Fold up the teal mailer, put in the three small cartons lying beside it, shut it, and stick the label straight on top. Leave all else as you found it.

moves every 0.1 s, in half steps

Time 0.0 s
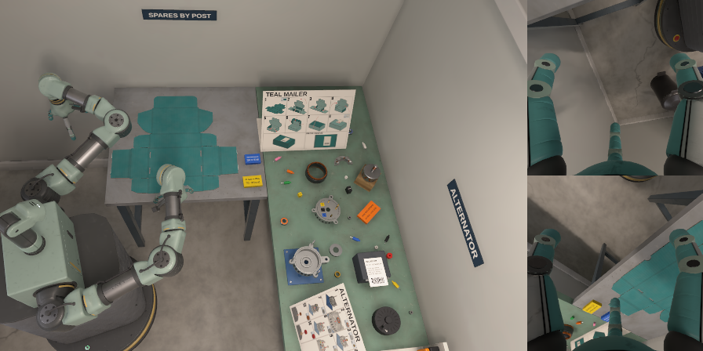C562 R458871411500600500466500594142t500418647i571541647m429541647e458823341 L339875503500600500534500406142t500582647i571459647m429459647e400831474

R497498497 L499496498
hold
hold
hold
L499498496
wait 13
R499494496502504499500t500501500i499500500m501500500 L499496498t500499500i499500500m501500500
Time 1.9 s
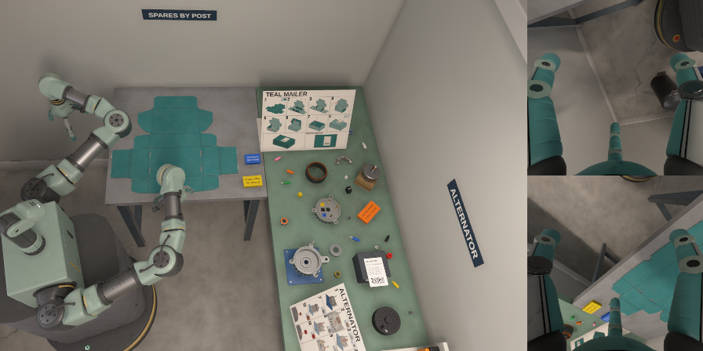C562 R458871411500600500466500594142t500418647i571541647m429541647e458823341 L339875503500600500534500406142t500582647i571459647m429459647e400831474

R502478487500524494500t500509500i492496500m508496500 L499488498t500491500i492505500m508505500
R506460479502548487500t500512500i490494500m510494500 L497482497t500488500i490506500m510506500
R507446471504566483500t500511500i491494500m509494500 L497476497t500489500i490506500m510506500
R507440468506576482500t500508499i491495499m509495499 L497474497t500492500i491505500m509505500
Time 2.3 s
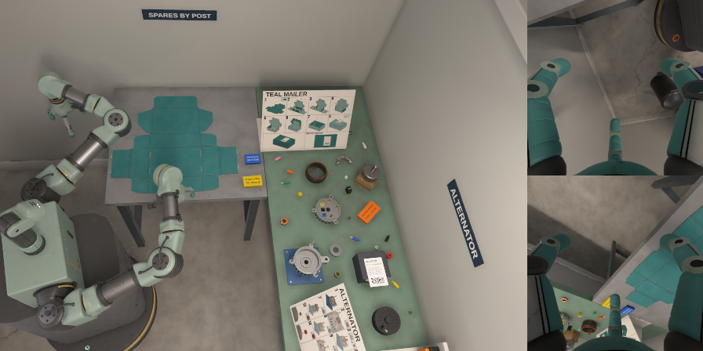C562 R459865408506600500490500599122t500431647i560535647m440535647e458820339 L339873503500600500534500406123t500569647i560465647m440465647e400829474

R507438468507578481500t500506500i491495500m509495500 L497472497t500494500i490506500m510506500
R507440468509578482500t500505500i491495500m509495500 L500472497t500495500i490506500m510506500
R507440468510578481500t500506500i490494500m510494500 L500472497t500495500i490505500m510505500
R507442468511574482500t500507500i490494500m510494500 L500474497t500493500i490506500m510506500
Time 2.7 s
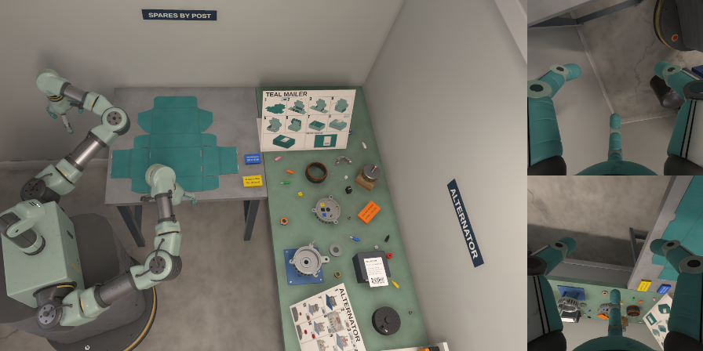C562 R460856403516599500532495595100t500438647i548528647m452528647e458814335 L339869503500600500534500406100t500562647i548472647m452472647e399826473

R503456476510554487500t500508500i490494500m510494500 L499480498t500492500i490506500m510506500
R501474486t500508500i490494498m510494498 Lt500492500i490506498m510506498
R499490493503512497500t500508500i490494494m510494494 Lt500492500i490506494m510506494
Rt500508500i490494490m510494490 Lt500491500i490506490m510506490
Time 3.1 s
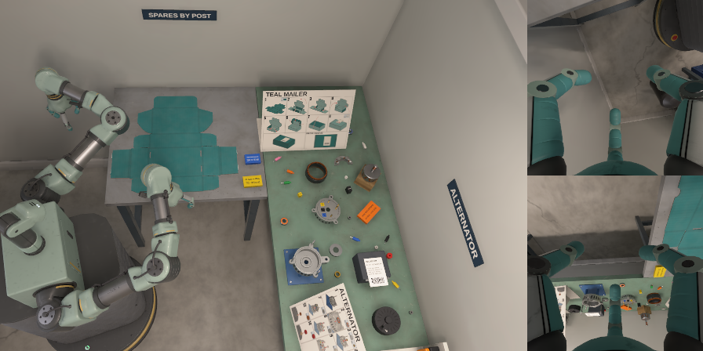C562 R461852401521598500549490587073t500448647i536521643m464520643e457811333 L339867503500600500534500406073t500552647i535480643m465480643e399824473

Rt500508500i489494488m511494488 Lt500491500i489506488m511506488
Rt500512494i490494491m510494491 Lt500489494i490505491m510505491
Rt500512490i496498495m504498495 Lt500488490i497502495m503502495
Rt500512488i497498498m503498498 L499496496t500488488i498501499m502501499
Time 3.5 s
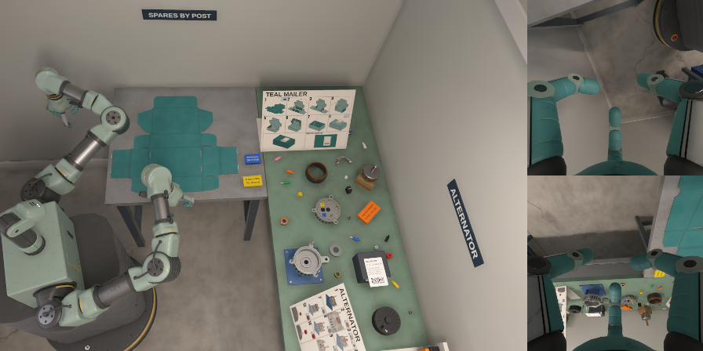C562 R461852401521598500549489587048t500463639i526515633m474515633e457811333 L339867503500600500534500406049t500537640i526485633m474485633e399824473

R498496494t500512491i497498500m503498500 L498494494t500488491i498502500m503502500
Rt500509495 Lt500491495i497502500m503502500
Rt500503502i495497498m505497498 L498494494t500498502i494503498m505503498
Rt500493504i499500500m501500500 Lt500506503i499500500m501500500
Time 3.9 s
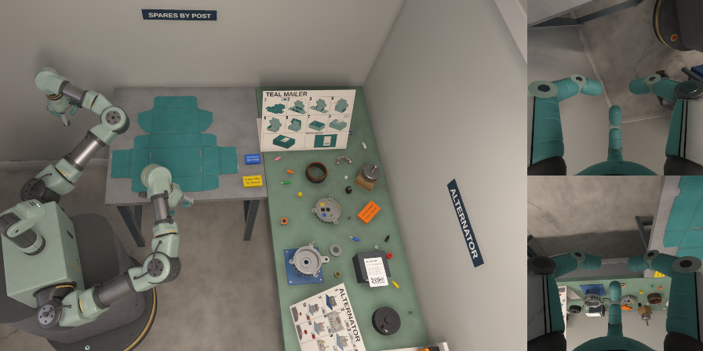C562 R461852401521598500549490587036t500471635i522512632m478512632e457811333 L339867503500600500534500406037t500529635i522487632m478487632e399824473

R497496497t500498499 Lt500501499
Rt500502497 Lt500498497
Lt500496497i501500500m499500500
Rt500503499 Lt500496499 B500499501
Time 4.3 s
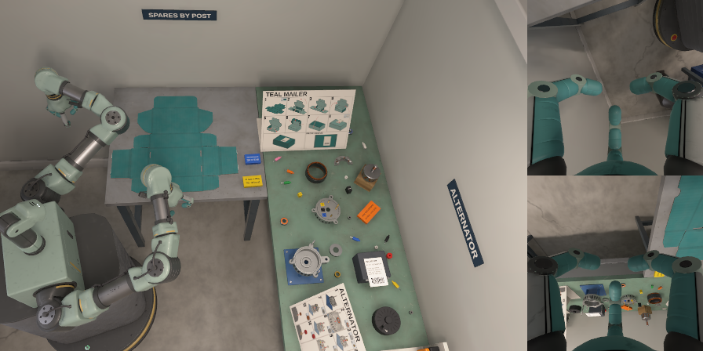C562 R461852401521598500549490587038t500471633i522513633m478513633e457811333 L339867503500600500534500406038t500529633i523487633m477487633e399824473

Rt500503499 B502497506
B505493514
Rt500501500 B508488523
B510483531
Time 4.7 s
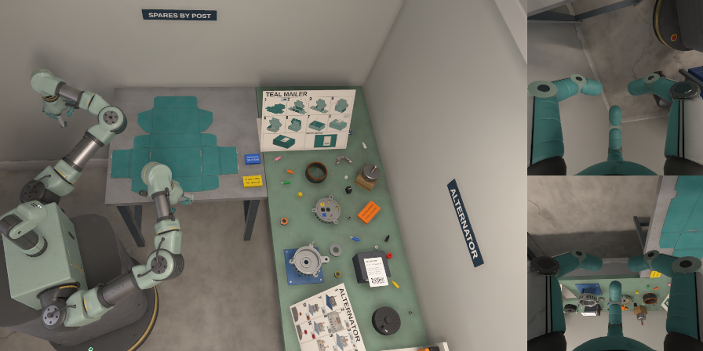C562 R461852404521598501545490589036t500474632i522513633m478513633e460811335 L335867500500600500538500408037t500526633i523487632m477487632e397824472

B513479540
B516475548
B519472555
B521469561
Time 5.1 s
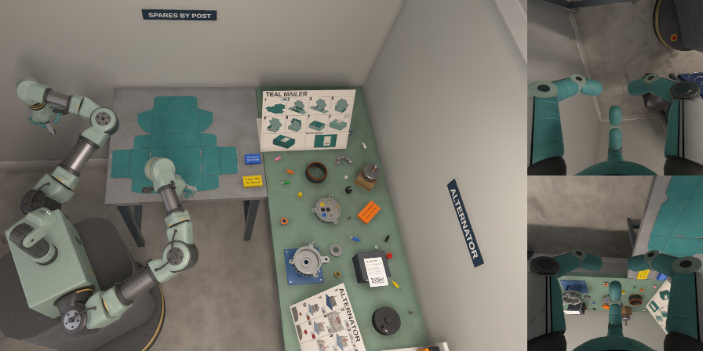C562 R463852411520598504532489594036t500473633i522513633m478513633e471811342 L324867488500600500551500414037t500526633i523487632m477487632e391824470

B523466567
B525463573
B527460578
B529458582
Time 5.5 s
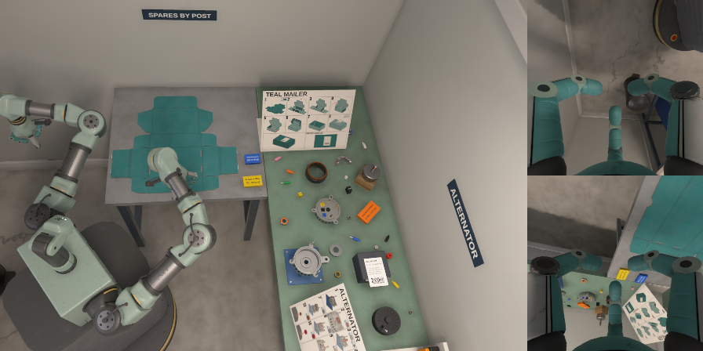C562 R463852423519598508512490599036t500473633i522513633m478513633e485811357 L311867470500600500568500427037t500526633i523487632m477487632e380824466

B530457584
B531456587
B531456588
B531455589
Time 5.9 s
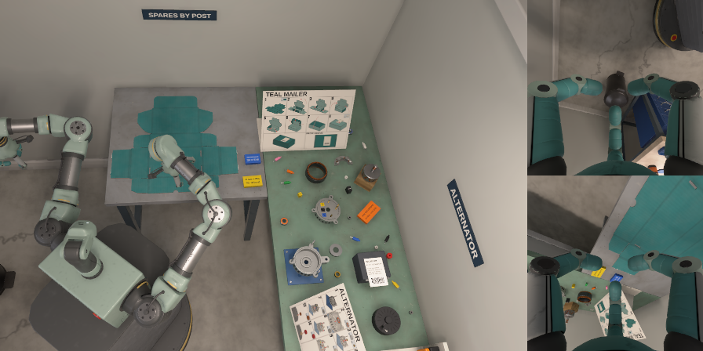C562 R461852437516598512487490599036t500473633i522513633m478513633e498811378 L302867445500600500584500445037t500526633i523487632m477487632e370824458

B531456588
B531456587
B530457585
B528458582
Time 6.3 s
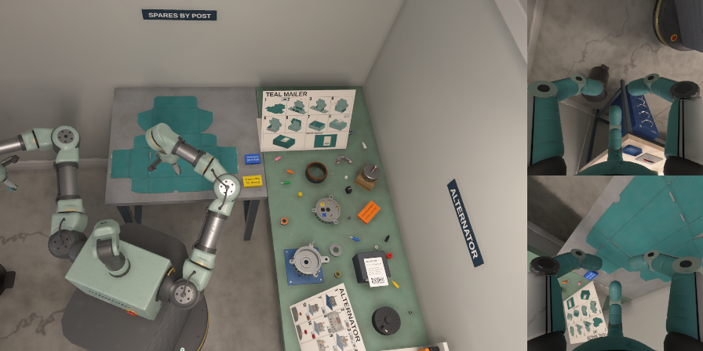C562 R455852450513598516463490592036t500473633i522513633m478513633e505811401 L299867418500600500595500467037t500526633i523487632m477487632e361824448

B527461578
B526463573
B524465568
B521468562
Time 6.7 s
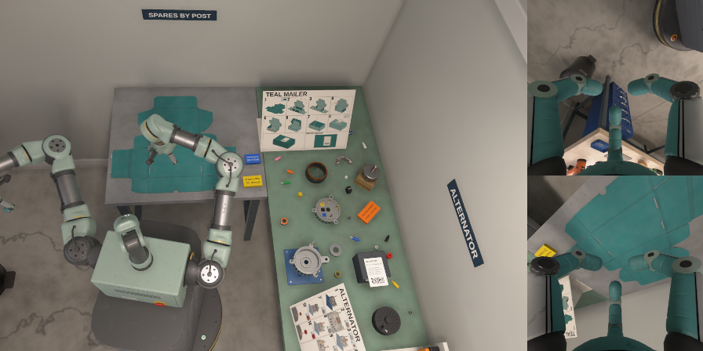C562 R447852459509598518445490583036t500473633i522513633m478513633e506811422 L301867397500600500599500487037t500526633i523487632m477487632e356824438

B518472555
B516476548
B513479540
B511483532
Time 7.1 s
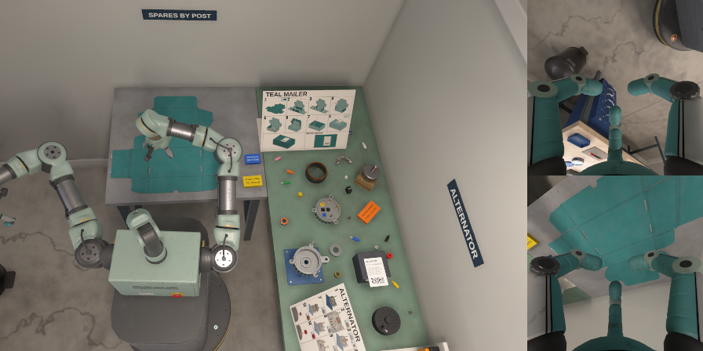C562 R442852464507598519435490575036t500473633i522513633m478513633e505810436 L305867383500600500600500500037t500526633i523487632m477487632e353824430

B508488523
B505492515
hold
hold
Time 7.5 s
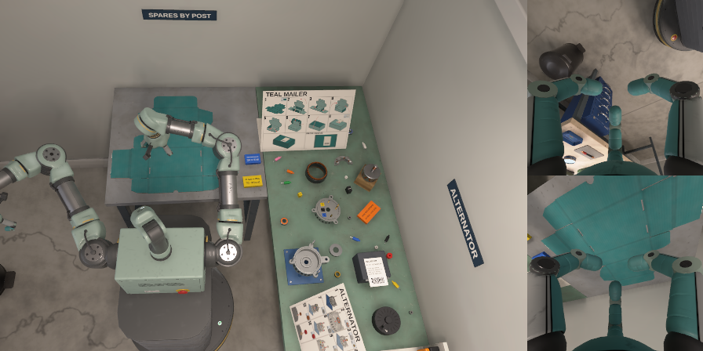C562 R440852465506598520432490573036t500473633i522513633m478513633e504810441 L306867379500600500600500504037t500526633i523487632m477487632e353824428

hold
hold
hold
hold
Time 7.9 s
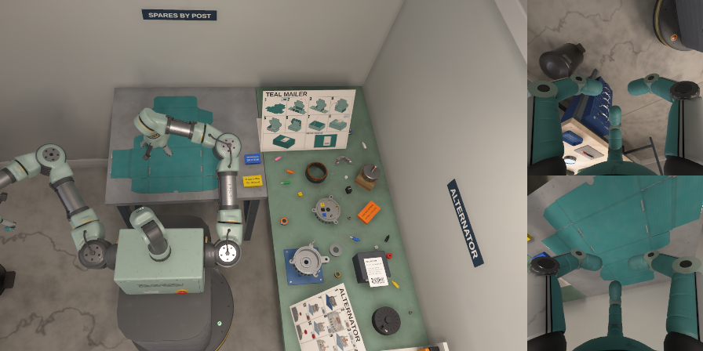C562 R440852465506598520432490573036t500473633i522513633m478513633e504811441 L306867379500600500600500504037t500526633i523487632m477487632e353824428

hold
L503496495499500498500
L508496491495500497500
L514496486490502495500
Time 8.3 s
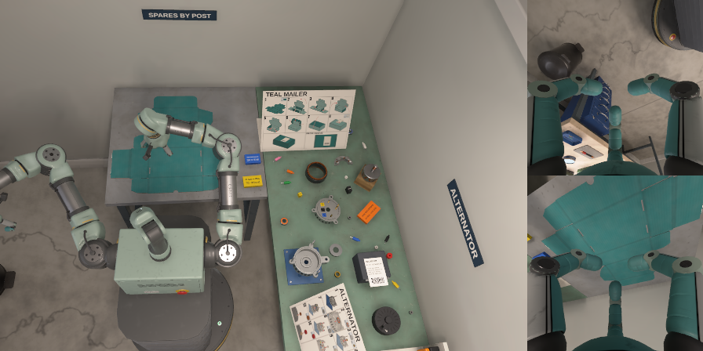C562 R440852465506598520432490573036t500473633i522513633m478513633e504811441 L307867379501600498600499504037t500526633i523487632m477487632e353824428

L521494482486502493500e505522509
L529492475481504490500e505532512
L535490470476504487500e506538513
L541486465471504485500e506542513
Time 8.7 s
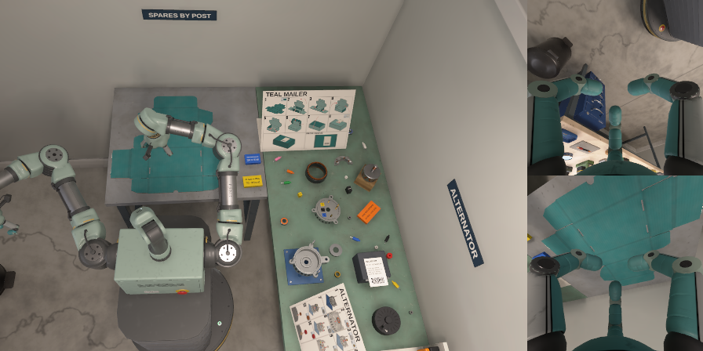C562 R440852465506598520432490573036t500473633i522513633m478513633e504811441 L311866375507599488600494502037t500526633i523487632m477487632e354827429

L547482460466502482500e510542515
L554476459462502480500e510550515
L562468458456502477500e514554517
L567460459454500474500e514564517
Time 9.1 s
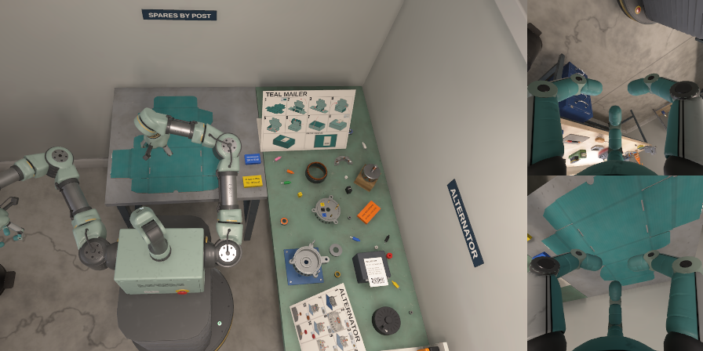C562 R440852465506598520432490573036t500473633i522513633m478513633e504811441 L320862368517593467599483504037t500526633i523487632m477487632e355834431

L574452461451498471500e516566515
L580444464449496467500e512574511
L586436471447492466500e513578510
L591426480445488466500e514580507
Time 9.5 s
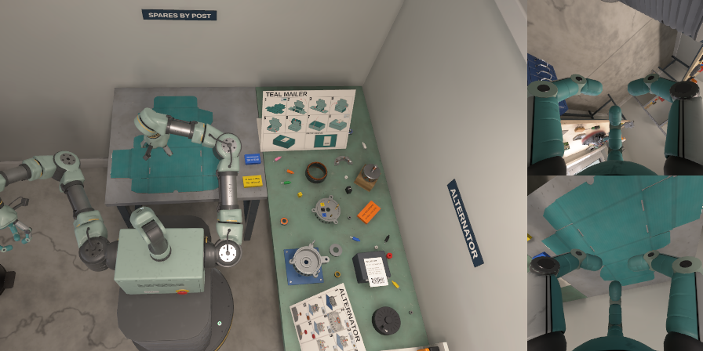C562 R440852465506598520432490573036t500473633i522513633m478513633e504811441 L333853362533576444594469513037t500526633i523487632m477487632e357845433

L597418494443484464500e518580506
L603410507442478466500e518580503
L609404523443472470500e513576497
L616398538442464478500e505572490
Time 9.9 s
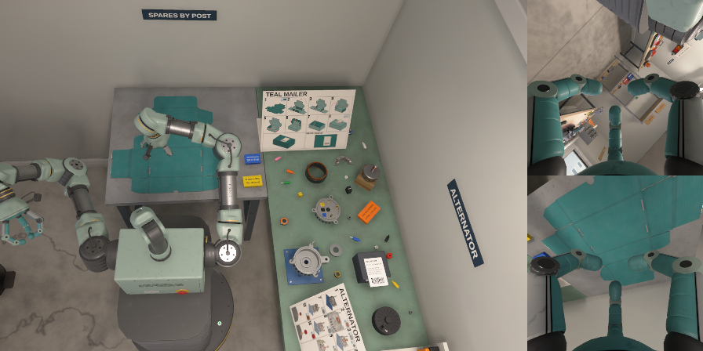C562 R440852465506598520432490573036t500473633i522513633m478513633e504811441 L349838363551548429585460534037t500526633i523487632m477487632e359857433

L628392551445454491500e498560488
L634392559450446509500e481530484
L635402556461444528500e467496483
L625418546469446544500e456466482
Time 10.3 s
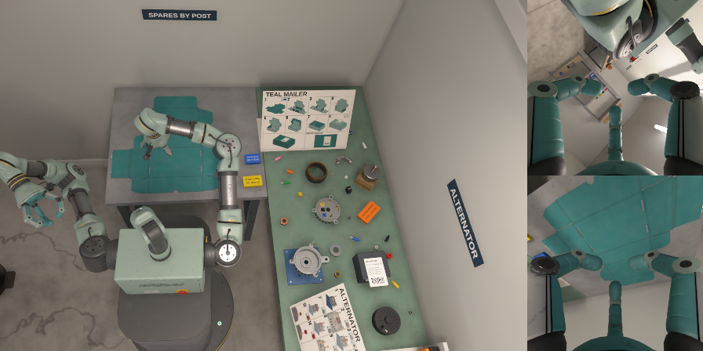C562 R440852465506598520432490573036t500473633i522513633m478513633e504811441 L370822373568533435573478565037t500526633i523487632m477487632e357864431

L615436533476448555500e448444479
L606452526480448559500e444430474
L598466522482448562500e437426467
L590480523482446562500e438422461
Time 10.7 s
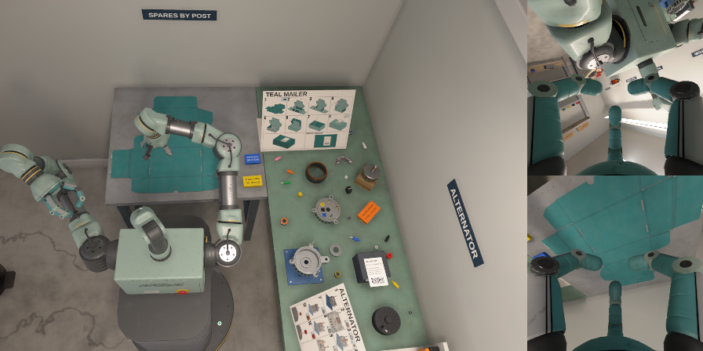C562 R440852465506598520432490573036t500473633i522513633m478513633e504810441 L387815378570550449555507583037t500526633i523487632m477487632e348853428

L583492527484444561500e440428457
L574504532484442558500e446428454
L564514538486440554500e444438450
L552524542485438550500e444446443
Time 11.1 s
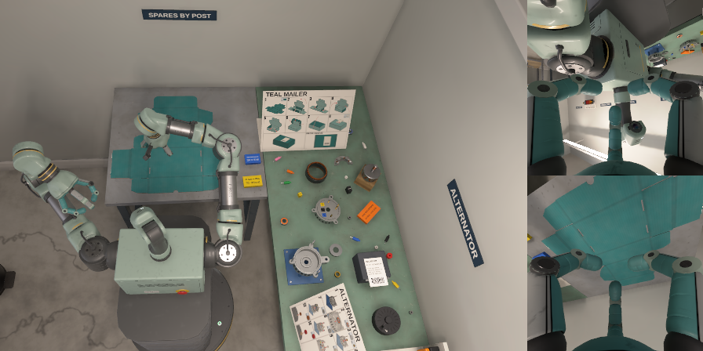C562 R440852465506598520432490573036t500473633i522513633m478513633e504811441 L398816384564568465521528594037t500526633i523487632m477487632e339841421

L540532547485438547500e445450439
L527538548485438544500e450454438
L516542550487440543500e451458436
L505546549488440539500e454466437
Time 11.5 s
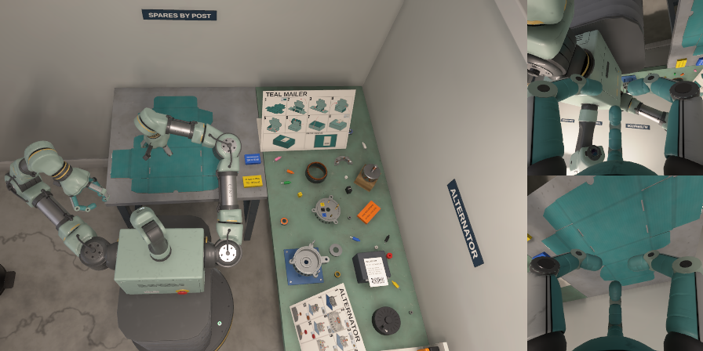C562 R440852465506598520432490573036t500473633i522513633m478513633e504811441 L402823393555581479481536591037t500526633i523487632m477487632e331833412

L493548548489442536500e454472434
L485550544488442532500e456478433
L477550541488444529500e460482434
L470548536488446526500e463486435
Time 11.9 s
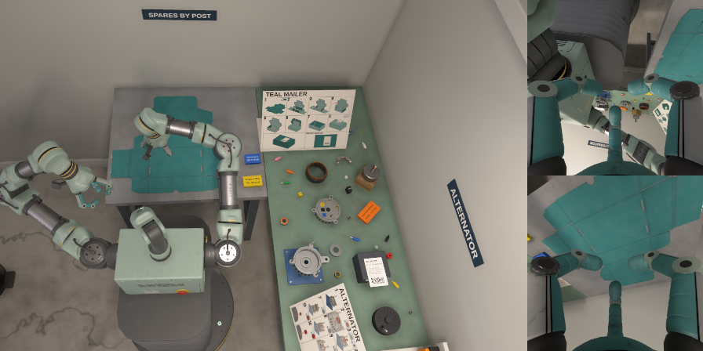C562 R440852465506598520432490573036t500473633i522513633m478513633e504811441 L399832400545589489448536577037t500526633i523487632m477487632e325828401

L465548533488450526500e468486438
L461548528488454523500e471492441
L460546524488456520500e473496444
L460546518490458519500e474500448
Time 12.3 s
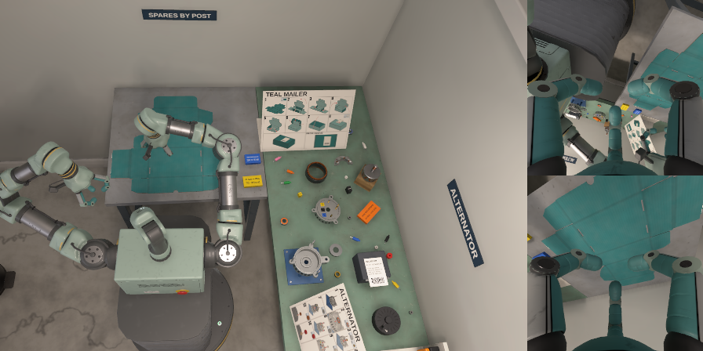C562 R440852465506598520432490573036t500473633i522513633m478513633e504811441 L392840405535593493426533558037t500526633i523487632m477487632e320826392

L460544515490462516500e476504450
L461540510492466515500e480504454
L464536507492468512500e482506457
L467532504493472511500e483508462
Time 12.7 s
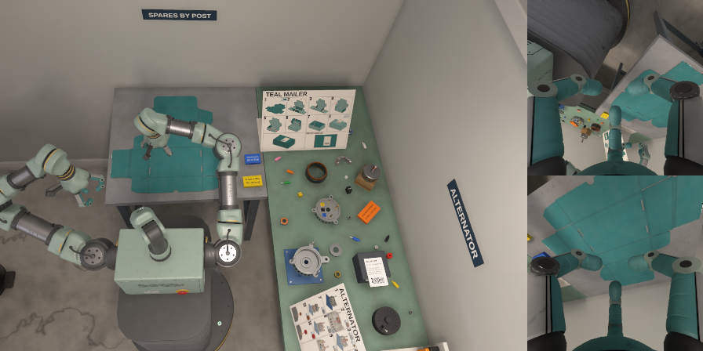C562 R440852465506598520432490573036t500473633i522513633m478513633e504811441 L385847407529595494414529541037t500526633i523487632m477487632e316827384

L471530503492474509500e487508469
L474528501494480508500e491506474
L479524500494482508500e493504480
L483518499495486504500
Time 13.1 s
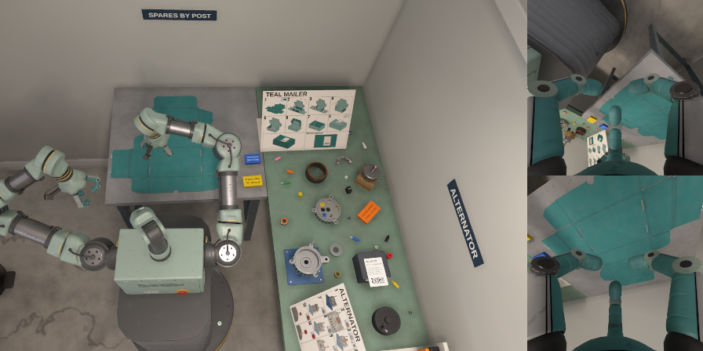C562 R440852465506598520432490573036t500473633i522513633m478513633e504811441 L381851408526596494408527530037t500526633i523487632m477487632e314828379

L487514498495488504500
L492508496
L495504497
hold
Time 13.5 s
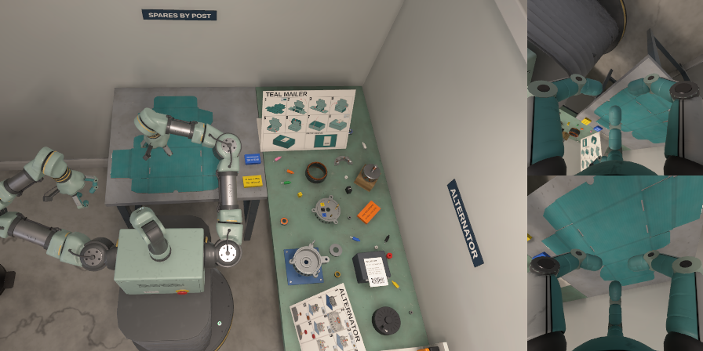C562 R440852465506598520432490573036t500473633i522513633m478513633e504811441 L379853408525596493407526525037t500526633i523487632m477487632e313829377

hold
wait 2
R502504496e496508501 L503504497e500506500
R502520496e496524501 L503520497e500520500
R503540497e497542503 L503540497e499538498
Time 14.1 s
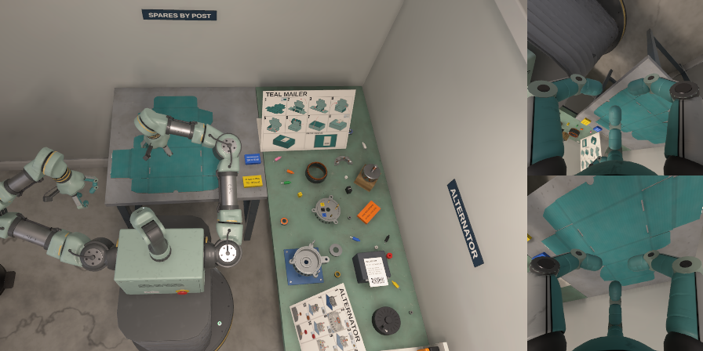C562 R440853465506598520432489573036t500473633i522513633m478513633e504811441 L379854408525597493407526525037t500526633i523487632m477487632e313830377

R502556499e498558504 L503556497e499552498
R502558499e497560503 L503558497e499556498
R502556499e497560503 L503556497e500558500
R503550497e497556500 L503552497e501556502
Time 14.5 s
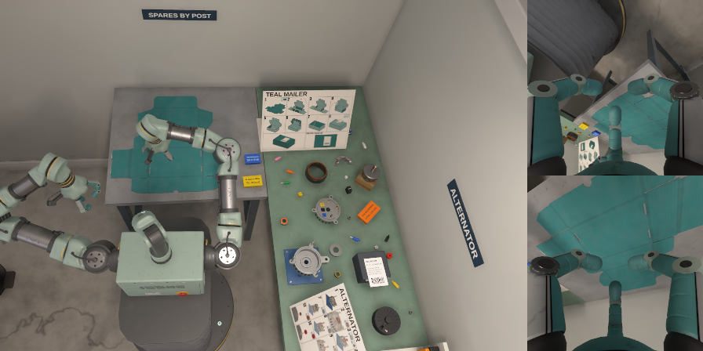C562 R440862465506598520432490573036t500473633i522513633m478513633e504820442 L379864408525597493407526525037t500526633i523487632m477487632e313838376

R503546497e496552498 L503546497e501554504
R503534497e496542495 L502534499e502544506
hold
hold
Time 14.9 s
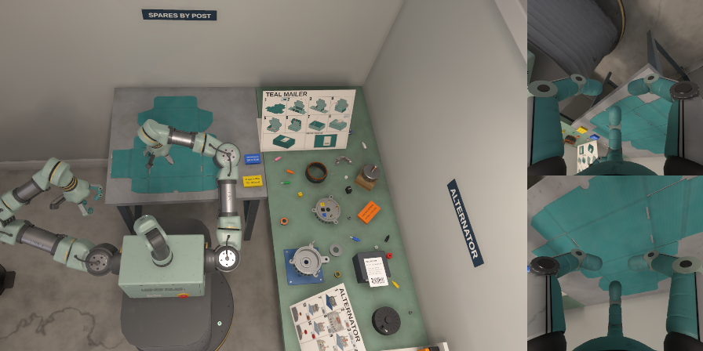C562 R440869465506598520432490573036t500473633i522513633m478513633e504827441 L379870408525597493407526525037t500526633i523487632m477487632e313845377

L503498497
hold
hold
hold
R552524493494476502500 L527522538500490503500
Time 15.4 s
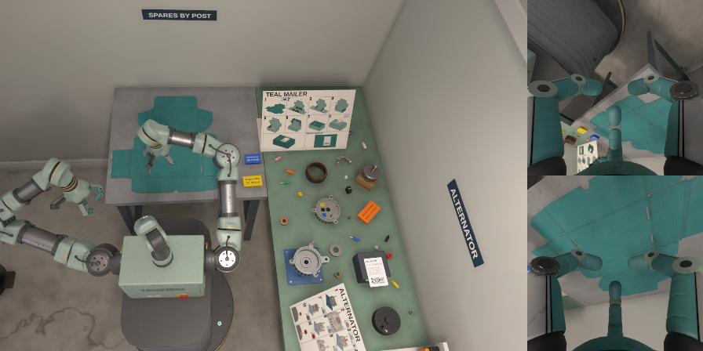C562 R440869465506598520432490573036t500473633i522513633m478513633e504828441 L379870408525597493407526525037t500526633i523487632m477487632e313846377

R600548488488452505500 L552546577500480506500
R645570485482432507500 L575566610499474508500
R662578483482426510500 L584572623501470510500
R662580480485424510500 L584574623502470509500
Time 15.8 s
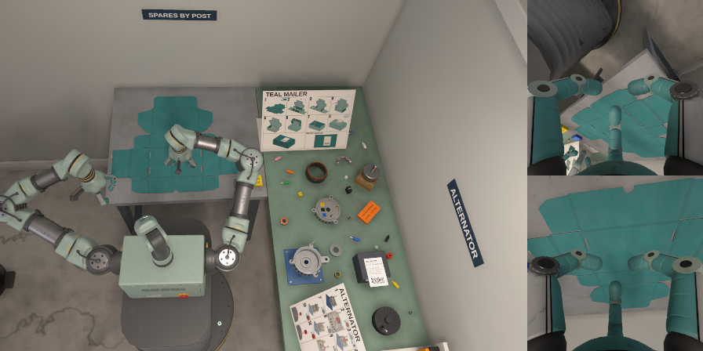C562 R461879463497599512412491546036t500473633i522513633m478513633e526837443 L390880425521598495403522512037t500526633i523487632m477487632e319845391

R659578477486422512500 L580576621504470507500
R658578479489422512500 L580576621505470506500
R653582480490424513500 L577580618504470505500
R628604483493438514500 L564600597504476505500
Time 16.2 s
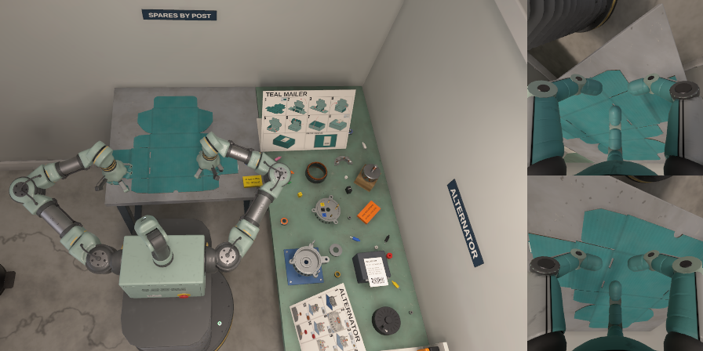C562 R485892460486599503401486506036t500473633i522513633m478513633e554849435 L402893444519598500402519496037t500526633i523487632m477487632e329848409

R593620489496454511500 L546616569503482503500e546554560
R553598492 L524594537
R523556493498488501500 L509556516
R506518495 L501518504503498500500
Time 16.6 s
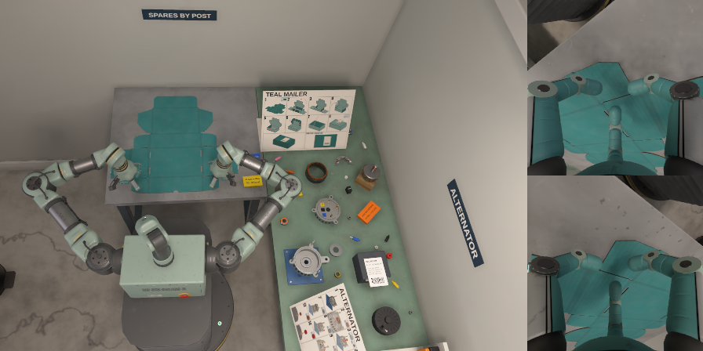C562 R495907459482598499402482491036t500473633i522513633m478513633e566860427 L406907451517598501402517491037t500526633i523487632m477487632e335855416

R500502497
hold
hold
hold
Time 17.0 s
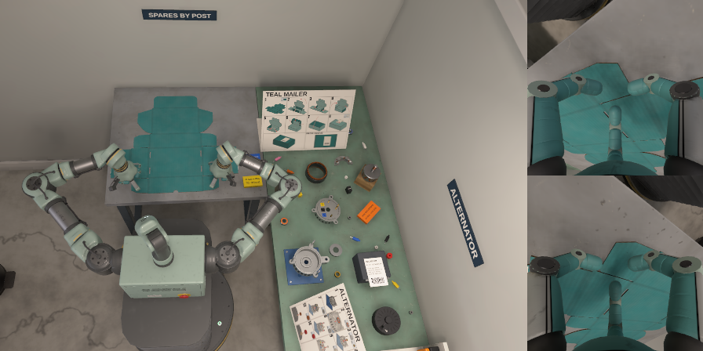C562 R495907459483598498402483491036t500473633i522513633m478513633e566861427 L406907451517599502402517491037t500526633i523487632m477487632e335855416

hold
R497496500 L497498500
hold
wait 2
L500498497
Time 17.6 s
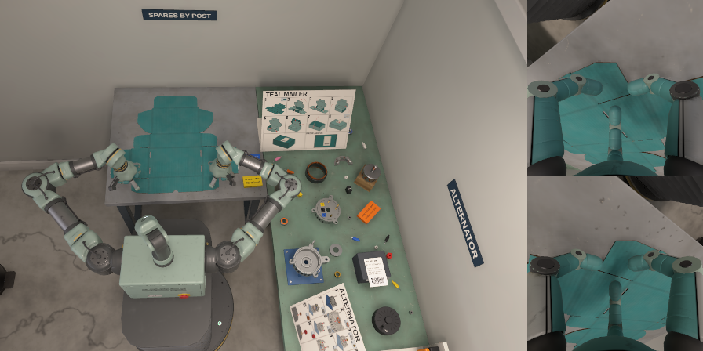C562 R494907459483598498402483491036t500473633i522513633m478513633e566860428 L406907451517599502402517491037t500526633i523487632m477487632e335855416

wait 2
R494514500 L502512496
R490528501 L505526496
R486534499 L507534496499502498500
R486530499 L512528498
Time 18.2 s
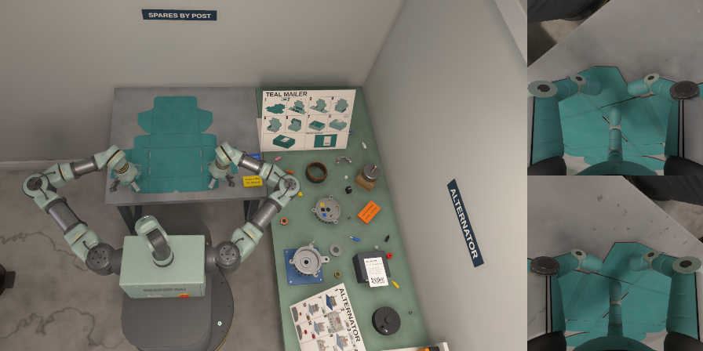C562 R493911459483599498402483491036t500473633i522513633m478513633e565863428 L406911451517599502402517491037t500526633i523487632m477487632e335857416

R485518497 L514516498
R485508497 L517506499500500500500
R486500496 L514500498
R489498496 L513498500
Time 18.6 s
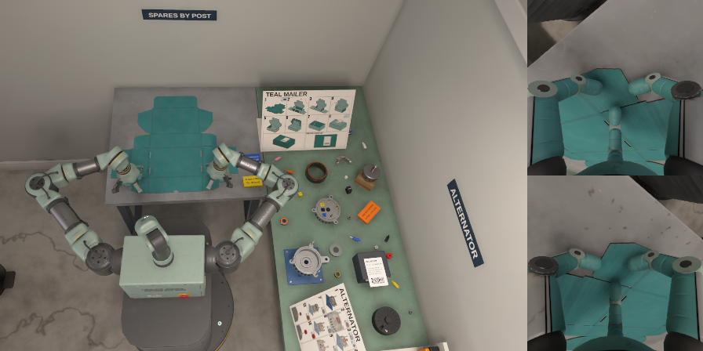C562 R491912459483599499402483491038t500471633i522513633m478513633e564864430 L408912451517598501402517491038t500528633i523487632m477487632e336859418

R492494496500500506500 L507492499500500494500
R495486497499500514500t500504500 L506484498502500487500
R496476495498500520500t500505499 L504476499502500480500t500495499
R495468497498498525500t500507498 L507466499503500476500t500494498
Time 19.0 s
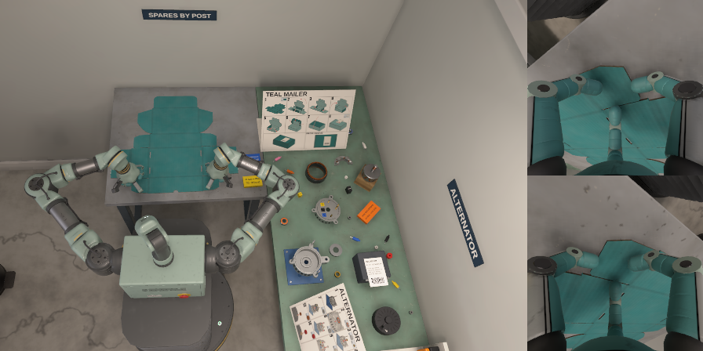C562 R490911459479598498403478492040t500469635i522513633m478513633e565865429 L409911451522598502403522491040t500531635i523487632m477487632e335859417

R490456495498498525500t500508497 L510456499502500475500t500493497
R483450496498498525500t500509497 L517450499504500473500t500491496
R474446494498500525500t500511496 L526446499502502475500t500490495
R464446494498500523500 L535446501502502477500t500488495
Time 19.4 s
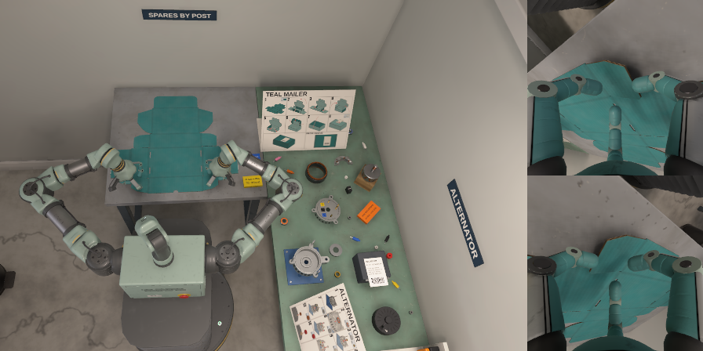C562 R489904459466594497406466492040t500468634i522513633m478513633e568865426 L410904451534594503406534491041t500532634i523487632m477487632e331860413

R454452492498498520500t500513495 L547450502503502482500t500488496
R448462492499498514500t500511497 L552460503501500486500t500490498
R458478494 L541474502501500492500
R475488495t500500502 Lt500500502
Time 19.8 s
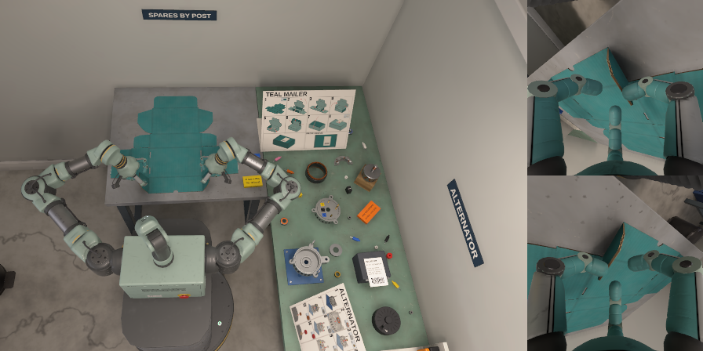C562 R482897458459591497409459492031t500482628i522513633m478513633e565864428 L417897452541591504409541491032t500518628i523487632m477487632e334859415

Rt500497504 Lt500503504
Rt500495505 Lt500505505
Rt500493505 Lt500506505
Rt500492506 Lt500507505
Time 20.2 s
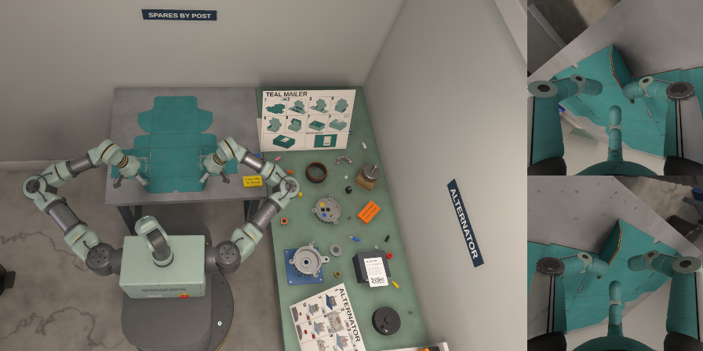C562 R481896458458591497410458492032t500481629i522513633m478513633e565864429 L418896452542591504410542492033t500520630i523487632m477487632e334859416

Rt500491506 Lt500508505
Rt500491506 Lt500508505
Rt500491506 Lt500508505
R497506497498500501500t500492506
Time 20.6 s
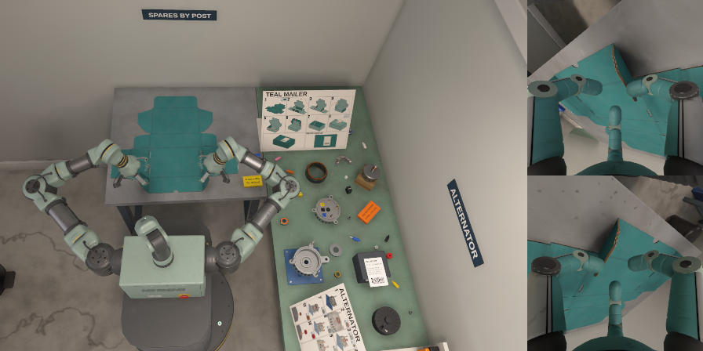C562 R481895458458591497410458492035t500476631i522513633m478513633e565864429 L418895452542591504410542492036t500525631i523487632m477487632e334859416

Rt500492506 Lt500507504
Lt500506504
Rt500493506 Lt500506505
Lt500505505
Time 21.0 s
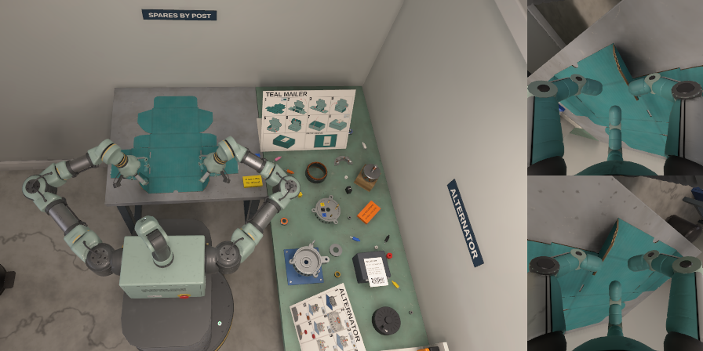C562 R482895458458591497410458492036t500473632i522513633m478513633e565864429 L418895452542591504410542492038t500527632i523487632m477487632e334858416

R492508496 L506506498
R472504495 L527502501t500504505
R444500493 L555498503
R421504491 L579502506
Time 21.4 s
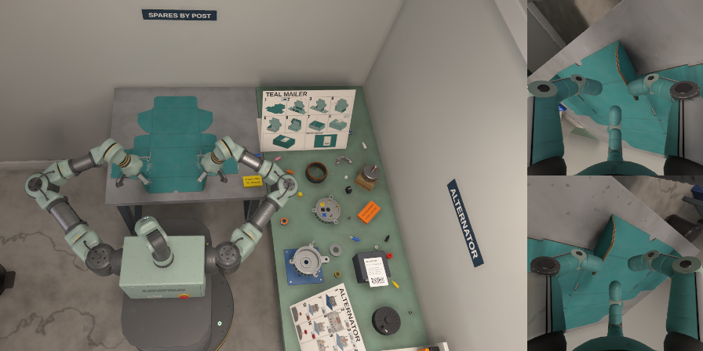C562 R477894458458591497410458492036t500475632i522513633m478513633e563863430 L422894452542591504410542492036t500525632i523487632m477487632e336858418

R410516490t500493506 L590514507
R413532490 L587530507
R418542491 L580540505t500505503
R433542489t500500499 L568544503t500501500
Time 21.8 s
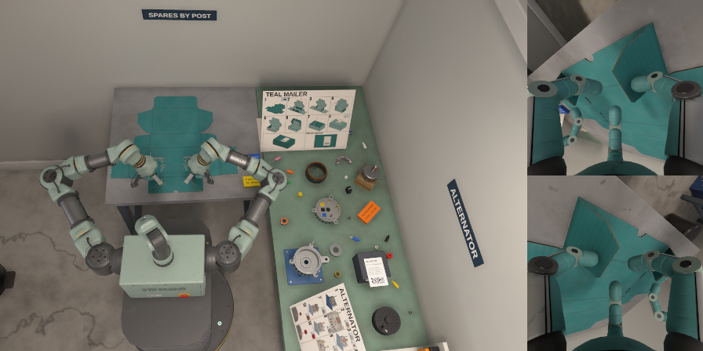C562 R464899457458591496410458492041t500467638i522513633m478513633e553866437 L436899454542591503410542491041t500532637i523487632m477487632e346860426

R446548489t500502498 L555548500t500499499
R461550491t500504498 L541550499t500497498
R472548495t500504498 L528548499t500497498
R483534496t500504498 L517536499t500497498
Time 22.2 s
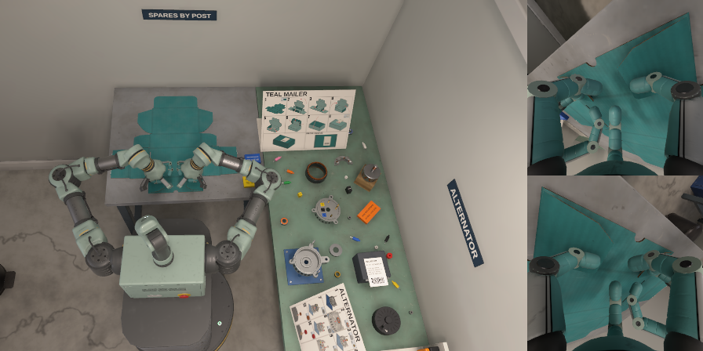C562 R457907456458591496410458492038t500471635i522513633m478513633e547871439 L442907454542591503410542492039t500529635i523487632m477487632e352865430

R490520498t500503498 Lt500497498
Rt500502498 L504508499
R497506497 L502504499t500497499
R507480499t500502499 L493478498
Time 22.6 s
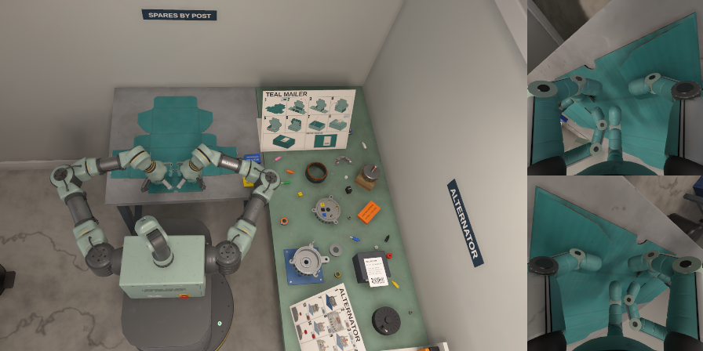C562 R457908456459591497409459492037t500473632i522513633m478513633e546872440 L443908454541591504409541492038t500527633i523487632m477487632e353866431

R521450500t500502500 L479448497t500498499
R542418503t500502500 L456416495
R562400502 L438400492
R575404502t500500501 L424406488
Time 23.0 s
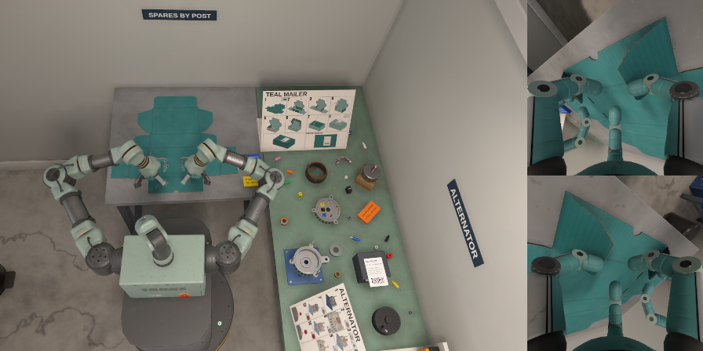C562 R463896457458591496410458492035t500475632i522513633m478513633e550866438 L436896454542591504410542492036t500525632i523487632m477487632e349860428

R583418508t500499501 L418420493t500501500e446450454
R576446540 L419446525
R566470578t500499500 L421470565
R554490609500500497500 L428490598500500503500
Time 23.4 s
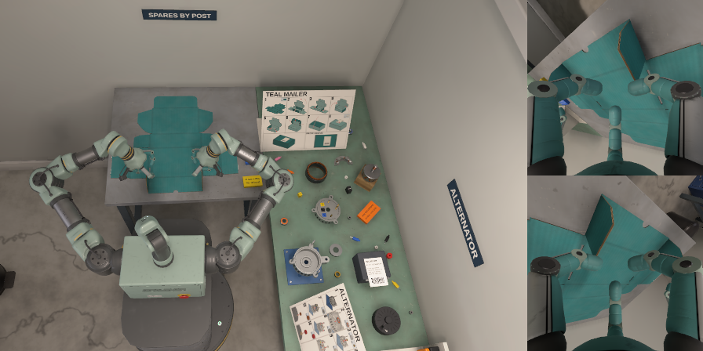C562 R475888464457590496410457492036t500474633i522513633m478513633e558859434 L423888458542591504410542492037t500526632i523487632m477487632e341854422

R547502626499500493500 L430502615500500506500
R541510628501500486500 L436510620500500513500
R538516628503500479500 L438516618498500520500
R535522628505500475500 L442522617498500525500
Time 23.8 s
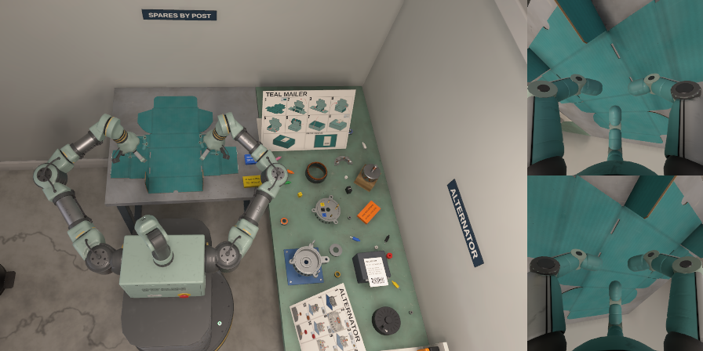C562 R482890484464593496407464492036t500474633i522513633m478513633e552854437 L413890478536593502407536491037t500526632i523487632m477487632e344851424

R534524626505500472500 L445524618499500527500
R531530623504500473500 L447530613499500527500
R529534614505500475500 L452534607499500527500
R524554593505500478500 L460554586500500521500
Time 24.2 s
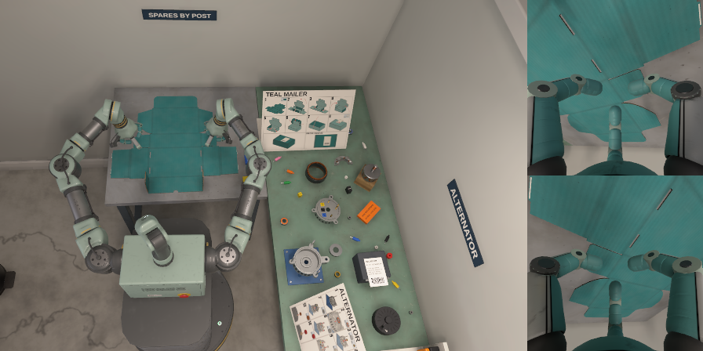C562 R487895504477597497403477491036t500474633i522513633m478513633e536849443 L404895496523597501403523491037t500526632i523487632m477487632e357847432

R516582562 L474582559500500516500
R510584533 L485584531
R505560512502502496500 L492562512
L498526501503498503500
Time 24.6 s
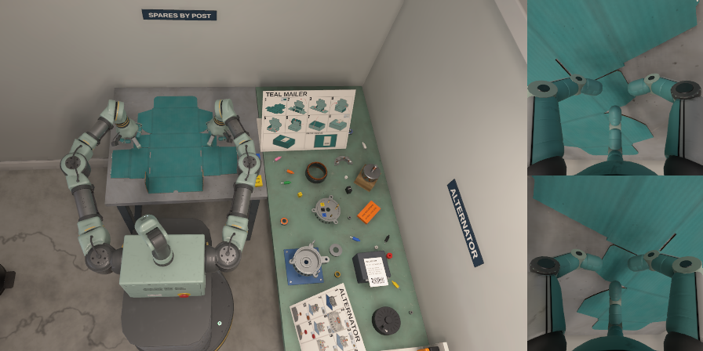C562 R489907511482598498402482491036t500474633i522513633m478513633e526854446 L401907502518598501402518491037t500526632i523487632m477487632e364852436

hold
R500500494502500499500 L502498496
hold
R500500497
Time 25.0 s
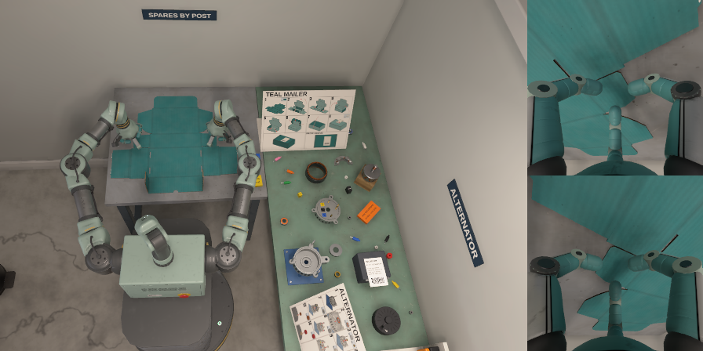C562 R489907511483598498402483491036t500474633i522513633m478513633e527854446 L401907502517599502402517491037t500526632i523487632m477487632e364852436

R500502497 L502502499
R497512497 L503514497
R493524495 L507526496
R490530495 L510530497
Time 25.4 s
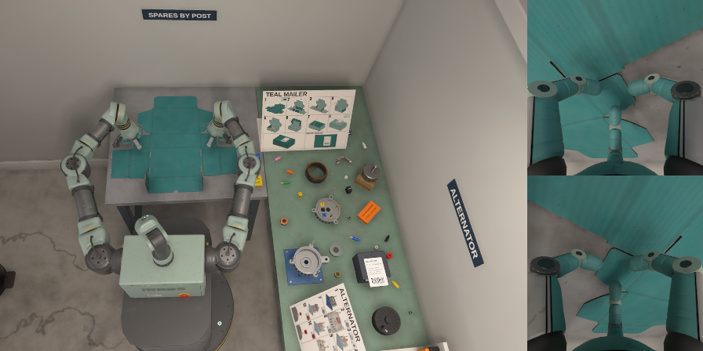C562 R489910511483599498402483491036t500474633i522513633m478513633e526855446 L402910502517599501402517491037t500526632i523487632m477487632e364853436

R488526495 L512526498
R486516496 L516514500
R485506495 L517506499
R486500493 L516498497t500500501
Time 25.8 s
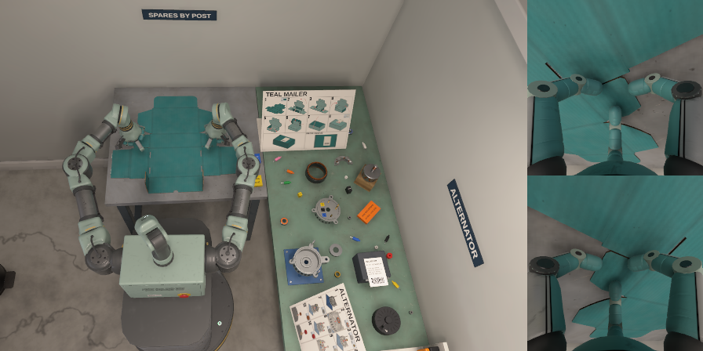C562 R487913511483599499402483491037t500473633i522513633m478513633e526858446 L403913503517599502402517491038t500528632i523487632m477487632e365856437

R489498493500500503500 L513496497500500497500
R490492495499500508500 L509490498499502493500
R493484495499500514500t500503500 L507484496501502486500t500497500
R493476495498500520500 L506476498502502480500t500495499
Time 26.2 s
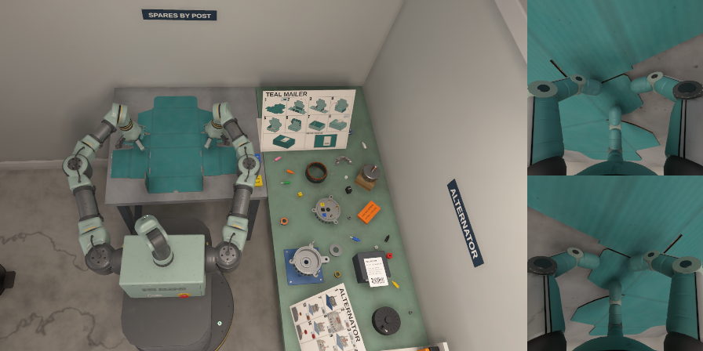C562 R486912511479598499403479492039t500469634i522513633m478513633e526858446 L404912503520598502403521491040t500531634i523487632m477487632e365855437

R492466494497500524500t500505498 L507466496503500476500t500494498
R489454493498498525500t500507497 L513454497502500475500t500493497
R481446493496498527500t500508497 L520448496502500475500t500492497
R472444492498498525500t500509496 L530444498502502475500t500491496
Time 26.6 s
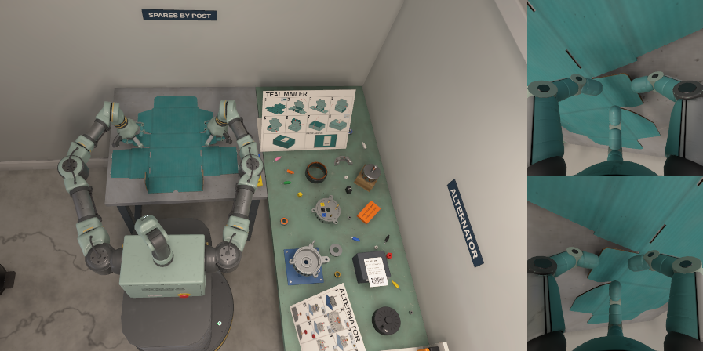C562 R485905511468595497406467492039t500469634i522513633m478513633e529857446 L405905503532595503406532491040t500531634i523487632m477487632e361855435

R461444491498500523500t500510496 L538444499502502477500t500490496
R451452489497498518500t500510496 L550450500500502482500t500490496
R447460490499498514500t500508498 L555460500500500487500t500492498
R458476491t500504501 L541476499501500492500
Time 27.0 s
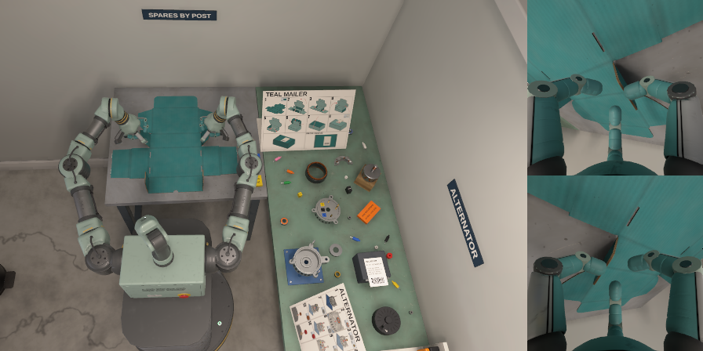C562 R478897510459591496409459492032t500480628i522513633m478513633e527854446 L412897503541591503409541492033t500520628i523487632m477487632e363853435

Rt500500503 L524488498t500500502
Rt500497504 L510496497500500497500t500503504
Rt500495504 L505498496t500504504
Rt500494505 Lt500506505
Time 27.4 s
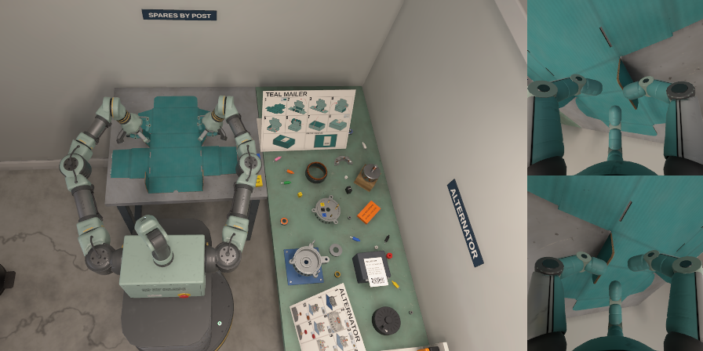C562 R477896510458591497410458491032t500479629i522513633m478513633e526853446 L413896504542591504410542492033t500520629i523487632m477487632e364853436

Rt500493505 Lt500507505
Rt500493505 Lt500507505
Rt500493505 Lt500507505
Rt500493505 Lt500507505
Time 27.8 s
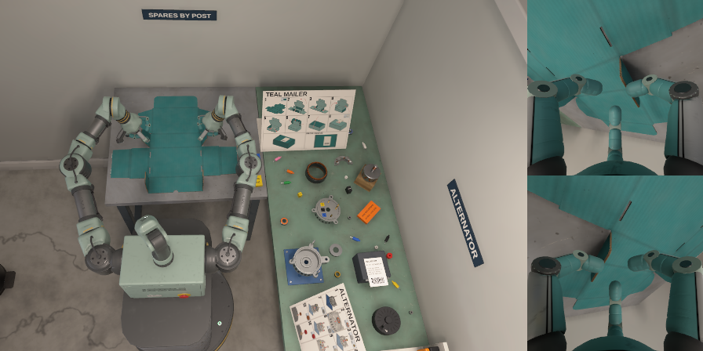C562 R477895510458591497410458491035t500476631i522513633m478513633e526853446 L413895504542591504410542492036t500524631i523487632m477487632e364852436

hold
Rt500494505 Lt500506504
Rt500494505 Lt500506504
hold
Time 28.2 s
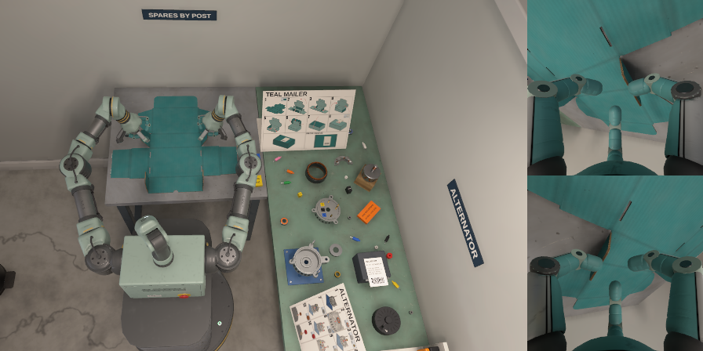C562 R477895510458591497410458491036t500474632i522513633m478513633e526853446 L413895504542591504410542492037t500527632i523487632m477487632e364852436

Lt500505505
hold
L507508496
R475504492 L526504499t500503504
R448500492t500495505 L554500502
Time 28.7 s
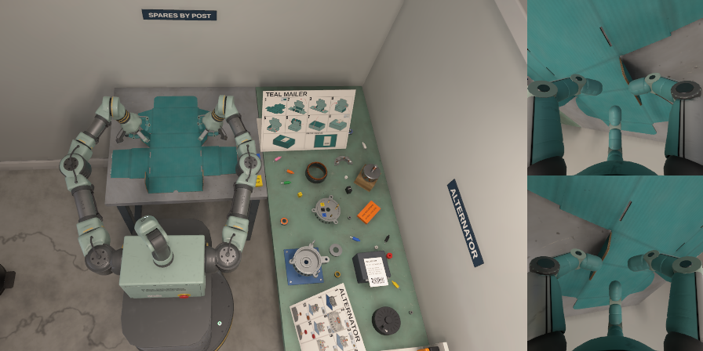C562 R477895510458591497409458491037t500473632i522513633m478513633e526853446 L413895504542591504410542492038t500527633i523487632m477487632e364852436

R423502490 L579502504
R410512487 L590512504
R412530489 L589528506t500506505
R418542491t500495503 L583542505
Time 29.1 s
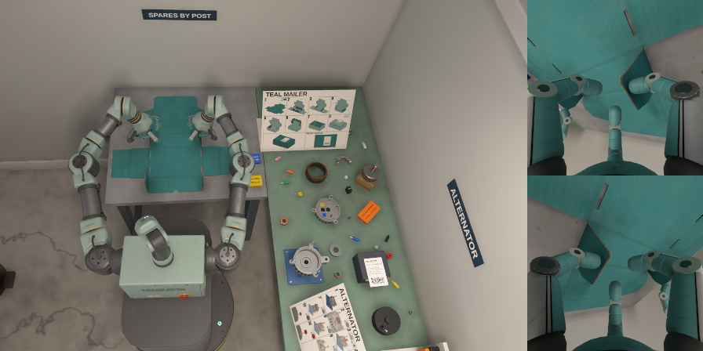C562 R464896509459591496409458491039t500470637i522513633m478513633e518854447 L426896505542591503409542492039t500530636i523487632m477487632e372853439

R430542489 L571540503
R443546488t500501499 L558548498t500499499
R457548489t500503498 L543550498t500498498
R469548492t500503497 L531548500t500497498
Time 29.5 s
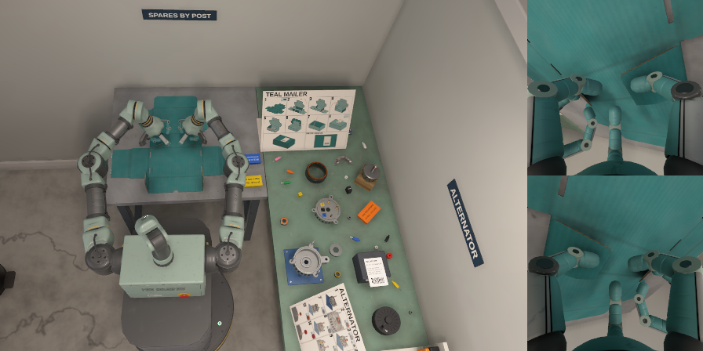C562 R454903508458591496410458491039t500470636i522513633m478513633e513858448 L436903505542591503410542492039t500530636i523487632m477487632e378857441

R480538496t500503497 L520538499t500497498
Rt500503498 Lt500498498
R496508495 L505510496t500498498
Rt500502499 L503506497
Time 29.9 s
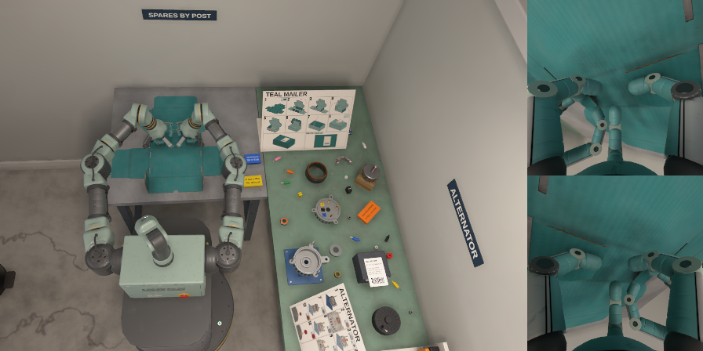C562 R452908508458591497410458491037t500472633i522513633m478513633e512861448 L438908506542591504410542492038t500527633i523487632m477487632e379860442

R506486498498500501500 L495486497
R517456499 L483454496t500499500
R540424500 L462424493t500499500
R560400499 L441400490
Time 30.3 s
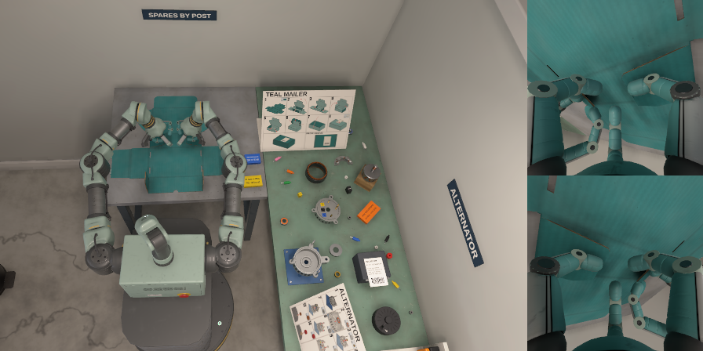C562 R454903508458591496410458492036t500474632i522513633m478513633e513858448 L436903506542591503410542492037t500526632i523487632m477487632e378857441

R575402499t500500501 L426402487
R582414501 L416414488
R564434482499500490500t500499501 L406440473498500504500t500501500
R534450453502500475500 L396466449499500511500
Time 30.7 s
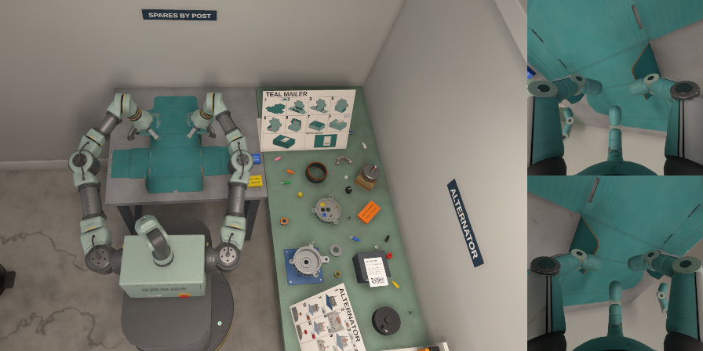C562 R466889508458591496410458492036t500474633i522513633m478513633e519849447 L423889504542591504410542491037t500526632i523487632m477487632e371848438

R492466423504500462500 L388486424499500517500
R461478405504500455500 L382498411498500520500
R434492401505500454500 L381510410498500520500
R416506401504500452500e428470501 L384526413497502521500
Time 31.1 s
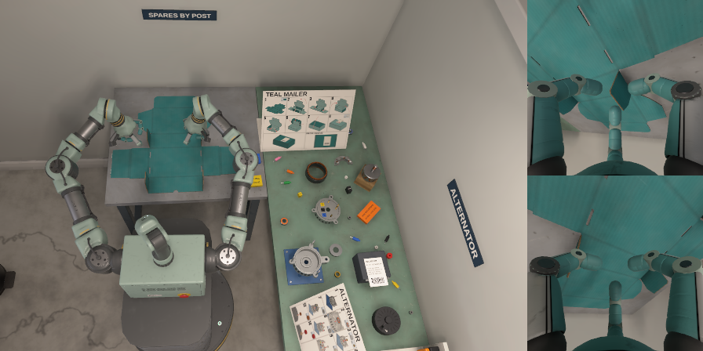C562 R463885496479598499403479491036t500473633i522513633m478513633e521842445 L405888492533594504406533491037t500527632i523487632m477487632e352846429

R419536417503500461500 L385540417495502522500
R434568435503500469500 L389550421497500524500
R461600460500500482500 L405570434497500521500
R482616479 L430592449497500515500
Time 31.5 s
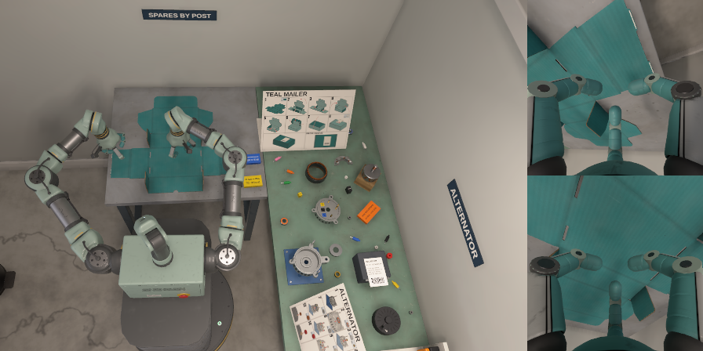C562 R452894485499600500400499491036t500473633i522513633m478513633e512843446 L386896480522598502403522491037t500527632i523487632m477487632e338848418

R497612490500500497500 L459586467498500510500
R502596496 L480556483
R503572497
R503552497
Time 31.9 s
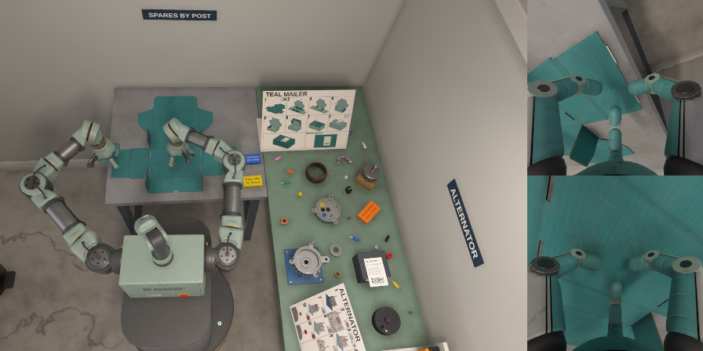C562 R451911484500600500400500491036t500473633i522513633m478513633e512853448 L381907476518598501402518491037t500527632i523487632m477487632e334853415

R503534497
hold
R502514499i501500501
Rm499500501 L503500500
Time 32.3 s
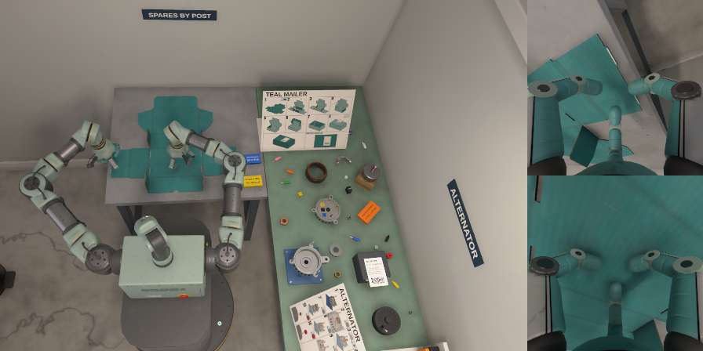C562 R451913484500600501400500491037t500473632i522513632m478513632e512855448 L381907476517598501402518491037t500527632i523487632m477487632e334853415

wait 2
Rt500501501i501500502
hold
Rt500501502m499500502
Ri501500503 L503498500
hold
Ri502501503m498500502
hold
Rm498501502
hold
L503502500
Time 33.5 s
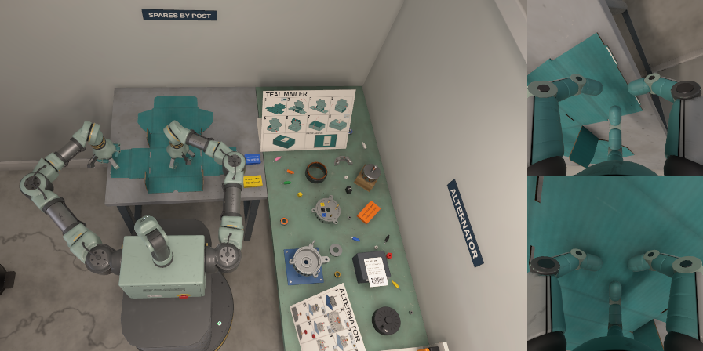C562 R451913484500600501400500491036t500474632i522513632m478513632e512855448 L381908476518598501402518491037t500527632i523487632m477487632e334853415

L506514500
L508526501
Ri503501503m497501502 L512530498
L513526500
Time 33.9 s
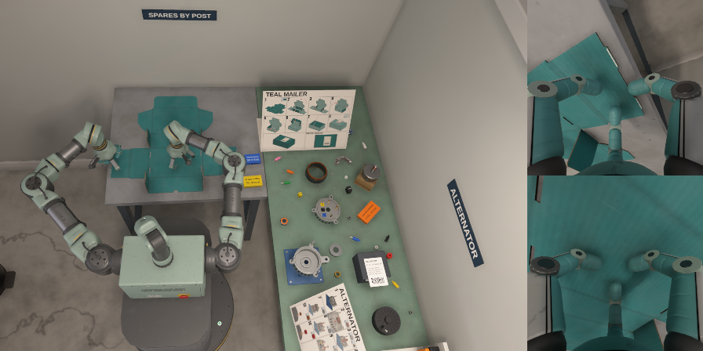C562 R451913484500600501400500491036t500474632i522513632m478513632e512855448 L382911476517598501402518491037t500527632i523487632m477487632e334855416

Rm497501503 L516516500
L517506501
L516500500
L513496500502500496500t500499501
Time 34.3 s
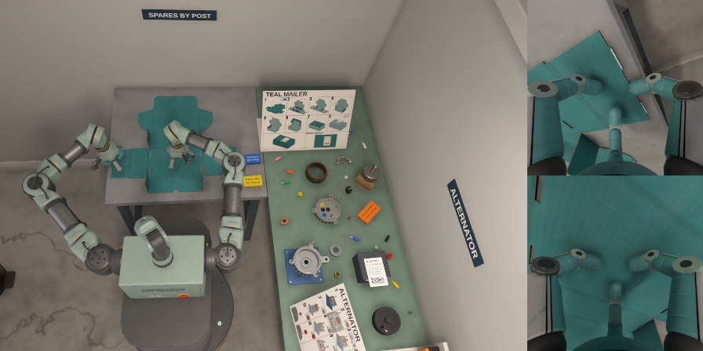C562 R451913484500600501400500491036t500474633i523513632m478513632e512855448 L384913476517598501402517491038t500529632i523487632m477487632e335856416

Ri503502504m496501503 L510490499501502483500
L508482501503502469500t500496500
Rm496502503 L508474501503500458500t500495499
Rt500500502i504502504 L511466501504500452500t500493498
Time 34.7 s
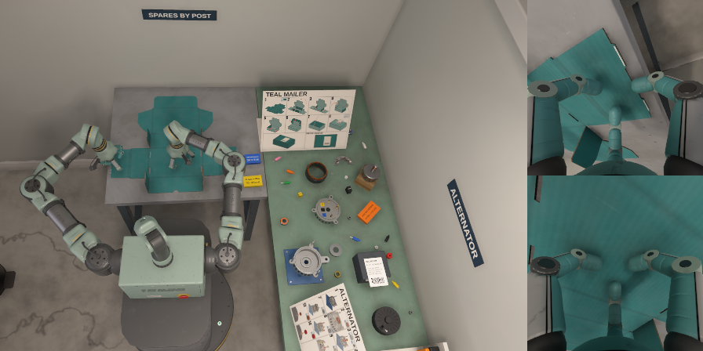C562 R451913484500600501400500491036t500474633i522512632m478512632e512855448 L384911476529596502405529491041t500532635i523487632m477487632e332858414

L518456500504500449500t500491497
L527450501504502449500t500489496
Ri504504504 L534444500505502454500t500488495
Ri504505503m496504502 L541440502504502462500t500488495
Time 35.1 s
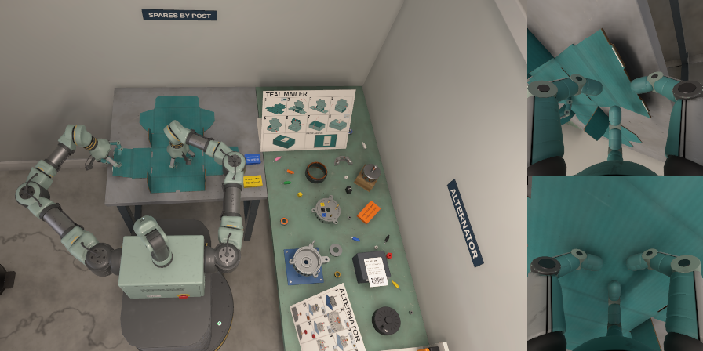C562 R452913484500600501400500491035t500474633i523511632m477512633e513855448 L387904476552585504415552492039t500529633i523487632m477487632e329862410

Ri504506503 L545438504t500490497
L554436504
Ri504507504m497504503 L561434503500500500500t500498501
L566430504499500508500t500501502
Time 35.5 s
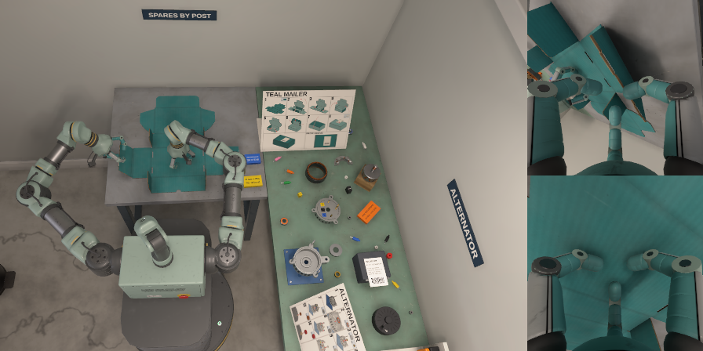C562 R452913484500600501400500491035t500475633i523512632m477513632e513855448 L394894477560580505421560493032t500519629i523487632m477487632e330861411

Rt500498502i505507504 L575434505499500517500t500503503
L576442506500500521500t500504503
Rt500497502 L566456504498500520500t500504502
Ri505507504 L541466502499500517500t500504501
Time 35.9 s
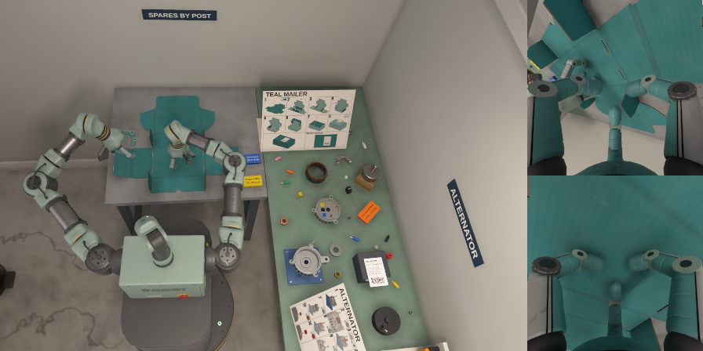C562 R452913484500600501400500491036t500475633i523513632m477513632e512855448 L405885478552585505415552493035t500523632i523487632m477487632e337853418

L499464498499500514500
L462460496499500514500
Rt500496501 L437456493498500520500
L434458493498500523500
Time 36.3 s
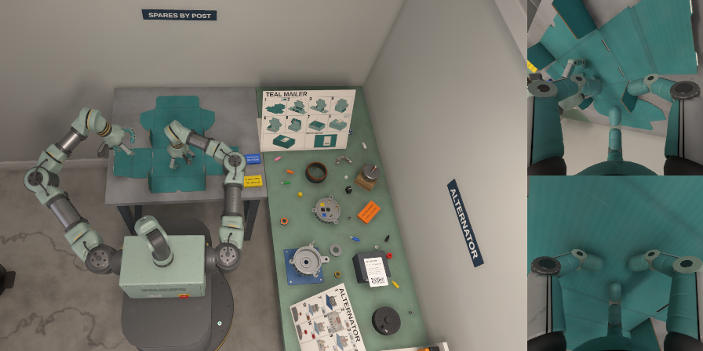C562 R452913484500600501400500491037t500474633i523513632m477513632e512855448 L402879478545589504411545492037t500526633i523487632m477487632e339846419

Rm498504503 L451470495
L475482498499500511500
Rm498505503
Rt500498502
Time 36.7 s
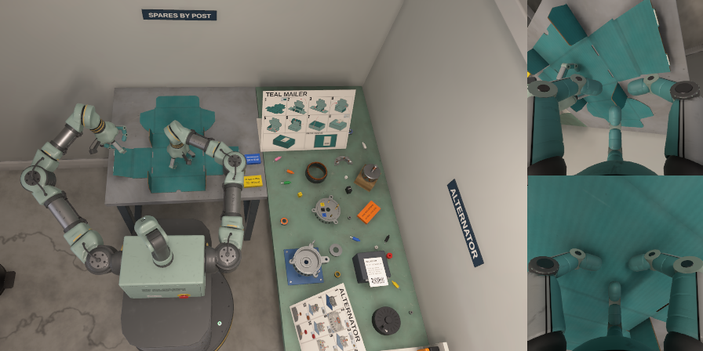C562 R451913484500600501400500491038t500473632i523514632m477513632e512855448 L395876477538593503408538492037t500526633i523487632m477487632e339842417

L502498499
L502500499
L478522495500500506500
Rt500499502 L445554494499500514500
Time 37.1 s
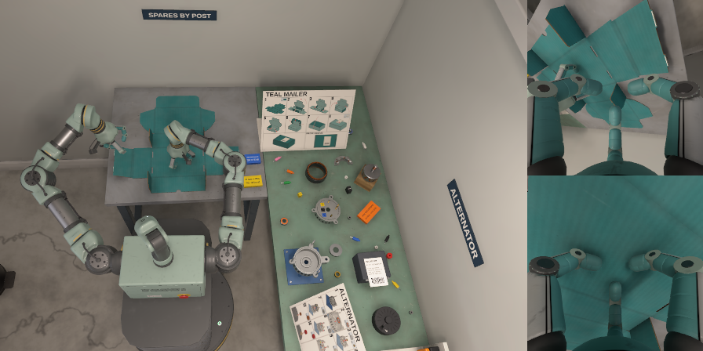C562 R452913484500600501400500491038t500473633i523514632m477514633e512855448 L394877477536593503407536492037t500526633i523487632m477487632e339842417

Ri504505505m498504503 L425592493498498520500
L431618493497498521500
L456636495499500517500
L485644497498500513500
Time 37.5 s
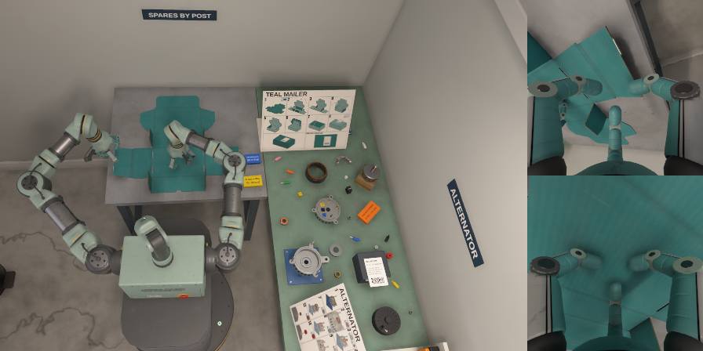C562 R452913484500600501400500491038t500473633i523514633m477514633e512855448 L383896476526596502404526491037t500526633i523487632m477487632e334848414

Rt500499501 L506622498500500503500
Ri504504504 L518588500500500494500
L524546501501500483500
L528516502503500476500
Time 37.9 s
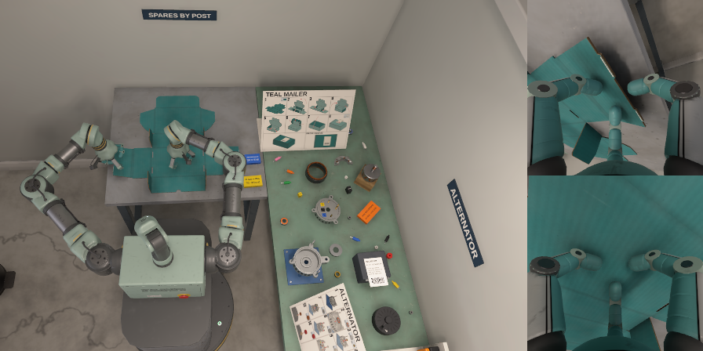C562 R452913484500600501400500491038t500473633i523514633m477514633e512855448 L386910476530595502405530491037t500526633i523487632m477487632e333857415

Rm499503502 L527496501504500471500
L523480502504500465500
L517468501504500465500
Ri504503504 L511460501504500465500
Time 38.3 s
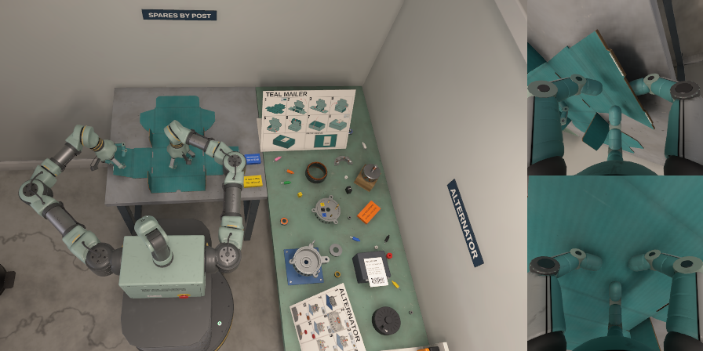C562 R452913484500600501400500491038t500473633i523514633m477514633e512855448 L390907477546589504412547492037t500526633i523487632m477487632e331862412

Rt500500501 L514452501503500466500
L520446502503500469500
L531440503502500475500
L538436502
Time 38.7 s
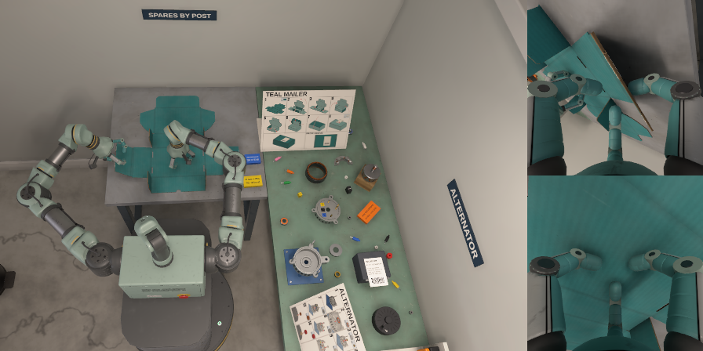C562 R451913484500600501400500491038t500473633i523514633m477514633e512855448 L393899477560580505421560492037t500527633i523487632m477487632e329863411

L549432503500500497500
Rm499502502 L559430505499500508500
L570432506499500517500t500500499
L576438506497500521500
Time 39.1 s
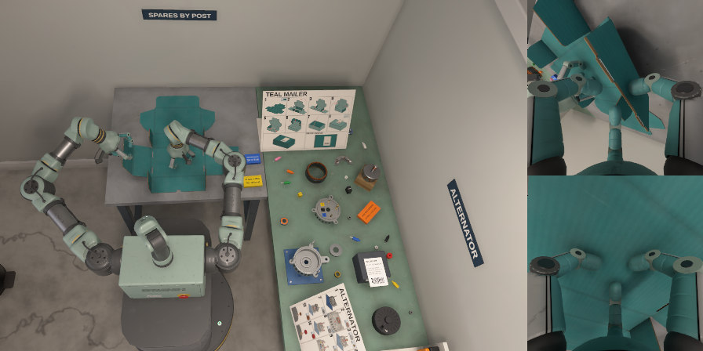C562 R451913484500600501400500491038t500473633i523514633m477514633e512855448 L402888478557582505418557492038t500527633i523487632m477487632e333858415

Rt500501500i503503504 L569450504497500521500t500499499
L555464503498500520500
Ri503502504 L521468500500500516500
L482464497500500513500
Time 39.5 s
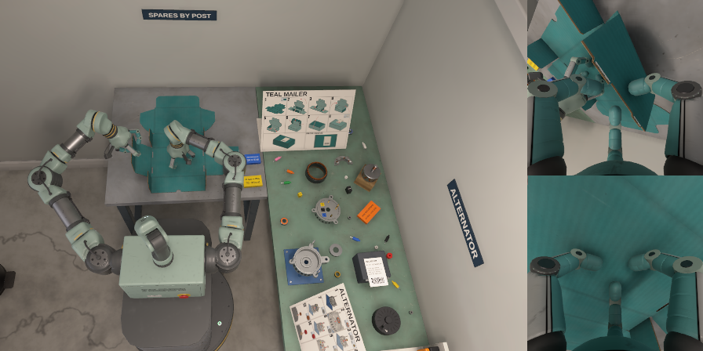C562 R451913484500600501400500491037t500474633i523514633m477513633e512855448 L409882479548588504413548492038t500527632i523487632m477487632e341850421

L448456494499500517500t500498500
L431456493497500521500
L441464492497500521500
L465478496t500500501
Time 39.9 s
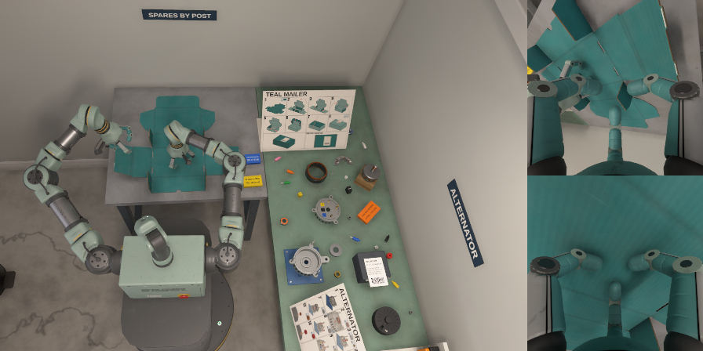C562 R451913484499600501400500491037t500474633i523513633m477513633e512855448 L399876478539592503408539491036t500525632i523487632m477487632e340843419

Lt500501500
Lt500501500
hold
L502498499
R506510498 Lt500506501i505497501m495497501
R514496498 L502494499t500509506i512493511m488493511
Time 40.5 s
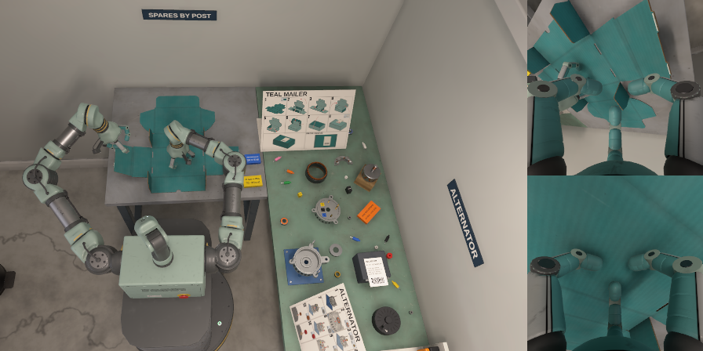C562 R451913484499600501400499491037t500474633i523513633m477513633e512855448 L398876478537593503408538491039t500528633i524486633m476487632e341841419

R521470500m500503501 L502492499t500516513i515491514m485491514
R521428500 L502488499t500513512
R518388500m500500499 L510488497503504503500t500508507
R517364496i499498498m500498499 L530490495508516506500t500503502
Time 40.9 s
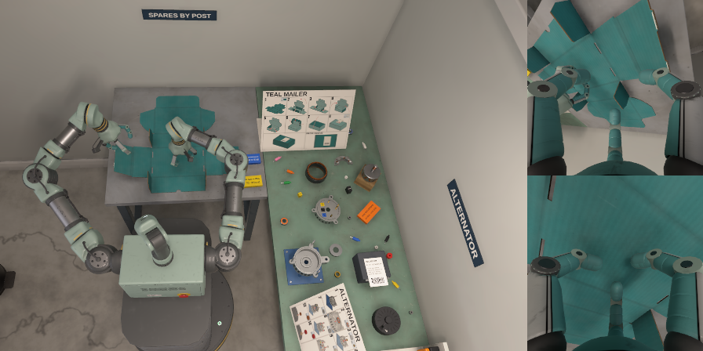C562 R454905485500600500400500491040t500474633i526516636m477516634e514850447 L398875478537593503408537491073t500543646i539478646m461478646e341841418

R532372494500500503500i497498497 L550494494512530511500t500501500
R568406490500500506500i497498497 L566500497513540515500t500501500
R605444487499500508500 L574500497513544515500
R630476484498500510500 L578500496511546517500
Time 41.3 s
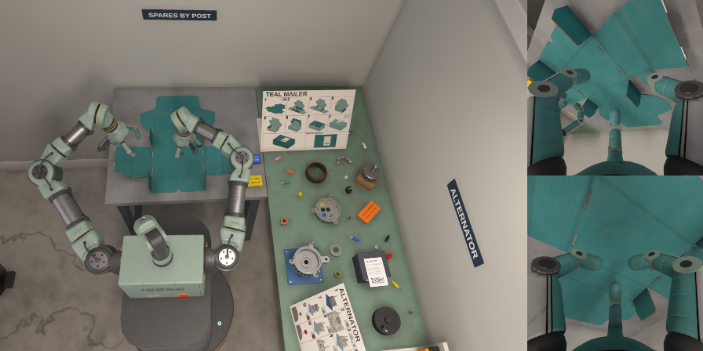C562 R462889484498600500400498491038t500474633i523514633m476514633e522839444 L406875478532595503406531511074t500545647i539478646m461478646e347838422

R639490481499500511500 L578500496513546515500
R641498480499500511500 L574500495511546517500
R641500480499500511500 L573500496511546517500
R641500480498498510500 L573500496510546515500
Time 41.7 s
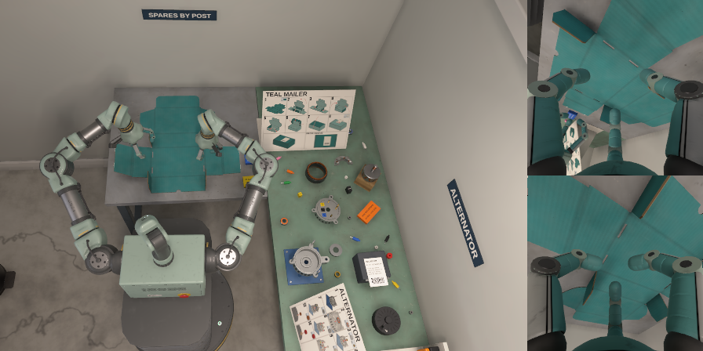C562 R484888481492600500401492491037t500474633i523514633m476514633e544841438 L418875477524597502409521536074t500545647i539478647m461478646e356834427

R641500480498500510500 L573500496509546516500
R641502480498500510500 L573500496507546515500
R636512481498500510500 L573500496507546515500
R620538484499500508500 L573500496506546513500
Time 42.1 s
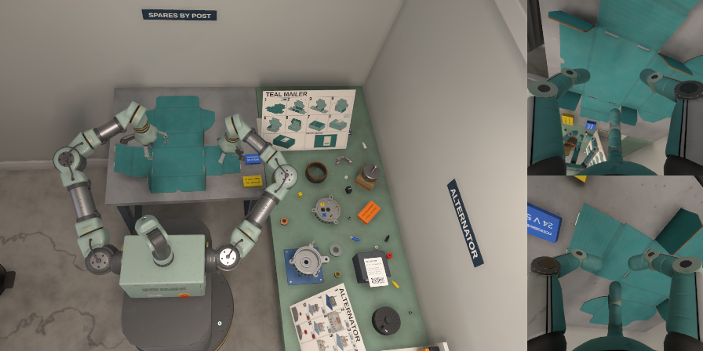C562 R506888478486599499401486491037t500474633i523514633m476514633e562844428 L429875477515599501420512559074t500545647i539478647m461478646e367830432

R595570488498500507500 L573502496505548515500
R558602490 L573502496505548515500
R529610494 L573508496503548516500
R509582495500500500500 L570518496502548514500
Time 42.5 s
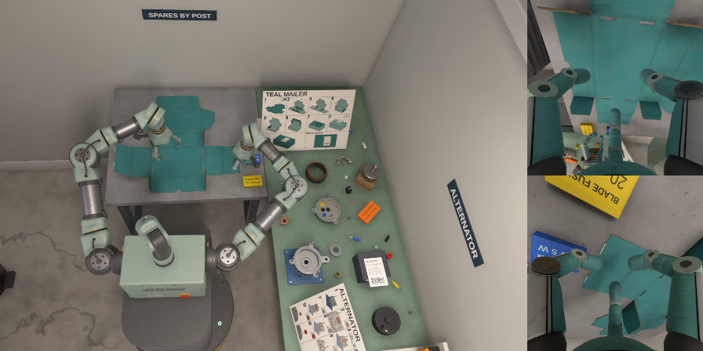C562 R519902477482598498402482491037t500474633i523514633m476514633e571853422 L441876477507600500438504578074t500545647i539478647m461478646e381827434

L564540495502544514500
L549574495501534510500
L533606496501522507500
L516624497500512503500
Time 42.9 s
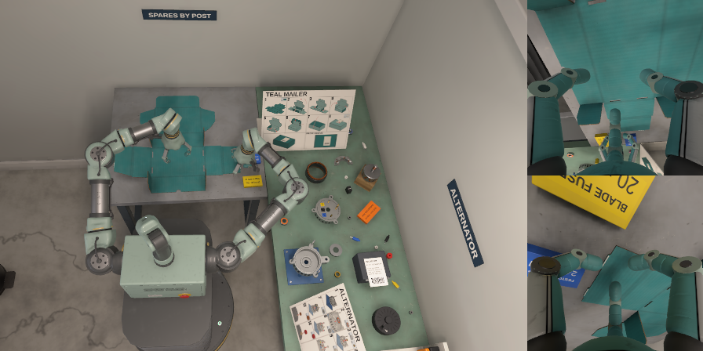C562 R519908477482598498402482491037t500474633i523514633m476514633e572856422 L450886476500600500455500589074t500545647i539478647m461478646e391831438

L506626498
L500608497
L499588496
L499566496
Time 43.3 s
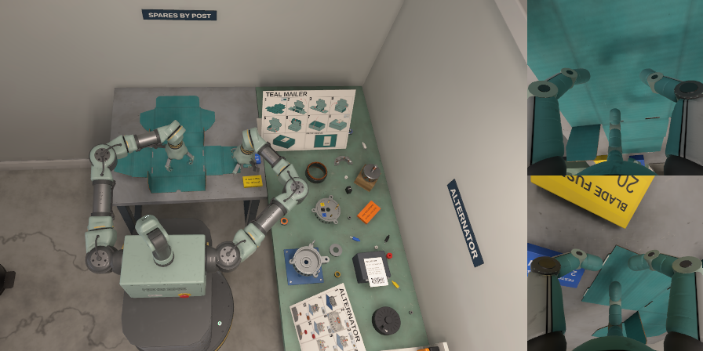C562 R519908477483598498402482491037t500474633i523514633m476514633e572856422 L451904476500600499457501590074t500545647i539478647m461478646e390842441

L499548496
L497528497
hold
hold
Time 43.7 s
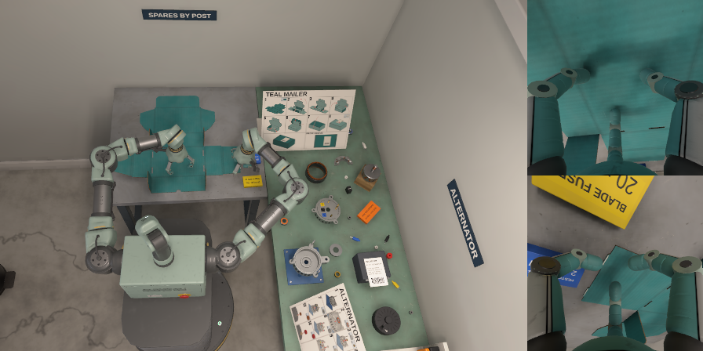C562 R519907477482598498402482491037t500474633i523514633m476514633e572856422 L451909476500600500457500590074t500545647i539478646m461478646e390845442

hold
hold
R497498500
Li500500501
R497498500 Lt500501500
R497498500 Lm499500501
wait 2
R494512500
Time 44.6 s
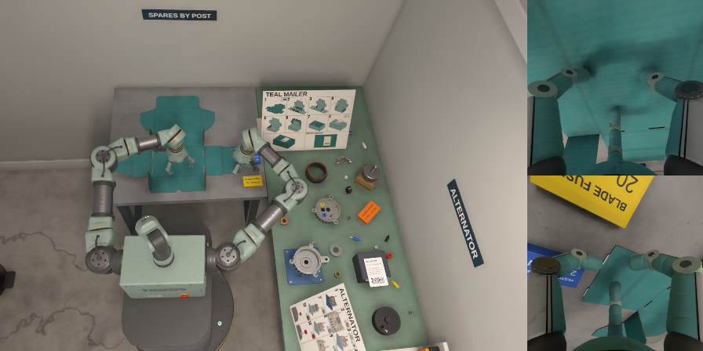C562 R519908477482598498402482491037t500474633i523514633m476514633e572856422 L451909476500600499457501590074t500545646i539478646m461478646e390845442

R490526498
R487532498 Li500500501
R487528498
R485516497
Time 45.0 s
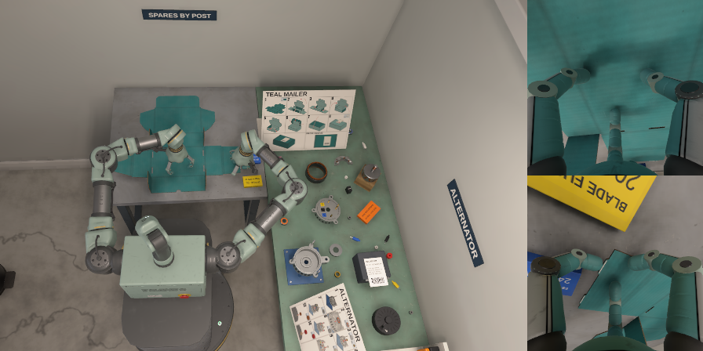C562 R517912477483598498402482491037t500474633i523514633m476514633e571858423 L451909476500600499457501590074t500545646i539478646m461478646e390845442

R482506497 Lm499499501
R483502496t500499500
R486498496500500503500
R489492496499500514500
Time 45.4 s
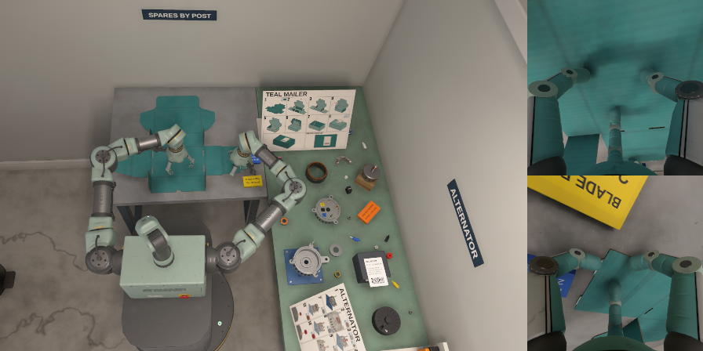C562 R516912477483598499402483491039t500472632i523514633m476514633e571859424 L451909476500600499457501590074t500545646i539478646m461478646e390845442

R492484496498500528500 Li500499501
R493476498495498541500t500503500 L499512498
R492466496495498546500t500505499
R485458497496500551500t500507498
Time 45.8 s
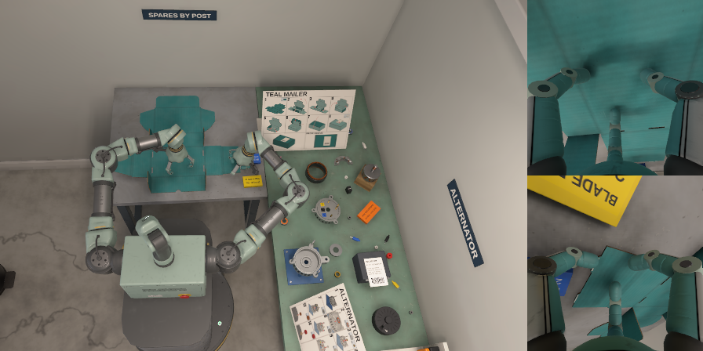C562 R515910477466594497406466491041t500468635i523514633m476514633e574862421 L451909476500600499457501590074t500545646i540478647m462478646e390845442

R478454495495500549500t500509497
R478464495497500537500t500510497 Li498499501m497499501
R480478496498498523500t500511496 Lm495498502
Rt500510497 Li495498501
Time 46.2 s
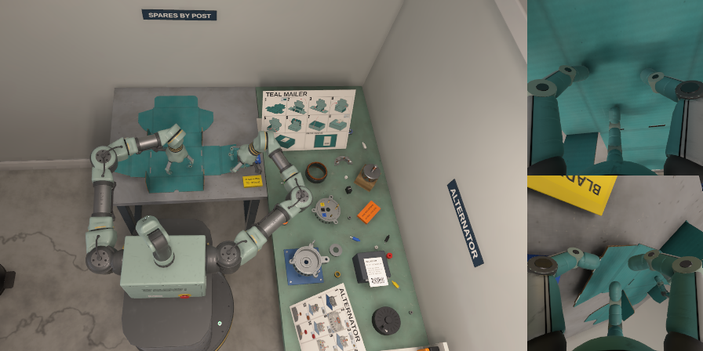C562 R513904476448585496415447493039t500471633i523514633m476514633e577864418 L451909476500600499457501590074t500546647i543479647m465479646e390845442

Rt500509497 Lt500499500i494497501m493497501
Li493497501m492497501
Rt500506500 Li492497501m491496501
Li492497501
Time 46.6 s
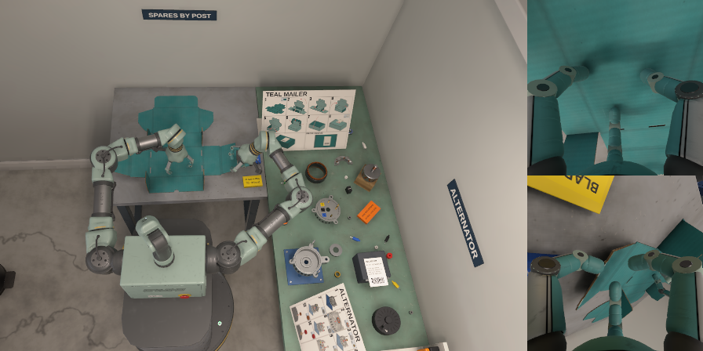C562 R513903476446584496416446492036t500477629i523514633m476514633e577864417 L451909476500600499458501591074t500545647i542478647m463478646e390845442

R487502498t500503502 Li491497500m491497501
Rt500502503 Lm492497501
R479494497500498506500t500501504 Li491497500
R466484494499498511500t500500505
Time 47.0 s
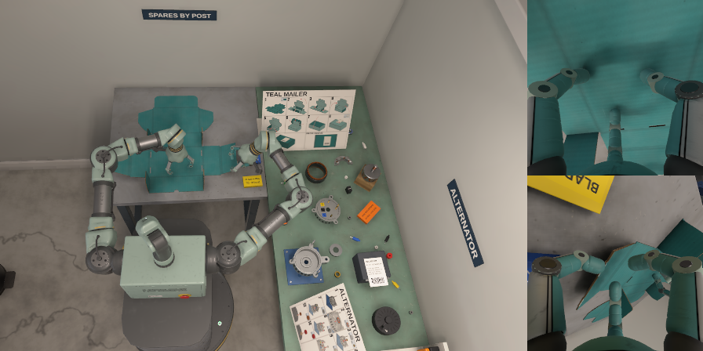C562 R513903476446584496416446492036t500477630i523514633m476514633e577864417 L451909476500600499457501590074t500545647i539477647m461478646e390845442

R458474494497500515500t500500504
R455466494497500515500t500500503 Li494499500
R454458492498500513500 L500512497
R447454493
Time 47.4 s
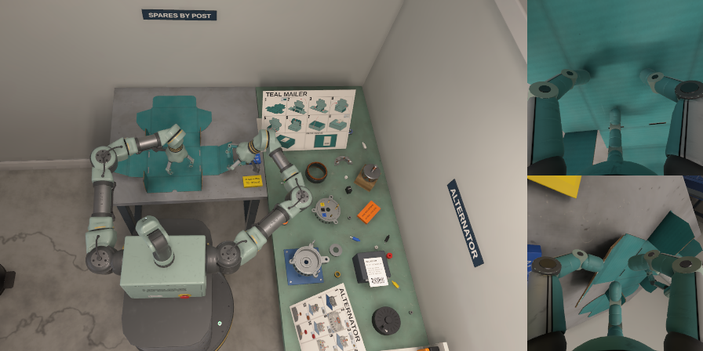C562 R508897476440580496420440493036t500476632i523514633m476514633e576864418 L451909476500600499457501590074t500545646i537476647m461478646e390845442

R440452491500498503500t500499503 Li495500500
R433450492499498496500 Li496500501m493496502
R428450490501498492500t500497503 Li497501501
R423452490501500486500t500497502 Li498501501
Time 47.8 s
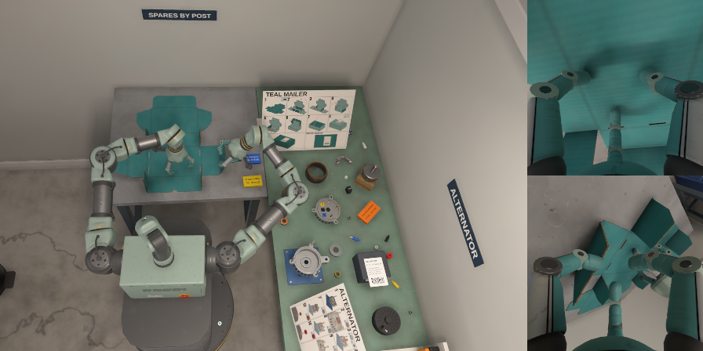C562 R499890475441581495420441493037t500475634i523514633m476514633e572861422 L451909476500600499457501590073t500545646i536476647m460478647e389845442

R424458491501500483500t500498501
R430466491501500483500t500499500 Li499502500m494496501
R442476494503500485500t500500499 Li500502500
R456480495501500489500t500500498
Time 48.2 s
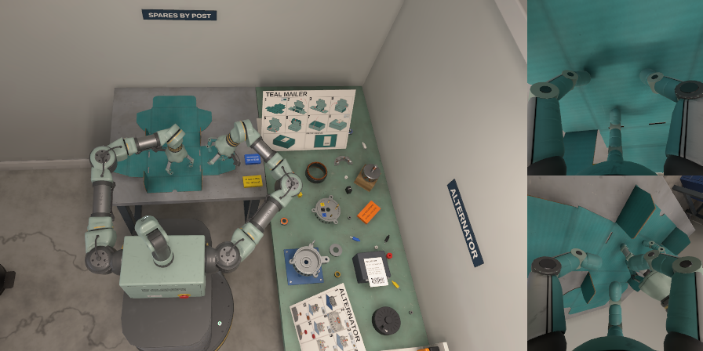C562 R488884474449586495415448492038t500473635i523514633m476514633e565855428 L451909476501600499457501590073t500545646i536476647m460478647e390845442

R487474498501500489500 Li501502501
R521460500501500489500 Li501503501
R554450504503500482500 Li502503501m495496501
R576446506502500472500
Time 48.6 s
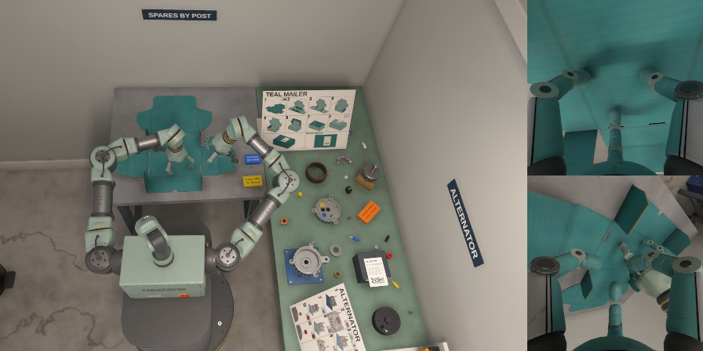C562 R489880474455589496411454492038t500473633i523514633m476514633e563850429 L451909476501600499457501590073t500545646i537476647m461478647e390845442

R568458505502500472500 Lt500501500
R544472502 Li503503500
hold
hold
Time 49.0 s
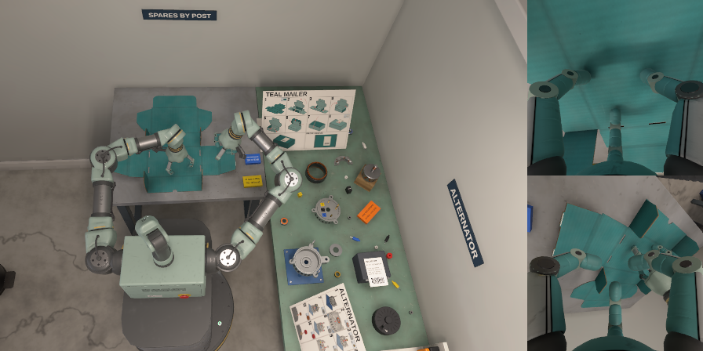C562 R498874475465594497407465491038t500473633i523514633m476514633e563842427 L451909476501600499457501590073t500545646i537477646m461478647e390845442

Li503503501m495496500
hold
R506506500 Li503502501
R534526503500500494500 Li504502501
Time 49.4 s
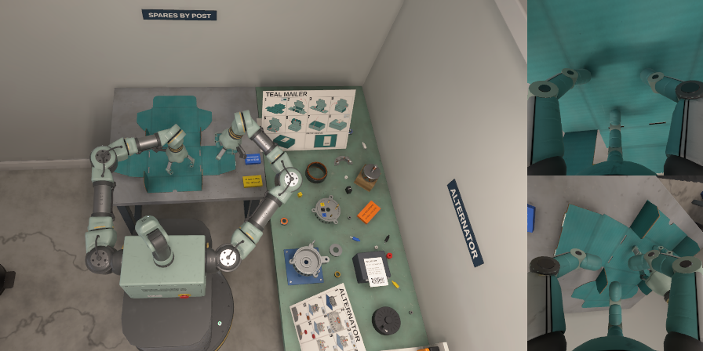C562 R499875475466594497406466491038t500473633i523514633m476514633e563842427 L451909476501600499457501590075t500545646i538478646m459477646e390845442

R562548505501500492500 Lt500500501
R585564507502500487500 Lm497497501
R585574507501500486500
R566588507 Li504501501m498498501
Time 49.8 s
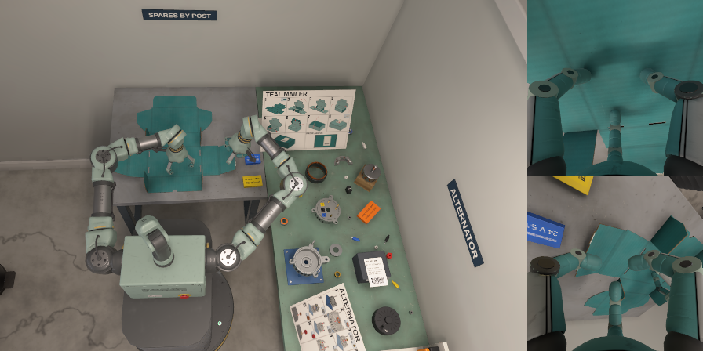C562 R511885476472596498405472491038t500473633i523514633m476514633e568845423 L451909476500600500457500590075t500545647i538478646m459476646e390845442

R539602503499500490500 Li504501501
R514614501 Lm499498501
R496610498
R485588497501500504500 Li505500501
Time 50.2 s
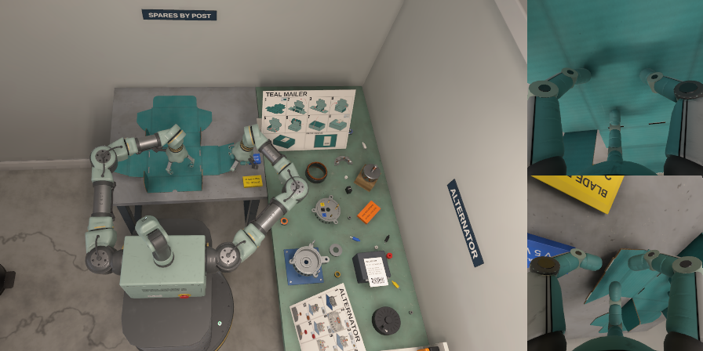C562 R515903477475597497404475491038t500473633i523514633m476514633e571854422 L451909476500600500457500590075t500545647i539478646m459476647e390845442

R476558497499500511500 Lm500499501
R471528496500500521500
R469508497499502527500 Lt500500499
R472492498499502533500 Lm500500501
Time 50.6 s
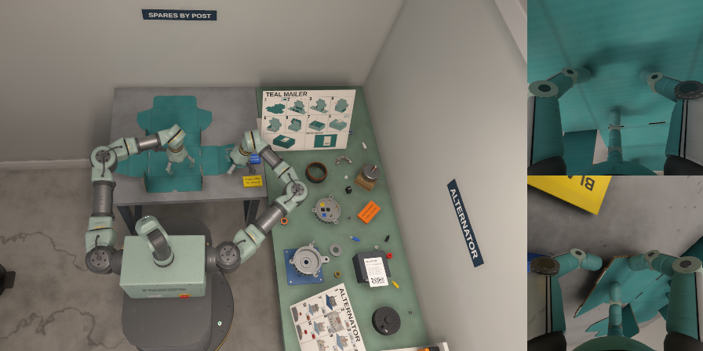C562 R510908476464593497407464492038t500473633i523514633m476514633e572860422 L451909476501600500457501590075t500545647i539478646m460476647e390845442

R476478497497500534500
R478464495497500537500 Li504499501m500500501
R479458497497500537500
R485454497497500534500 Lm500500501
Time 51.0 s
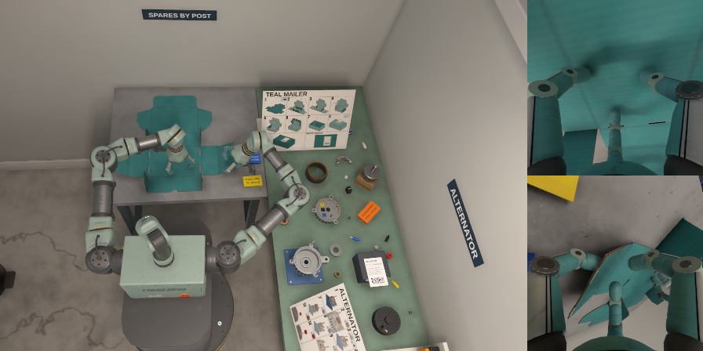C562 R506903476447585496416447492038t500473633i523514633m476514633e575864420 L452909476501600499457501590075t500545646i540479646m460477647e390845442

R486452499498500528500t500501499 Li504498501m501500500
R479444497
R464438494
R448430494499500496500 Li503497502
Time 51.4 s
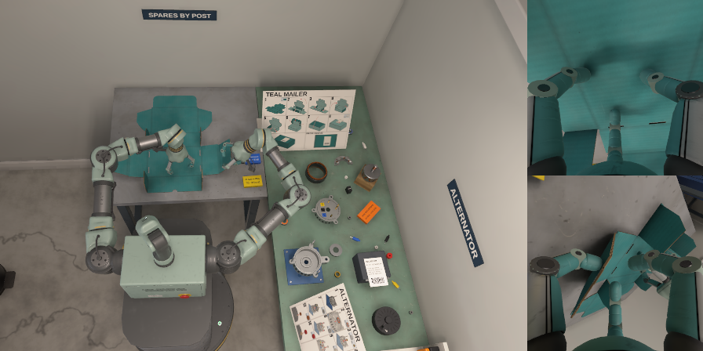C562 R503895475439579495421439493038t500473633i523514633m476514633e575864420 L452909476501600499457501590075t500545646i540479646m460477646e390845442

R435428492500500487500 Lt500500501m501501501
R425432493502500480500
R424440491503500479500
R435454492503500479500 Li503497501m502501500
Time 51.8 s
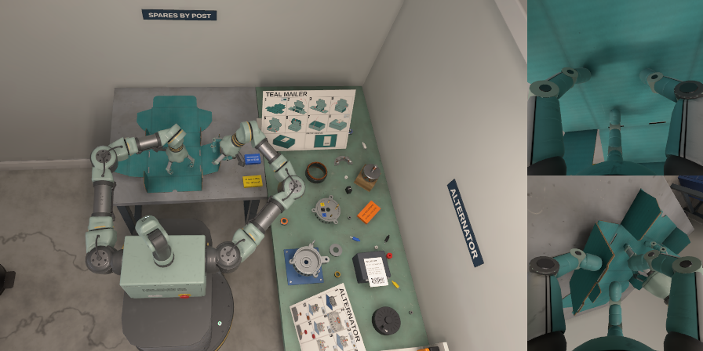C562 R492885474447584495416446493038t500473633i523514633m476514633e568856426 L451909476500600499457501590074t500545647i539478647m460477647e390845442

R458464494501500483500t500502499
R499466498501500486500 Li503496501
R537462503501500486500 Lt500501500m502502500
R562456505502500480500 Lm503502500
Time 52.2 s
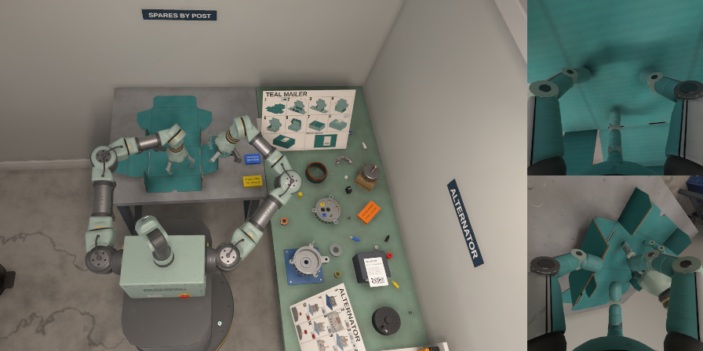C562 R492879475454589496412454492037t500474632i523514633m476514633e564850428 L451909476500600499457501590075t500545647i539478647m460477647e390845442

R559462513502500475500t500501500
R515480540503500469500t500499501
R467502570503500466500 Li503495501m503502500
R429516592503500466500
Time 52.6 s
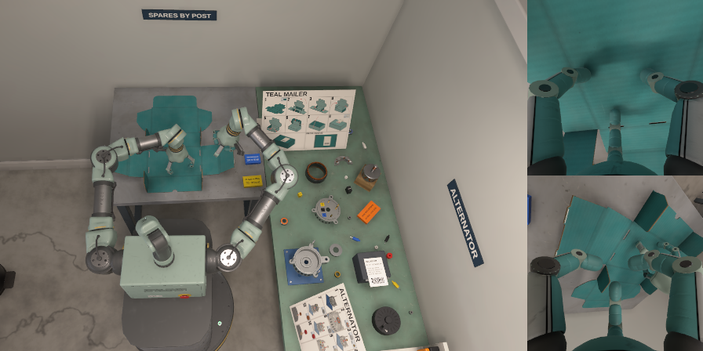C562 R495877481469595497405469492037t500474633i523514633m476514633e559842430 L452909476500600499457501590075t500545647i539479647m460477647e390845442

R415522601504500465500
R411524602504500465500 Lt500501500i503495501
R415524598506500466500 Li503495501m503502500
R425524588505500472500
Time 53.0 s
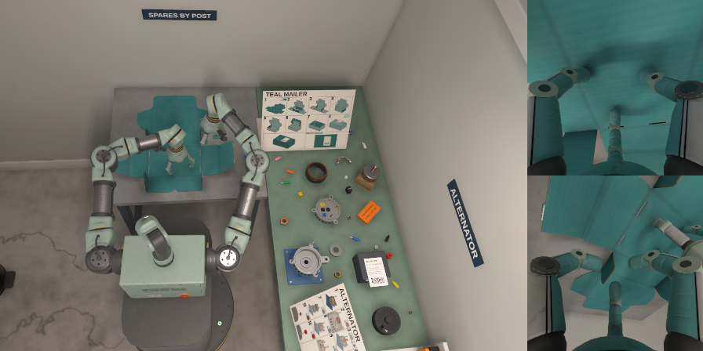C562 R482881498487599498401487491038t500474633i523514633m476514633e533836441 L451909476500600499458501591074t500545647i539478647m461477646e390845442

R434526574505500475500
R445530562505500478500
R458556546504500483500
R471580530504500489500
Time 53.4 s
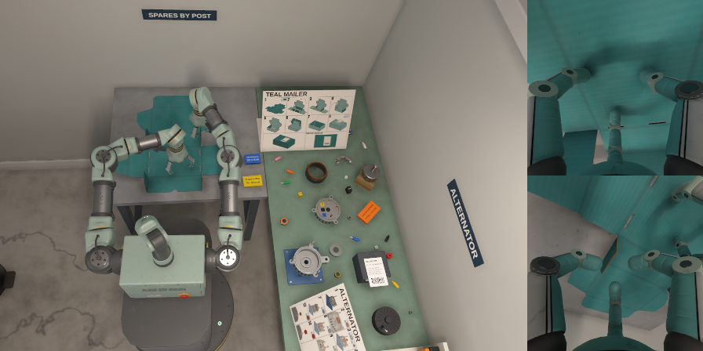C562 R474887508498600500400498491038t500474633i523514633m476514633e507838445 L451909476500600499458501591074t500545647i539478647m461477646e390845442

R486574514 Lm504502501
Lt500501500i503495501
hold
Lm503502500
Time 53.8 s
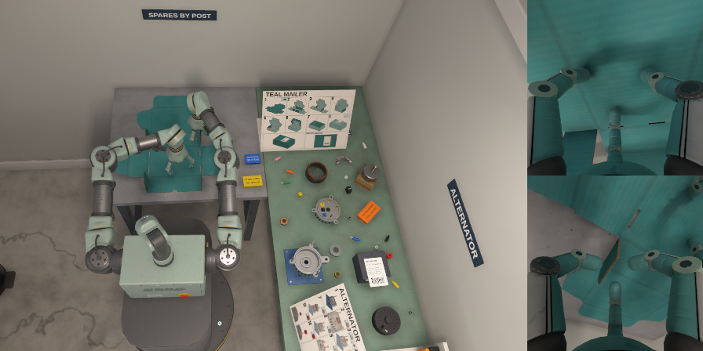C562 R473895510500600500400500491038t500474633i523514633m476514633e504843446 L451909477501600499458501591074t500546647i539478647m461477647e390845442

hold
Lt500499500
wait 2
R502500493 Li503494501
Lm503503500
hold
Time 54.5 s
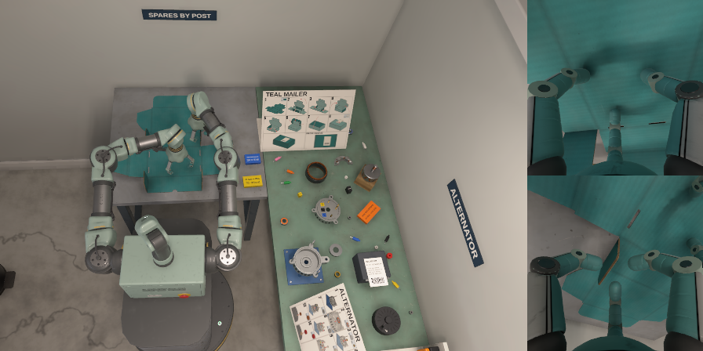C562 R473895509500600500400500491038t500474633i523514633m476514633e505843446 L451909477501600499458501591074t500545647i539477646m461477647e390845442

Lt500499500
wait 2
R500514497t500505500i495497500m505497500 L496514495
R500528497 L497516497
R500542497 L497518497t500499500
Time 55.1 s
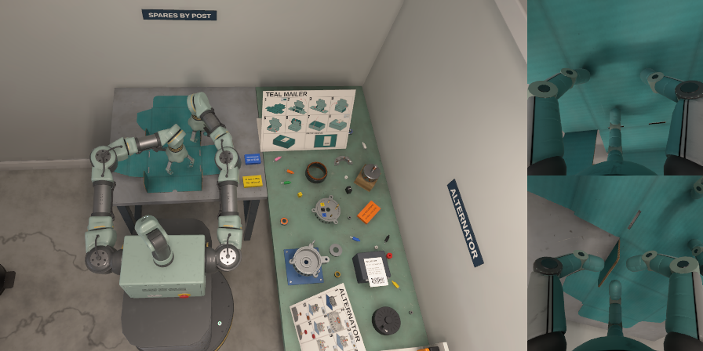C562 R473897509500600500400500491030t500477633i520512633m480512633e506844446 L451909477500600499458501591074t500545647i539477646m462478646e390845442

R500542497t500503500i495497500m505497500 L497522497
R500530497t500503500i495497500m505497500 L496524495m502502500
R500516497t500503500i495497500m505497500 L496526495
R500506497t500504499i495497499m505497499 L496528495
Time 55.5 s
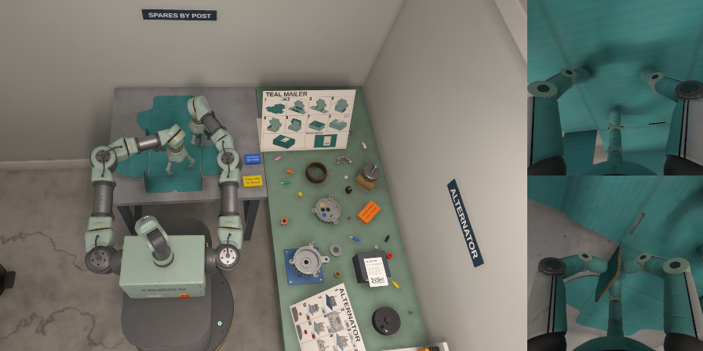C562 R473902509500600500400500491020t500481633i514509633m485509633e507847447 L451909477501600500458500591074t500545646i539477646m462478646e390845442

Rt500504499i495497499m505497499 L496530495i503495502
Rt500504500i495497500m505497500
Rt500504500i496497500m504497500
Rt500504500i496497500m504497500 Lm501501501
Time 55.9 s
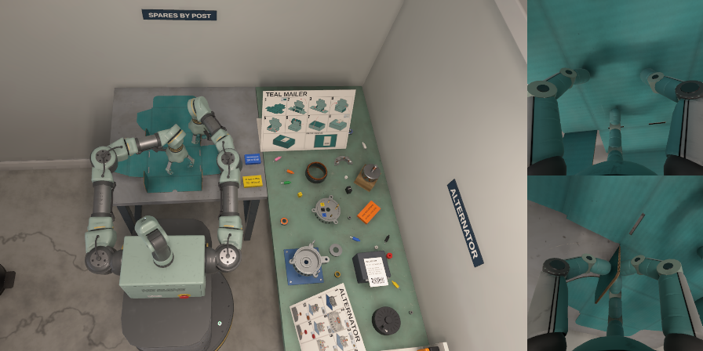C562 R473903509500600500400500491008t500486632i509505633m490506633e507848447 L451909477500600500458500591074t500545646i539477646m462478646e390845442

Rt500504500i495497500m505497500
Rt500499500
Rt500502498i496498496m504498497
R499500498t500509493i488493488m511493489 Lt500498501i503495503m501501502
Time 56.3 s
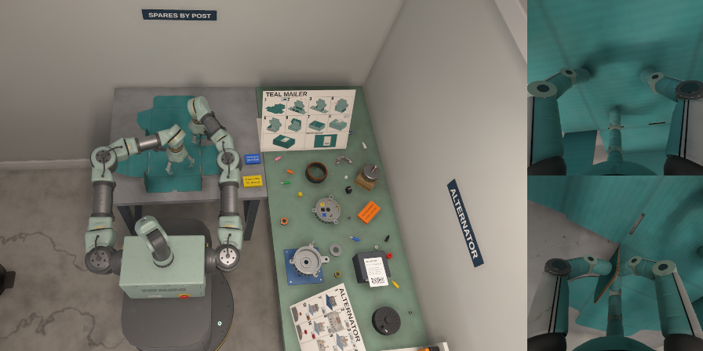C562 R473903509500600500400500491003t500486633i506504634m493504634e507848447 L451909477500600500458500591074t500545646i539477646m462478646e390845442

Rt500515489i481489480m518490481
R499496498t500516488i479488478m521489478
R500496497t500516489m520488480
R502498490502500499500 Lt500499500m500501501
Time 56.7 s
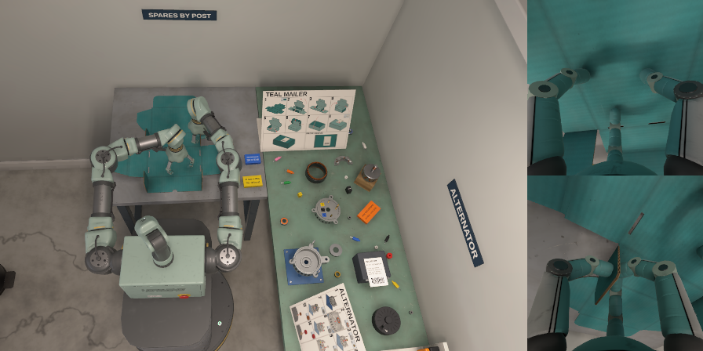C562 R473903509499600500400499491000t500489631i505504632m494504632e507848447 L451909477501600500458501591074t500545647i539477647m462478647e390845442

R503500479504500499500
R505500472506500500500
R504500468506500500500 Li504496502
R504502465506502500500
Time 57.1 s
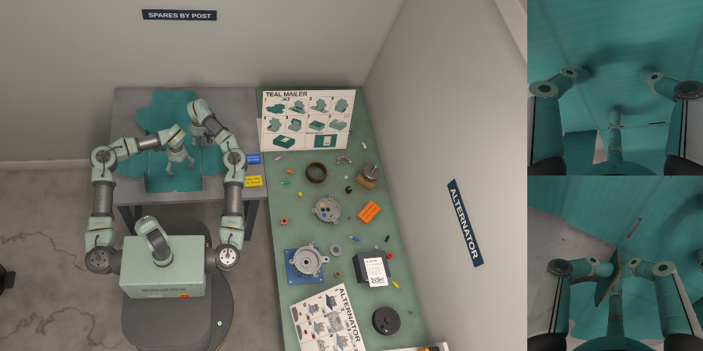C562 R473902507499600504400500491000t500490631i504504632m494504632e514847447 L451909477501600499458501591074t500545647i539477647m462478647e390845442

R503504463506502500500
R503506463 Lm499501501
R503510463503500500500
R501512465503500500500
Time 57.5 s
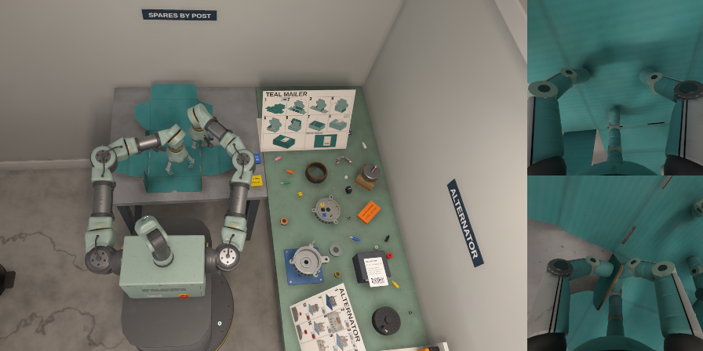C562 R474902502499600508400500491000t500489632i504504632m494504632e522846446 L451909476501600499458501591074t500544647i539477647m462477647e390845442

R501516465504500499500 Lm498502501
R501518465504500499500
R503522466506500500500 Lt500501500m498502500
R503524469 Li503497502m497502500
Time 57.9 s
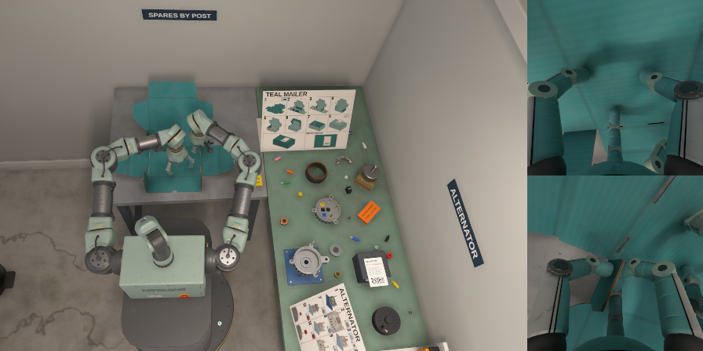C562 R474903498499599512400500491000t500489632i504504632m494504632e527847445 L451909476501600499458501591074t500544647i539477647m462477647e390845442

R504528471504500502500
R502530472503500500500
R502532475503500500500
R500534479504502499500t500515488
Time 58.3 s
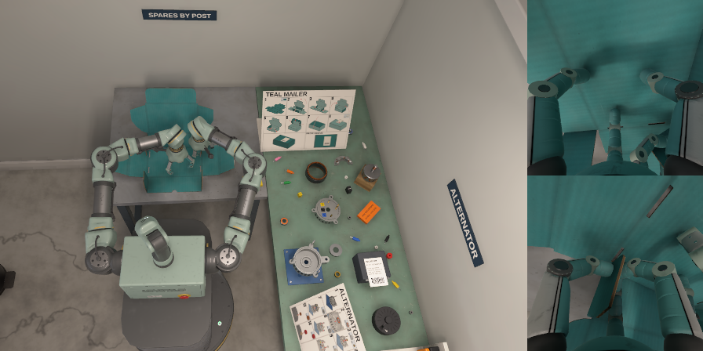C562 R474906494498599516400499491000t500489632i504504632m494504632e532849444 L451909476500600499458501591074t500545647i539477646m462477646e391845442

R500534482504502499500 Lm497502501
R501532486
R501528489 Lm496501501
R502522493
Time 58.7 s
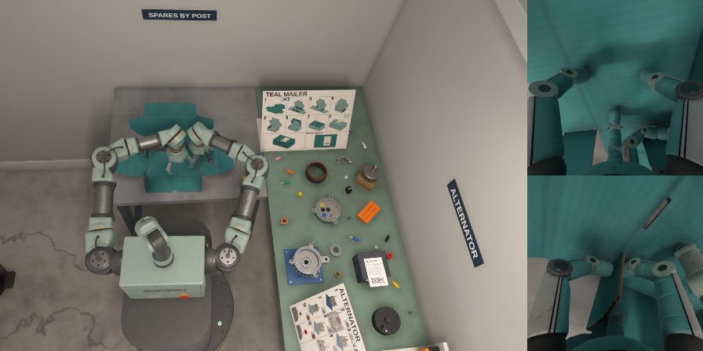C562 R474910492498598519400500491000t500489632i504504632m494504632e534851444 L451909476500600499458501591074t500545647i539478646m462478646e391845442

hold
Lm496501502
hold
hold
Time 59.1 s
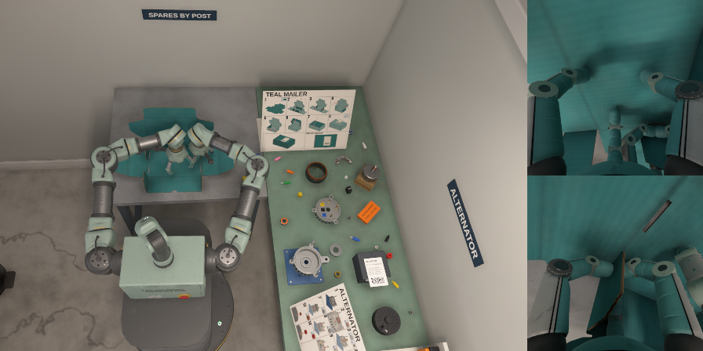C562 R474910492498598519400500491000t500489632i504504632m494504632e535852444 L451909476500600499458501591074t500545647i539477647m462478646e391845442

R502512496 L482522497501500502500t500493494i493504492m507505491
R502512493 L469512495501502502500t500489490i490506487m510506487
R502512493497502500500 L469494495t500486487i489507487m512507487
R502514490497504500500i481487480 L479464494t500488491i490506492m510505493
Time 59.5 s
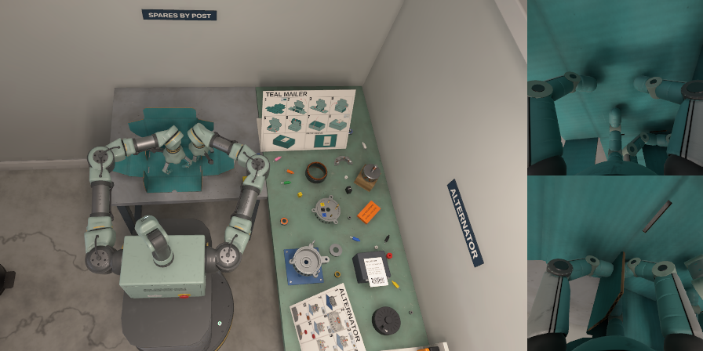C562 R474910492498598519400500491000t500489632i504504632m494504632e535851444 L448911476499600499459500591049t500533635i528484634m472484634e387846441

L492422496i496502497m504502497
L497394497502498499500t500496499i497502499m504502499
R504512492 L492380491503490500500t500499501m501501499
L483382483506476500500t500500503i489506495m511506495
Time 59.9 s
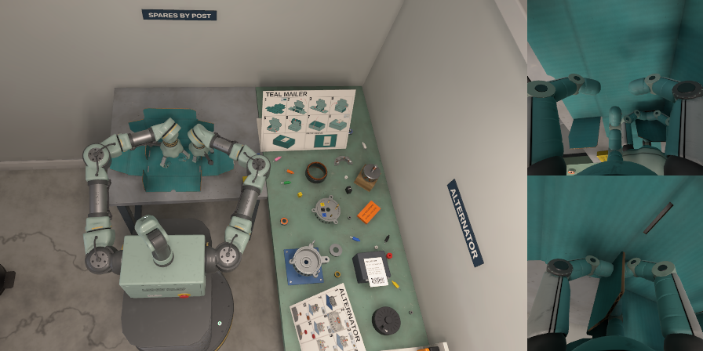C562 R474911492498598520400499492000t500489632i504504632m494504632e536852443 L447895476500600501457499590039t500528633i524486632m476487632e386837439

L467412473510458499500t500506503i498501500m501500500
L456446464514444498500t500499499
L447476459516434497500
L444490456517430496500m498499501
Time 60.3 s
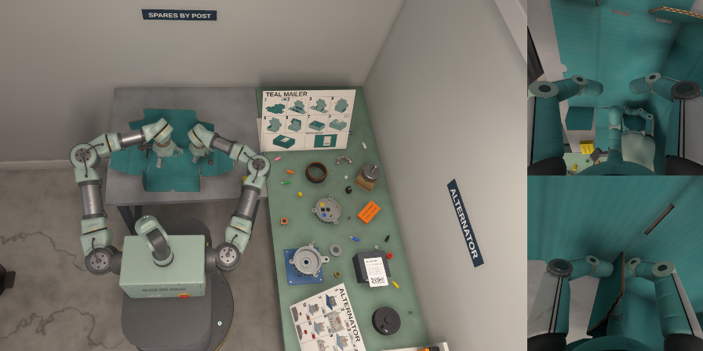C562 R474911492498598519400499492000t500489632i504504632m494504632e536852443 L440886471500600508432494573037t500527633i522487632m478487632e379830435

L444496456518430493500
L444498456519428492500
L444498456518428490500
L444498456519428489500
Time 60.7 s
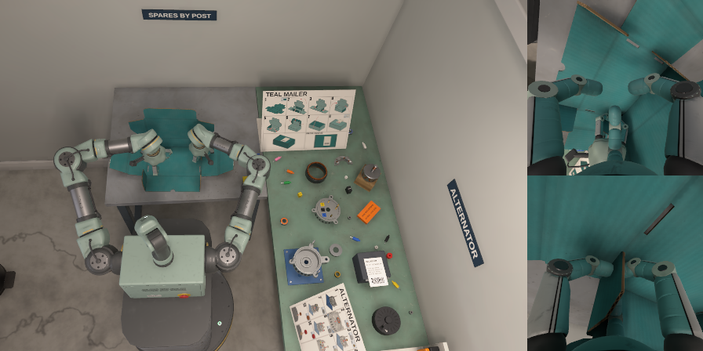C562 R474911492498598519400499492000t500489632i504504632m494504632e536852443 L431886464499598518409492541037t500527633i522487632m477487632e366831431

L444498456518430487500
L445504457518432484500
L451524461517438486500
L459544467514446486500
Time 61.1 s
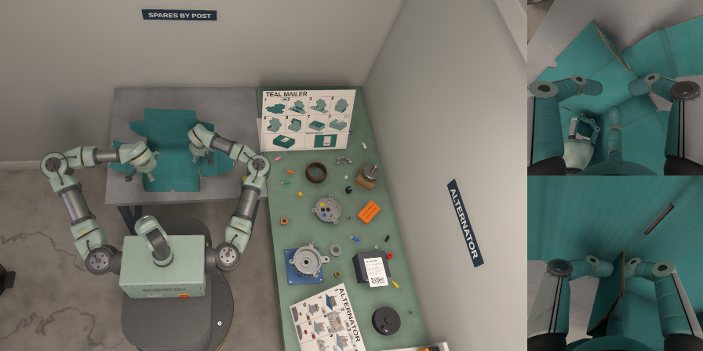C562 R474911492498598519400499492000t500489632i504504632m494504632e536852443 L422888458498596528400497505037t500527633i522487632m477487632e356834427

L472544476511464491500
hold
L495510494502492499500
hold
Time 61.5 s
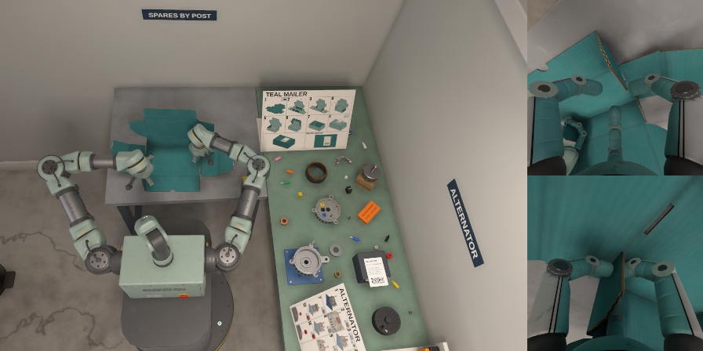C562 R474911492498598519400499492000t500489632i504504632m494504632e536852443 L419892456498595531400500493037t500527633i522487632m477487632e352838426

hold
L502498499
L500506503500502500500t500495499i496503500m504502500
L492518509500506500500
L489532512500508500500t500495500m504502500
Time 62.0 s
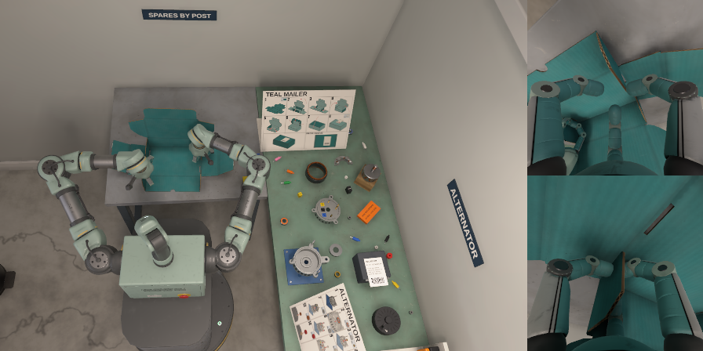C562 R474911492498598519400499492000t500489632i504504632m494504632e536852443 L419893456498595531400500493031t500523632i520489632m480488632e351839426

L489538509t500497500i496502500m504503500
L495534504t500497500i496502500m504503500
Lt500497500i496502500m504503500
Lt500497500i496502500m504502500
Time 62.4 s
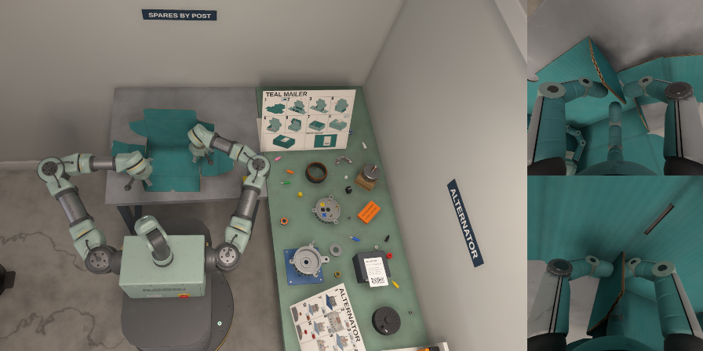C562 R474911492498598519400499492000t500489632i504504632m494504632e536852443 L418899458499595531400500496021t500519632i516491632m484491632e350843426

Lt500496500i496502500m504502500
Lt500496500i496502500m504502500
Lt500496500i496502500m504502500
L503498500t500496500i496503500m504502500
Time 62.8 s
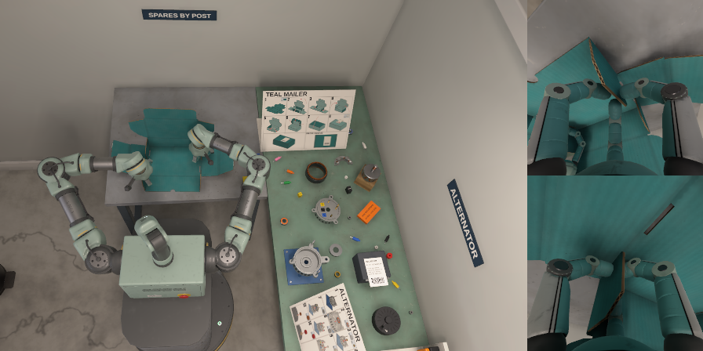C562 R474911492498598519400499492000t500489632i504504632m494504632e536852443 L418899458499595531400500496012t500515633i511493633m489493632e350843426

Lt500496500i496503500m504502500
Lt500496500i496503500m504503500
Lt500501500i495502500m504503500
L502498499t500501500i495503500m500501500
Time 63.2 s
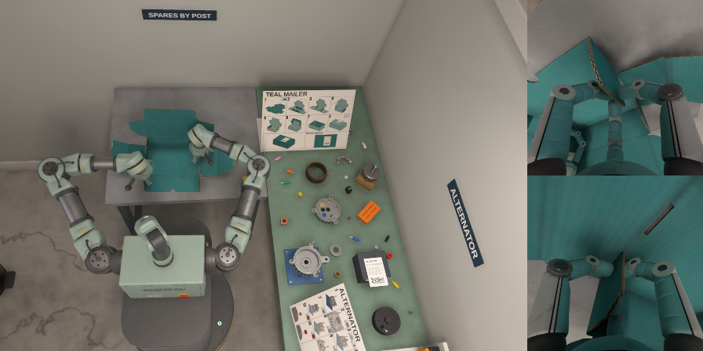C562 R474911492498598519400499492000t500489632i504504632m494504632e536852443 L418899458499595531400500496004t500512633i508495633m492495633e350843427

Lt500493496i492505494m507504494
Lt500486491i486509485m515508486
L502496499t500482486i481511477m521511478
L501500502t500484487i481512479m520512480
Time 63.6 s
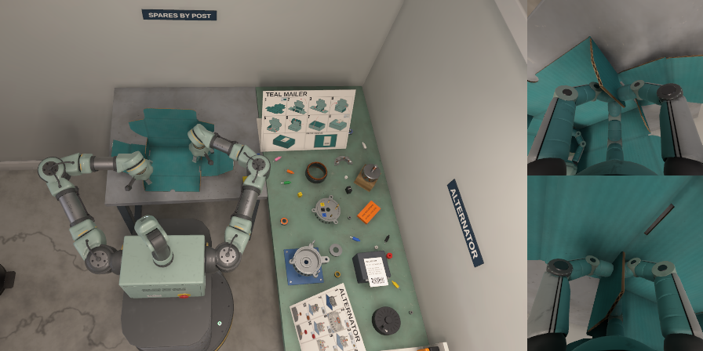C562 R474911492498598519400499492000t500489632i504504632m494504632e536852443 L418900458499595531400500496000t500510632i505496632m494496632e350843427

L500506506t500483488
L500508513497500500500
L500504521493500501500
L500502531487500500500m520513480
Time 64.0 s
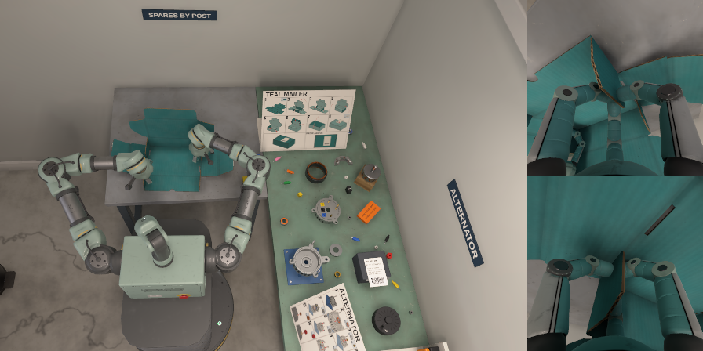C562 R475911491498598519400499492000t500489632i504504632m494504632e536852443 L418900459499595530400500496000t500510632i505495632m494495632e350844427

L499502535486500499500
L498504538486500499500
L498506538486500499500
L498508538486500499500
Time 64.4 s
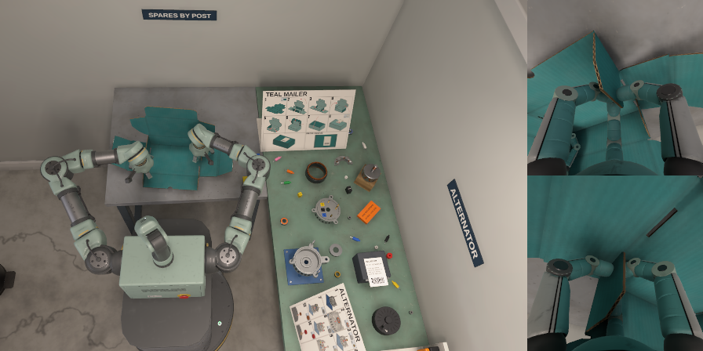C562 R475911491498598519400500493000t500489632i504504632m494504632e536852443 L418899464499598522400500497000t500510632i505495632m495495632e352844428

L500514540486498499500
L500518540486498499500
L500522537486498499500
L500530537486500499500t500483487
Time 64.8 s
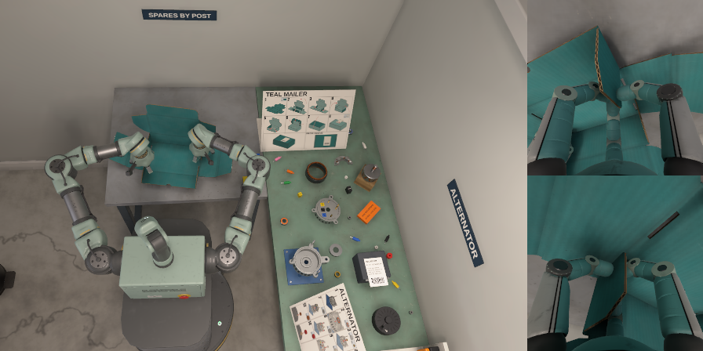C562 R475911492498598519400500493000t500489632i504504632m494504632e536852443 L418899469499599514400500496001t500510632i506495632m495494632e355844430

L499536535486500499500
L497542531486500499500
L496546527486498499500t500484489
L495552522486498499500
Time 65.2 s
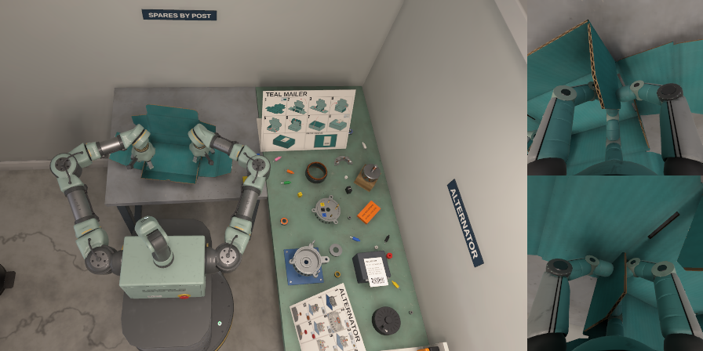C562 R475911492498598519400500493000t500489632i504504632m494504632e536852443 L418902475500600508400500497001t500510630i506494632m496493632e359845432

L497554518484498500500
L498556513483498499500
L499550511486498499500
R499510496506502500500 L501544504486500499500
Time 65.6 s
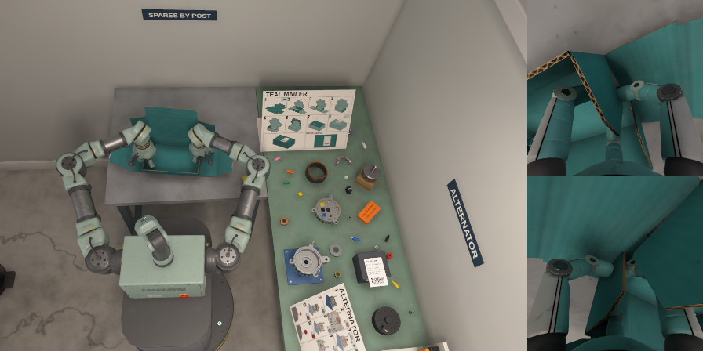C562 R475911492498598519400500493000t500489631i504504632m494504632e536852443 L417908478500600500400500496001t500510631i506495632m495494632e362849435

R499510493521506500500 L500530500492500499500
R499512493535508501500
R499510493545506501500 L500510494
R499512493548502501500i481488480
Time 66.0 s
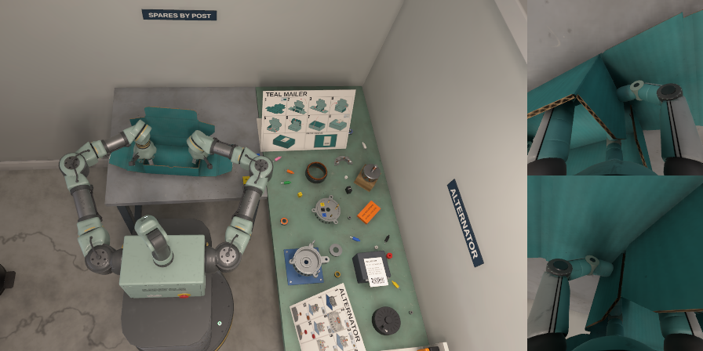C562 R474911492499594534400500496000t500489632i504504632m494504632e539853442 L417911479500600496400500497001t500510631i506495632m495494632e363850435

R500512494548500501500
R500514494547500502500
R500520494541500502500
R502524496530500501500
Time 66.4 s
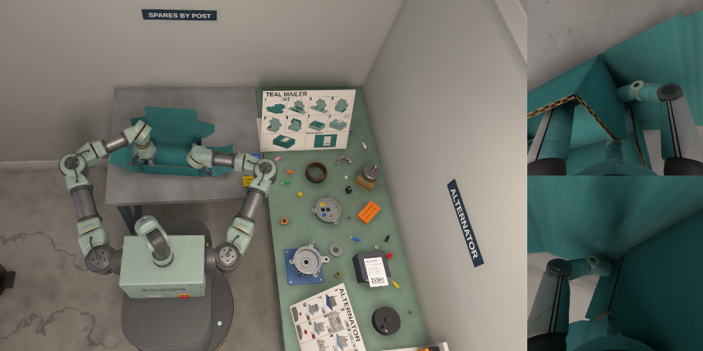C562 R474910492497582557400500496000t500489632i504503632m494504632e543855441 L417911479500600496400500496001t500510631i506495632m495494632e363850435

R502524496518500500500
hold
hold
hold
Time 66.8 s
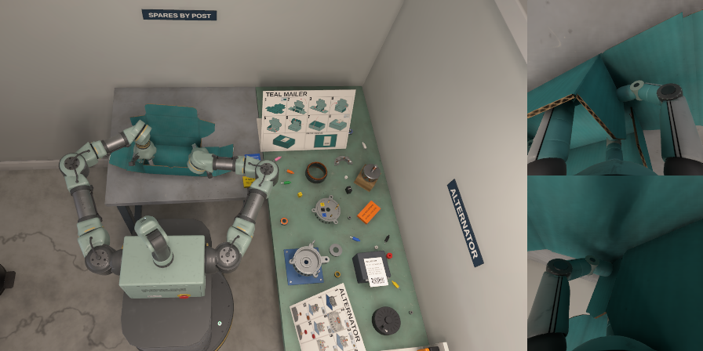C562 R474910492496578562400498495000t500489632i503503632m493503632e545856440 L417911478500600496400500496001t500510631i506495632m495494632e363851435

hold
L502506496t500492495i489507491m510508491
L502504496t500501500i499500500m501500500
L502502496t500502500i501499500m499499500
L502492496t500503500i502498500m498498500
L502448496503504500500t500504500i503498499m497498499
L497398497504508499500t500508501i509495500m492496500
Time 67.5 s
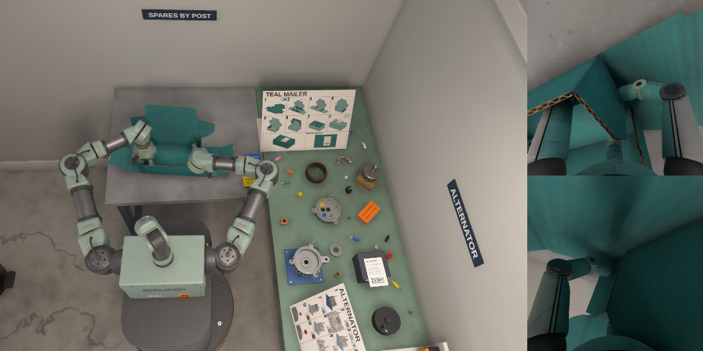C562 R474910492496578562400498495000t500489632i503503632m493503632e545856440 L417910478500600496400500496006t500513631i507493632m493493632e363850435

R503526497 L483366501506510492500t500508501i513494500m490496501
L459364504507510484500i515495501
L416398516504506468500i508498500
L377438526502504453500i501500500m497500500
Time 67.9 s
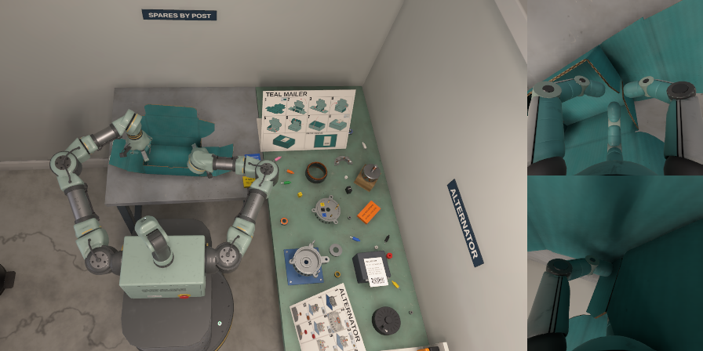C562 R474910492496578562400498495000t500489632i503503632m493503632e544856441 L412891479507600499400507502027t500521632i520488632m483489633e358839430

L351472532499500440500
L344492530500500435500
L358512521498500433500
L375530514501500433500
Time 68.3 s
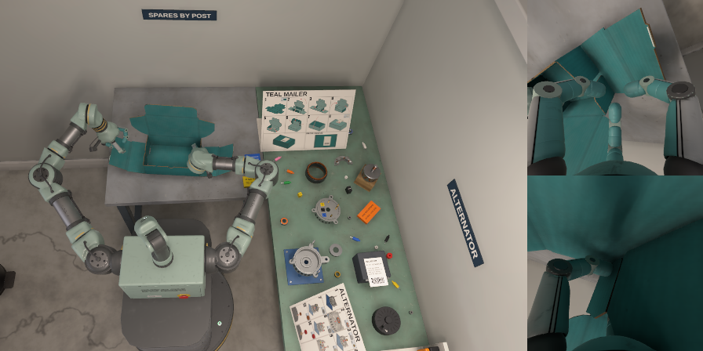C562 R474910492496578562400498495000t500489632i503503632m493503632e545856440 L390887484540592498408540502027t500521632i519489632m482489633e341847421

L393546507501500433500
L406554504501498436500
L436560502500498453500
L466562500
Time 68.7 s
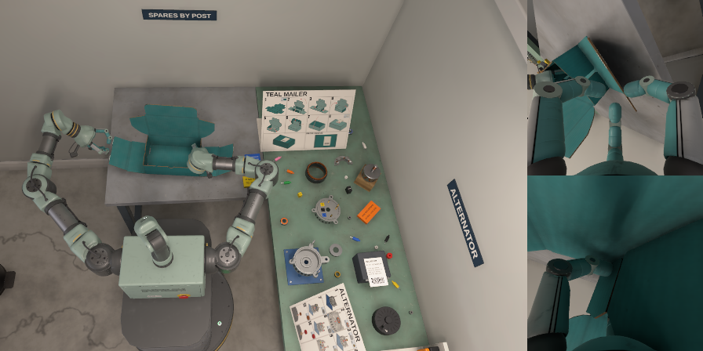C562 R474910492496578562400499495000t500489632i503503632m493503632e545856440 L375895485569572499428569501027t500521632i519489632m482489633e334860416

L492556499
L502546499
L502530499
L502516499
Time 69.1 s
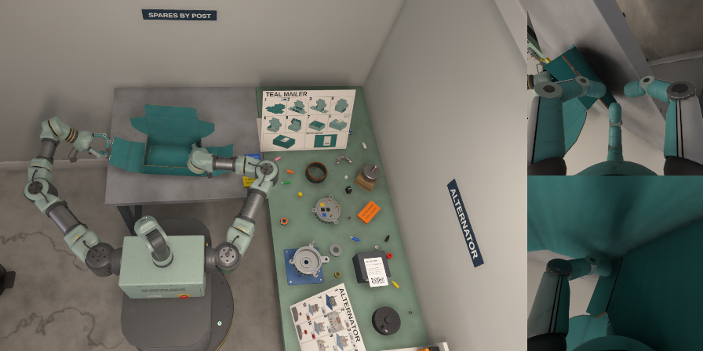C562 R474910492496578562400498495000t500489632i503503632m493503632e545856440 L373903485572569499431572501027t500521632i519489632m482489633e334865415

hold
hold
hold
L527496495499500498500
L552490493499500496500
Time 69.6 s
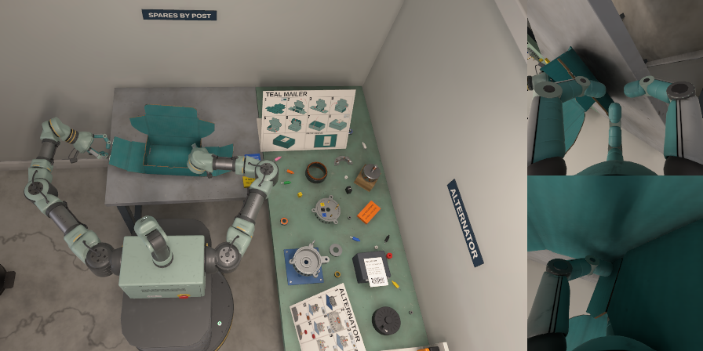C562 R474910492496578562400498495000t500489632i503503632m493503632e545856440 L374904485572569499431572501027t500521632i519489632m482489633e334865415

L574478492499500493500
L583466495499500490500
L588460496499500490500i500500501
L587458497501500492500
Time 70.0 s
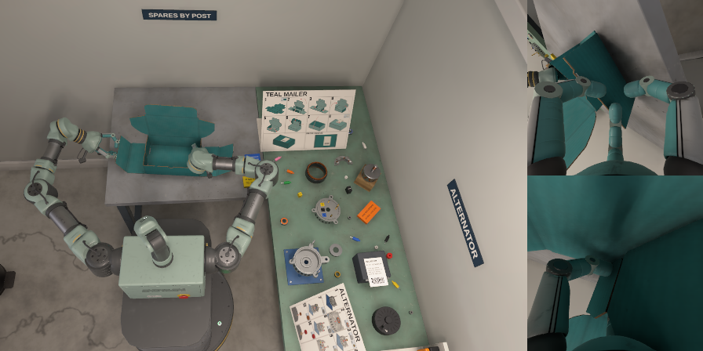C562 R474910492496578562400499495000t500489632i503503632m493503632e545856440 L385900484575566499434575501027t500521632i518489632m481490633e333866415

L590460497m501499500
L588462499
L588468499i500501501m501500500
L585470498
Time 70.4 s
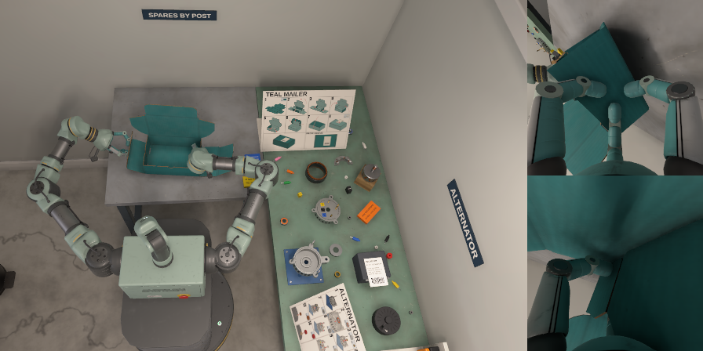C562 R474910492496578562400498495000t500489632i503503632m493503632e545856440 L399894484577564499436577501026t500521632i518490632m482489632e335866417

L582478498500500497500
L578484499499500496500
L567492498499500493500
L557500499499500490500
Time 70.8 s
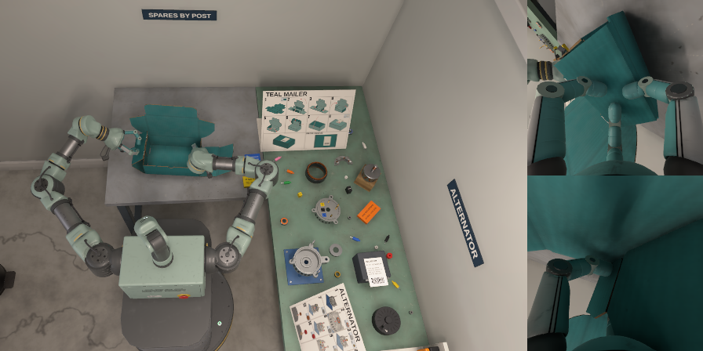C562 R474910492496578562400499495000t500489632i503503632m493503632e545856440 L410890484578563499437578501024t500518629i518490633m482489632e339866420

L544512499499500490500t500503504i501499500
L531524500499500490500t500505505
L521532500t500508507
L513526500t500506504
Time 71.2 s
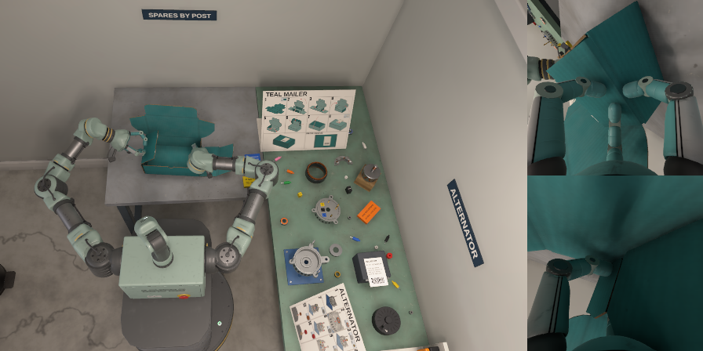C562 R474910492496579562400498495000t500489632i503503632m493503632e545856440 L416892484581559499441581500026t500521633i518488633m482489632e340869421

L507524499t500501500
L504528499t500499499i501502501m499501501
L504530499
L507532499500500506500t500499499i501504501m499503501
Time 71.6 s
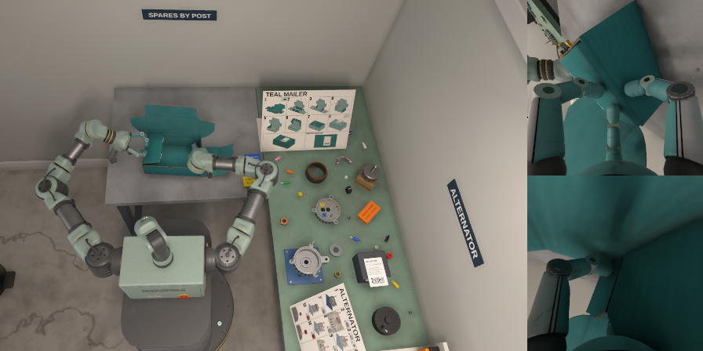C562 R474910492496578562400498495000t500489632i503503632m493503632e545856441 L417894484582558499442582501029t500522633i518486633m482486632e340871421

L512526498498500520500
L516518500499500535500i501506500m499505501
L516510500499500545500i501506500m499506501
L514508498499500548500i500506499m499505499
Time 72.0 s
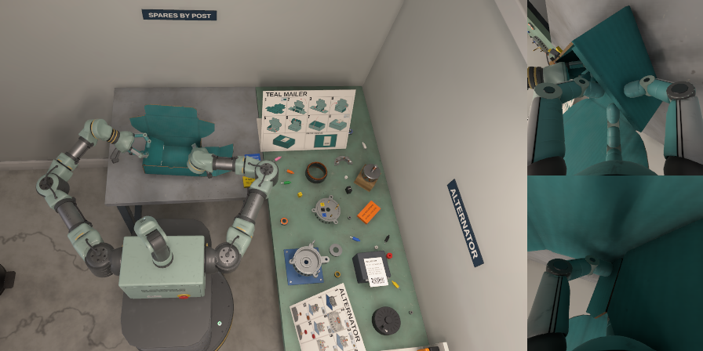C562 R474910492496578562400499495000t500489632i503503632m493503632e545856440 L418896484573568499432573501028t500522632i518487633m482487633e342867423

L513510500499500548500t500498500i497505498m502504498
L512514498499500548500t500496499i496504497m504504497
L510522499500500550500
L510534499502500551500
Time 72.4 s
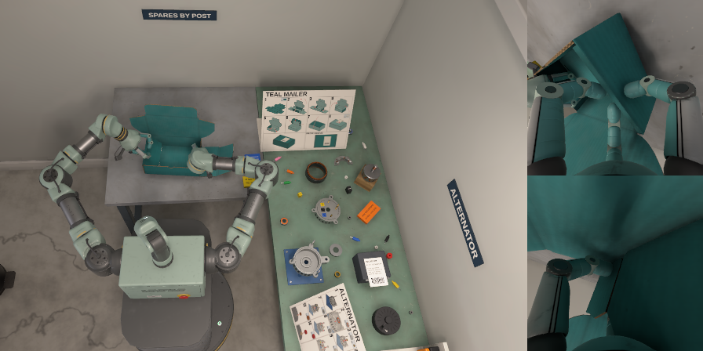C562 R474910492496578562400499495000t500489632i503503632m493503632e545856440 L419897484553585499415553501025t500521631i516489631m484489631e347857427

L510544499500500552500
L510552499498500554500
L507552499499500551500
L507548499500500547500
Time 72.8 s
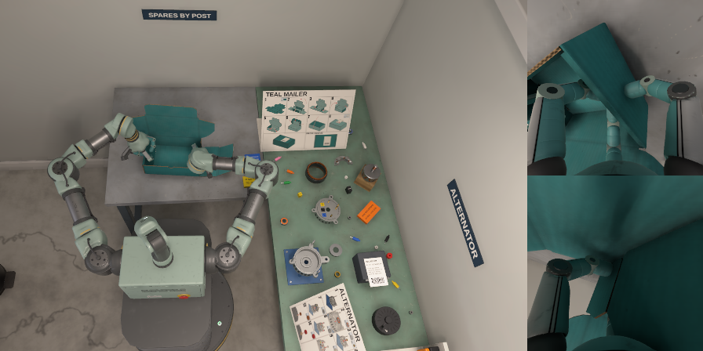C562 R474910492496578562400499495000t500489632i503503632m493503632e545856441 L419903484528596500404528501023t500522631i514489630m486488630e356851432

L504546499500500540500t500495499i499505500m500505500
L502542499499500530500
L499534498498500520500i499506499m501506499
hold
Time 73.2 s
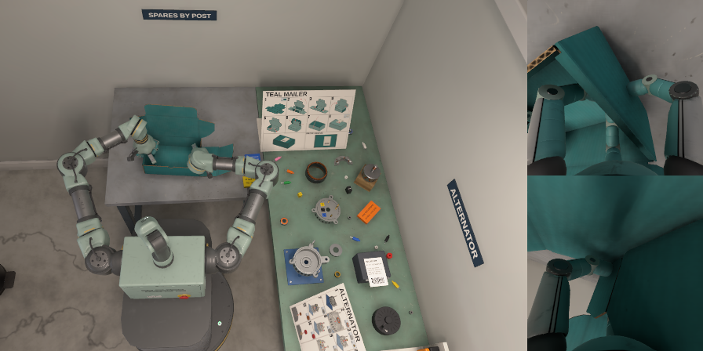C562 R474910492496578562400498495000t500489632i503503632m493503632e544856441 L420907484510599500401510501025t500524632i513487630m487487630e363847435

Li500506499m500506499
Lt500493498
hold
Li501506500
L494516500498500501500t500489496i496509497m504509497
L494518500498500504500t500488495i493510495m506510495
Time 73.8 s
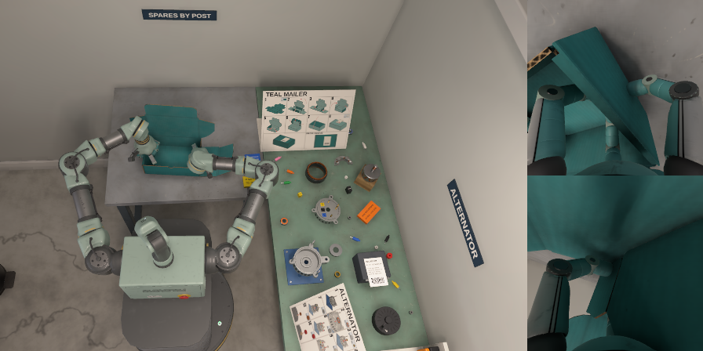C562 R474910492496578562400498495000t500489632i503503632m493503632e544856441 L420908484508600501400508501024t500524632i512487630m487487630e364847435

Lt500487494m507510494
L492520499498500507500i492511494
L492520499498500507500t500487494m507511494
L492522499498500510500t500486494i494511494m507511494
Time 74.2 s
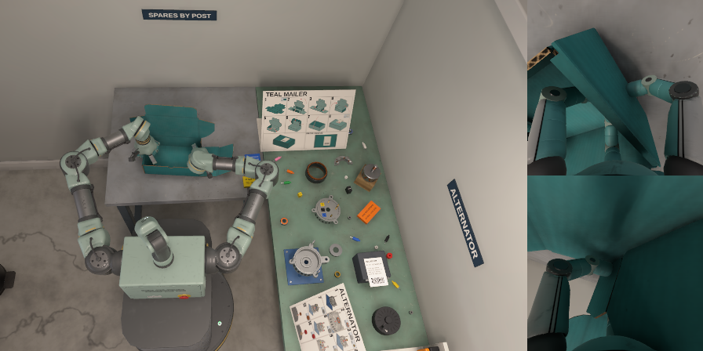C562 R474910492496578562400498495000t500489632i503503632m493503632e544856441 L419909484505600501400505502021t500523631i509487628m490487628e365847435

L492522499i494512494
L489522499499500508500
L492522499498500507500t500487494i494511495m506511495
hold
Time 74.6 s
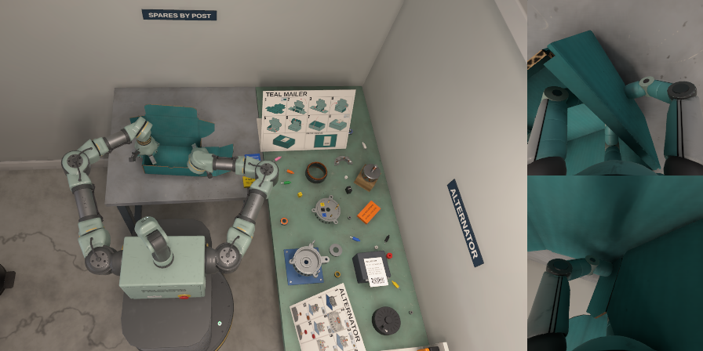C562 R474910492496578562400498495000t500489632i503503632m493503632e544856441 L418910484501600501400501502014t500520630i507490626m493490626e366846436

hold
Lt500488495i494510495m506509496
hold
Lt500487494i493509494m507509495
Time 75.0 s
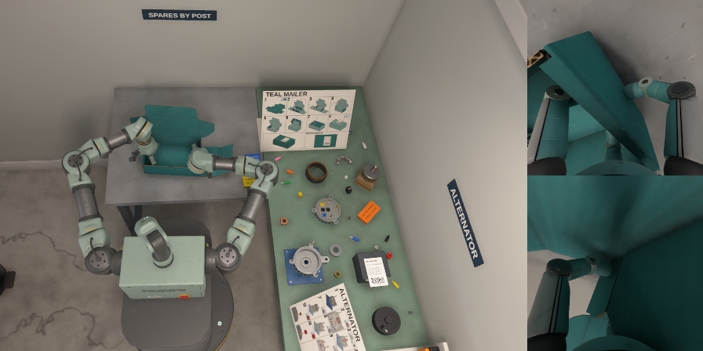C562 R474910492496578562400498495000t500489632i503503632m493503632e544856441 L418910484500600500400500501011t500519629i507492626m493492625e367846436

hold
Lt500484493i489510492m511509493
Lm511508492
L502508499t500490496i492506494m508506495
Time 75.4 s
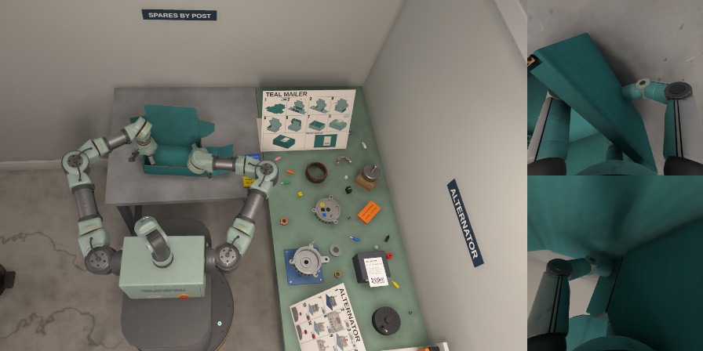C562 R474910492496578562400498495000t500489632i503503632m493503632e545856441 L417910484500600500400500501007t500516629i507494627m493494626e366846436

L502506499t500497499i498502498m502502498
L502500499t500501499i501500499m499500499
L502498499t500503499i502499499m498499499
L503492497t500504500i503498499m497498499
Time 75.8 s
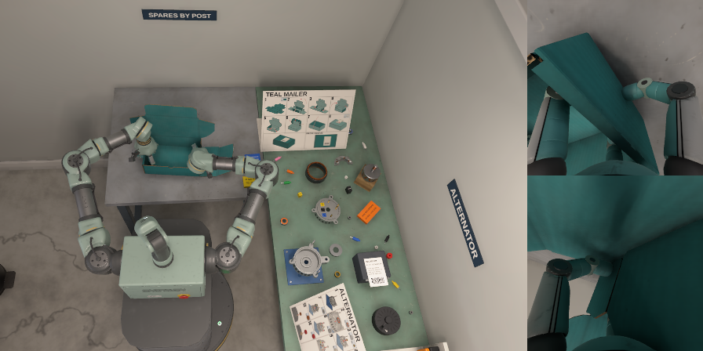C562 R474910492496578562400498495000t500489632i503503632m493503632e545856440 L418910484500600500400500502010t500519628i508494626m492493626e367846436

L502488499t500505501i505497501m495497501
L502480499t500509504i511495504m490495504
L502460499t500507503i511495505m489495505
L502438499t500503502i510496504m490496505
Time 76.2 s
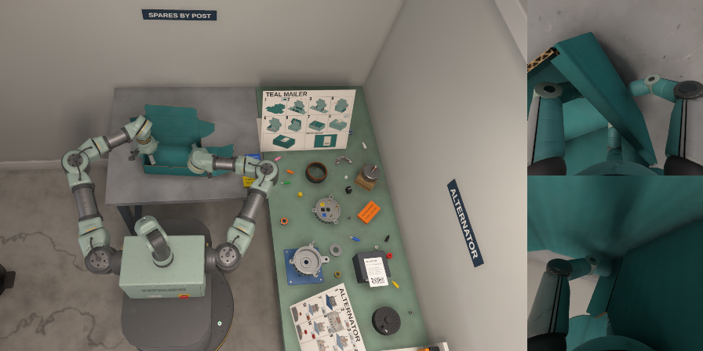C562 R474910492496578562400498495000t500489632i503503632m493503632e545856441 L418907483500600499400500502030t500527631i518489630m482489629e367844436

L501418502t500500501i506498503
L500410500m496499502
L496422501i502499501
L489442499
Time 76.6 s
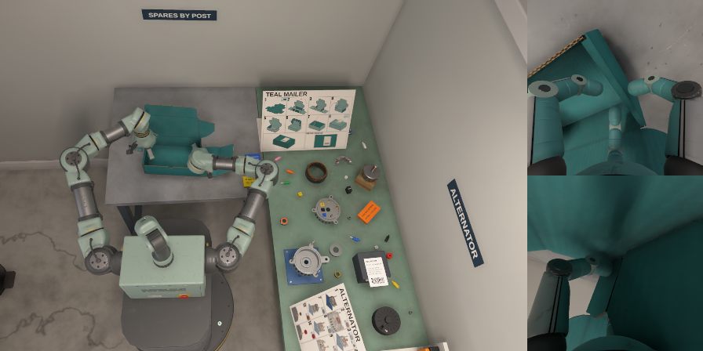C562 R474910492496578562400498495000t500489632i503503632m493503632e545856441 L418894484500600500400500502036t500526632i522487632m478487632e368836434

L479466500
L474482501
L479494500
hold
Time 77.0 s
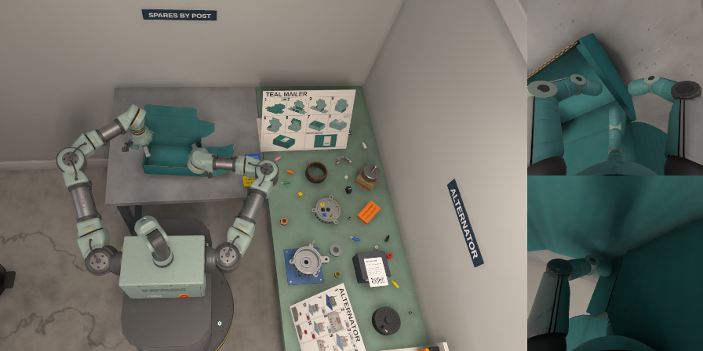C562 R474910492496578562400498495000t500489632i503503632m493503632e545856441 L414891484500600500400500501037t500526632i523487632m477487632e367834433

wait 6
L500500500
hold
hold
L497506500
L494514500
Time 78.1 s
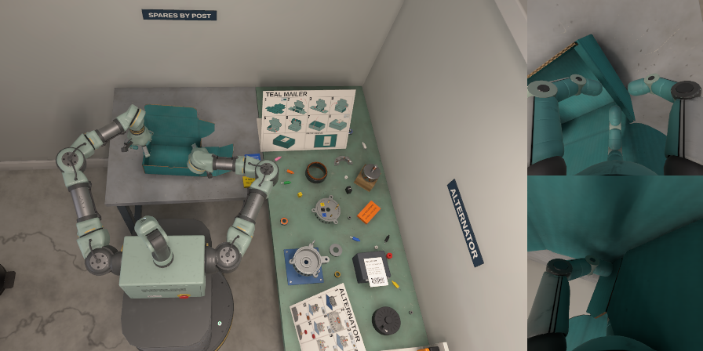C562 R474910492496578562400498495000t500489632i503503632m493503632e545856441 L414891484500600500400500502037t500526632i523487632m477487632e366834432

L494522500
L497526500
L500530500
L500530500
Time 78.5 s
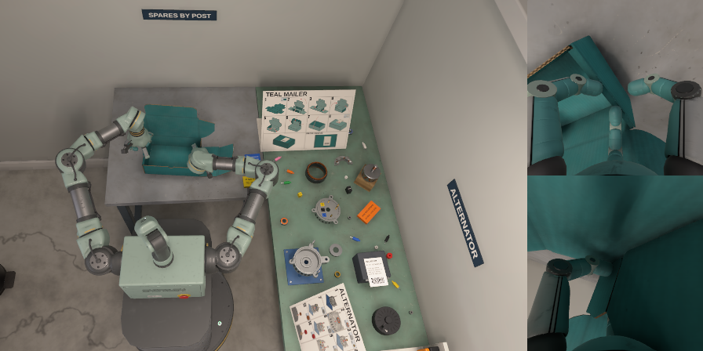C562 R474910492496578562400498495000t500489632i503503632m493503632e545856441 L413894484500600500400500502036t500526632i523487631m477488631e365836433

L500538500i500499502m499499502
L497542500
L497542500m500498504
L496538501i500497505m500497505
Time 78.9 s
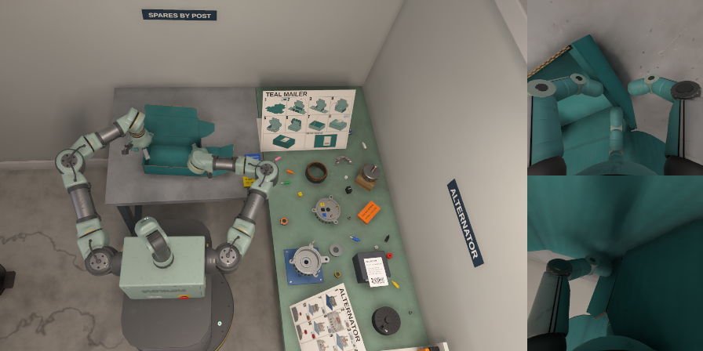C562 R474910492496578562400498495000t500489632i503503632m493503632e544856441 L414895484501600501400501502036t500526632i523489628m477489629e365837433

L496526501i500497506m500496506
L496516501i500496507
L496514501i500496508m499495508
Li500496507m499495507
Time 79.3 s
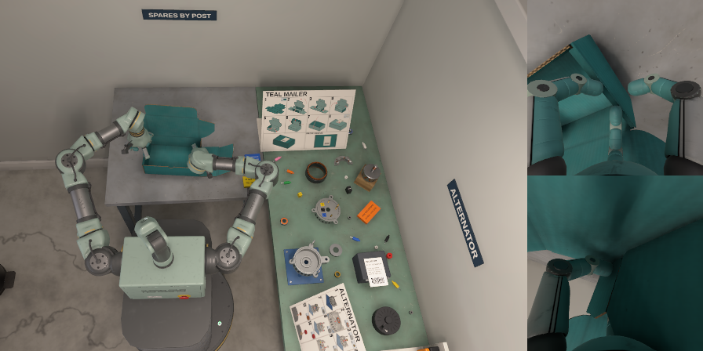C562 R474910492496578562400498495000t500489632i503503632m493503632e544856441 L414894484501600500400501502036t500526632i523488631m478488631e365837433

L497518500i500496506m498494506
Li501495506
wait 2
Lm497494505
Rt500509494i490494491m512494491
R503524497t500499500i501500500m501500500 Lm497494504
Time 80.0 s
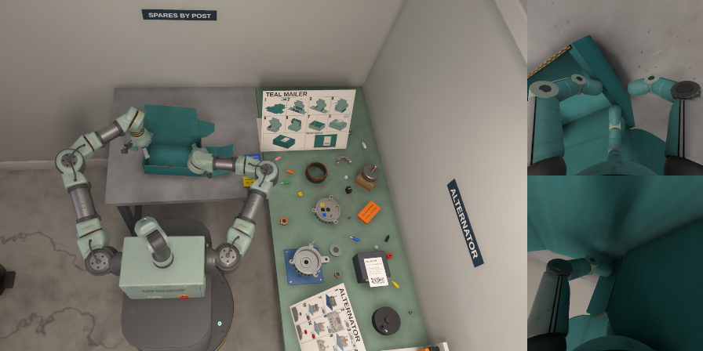C562 R474910492496578562400498495000t500489632i503503632m493503632e544856441 L413894484501600500400501501036t500526632i522487633m478487633e365836433

R503522497t500498500i502501500m499501500
R502520499t500497500i503502500m498501500 Li502496504
R502492499495504497500t500497500i505502500m498502500
R501444502482506497500t500492500i513506500m493505501 Lm496494504
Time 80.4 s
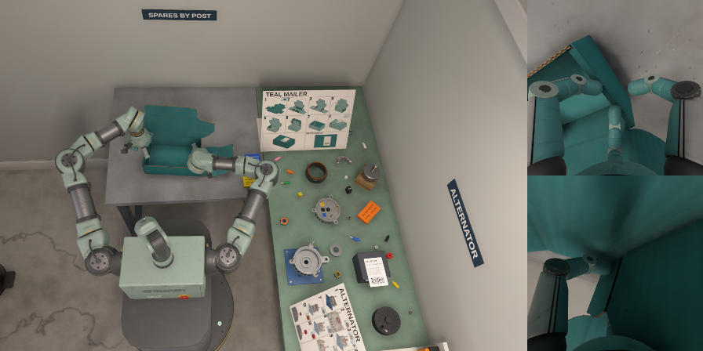C562 R474910492497579561400499496004t500485632i503504631m491504631e544856441 L413894484501600500400501501036t500526632i523486633m478487633e365836433

R507398502467508499500t500491500i518508501m491506502 Li502496504
R516364500457506505500t500495500
R538376489450502516500t500499500i506503501
R566414478450496527500t500501500i501500501 Lm495495504
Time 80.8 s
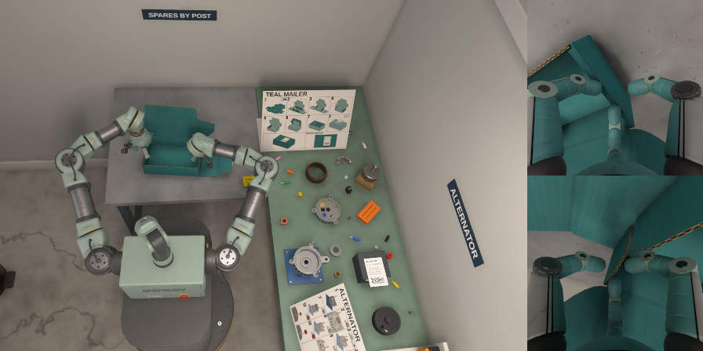C562 R477894491498590544400497500027t500478633i519511632m483510633e543844439 L413894484501600500400501501037t500526632i523486633m478486633e365836433

R593450473450492537500 Lm495495504
R609472470453490543500i499499500
R613482469454490547500 Lm494495504
R613488469456490550500 Li503497504
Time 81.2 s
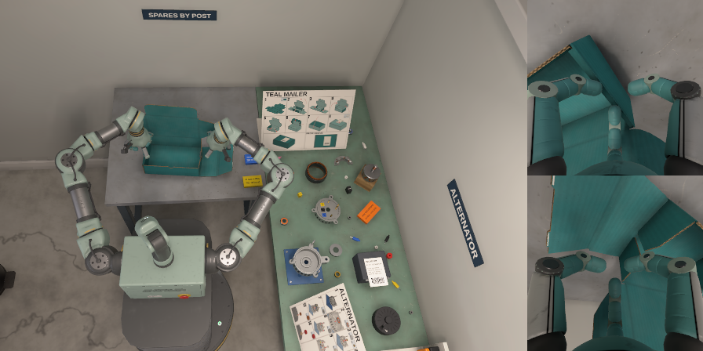C562 R492888486476595518403476499026t500479633i519511633m482510633e558847432 L413894484501600500400501501037t500526632i523486632m478487632e365836433

R610502475464490554500
R605520484477492559500
R599538490488494563500
R595550495495498565500
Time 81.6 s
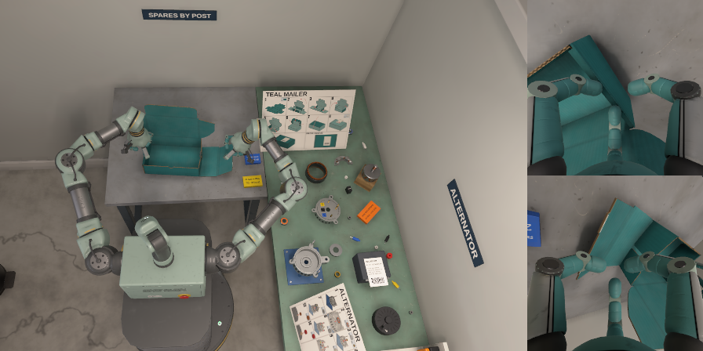C562 R508889482447585501415447501026t500479633i519511633m482510633e572857422 L413894484501600500400501501037t500526632i523487632m478487632e365836433

R577556498500500555500 Lm493495505
R550560500
R521558500 Li503496505m493494505
R503554500
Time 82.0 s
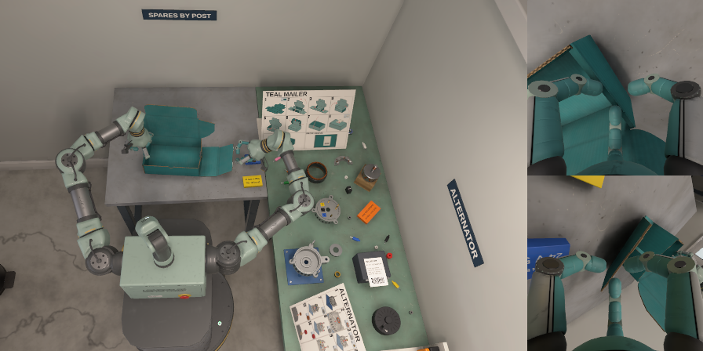C562 R517898482428570501430428501026t500479633i519511633m482510633e579868415 L414894484501600500400501501036t500526632i523487632m478487632e365836433

R497540500
R497524500
R499510498500500500500 Li504496505m493494505
hold
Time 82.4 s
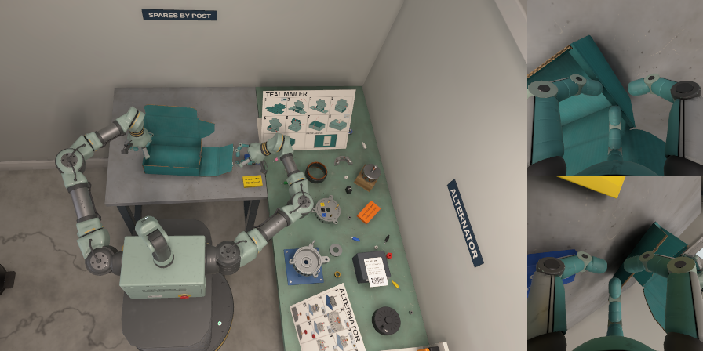C562 R518903482428569501431428501025t500480632i519511633m482510633e579870414 L414894484501600500400501501036t500526632i523487632m478487632e365836433

Lm492494506
Li504496506
R493502501t500497502 Lm492493506
R474502501498500501500
R452500502498500504500 Li505496506
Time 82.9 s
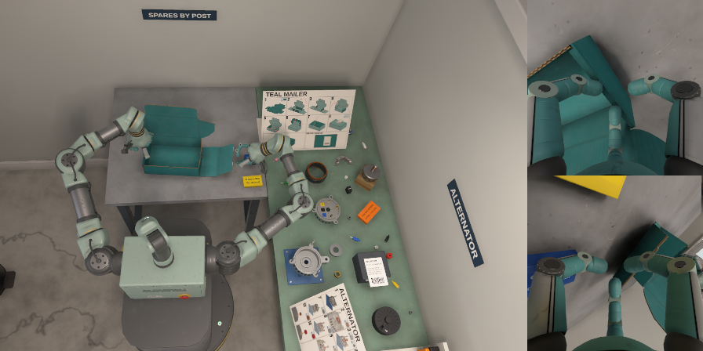C562 R517903482428569501431428501025t500480632i519511633m482510633e579870414 L414894484501600500400501501037t500526632i522487632m477487632e365836433

R429490503498500507500t500497502e481504521
R416476503499500511500t500497501
R412462501499500511500t500499500
R412458501499500508500t500501499 Li505495505
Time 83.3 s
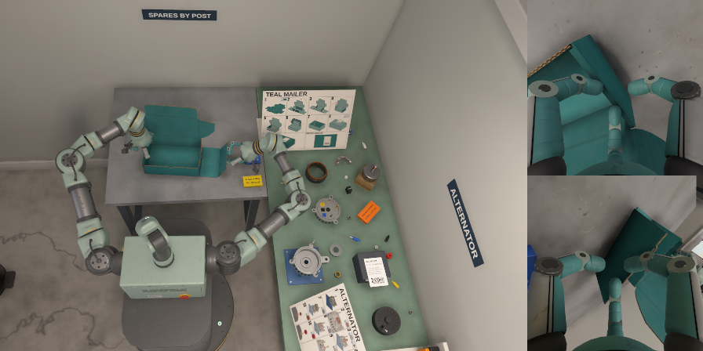C562 R506900483425566501434425501027t500477634i519510632m482510632e576871417 L414894484501600500400501501037t500526632i523487632m477486632e365836433

R412460501
R412462501
R412468501m499501500 Li505495505
R413472500m499501500 Lm492495505
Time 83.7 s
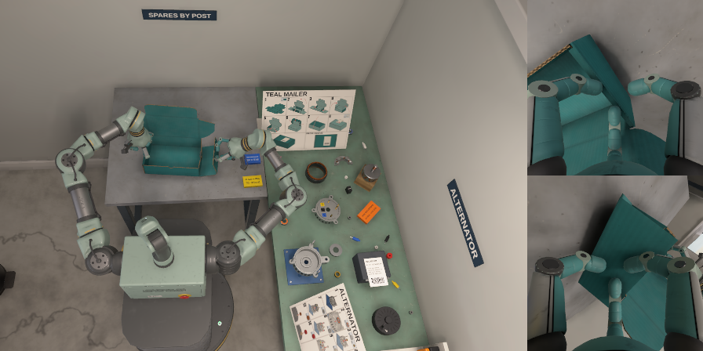C562 R493894483424564501436424502026t500478633i518510632m482510632e572870423 L414894484501600500400501501037t500526632i523487633m477486632e365836433

R416478500500500503500 Li505494505
R422484501501500504500
R432492500501500507500i500501501m499501501 Lm492495506
R443502501501500510500
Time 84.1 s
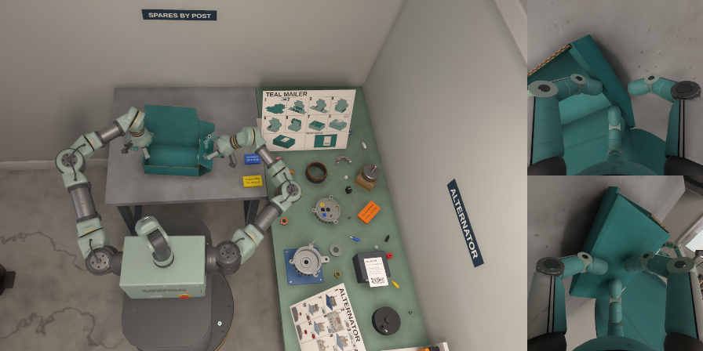C562 R481890483422563501437422501024t500482629i518510632m481511632e567869427 L414894484501600500400501502037t500526632i523487632m477486632e365836433

R455516499499500511500t500497504m500499500 Lm492495506
R466528500t500494506i500499500m501500500 Lm492495506
R474536501498500507500t500490508
R482536500t500488509
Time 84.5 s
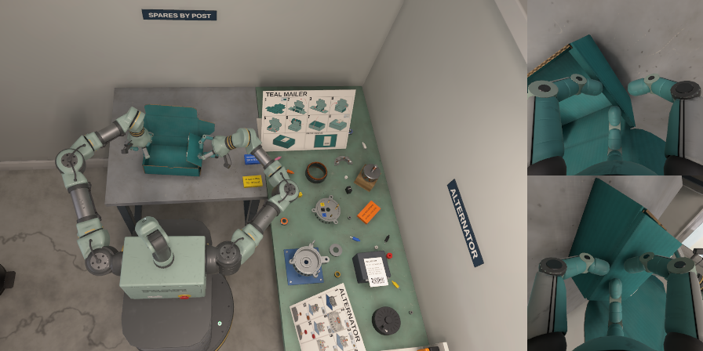C562 R475892483420560501440420502025t500480633i518511632m482512632e564872429 L414894484501600500400501502037t500526632i523487632m477486633e365836433

R492528499t500496502m500499500 Lm492496506
R496530498t500501498m499498500
R494534500t500503497
R494534500499500496500i501496501m500495501
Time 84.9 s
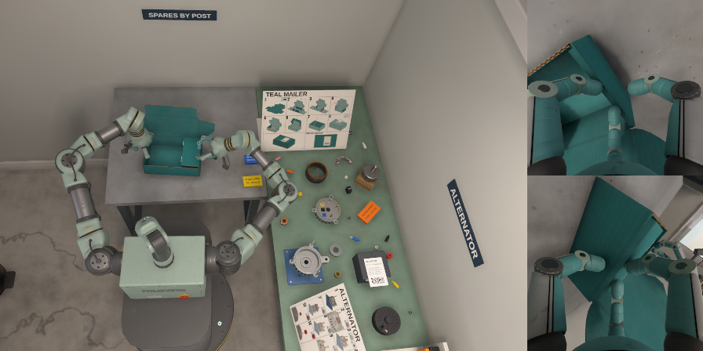C562 R474894483419558502442419501029t500478633i517514632m482514632e564874428 L414894484501600501400501502037t500526632i523487633m477486633e365836433

R490526501499500483500 Lm492497505
R484520500497500466500i501494501
R484512500498498454500m500493500
R487512500497500450500t500501500i500494499m501494498
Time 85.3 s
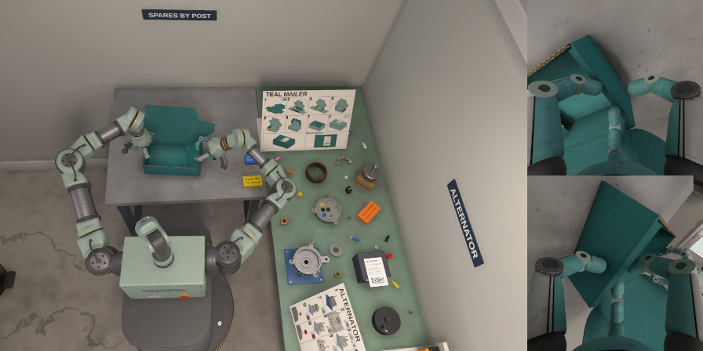C562 R473896483427568501432426501028t500478632i518514633m482514633e561870431 L414894484501600500400501502037t500526632i523487632m477486633e365836433

R490514501498500452500t500503499i497494497m504494497
R490516501498500452500 Lm492498505
R492524499500500450500i497496498 Li506493505
R492534499498500449500m502496498
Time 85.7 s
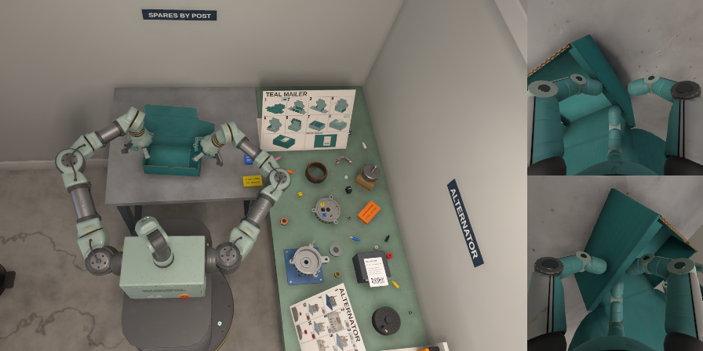C562 R472897483446584501416446501024t500480630i516512631m484512631e554859436 L414894484501600500400501502037t500526632i523487632m477486632e365836433

R492546499499500446500
R493554501499500446500 Lm492498506
R494552500498500449500t500503500i499497499m501496499
R496548501500500453500i499497499m501497499
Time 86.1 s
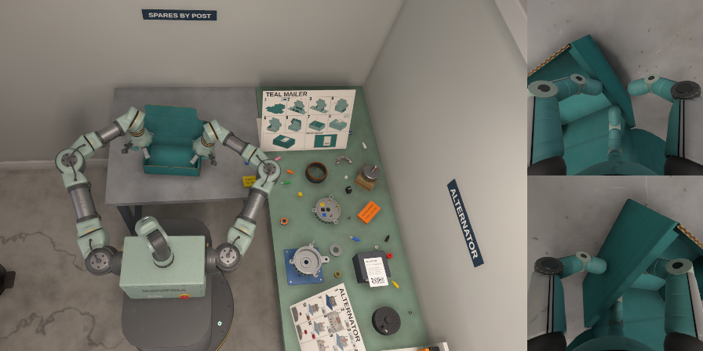C562 R472904483472596500404472502021t500479631i514510630m486510630e544852440 L414894484501600500400501502037t500526632i523487632m477486632e365836433

R497540500499500462500m501498500
R497534500498500470500t500502500i501499501m499498501
R499526498i502499501m498499501
R500518500499500490500t500501500i503499501m497499501
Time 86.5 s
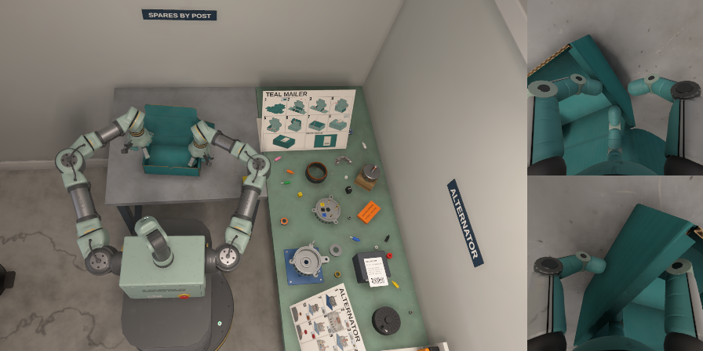C562 R472909483490600500400490502022t500479631i514511630m486510630e535849443 L414894484501600501400501502037t500526632i523487632m477486633e365836433

Ri503499501m497499501
Li506492506m491499506
hold
Rt500502500i500498500m500498500
R502504499499500498500t500506498i495495497m505495497
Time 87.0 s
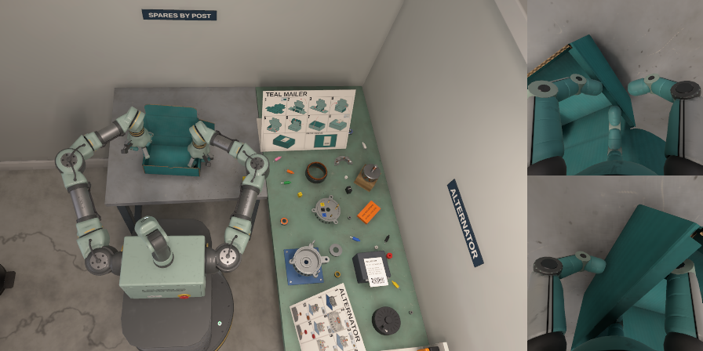C562 R472910483492600500400492502024t500479631i516511631m484511631e534849443 L414894484501600501400501502037t500526632i523487632m477486633e365836433

R503506500499500496500t500509496i490492494m510492494
R504508499t500510495i490492493m510492493
R503508500499500493500t500511496i491493494m509492494
R503506500499500493500t500511496i493494496m507494496 Lm491499505
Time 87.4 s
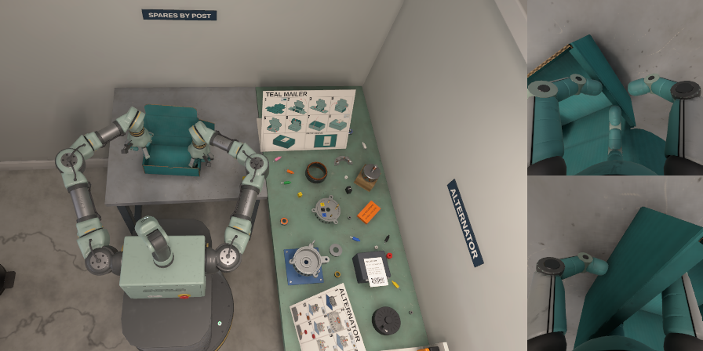C562 R473911483494600500400494502009t500482629i508506627m492506627e534848443 L414894484501600500400501502037t500526632i523487633m477487633e365836433

R500506500499500493500t500511496
R500508500499500493500i493495496m507495496
R502510499499500493500t500511495i493494495m507494495
R502510499499500493500m507493494
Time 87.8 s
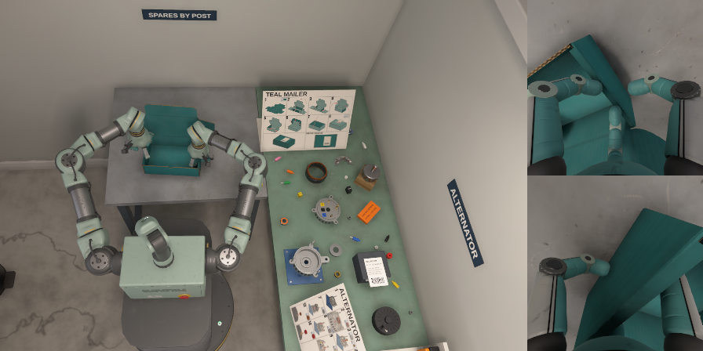C562 R473911483498600500400498502007t500484630i507506627m493506628e532847444 L414894484501600500400501502037t500526632i523486633m476487633e365836433

Rt500511494i493493494m508493493
Rt500511494i492492493m509492492 Lm492499505
hold
Rt500512493i491492492m510492491
hold
Rt500510495i493493494m508493493 Li507493505
R500504500t500503498i497497498m503497498 Lm493498505
R500498500t500499500i501500500m499500500
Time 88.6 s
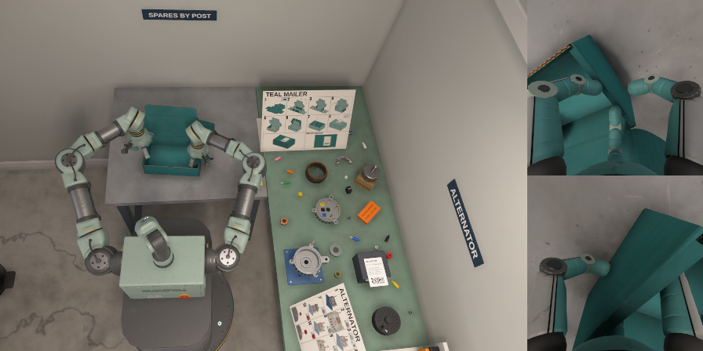C562 R473911483500600500400500502006t500484630i507506627m493506628e531847444 L414894484501600500400501502037t500526632i523486633m477487633e365836433

R500496500t500498500i502501500m498501500
R500492500t500497500i503502500m497502500
R500488500t500496500i504502500m496502500
R499480498t500490502i512506503m488506503
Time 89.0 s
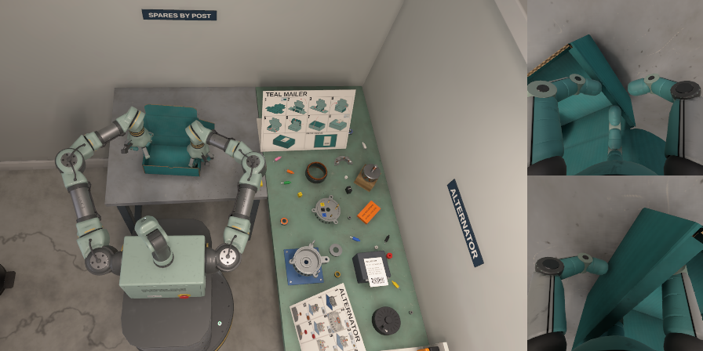C562 R473910483500600500400500502013t500481630i509508627m491508628e531846444 L414894484501600500400501502038t500526632i524486632m477487633e365836433

R499462498t500493502i512505504m488505504
R499440498i510504505m490504504
R500420500i506502503
R500412500m497501501 Li506494506
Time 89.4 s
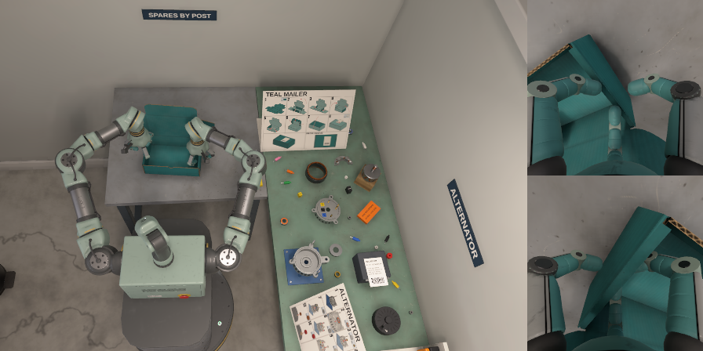C562 R473903483500600500400500502034t500474632i521513632m479513632e531841443 L414894484501600500400501502038t500526632i524486632m477487633e365836433

R504422502 Lm492499505
R510440499
R518464500
R526480499 Li506494506
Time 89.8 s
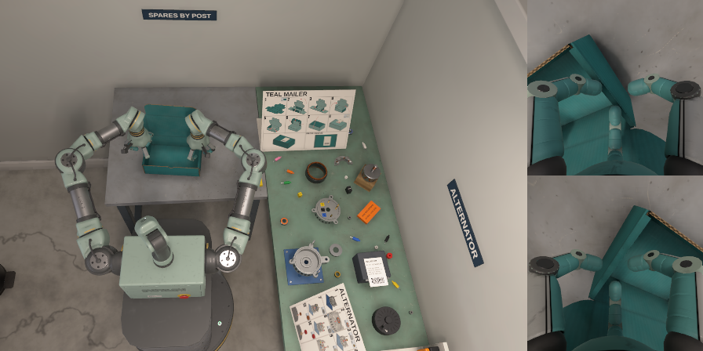C562 R474892483500600500400500502036t500474632i522513632m478513632e530835441 L414894484501600500400501502037t500526632i523486632m477487633e365836433

R523492499
Lm492498505
hold
hold
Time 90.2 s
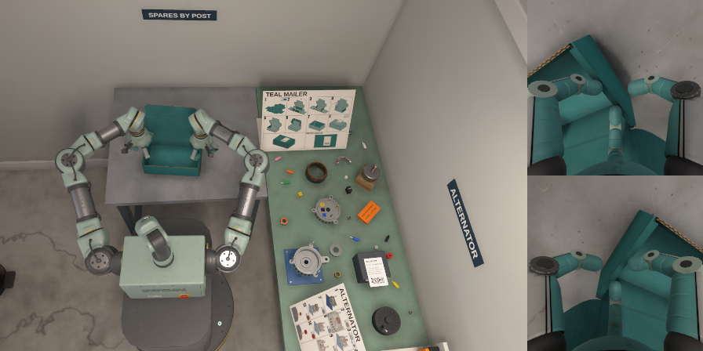C562 R477891483500600500400500502036t500474632i522513632m478513632e533834440 L414894484501600500400501502037t500526632i523487632m477487633e365836433

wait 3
R498500504
hold
hold
Lm493497505
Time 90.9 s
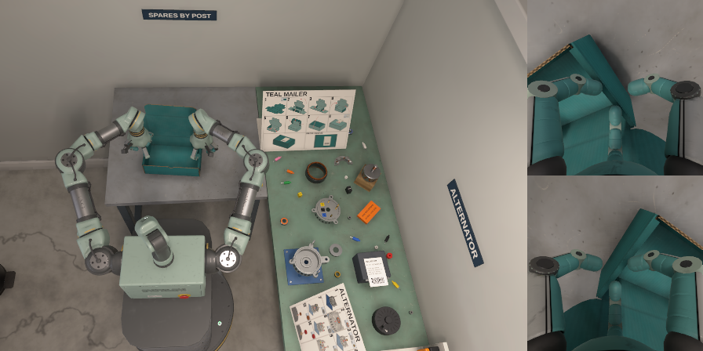C562 R477891484500600500400500502036t500474632i522513632m478513632e532834440 L414894484501600500400501502037t500526632i523487632m477487633e365836433

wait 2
R500506500
R502514499
R503522500
R503526500
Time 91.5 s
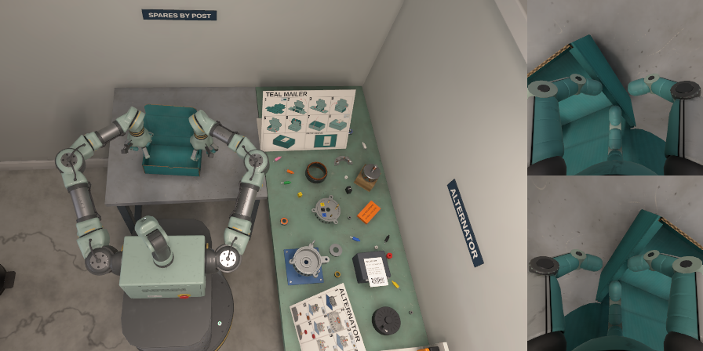C562 R477893484500600500400500502036t500474632i522513632m478513632e533835441 L414894484501600500400501502037t500526632i523487633m477487633e365836433

R500528500
R502536499m499500501
R503542500i501501502m499501502 Li506494506
R504548502m499501503
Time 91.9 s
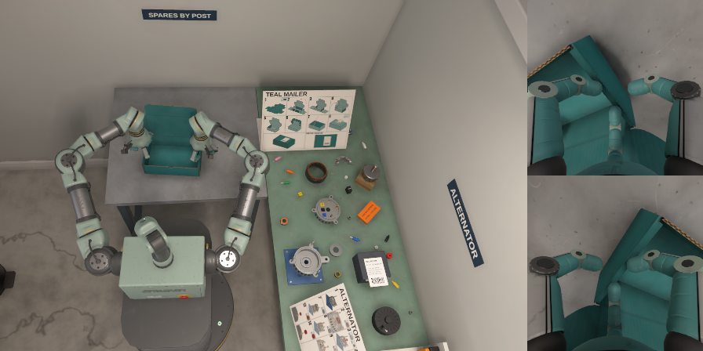C562 R477895483499600501400499502036t500474632i522512629m477512629e533837441 L413894484501600501400501502038t500526632i522486633m476486633e365836433

R504546502i501502505m500502505
R506542500
R507530502i501503507m499503507 Lm495498504
R507520502i501504508m499504508 Li508495505
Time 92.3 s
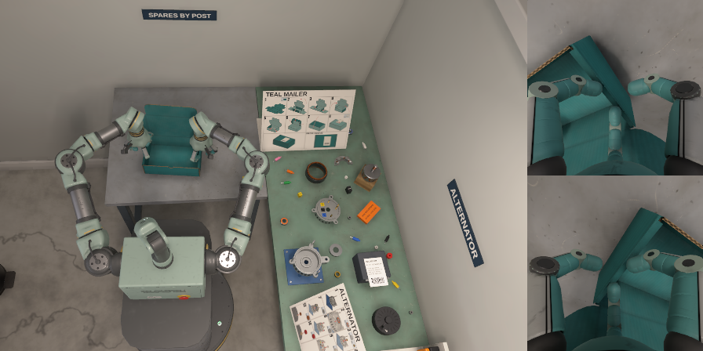C562 R477895484498600501400498502035t500474632i523511628m477511629e533838441 L413894484501600501400501502038t500526632i522486633m476486633e365836433

R507516502i502505509
Ri502505509m499505509 Lm495498504
R504522499i502505508m498505508 Lm495498504
R504524499m497505507
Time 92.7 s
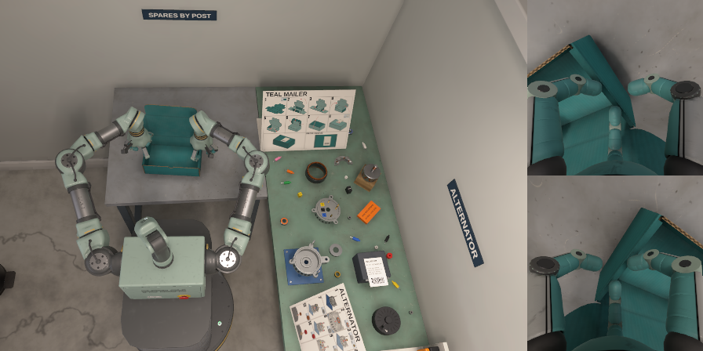C562 R477894484499600500400499502035t500474632i523512633m479512633e533837441 L413894484501600500400501502038t500526632i523486632m476486632e365836433

Ri502505506 Li507495506
Rm496505505
R503522500 L497516500
R503512500i503505505 L497506500
R503498500m496505504 L496492501i508495506
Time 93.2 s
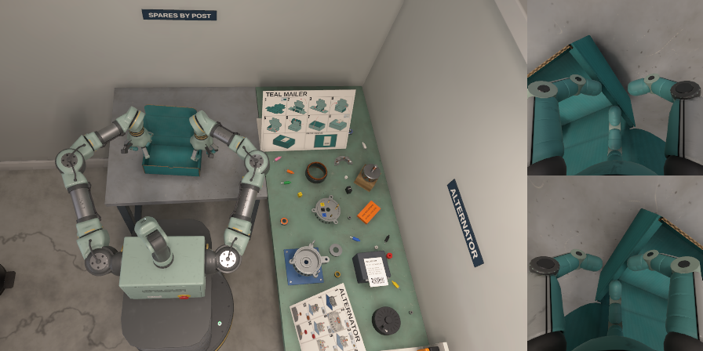C562 R477893484499600500400499502036t500474632i522513634m478513634e533836441 L413894484501600500400501502038t500526632i523486633m476486633e365836433

R503480500m495505504 L497476500i508496505m495498504
R519456489 L486450486500504500500m496499503
R550428466502498499500i503504502m495503502 L462418459500508500500i504498502m499500501
R590418445502494499500i500499497m501498497 L432400426503520500500i496503497m504502497
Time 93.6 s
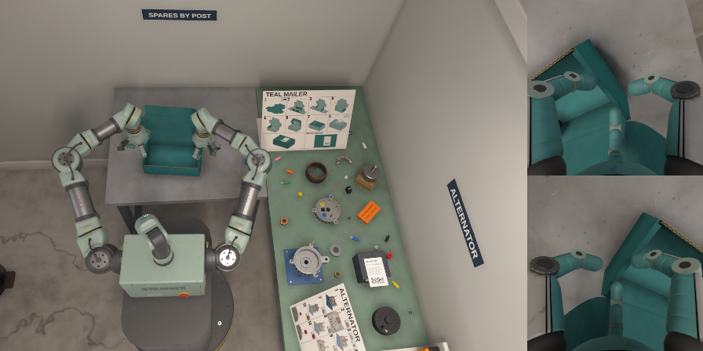C562 R481887482500600499400500501043t500474632i525517638m474518637e535833439 L410886482500600499400501504046t500526632i530482638m472485636e363832430

R624432436501492502500i498497496m503496496 L410406401501534502500i494504495
R650458438500488500500i498496496m503496496 L398422390500548500500i494504496m504502497
R659474443498488501500 L393436386498554501500
R662480446499486498500 L391440388499556498500i498501499
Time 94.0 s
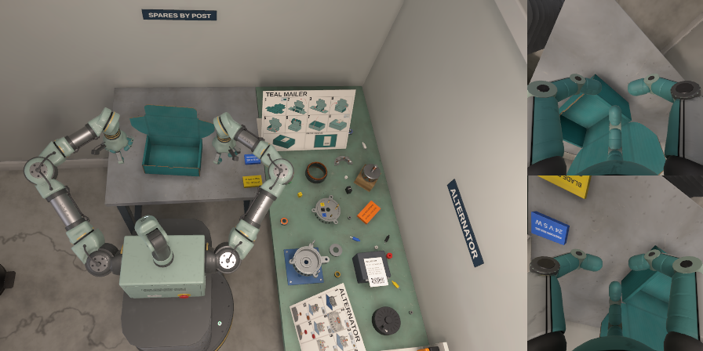C562 R504880472499600500400499495038t500474632i523514633m477514633e554828428 L394874465500600500404500528038t500526632i524486633m477487633e347824416

R661482445499488498500 L390440386500556500500
R662482444499488498500 L409448402500548500500
R662482441500488500500 L441466434498532501500
R636484453500488500500
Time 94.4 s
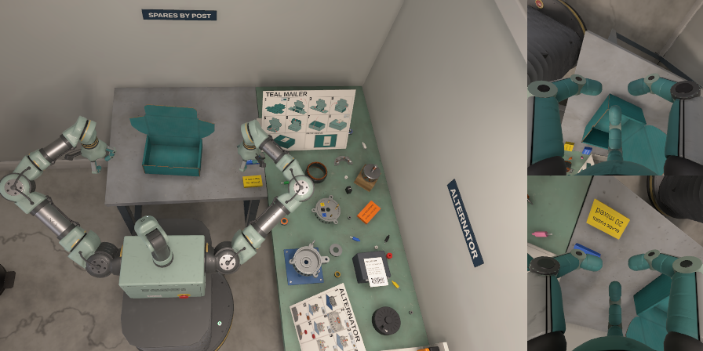C562 R530877464500600500401500489037t500474632i523513633m477513633e573829412 L380866451501600501414500551037t500526632i523487633m477487633e334821400

R588492470
R541496486
hold
hold
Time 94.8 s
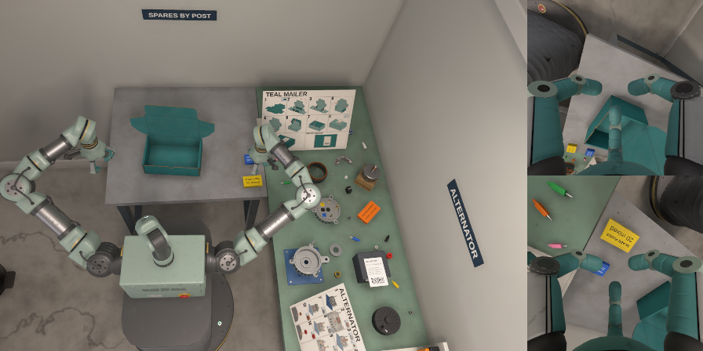C562 R538876461500600500401499486037t500474632i523513633m477513633e579830405 L380866451500600499414500552037t500526632i523487633m477487633e334821399

hold
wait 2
L500498497
R500496497 L499496496
hold
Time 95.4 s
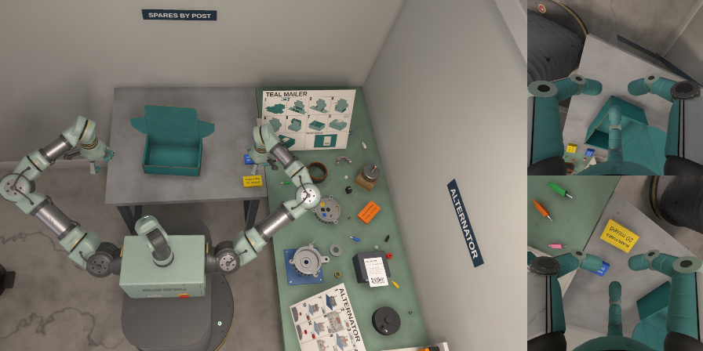C562 R538876461500600500401500486037t500474632i523513633m477513633e579830405 L380866450500600499414500552037t500526632i523487633m477487633e334821399

hold
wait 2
Lt500500501
Lt500507506i506497505m494497505
Lt500522514i520488514m480488514
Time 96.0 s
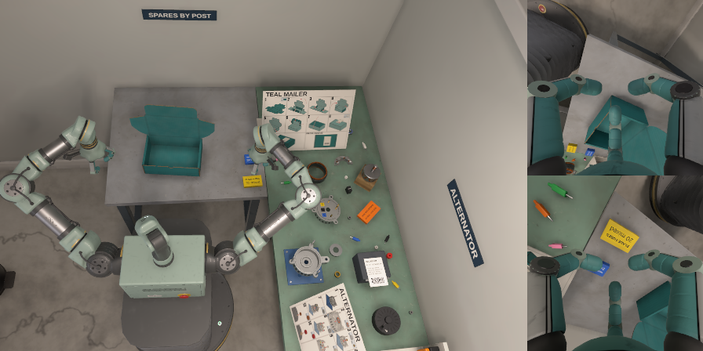C562 R538876461500600500401500486037t500474632i523513633m477513633e579830405 L380866450500600500414500552039t500528634i524486634m476486634e333821399

Lt500542515i533481515m467481515
Lt500545508i537478509m463478509
Lt500530501i526485502
Lt500516497i517490497m483490497
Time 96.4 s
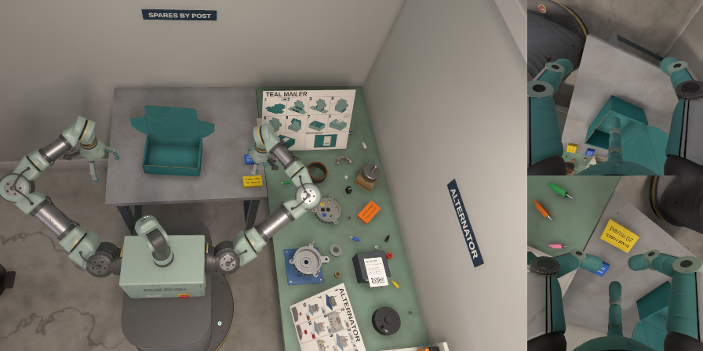C562 R538876461500600500401500486037t500474632i523513633m477513633e579830405 L380866450500600500414500552131t500575648i563463649m437464649e333821399

Lt500507498i508496498
hold
hold
hold
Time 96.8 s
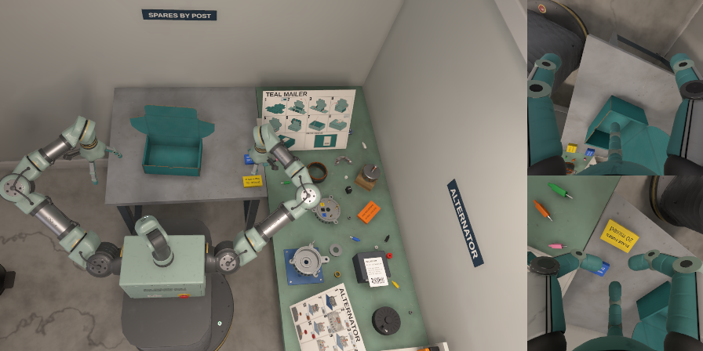C562 R538876461500600500401500486037t500474632i523513633m477513633e579830405 L380866450500600500414500552142t500582646i571459647m430459646e333821399

Rt500499501
Rt500493506i505503505m495503506
Rt500478514i520512514m480512514
Rt500458515i532519515m468519515
Rt500455508i537522508m463522508
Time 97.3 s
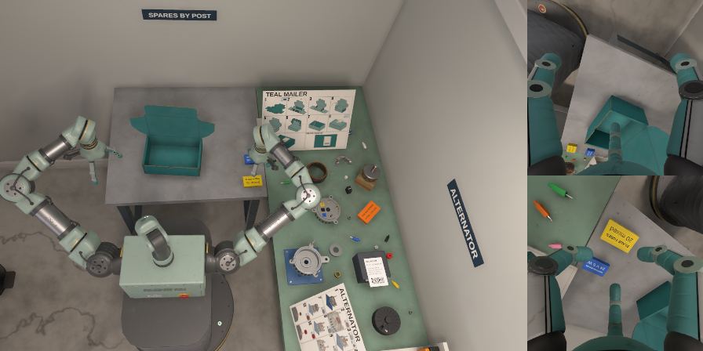C562 R538876461500600500401500486079t500452646i541524646m459524646e579830405 L380866450500600500414500552142t500582646i571459647m430459646e333821399

Rt500470500i526515501
Rt500484498i518510498m482510498
Rt500493498i509505498
hold
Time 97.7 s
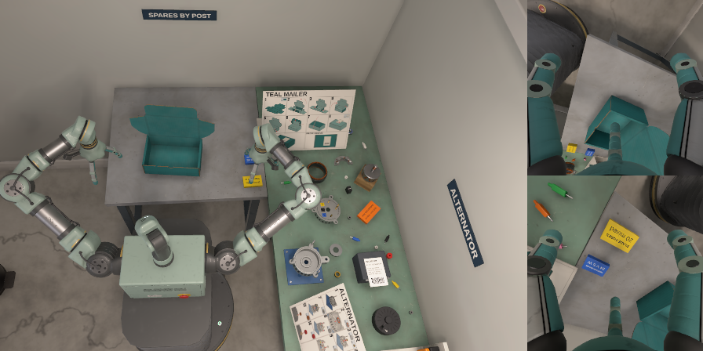C562 R538876461500600500401500486142t500419647i570541647m430541647e579830405 L380866450500600500414500552142t500582646i571459647m430459646e333821399

R500504497t500505500i497498500m503498500 Lt500495500i496502500m504502500
R500540494t500517500i490494500m510494500 Lt500487500i490506500m511506500
R502574493t500514500i490494500 Lt500488500i490506500m511506500
R502574493t500509499i491495499m508495499 Lt500490500i491505500m510506500
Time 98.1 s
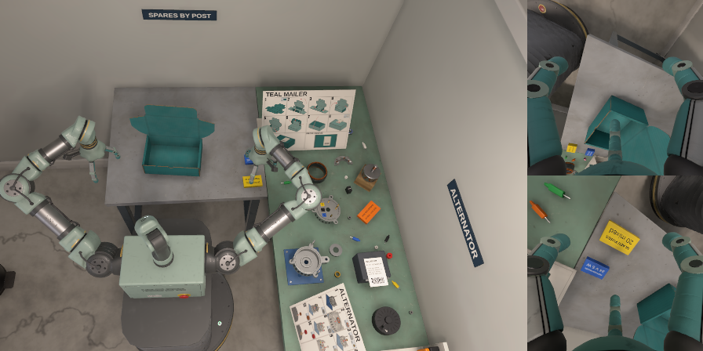C562 R538881461500600500401500486125t500432647i562536647m438536647e580832405 L380866450500600500414500552126t500571647i562464647m439465647e333821399

Rt500504499i491495499m509495499 Lt500494500i491505500m510506500
Rt500503500i491494500m509495500 Lt500495500i490505500m510506500
R499502496t500504500i496497500m504498500 Lt500495500i491505500m510506500
Rt500506500i496498500m504497500 Lt500493500i491505500m510506500
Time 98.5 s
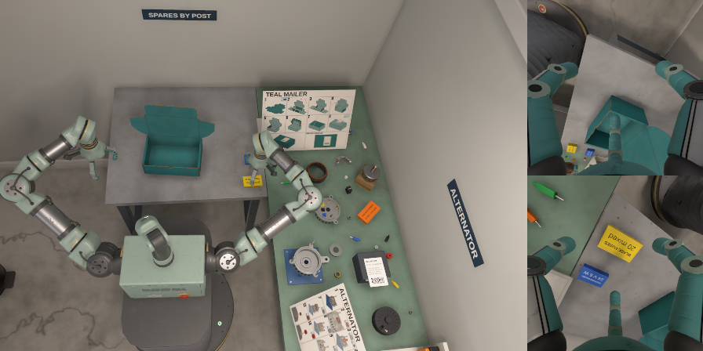C562 R538887460500600500401500486108t500437647i552530647m447531647e581836405 L380866450500600499414500552104t500564647i551470647m450471647e333821399

Rt500499501i495497500m505497500 Lt500492500i491506500m510506500
Rt500509501i481489499m519489499 Lt500492500i490506500m510506500
Rt500502500i499500500m501500500 Lt500492500i490506500m510506500
Rt500508500i494497500m506496500 Lt500491500i490506500m510506500
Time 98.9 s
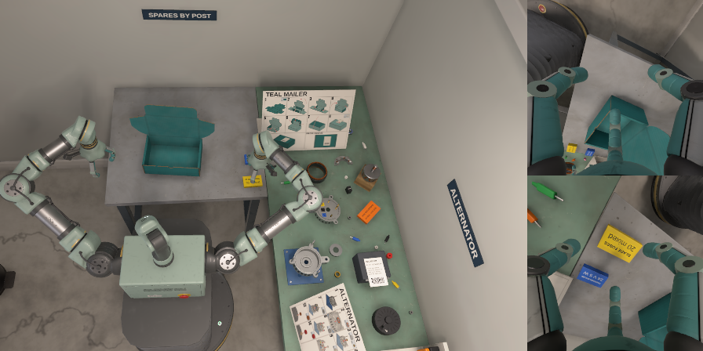C562 R538887460500600500401500486086t500443647i541524647m458524647e581836405 L380866450500600500414500552080t500554647i540477647m462478647e333821399

Rt500499499i509505500m492505500 Lt500491500i489506500m511506500
Lt500489500i489506500m509505500
Lt500488500i495503500m505503500
Lt500488500i495503500m503502500
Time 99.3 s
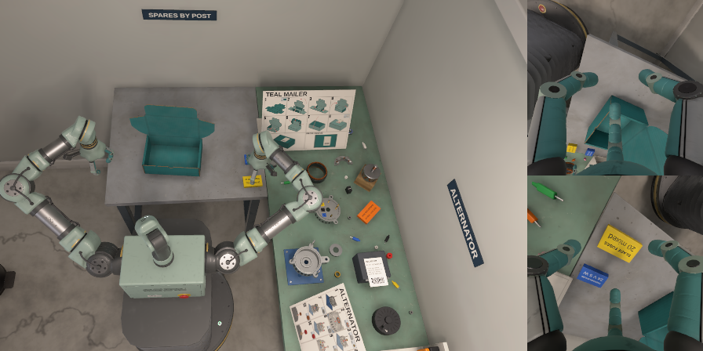C562 R538887460500600500401500486098t500443646i549528647m451528647e581836405 L380866450500600500414500552055t500541647i529483647m473484647e333821399

Lt500494499i497502499m502501499
Lt500492497i486508495m513507495
Lt500495500i499501500m501500500
R499508498t500507500i496498500m504497500 Lt500493498i492505497m508505497
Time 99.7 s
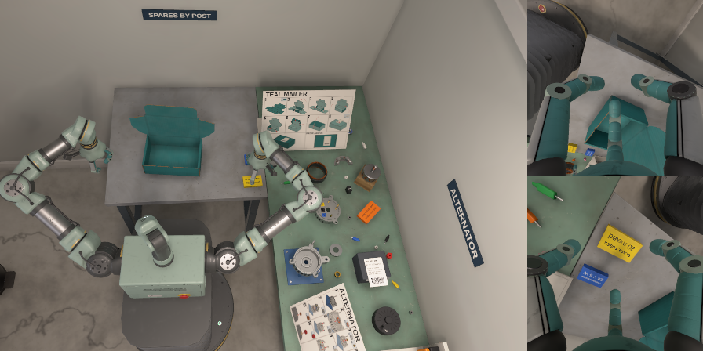C562 R538887460500600500401500486099t500442646i550529647m450529647e581836405 L380866450500600500414500552036t500531645i520488645m480488644e333821399

R499542498e501516507 Lt500499501i506497502m494497502
R499578498i495498500m504497500e505532509
R499604498i496497500m504498500
R499606498t500504500i496497500m504498500
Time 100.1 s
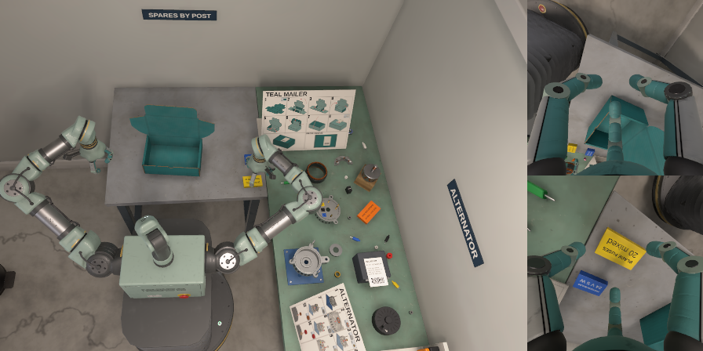C562 R538897460500600500401500486088t500449646i545526647m454526647e582840406 L380866450500600500414500552042t500530646i525486646m475486646e333821399

R500586497t500504500i496497500m504498500 Li501499500
R500558497t500505500i495498500m504498500
R499530498t500505500i495498500m504498500
R499514498t500505500i496498500m504498500
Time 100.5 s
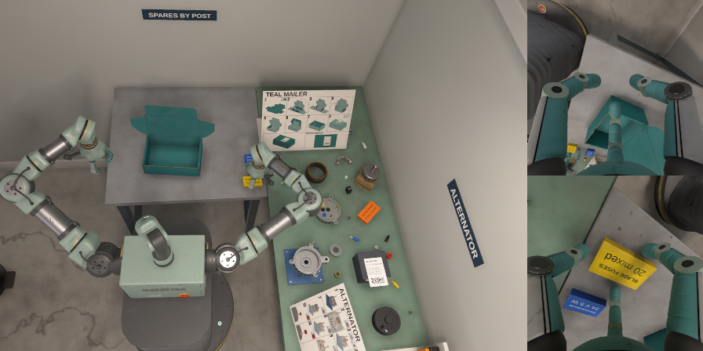C562 R538908460500600500401500486077t500455646i540523647m459524647e583845406 L380866450500600500414500552044t500530646i526485646m474485646e333821399

Rt500505500i496497500m504498500 L499498498
Rt500505500i496497500m504497500
Rt500505500i496497500m504497500
Rt500505500i496498500m504497500
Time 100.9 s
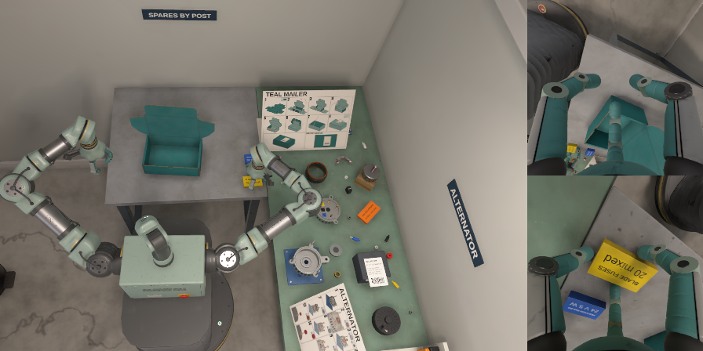C562 R538909460500600500401500486066t500461646i536520647m463521647e583846406 L380866450500600500414500552044t500530646i526485646m474485646e333821399

Rt500505500i496498500m505498500
Rt500505500i496498500m505498500
Rt500505500i496498500m505498500
Rt500501500i498499500m502499500
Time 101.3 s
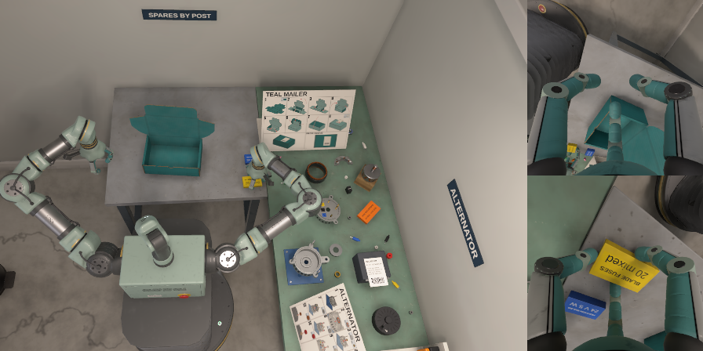C562 R538909460500600500401500486057t500466647i533519647m467519647e583846406 L380866450500600500414500552044t500530646i526485646m474485646e333821399

Rt500504499i494496498m506496498
Rt500507498i489494497m510493497
Rt500509497i488493496m512493496
Ri489494497
hold
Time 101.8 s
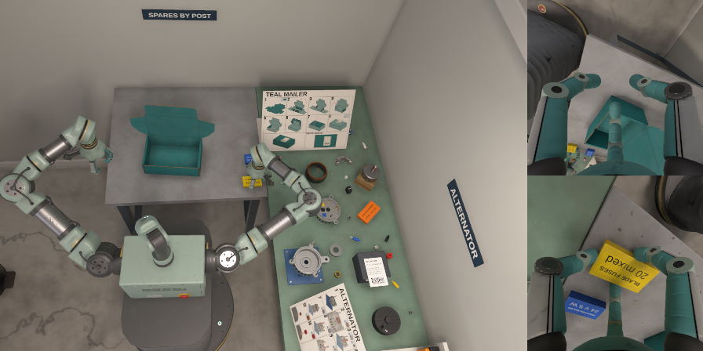C562 R538909460500600500401500486055t500467646i531518646m468518646e583846406 L380866450500600500414500552044t500530646i526485646m474485646e333821399

R499494498
R499484498
R499466498
R500434497
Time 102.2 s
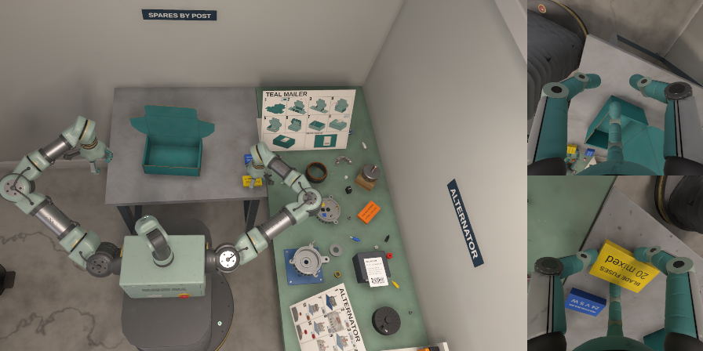C562 R538907460500600500401500486055t500467646i531518646m468518646e583845406 L380866450500600499414500552044t500530646i526485646m474485646e333821399

R499402498
R496368498
R479360503500502500500
R437386512
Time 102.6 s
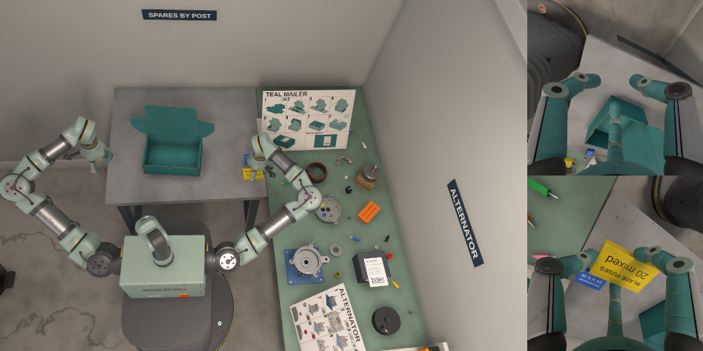C562 R537888461500600500401500486055t500467646i531518646m468518646e581837406 L380866450500600500414500552044t500530646i526485646m474485646e333821399

R393426523499506498500e425442563
R357464532499506498500
R341484535500508500500
R337494536500508500500
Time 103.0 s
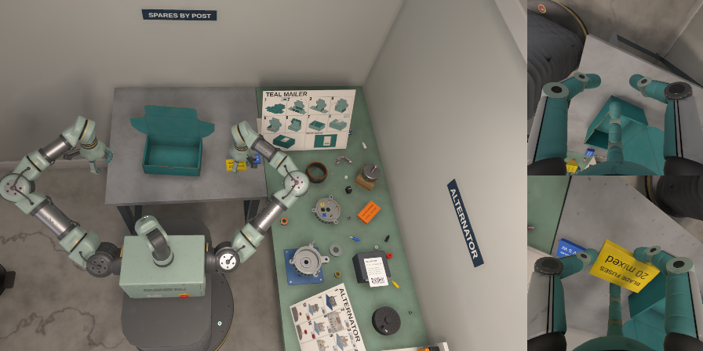C562 R515881466500600500401500490055t500467646i531518646m468518646e569829417 L380866450500600499414500551044t500530646i526485646m474485646e334821399

R335498535
R335498535501506502500
R335498535501506502500
R335498535501508502500
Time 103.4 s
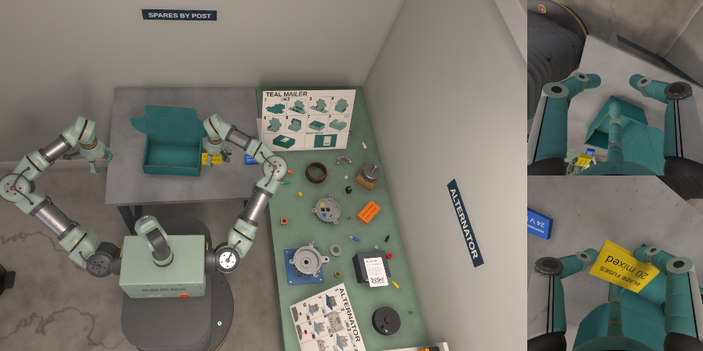C562 R489881472501600499400500493055t500467646i531518646m468518646e549827430 L380866450500600500414500552044t500530646i526485646m474485646e333821399

R335498535501508502500
R337498536501508502500
R337498536501508502500
R337498536501508502500
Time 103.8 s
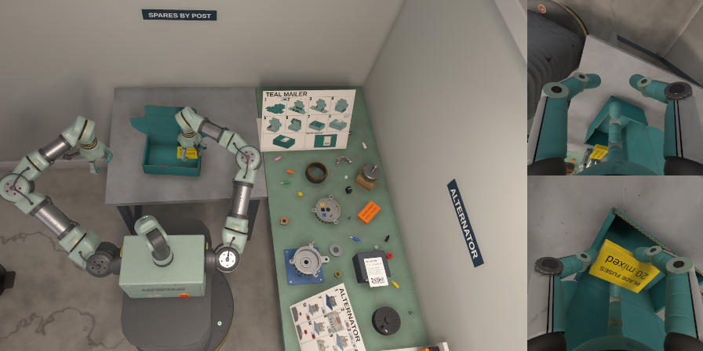C562 R463881478500600499400500498055t500467646i531518646m468518646e525827439 L380866450500600500414500552044t500530646i526485646m474485646e333821399

R341502535
R350514533501506502500
R371524528501506502500
R415520517
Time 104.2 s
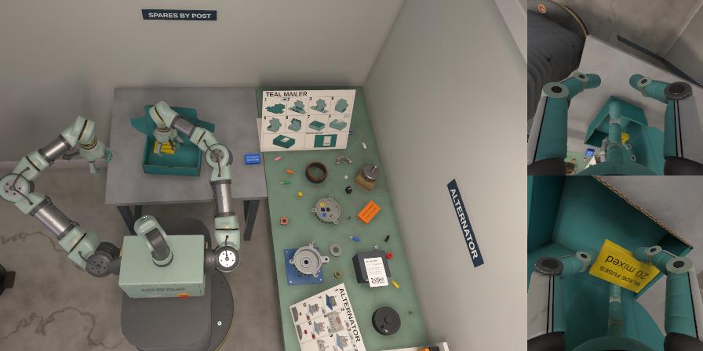C562 R439884484500600499400500501055t500467646i531518646m468518646e498830442 L379866450500600500414500552044t500530646i526485646m474485646e333821399

Ri489495497
R490502501
hold
hold
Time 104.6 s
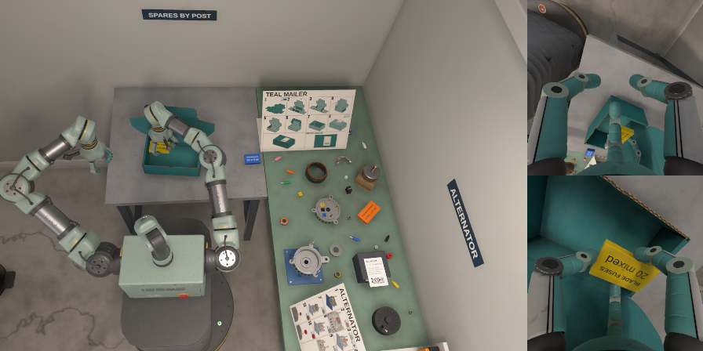C562 R436885485500600499400500502055t500467646i531518646m468518646e491832441 L380866450500600500414500552044t500530646i526485646m474485646e334821399

hold
hold
R503534497
R503572497
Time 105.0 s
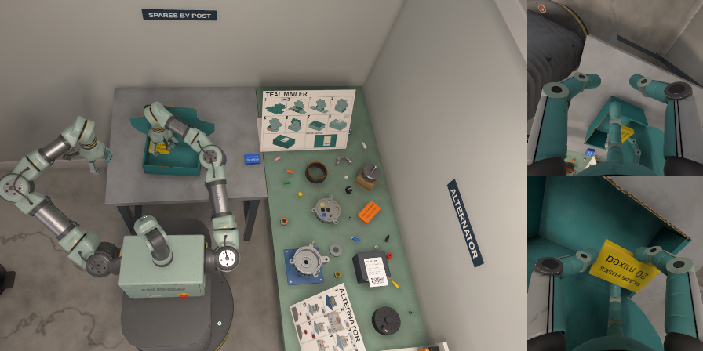C562 R436887485500600500400500502055t500467646i531518646m468518646e492832441 L379866450500600500414500552044t500530646i526485646m474485646e334821399

R503606497
R503612497
R502594496
R502570496
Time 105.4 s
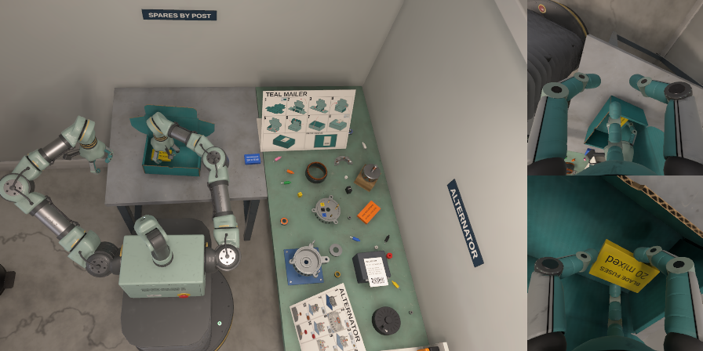C562 R436904485500600500400500502055t500467646i531518646m468518646e494842445 L380866450500600499414500552044t500530646i526485646m474485646e334821399

R502544496
R502526496
hold
hold
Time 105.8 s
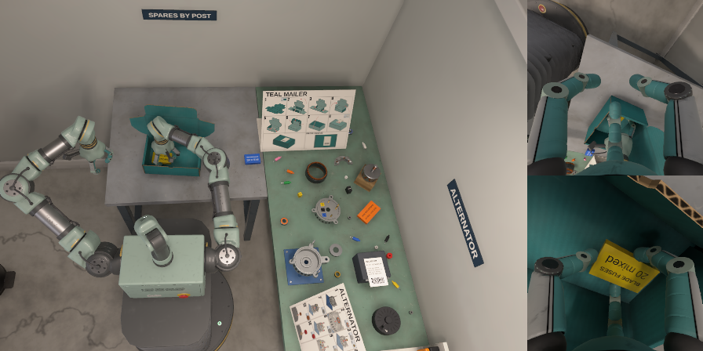C562 R436909485500600500400500502056t500466646i532518647m467519647e495846446 L380866450500600500414500552044t500530646i526485646m474485646e333821399

hold
Rt500505499i492496498m508496498
Rt500502500i497499500m503498500
Rt500499500i501500500m499500500
Rt500498500i502501500m498501500
Rt500497500i503502500m497502500
Rt500496500i503502500m497502500
Rt500487500i510506500m490506500
Rt500482500i514508500m486508500
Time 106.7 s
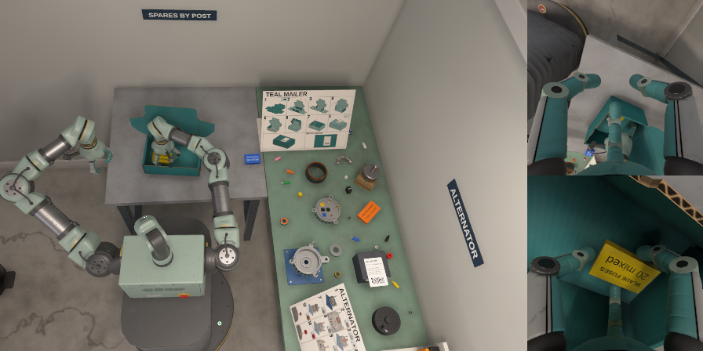C562 R436909485500600500400500502067t500460646i536521647m463521647e495846446 L380866450500600499414500552044t500530646i526485646m474485646e334821399

Rt500485500m489507500
Rt500491500m493505500
Rm498502500
hold
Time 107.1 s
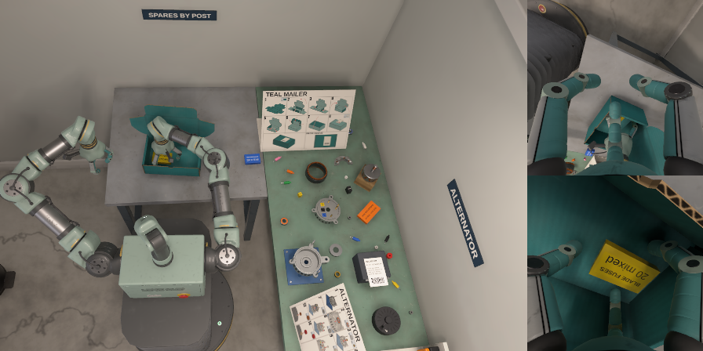C562 R436909485500600500400500502095t500444647i548528647m452528647e495846446 L380866450500600500414500552044t500530646i526485646m474485646e334821399

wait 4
R502492499
R502478499
R503456497
R503424497
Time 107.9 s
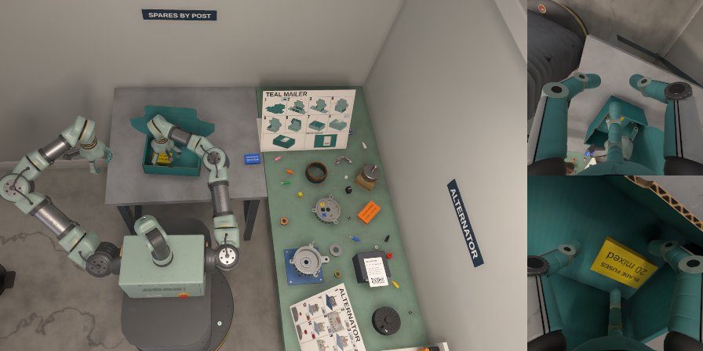C562 R436905485500600500400500502095t500444647i548528647m452528647e495845445 L380866450500600499414500552044t500530646i526485646m474485646e334821399

R503396497
R500376497
R509374495
R552406490500498500500
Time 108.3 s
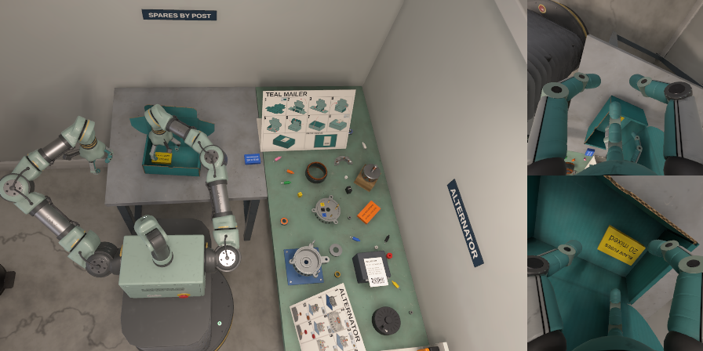C562 R436887485500600500400500502095t500444647i548528647m452528647e492834442 L379866450500600500414500552044t500530646i526485646m474485646e334821399

R604446483
R647478478500498500500
R665494475500496500500
R668496475
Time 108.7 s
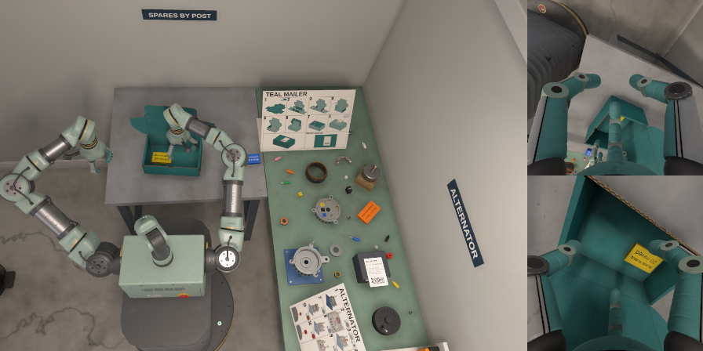C562 R457883482500600500400500500095t500444647i548528647m452528647e512828441 L380866450500600499414500552044t500530646i526485646m474485646e334821399

R665498472499496498500
R665498472
R665498472499496498500
R667498474
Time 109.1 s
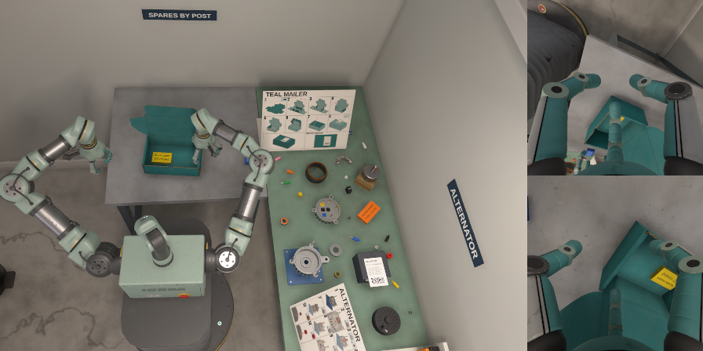C562 R483883478500600500400500498095t500444647i548528647m452528647e537828436 L379866450500600500414500552044t500530646i526485646m474485646e333821399

R667498474500496500500
R667498474
R665498475500496500500
R665498475
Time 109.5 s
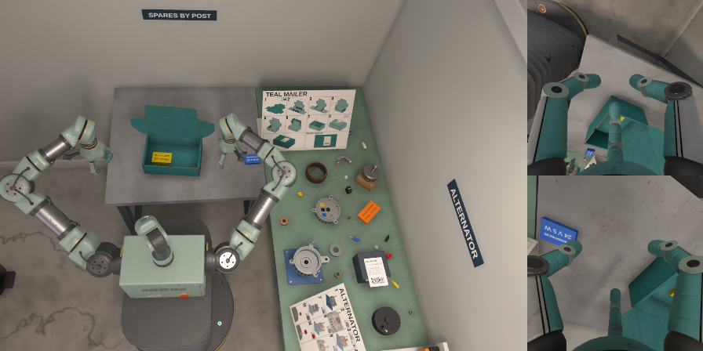C562 R510883474500600500400500497095t500444647i548528647m452528647e558829426 L380866450500600500414500552044t500530646i526485646m474485646e333821399

R662498480499496498500
R651498508499494498500
R628500543499490498500
R588514582500488500500
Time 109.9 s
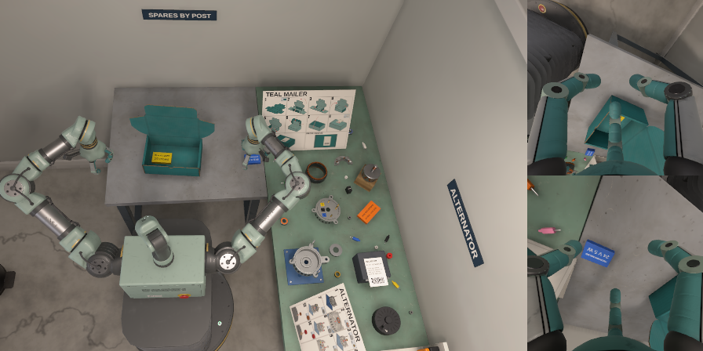C562 R533883476499600500400499493095t500444647i548528647m452528647e570831416 L380866450500600500414500551044t500530646i526485646m474485646e333821399

R547526602500488500500
R517526582502490499500
R503516550
hold
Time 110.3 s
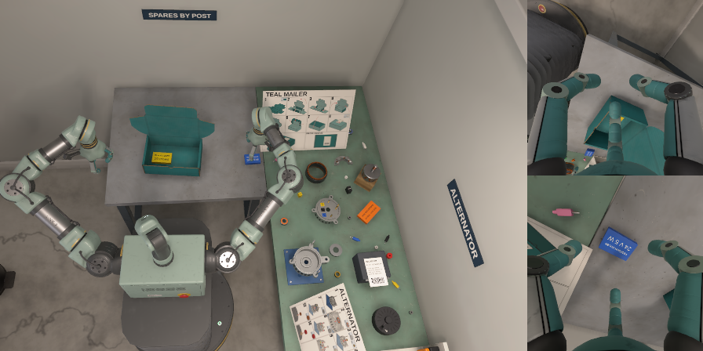C562 R537887489500600500401500488095t500444647i548528647m452528647e564833423 L380866451500600499414500552044t500530646i526485646m474485646e333821399

R500498503502500499500
hold
R499498498
hold
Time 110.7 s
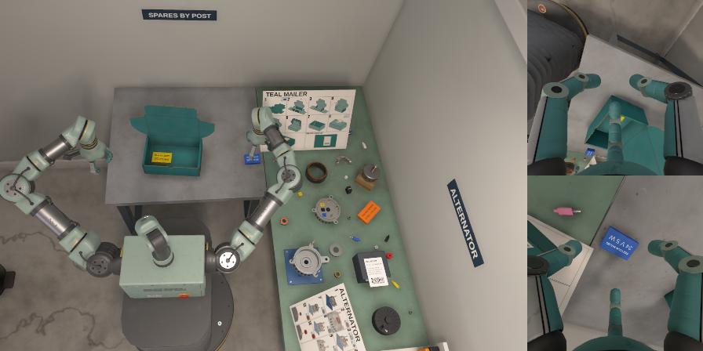C562 R537887489500600500401500488095t500444647i548528647m452528647e563833423 L380866450500600500414500552044t500530646i526485646m474485646e333821399

hold
hold
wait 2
R497534497t500506500i495498500m504497500
R496570498
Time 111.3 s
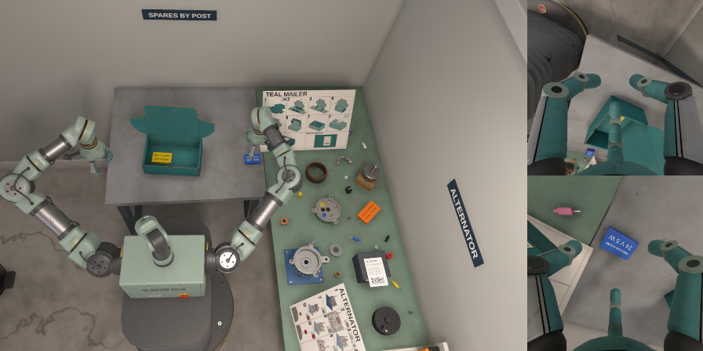C562 R537888489500600500401500488094t500445647i547527647m453528647e563833424 L380866450500600500414500552044t500530646i526485646m474485646e333821399

R496604498i496497500
R496610498t500505500i496497500m504498500
R497590497t500504500i496497500m504498500
R497564497t500505500i496498500m504498500
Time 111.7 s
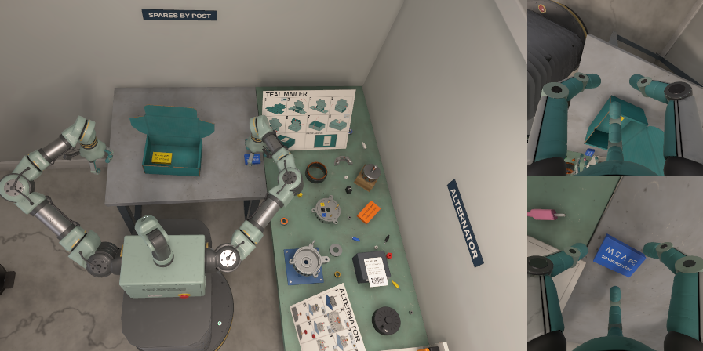C562 R536904489500600500401500488081t500452647i542524647m457525647e566842425 L380866450500600499414500552044t500530646i526485646m474485646e333821399

R499534498t500505500i496498500m504497500
R499516498t500505500i496498500m504497500
R500506497t500505500i496498500m504497500
Rt500505500i496498500m505498500
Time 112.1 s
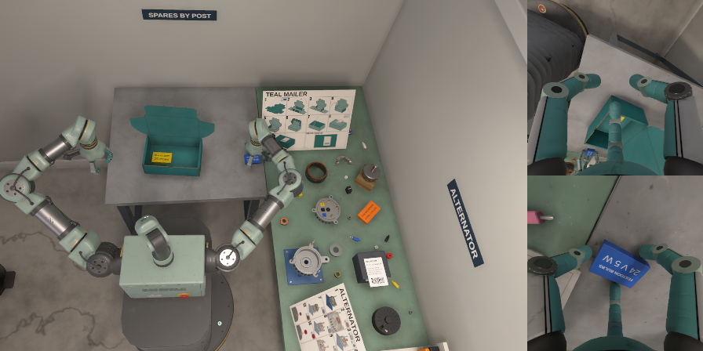C562 R536909489500600500401500488070t500458647i538522647m462522647e566845425 L380866450500600500414500552044t500530646i526485646m474485646e333821399

Rt500505500i496498500m505498500
Rt500505500i496497500m505498500
R499498498t500505500i496497500m505497500
Rt500505500i496497500m505497500
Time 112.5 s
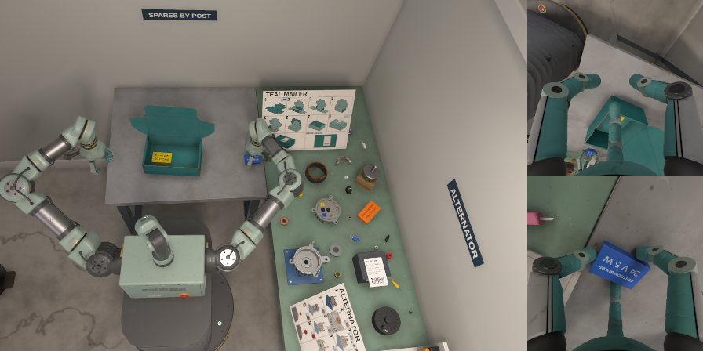C562 R536909489500600500401500488059t500464647i533519647m467519647e566845425 L380866450500600500414500552044t500530646i526485646m474485646e333821399

Rt500505500i495498500m505497500
Rt500505500i495498500m505497500
R500498497t500502499i498499499m503498499
R500496497t500505498i494496498m507496497
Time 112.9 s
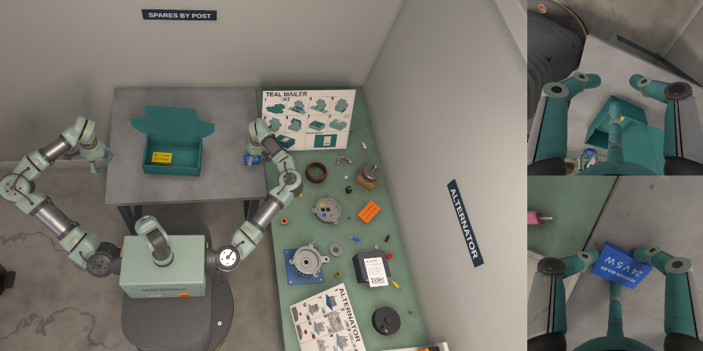C562 R536909489500600500401500488053t500467647i531518647m470518647e566845425 L380866450500600500414500552044t500530646i526485646m474485646e333821399

R500488497t500508497i489494496m511493496
R500470497t500509497i488493496m512493496
R502440499
R500408497i489494497
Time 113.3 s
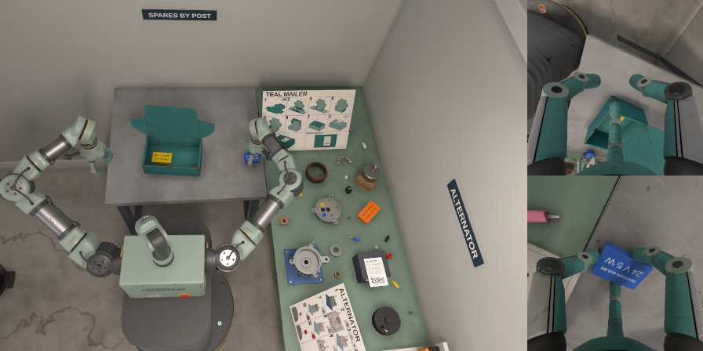C562 R536904489500600500401500488050t500468646i530517646m471517646e566843425 L380866450500600499414500552044t500530646i526485646m474485646e333821399

R499374496500498500500
R499356483500496500500
R498378442500488500500
R491418400500478500500
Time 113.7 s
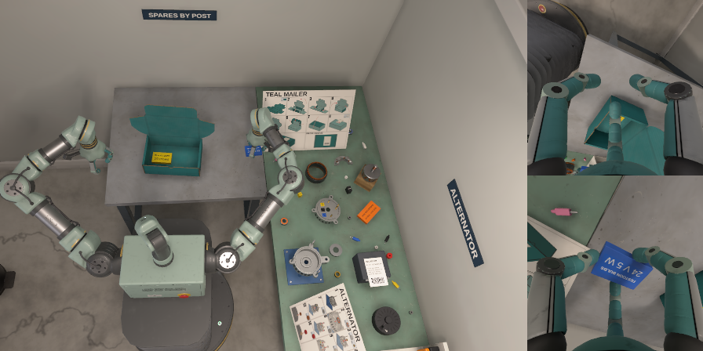C562 R536884485500600500401500485050t500468646i530517646m471517646e565833422 L380866450500600499414500552044t500530646i526485646m474485646e333821399

R456460393500466500500
R414482418498456501500
R373494461497452500500
R344498496497450500500
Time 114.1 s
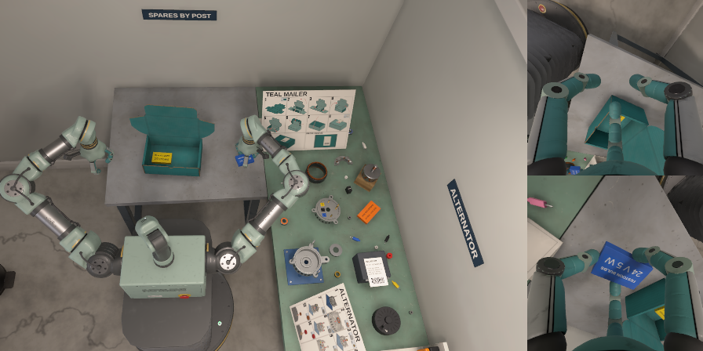C562 R523881473500600500407500462050t500468646i530517646m471517646e568829417 L380866450500600500414500551044t500530646i526485646m474485646e333821399

R333498516499450498500e393480575
R328498523500450500500e380482575
R329498525501450502500
R329498525500450503500
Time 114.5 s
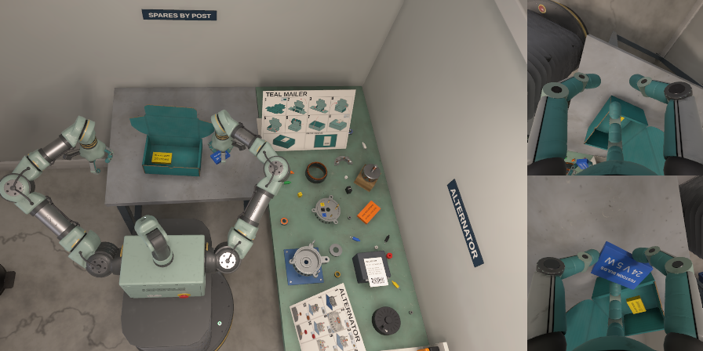C562 R496881477501600500421500439050t500468646i530517646m471517646e551826429 L380866450500600499414500552044t500530646i526485646m474485646e334821399

R330498526500450503500
R333500526501450502500
R340510525501454502500
R357522520501458502500
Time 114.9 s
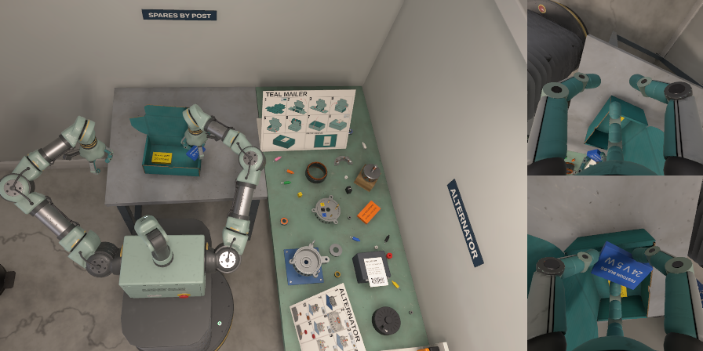C562 R470882482500600499440500420050t500469646i530517646m471517646e528825438 L380866450500600500414500552044t500530646i526485646m474485646e334821399

R401522513501470502500
R447514506
hold
hold
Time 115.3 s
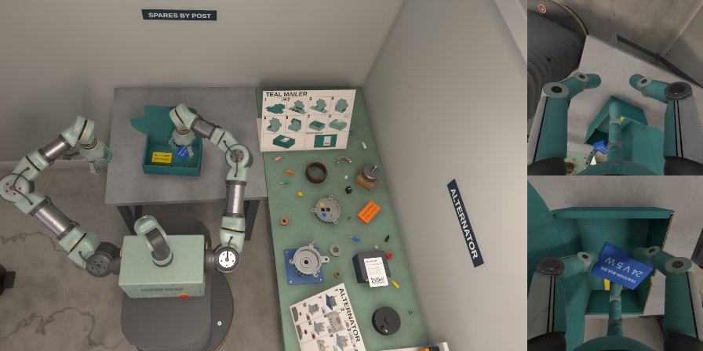C562 R460885483500600500449500414050t500469646i530517646m471517646e516828441 L380866450500600500414500552044t500530646i526485646m474485646e334821399

hold
hold
hold
hold
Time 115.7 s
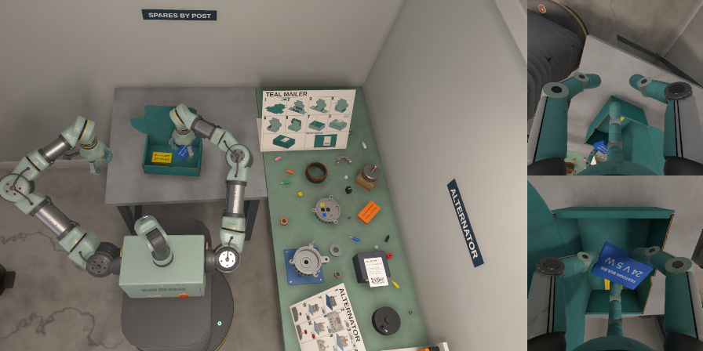C562 R460885483500600500449500414050t500469646i530517646m471517646e516828441 L379866450500600500414500552044t500530646i526485646m474485646e333821399

R504498499
R506498498
hold
hold
hold
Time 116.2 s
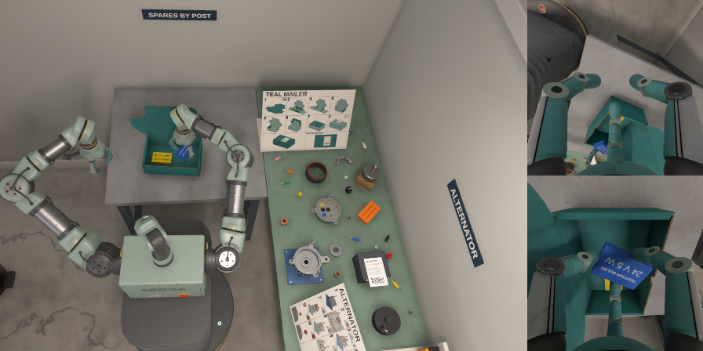C562 R460885483500600500449500414050t500469646i530517646m471517646e517828441 L380866450500600500414500552044t500530646i526485646m474485646e333821399

R502534499
R502572499
R502606499
R502612499
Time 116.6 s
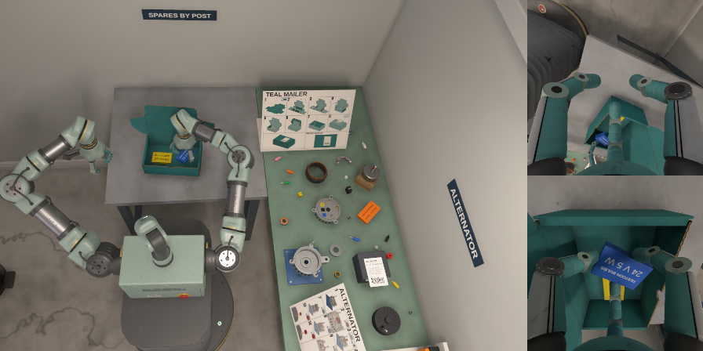C562 R460896484500600500449500414050t500469646i530517646m471517646e518833443 L380866450500600500414500552044t500530646i526485646m474485646e333821399

R502594496
R502570496
R502544496
R503526497
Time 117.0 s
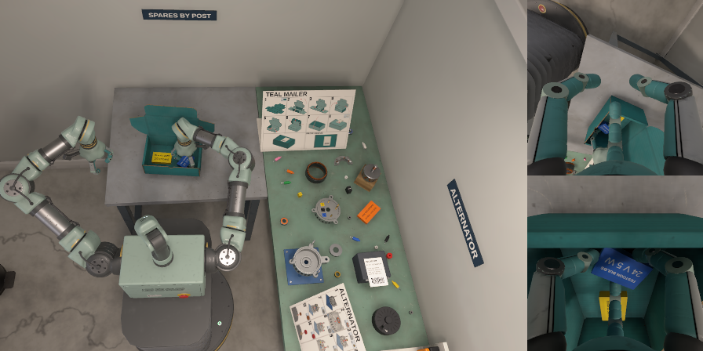C562 R460908483500600500449500414050t500469646i530517646m471517646e519841445 L380866450500600500414500552044t500530646i526485646m474485646e333821399

R503512497
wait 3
Rt500504499i495497499m506497499
Rt500501500i499500500m501500500
Rt500498500i501501500m499501500
R502498499t500497500i502501500m498501500
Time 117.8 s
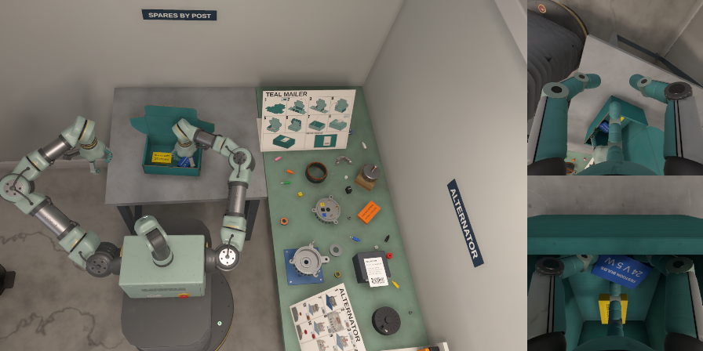C562 R460909483500600500449500414054t500467646i531518646m469518647e519842445 L380866450500600500414500552044t500530646i526485646m474485646e333821399

Rt500496500i503502500m497502500
Rt500492500i507504500m493504500
Rt500492500
Rt500493500i504503500
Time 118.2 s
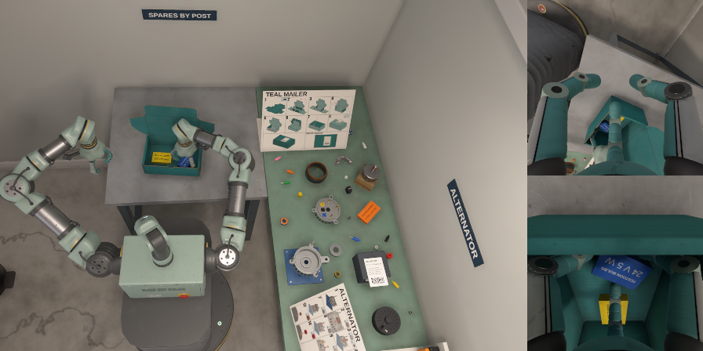C562 R460909484500600500449500414068t500459646i537521646m463521647e519842445 L380866450500600500414500552044t500530646i526485646m474485646e333821399

hold
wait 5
R502486496
R502468496
R502440499
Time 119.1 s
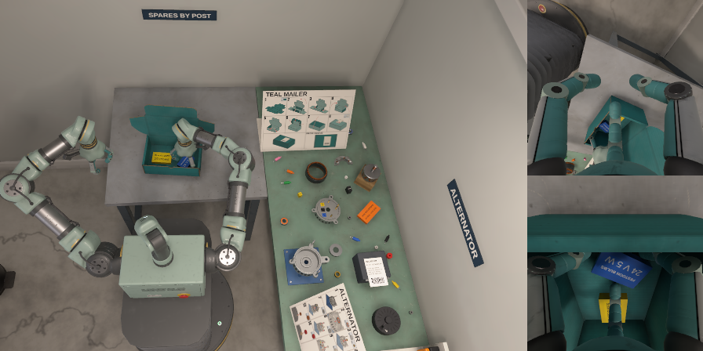C562 R460908483500600500449500414071t500456646i538522646m462522647e519841445 L380866450500600500414500552044t500530646i526485646m474485646e333821399

R502408499
R502384499
R502370499
R521380482500510500500
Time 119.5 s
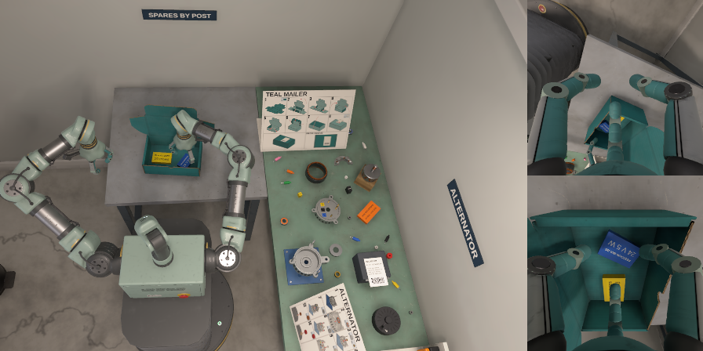C562 R460892484500600500449500414071t500456646i538522646m462522647e518832442 L380866450500600500414500552044t500530646i526485646m474485646e333821399

R555404453500526500500
R591430425500542500500
R615446410500552500500
R628458407500556500500
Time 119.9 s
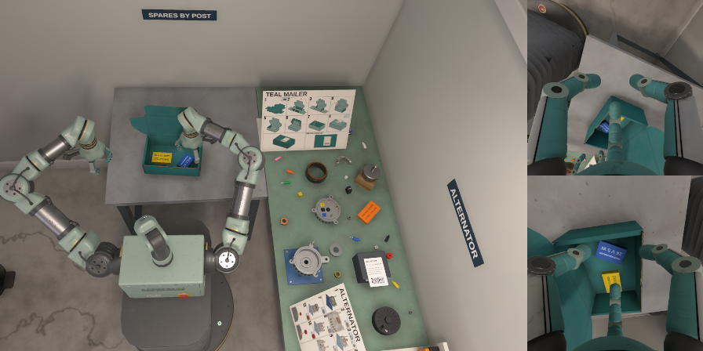C562 R471879475500600500434500425071t500456646i538522646m462522647e530823436 L380866450500600499414500552044t500530646i526485646m474485646e334821399

R633470413499556498500
R638480419497554500500
R642484424497554500500
R645486427498554501500
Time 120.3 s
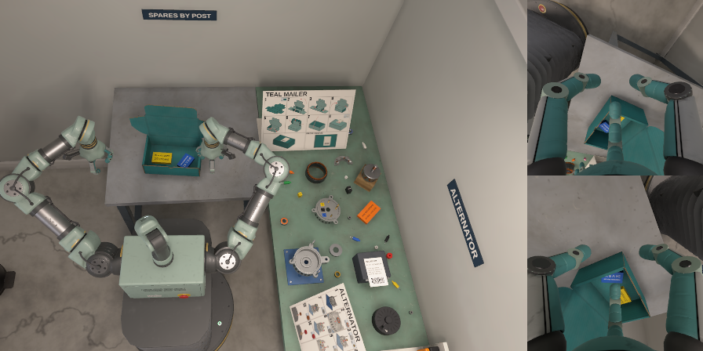C562 R492875462500600500415500448071t500456646i538522646m462522647e552822425 L380866450500600500414500551044t500530646i526485646m474485646e333821399

R645486427500554500500
R645486427499554498500
R644488425499554498500
R618490439499544498500
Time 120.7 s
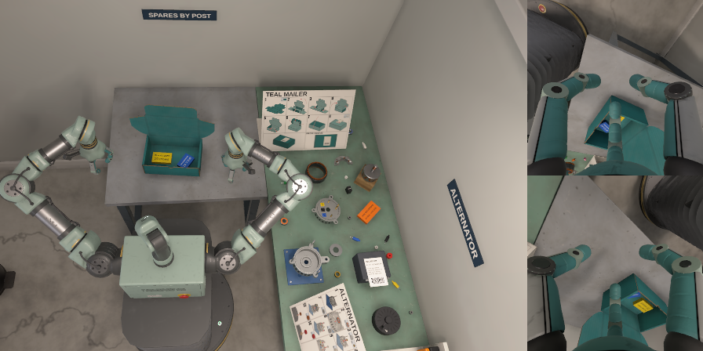C562 R515873451500600500403500475071t500456646i538522646m462522647e572825410 L380866450500600500414500552044t500530646i526485646m474485646e333821399

R576494459499528498500
hold
hold
hold
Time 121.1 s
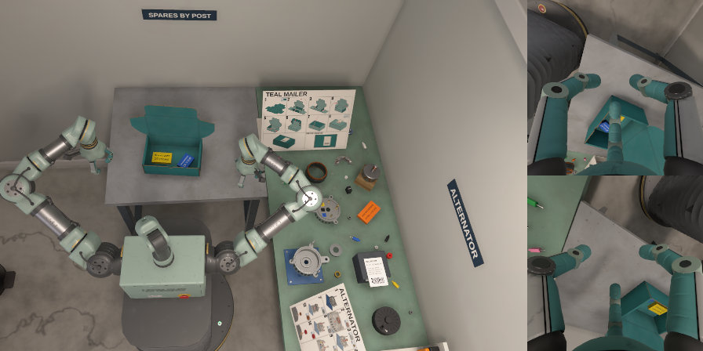C562 R525872446500600500401500487071t500456646i538522646m462522647e579827403 L380866450500600500414500551044t500530646i526485646m474485646e334821399

hold
hold
hold
hold
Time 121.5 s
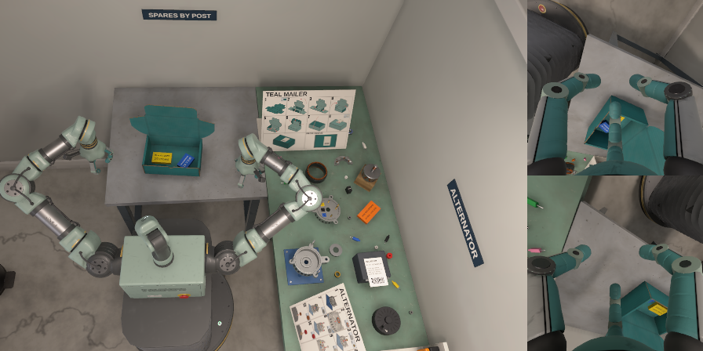C562 R525872446500600500401500487071t500456646i538522646m462522647e579827403 L380866450500600500414500552044t500530646i526485646m474485646e334821399

R497496497
hold
hold
R500498497
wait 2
R500494497 L500494497
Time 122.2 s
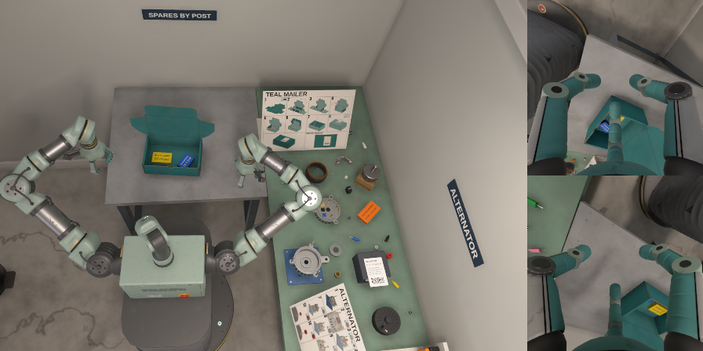C562 R525872446500600500401500487071t500456646i538522646m462522647e579827403 L380866450500600500414500552044t500530646i526485646m474485646e334821399

R500484497e498484501 L500484497e503482500
R500468497e498470501 L500470497e503466500
R499450498e498452501 L500452497e504450502
R499436498e497442503 L500436497e504442502
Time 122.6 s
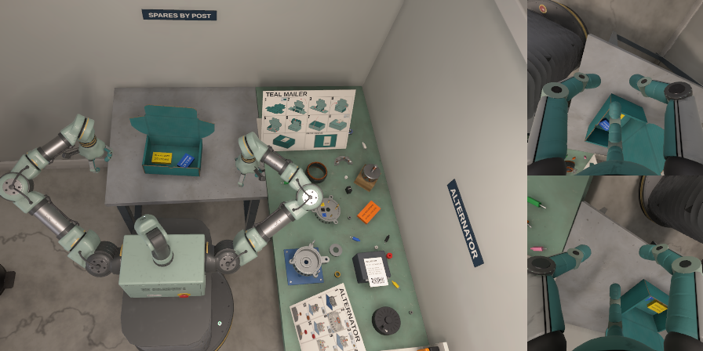C562 R525868445500600500401500487071t500456646i538522646m462522647e578823403 L380862450500600500414500551044t500530646i526485646m474485646e334817399

R499434498e497440503 L500434497e505440503
R500436497e497442503 L502436499e504442505
R500442497e500444503 L502442499e503444503
R502440499e500444503 L500440497e503444503
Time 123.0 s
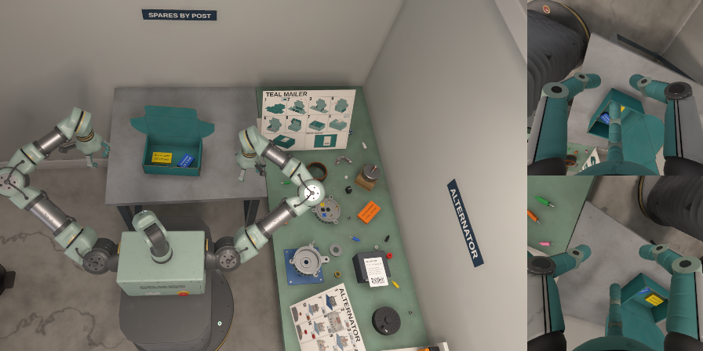C562 R525858445500600500401500487071t500456646i538522646m462522647e578814402 L380852450500600500414500551044t500530646i526485646m474485646e334807399

R502442499e500444503 L500442497e503444503
R500444497e498446504 L500442497e501446504
R500444497e498446504 L499444498e501446504
R499444498e498444504 L499444498e501446504
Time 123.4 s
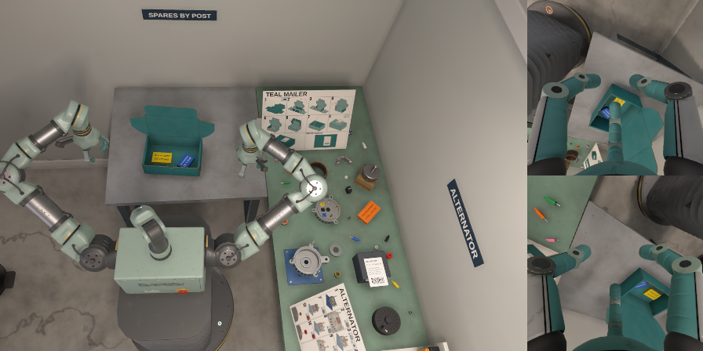C562 R525849445500600500401500487071t500456646i538522646m462522647e578805402 L380843450500600500414500551044t500530646i526485646m474485646e334798399

R499442498e498444504 L499442498e503444503
R499446498e498446504 L500446497e501446504
R500456497e501454504 L500456497e498454504
R500472497e501470504
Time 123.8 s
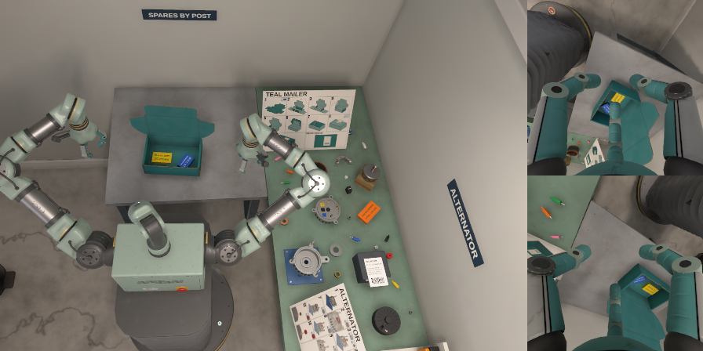C562 R525841446500600500401500487071t500456646i538522646m462522647e578796403 L380835450500600500414500552044t500530646i526485646m474485646e334790399

Re501484502
hold
hold
hold
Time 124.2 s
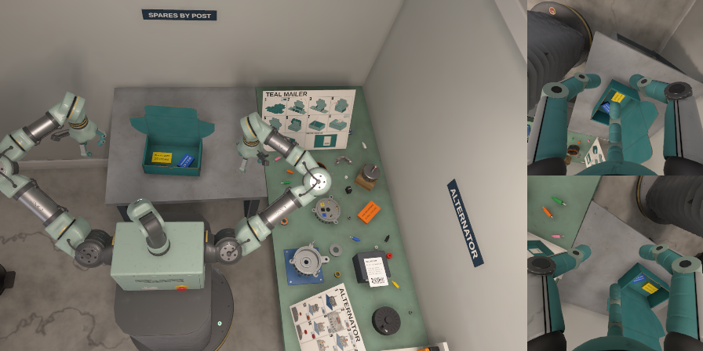C562 R525840446500600500401500487071t500456646i538522646m462522647e579794403 L380834450500600499414500552044t500530646i526485646m474485646e334788399

L500494497
hold
B501498496
B506489484
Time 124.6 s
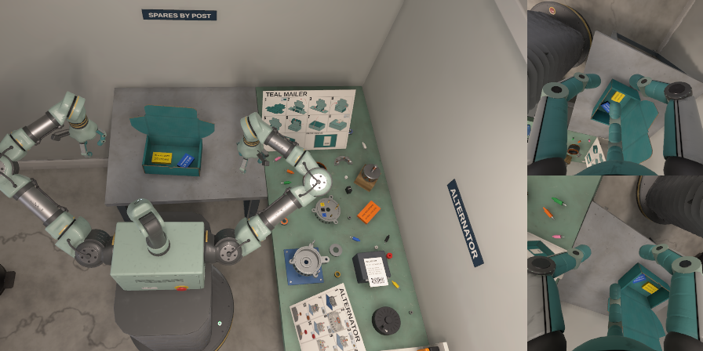C562 R525840445500600500401500488071t500456646i538522646m462522647e579794402 L381834451500600500415500552044t500530646i526485646m474485646e334788399

B512476466
B518463449
B522454438
B524450433
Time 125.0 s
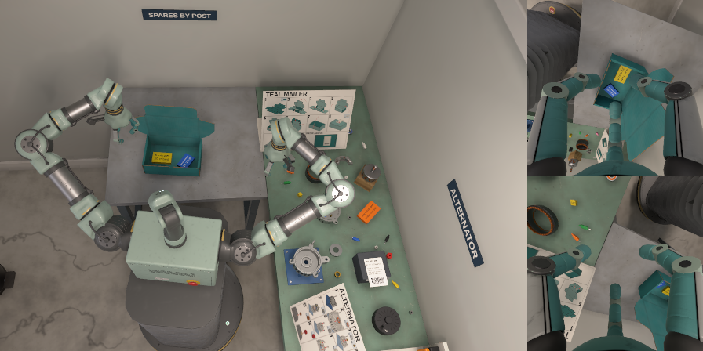C562 R555840442500600499400500503071t500456646i538522646m462522647e598795393 L413834469500600499423500564044t500530646i526485646m474485646e356788422

B522452436
B519460445
B514472460
B507486478
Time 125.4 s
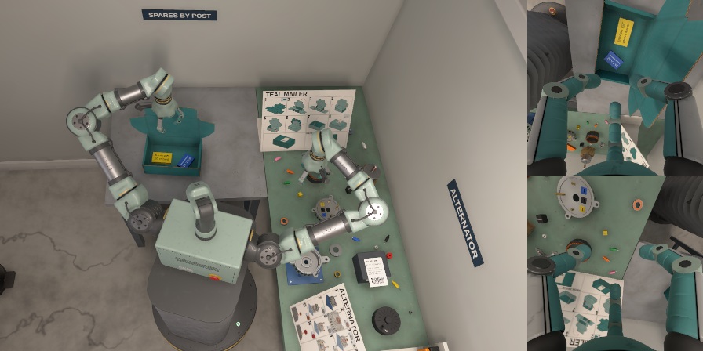C562 R584840433499600500401499517071t500456646i538522646m462522647e621794378 L447833480499600500433500574044t500530646i526485646m474485646e384788443

hold
hold
hold
hold
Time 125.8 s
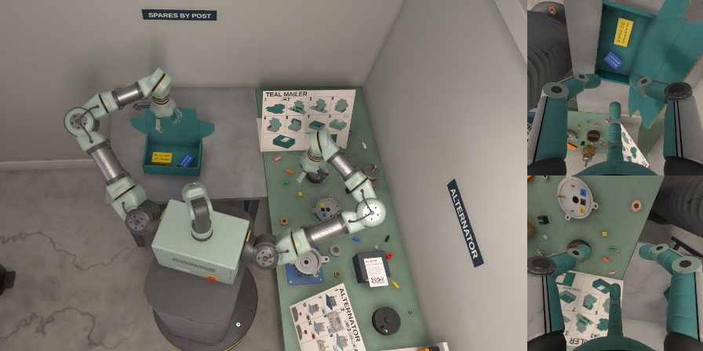C562 R581839433501600500401501517071t500456646i538522646m462522647e621794377 L444834480500600500433501574044t500530646i526485646m474485646e386788445

hold
hold
hold
hold
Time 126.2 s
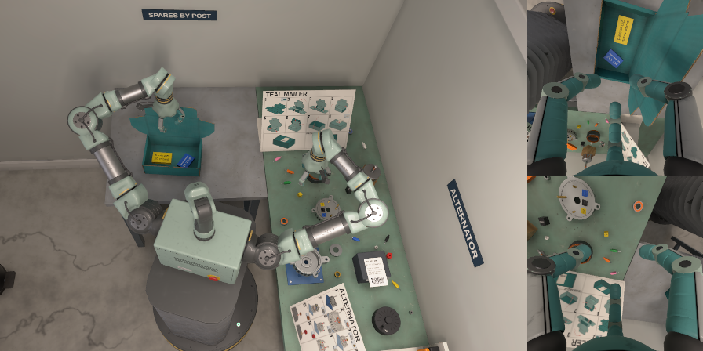C562 R583840433500600499401500517071t500456646i538522646m462522647e622794376 L447834481500600500433500575044t500530646i526485646m474485646e387788445

hold
hold
hold
hold
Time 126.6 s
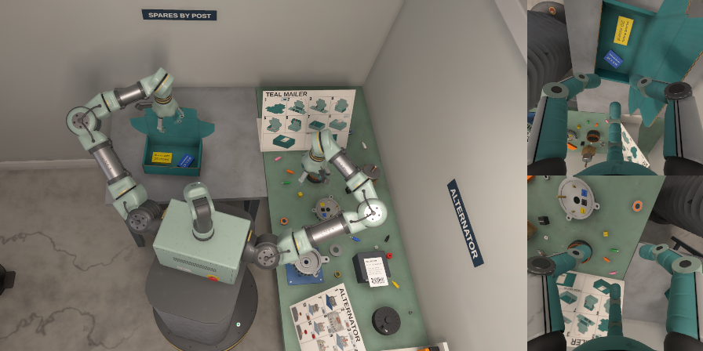C562 R583840433500600500401500517071t500456646i538522646m462522647e622794376 L446834481500600500433500574044t500530646i526485646m474485646e387788445

R547510497500516500500t500494500i505503500m495503500
R593522495500534500500t500486500i512507500m488507500
R633534492500550500500
R647538491500554500500t500492500
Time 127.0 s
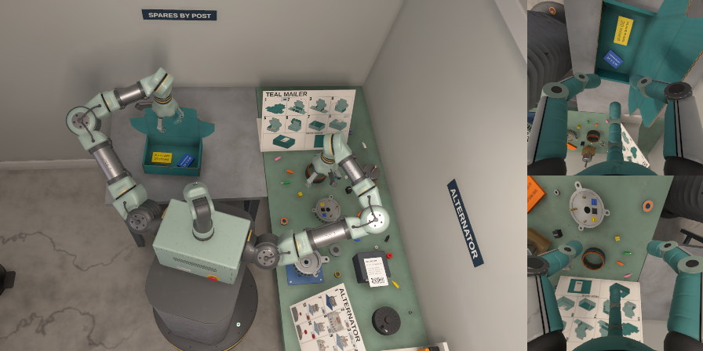C562 R596843433500600499406500534095t500444646i548528647m452528647e625798372 L446834481500600500433500575044t500530646i526485646m474485646e387788445

R650540491500556500500
R651538492502556499500
R648538492500556497500
R648538492500556497500
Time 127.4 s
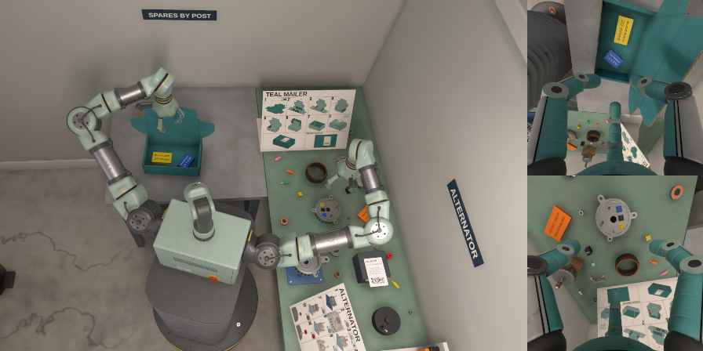C562 R621850432499600500421500561098t500443646i549529646m451529647e628805364 L446833481500600500433500575044t500530646i526485646m474485646e387788445

R648538492500554497500
R651538492500554497500
R651538492500554497500e500510513
R648538492502556499500e499510527
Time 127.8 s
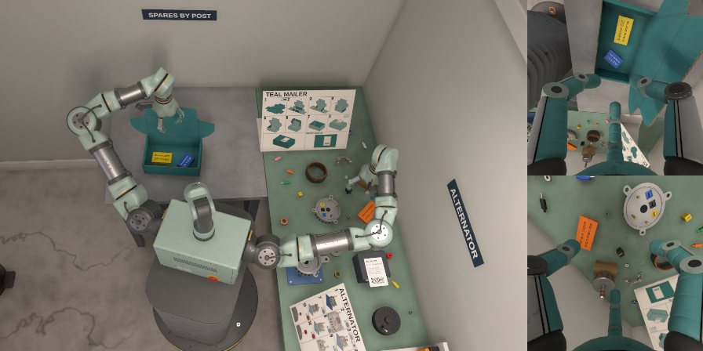C562 R645856431499600500442500582098t500443646i549529646m451529647e630809363 L446833481500600500433500574044t500530646i526485646m474485646e387788445

R645542492502556499500
R638550493502552499500
R617576495500544497500
R587604497500532497500
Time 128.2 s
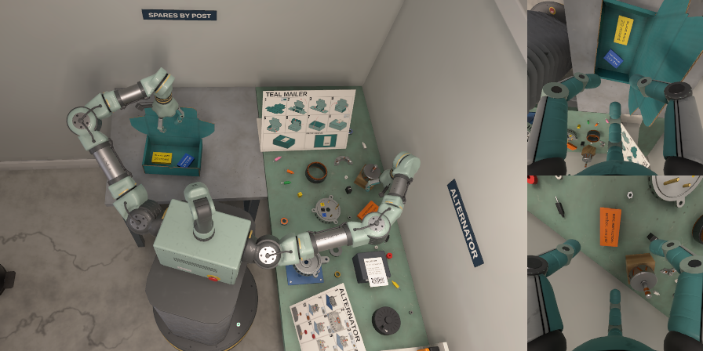C562 R666866430499600500467500594098t500443646i549529646m451529647e629812369 L446833481500600500433500575044t500530646i526485646m474485646e387788445

R551630498500520497500
R523636499
R506602498
hold
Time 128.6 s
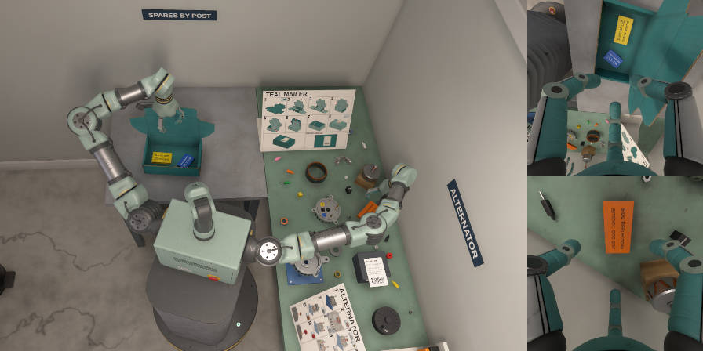C562 R671886430500600500473500596098t500443646i549529646m451529647e630822373 L446833481500600500433500575044t500530646i526485646m474485646e387788445

R496516498
hold
hold
hold
hold
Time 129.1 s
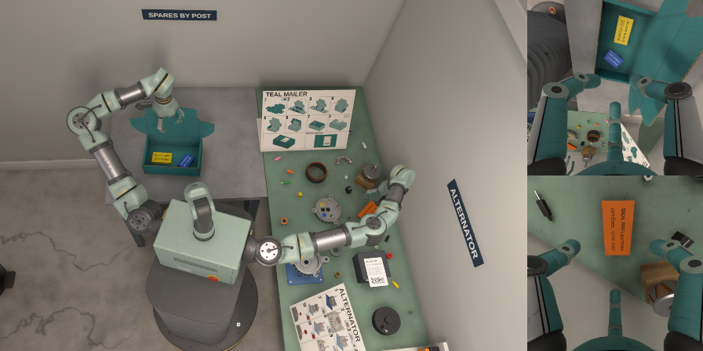C562 R671887430500600500473500596098t500443646i549529646m451529647e630823372 L446833481500600500433500575044t500530646i526485646m474485646e387788445

hold
R496496498
R494494500
hold
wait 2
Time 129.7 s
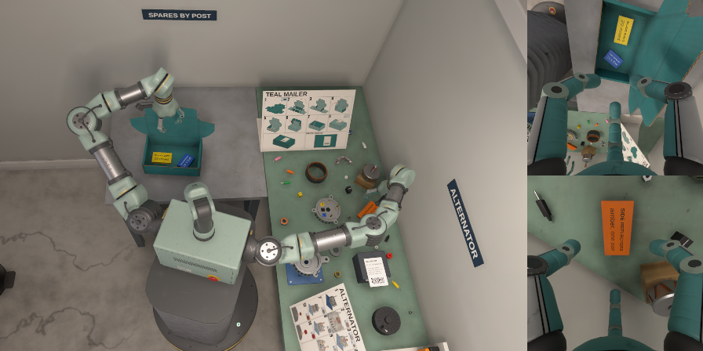C562 R671887430500600500473500596098t500443646i549529646m451529647e630823372 L446833481500600500433500575044t500530646i526485646m474485646e387788445

R497534500t500506500i496498500m504498500
R494570500i495497500
R494604500m504497500
R492610499i495497500m504497500
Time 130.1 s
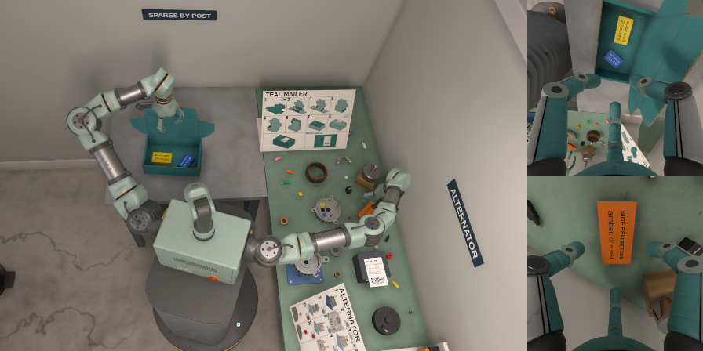C562 R671898431500600500473500596089t500448646i545526646m454526647e630827373 L446833481500600500433500575044t500530646i526485646m474485646e387788445

R494590500t500502500i495497500m504497500
R494562500t500504500m504498500
R496532498t500505500i496497500m504498500
R496514498t500505500i496497500m504498500
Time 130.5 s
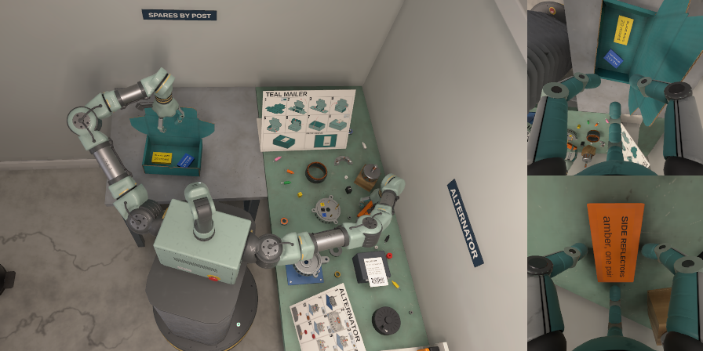C562 R670909431500600500473500596078t500452646i540523646m459524647e630832375 L446833481500600500433500575044t500530646i526485646m474485646e387788445

R497504497t500505500i496498500m504498500
Rt500505500i496498500m504498500
R499498498t500505500i496498500m504498500
Rt500505500i496498500m504497500
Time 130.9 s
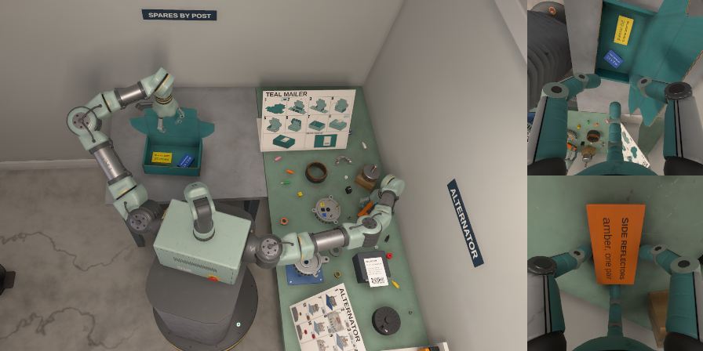C562 R670909431500600500473500596068t500458646i536521646m463521647e630833375 L446833481500600500433500575044t500530646i526485646m474485646e387788445

Rt500505500i496498500m504497500
Rt500505500i496498500m504497500
Rt500499500i501500500m505498500
Rt500502499i498498499m503499499
R497486497t500506498i493495498m507496498
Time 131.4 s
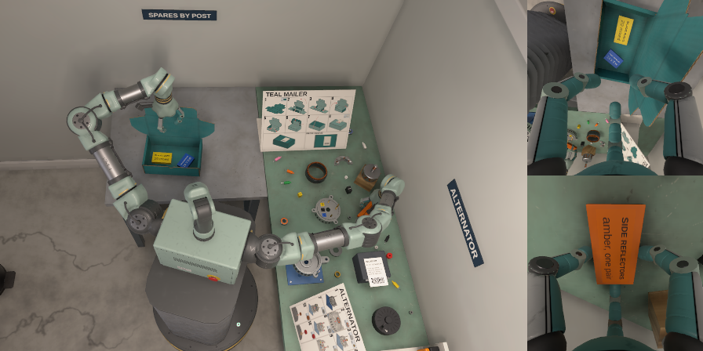C562 R670909431500600500473500596063t500460646i535520646m467519647e630833375 L446833481500600500433500575044t500530646i526485646m474485646e387788445

R497470497t500510498i488493497m509494497
R497438497t500510498i487493497m510494497
R497406500
R497372500
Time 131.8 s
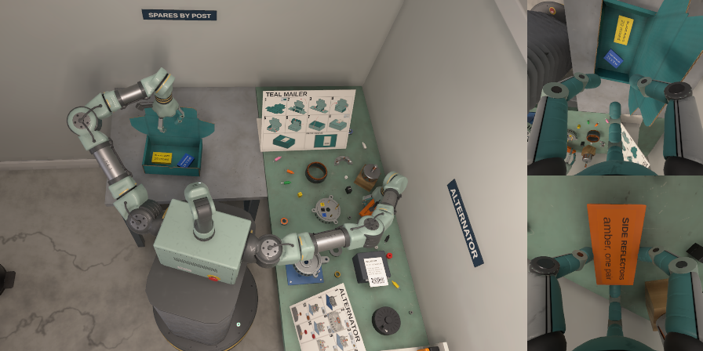C562 R670900431500600500473500596060t500462646i533520646m467518646e630830373 L446833481500600500433500575044t500530646i526485646m474485646e387788445

R497346500i489492497
R496332498e492422506
R487330498500496500500
R453352500500480500500
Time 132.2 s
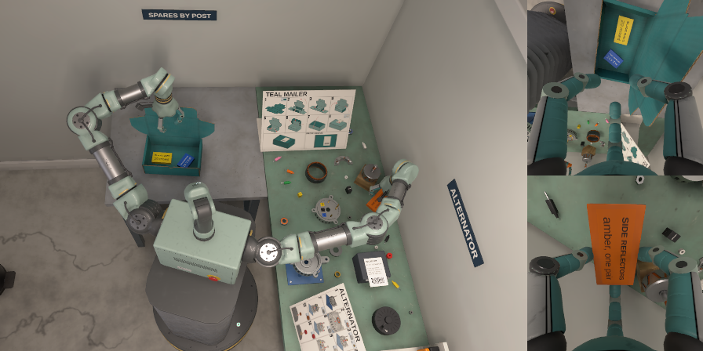C562 R670875431500600501472499596060t500462646i533520646m468518646e630819372 L446833481500600500433500574044t500530646i526485646m474485646e387788445

R412382504500462500500
R372418507497444500500
R348442506497434500500
R335456507498426501500
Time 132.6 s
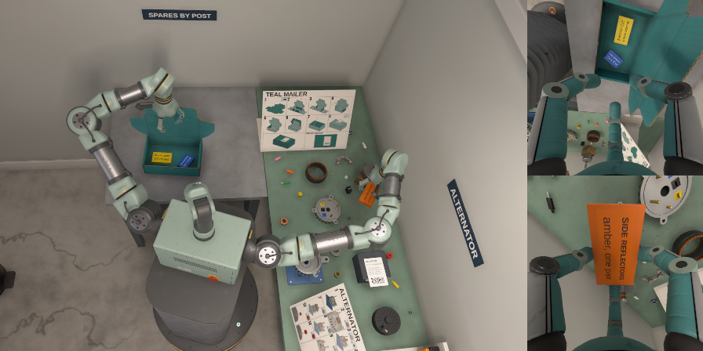C562 R651862432501600500446500584060t500462646i533520646m468518646e630812366 L446833480500600500433500575044t500530646i526485646m474485646e387788445

R331462508500424500500
R329462509501424502500
R329464509498424501500e490470516
R329462509498424501500e486464530
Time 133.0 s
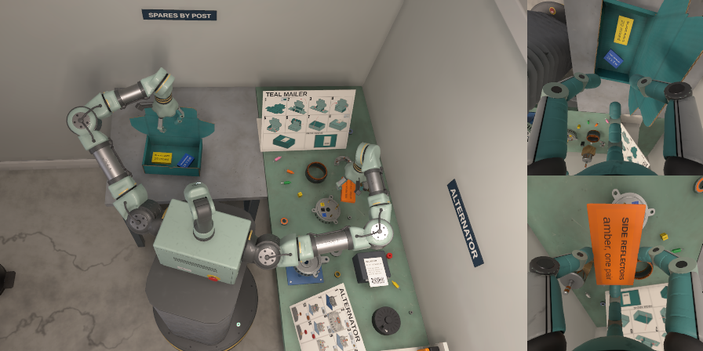C562 R624856434501600500416500555060t500462646i533520646m468518646e629809364 L446833481500600500433500575044t500530646i526485646m474485646e387788445

R329464512498424501500e481458545
R330466519500426503500
R332472528500430503500
R335478541500436503500i490491497
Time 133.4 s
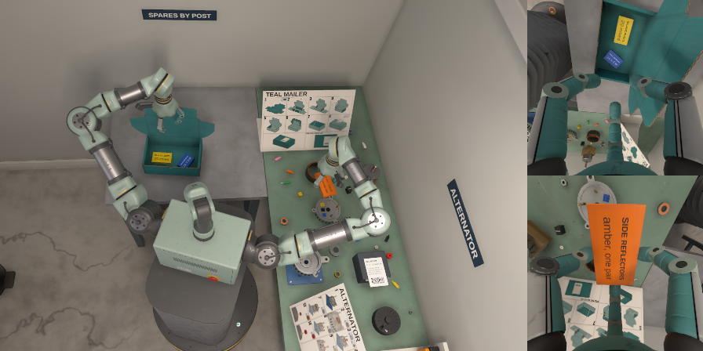C562 R598851437501600500402501518060t500462646i533520646m468518646e626802371 L446833481500600500433500575044t500530646i526485646m474485646e387788445

R338486554500440503500
R338488562500444503500
R340490565500446500500
R340490565501446502500e416468629
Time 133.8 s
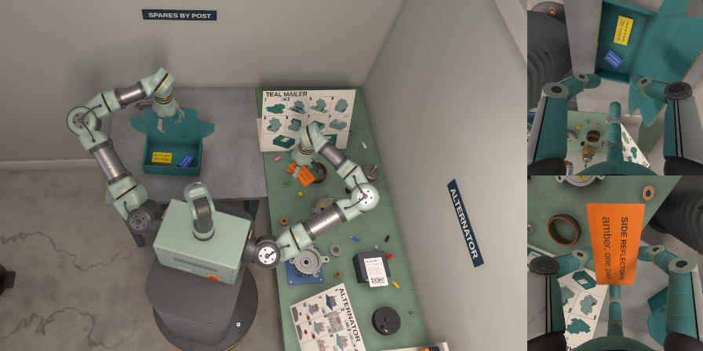C562 R573849447501600500401501486060t500462646i534519646m468518646e618796390 L446834481500600500433500575044t500530646i526485646m474485646e387788445

R340492565501446502500e406470624
R342492564500446503500
R342490564501446502500
R342490564501446502500
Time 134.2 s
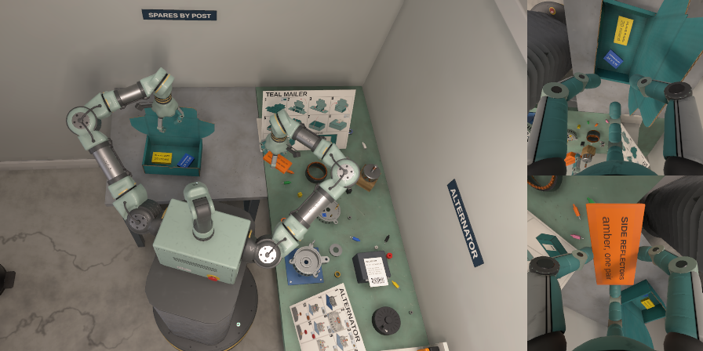C562 R547848458500600500409500458060t500462646i534519646m468518646e602792409 L446834481500600500433500575044t500530646i526485646m474485646e387788445

R343490565501446502500
R343490565501448502500
R352492560500450500500
R392494542500464500500
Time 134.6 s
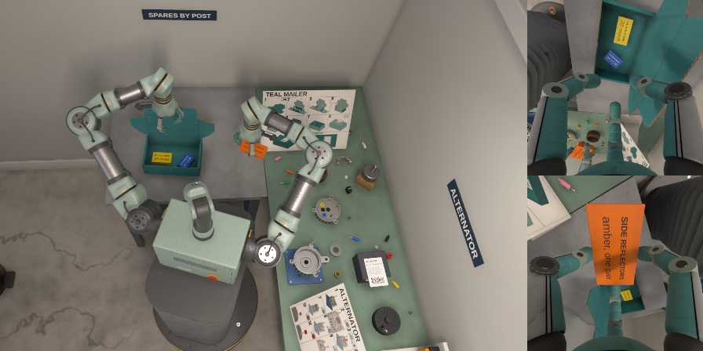C562 R523847469500600499425500434060t500462646i534519646m468518646e581789424 L446834481500600500433500575044t500530646i526485646m474485646e387788445

R439496521
R481496506501492502500
hold
Ri489492497m508494498
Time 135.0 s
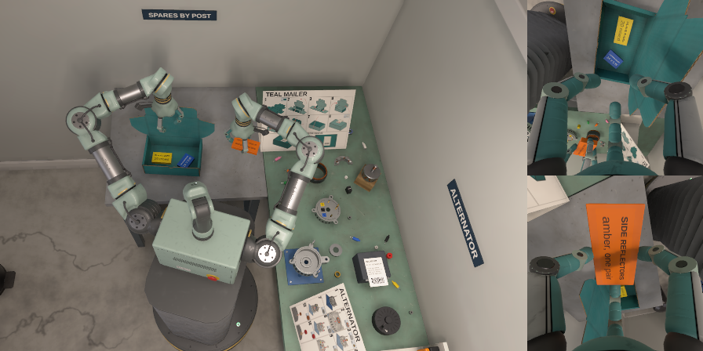C562 R518847471500600500429500429060t500462646i534519646m468518646e574789428 L446834481500600500433500574044t500530646i526485646m474485646e387788445

hold
B499503503
B496513511
B491527524
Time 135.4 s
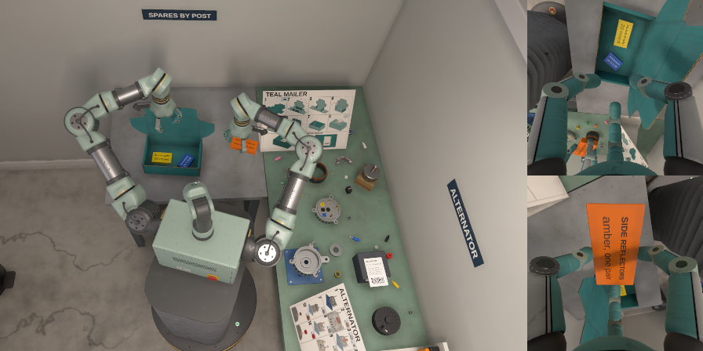C562 R514847471499600500431499428060t500462646i534519646m468518646e571789429 L442833480499600499432500573044t500530646i526485646m474485646e384788444

B485540536
R480494496 B481549544
B479555549
B479556550
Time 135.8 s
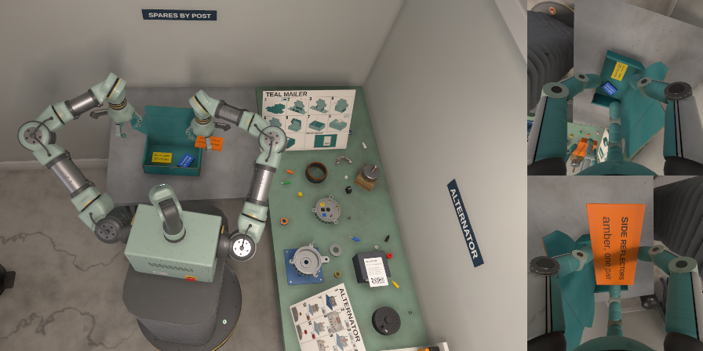C562 R475847471500600500440500420060t500462646i534519646m468518646e542789436 L403834470500600500423500564044t500530646i526485646m474485646e354788428

B480552547
B483544540
B488533530
B493519518
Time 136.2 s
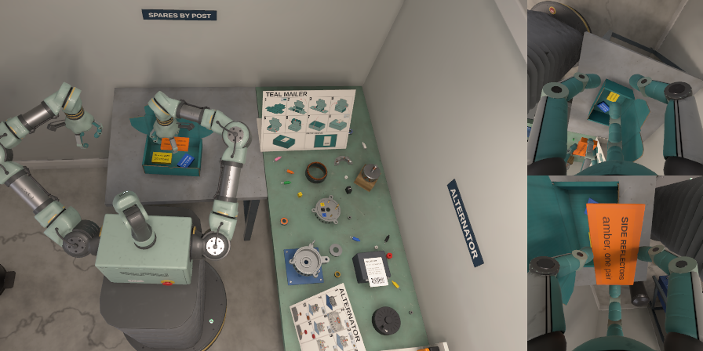C562 R446847467501600500449500414060t500462646i534519646m468518646e514789439 L374834458501600500417501556044t500530646i526485646m474485646e328788411

hold
Ri488492497m507495499
hold
hold
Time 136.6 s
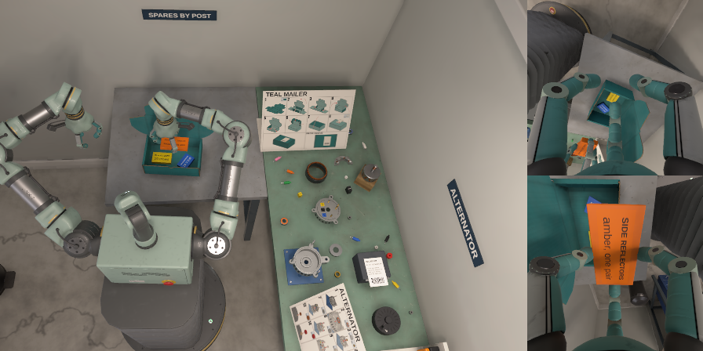C562 R448847468500600500449499414060t500462646i533520646m467518646e512789440 L375833459499600499417500555044t500530646i526485646m474485646e326788410

hold
hold
hold
hold
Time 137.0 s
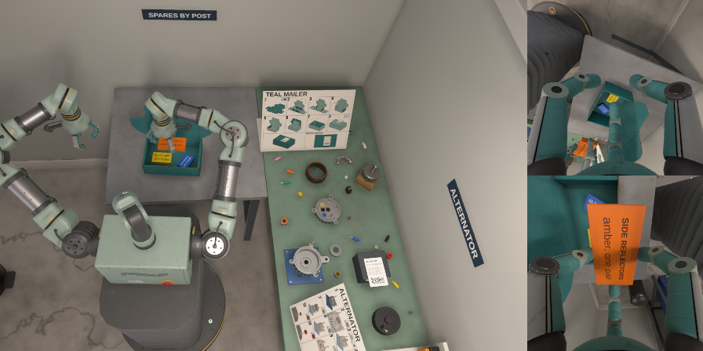C562 R445847467500600500450500414060t500462646i533520646m467518646e511789440 L373834458500600500417500555044t500530646i526485646m474485646e325788409

hold
hold
hold
hold
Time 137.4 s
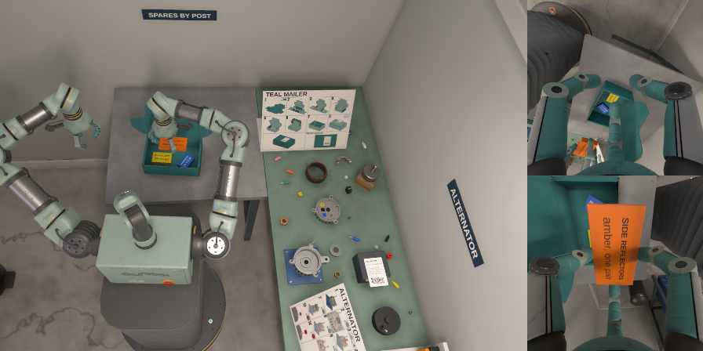C562 R446847467500600500449500414060t500462646i533520646m467518646e511789440 L374834458500600499417500555044t500530646i526485646m474485646e326788409

hold
R503504497e498510501 L503504497e504506505
R504516499i490490497m508496498e498522501 L504516499e504520505
R504534499e498538501 L504532499e504536505
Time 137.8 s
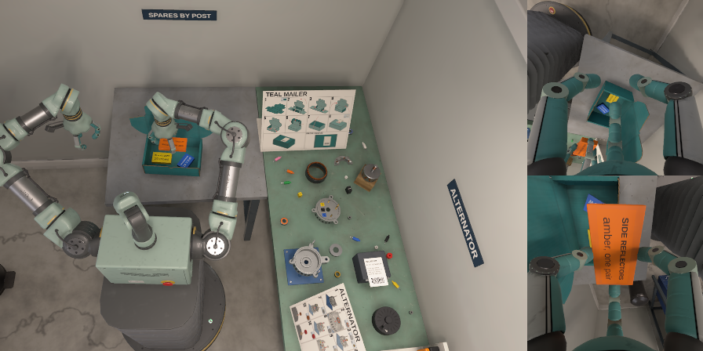C562 R446849467500600500449500414060t500462646i533519646m467518646e511790440 L374835458500600500417500555044t500530646i526485646m474485646e325789409

R503550497e497554503 L503548497e502552506
R500564497e498564504 L502562499e500562506
R502566496e498566504 L502566496e500564506
R503560497e498564504 L502562496e501562504
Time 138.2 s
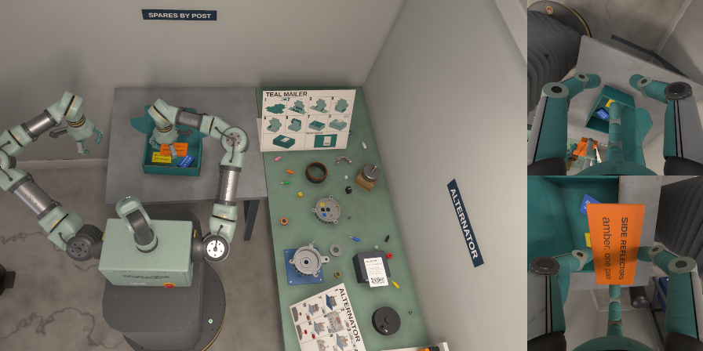C562 R446859467500600500449500414060t500462646i533519646m467518646e511799440 L374845458500600499417500555044t500530646i526485646m474485646e325798409

R503554497e498560501 L502554496e501558504
R503550497e497558503 L503550497e504556505
R502552499e497558503 L503552497e502556506
R502552499e497556503 L502552499e502556506
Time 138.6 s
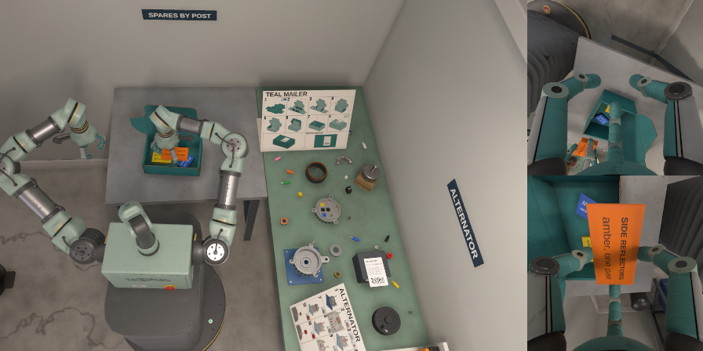C562 R446868467500600500449500414060t500462646i533519646m467518646e511808440 L374854458500600499417500555044t500530646i526485646m474485646e325807409

R500550497e496554501 L502548499e504554505
R502550496e497556500 L502550499e503554503
R502550496e497556500 L503548497e505554503
R503544497e496554498 L503544497e505552503
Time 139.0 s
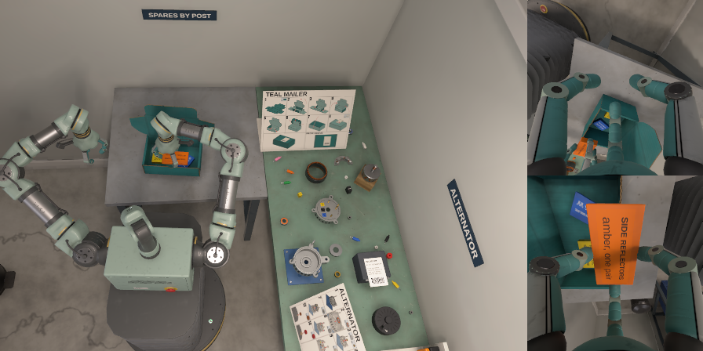C562 R446876467500600500449500414060t500462646i533519646m467518646e511816440 L374863458500600500417500555044t500530646i526485646m474485646e325815409

R503530497e496542498 L503530497e507540502
hold
hold
hold
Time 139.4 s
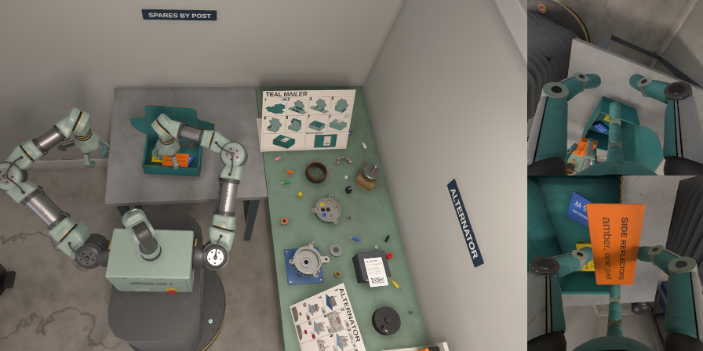C562 R446879467500600500449500414060t500462646i533519646m467518646e511821440 L374865458500600500417500555044t500530646i526485646m474485646e326820409

hold
R502500499
hold
R501500502
R496504527
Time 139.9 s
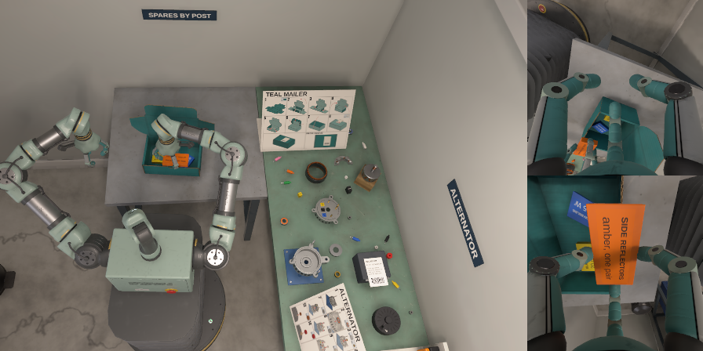C562 R446879467500600500449500414060t500462646i533519646m467518646e511821440 L374866458500600500417500555044t500530646i526485646m474485646e326820409

R491510557
R485520584500502500500
R484530592
R487552574
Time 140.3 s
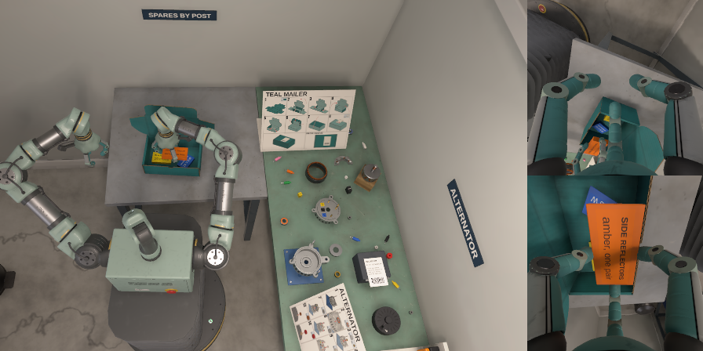C562 R444882478500600499449499414060t500462646i533519646m467518646e504824442 L374866458500600500417500555044t500530646i526485646m474485646e326820409

R493572551
R498592523
R502598509
R503588500
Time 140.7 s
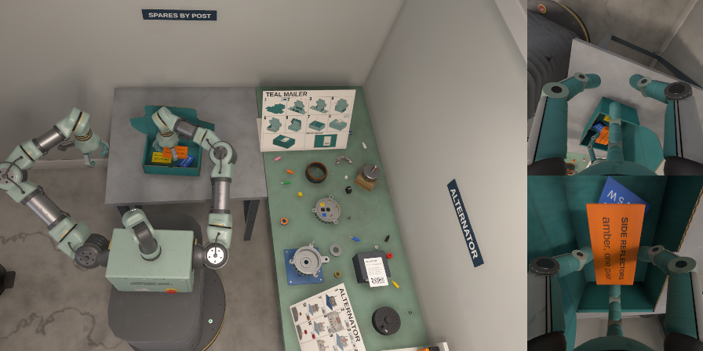C562 R443895484500600499449500414060t500462646i533519646m467518646e501833446 L374866458500600500417500555044t500530646i526485646m474485646e326820409

R502568499
R500544497
R500526497
R502512496
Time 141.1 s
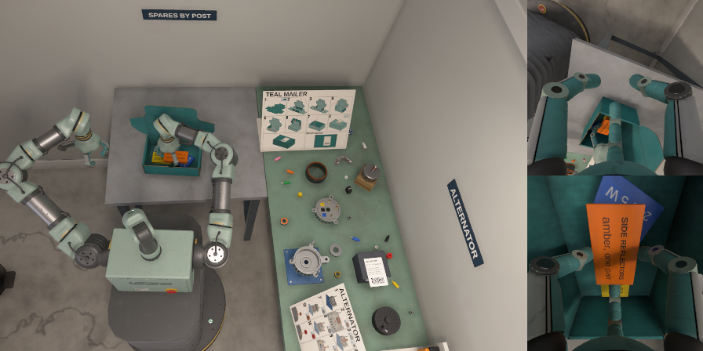C562 R442904485500600500449500414060t500462646i533519646m467518646e502839447 L374866458500600500417500555044t500530646i526485646m474485646e326820409

R503506497
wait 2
Rt500505499i494495498m504498499
Rt500501500i499499500m501500500
Rt500499500i501501500m499501500
Rt500497500i502501500m498501500
Rt500496500i503501500m497502500
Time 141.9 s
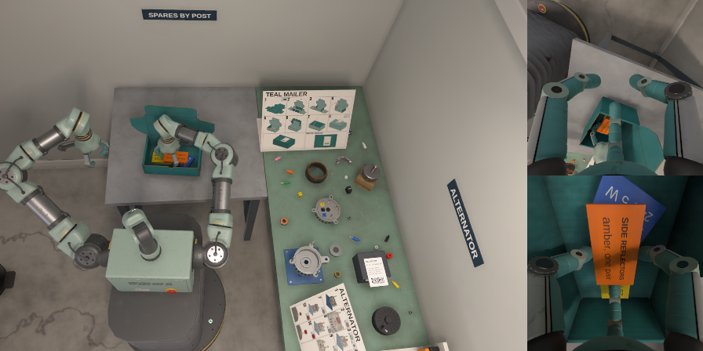C562 R443905485500600500449500414064t500460646i535521646m466519646e502839447 L374866458500600500417500555044t500530646i526485646m474485646e326820409

Rt500493500i506503500m493504500
Rt500493500i507504500m490506500
Ri505503500m490506500
Rm492505500
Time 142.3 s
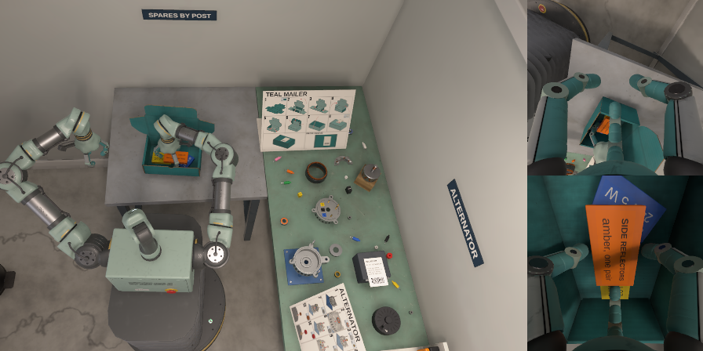C562 R443905485500600500449500414079t500452646i541524646m459524646e502839447 L374866458500600500417500555044t500530646i526485646m474485646e326820409

Rm494504500
hold
R502496499m498501500
Rm500500501
hold
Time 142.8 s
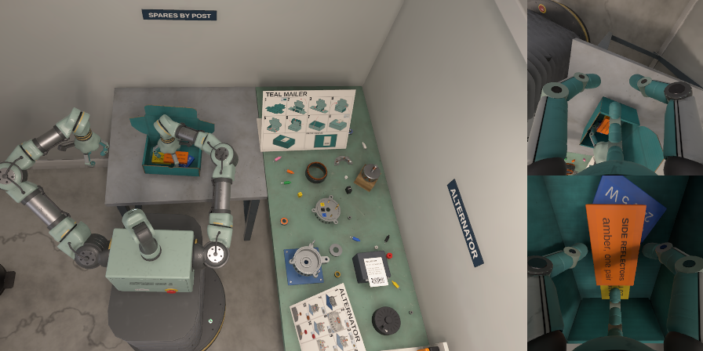C562 R443905485500600500449500414084t500452646i542524646m454527647e502839448 L374866458500600500417500555044t500530646i526485646m474485646e326820409

R502488496m503498500
R502472496m504498500
R502446496
R502420499
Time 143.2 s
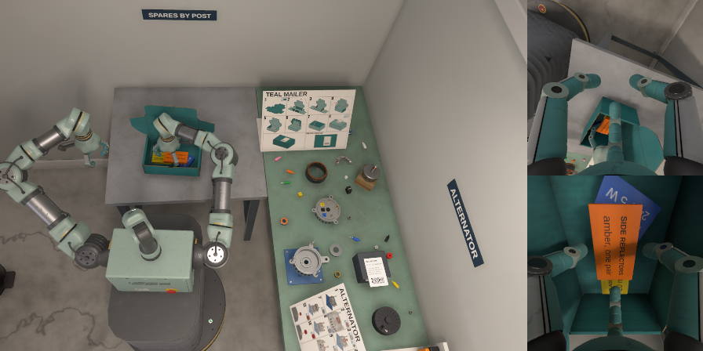C562 R443901485500600500449500414082t500452646i542524646m457525647e502837447 L374866458500600499417500555044t500530646i526485646m474485646e326820409

R502402499
R500394497
R520398496500498500500
R556412495500494500500
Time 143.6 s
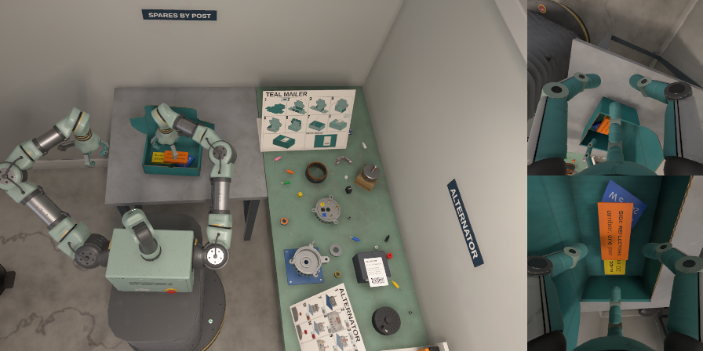C562 R443885484500600500449500414081t500452646i542524646m457525647e501828444 L374866458500600500417500555044t500530646i526485646m474485646e326820409

R594426493500490500500
R620436493500486500500
R630438492500484500500
R628440491500484500500
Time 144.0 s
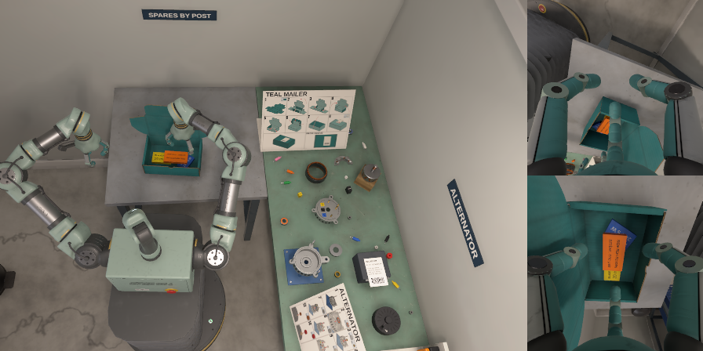C562 R461875484500600500455500410081t500452646i542524646m457525647e513821439 L374866458500600500417500555044t500530646i526485646m474485646e326820409

R628440491500484500500
R628440491500484500500
R611450492500486500500
R574466495
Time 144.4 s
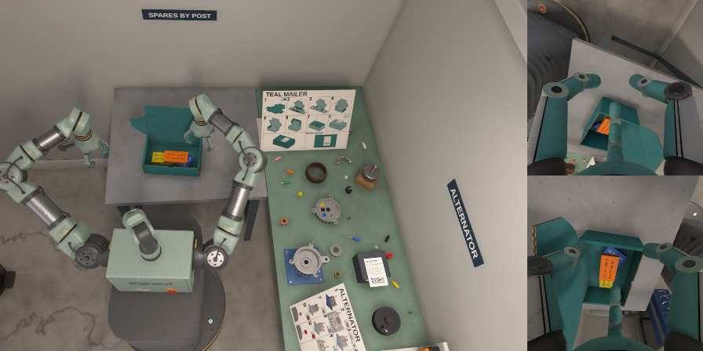C562 R480866483500600500463500407081t500452646i542524646m457525647e527816432 L374866458500600500417500555044t500530646i526485646m474485646e326820409

hold
hold
hold
R500498497
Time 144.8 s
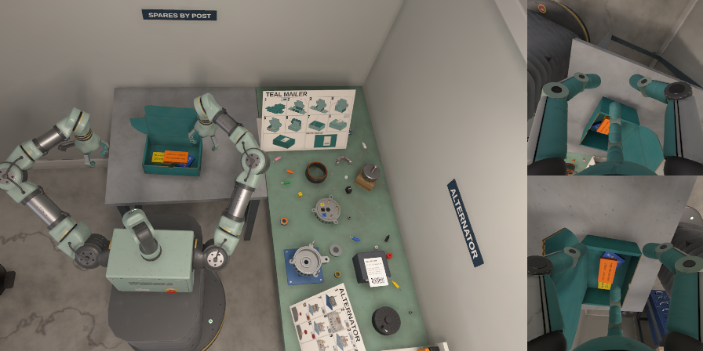C562 R483865483500600500464500407081t500452646i542524646m457525647e530815430 L374866458500600499417500555044t500530646i526485646m474485646e326820409

R503496497500498500500t500503500i497498500m503498500 L504494502500504500500
R514488498500480500500t500512500i490494500m510494500 L521482537506528500500
R529476504500460500500i490494500m510494500 L542466583510558502500
R545462516504446499500t500512500i490494500m511494500 L560454620514584504500
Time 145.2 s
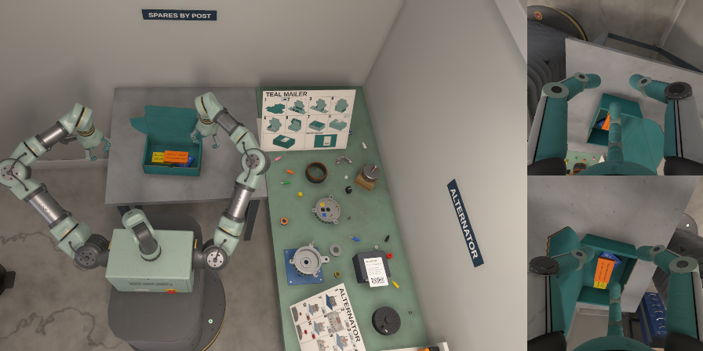C562 R485863483500600500476500403061t500462646i533519646m466520647e530814430 L377863466500600502427499569044t500530646i526485646m474485646e329818412

R557452533509444498500t500504500i497498500m504498500 L570446638515598505500
R561444553517458499500t500507499i491495498m509495498 L571444642516602507500
R555440568521474497500t500502500i498499500m502498500 L572444643518602509500
R526448577523490499500t500504500i497498500m504497500 L584452636518590509500
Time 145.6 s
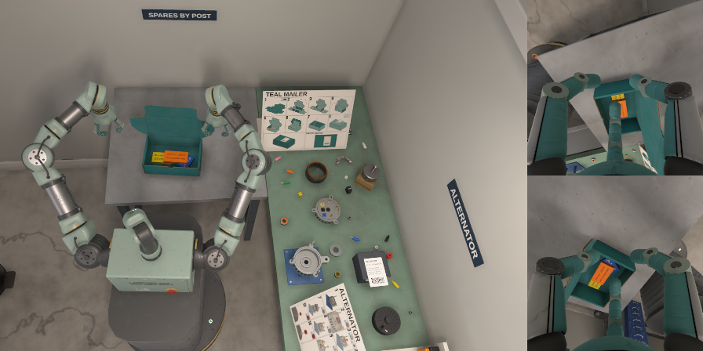C562 R494855492500600508498508400048t500468646i527516646m472516646e530811428 L388855489500599510474490596044t500530646i526485646m474485646e348812423

R495460578520496499500t500506499i493496499m508495498 L595462624515574508500
R480478557t500516494i480489492m521488491 L580478587511548507500
R480490532507500499500t500501500i498499500m503499500 L549488548
Rt500495502i505503502m494504502 L519494516504510502500
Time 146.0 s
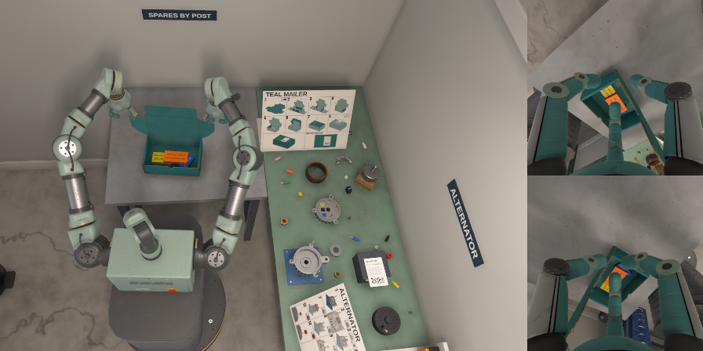C562 R492851502500599515499515401026t500476644i518510643m483510643e522811431 L400851503500599515501485599044t500530646i526485646m474485646e368812433

Rm489507505
hold
hold
hold
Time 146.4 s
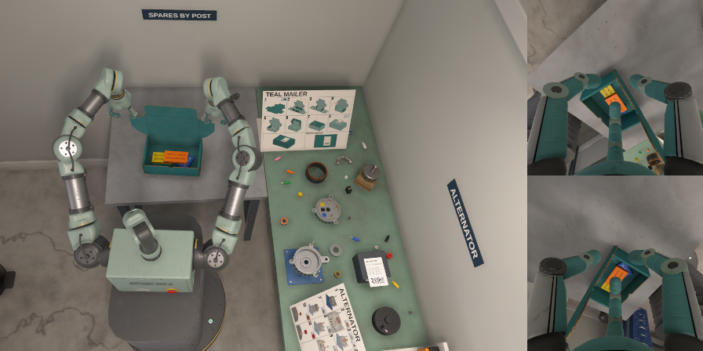C562 R492851502500599516498516401043t500470646i525515646m475515647e522811431 L400851503500599516502484599044t500530646i526485646m474485646e369812433

Rm499500500
R503500497
L500498497
hold
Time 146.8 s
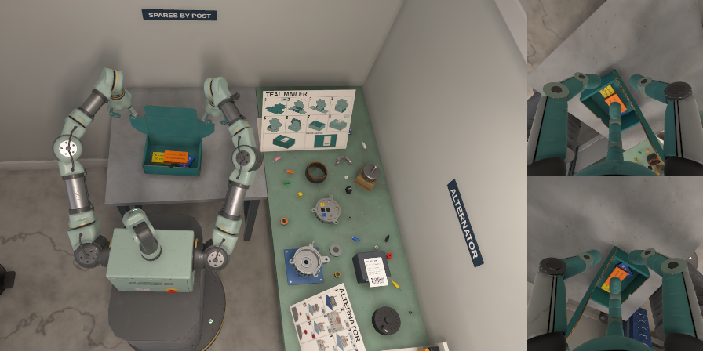C562 R492851502500599516498516401043t500470646i525515646m474515647e522811431 L400851503500599516501484599044t500530646i526485646m474485646e369812433

hold
hold
R486524496t500502500i499499501m503499500 L510526497t500499500i498501500m501501500
R474548494t500505500i497498501m505497500 L520552496t500496500i496502500m504502500
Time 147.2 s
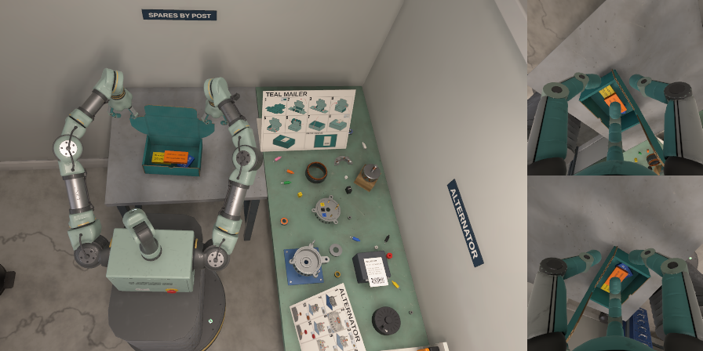C562 R491853502500599516498516401042t500471646i525514647m475514647e522812431 L401853503500599516502484599043t500529646i525485646m475486646e369812433

R468568496 L526572496
R473566499t500505500i495497500m505497500 L523570499t500496500i496502500m504502500
R483548499t500505500i495497500m505497500 L516550500t500496500i496502500m504502500
R493528498t500505500i495497500m505497500 L509528498i496502500
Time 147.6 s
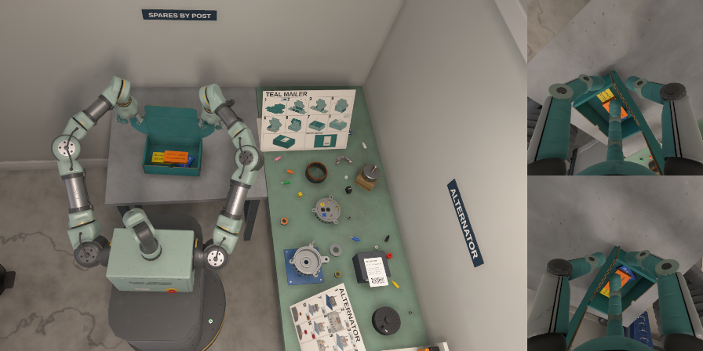C562 R487863502500599515498515401029t500478646i520511647m481511647e524816433 L404863503500599515501485599032t500524646i521488646m479488646e366817435

R497510497t500505500i495497500m505497500 L503510497t500496500i496502500m504502500
R499502498t500505500i495497499m505497499 Lt500496500i496502500m504502500
Rt500505500i495497499m505497499 Li496503500m504502500
Rt500505500i495497500m505497500 L500498500t500496500i496503500m504502500
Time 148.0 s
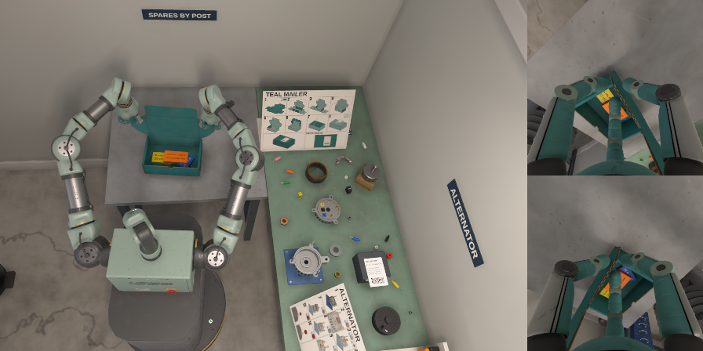C562 R487864502500599516498516401016t500484646i514508646m487508646e525817434 L404864503500599516501484599023t500520646i516490647m484490646e366818436

R500498500t500505500i496498500 L500498500i496503500m504502500
Rt500505500i496498500m504498500 L500498500t500496500i496502500m504502500
Rt500505500i495497500m505497500 Lt500496500i496502500m504503500
Rt500505500m505497500 Lt500496501i496502500m504503500
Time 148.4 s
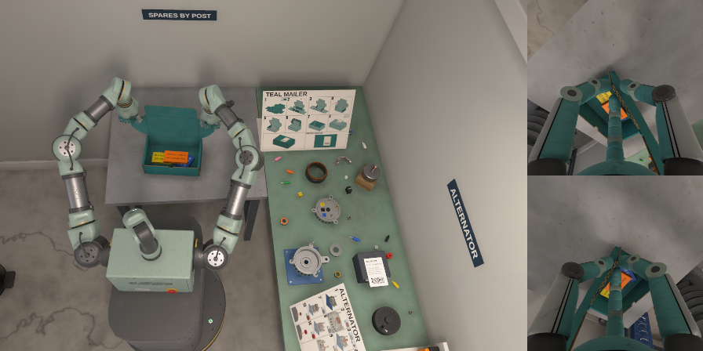C562 R487864502500599516498516401006t500489647i510506647m491506647e524817434 L404864504500599516501484599013t500515646i512493647m488493647e366818436

R500498500t500499500i495497500m505497500 Lt500496501i496503500m504503500
R500498497503500500500t500499499i494497499m505496499 Lt500496500i495503500m504503500
R501500483510500499500t500507496i493495495m508495495 L499500483510500499500t500495500i495503500m504503500
R500502463520500499500t500519491i481489486m519488486 L499502464518500500500t500499500i495503500m505503500
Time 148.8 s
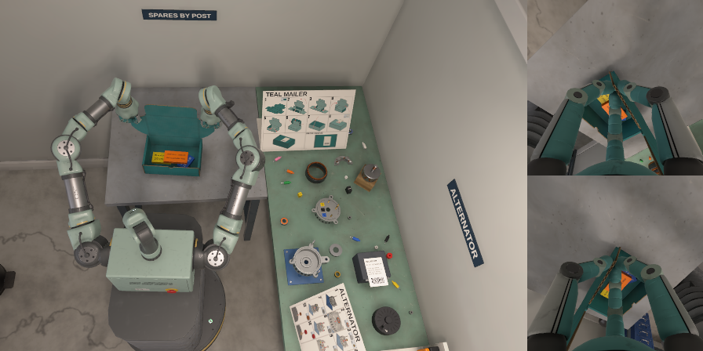C562 R487864502500598518498518402002t500488647i506504647m494504647e525817434 L404865503500598517501483598004t500512647i508495647m492495647e366818436

R500506442531500500500t500528483i472484474m529483473 L498506442531500500500i500500499m505503499
R499514425540500500500t500529481i470482471m531481470 L499514425540500500500t500489494i488508492m512507492
R498526415544500499500i471482472 L498526415544500499500t500478487i476514481m523513481
R499538409544500499500t500527482 L500538411546500498500t500471481i468518471m530518471
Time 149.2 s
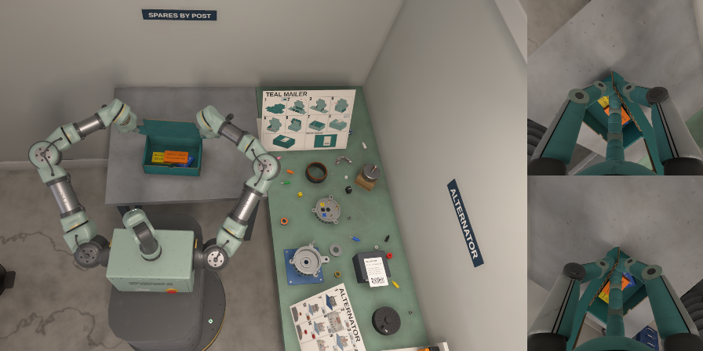C562 R487867491502592538498538408000t500491646i505505645m495504646e540817426 L404867493499593538502462593000t500510646i505497646m494497646e350818429

R499552412540498500500 L500550411540500498500t500473482
R500564416533498501500 L501562415531500497500
R500572429525498502500 L502570428524500498500
R499576440521500500500 L500574442520502499500m530517472
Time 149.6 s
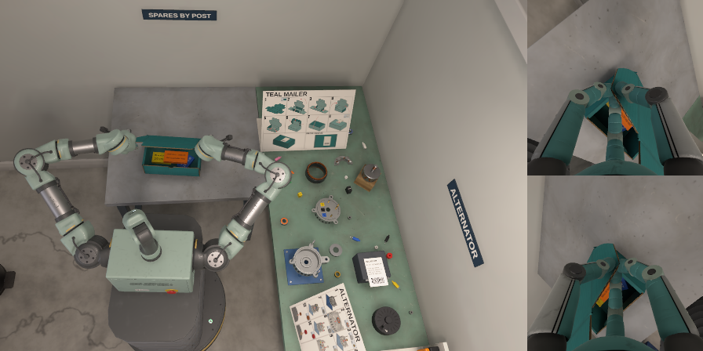C562 R487876479501583555499555417000t500492645i504505645m495504646e551821421 L404876481500584555501445584000t500509645i504495646m495496646e339822424

R499570456516500500500t500525483 L501566457516502500500
R500560469513500500500m530481471 L503558469513502500500
R499544480 L502542480
R501528489497500500500 L501526489497498500500
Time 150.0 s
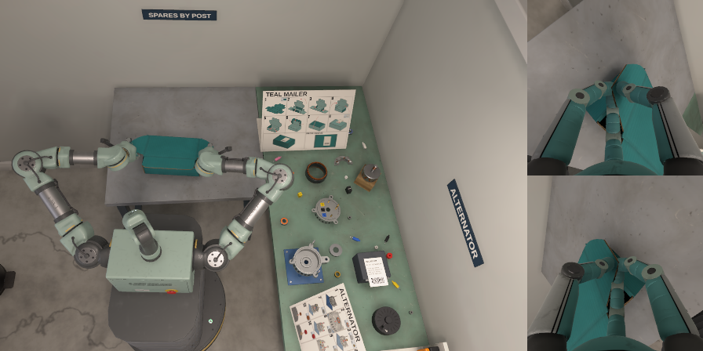C562 R487882475500577564499564423000t500491645i506504646m497507646e553825421 L404882477502577563502437577000t500510645i506497646m497493645e336826424

R502500506486502499500 L500498506487498500500
R503468521477502501500 L500466521477498501500m526521473
R502444543472502501500 L499442543472498501500m526522474
R502426561469502500500 L502424561469498500500
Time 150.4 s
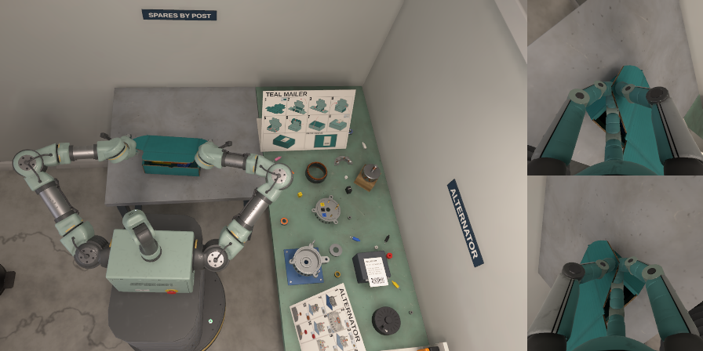C562 R487877479501583556499556417000t500492645i506505646m496506646e552823421 L404877480500583556501444583000t500509645i506496646m497494645e337824424

R503424574466506503500 L503424574466494497500
R501432575462514508500 L502430577462488493500m527520473
R498448565463530515500 L503446563461470486500i469518471
R496464548463548521500 L506462547462452480500
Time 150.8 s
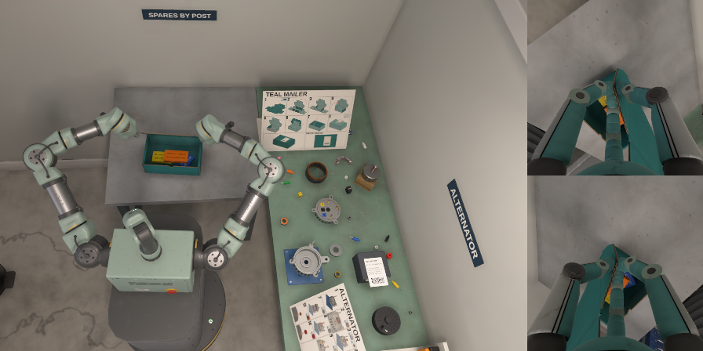C562 R487868490501592538488538408000t500492645i506504646m497506645e544819424 L404868491500593538491463592000t500509645i506498646m497495645e346820427

R489476525468564524500 L509476523469436476500
R485484505477576525500t500526483 L515484503476424475500m526519474
R478490487484582524500 L521490487485418476500m525519475
R472494476491584523500m527480473 L527494477492416478500i467515471
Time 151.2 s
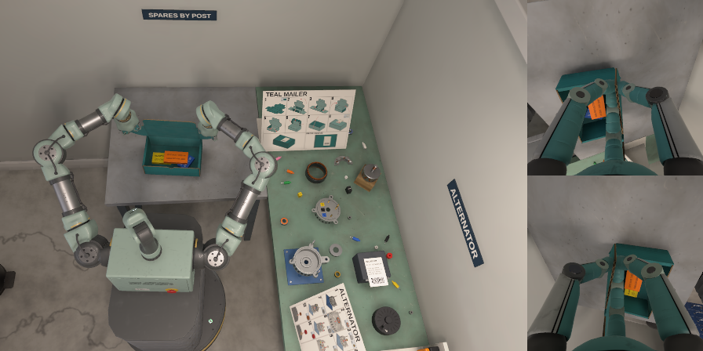C562 R486866491501597525448522417000t500491646i507501646m498505645e537818428 L405866493500597525450479584000t500510646i508500646m500495644e353819431

R465498472495584522500t500527482m526481474 L536498472496418480500m523518476
R460500471500582521500m526481473 L541500471499418480500t500473482m524518476
R458502473501582520500t500528481 L540500473500418479500i467515471m524518475
R458500475501582520500 L542500475500418479500
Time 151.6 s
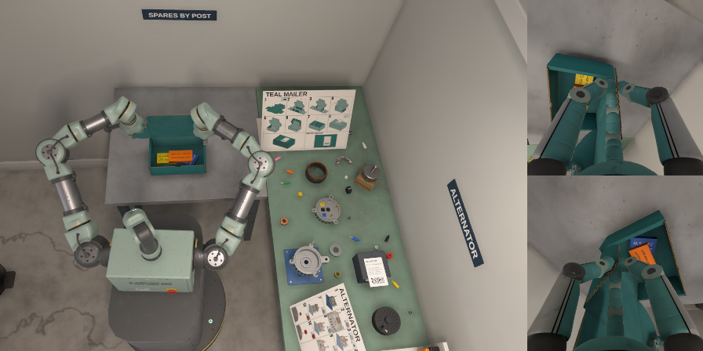C562 R480866487500597524415513449000t500490646i505504645m496503645e535818430 L411866489500597523416487553000t500510646i508500646m500495644e355819432

R456500479503578519500 L543500477502422480500
R455500481503572519500 L546500480503428482500m524519476
R463502484503552513500 L537500485504446486500
R475500489
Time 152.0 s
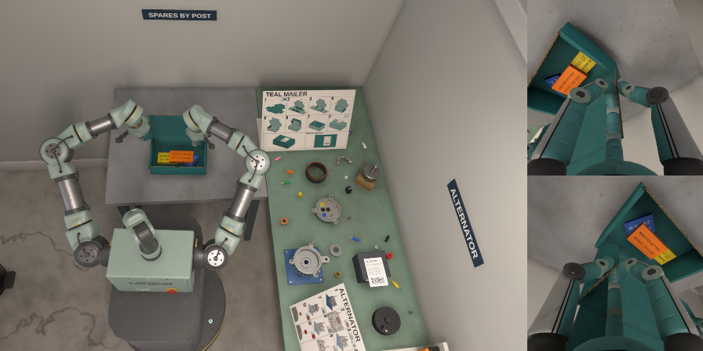C562 R474867485501597524401505484000t500490646i503505645m495502646e532819432 L417867486500597524402495519000t500510646i508500646m499495644e358820434

Rm530484472
R495498497501502502500 Lt500473481
Ri473481474
Lm524518476
R493498495503504503500 L507498496502494499500
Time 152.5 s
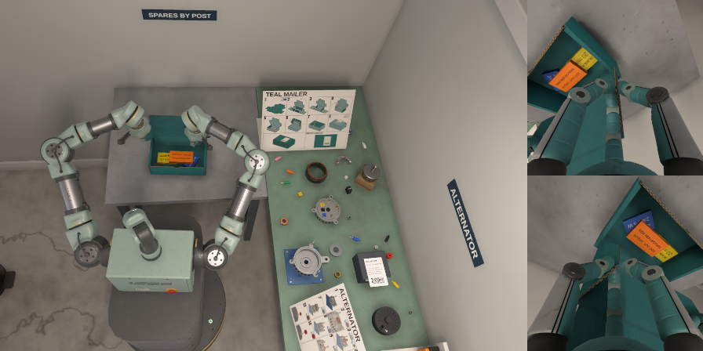C562 R474867485501597524401504488000t500490646i503506645m495502646e532819432 L417867486500597525401496516000t500510646i507500646m499495644e358820434

R481500493505522506500 L520500493503478495500
R468502490509536511500 L531504490507462489500e515502508
R463506487512544514500 L537508485511456485500e513506510
R466512482516540513500 L533512480515460487500m525518475e504510507
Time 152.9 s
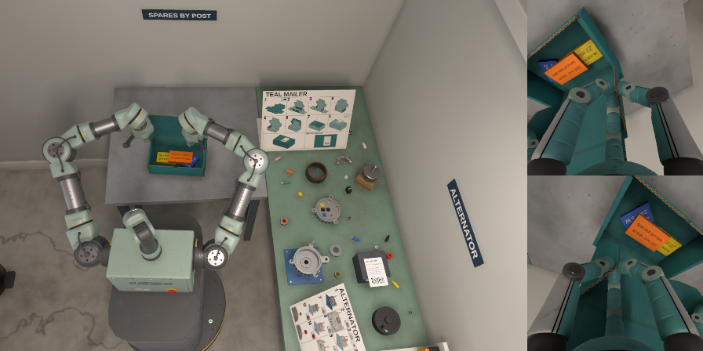C562 R471867484501596527400500503000t500490646i503506645m494501646e531820433 L421868485500596527400500500000t500510646i507499646m499496644e360820435

R475520471519528510500e507510502 L524518472521472490500
R487528464525512505500 L511526464525488495500
R499538456530496498500 L499536456530504501500
R507548452533484493500 L491544452534516506500
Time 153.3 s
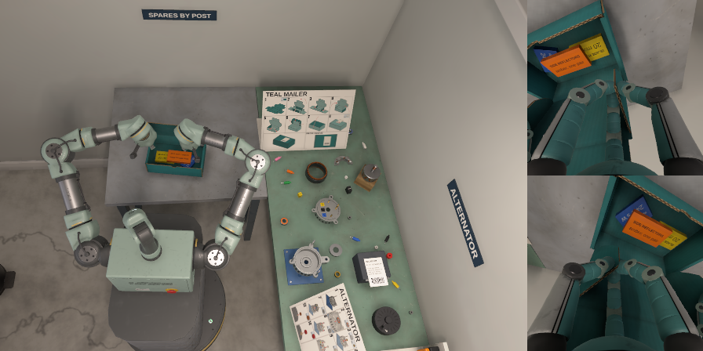C562 R468871480501592539401495515000t500491646i502506645m494501646e533821433 L423872481500593538401505488000t500510646i507499646m498496644e357823435

R512556453534476487500 L485552452536524511500
R515560456536474487500 L484556456539526514500
R516562463545478485500 L485556463546522514500
R511554470546482490500 L488548471547516510500
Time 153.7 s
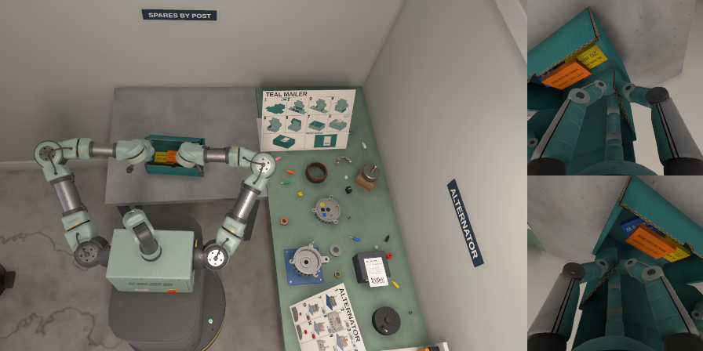C562 R470879474502582557400501503000t500491646i503505645m495502646e538823431 L420880475500582557400499501000t500510646i506497646m498495644e351826434

R506534479535490494500 L493530480
L497514487
R499506493 L499504493506502500500
L499500496
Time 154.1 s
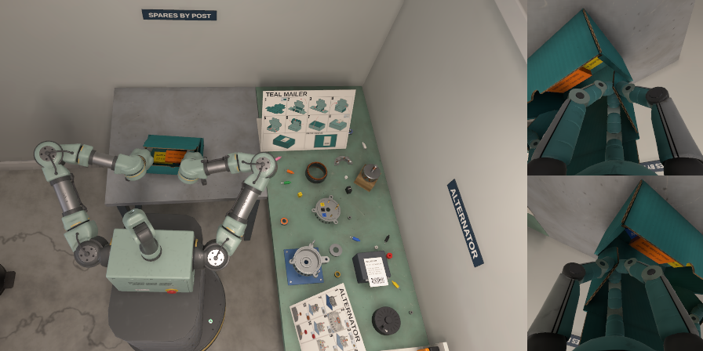C562 R471883472502573569400503499000t500491646i504505645m495502646e538824432 L420884473501573568400498504000t500509646i506497646m497496645e350827434

hold
R500498497t500524485i476483478m527485477 L497496497498500501500t500477485i472516476m524516479
R501486504483498499500t500510494i489492492m512493492 L497484505483502504500t500490495i487507492m511507493
R503468513463496497500t500499500i501500500m499500500 L495466512463504506500t500501500i501500500m499500500
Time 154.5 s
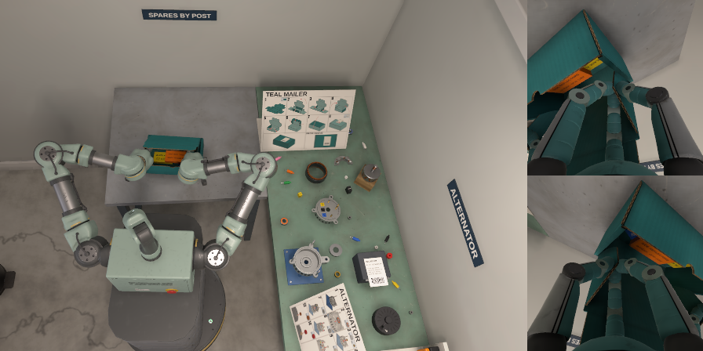C562 R471883472502574568400504499000t500490646i504506645m495503646e538824432 L420884473501574567400497505000t500510646i506497647m497496645e350827434

R503454519456494498500t500498500i501501500m498501500 L496452520457506505500t500502500i501499500m499499500
R503450519460494500500t500498500i501501500m497501500 L498448520460506502500t500503499i502499499m498499499
R502460512474494501500t500497499i502501499m497502500 L499460511t500503499i503499499m498499499
R500472503t500491499i509504500m490506500 L500472503t500510500i510494500m490495501
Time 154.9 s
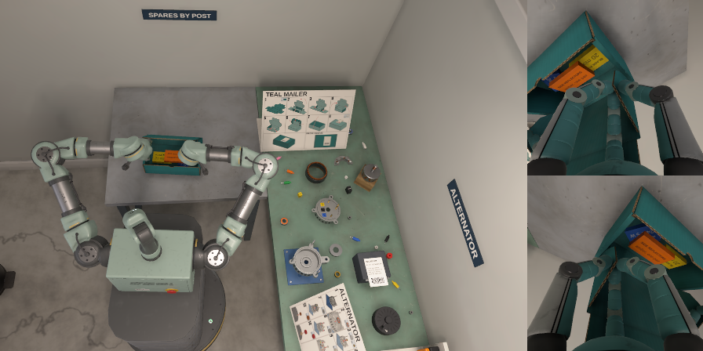C562 R472877475501587550400504495006t500486647i507507646m492504646e540822430 L419877476501587550400496508006t500514646i509495646m494494645e350824432

R499476490t500480499i517508501m483510501 L501476489496502501500t500519500i517490500m482491501
R499470480500500500500t500473498i522511501m479513500 L500472479t500524500i522487500m476488501
R498464470t500484500i518508501 L501464470t500526500i524486500m474486501
R503458466t500495500m490506500 L497458466t500526500i525486500m469483500
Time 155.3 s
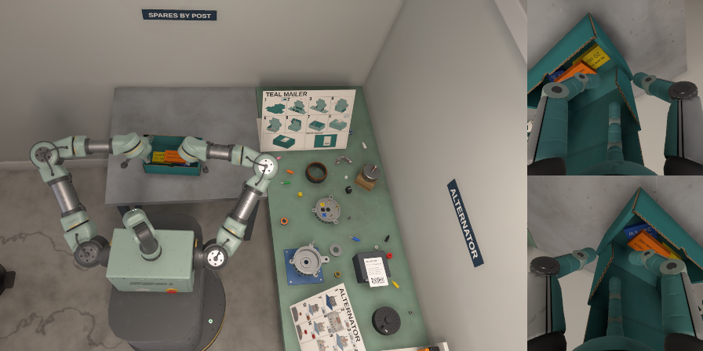C562 R472873473500588548400504494052t500461646i527517647m473516646e540820428 L419874474501588548400496509055t500539646i530483647m471483646e350822431

R540460466496500498500t500502501 L460458468497500500500t500526501i525485500m471484500e466478466
R586462474490500501500 L415464478490498498500t500524500i523486499m476487499
R597448494478488514500 L405474494483490477500t500514500m486492500
R575430515466474531500 L426486508477480451500
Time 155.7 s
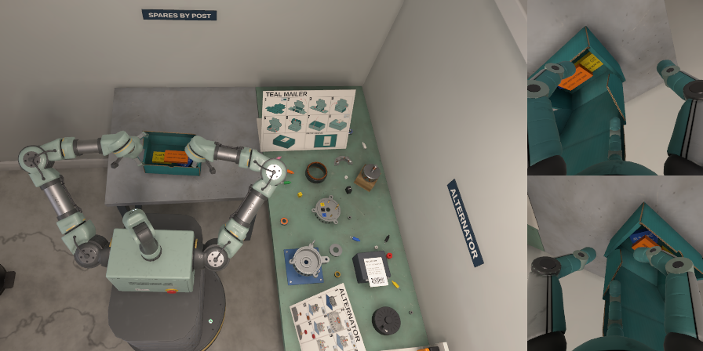C562 R481867469499590544400503493057t500463646i531518647m469518646e548819422 L410868470502590545400499508119t500569647i557467647m441466647e341820424

R545410535459460548500 L456496522472470430500i503498500m498499500
R528402545458454559500 L471500530467464421500
R519398550462452564500 L475502532463464416500
R508396553468452567500 L476502531458464417500
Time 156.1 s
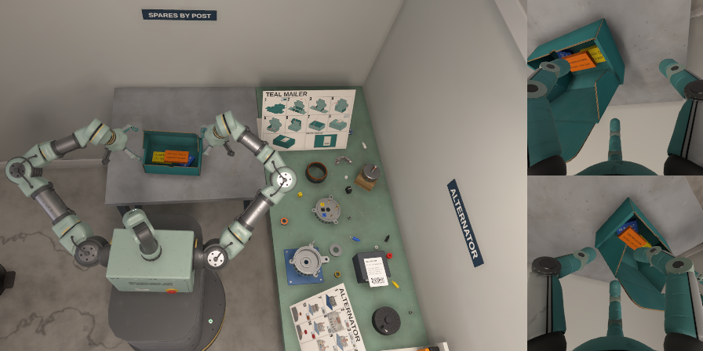C562 R486853474466592519408471474057t500463646i531518647m468518647e555824419 L405868474532589532408537488124t500569647i560465646m440465647e328835421

R475406558477462553500 L478502529454466418500
R439422565487474537500 L478504529451468421500
R431448551494486521500 L479504531447470422500
L479504531444472425500
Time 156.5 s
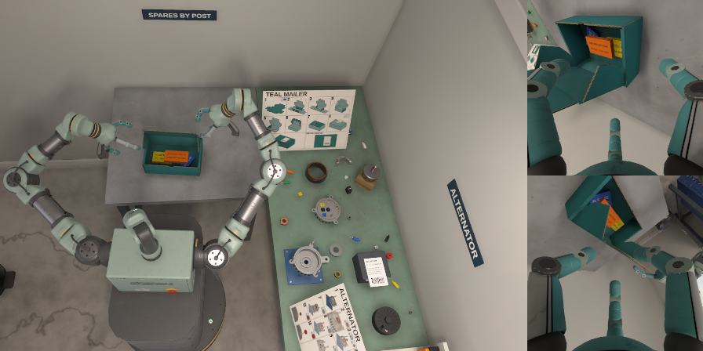C562 R479840483442582501424447464057t500463646i531518647m468518647e544823428 L402868478564575518436565459124t500569647i560465647m440465647e321850419

R479486510 L479504531439476426500
L483504530438480427500
L486506530435484429500
L485508531432488429500
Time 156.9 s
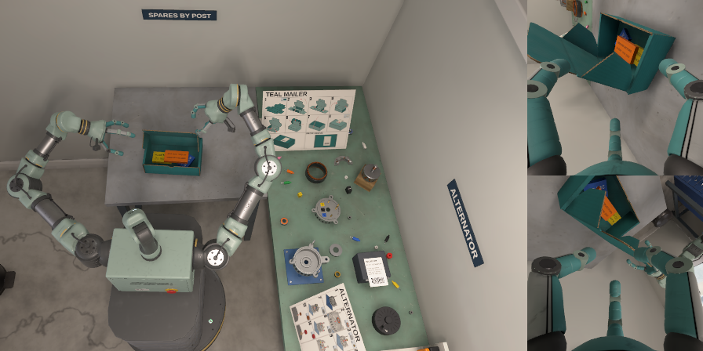C562 R477838485441581501425445463057t500463646i531518647m468518647e541823429 L400868483588548507470565430124t500569647i560465647m440465647e320863419

L489510533429494432500
L494514534429498432500
L524532537438500442500
L556552541452502456500
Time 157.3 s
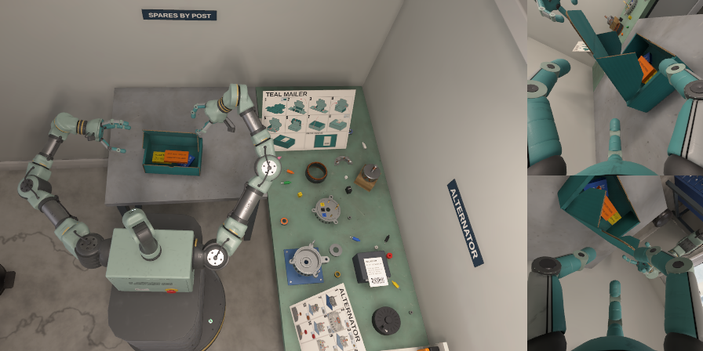C562 R477838485441581501425445463057t500463646i531518647m468518647e541823429 L399870489599513497492540409124t500569647i560465647m440465647e324874423

L563550533471502472500
L545532519
L521512506
hold
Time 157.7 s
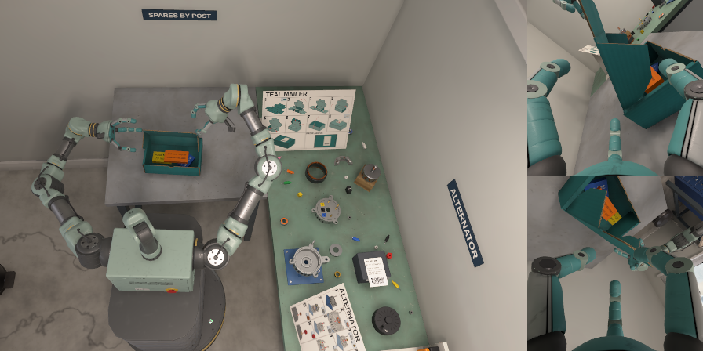C562 R477838485441581501425445463057t500463646i531518647m468518647e542823429 L407877493600501495495528404124t500569647i560465647m440465647e331882427

R499498496
hold
hold
hold
L502494496
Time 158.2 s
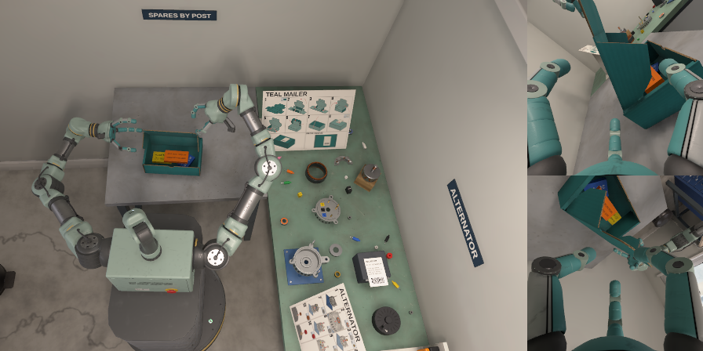C562 R477839485441581501425445463057t500463646i531518647m468518647e542823429 L407877493600501495495528404124t500569647i560465647m440465647e331882427

L502494496
hold
hold
hold
R457496505 L511498501
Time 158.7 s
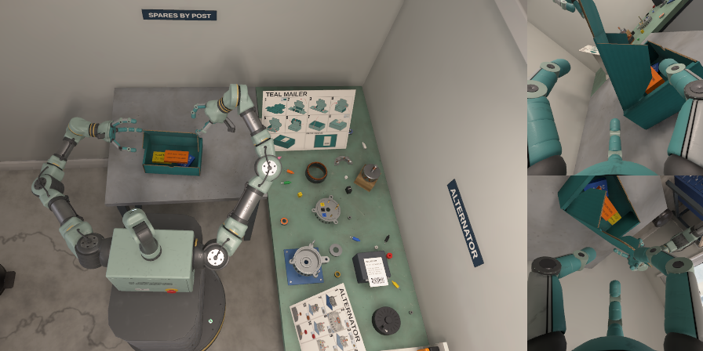C562 R477839485441581501425445463057t500463646i531518647m468518647e542823429 L407876493600501495495529404124t500569647i560465647m440465647e331882427

R411496510500502500500 L520498502
R370496511 L530498501
R353498507 L530498501
R351498501 L531498497
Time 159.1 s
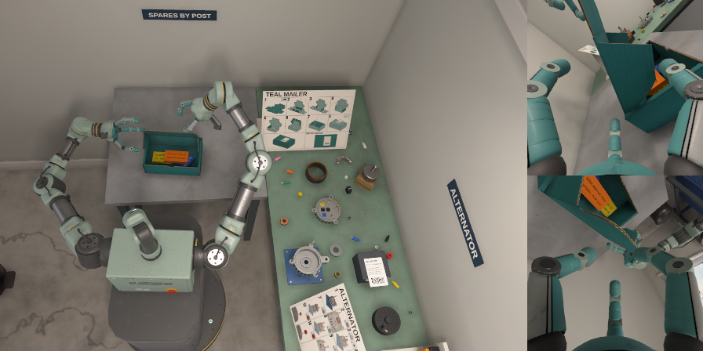C562 R461838487441581501424445464057t500463646i531518647m468518647e531822434 L410877494600501495495529404124t500569647i560465647m440465647e332882428

R351498498 L533498496
R353498497 L535498494
R353500494 L535498494
R360510480 L533500493
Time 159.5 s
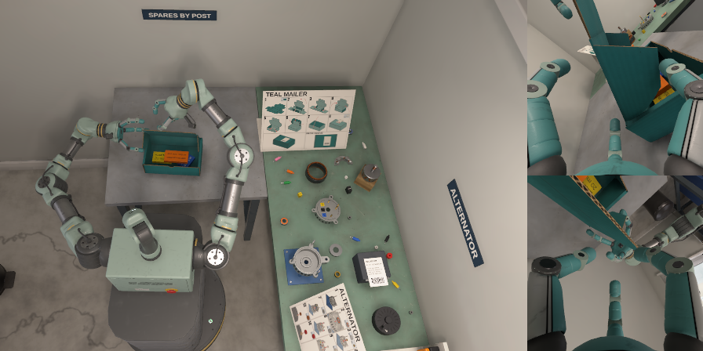C562 R437838487441581501424446464057t500463646i531518647m468518647e514820439 L415877493600501495495529404124t500570647i560465647m440465647e334883429

R372518464 L532500491
R412522452 L523500491
R452522449 L515500493
R486528441
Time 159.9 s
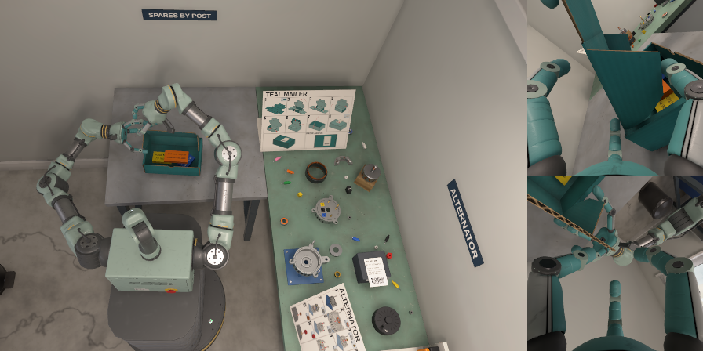C562 R420842481442581501424446464057t500463646i531518647m468518647e506821440 L419877493600501495495529404124t500570647i560465647m440465647e335884430

R499534430 L505498496498500501500
R501536433503500500500 L502498496
R502536443504500499500
R501538457510500499500
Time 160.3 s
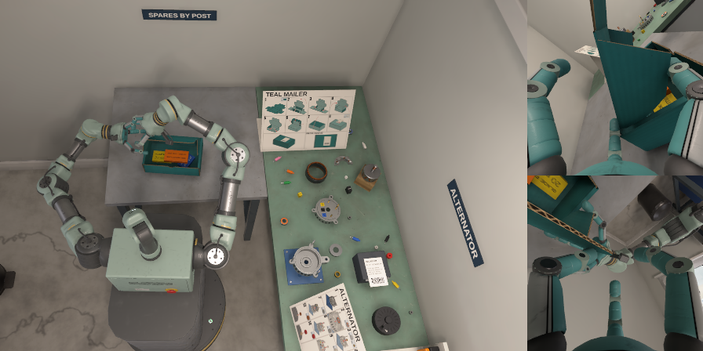C562 R419847472441581503424446463056t500465646i531518647m468518647e513823440 L419878492600501495495528404126t500574646i560465647m440464647e334884430

R501540465516500500500e531512500
R501544470521498500500 L500492500497500500500t500493501
R502546475526498499500t500495502 Lt500491502m497502500
R502548477526500499500 L502490499t500490502
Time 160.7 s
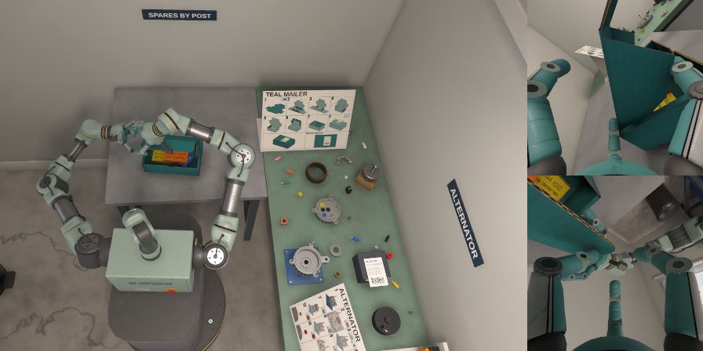C562 R419853468442580512424451457054t500467645i531518647m468518647e518824440 L419878492600501495495529405127t500576645i560465647m441463647e334884429

R503550485526500499500t500494502 Lt500489502m497503500
R502550490526500499500t500493502 Lt500488502
R502550496526500499500
R501548502526500499500 Lt500490502m500504500
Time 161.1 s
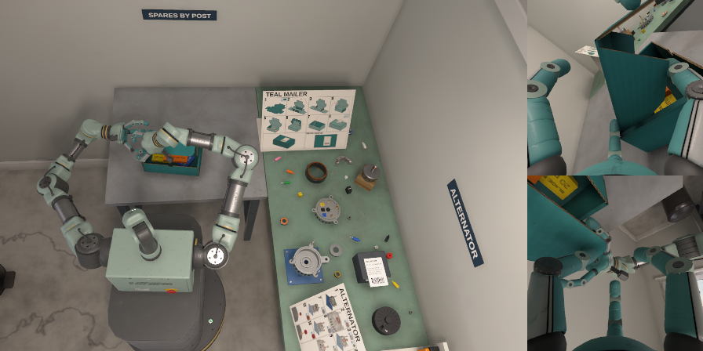C562 R419860467442578523424458450056t500464647i531518647m468518647e521826440 L419878492600501495495529404126t500570646i560465647m437463646e334884430

R504546507526500499500t500494501
R503544513524500501500 Lm501505500
R504538517521500500500 L503496497498504501500t500495501m502505500
R504528517516500500500 L500498500502518506500t500496501m503506501
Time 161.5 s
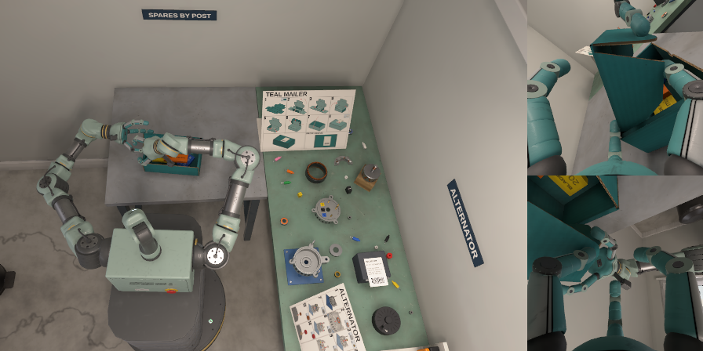C562 R419867468442574534424465445057t500463647i531518647m468518647e523828440 L419877492600501495495529404124t500566647i560465647m437463646e335884430

R503514513 L497500500506534510500t500498500
R502508506t500496500 L494502500511548517500m504507501
R504510499 L492504496517554520500t500499500m504507502
R504524489 L494508487531546521500t500501500m504507502e585430557
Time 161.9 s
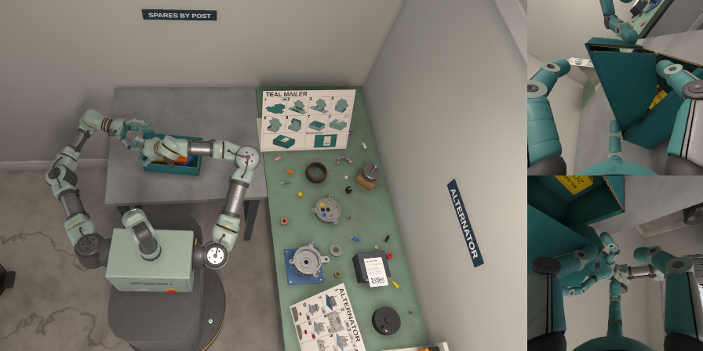C562 R419869469442573536424468444057t500463646i531518647m468518647e523829441 L418878492596509474473533410122t500565647i560465647m438464646e345876439

R504540480 L496516477547536518500t500503500e547446531
R504556473t500496501 L500526469565530518500t500504499
R502566472 L498534467578530520500t500504499m504507501
R502570477 L499534472581534528500
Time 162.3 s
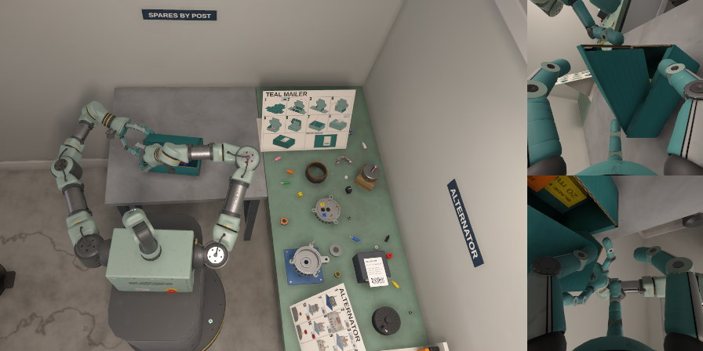C562 R419876465442573536424467444057t500463646i531518647m468518647e523833442 L417882489589528463454554430124t500569647i560465647m438465646e349868442

R503568482e498538513 L497532479578536536500t500501500m505507502
R504558489 L498526486566534541500
R503546495 L497520490552528540500m505505502
R503530497 L499514493533520530500m506505501
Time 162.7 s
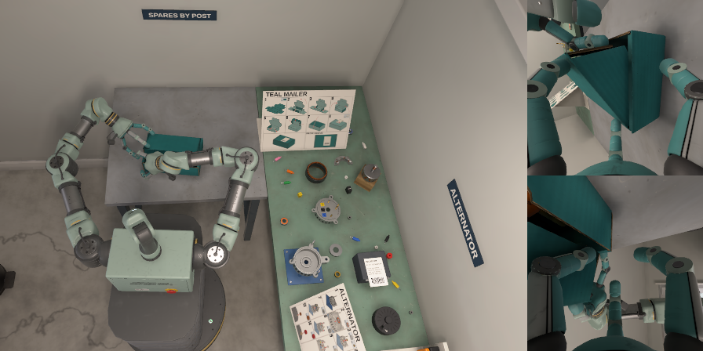C562 R419886463442573536424468444057t500463646i531518647m468518647e523838444 L415887487574558466433564464124t500570647i560464646m438466647e348860441

Li500501500
Rt500497501 Lm505504501
L500504494503502503500m505504501
hold
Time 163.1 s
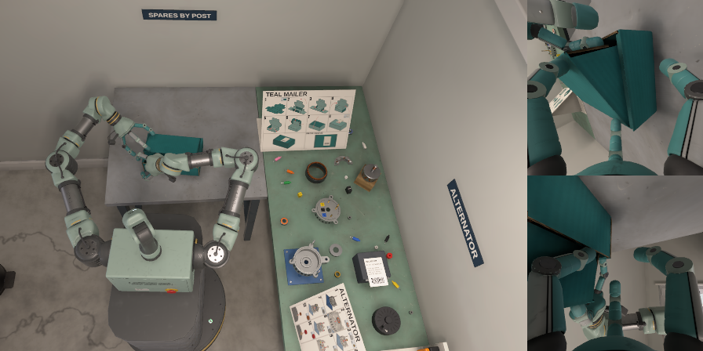C562 R419888463442573536424467444057t500463647i531518647m468518647e523839444 L415888487568565467427562472125t500570647i561463646m439467647e349858441

Li499503501m505503502
hold
L503502497501504504500i500504501m505502501
L504502505508510509500i499505501
R500496500500502500500 L504502507512514514500
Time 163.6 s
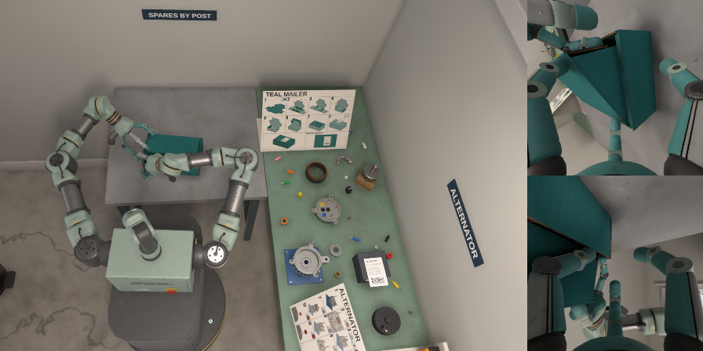C562 R419888463442573536424467444057t500463647i531518647m468518647e523839444 L415888487567567467426561473124t500570647i561463646m441467647e349857442

R497496497500506500500t500498500 L502504506517512514500i499506501
R495494488500508500500 L500508500522508513500m501500500
R495490473 L497514497532506512500i497506501m497498500
R509478455e504502499 L496518493539504512500i496506501m496497499
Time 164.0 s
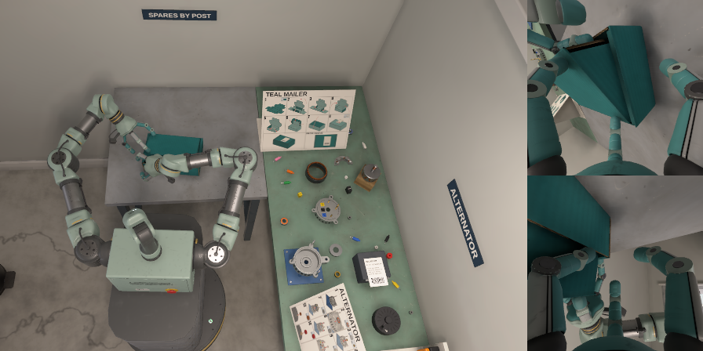C562 R419888462443573538422467447058t500462647i531518647m468518647e521838444 L415889488560574471420558483123t500570647i563464646m443468648e350854442

R532462442e528494489 L498520491547504512500i495506501
R572450446493504501500t500501500e567490474 L501520492546502511500
R611450466481512503500t500502500e608494458 L504518492543502508500i495505501
R640454491467520504500e634502441 L502518493538500504500i495504501
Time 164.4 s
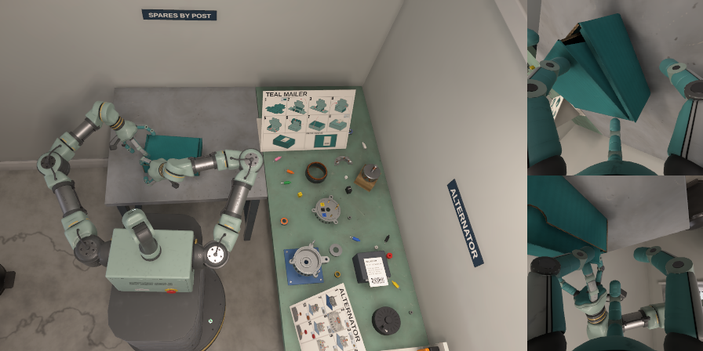C562 R427882454444574537421466449058t500462647i531518647m468518647e529837441 L414892488555583488417556498124t500570647i562466646m440465647e342855437

R654460505457526505500t500502500 L502518496537500503500
R658460510453528503500 L502516499530500501500i495503501
R658460510454528502500 L502510499521500500500
R658460510455526499500 L500500497i496502501
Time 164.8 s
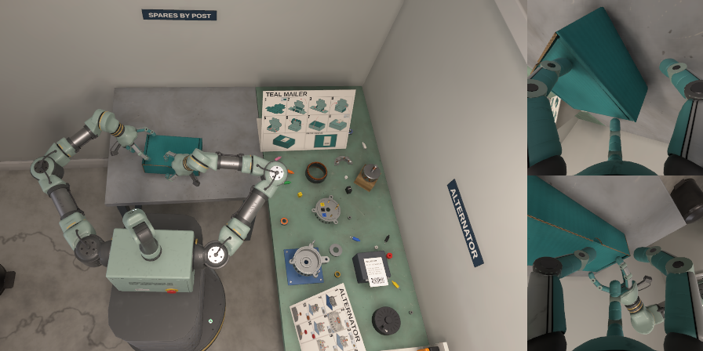C562 R452876455447580527416454471057t500463647i531518647m468518647e551838429 L414895488555584502416554508123t500570647i560467646m440465647e337858434

R660460509459524495500 L500488497i496502501
R649464505472504489500 L502470499i496502501
R628472499495474478500 L502440499
R600482494514446470500 L493416495i501499500
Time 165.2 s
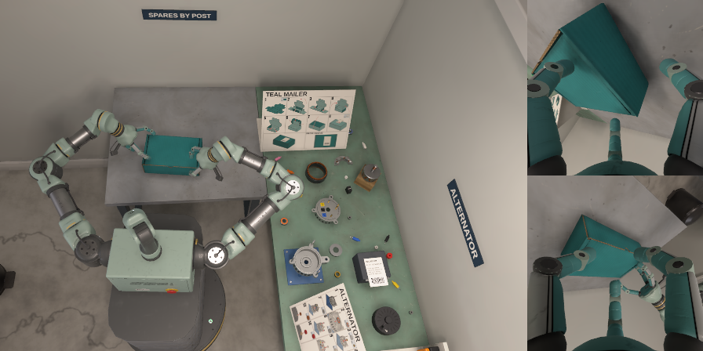C562 R476871456452586516413454483057t500464647i531518647m468518647e565839417 L415892488555584504416554509121t500570647i557468647m440465647e336856434

R577488489527428467500 L477404491i503497500
R562490489530420467500 L463402487i503497499
R556492489528416468500e504472480 L454402486i502498499
R555492490527414470500 L460418487
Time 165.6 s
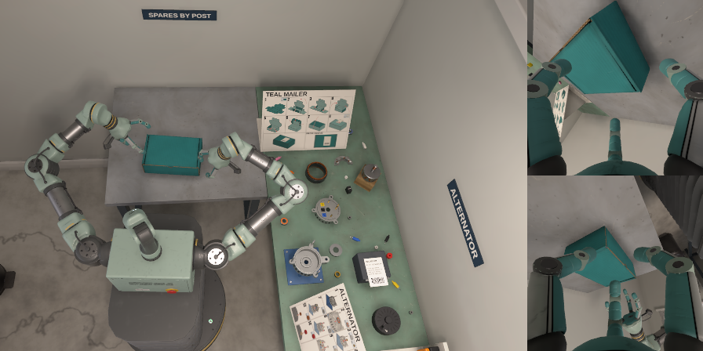C562 R488869455462592511421474444057t500464647i531518647m468518647e567836413 L410877487555584505416554509123t500570647i560465647m440465647e335848432

R556494489525414471500 L474446491
R556494489522414471500
R553494489521412472500
R555494490518412472500
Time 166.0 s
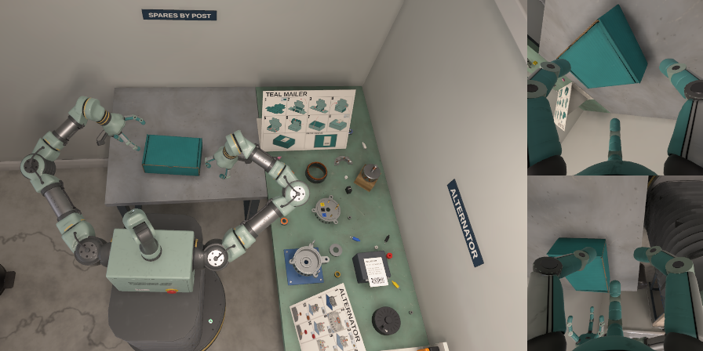C562 R497869453473596508454494412057t500464647i531518647m468518647e568832409 L407871486555584504416554509124t500570647i560465646m440465647e334844430

R553494489516410473500
R555494487514410473500
R555494487511410475500
R556494489508410475500
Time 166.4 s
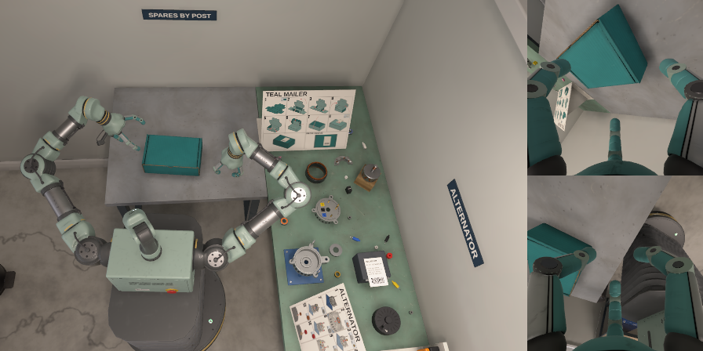C562 R506868451484599505501505400057t500464647i531518647m468518647e569829406 L407870486555584504416554509124t500570647i560465646m440465647e335844430

R555494490503410476500
R553492489502408477500
R553492489499408477500
R543494489499422483500
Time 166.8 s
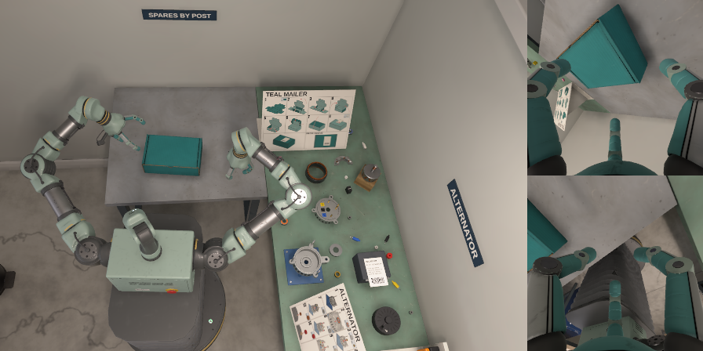C562 R515868450495600501549504413057t500464647i531518647m468518647e569826403 L407871486555584504416554509124t500570647i560465646m440465647e335844430

R530496493500450487500
hold
R505498496500492497500
hold
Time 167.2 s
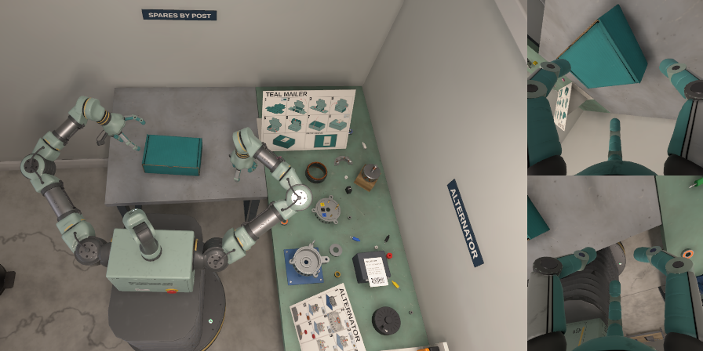C562 R519867449500600500567500425057t500464647i531518647m468518647e569824402 L407871486555584504416554509124t500570647i560465646m440465647e335844430

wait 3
R499496498
L497498497
R497496497
R497496497
hold
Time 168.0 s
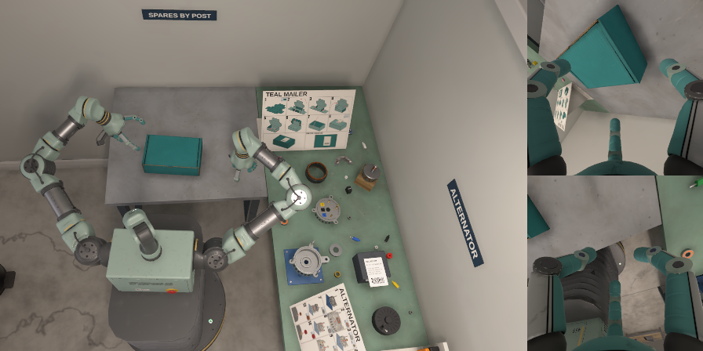C562 R519867449500600500567500426057t500464647i531518647m468518647e569824402 L407871486555584504416554509124t500570647i560465646m440465647e334844430

hold
hold
R499496498e496492501 L500494497
R499490498e496486501 L500490497e504490502
R499480498e496478501 L500480497e504480502
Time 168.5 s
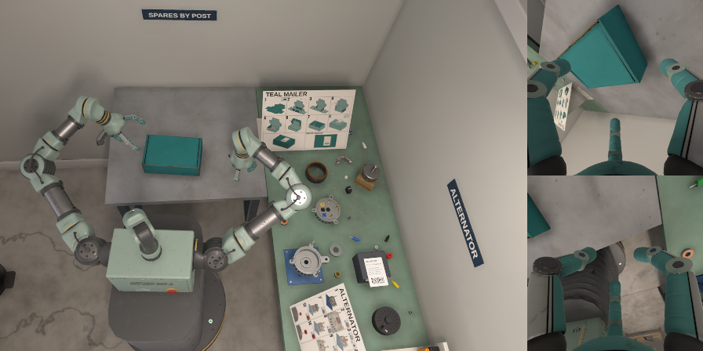C562 R519867449500600500567500426057t500464647i531518647m468518647e569823402 L407870486555584504416554509124t500570647i560465646m440465647e334844430

R500470497e498470504 L500470497e504470502
R500460497e498462504 L500458497e504462505
R500448497e498452504 L500448497e504452505
R500440497e497444503 L500440497e505446503
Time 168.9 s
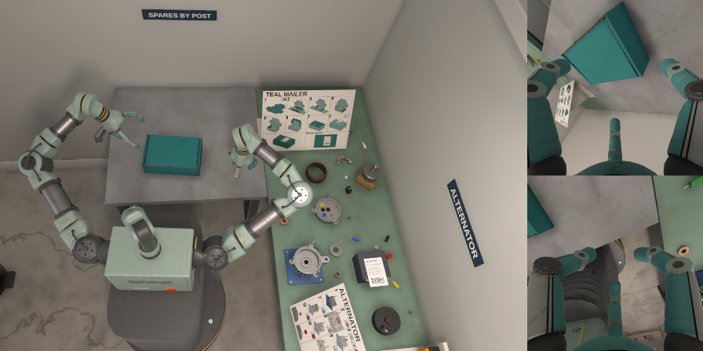C562 R519860449500600500567500426057t500464647i531518647m468518647e569817401 L407864486555584504416554509124t500570647i560465646m440465647e334838430

R500432497e495440504 L499434498e507440505
R499430498e495438504 L499430498e507438505
R499434498e495440504 L499434498e505440503
R499440498e495442504 L500438497e505444503
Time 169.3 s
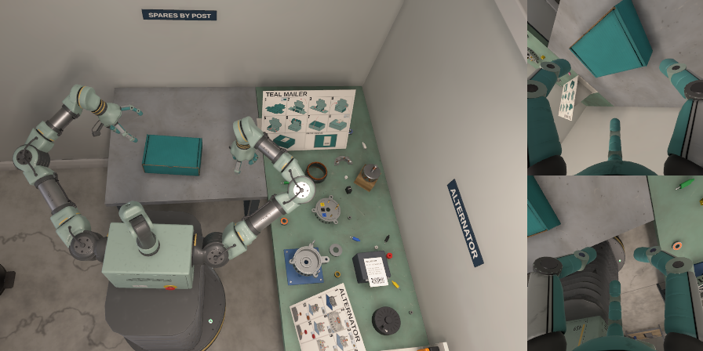C562 R519850449500600500567500426057t500464647i531518647m468518647e568808401 L407853486555584504416554509124t500570647i560465646m440465647e335828430

R500446497e498446504 L500446497e504448505
R500444497e498446504 L500444497e504448505
R500442497e498444504 L500442497e504446505
R499440498e497444505 L500440497e505442503
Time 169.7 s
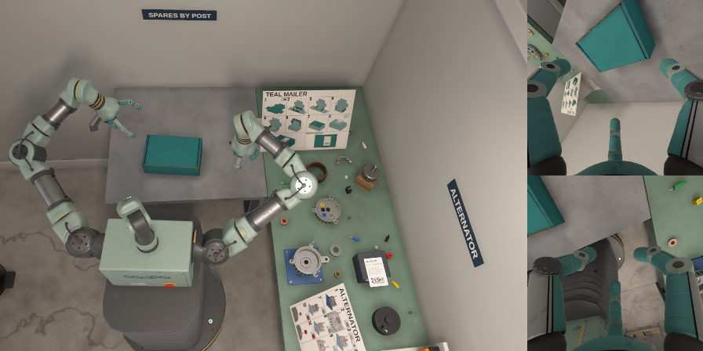C562 R519841449500600500567500426057t500464647i531518647m468518647e568799401 L407844486555584504416554509124t500570647i560465646m440465647e335820430

R499444498e497446505 L500446497e503446503
R499444498e497446505 L500444497e504446505
R500446497e498446504 L500444497e504448505
R500442497e498444504 L497440497e504444505
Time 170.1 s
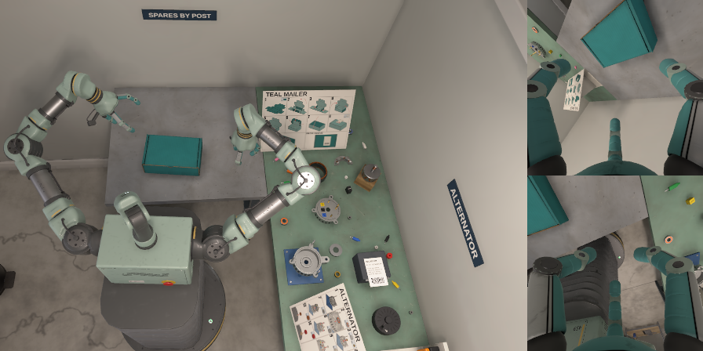C562 R519832449500600500567500426057t500464647i531518647m468518647e568790401 L407836486555584504416554509124t500570647i560465646m440465647e335811430

R500442497e498444504 L497442497e504444505
R500438497e497442505 L499440496e505442503
R500440497e497444505 L500442497e505444503
R499442498e497446505 L500442497e505446503
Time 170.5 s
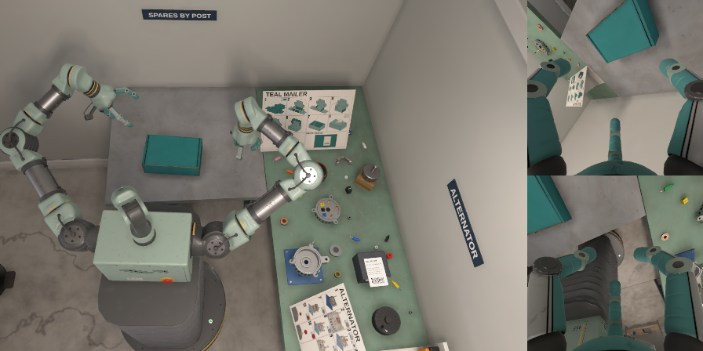C562 R519823449500600500567500426057t500464647i531518647m468518647e568781401 L407827486555584504416554509124t500570647i560465646m440465647e335802430

R499446498e497448505 L500446497e504448505
R499444498e497446505 L500444497e505448503
R499446496e498446504 L500444497e504448505
R499444496e498444504 L500442497e504446505
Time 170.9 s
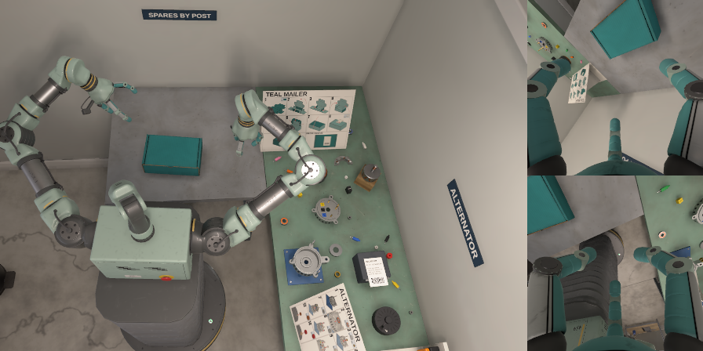C562 R519815449500600500567500426057t500464647i531518647m468518647e568773401 L407818486555584504416554509124t500570647i560465646m440465647e335793430

R499440496e498442504 L500440497e504444505
R500438497e497442505 L499440496e504442505
R500438497e497442505 L497440497e505442503
R499442498e497444505 L497442497e505444503
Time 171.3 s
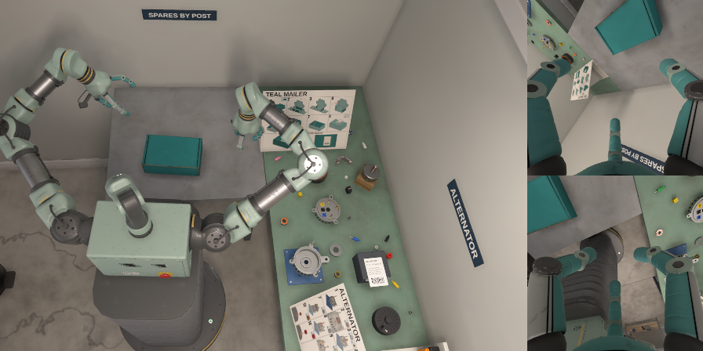C562 R519806449500600500567500426057t500464647i531518647m468518647e568763401 L407809486555584504416554509124t500570647i560465646m440465647e335784430

R499446498e497446505 L499444498e504446505
R499444498e497444505 L500444497e504446505
R500444497e498446507 L500444497e504446505
R500448497e500448506 L500450497e504448505
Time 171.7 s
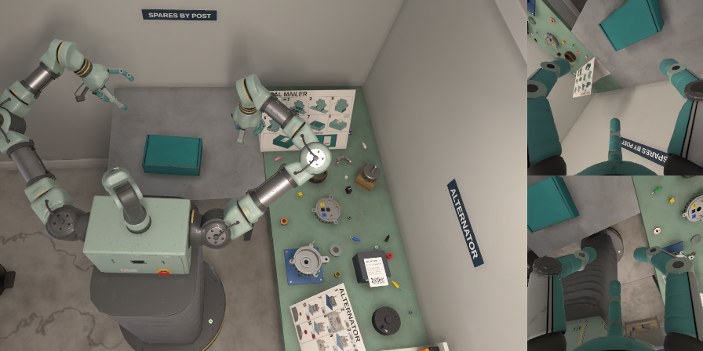C562 R519797449500600500567500426057t500464647i531518647m468518647e568755401 L407800486555584504416554509124t500570647i560465646m440465647e335775430

R499458496e501456507 L500458497e501456504
R499470496e500466506 L500470497e504468505
R500482497
hold
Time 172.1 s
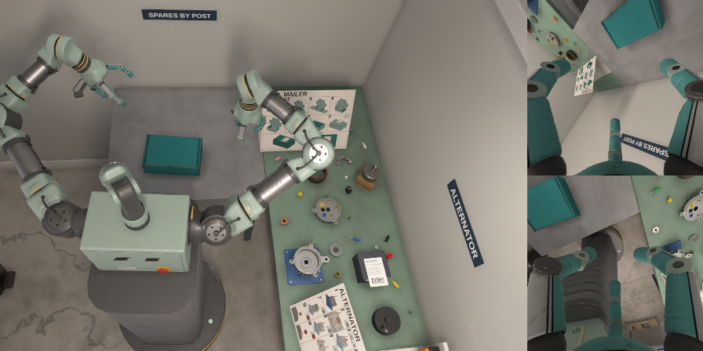C562 R519793449500600500567500426057t500464647i531518647m468518647e569748401 L407796486555584504416554509124t500570647i560465646m440465647e334769430

hold
L499494496
R497494497
L499494496
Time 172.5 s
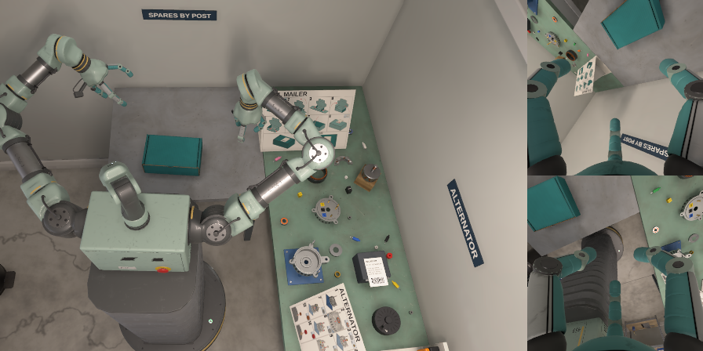C562 R519793449500600500567500426057t500464647i531518647m468518647e569748401 L407796486555584504416554509124t500570647i560465646m440465647e334769430

hold
B499499499
B495495495
B488487488
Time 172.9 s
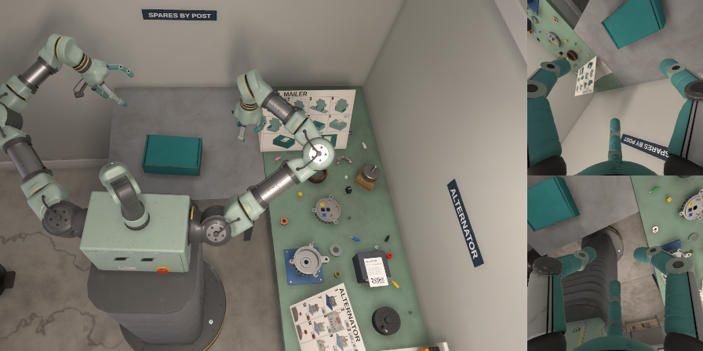C562 R520792448500600500566500425057t500464647i531518647m468518647e570748400 L408796486555584504417554509124t500570647i560465646m440465647e335769430

B480479480
B472471472
B465464466
B459458460
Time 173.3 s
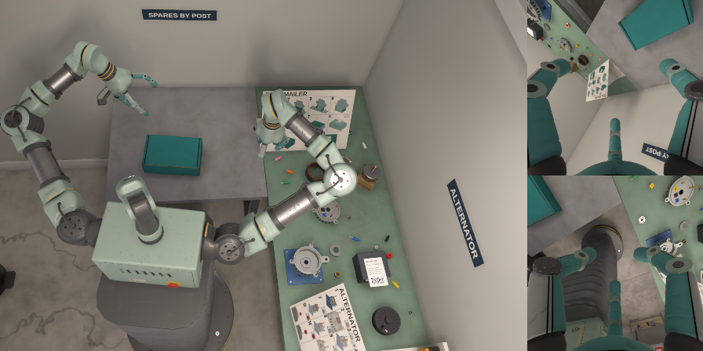C562 R541792429500600500560500420057t500464647i531518647m468518647e584749379 L432796476555584499418554516124t500570647i560465646m440465647e352769427

B454454456
B451452453
B450450452
B450450451
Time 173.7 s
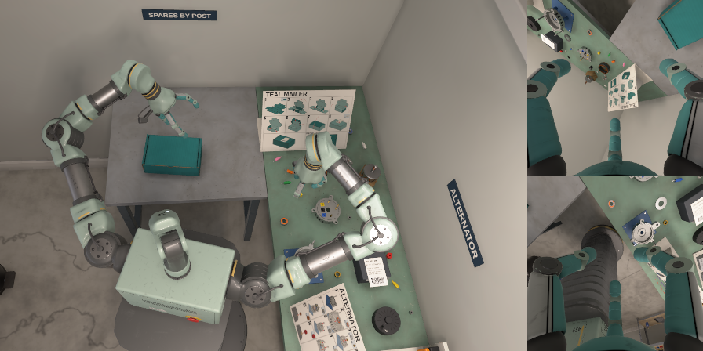C562 R570792394500600500549500413057t500464647i531518647m468518647e605748342 L469796455554584492420554527124t500570647i560465646m440465647e381769418

B450451451
B453454454
B457457458
B463462463
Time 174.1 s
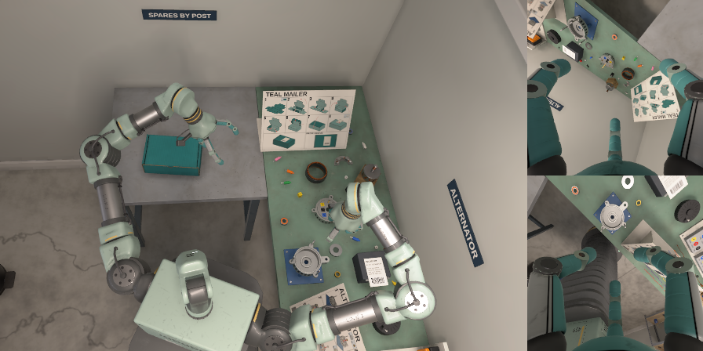C562 R593792358500600500537501407057t500464647i531518647m468518647e621748301 L501795431552584485424554537124t500570647i560465646m440465647e410769406

B468468469
B476475476
B484483484
B492491492
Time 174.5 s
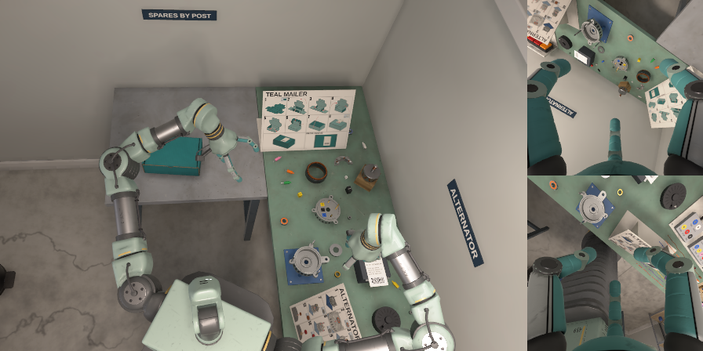C562 R603792340500600501531501405057t500464647i531518647m468518647e628748279 L515795419552584482427554542124t500570647i560465646m440465647e425769398

hold
hold
hold
hold
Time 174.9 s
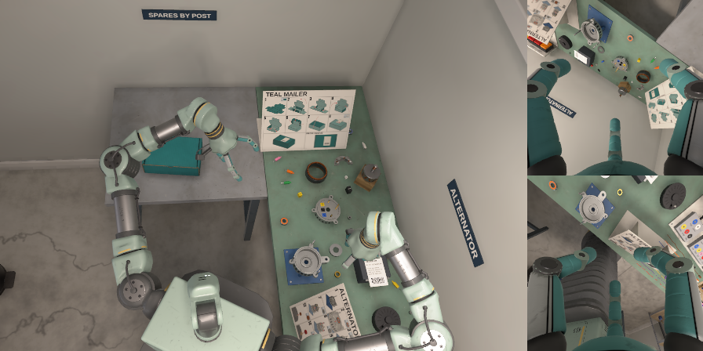C562 R602793342500600500531500405057t500464647i531518647m468518647e628748277 L514796420552584482427554541124t500570647i560465646m440465647e426769397

hold
hold
hold
hold
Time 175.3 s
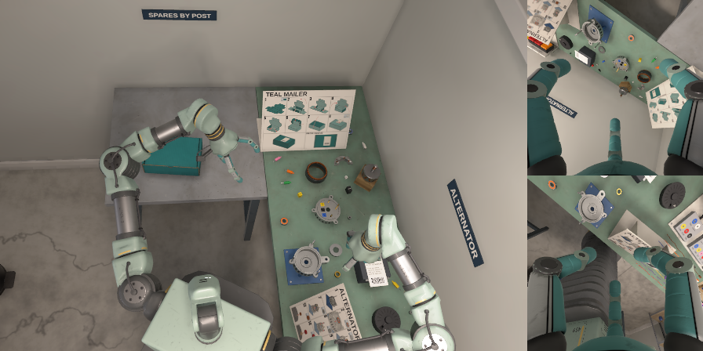C562 R602792340500600500531500405057t500464647i531518647m468518647e629748276 L515795419552584482427554542124t500570647i560465646m440465647e425769397

hold
hold
hold
hold
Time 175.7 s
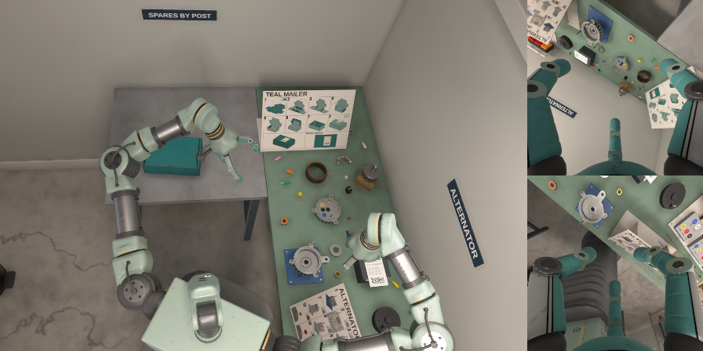C562 R602792341500600500531500405057t500464647i531518647m468518647e629748276 L514796419552584482427554542124t500570647i560465646m440465647e426769397

hold
R544526486517504501500t500506500i495497500m504498500 Lt500493500i494504500m505503500
R586554477532508504500 Lt500487500i489507500m510506500
R625580467546512508500m504498500 Li489507500m510506500
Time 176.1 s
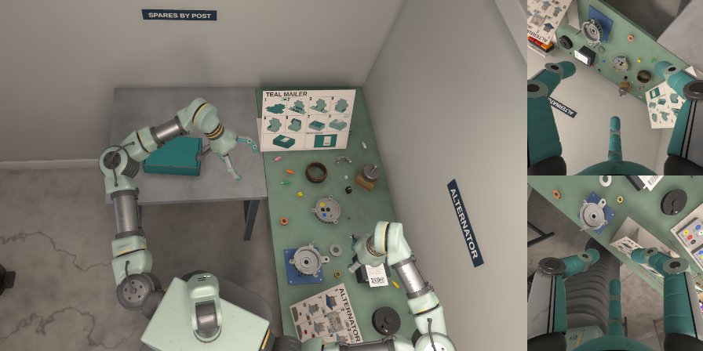C562 R609797339499600510529509405048t500469647i528516647m471517646e631753271 L514796419552584482427554542107t500561647i553470646m446469647e425769397

R639588463552514508500t500503499i497498499m503498499 Lt500493500i489506500m510506500
R642590460553514510500t500507498i492495497m508495498 Lt500497500i489506500m510506500
R641592462553514510500t500501500i499500500m502499500 Lt500497500i489506500m511506500
R638592464553512510500m500500501 Lt500494500i489506500m510506500
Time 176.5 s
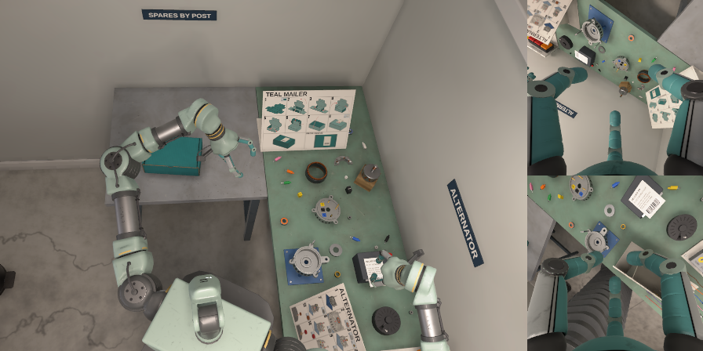C562 R632812334495592538521538410039t500473646i523514646m476514646e636776248 L515796419552584482427554542084t500555647i540477646m458476647e425769397

R636592466552512511500t500497501 Lt500492500i490506500m510506500
R632596467549512511500 Lt500491500i490506500m510506500
R626606469546512511500i501500500 Lt500489500i490506500m510506500
R607622472539510509500e477546451 Lt500488500i490506500m511506500
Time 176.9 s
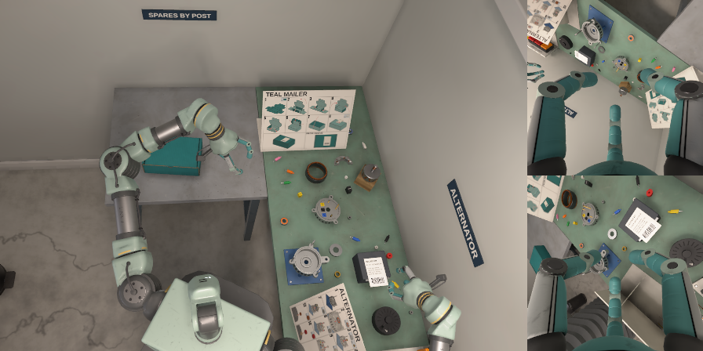C562 R653828330491579561512561422043t500470647i525515647m475515647e631790231 L515796419552584482427554542058t500543647i529483646m470483647e426769397

R584638476532508507500e486530475 Lt500488500i491505500m511506500
R554652480521506503500e499512496 Lt500488500i496502500m505503500
R530658485e510494518 Lt500487500i496502500m505503500
R511664491e519486541 Lt500497499i496503499m505503499
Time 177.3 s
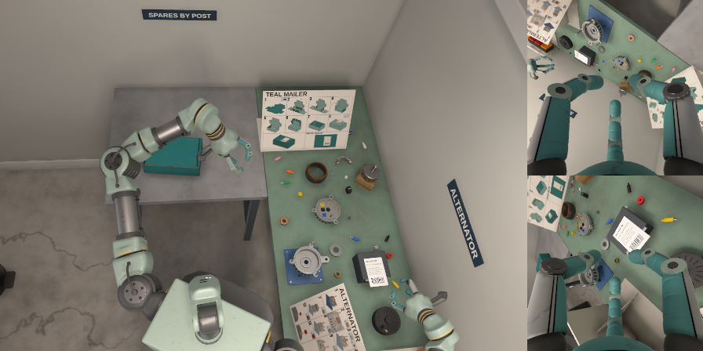C562 R662852328491571570508570429043t500470647i526515647m475515647e630793228 L515796419552584482427554542037t500528647i522487646m478487647e426769397

R502658493502502499500 Lt500490496i483510493m517510493
R500616494 Lt500496499i497502499m503502499
R500564494 Lt500488497i490505495m510506495
Lt500502502i508495503m492495503
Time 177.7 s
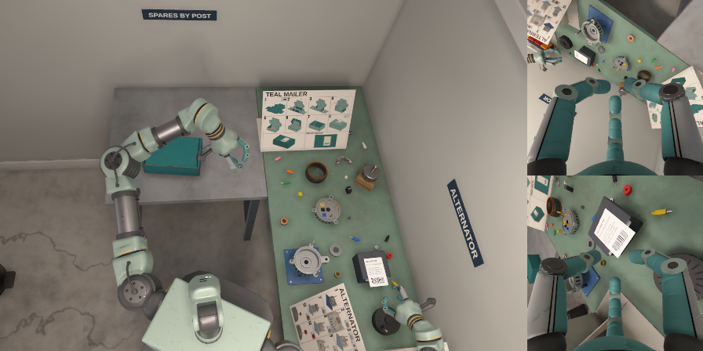C562 R663870327491571570508571430043t500470647i526515647m475515647e633792235 L515796419552584482427554542016t500520644i512493643m488493643e426769397

Lt500502502i507496503
hold
L496498498
hold
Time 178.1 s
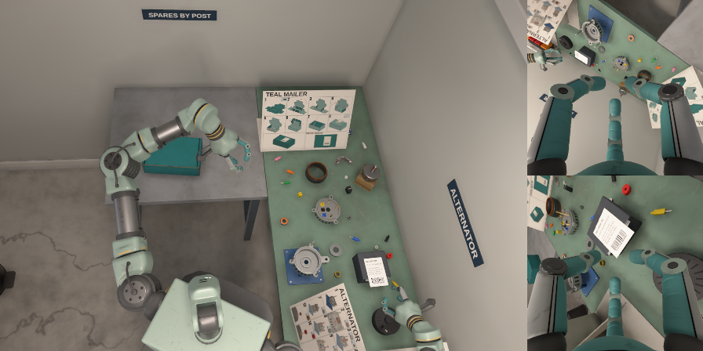C562 R663870327492571570508571430043t500470647i526515647m475515647e633792235 L515796419552584482427554542031t500524647i520488646m480488646e426769397

hold
R496494501 L496500501
hold
hold
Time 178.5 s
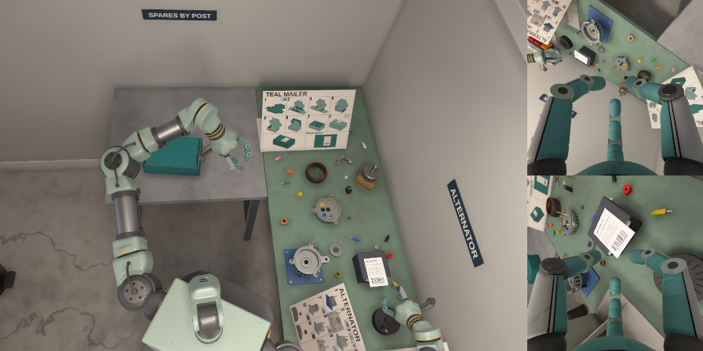C562 R663870327492571570508571430043t500470647i526515647m475515647e633792235 L515796419552584482427554542031t500524647i520488646m480488646e426769397

hold
hold
hold
R496536514
R492576528
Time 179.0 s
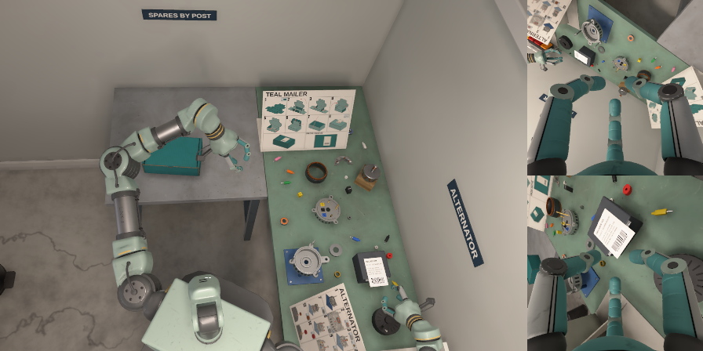C562 R662872328491571570508571430043t500470647i526515647m475515647e633792236 L514796419552584482427554542031t500524647i520488646m480488646e426769397

R490612540
R492620546
R490602550
R489576552
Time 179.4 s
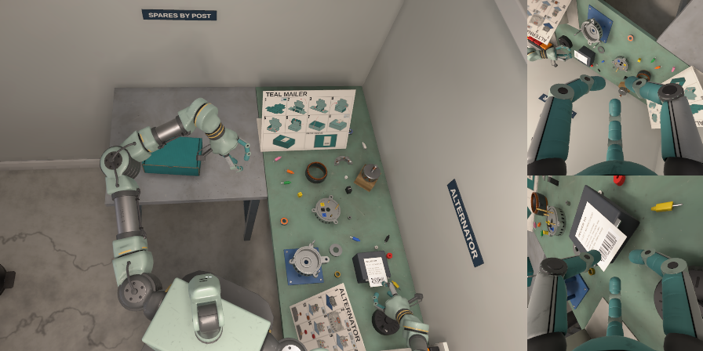C562 R661890336491571570508571430043t500470647i526515647m475515647e637797252 L515796420552584482427554542031t500524647i520488646m480488646e426769397

R489542552
R489518549
R491502536
hold
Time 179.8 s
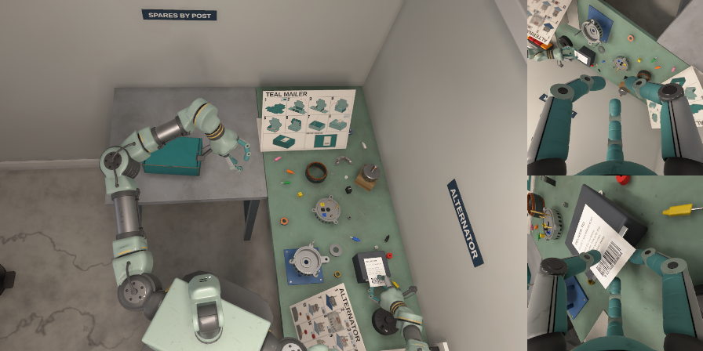C562 R660894343491571570508571430043t500470647i526515647m475515647e637802260 L514796419552584482427554542031t500524647i520488646m480488646e425769397

R498496507
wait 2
R497496500
Rt500505500i496498500m504498500
hold
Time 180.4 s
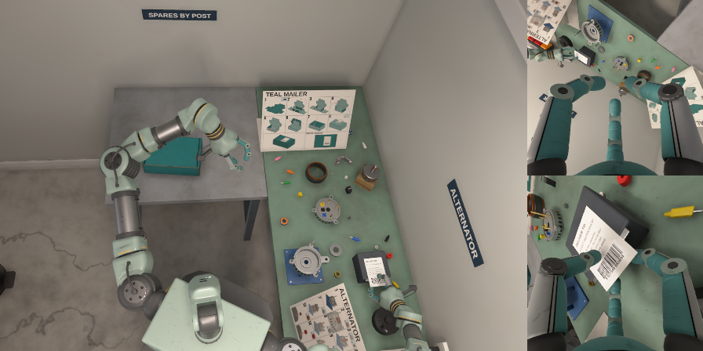C562 R660894344492571570508571430042t500471647i525515647m475514647e637802261 L515796419552584482427554542031t500524647i520488646m480488646e425769397

Rt500505500i496498500m504497500
Rt500505500i496497500m504497500
Rt500505500i496497500m504497500
Rt500505500i496497500m505498500
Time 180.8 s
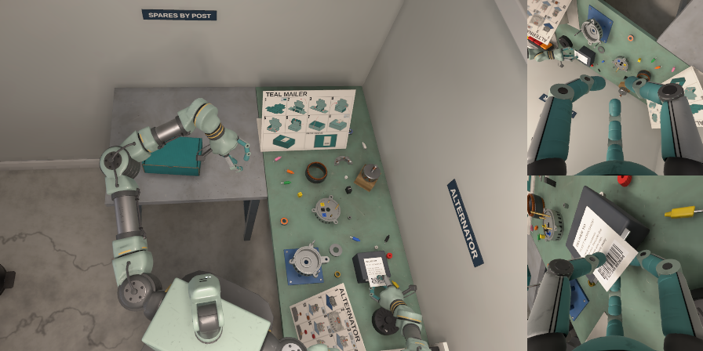C562 R660894344492571570508571430029t500478647i520511647m480511647e637802261 L515796419552584482427554542031t500524647i520488646m480488646e425769397

Rt500505500i495498500m505498500
Rt500505500i495498500m505498500
Rt500505500i495498500m505497500
Rt500505500i496497500m505497500
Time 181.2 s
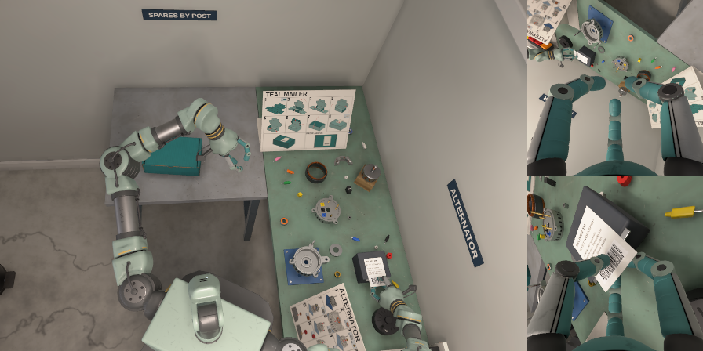C562 R660894344492571570508571430017t500484647i515509647m486509647e637802261 L515796419552584482427554542031t500524647i520488646m480488646e425769397

Rt500505500i496497500m505497500
Rt500500499i495497500m503498500
Rm500499499
Rt500504498i497499498m504497498
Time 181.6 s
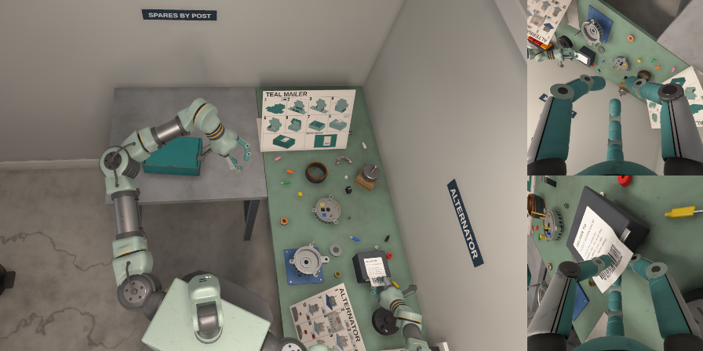C562 R660894344492571570508571430011t500485647i511506647m489507647e637802261 L514796419552584482427554542031t500524647i520488646m480488646e425769397

Rt500508498i494497496m508495496
Rt500511496i491495494m511494494
Rt500511495m510494494
Ri494496497m507495496 L497498497
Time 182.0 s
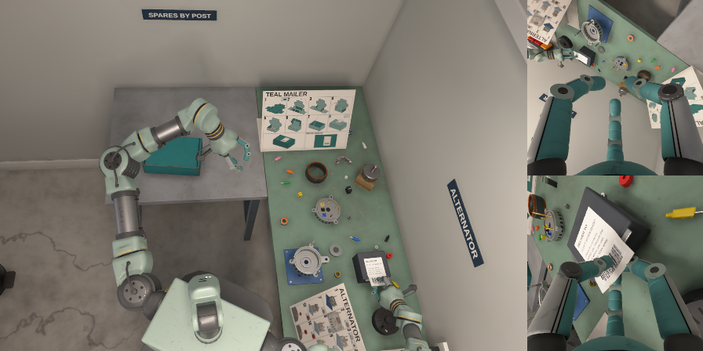C562 R660894344492570571508571430003t500488646i506504644m493504645e637802261 L514796419552584482427554542031t500524647i520488646m480488646e425769397

Rt500506498i498498499m503498499
R499500496
Rm503498498
R499498496
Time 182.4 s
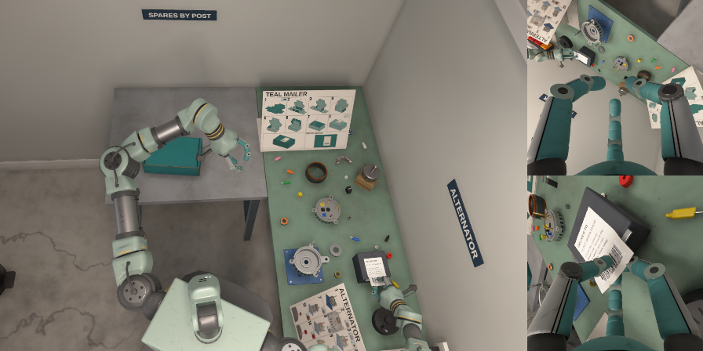C562 R660894344492570571508571430003t500488647i507505645m493505645e637802261 L514796419552584482427554542031t500524647i520488646m480488646e425769397

R498498494
hold
R498498494
R498496494
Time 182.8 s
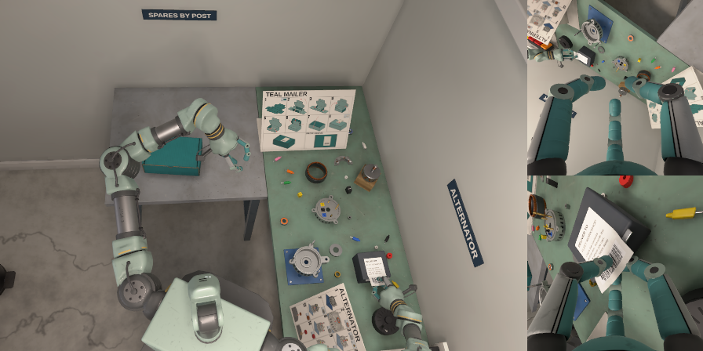C562 R660894344492570571508571430003t500488647i507505645m493504645e637802261 L514796419552584482427554542031t500524647i520488646m480488646e425769397

hold
R499494493
Rt500506497
R498494491
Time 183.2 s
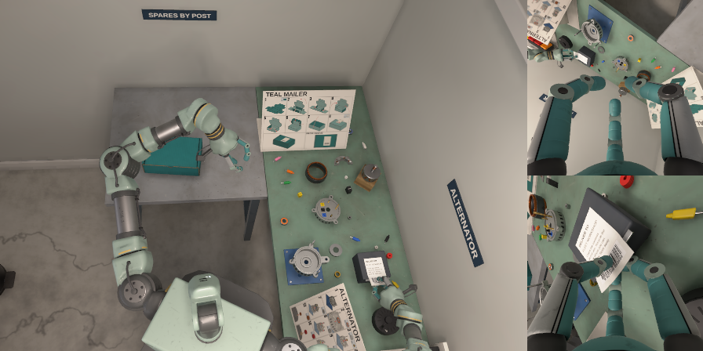C562 R660893344492570570508571430003t500488647i507504645m493504645e637801260 L514796419552584482427554542031t500524647i520488646m480488646e425769397

R498492491
hold
R498490491
R499484493t500506497i497498498m504498498
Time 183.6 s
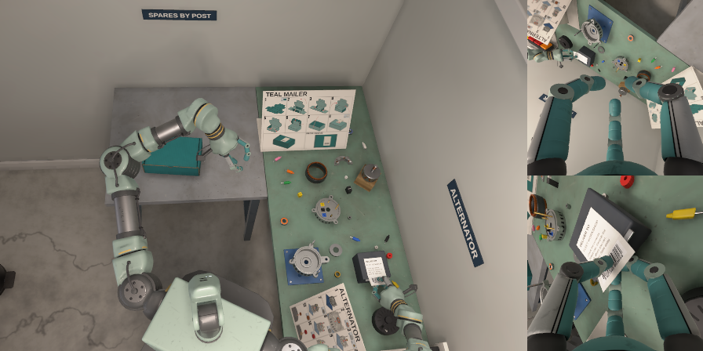C562 R660893344492571570508571430002t500488647i507504645m493504645e637801260 L515796419552584482427554542031t500524647i520488646m480488646e425769397

R499476496
R497464505
R496454514t500506498i496498498m505497498
R494448518t500506497i495497497m506496497
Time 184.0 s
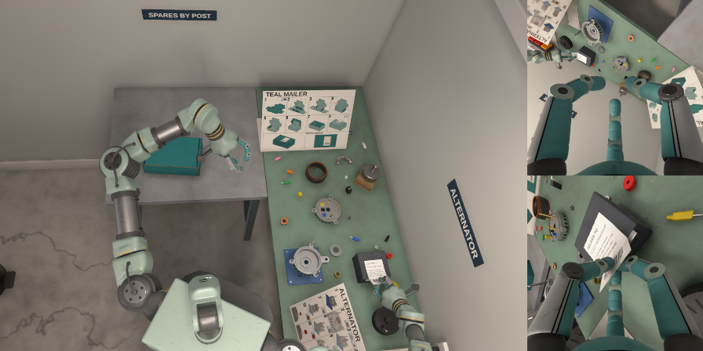C562 R660888344492571570508571430000t500491646i507504644m494504645e638798259 L515796419552584482427554542031t500524647i520488646m480488646e425769397

R496444520t500507497i494496497m507496496e502472499
R494442518t500508496i493496496m508495495e502476496
R496432514e501474489
R495414510e500468479
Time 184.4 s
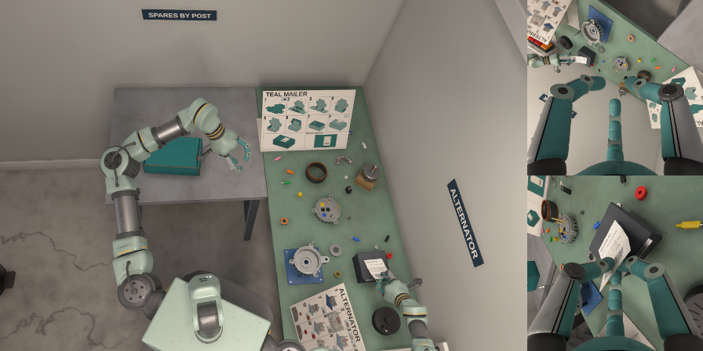C562 R660880347492571570508571430000t500491646i507504644m494504645e638793257 L515796419552584482427554542031t500524647i520488646m480488646e425769397

R497392505e497466463
R497368500e492470447
R496352493e491478440
R497342490e489486438
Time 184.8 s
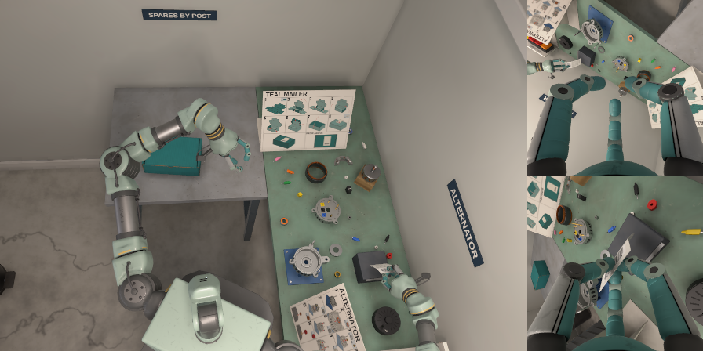C562 R660862348491570570508571430000t500491646i507504644m494504645e637788249 L515796419552584482427554542031t500524647i520488646m480488646e425769397

R488342495
R467350507499504498500
R440368528497508500500
R408396549496514501500
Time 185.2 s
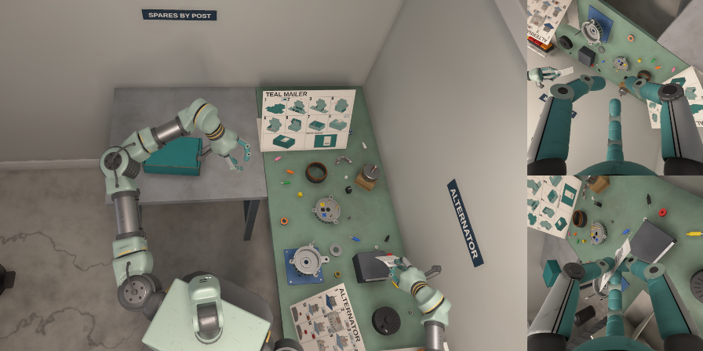C562 R656838348493571570507571429000t500491646i507504644m494504645e635787241 L515796419552584482427554542031t500524647i520488646m480488646e425769397

R385424566494518500500
R372446578494520500500
R367456582497520500500
R364460581498520501500
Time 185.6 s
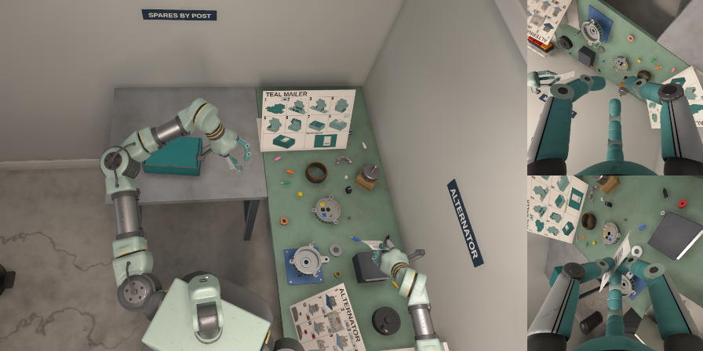C562 R638828360500573568500568427000t500491646i507504644m494504645e637782249 L514796419552584482427554542031t500524647i520488646m480488646e426769397

R364462581498520501500
R363462583498520501500e498432636
R363462583498520501500
R363462583498520501500
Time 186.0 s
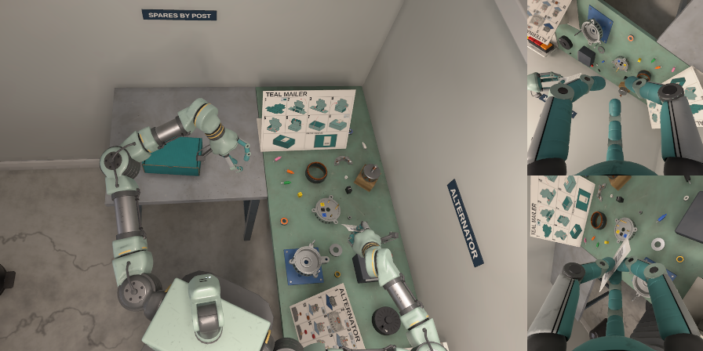C562 R617822373507574567492567426000t500491646i507504644m494504645e637772268 L515796419552584482427554542031t500524647i520488646m480488646e425769397

R364462581498522501500
R364462581498522501500e447434669
R364462581500522500500e427422667
R364462581500520500500e409424664
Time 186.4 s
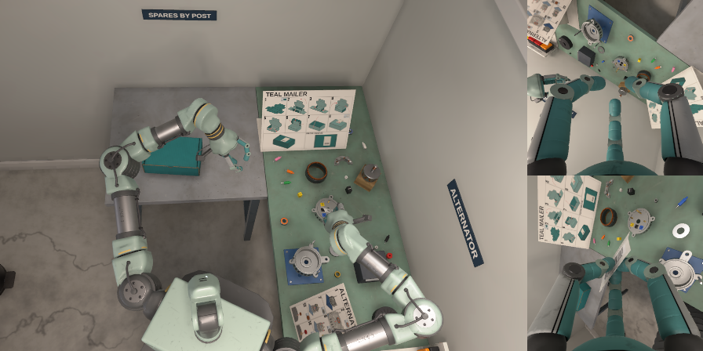C562 R596817387514575565483566427000t500491646i507504644m494504645e630761293 L514796419552584482427554542031t500524647i520488646m480488646e425769397

R379466571500518500500
R415476546500512500500
hold
hold
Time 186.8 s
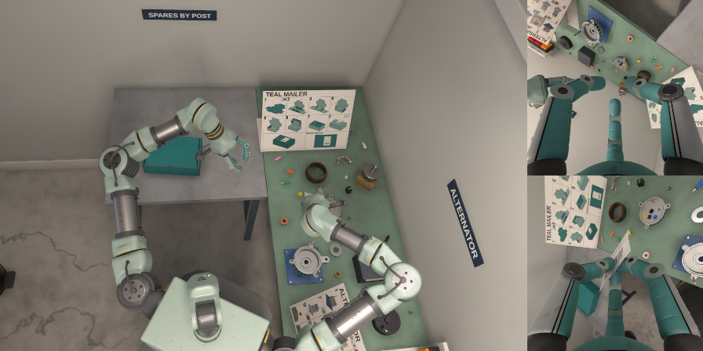C562 R580813396520575563478566428000t500491646i507504644m494504645e619753311 L514796420552584482427554542031t500524647i520488646m480488646e425769397

hold
hold
hold
hold
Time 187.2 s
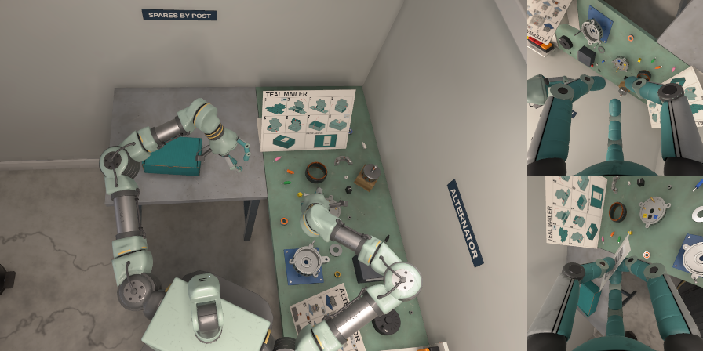C562 R580813396519575563477566429000t500491646i507504644m494504645e618753311 L514796419552584482427554542031t500524647i520488646m480488646e425769397

R500500497
R502500496
hold
hold
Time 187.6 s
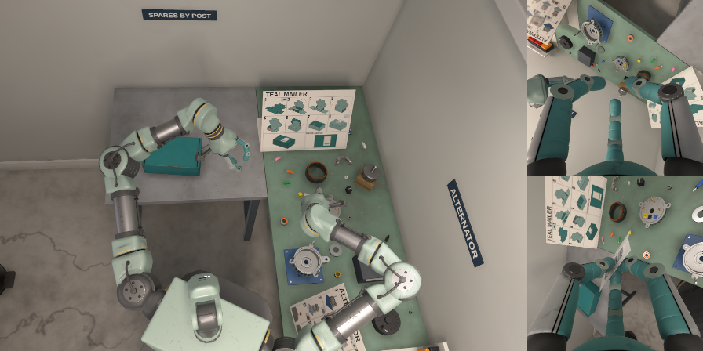C562 R581813396519575563477566429000t500491646i507504644m494504645e619753311 L514796420552584482427554542031t500524647i520488646m480488646e425769397

hold
hold
R494496502500502500500
R460488524500506500500
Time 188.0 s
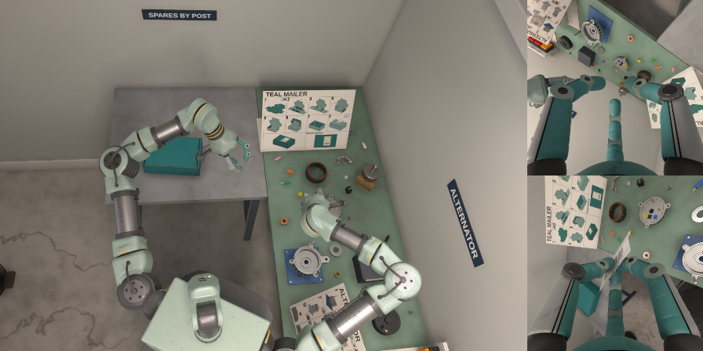C562 R581813396520575563477566429000t500491646i507504644m494504645e619753311 L514796419552584482427554542031t500524647i520488646m480488646e425769397

R418478549502512499500
R384468570502518499500
R375466575502520499500e370466613
R403474556
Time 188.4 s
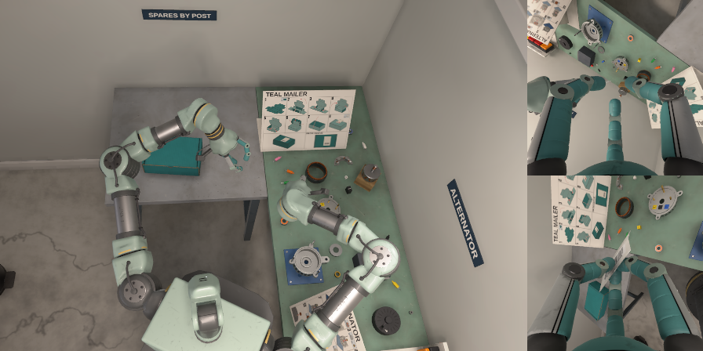C562 R564809407526575561471567431000t500491646i507504644m494504645e605748325 L514796420552584482427554542031t500524647i520488646m480488646e425769397

R445484528502508499500
R481492506
hold
hold
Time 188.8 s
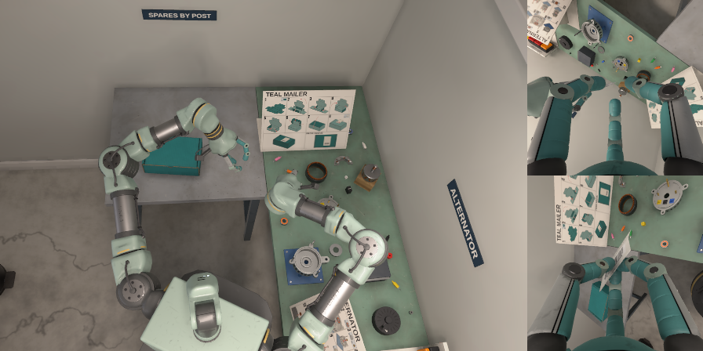C562 R560808409527574561470567432000t500491646i507504644m494504645e597746330 L514796419552584482427554542031t500524647i520488646m480488646e425769397

hold
hold
hold
R496496498
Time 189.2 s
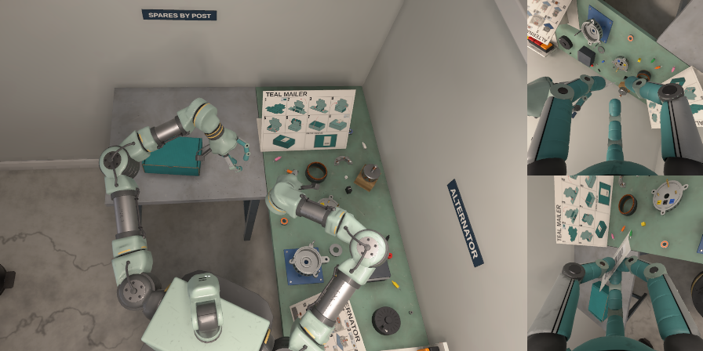C562 R560808409527574561470567432000t500491646i507504644m494504645e597746330 L514796420552584482427554542031t500524647i520488646m480488646e425769397

hold
hold
hold
hold
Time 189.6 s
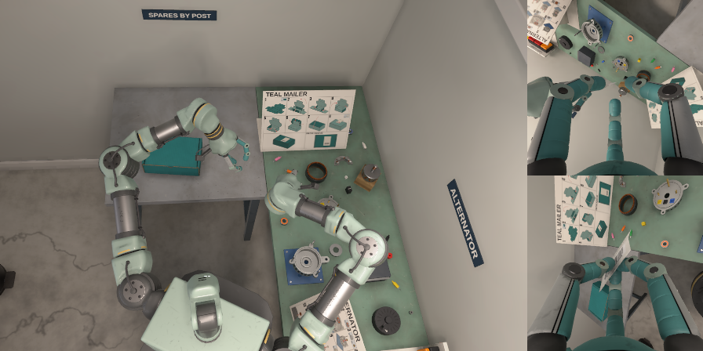C562 R559807409527574561470567432000t500491646i507504644m494504645e597746330 L514796419552584482427554542031t500524647i520488646m480488646e425769397

hold
hold
B501502502
B506509507
B512519516
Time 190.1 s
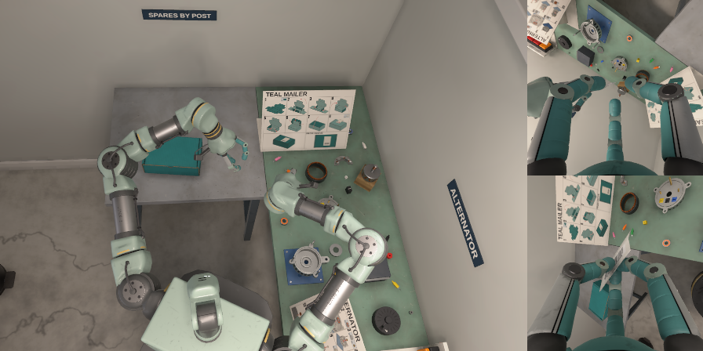C562 R558807411526574562471567432000t500491646i507504644m494504645e596746332 L512795420552584483426554541031t500524647i520488646m480488646e424769398

B519529524
R489502512 B525539532
B530547539
B533553544
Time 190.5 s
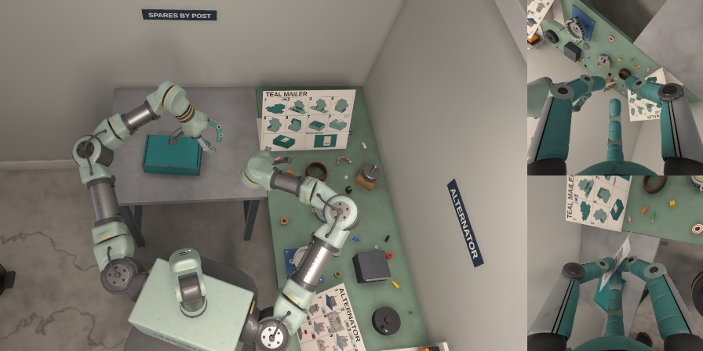C562 R533808434520574564477567429000t500491646i507504644m494504645e580747356 L487796439553584488423554533031t500524647i520488646m480488646e404769406

B535557547
B536560549
B536560549
B535557548
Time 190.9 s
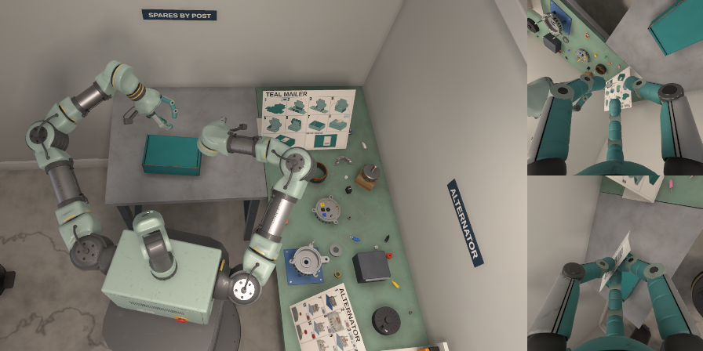C562 R494808461512574566487567427000t500491646i507504644m494504645e553746389 L448796459555584495419554523031t500524647i520488646m480488646e371769415

B533553545
B530548540
B526541534
B520532527
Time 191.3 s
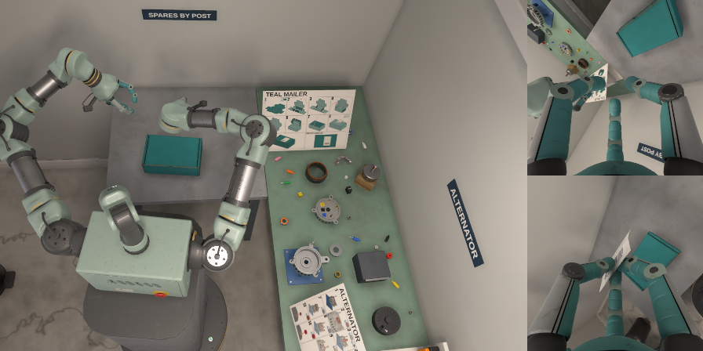C562 R461808478505574567496567426000t500491646i507504644m494504645e527746414 L415796472555583501417555514031t500524647i520488646m480488646e343769419

B514522519
B507512509
hold
hold
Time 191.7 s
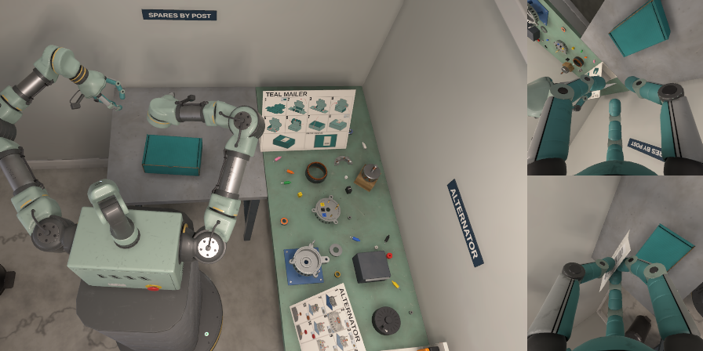C562 R454807481503574567497567426000t500491646i507504644m494504645e519746421 L408796473555584502417554512031t500524647i520488646m480488646e334769420

hold
hold
hold
hold
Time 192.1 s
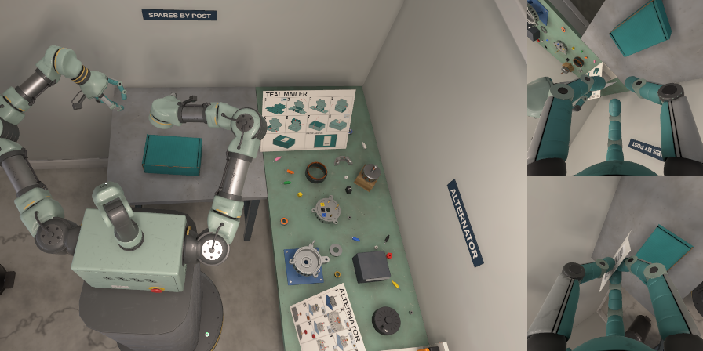C562 R454808481503574567497567426000t500491646i507504644m494504645e518746421 L408796473555584502417554512031t500524647i520488646m480488646e334769420

hold
hold
hold
hold
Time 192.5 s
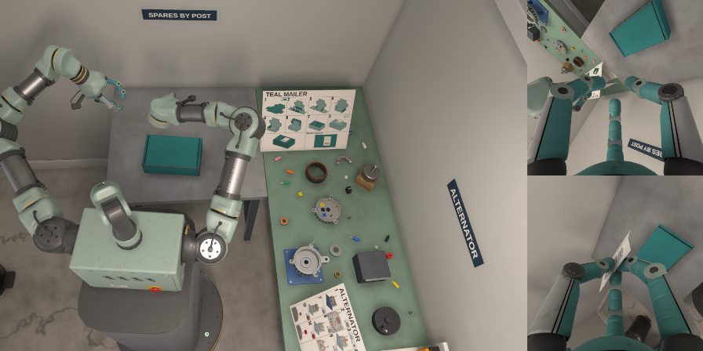C562 R454807481503574567497567426000t500491646i507504644m494504645e518746421 L408796473555584502417554512031t500524647i520488646m480488646e334769420

hold
hold
hold
hold
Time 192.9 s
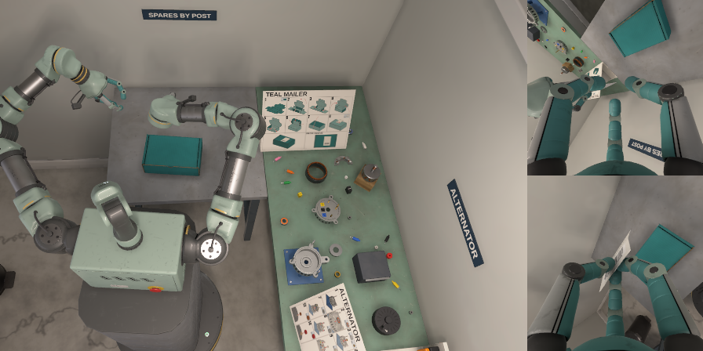C562 R454808481503574567497567426000t500491646i507504644m494504645e518746421 L408796474555584502417554512031t500524647i520488646m480488646e334769420

R502502496e500510503 L502502496e507506505
R505512496e500520503 L503512495e507516505
R505526496e500534503 L505526496e507530505
R503542497e500550503 L503540497e507544505
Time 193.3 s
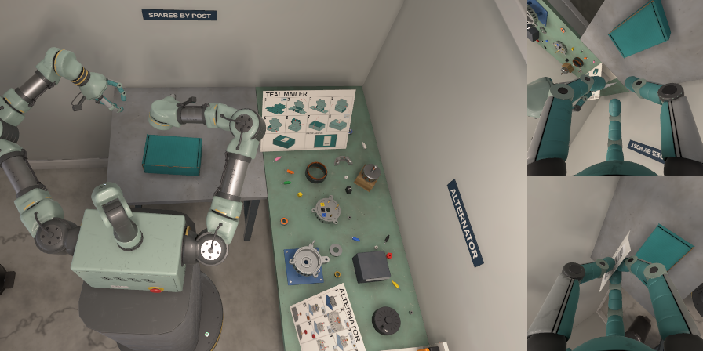C562 R454810481503574567497567426000t500491646i507504644m494504645e518748421 L408799473555584502417554512031t500524647i520488646m480488646e334771420

R502554499e498560504 L503554497e507556505
R502566499e498568507 L503564497e504566505
R503562497e500566506 L502562496e504564505
R502558496e498564504 L502556496e504560505
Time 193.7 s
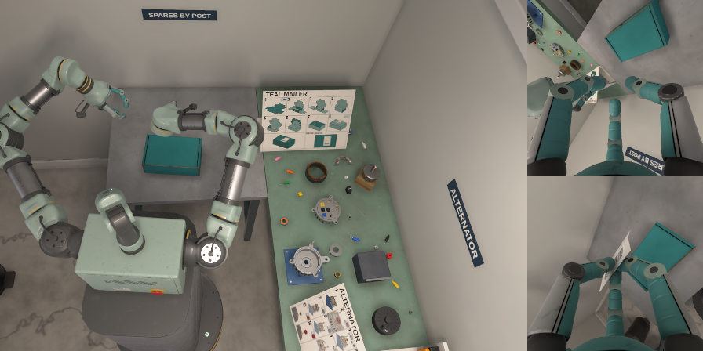C562 R454821481503574567497567426000t500491646i507504644m494504645e518757422 L408809473555584502417554512031t500524647i520488646m480488646e334780420

R502554496e500562503 L502552496e505556503
R502554496e500562503 L502554496e505556503
R502554496e500562503 L503554497e505558503
R503552497e500560503 L503552497e507556505
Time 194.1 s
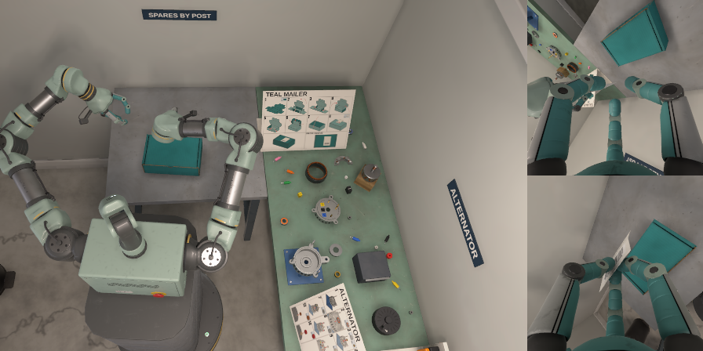C562 R454830481503574567497567426000t500491646i507504644m494504645e518766422 L408818473555584502417554512031t500524647i520488646m480488646e334789420

R503550497e500558503 L503550497e507556505
R503548497e498556501 L503548497e507554505
R503550497e498558501 L502552496e505556503
R503554497e498562501 L502554496e505558503
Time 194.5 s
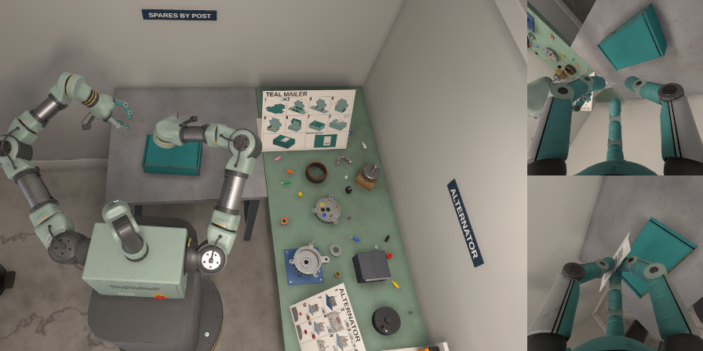C562 R454838481503574567497567426000t500491646i507504644m494504645e518775422 L408827473555584502417554512031t500524647i520488646m480488646e334798420

R502558496e498566504 L502558496e505562503
R500554497e498564504 L503554497e507558505
R500552497e498562504 L503552497e507556505
R502552499e500560503 L503552497e505556503
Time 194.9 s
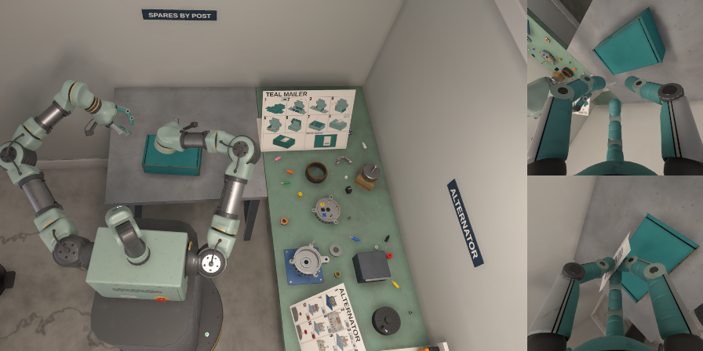C562 R454847481503574567497567426000t500491646i507504644m494504645e518784422 L408836473555584502417554512031t500524647i520488646m480488646e334807420

R503554497e500560503 L503552497e505556503
R503554497e500560503 L502554496e505558503
R503554497e500560503 L500552497e505558503
R503552497e500560503 L500550497e505556503
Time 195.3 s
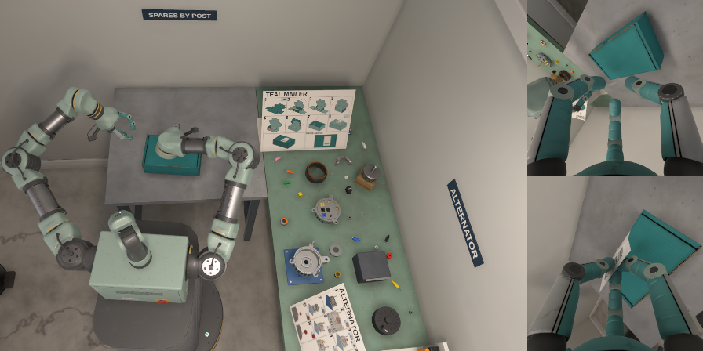C562 R454856481503574567497567426000t500491646i507504644m494504645e518793422 L408845473555584502417554512031t500524647i520488646m480488646e334816420

R503546497e500556500 L502544499e507552505
R503534497e499548498 L503534497e508544504
R500520497 L503522497
hold
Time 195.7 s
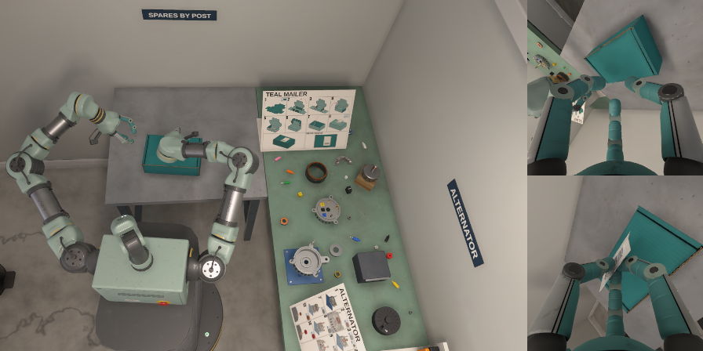C562 R454862481503574567497567426000t500491646i507504644m494504645e518800421 L408850473555584502417554512031t500524647i520488646m480488646e334823420

hold
hold
R503500497
hold
hold
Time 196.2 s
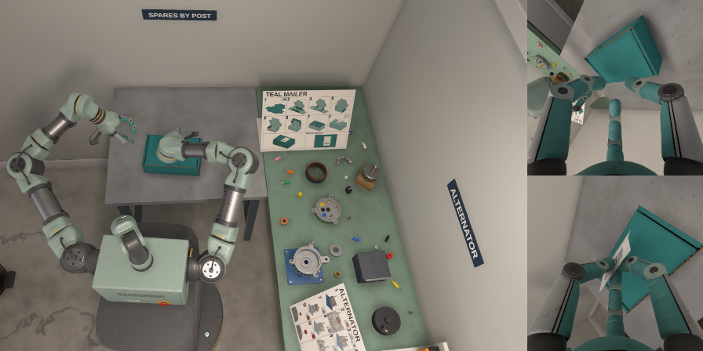C562 R454862481503574567497567426000t500491646i507504644m494504645e518801421 L408851473555584502417554512031t500524647i520488646m480488646e334824420

R483504504500498500500 L507506505507510499500
R462510508500496500500 L510512512513520500500
R450518516 L513520521517528499500
R455524518 L514522525519532497500
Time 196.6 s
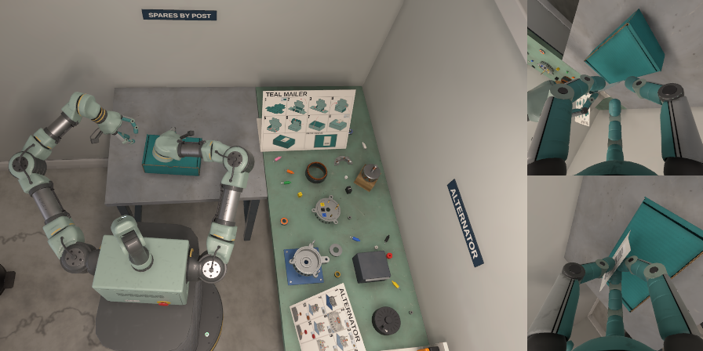C562 R449864483502574567498567426000t500491646i507504644m494504645e514802423 L409853476555583502419554523031t500524647i520488646m480488646e335825421

R470528515 L514522525519532497500
R484530509 L515522524521532497500
R493536501 L515522524521532497500
R499536496 L515522524521532497500
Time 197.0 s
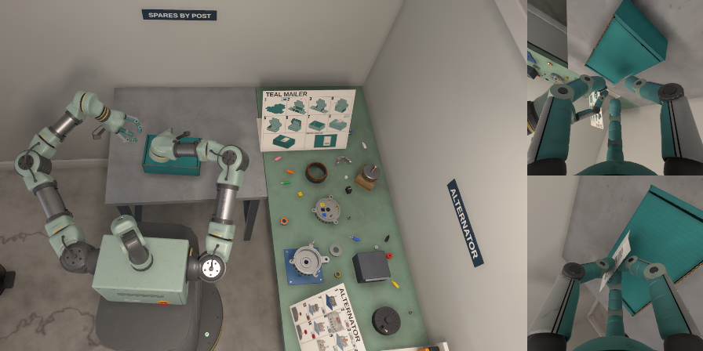C562 R446869484502574567499567426000t500491646i507504644m494504645e510806425 L411857480557582501426551543031t500524647i520488646m480488646e338827423

R501534489 L515522524521532497500
R502532477 L512522524521530497500
R502528472 L514522522521530497500
R503526469 L514522522521530497500
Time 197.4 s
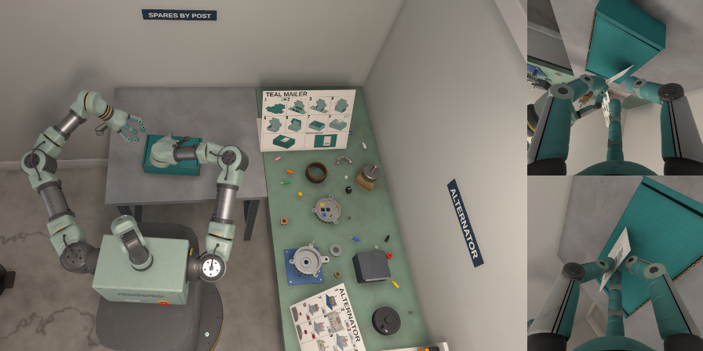C562 R446875482502574567499567426000t500491646i507504644m494504645e510808427 L413861484559581500436546561031t500524647i520488646m480488646e342829426

R501526470 L515522524521530497500
R501526473 L515522524521530497500
R501526476 L516522525521530497500
R502526477 L521526524520530496500
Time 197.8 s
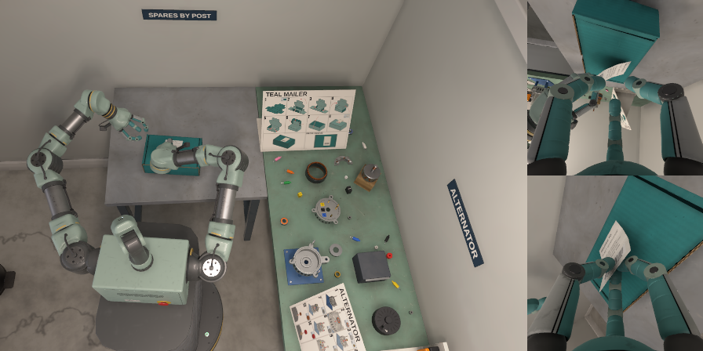C562 R445879478502574567499567426000t500491646i507504644m494504645e510810427 L415864489560580500448539576031t500524647i520488646m480488646e345832428

R502528480 L531532524520532496500
R502528480 L542540522520530496500
R501530483 L562548518517522499500
R501528486 L579554509512514498500
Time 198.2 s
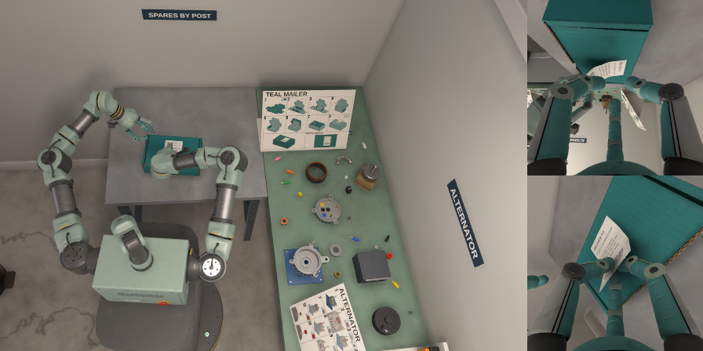C562 R445884475502574567499567426000t500491646i507504644m494504645e509812428 L422871492561579498461532586031t500524647i520488646m480488646e352835432

R501528489 L591556502
R501524492 L591556499
L568540497
R502508496
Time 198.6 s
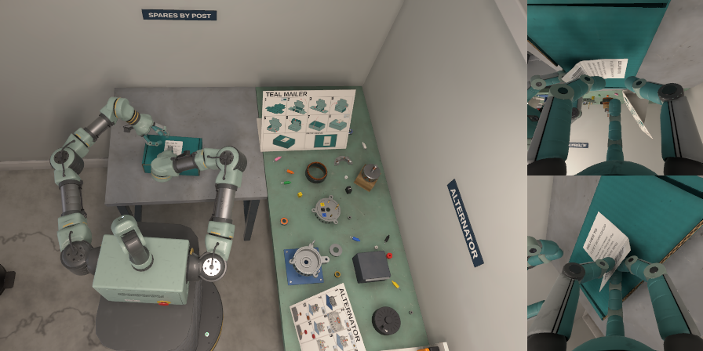C562 R445888474502574567499567426000t500491646i507504644m494504645e508815429 L435880493562579498463531588031t500524647i520488646m480488646e360841435

hold
hold
hold
hold
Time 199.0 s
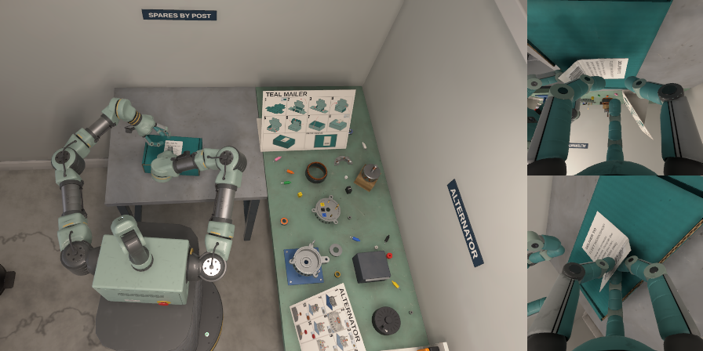C562 R445888474502574567499567426000t500491646i507504644m494504645e508815429 L436880493562579498463531588031t500524647i520488646m480488646e361841435

hold
hold
R504496499 L505496496
hold
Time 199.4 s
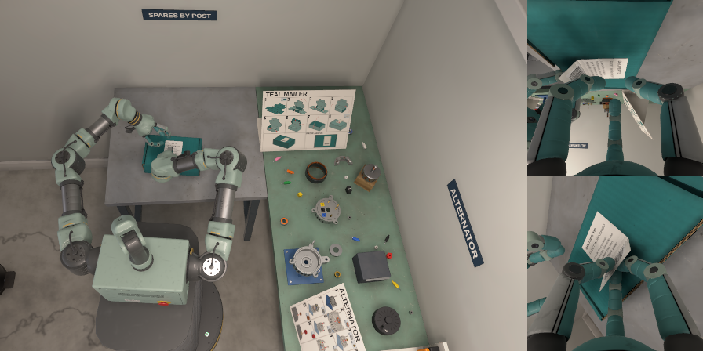C562 R445888474502574567499567426000t500491646i506504644m494504645e508815429 L436880493562579498463531588031t500524647i520488646m480488646e361841435

hold
hold
hold
L532514491
L558532488
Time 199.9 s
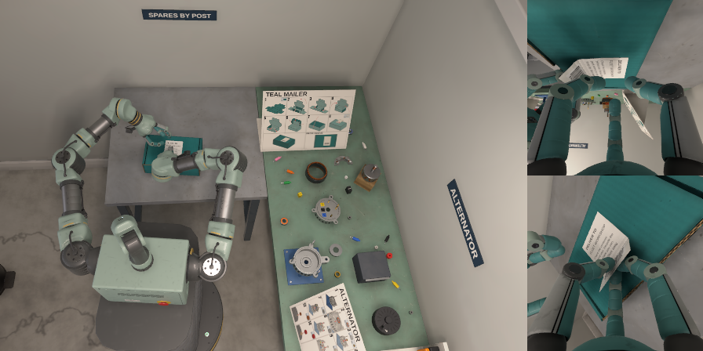C562 R446888474502574567499567426000t500491646i506504644m494504645e509815429 L437880493562579499463531588031t500524647i520488646m480488646e361841435

L572542486
R503498497 L562540487
L539534490
L519528494
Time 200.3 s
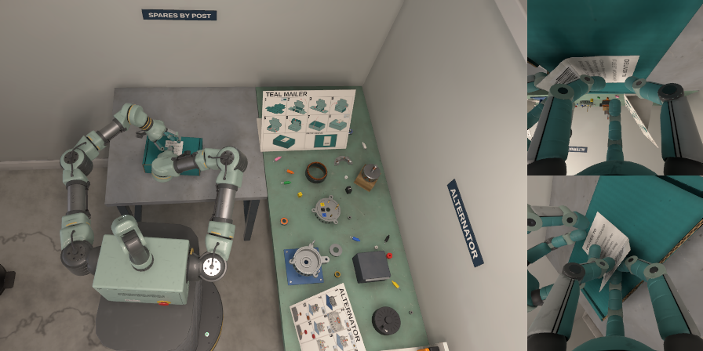C562 R446888474502574567499567426000t500491646i506504644m494504645e509815429 L447887491562579498463531588031t500524647i520488646m480488646e367846437

L507524496
L503520497
L502518496
L502516493498500501500t500503501
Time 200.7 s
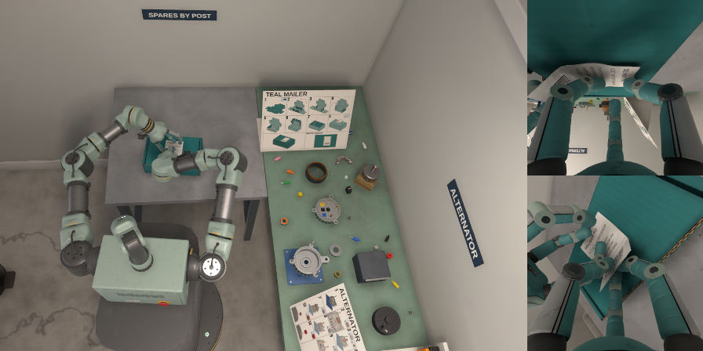C562 R446888474502574567499567426000t500491646i507504644m494504645e509815429 L448889491562578499463530588029t500521645i519488646m480488646e367847437

Lt500504502i502500501
L502514493t500505502
Lt500506502
Lt500507503i503501501
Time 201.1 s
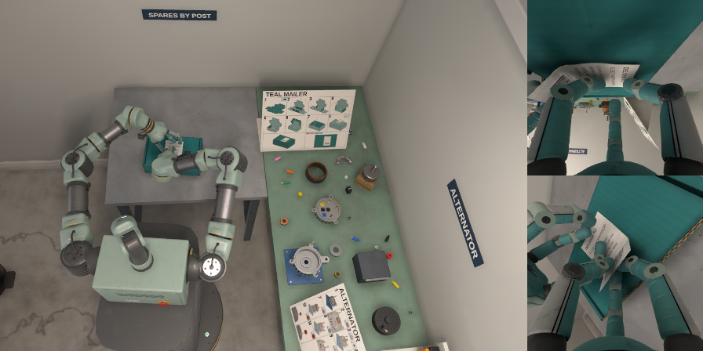C562 R446888474502574567499567426000t500491646i507504644m494504645e509815429 L448889491562579500463530588029t500521645i519488646m480488646e367847437

Rt500504498i496498498m504498498
Rt500501500i499500500m501500500 L502516493t500508503i504501501
R502496499t500498500i501501500m499501500
Rt500497500i503501500m497501500 Lt500509504i504500502
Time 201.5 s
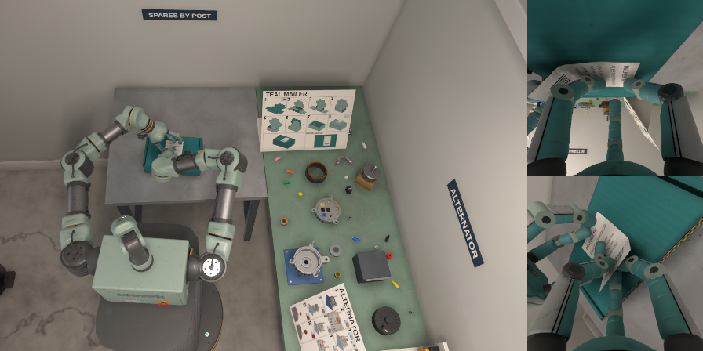C562 R446888474502574567499567426001t500490646i507505645m494504645e509815429 L448889491562579500463530588029t500521645i519488646m480488646e367847437

Rt500496500i504502500m496502500 Lt500509504i505500502
Rt500494500i505502500m493504500 Lt500510504
Rt500495500i506503501m491504501 L502518496
Rt500496500m489504502 Lt500511504i506500502
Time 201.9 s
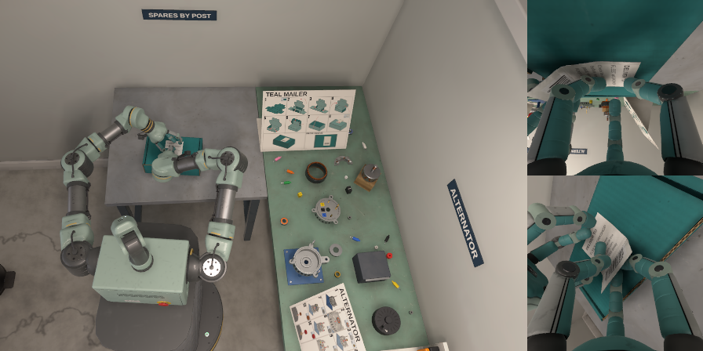C562 R446888474502574567498567426011t500484646i512507645m491507644e509815429 L448889491562579500463530588029t500522646i519489646m480488646e367847437

Ri504502501m489504503
Ri502501501m488503503 Lt500512504
Rm488503504 Li507499501
Rm488502504 L502520496t500513504
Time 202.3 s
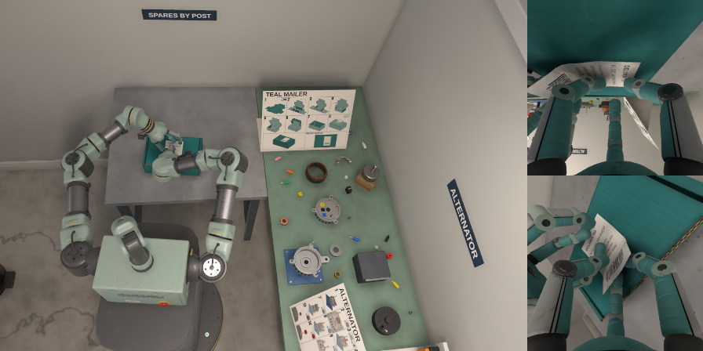C562 R447888474502574567498567426018t500482646i516509646m487510645e509815429 L448889491562579500463530588029t500522646i519489647m480488646e367847437

R496496498
Rm495500501 L502522496t500514505i507499502
R502496499m504498499
R502496499m506498498 Lt500515505
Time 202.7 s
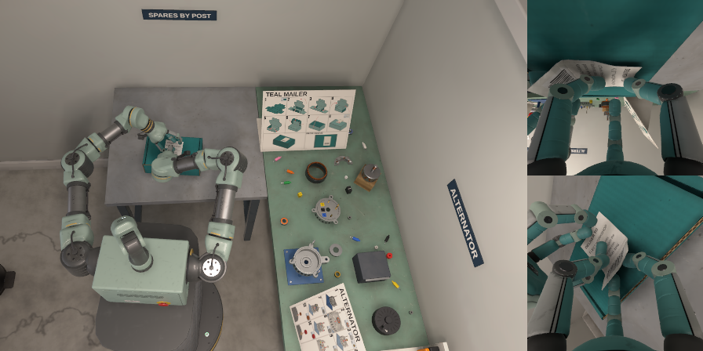C562 R446887474502574567499567426024t500482646i516509646m479510648e509815429 L448889491562578500463530588030t500521646i521488646m480488646e367847437

R502496499m506499499
R502496499 Lt500516504
R502494499
R502494496 Lt500517504i507499502
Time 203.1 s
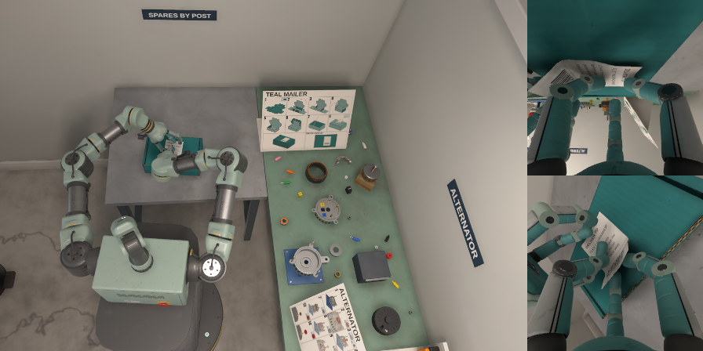C562 R446887474502574567499567426020t500482646i516509646m484510647e509815429 L448889491562578500463530588030t500522646i521489646m480488646e367847437

R502492490 L502522496
R501490483
R501488476 Li507498503
R500484466 Lt500516505
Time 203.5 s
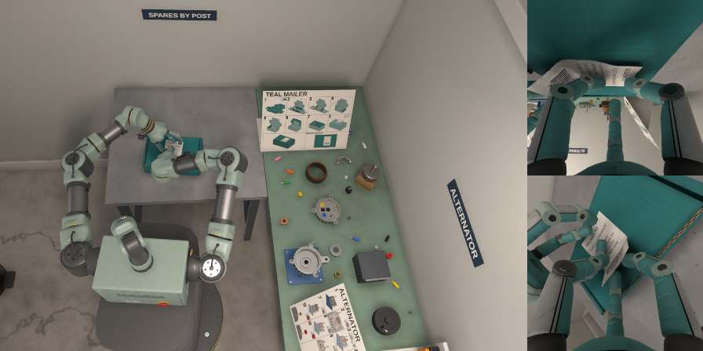C562 R446886472502574567499567426020t500482646i516509646m484509647e509813429 L448889491562578500463530588030t500522646i521489646m480488646e367847437

R501478457e497472490 Li507497503
R500468445 L502518496
R500454435 L502512496
R499436425 L502500496
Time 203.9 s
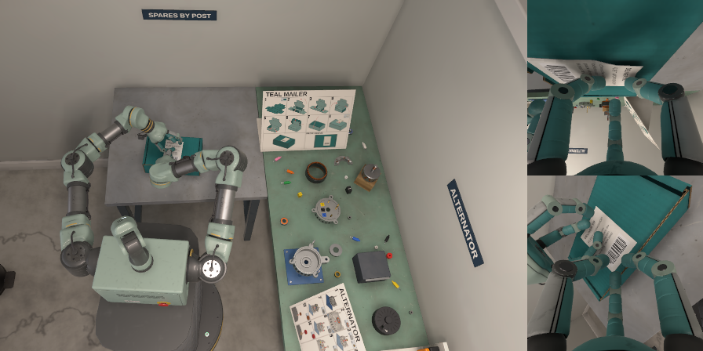C562 R446882464501574567499567426020t500482646i516509646m485509647e508808427 L448889491562579500463530588031t500523646i521489647m480488646e367847437

R501422421 L500488494i507497502
R501416418 L501474489i506497502
R501428431 L500468469t500512503i502499501
R501452455 L499472438t500506501i496501499
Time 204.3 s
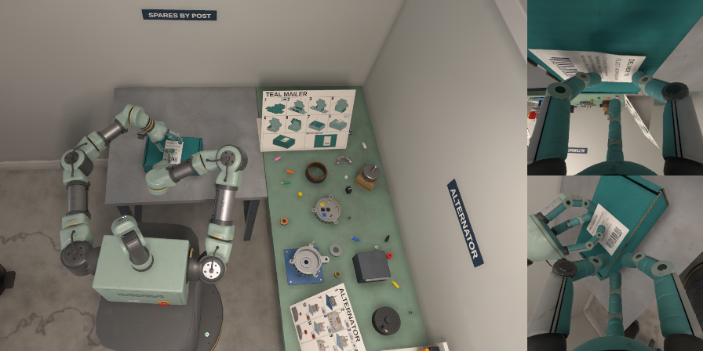C562 R446870452501574567499567426020t500482646i516509646m485509647e508798422 L448886490561579499463531588044t500536650i527486649m480488646e366845437

L499484422t500492498i494502498
L497506429t500488497
L498524454t500489497
L501532476
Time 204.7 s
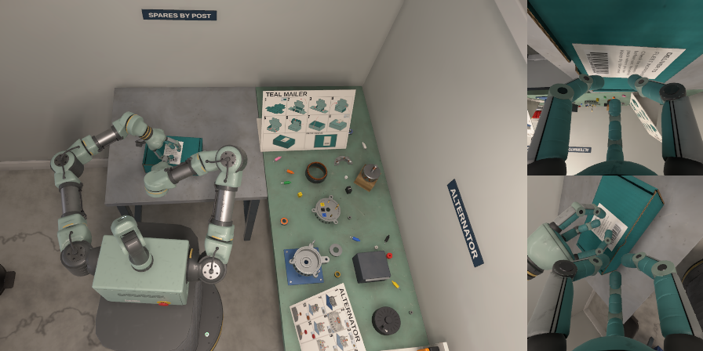C562 R445867449502574567499567426020t500482646i516509646m485509647e508795420 L447886479561579499462530588034t500527648i522488647m480488646e358846434

L501532489
L500528494
L500518497
L500516494
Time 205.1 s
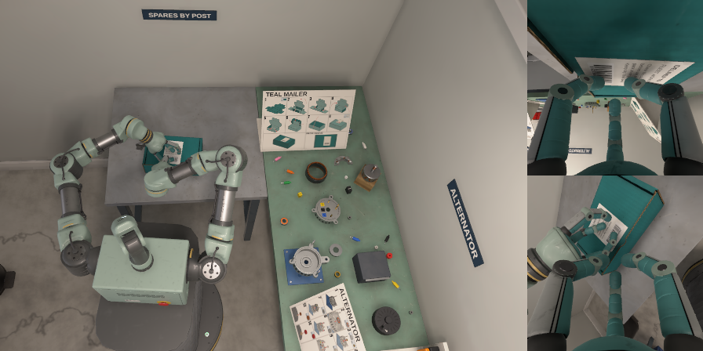C562 R445867449502574567499567426020t500482646i516509646m485509647e508795420 L447889479562579500463530588031t500522646i521487647m480488646e357849434

L500510494
L500498494i500501500
L500478494t500504502
L502452496
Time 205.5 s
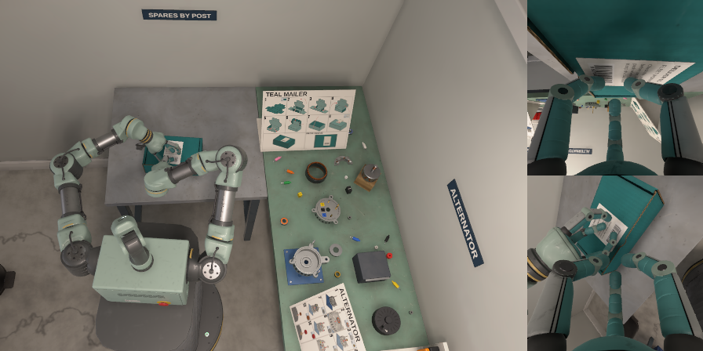C562 R445867449502574567499567426020t500482646i516509646m485509647e508795420 L447889478562579499463530588031t500523646i521488647m480488646e357848434

L502442496
L502452496t500500499
hold
hold
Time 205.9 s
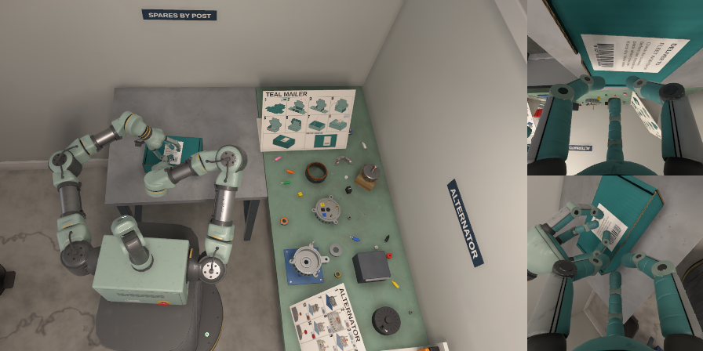C562 R445867449502574567499567426020t500482646i516509646m485509647e508795420 L447882478561579499463531588032t500525646i521488647m480488646e357844434

Lt500499500
hold
R507496496t500495500i504502500m496502500 L493494495t500505501i505497500m495497501
R538492492t500486500i511506500m489506500 L455478478t500513500i512493500m488493500
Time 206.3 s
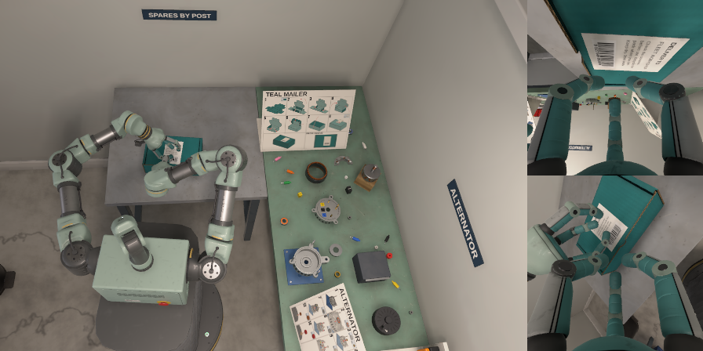C562 R446867449502574567499567426024t500480646i517510646m483510647e508795420 L447882478561579498463531588037t500527647i523487647m477487647e357844434

R572486486t500479500i518510500m482510500 L408458457t500516500i515492500m485492500
R602480481t500482500i517510500m483509500 L370442440t500512500i511494500m489494500
R614478479e624494455 L355434432
R618478478i505503500 L353434429
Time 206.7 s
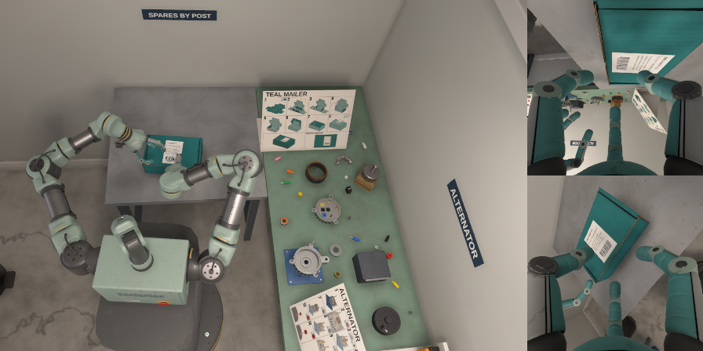C562 R461864447501574567499567426064t500460646i535520647m465520647e522794416 L428873470562579499462530587065t500541647i535480647m465480647e341841427

R618480478 L353436429
R619480480 L351436430
R614480482 L358438432
R582484485 L396454449
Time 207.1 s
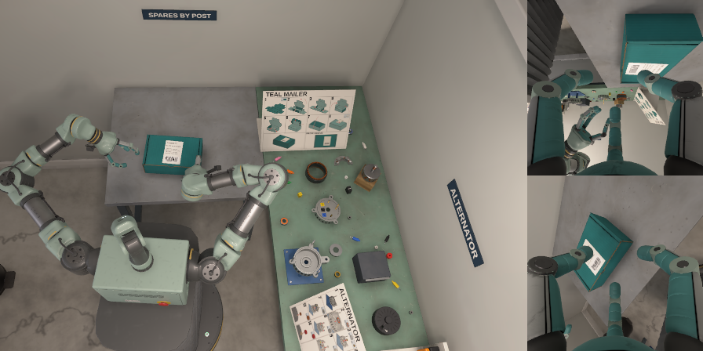C562 R479861444501574567499567426066t500459646i535520647m464520647e543795405 L404864459562579499462530587066t500541647i536480647m465480647e323837412

R546490490 L443472470
hold
hold
hold
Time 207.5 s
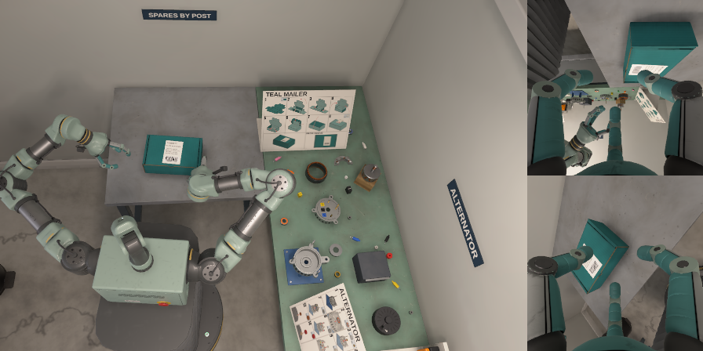C562 R483861444501574567499567426066t500459646i535520647m464520647e549797401 L399862457562579499463531588066t500541647i536480647m465480647e318836407

hold
hold
hold
hold
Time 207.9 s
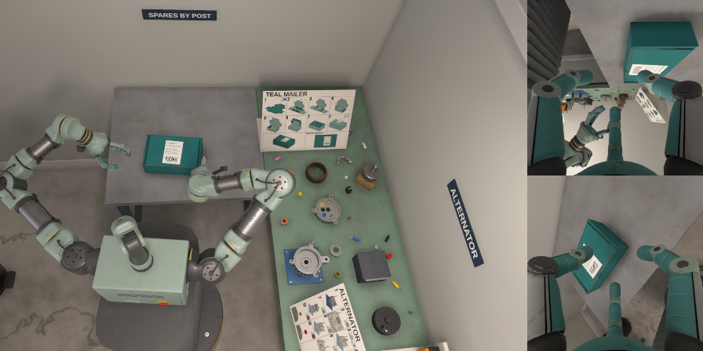C562 R483861443502574567499567426066t500459646i535520647m464520647e549797401 L399861457561579499463531588066t500541647i536480647m465480647e318836407

hold
hold
hold
hold
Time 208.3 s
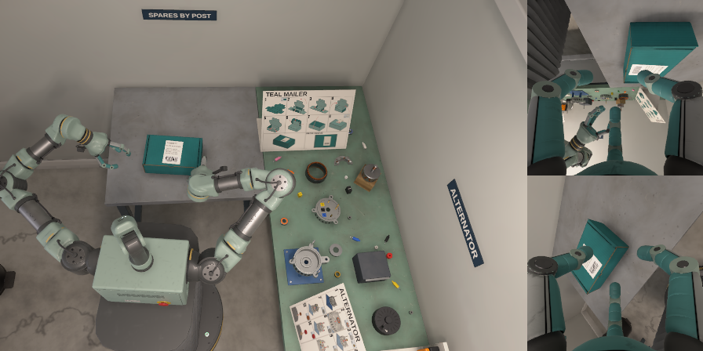C562 R483861443502574567499567426066t500459646i535520647m464520647e549797401 L399862457561579499463531588066t500541647i536480647m465480647e318836407

hold
hold
hold
hold
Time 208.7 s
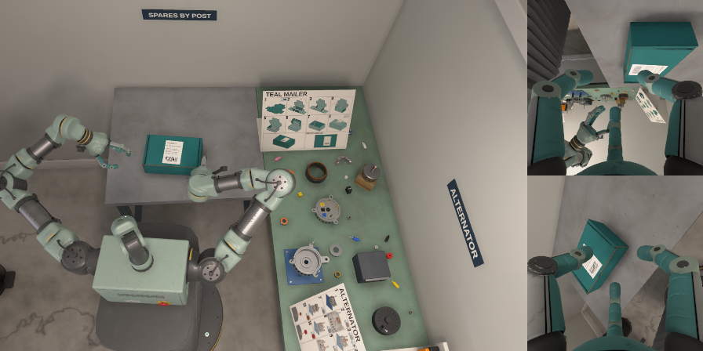C562 R483861443502574567499567426066t500459646i535520647m464520647e549797401 L399862457561579499463531588066t500541647i536480647m465480647e318836407

done
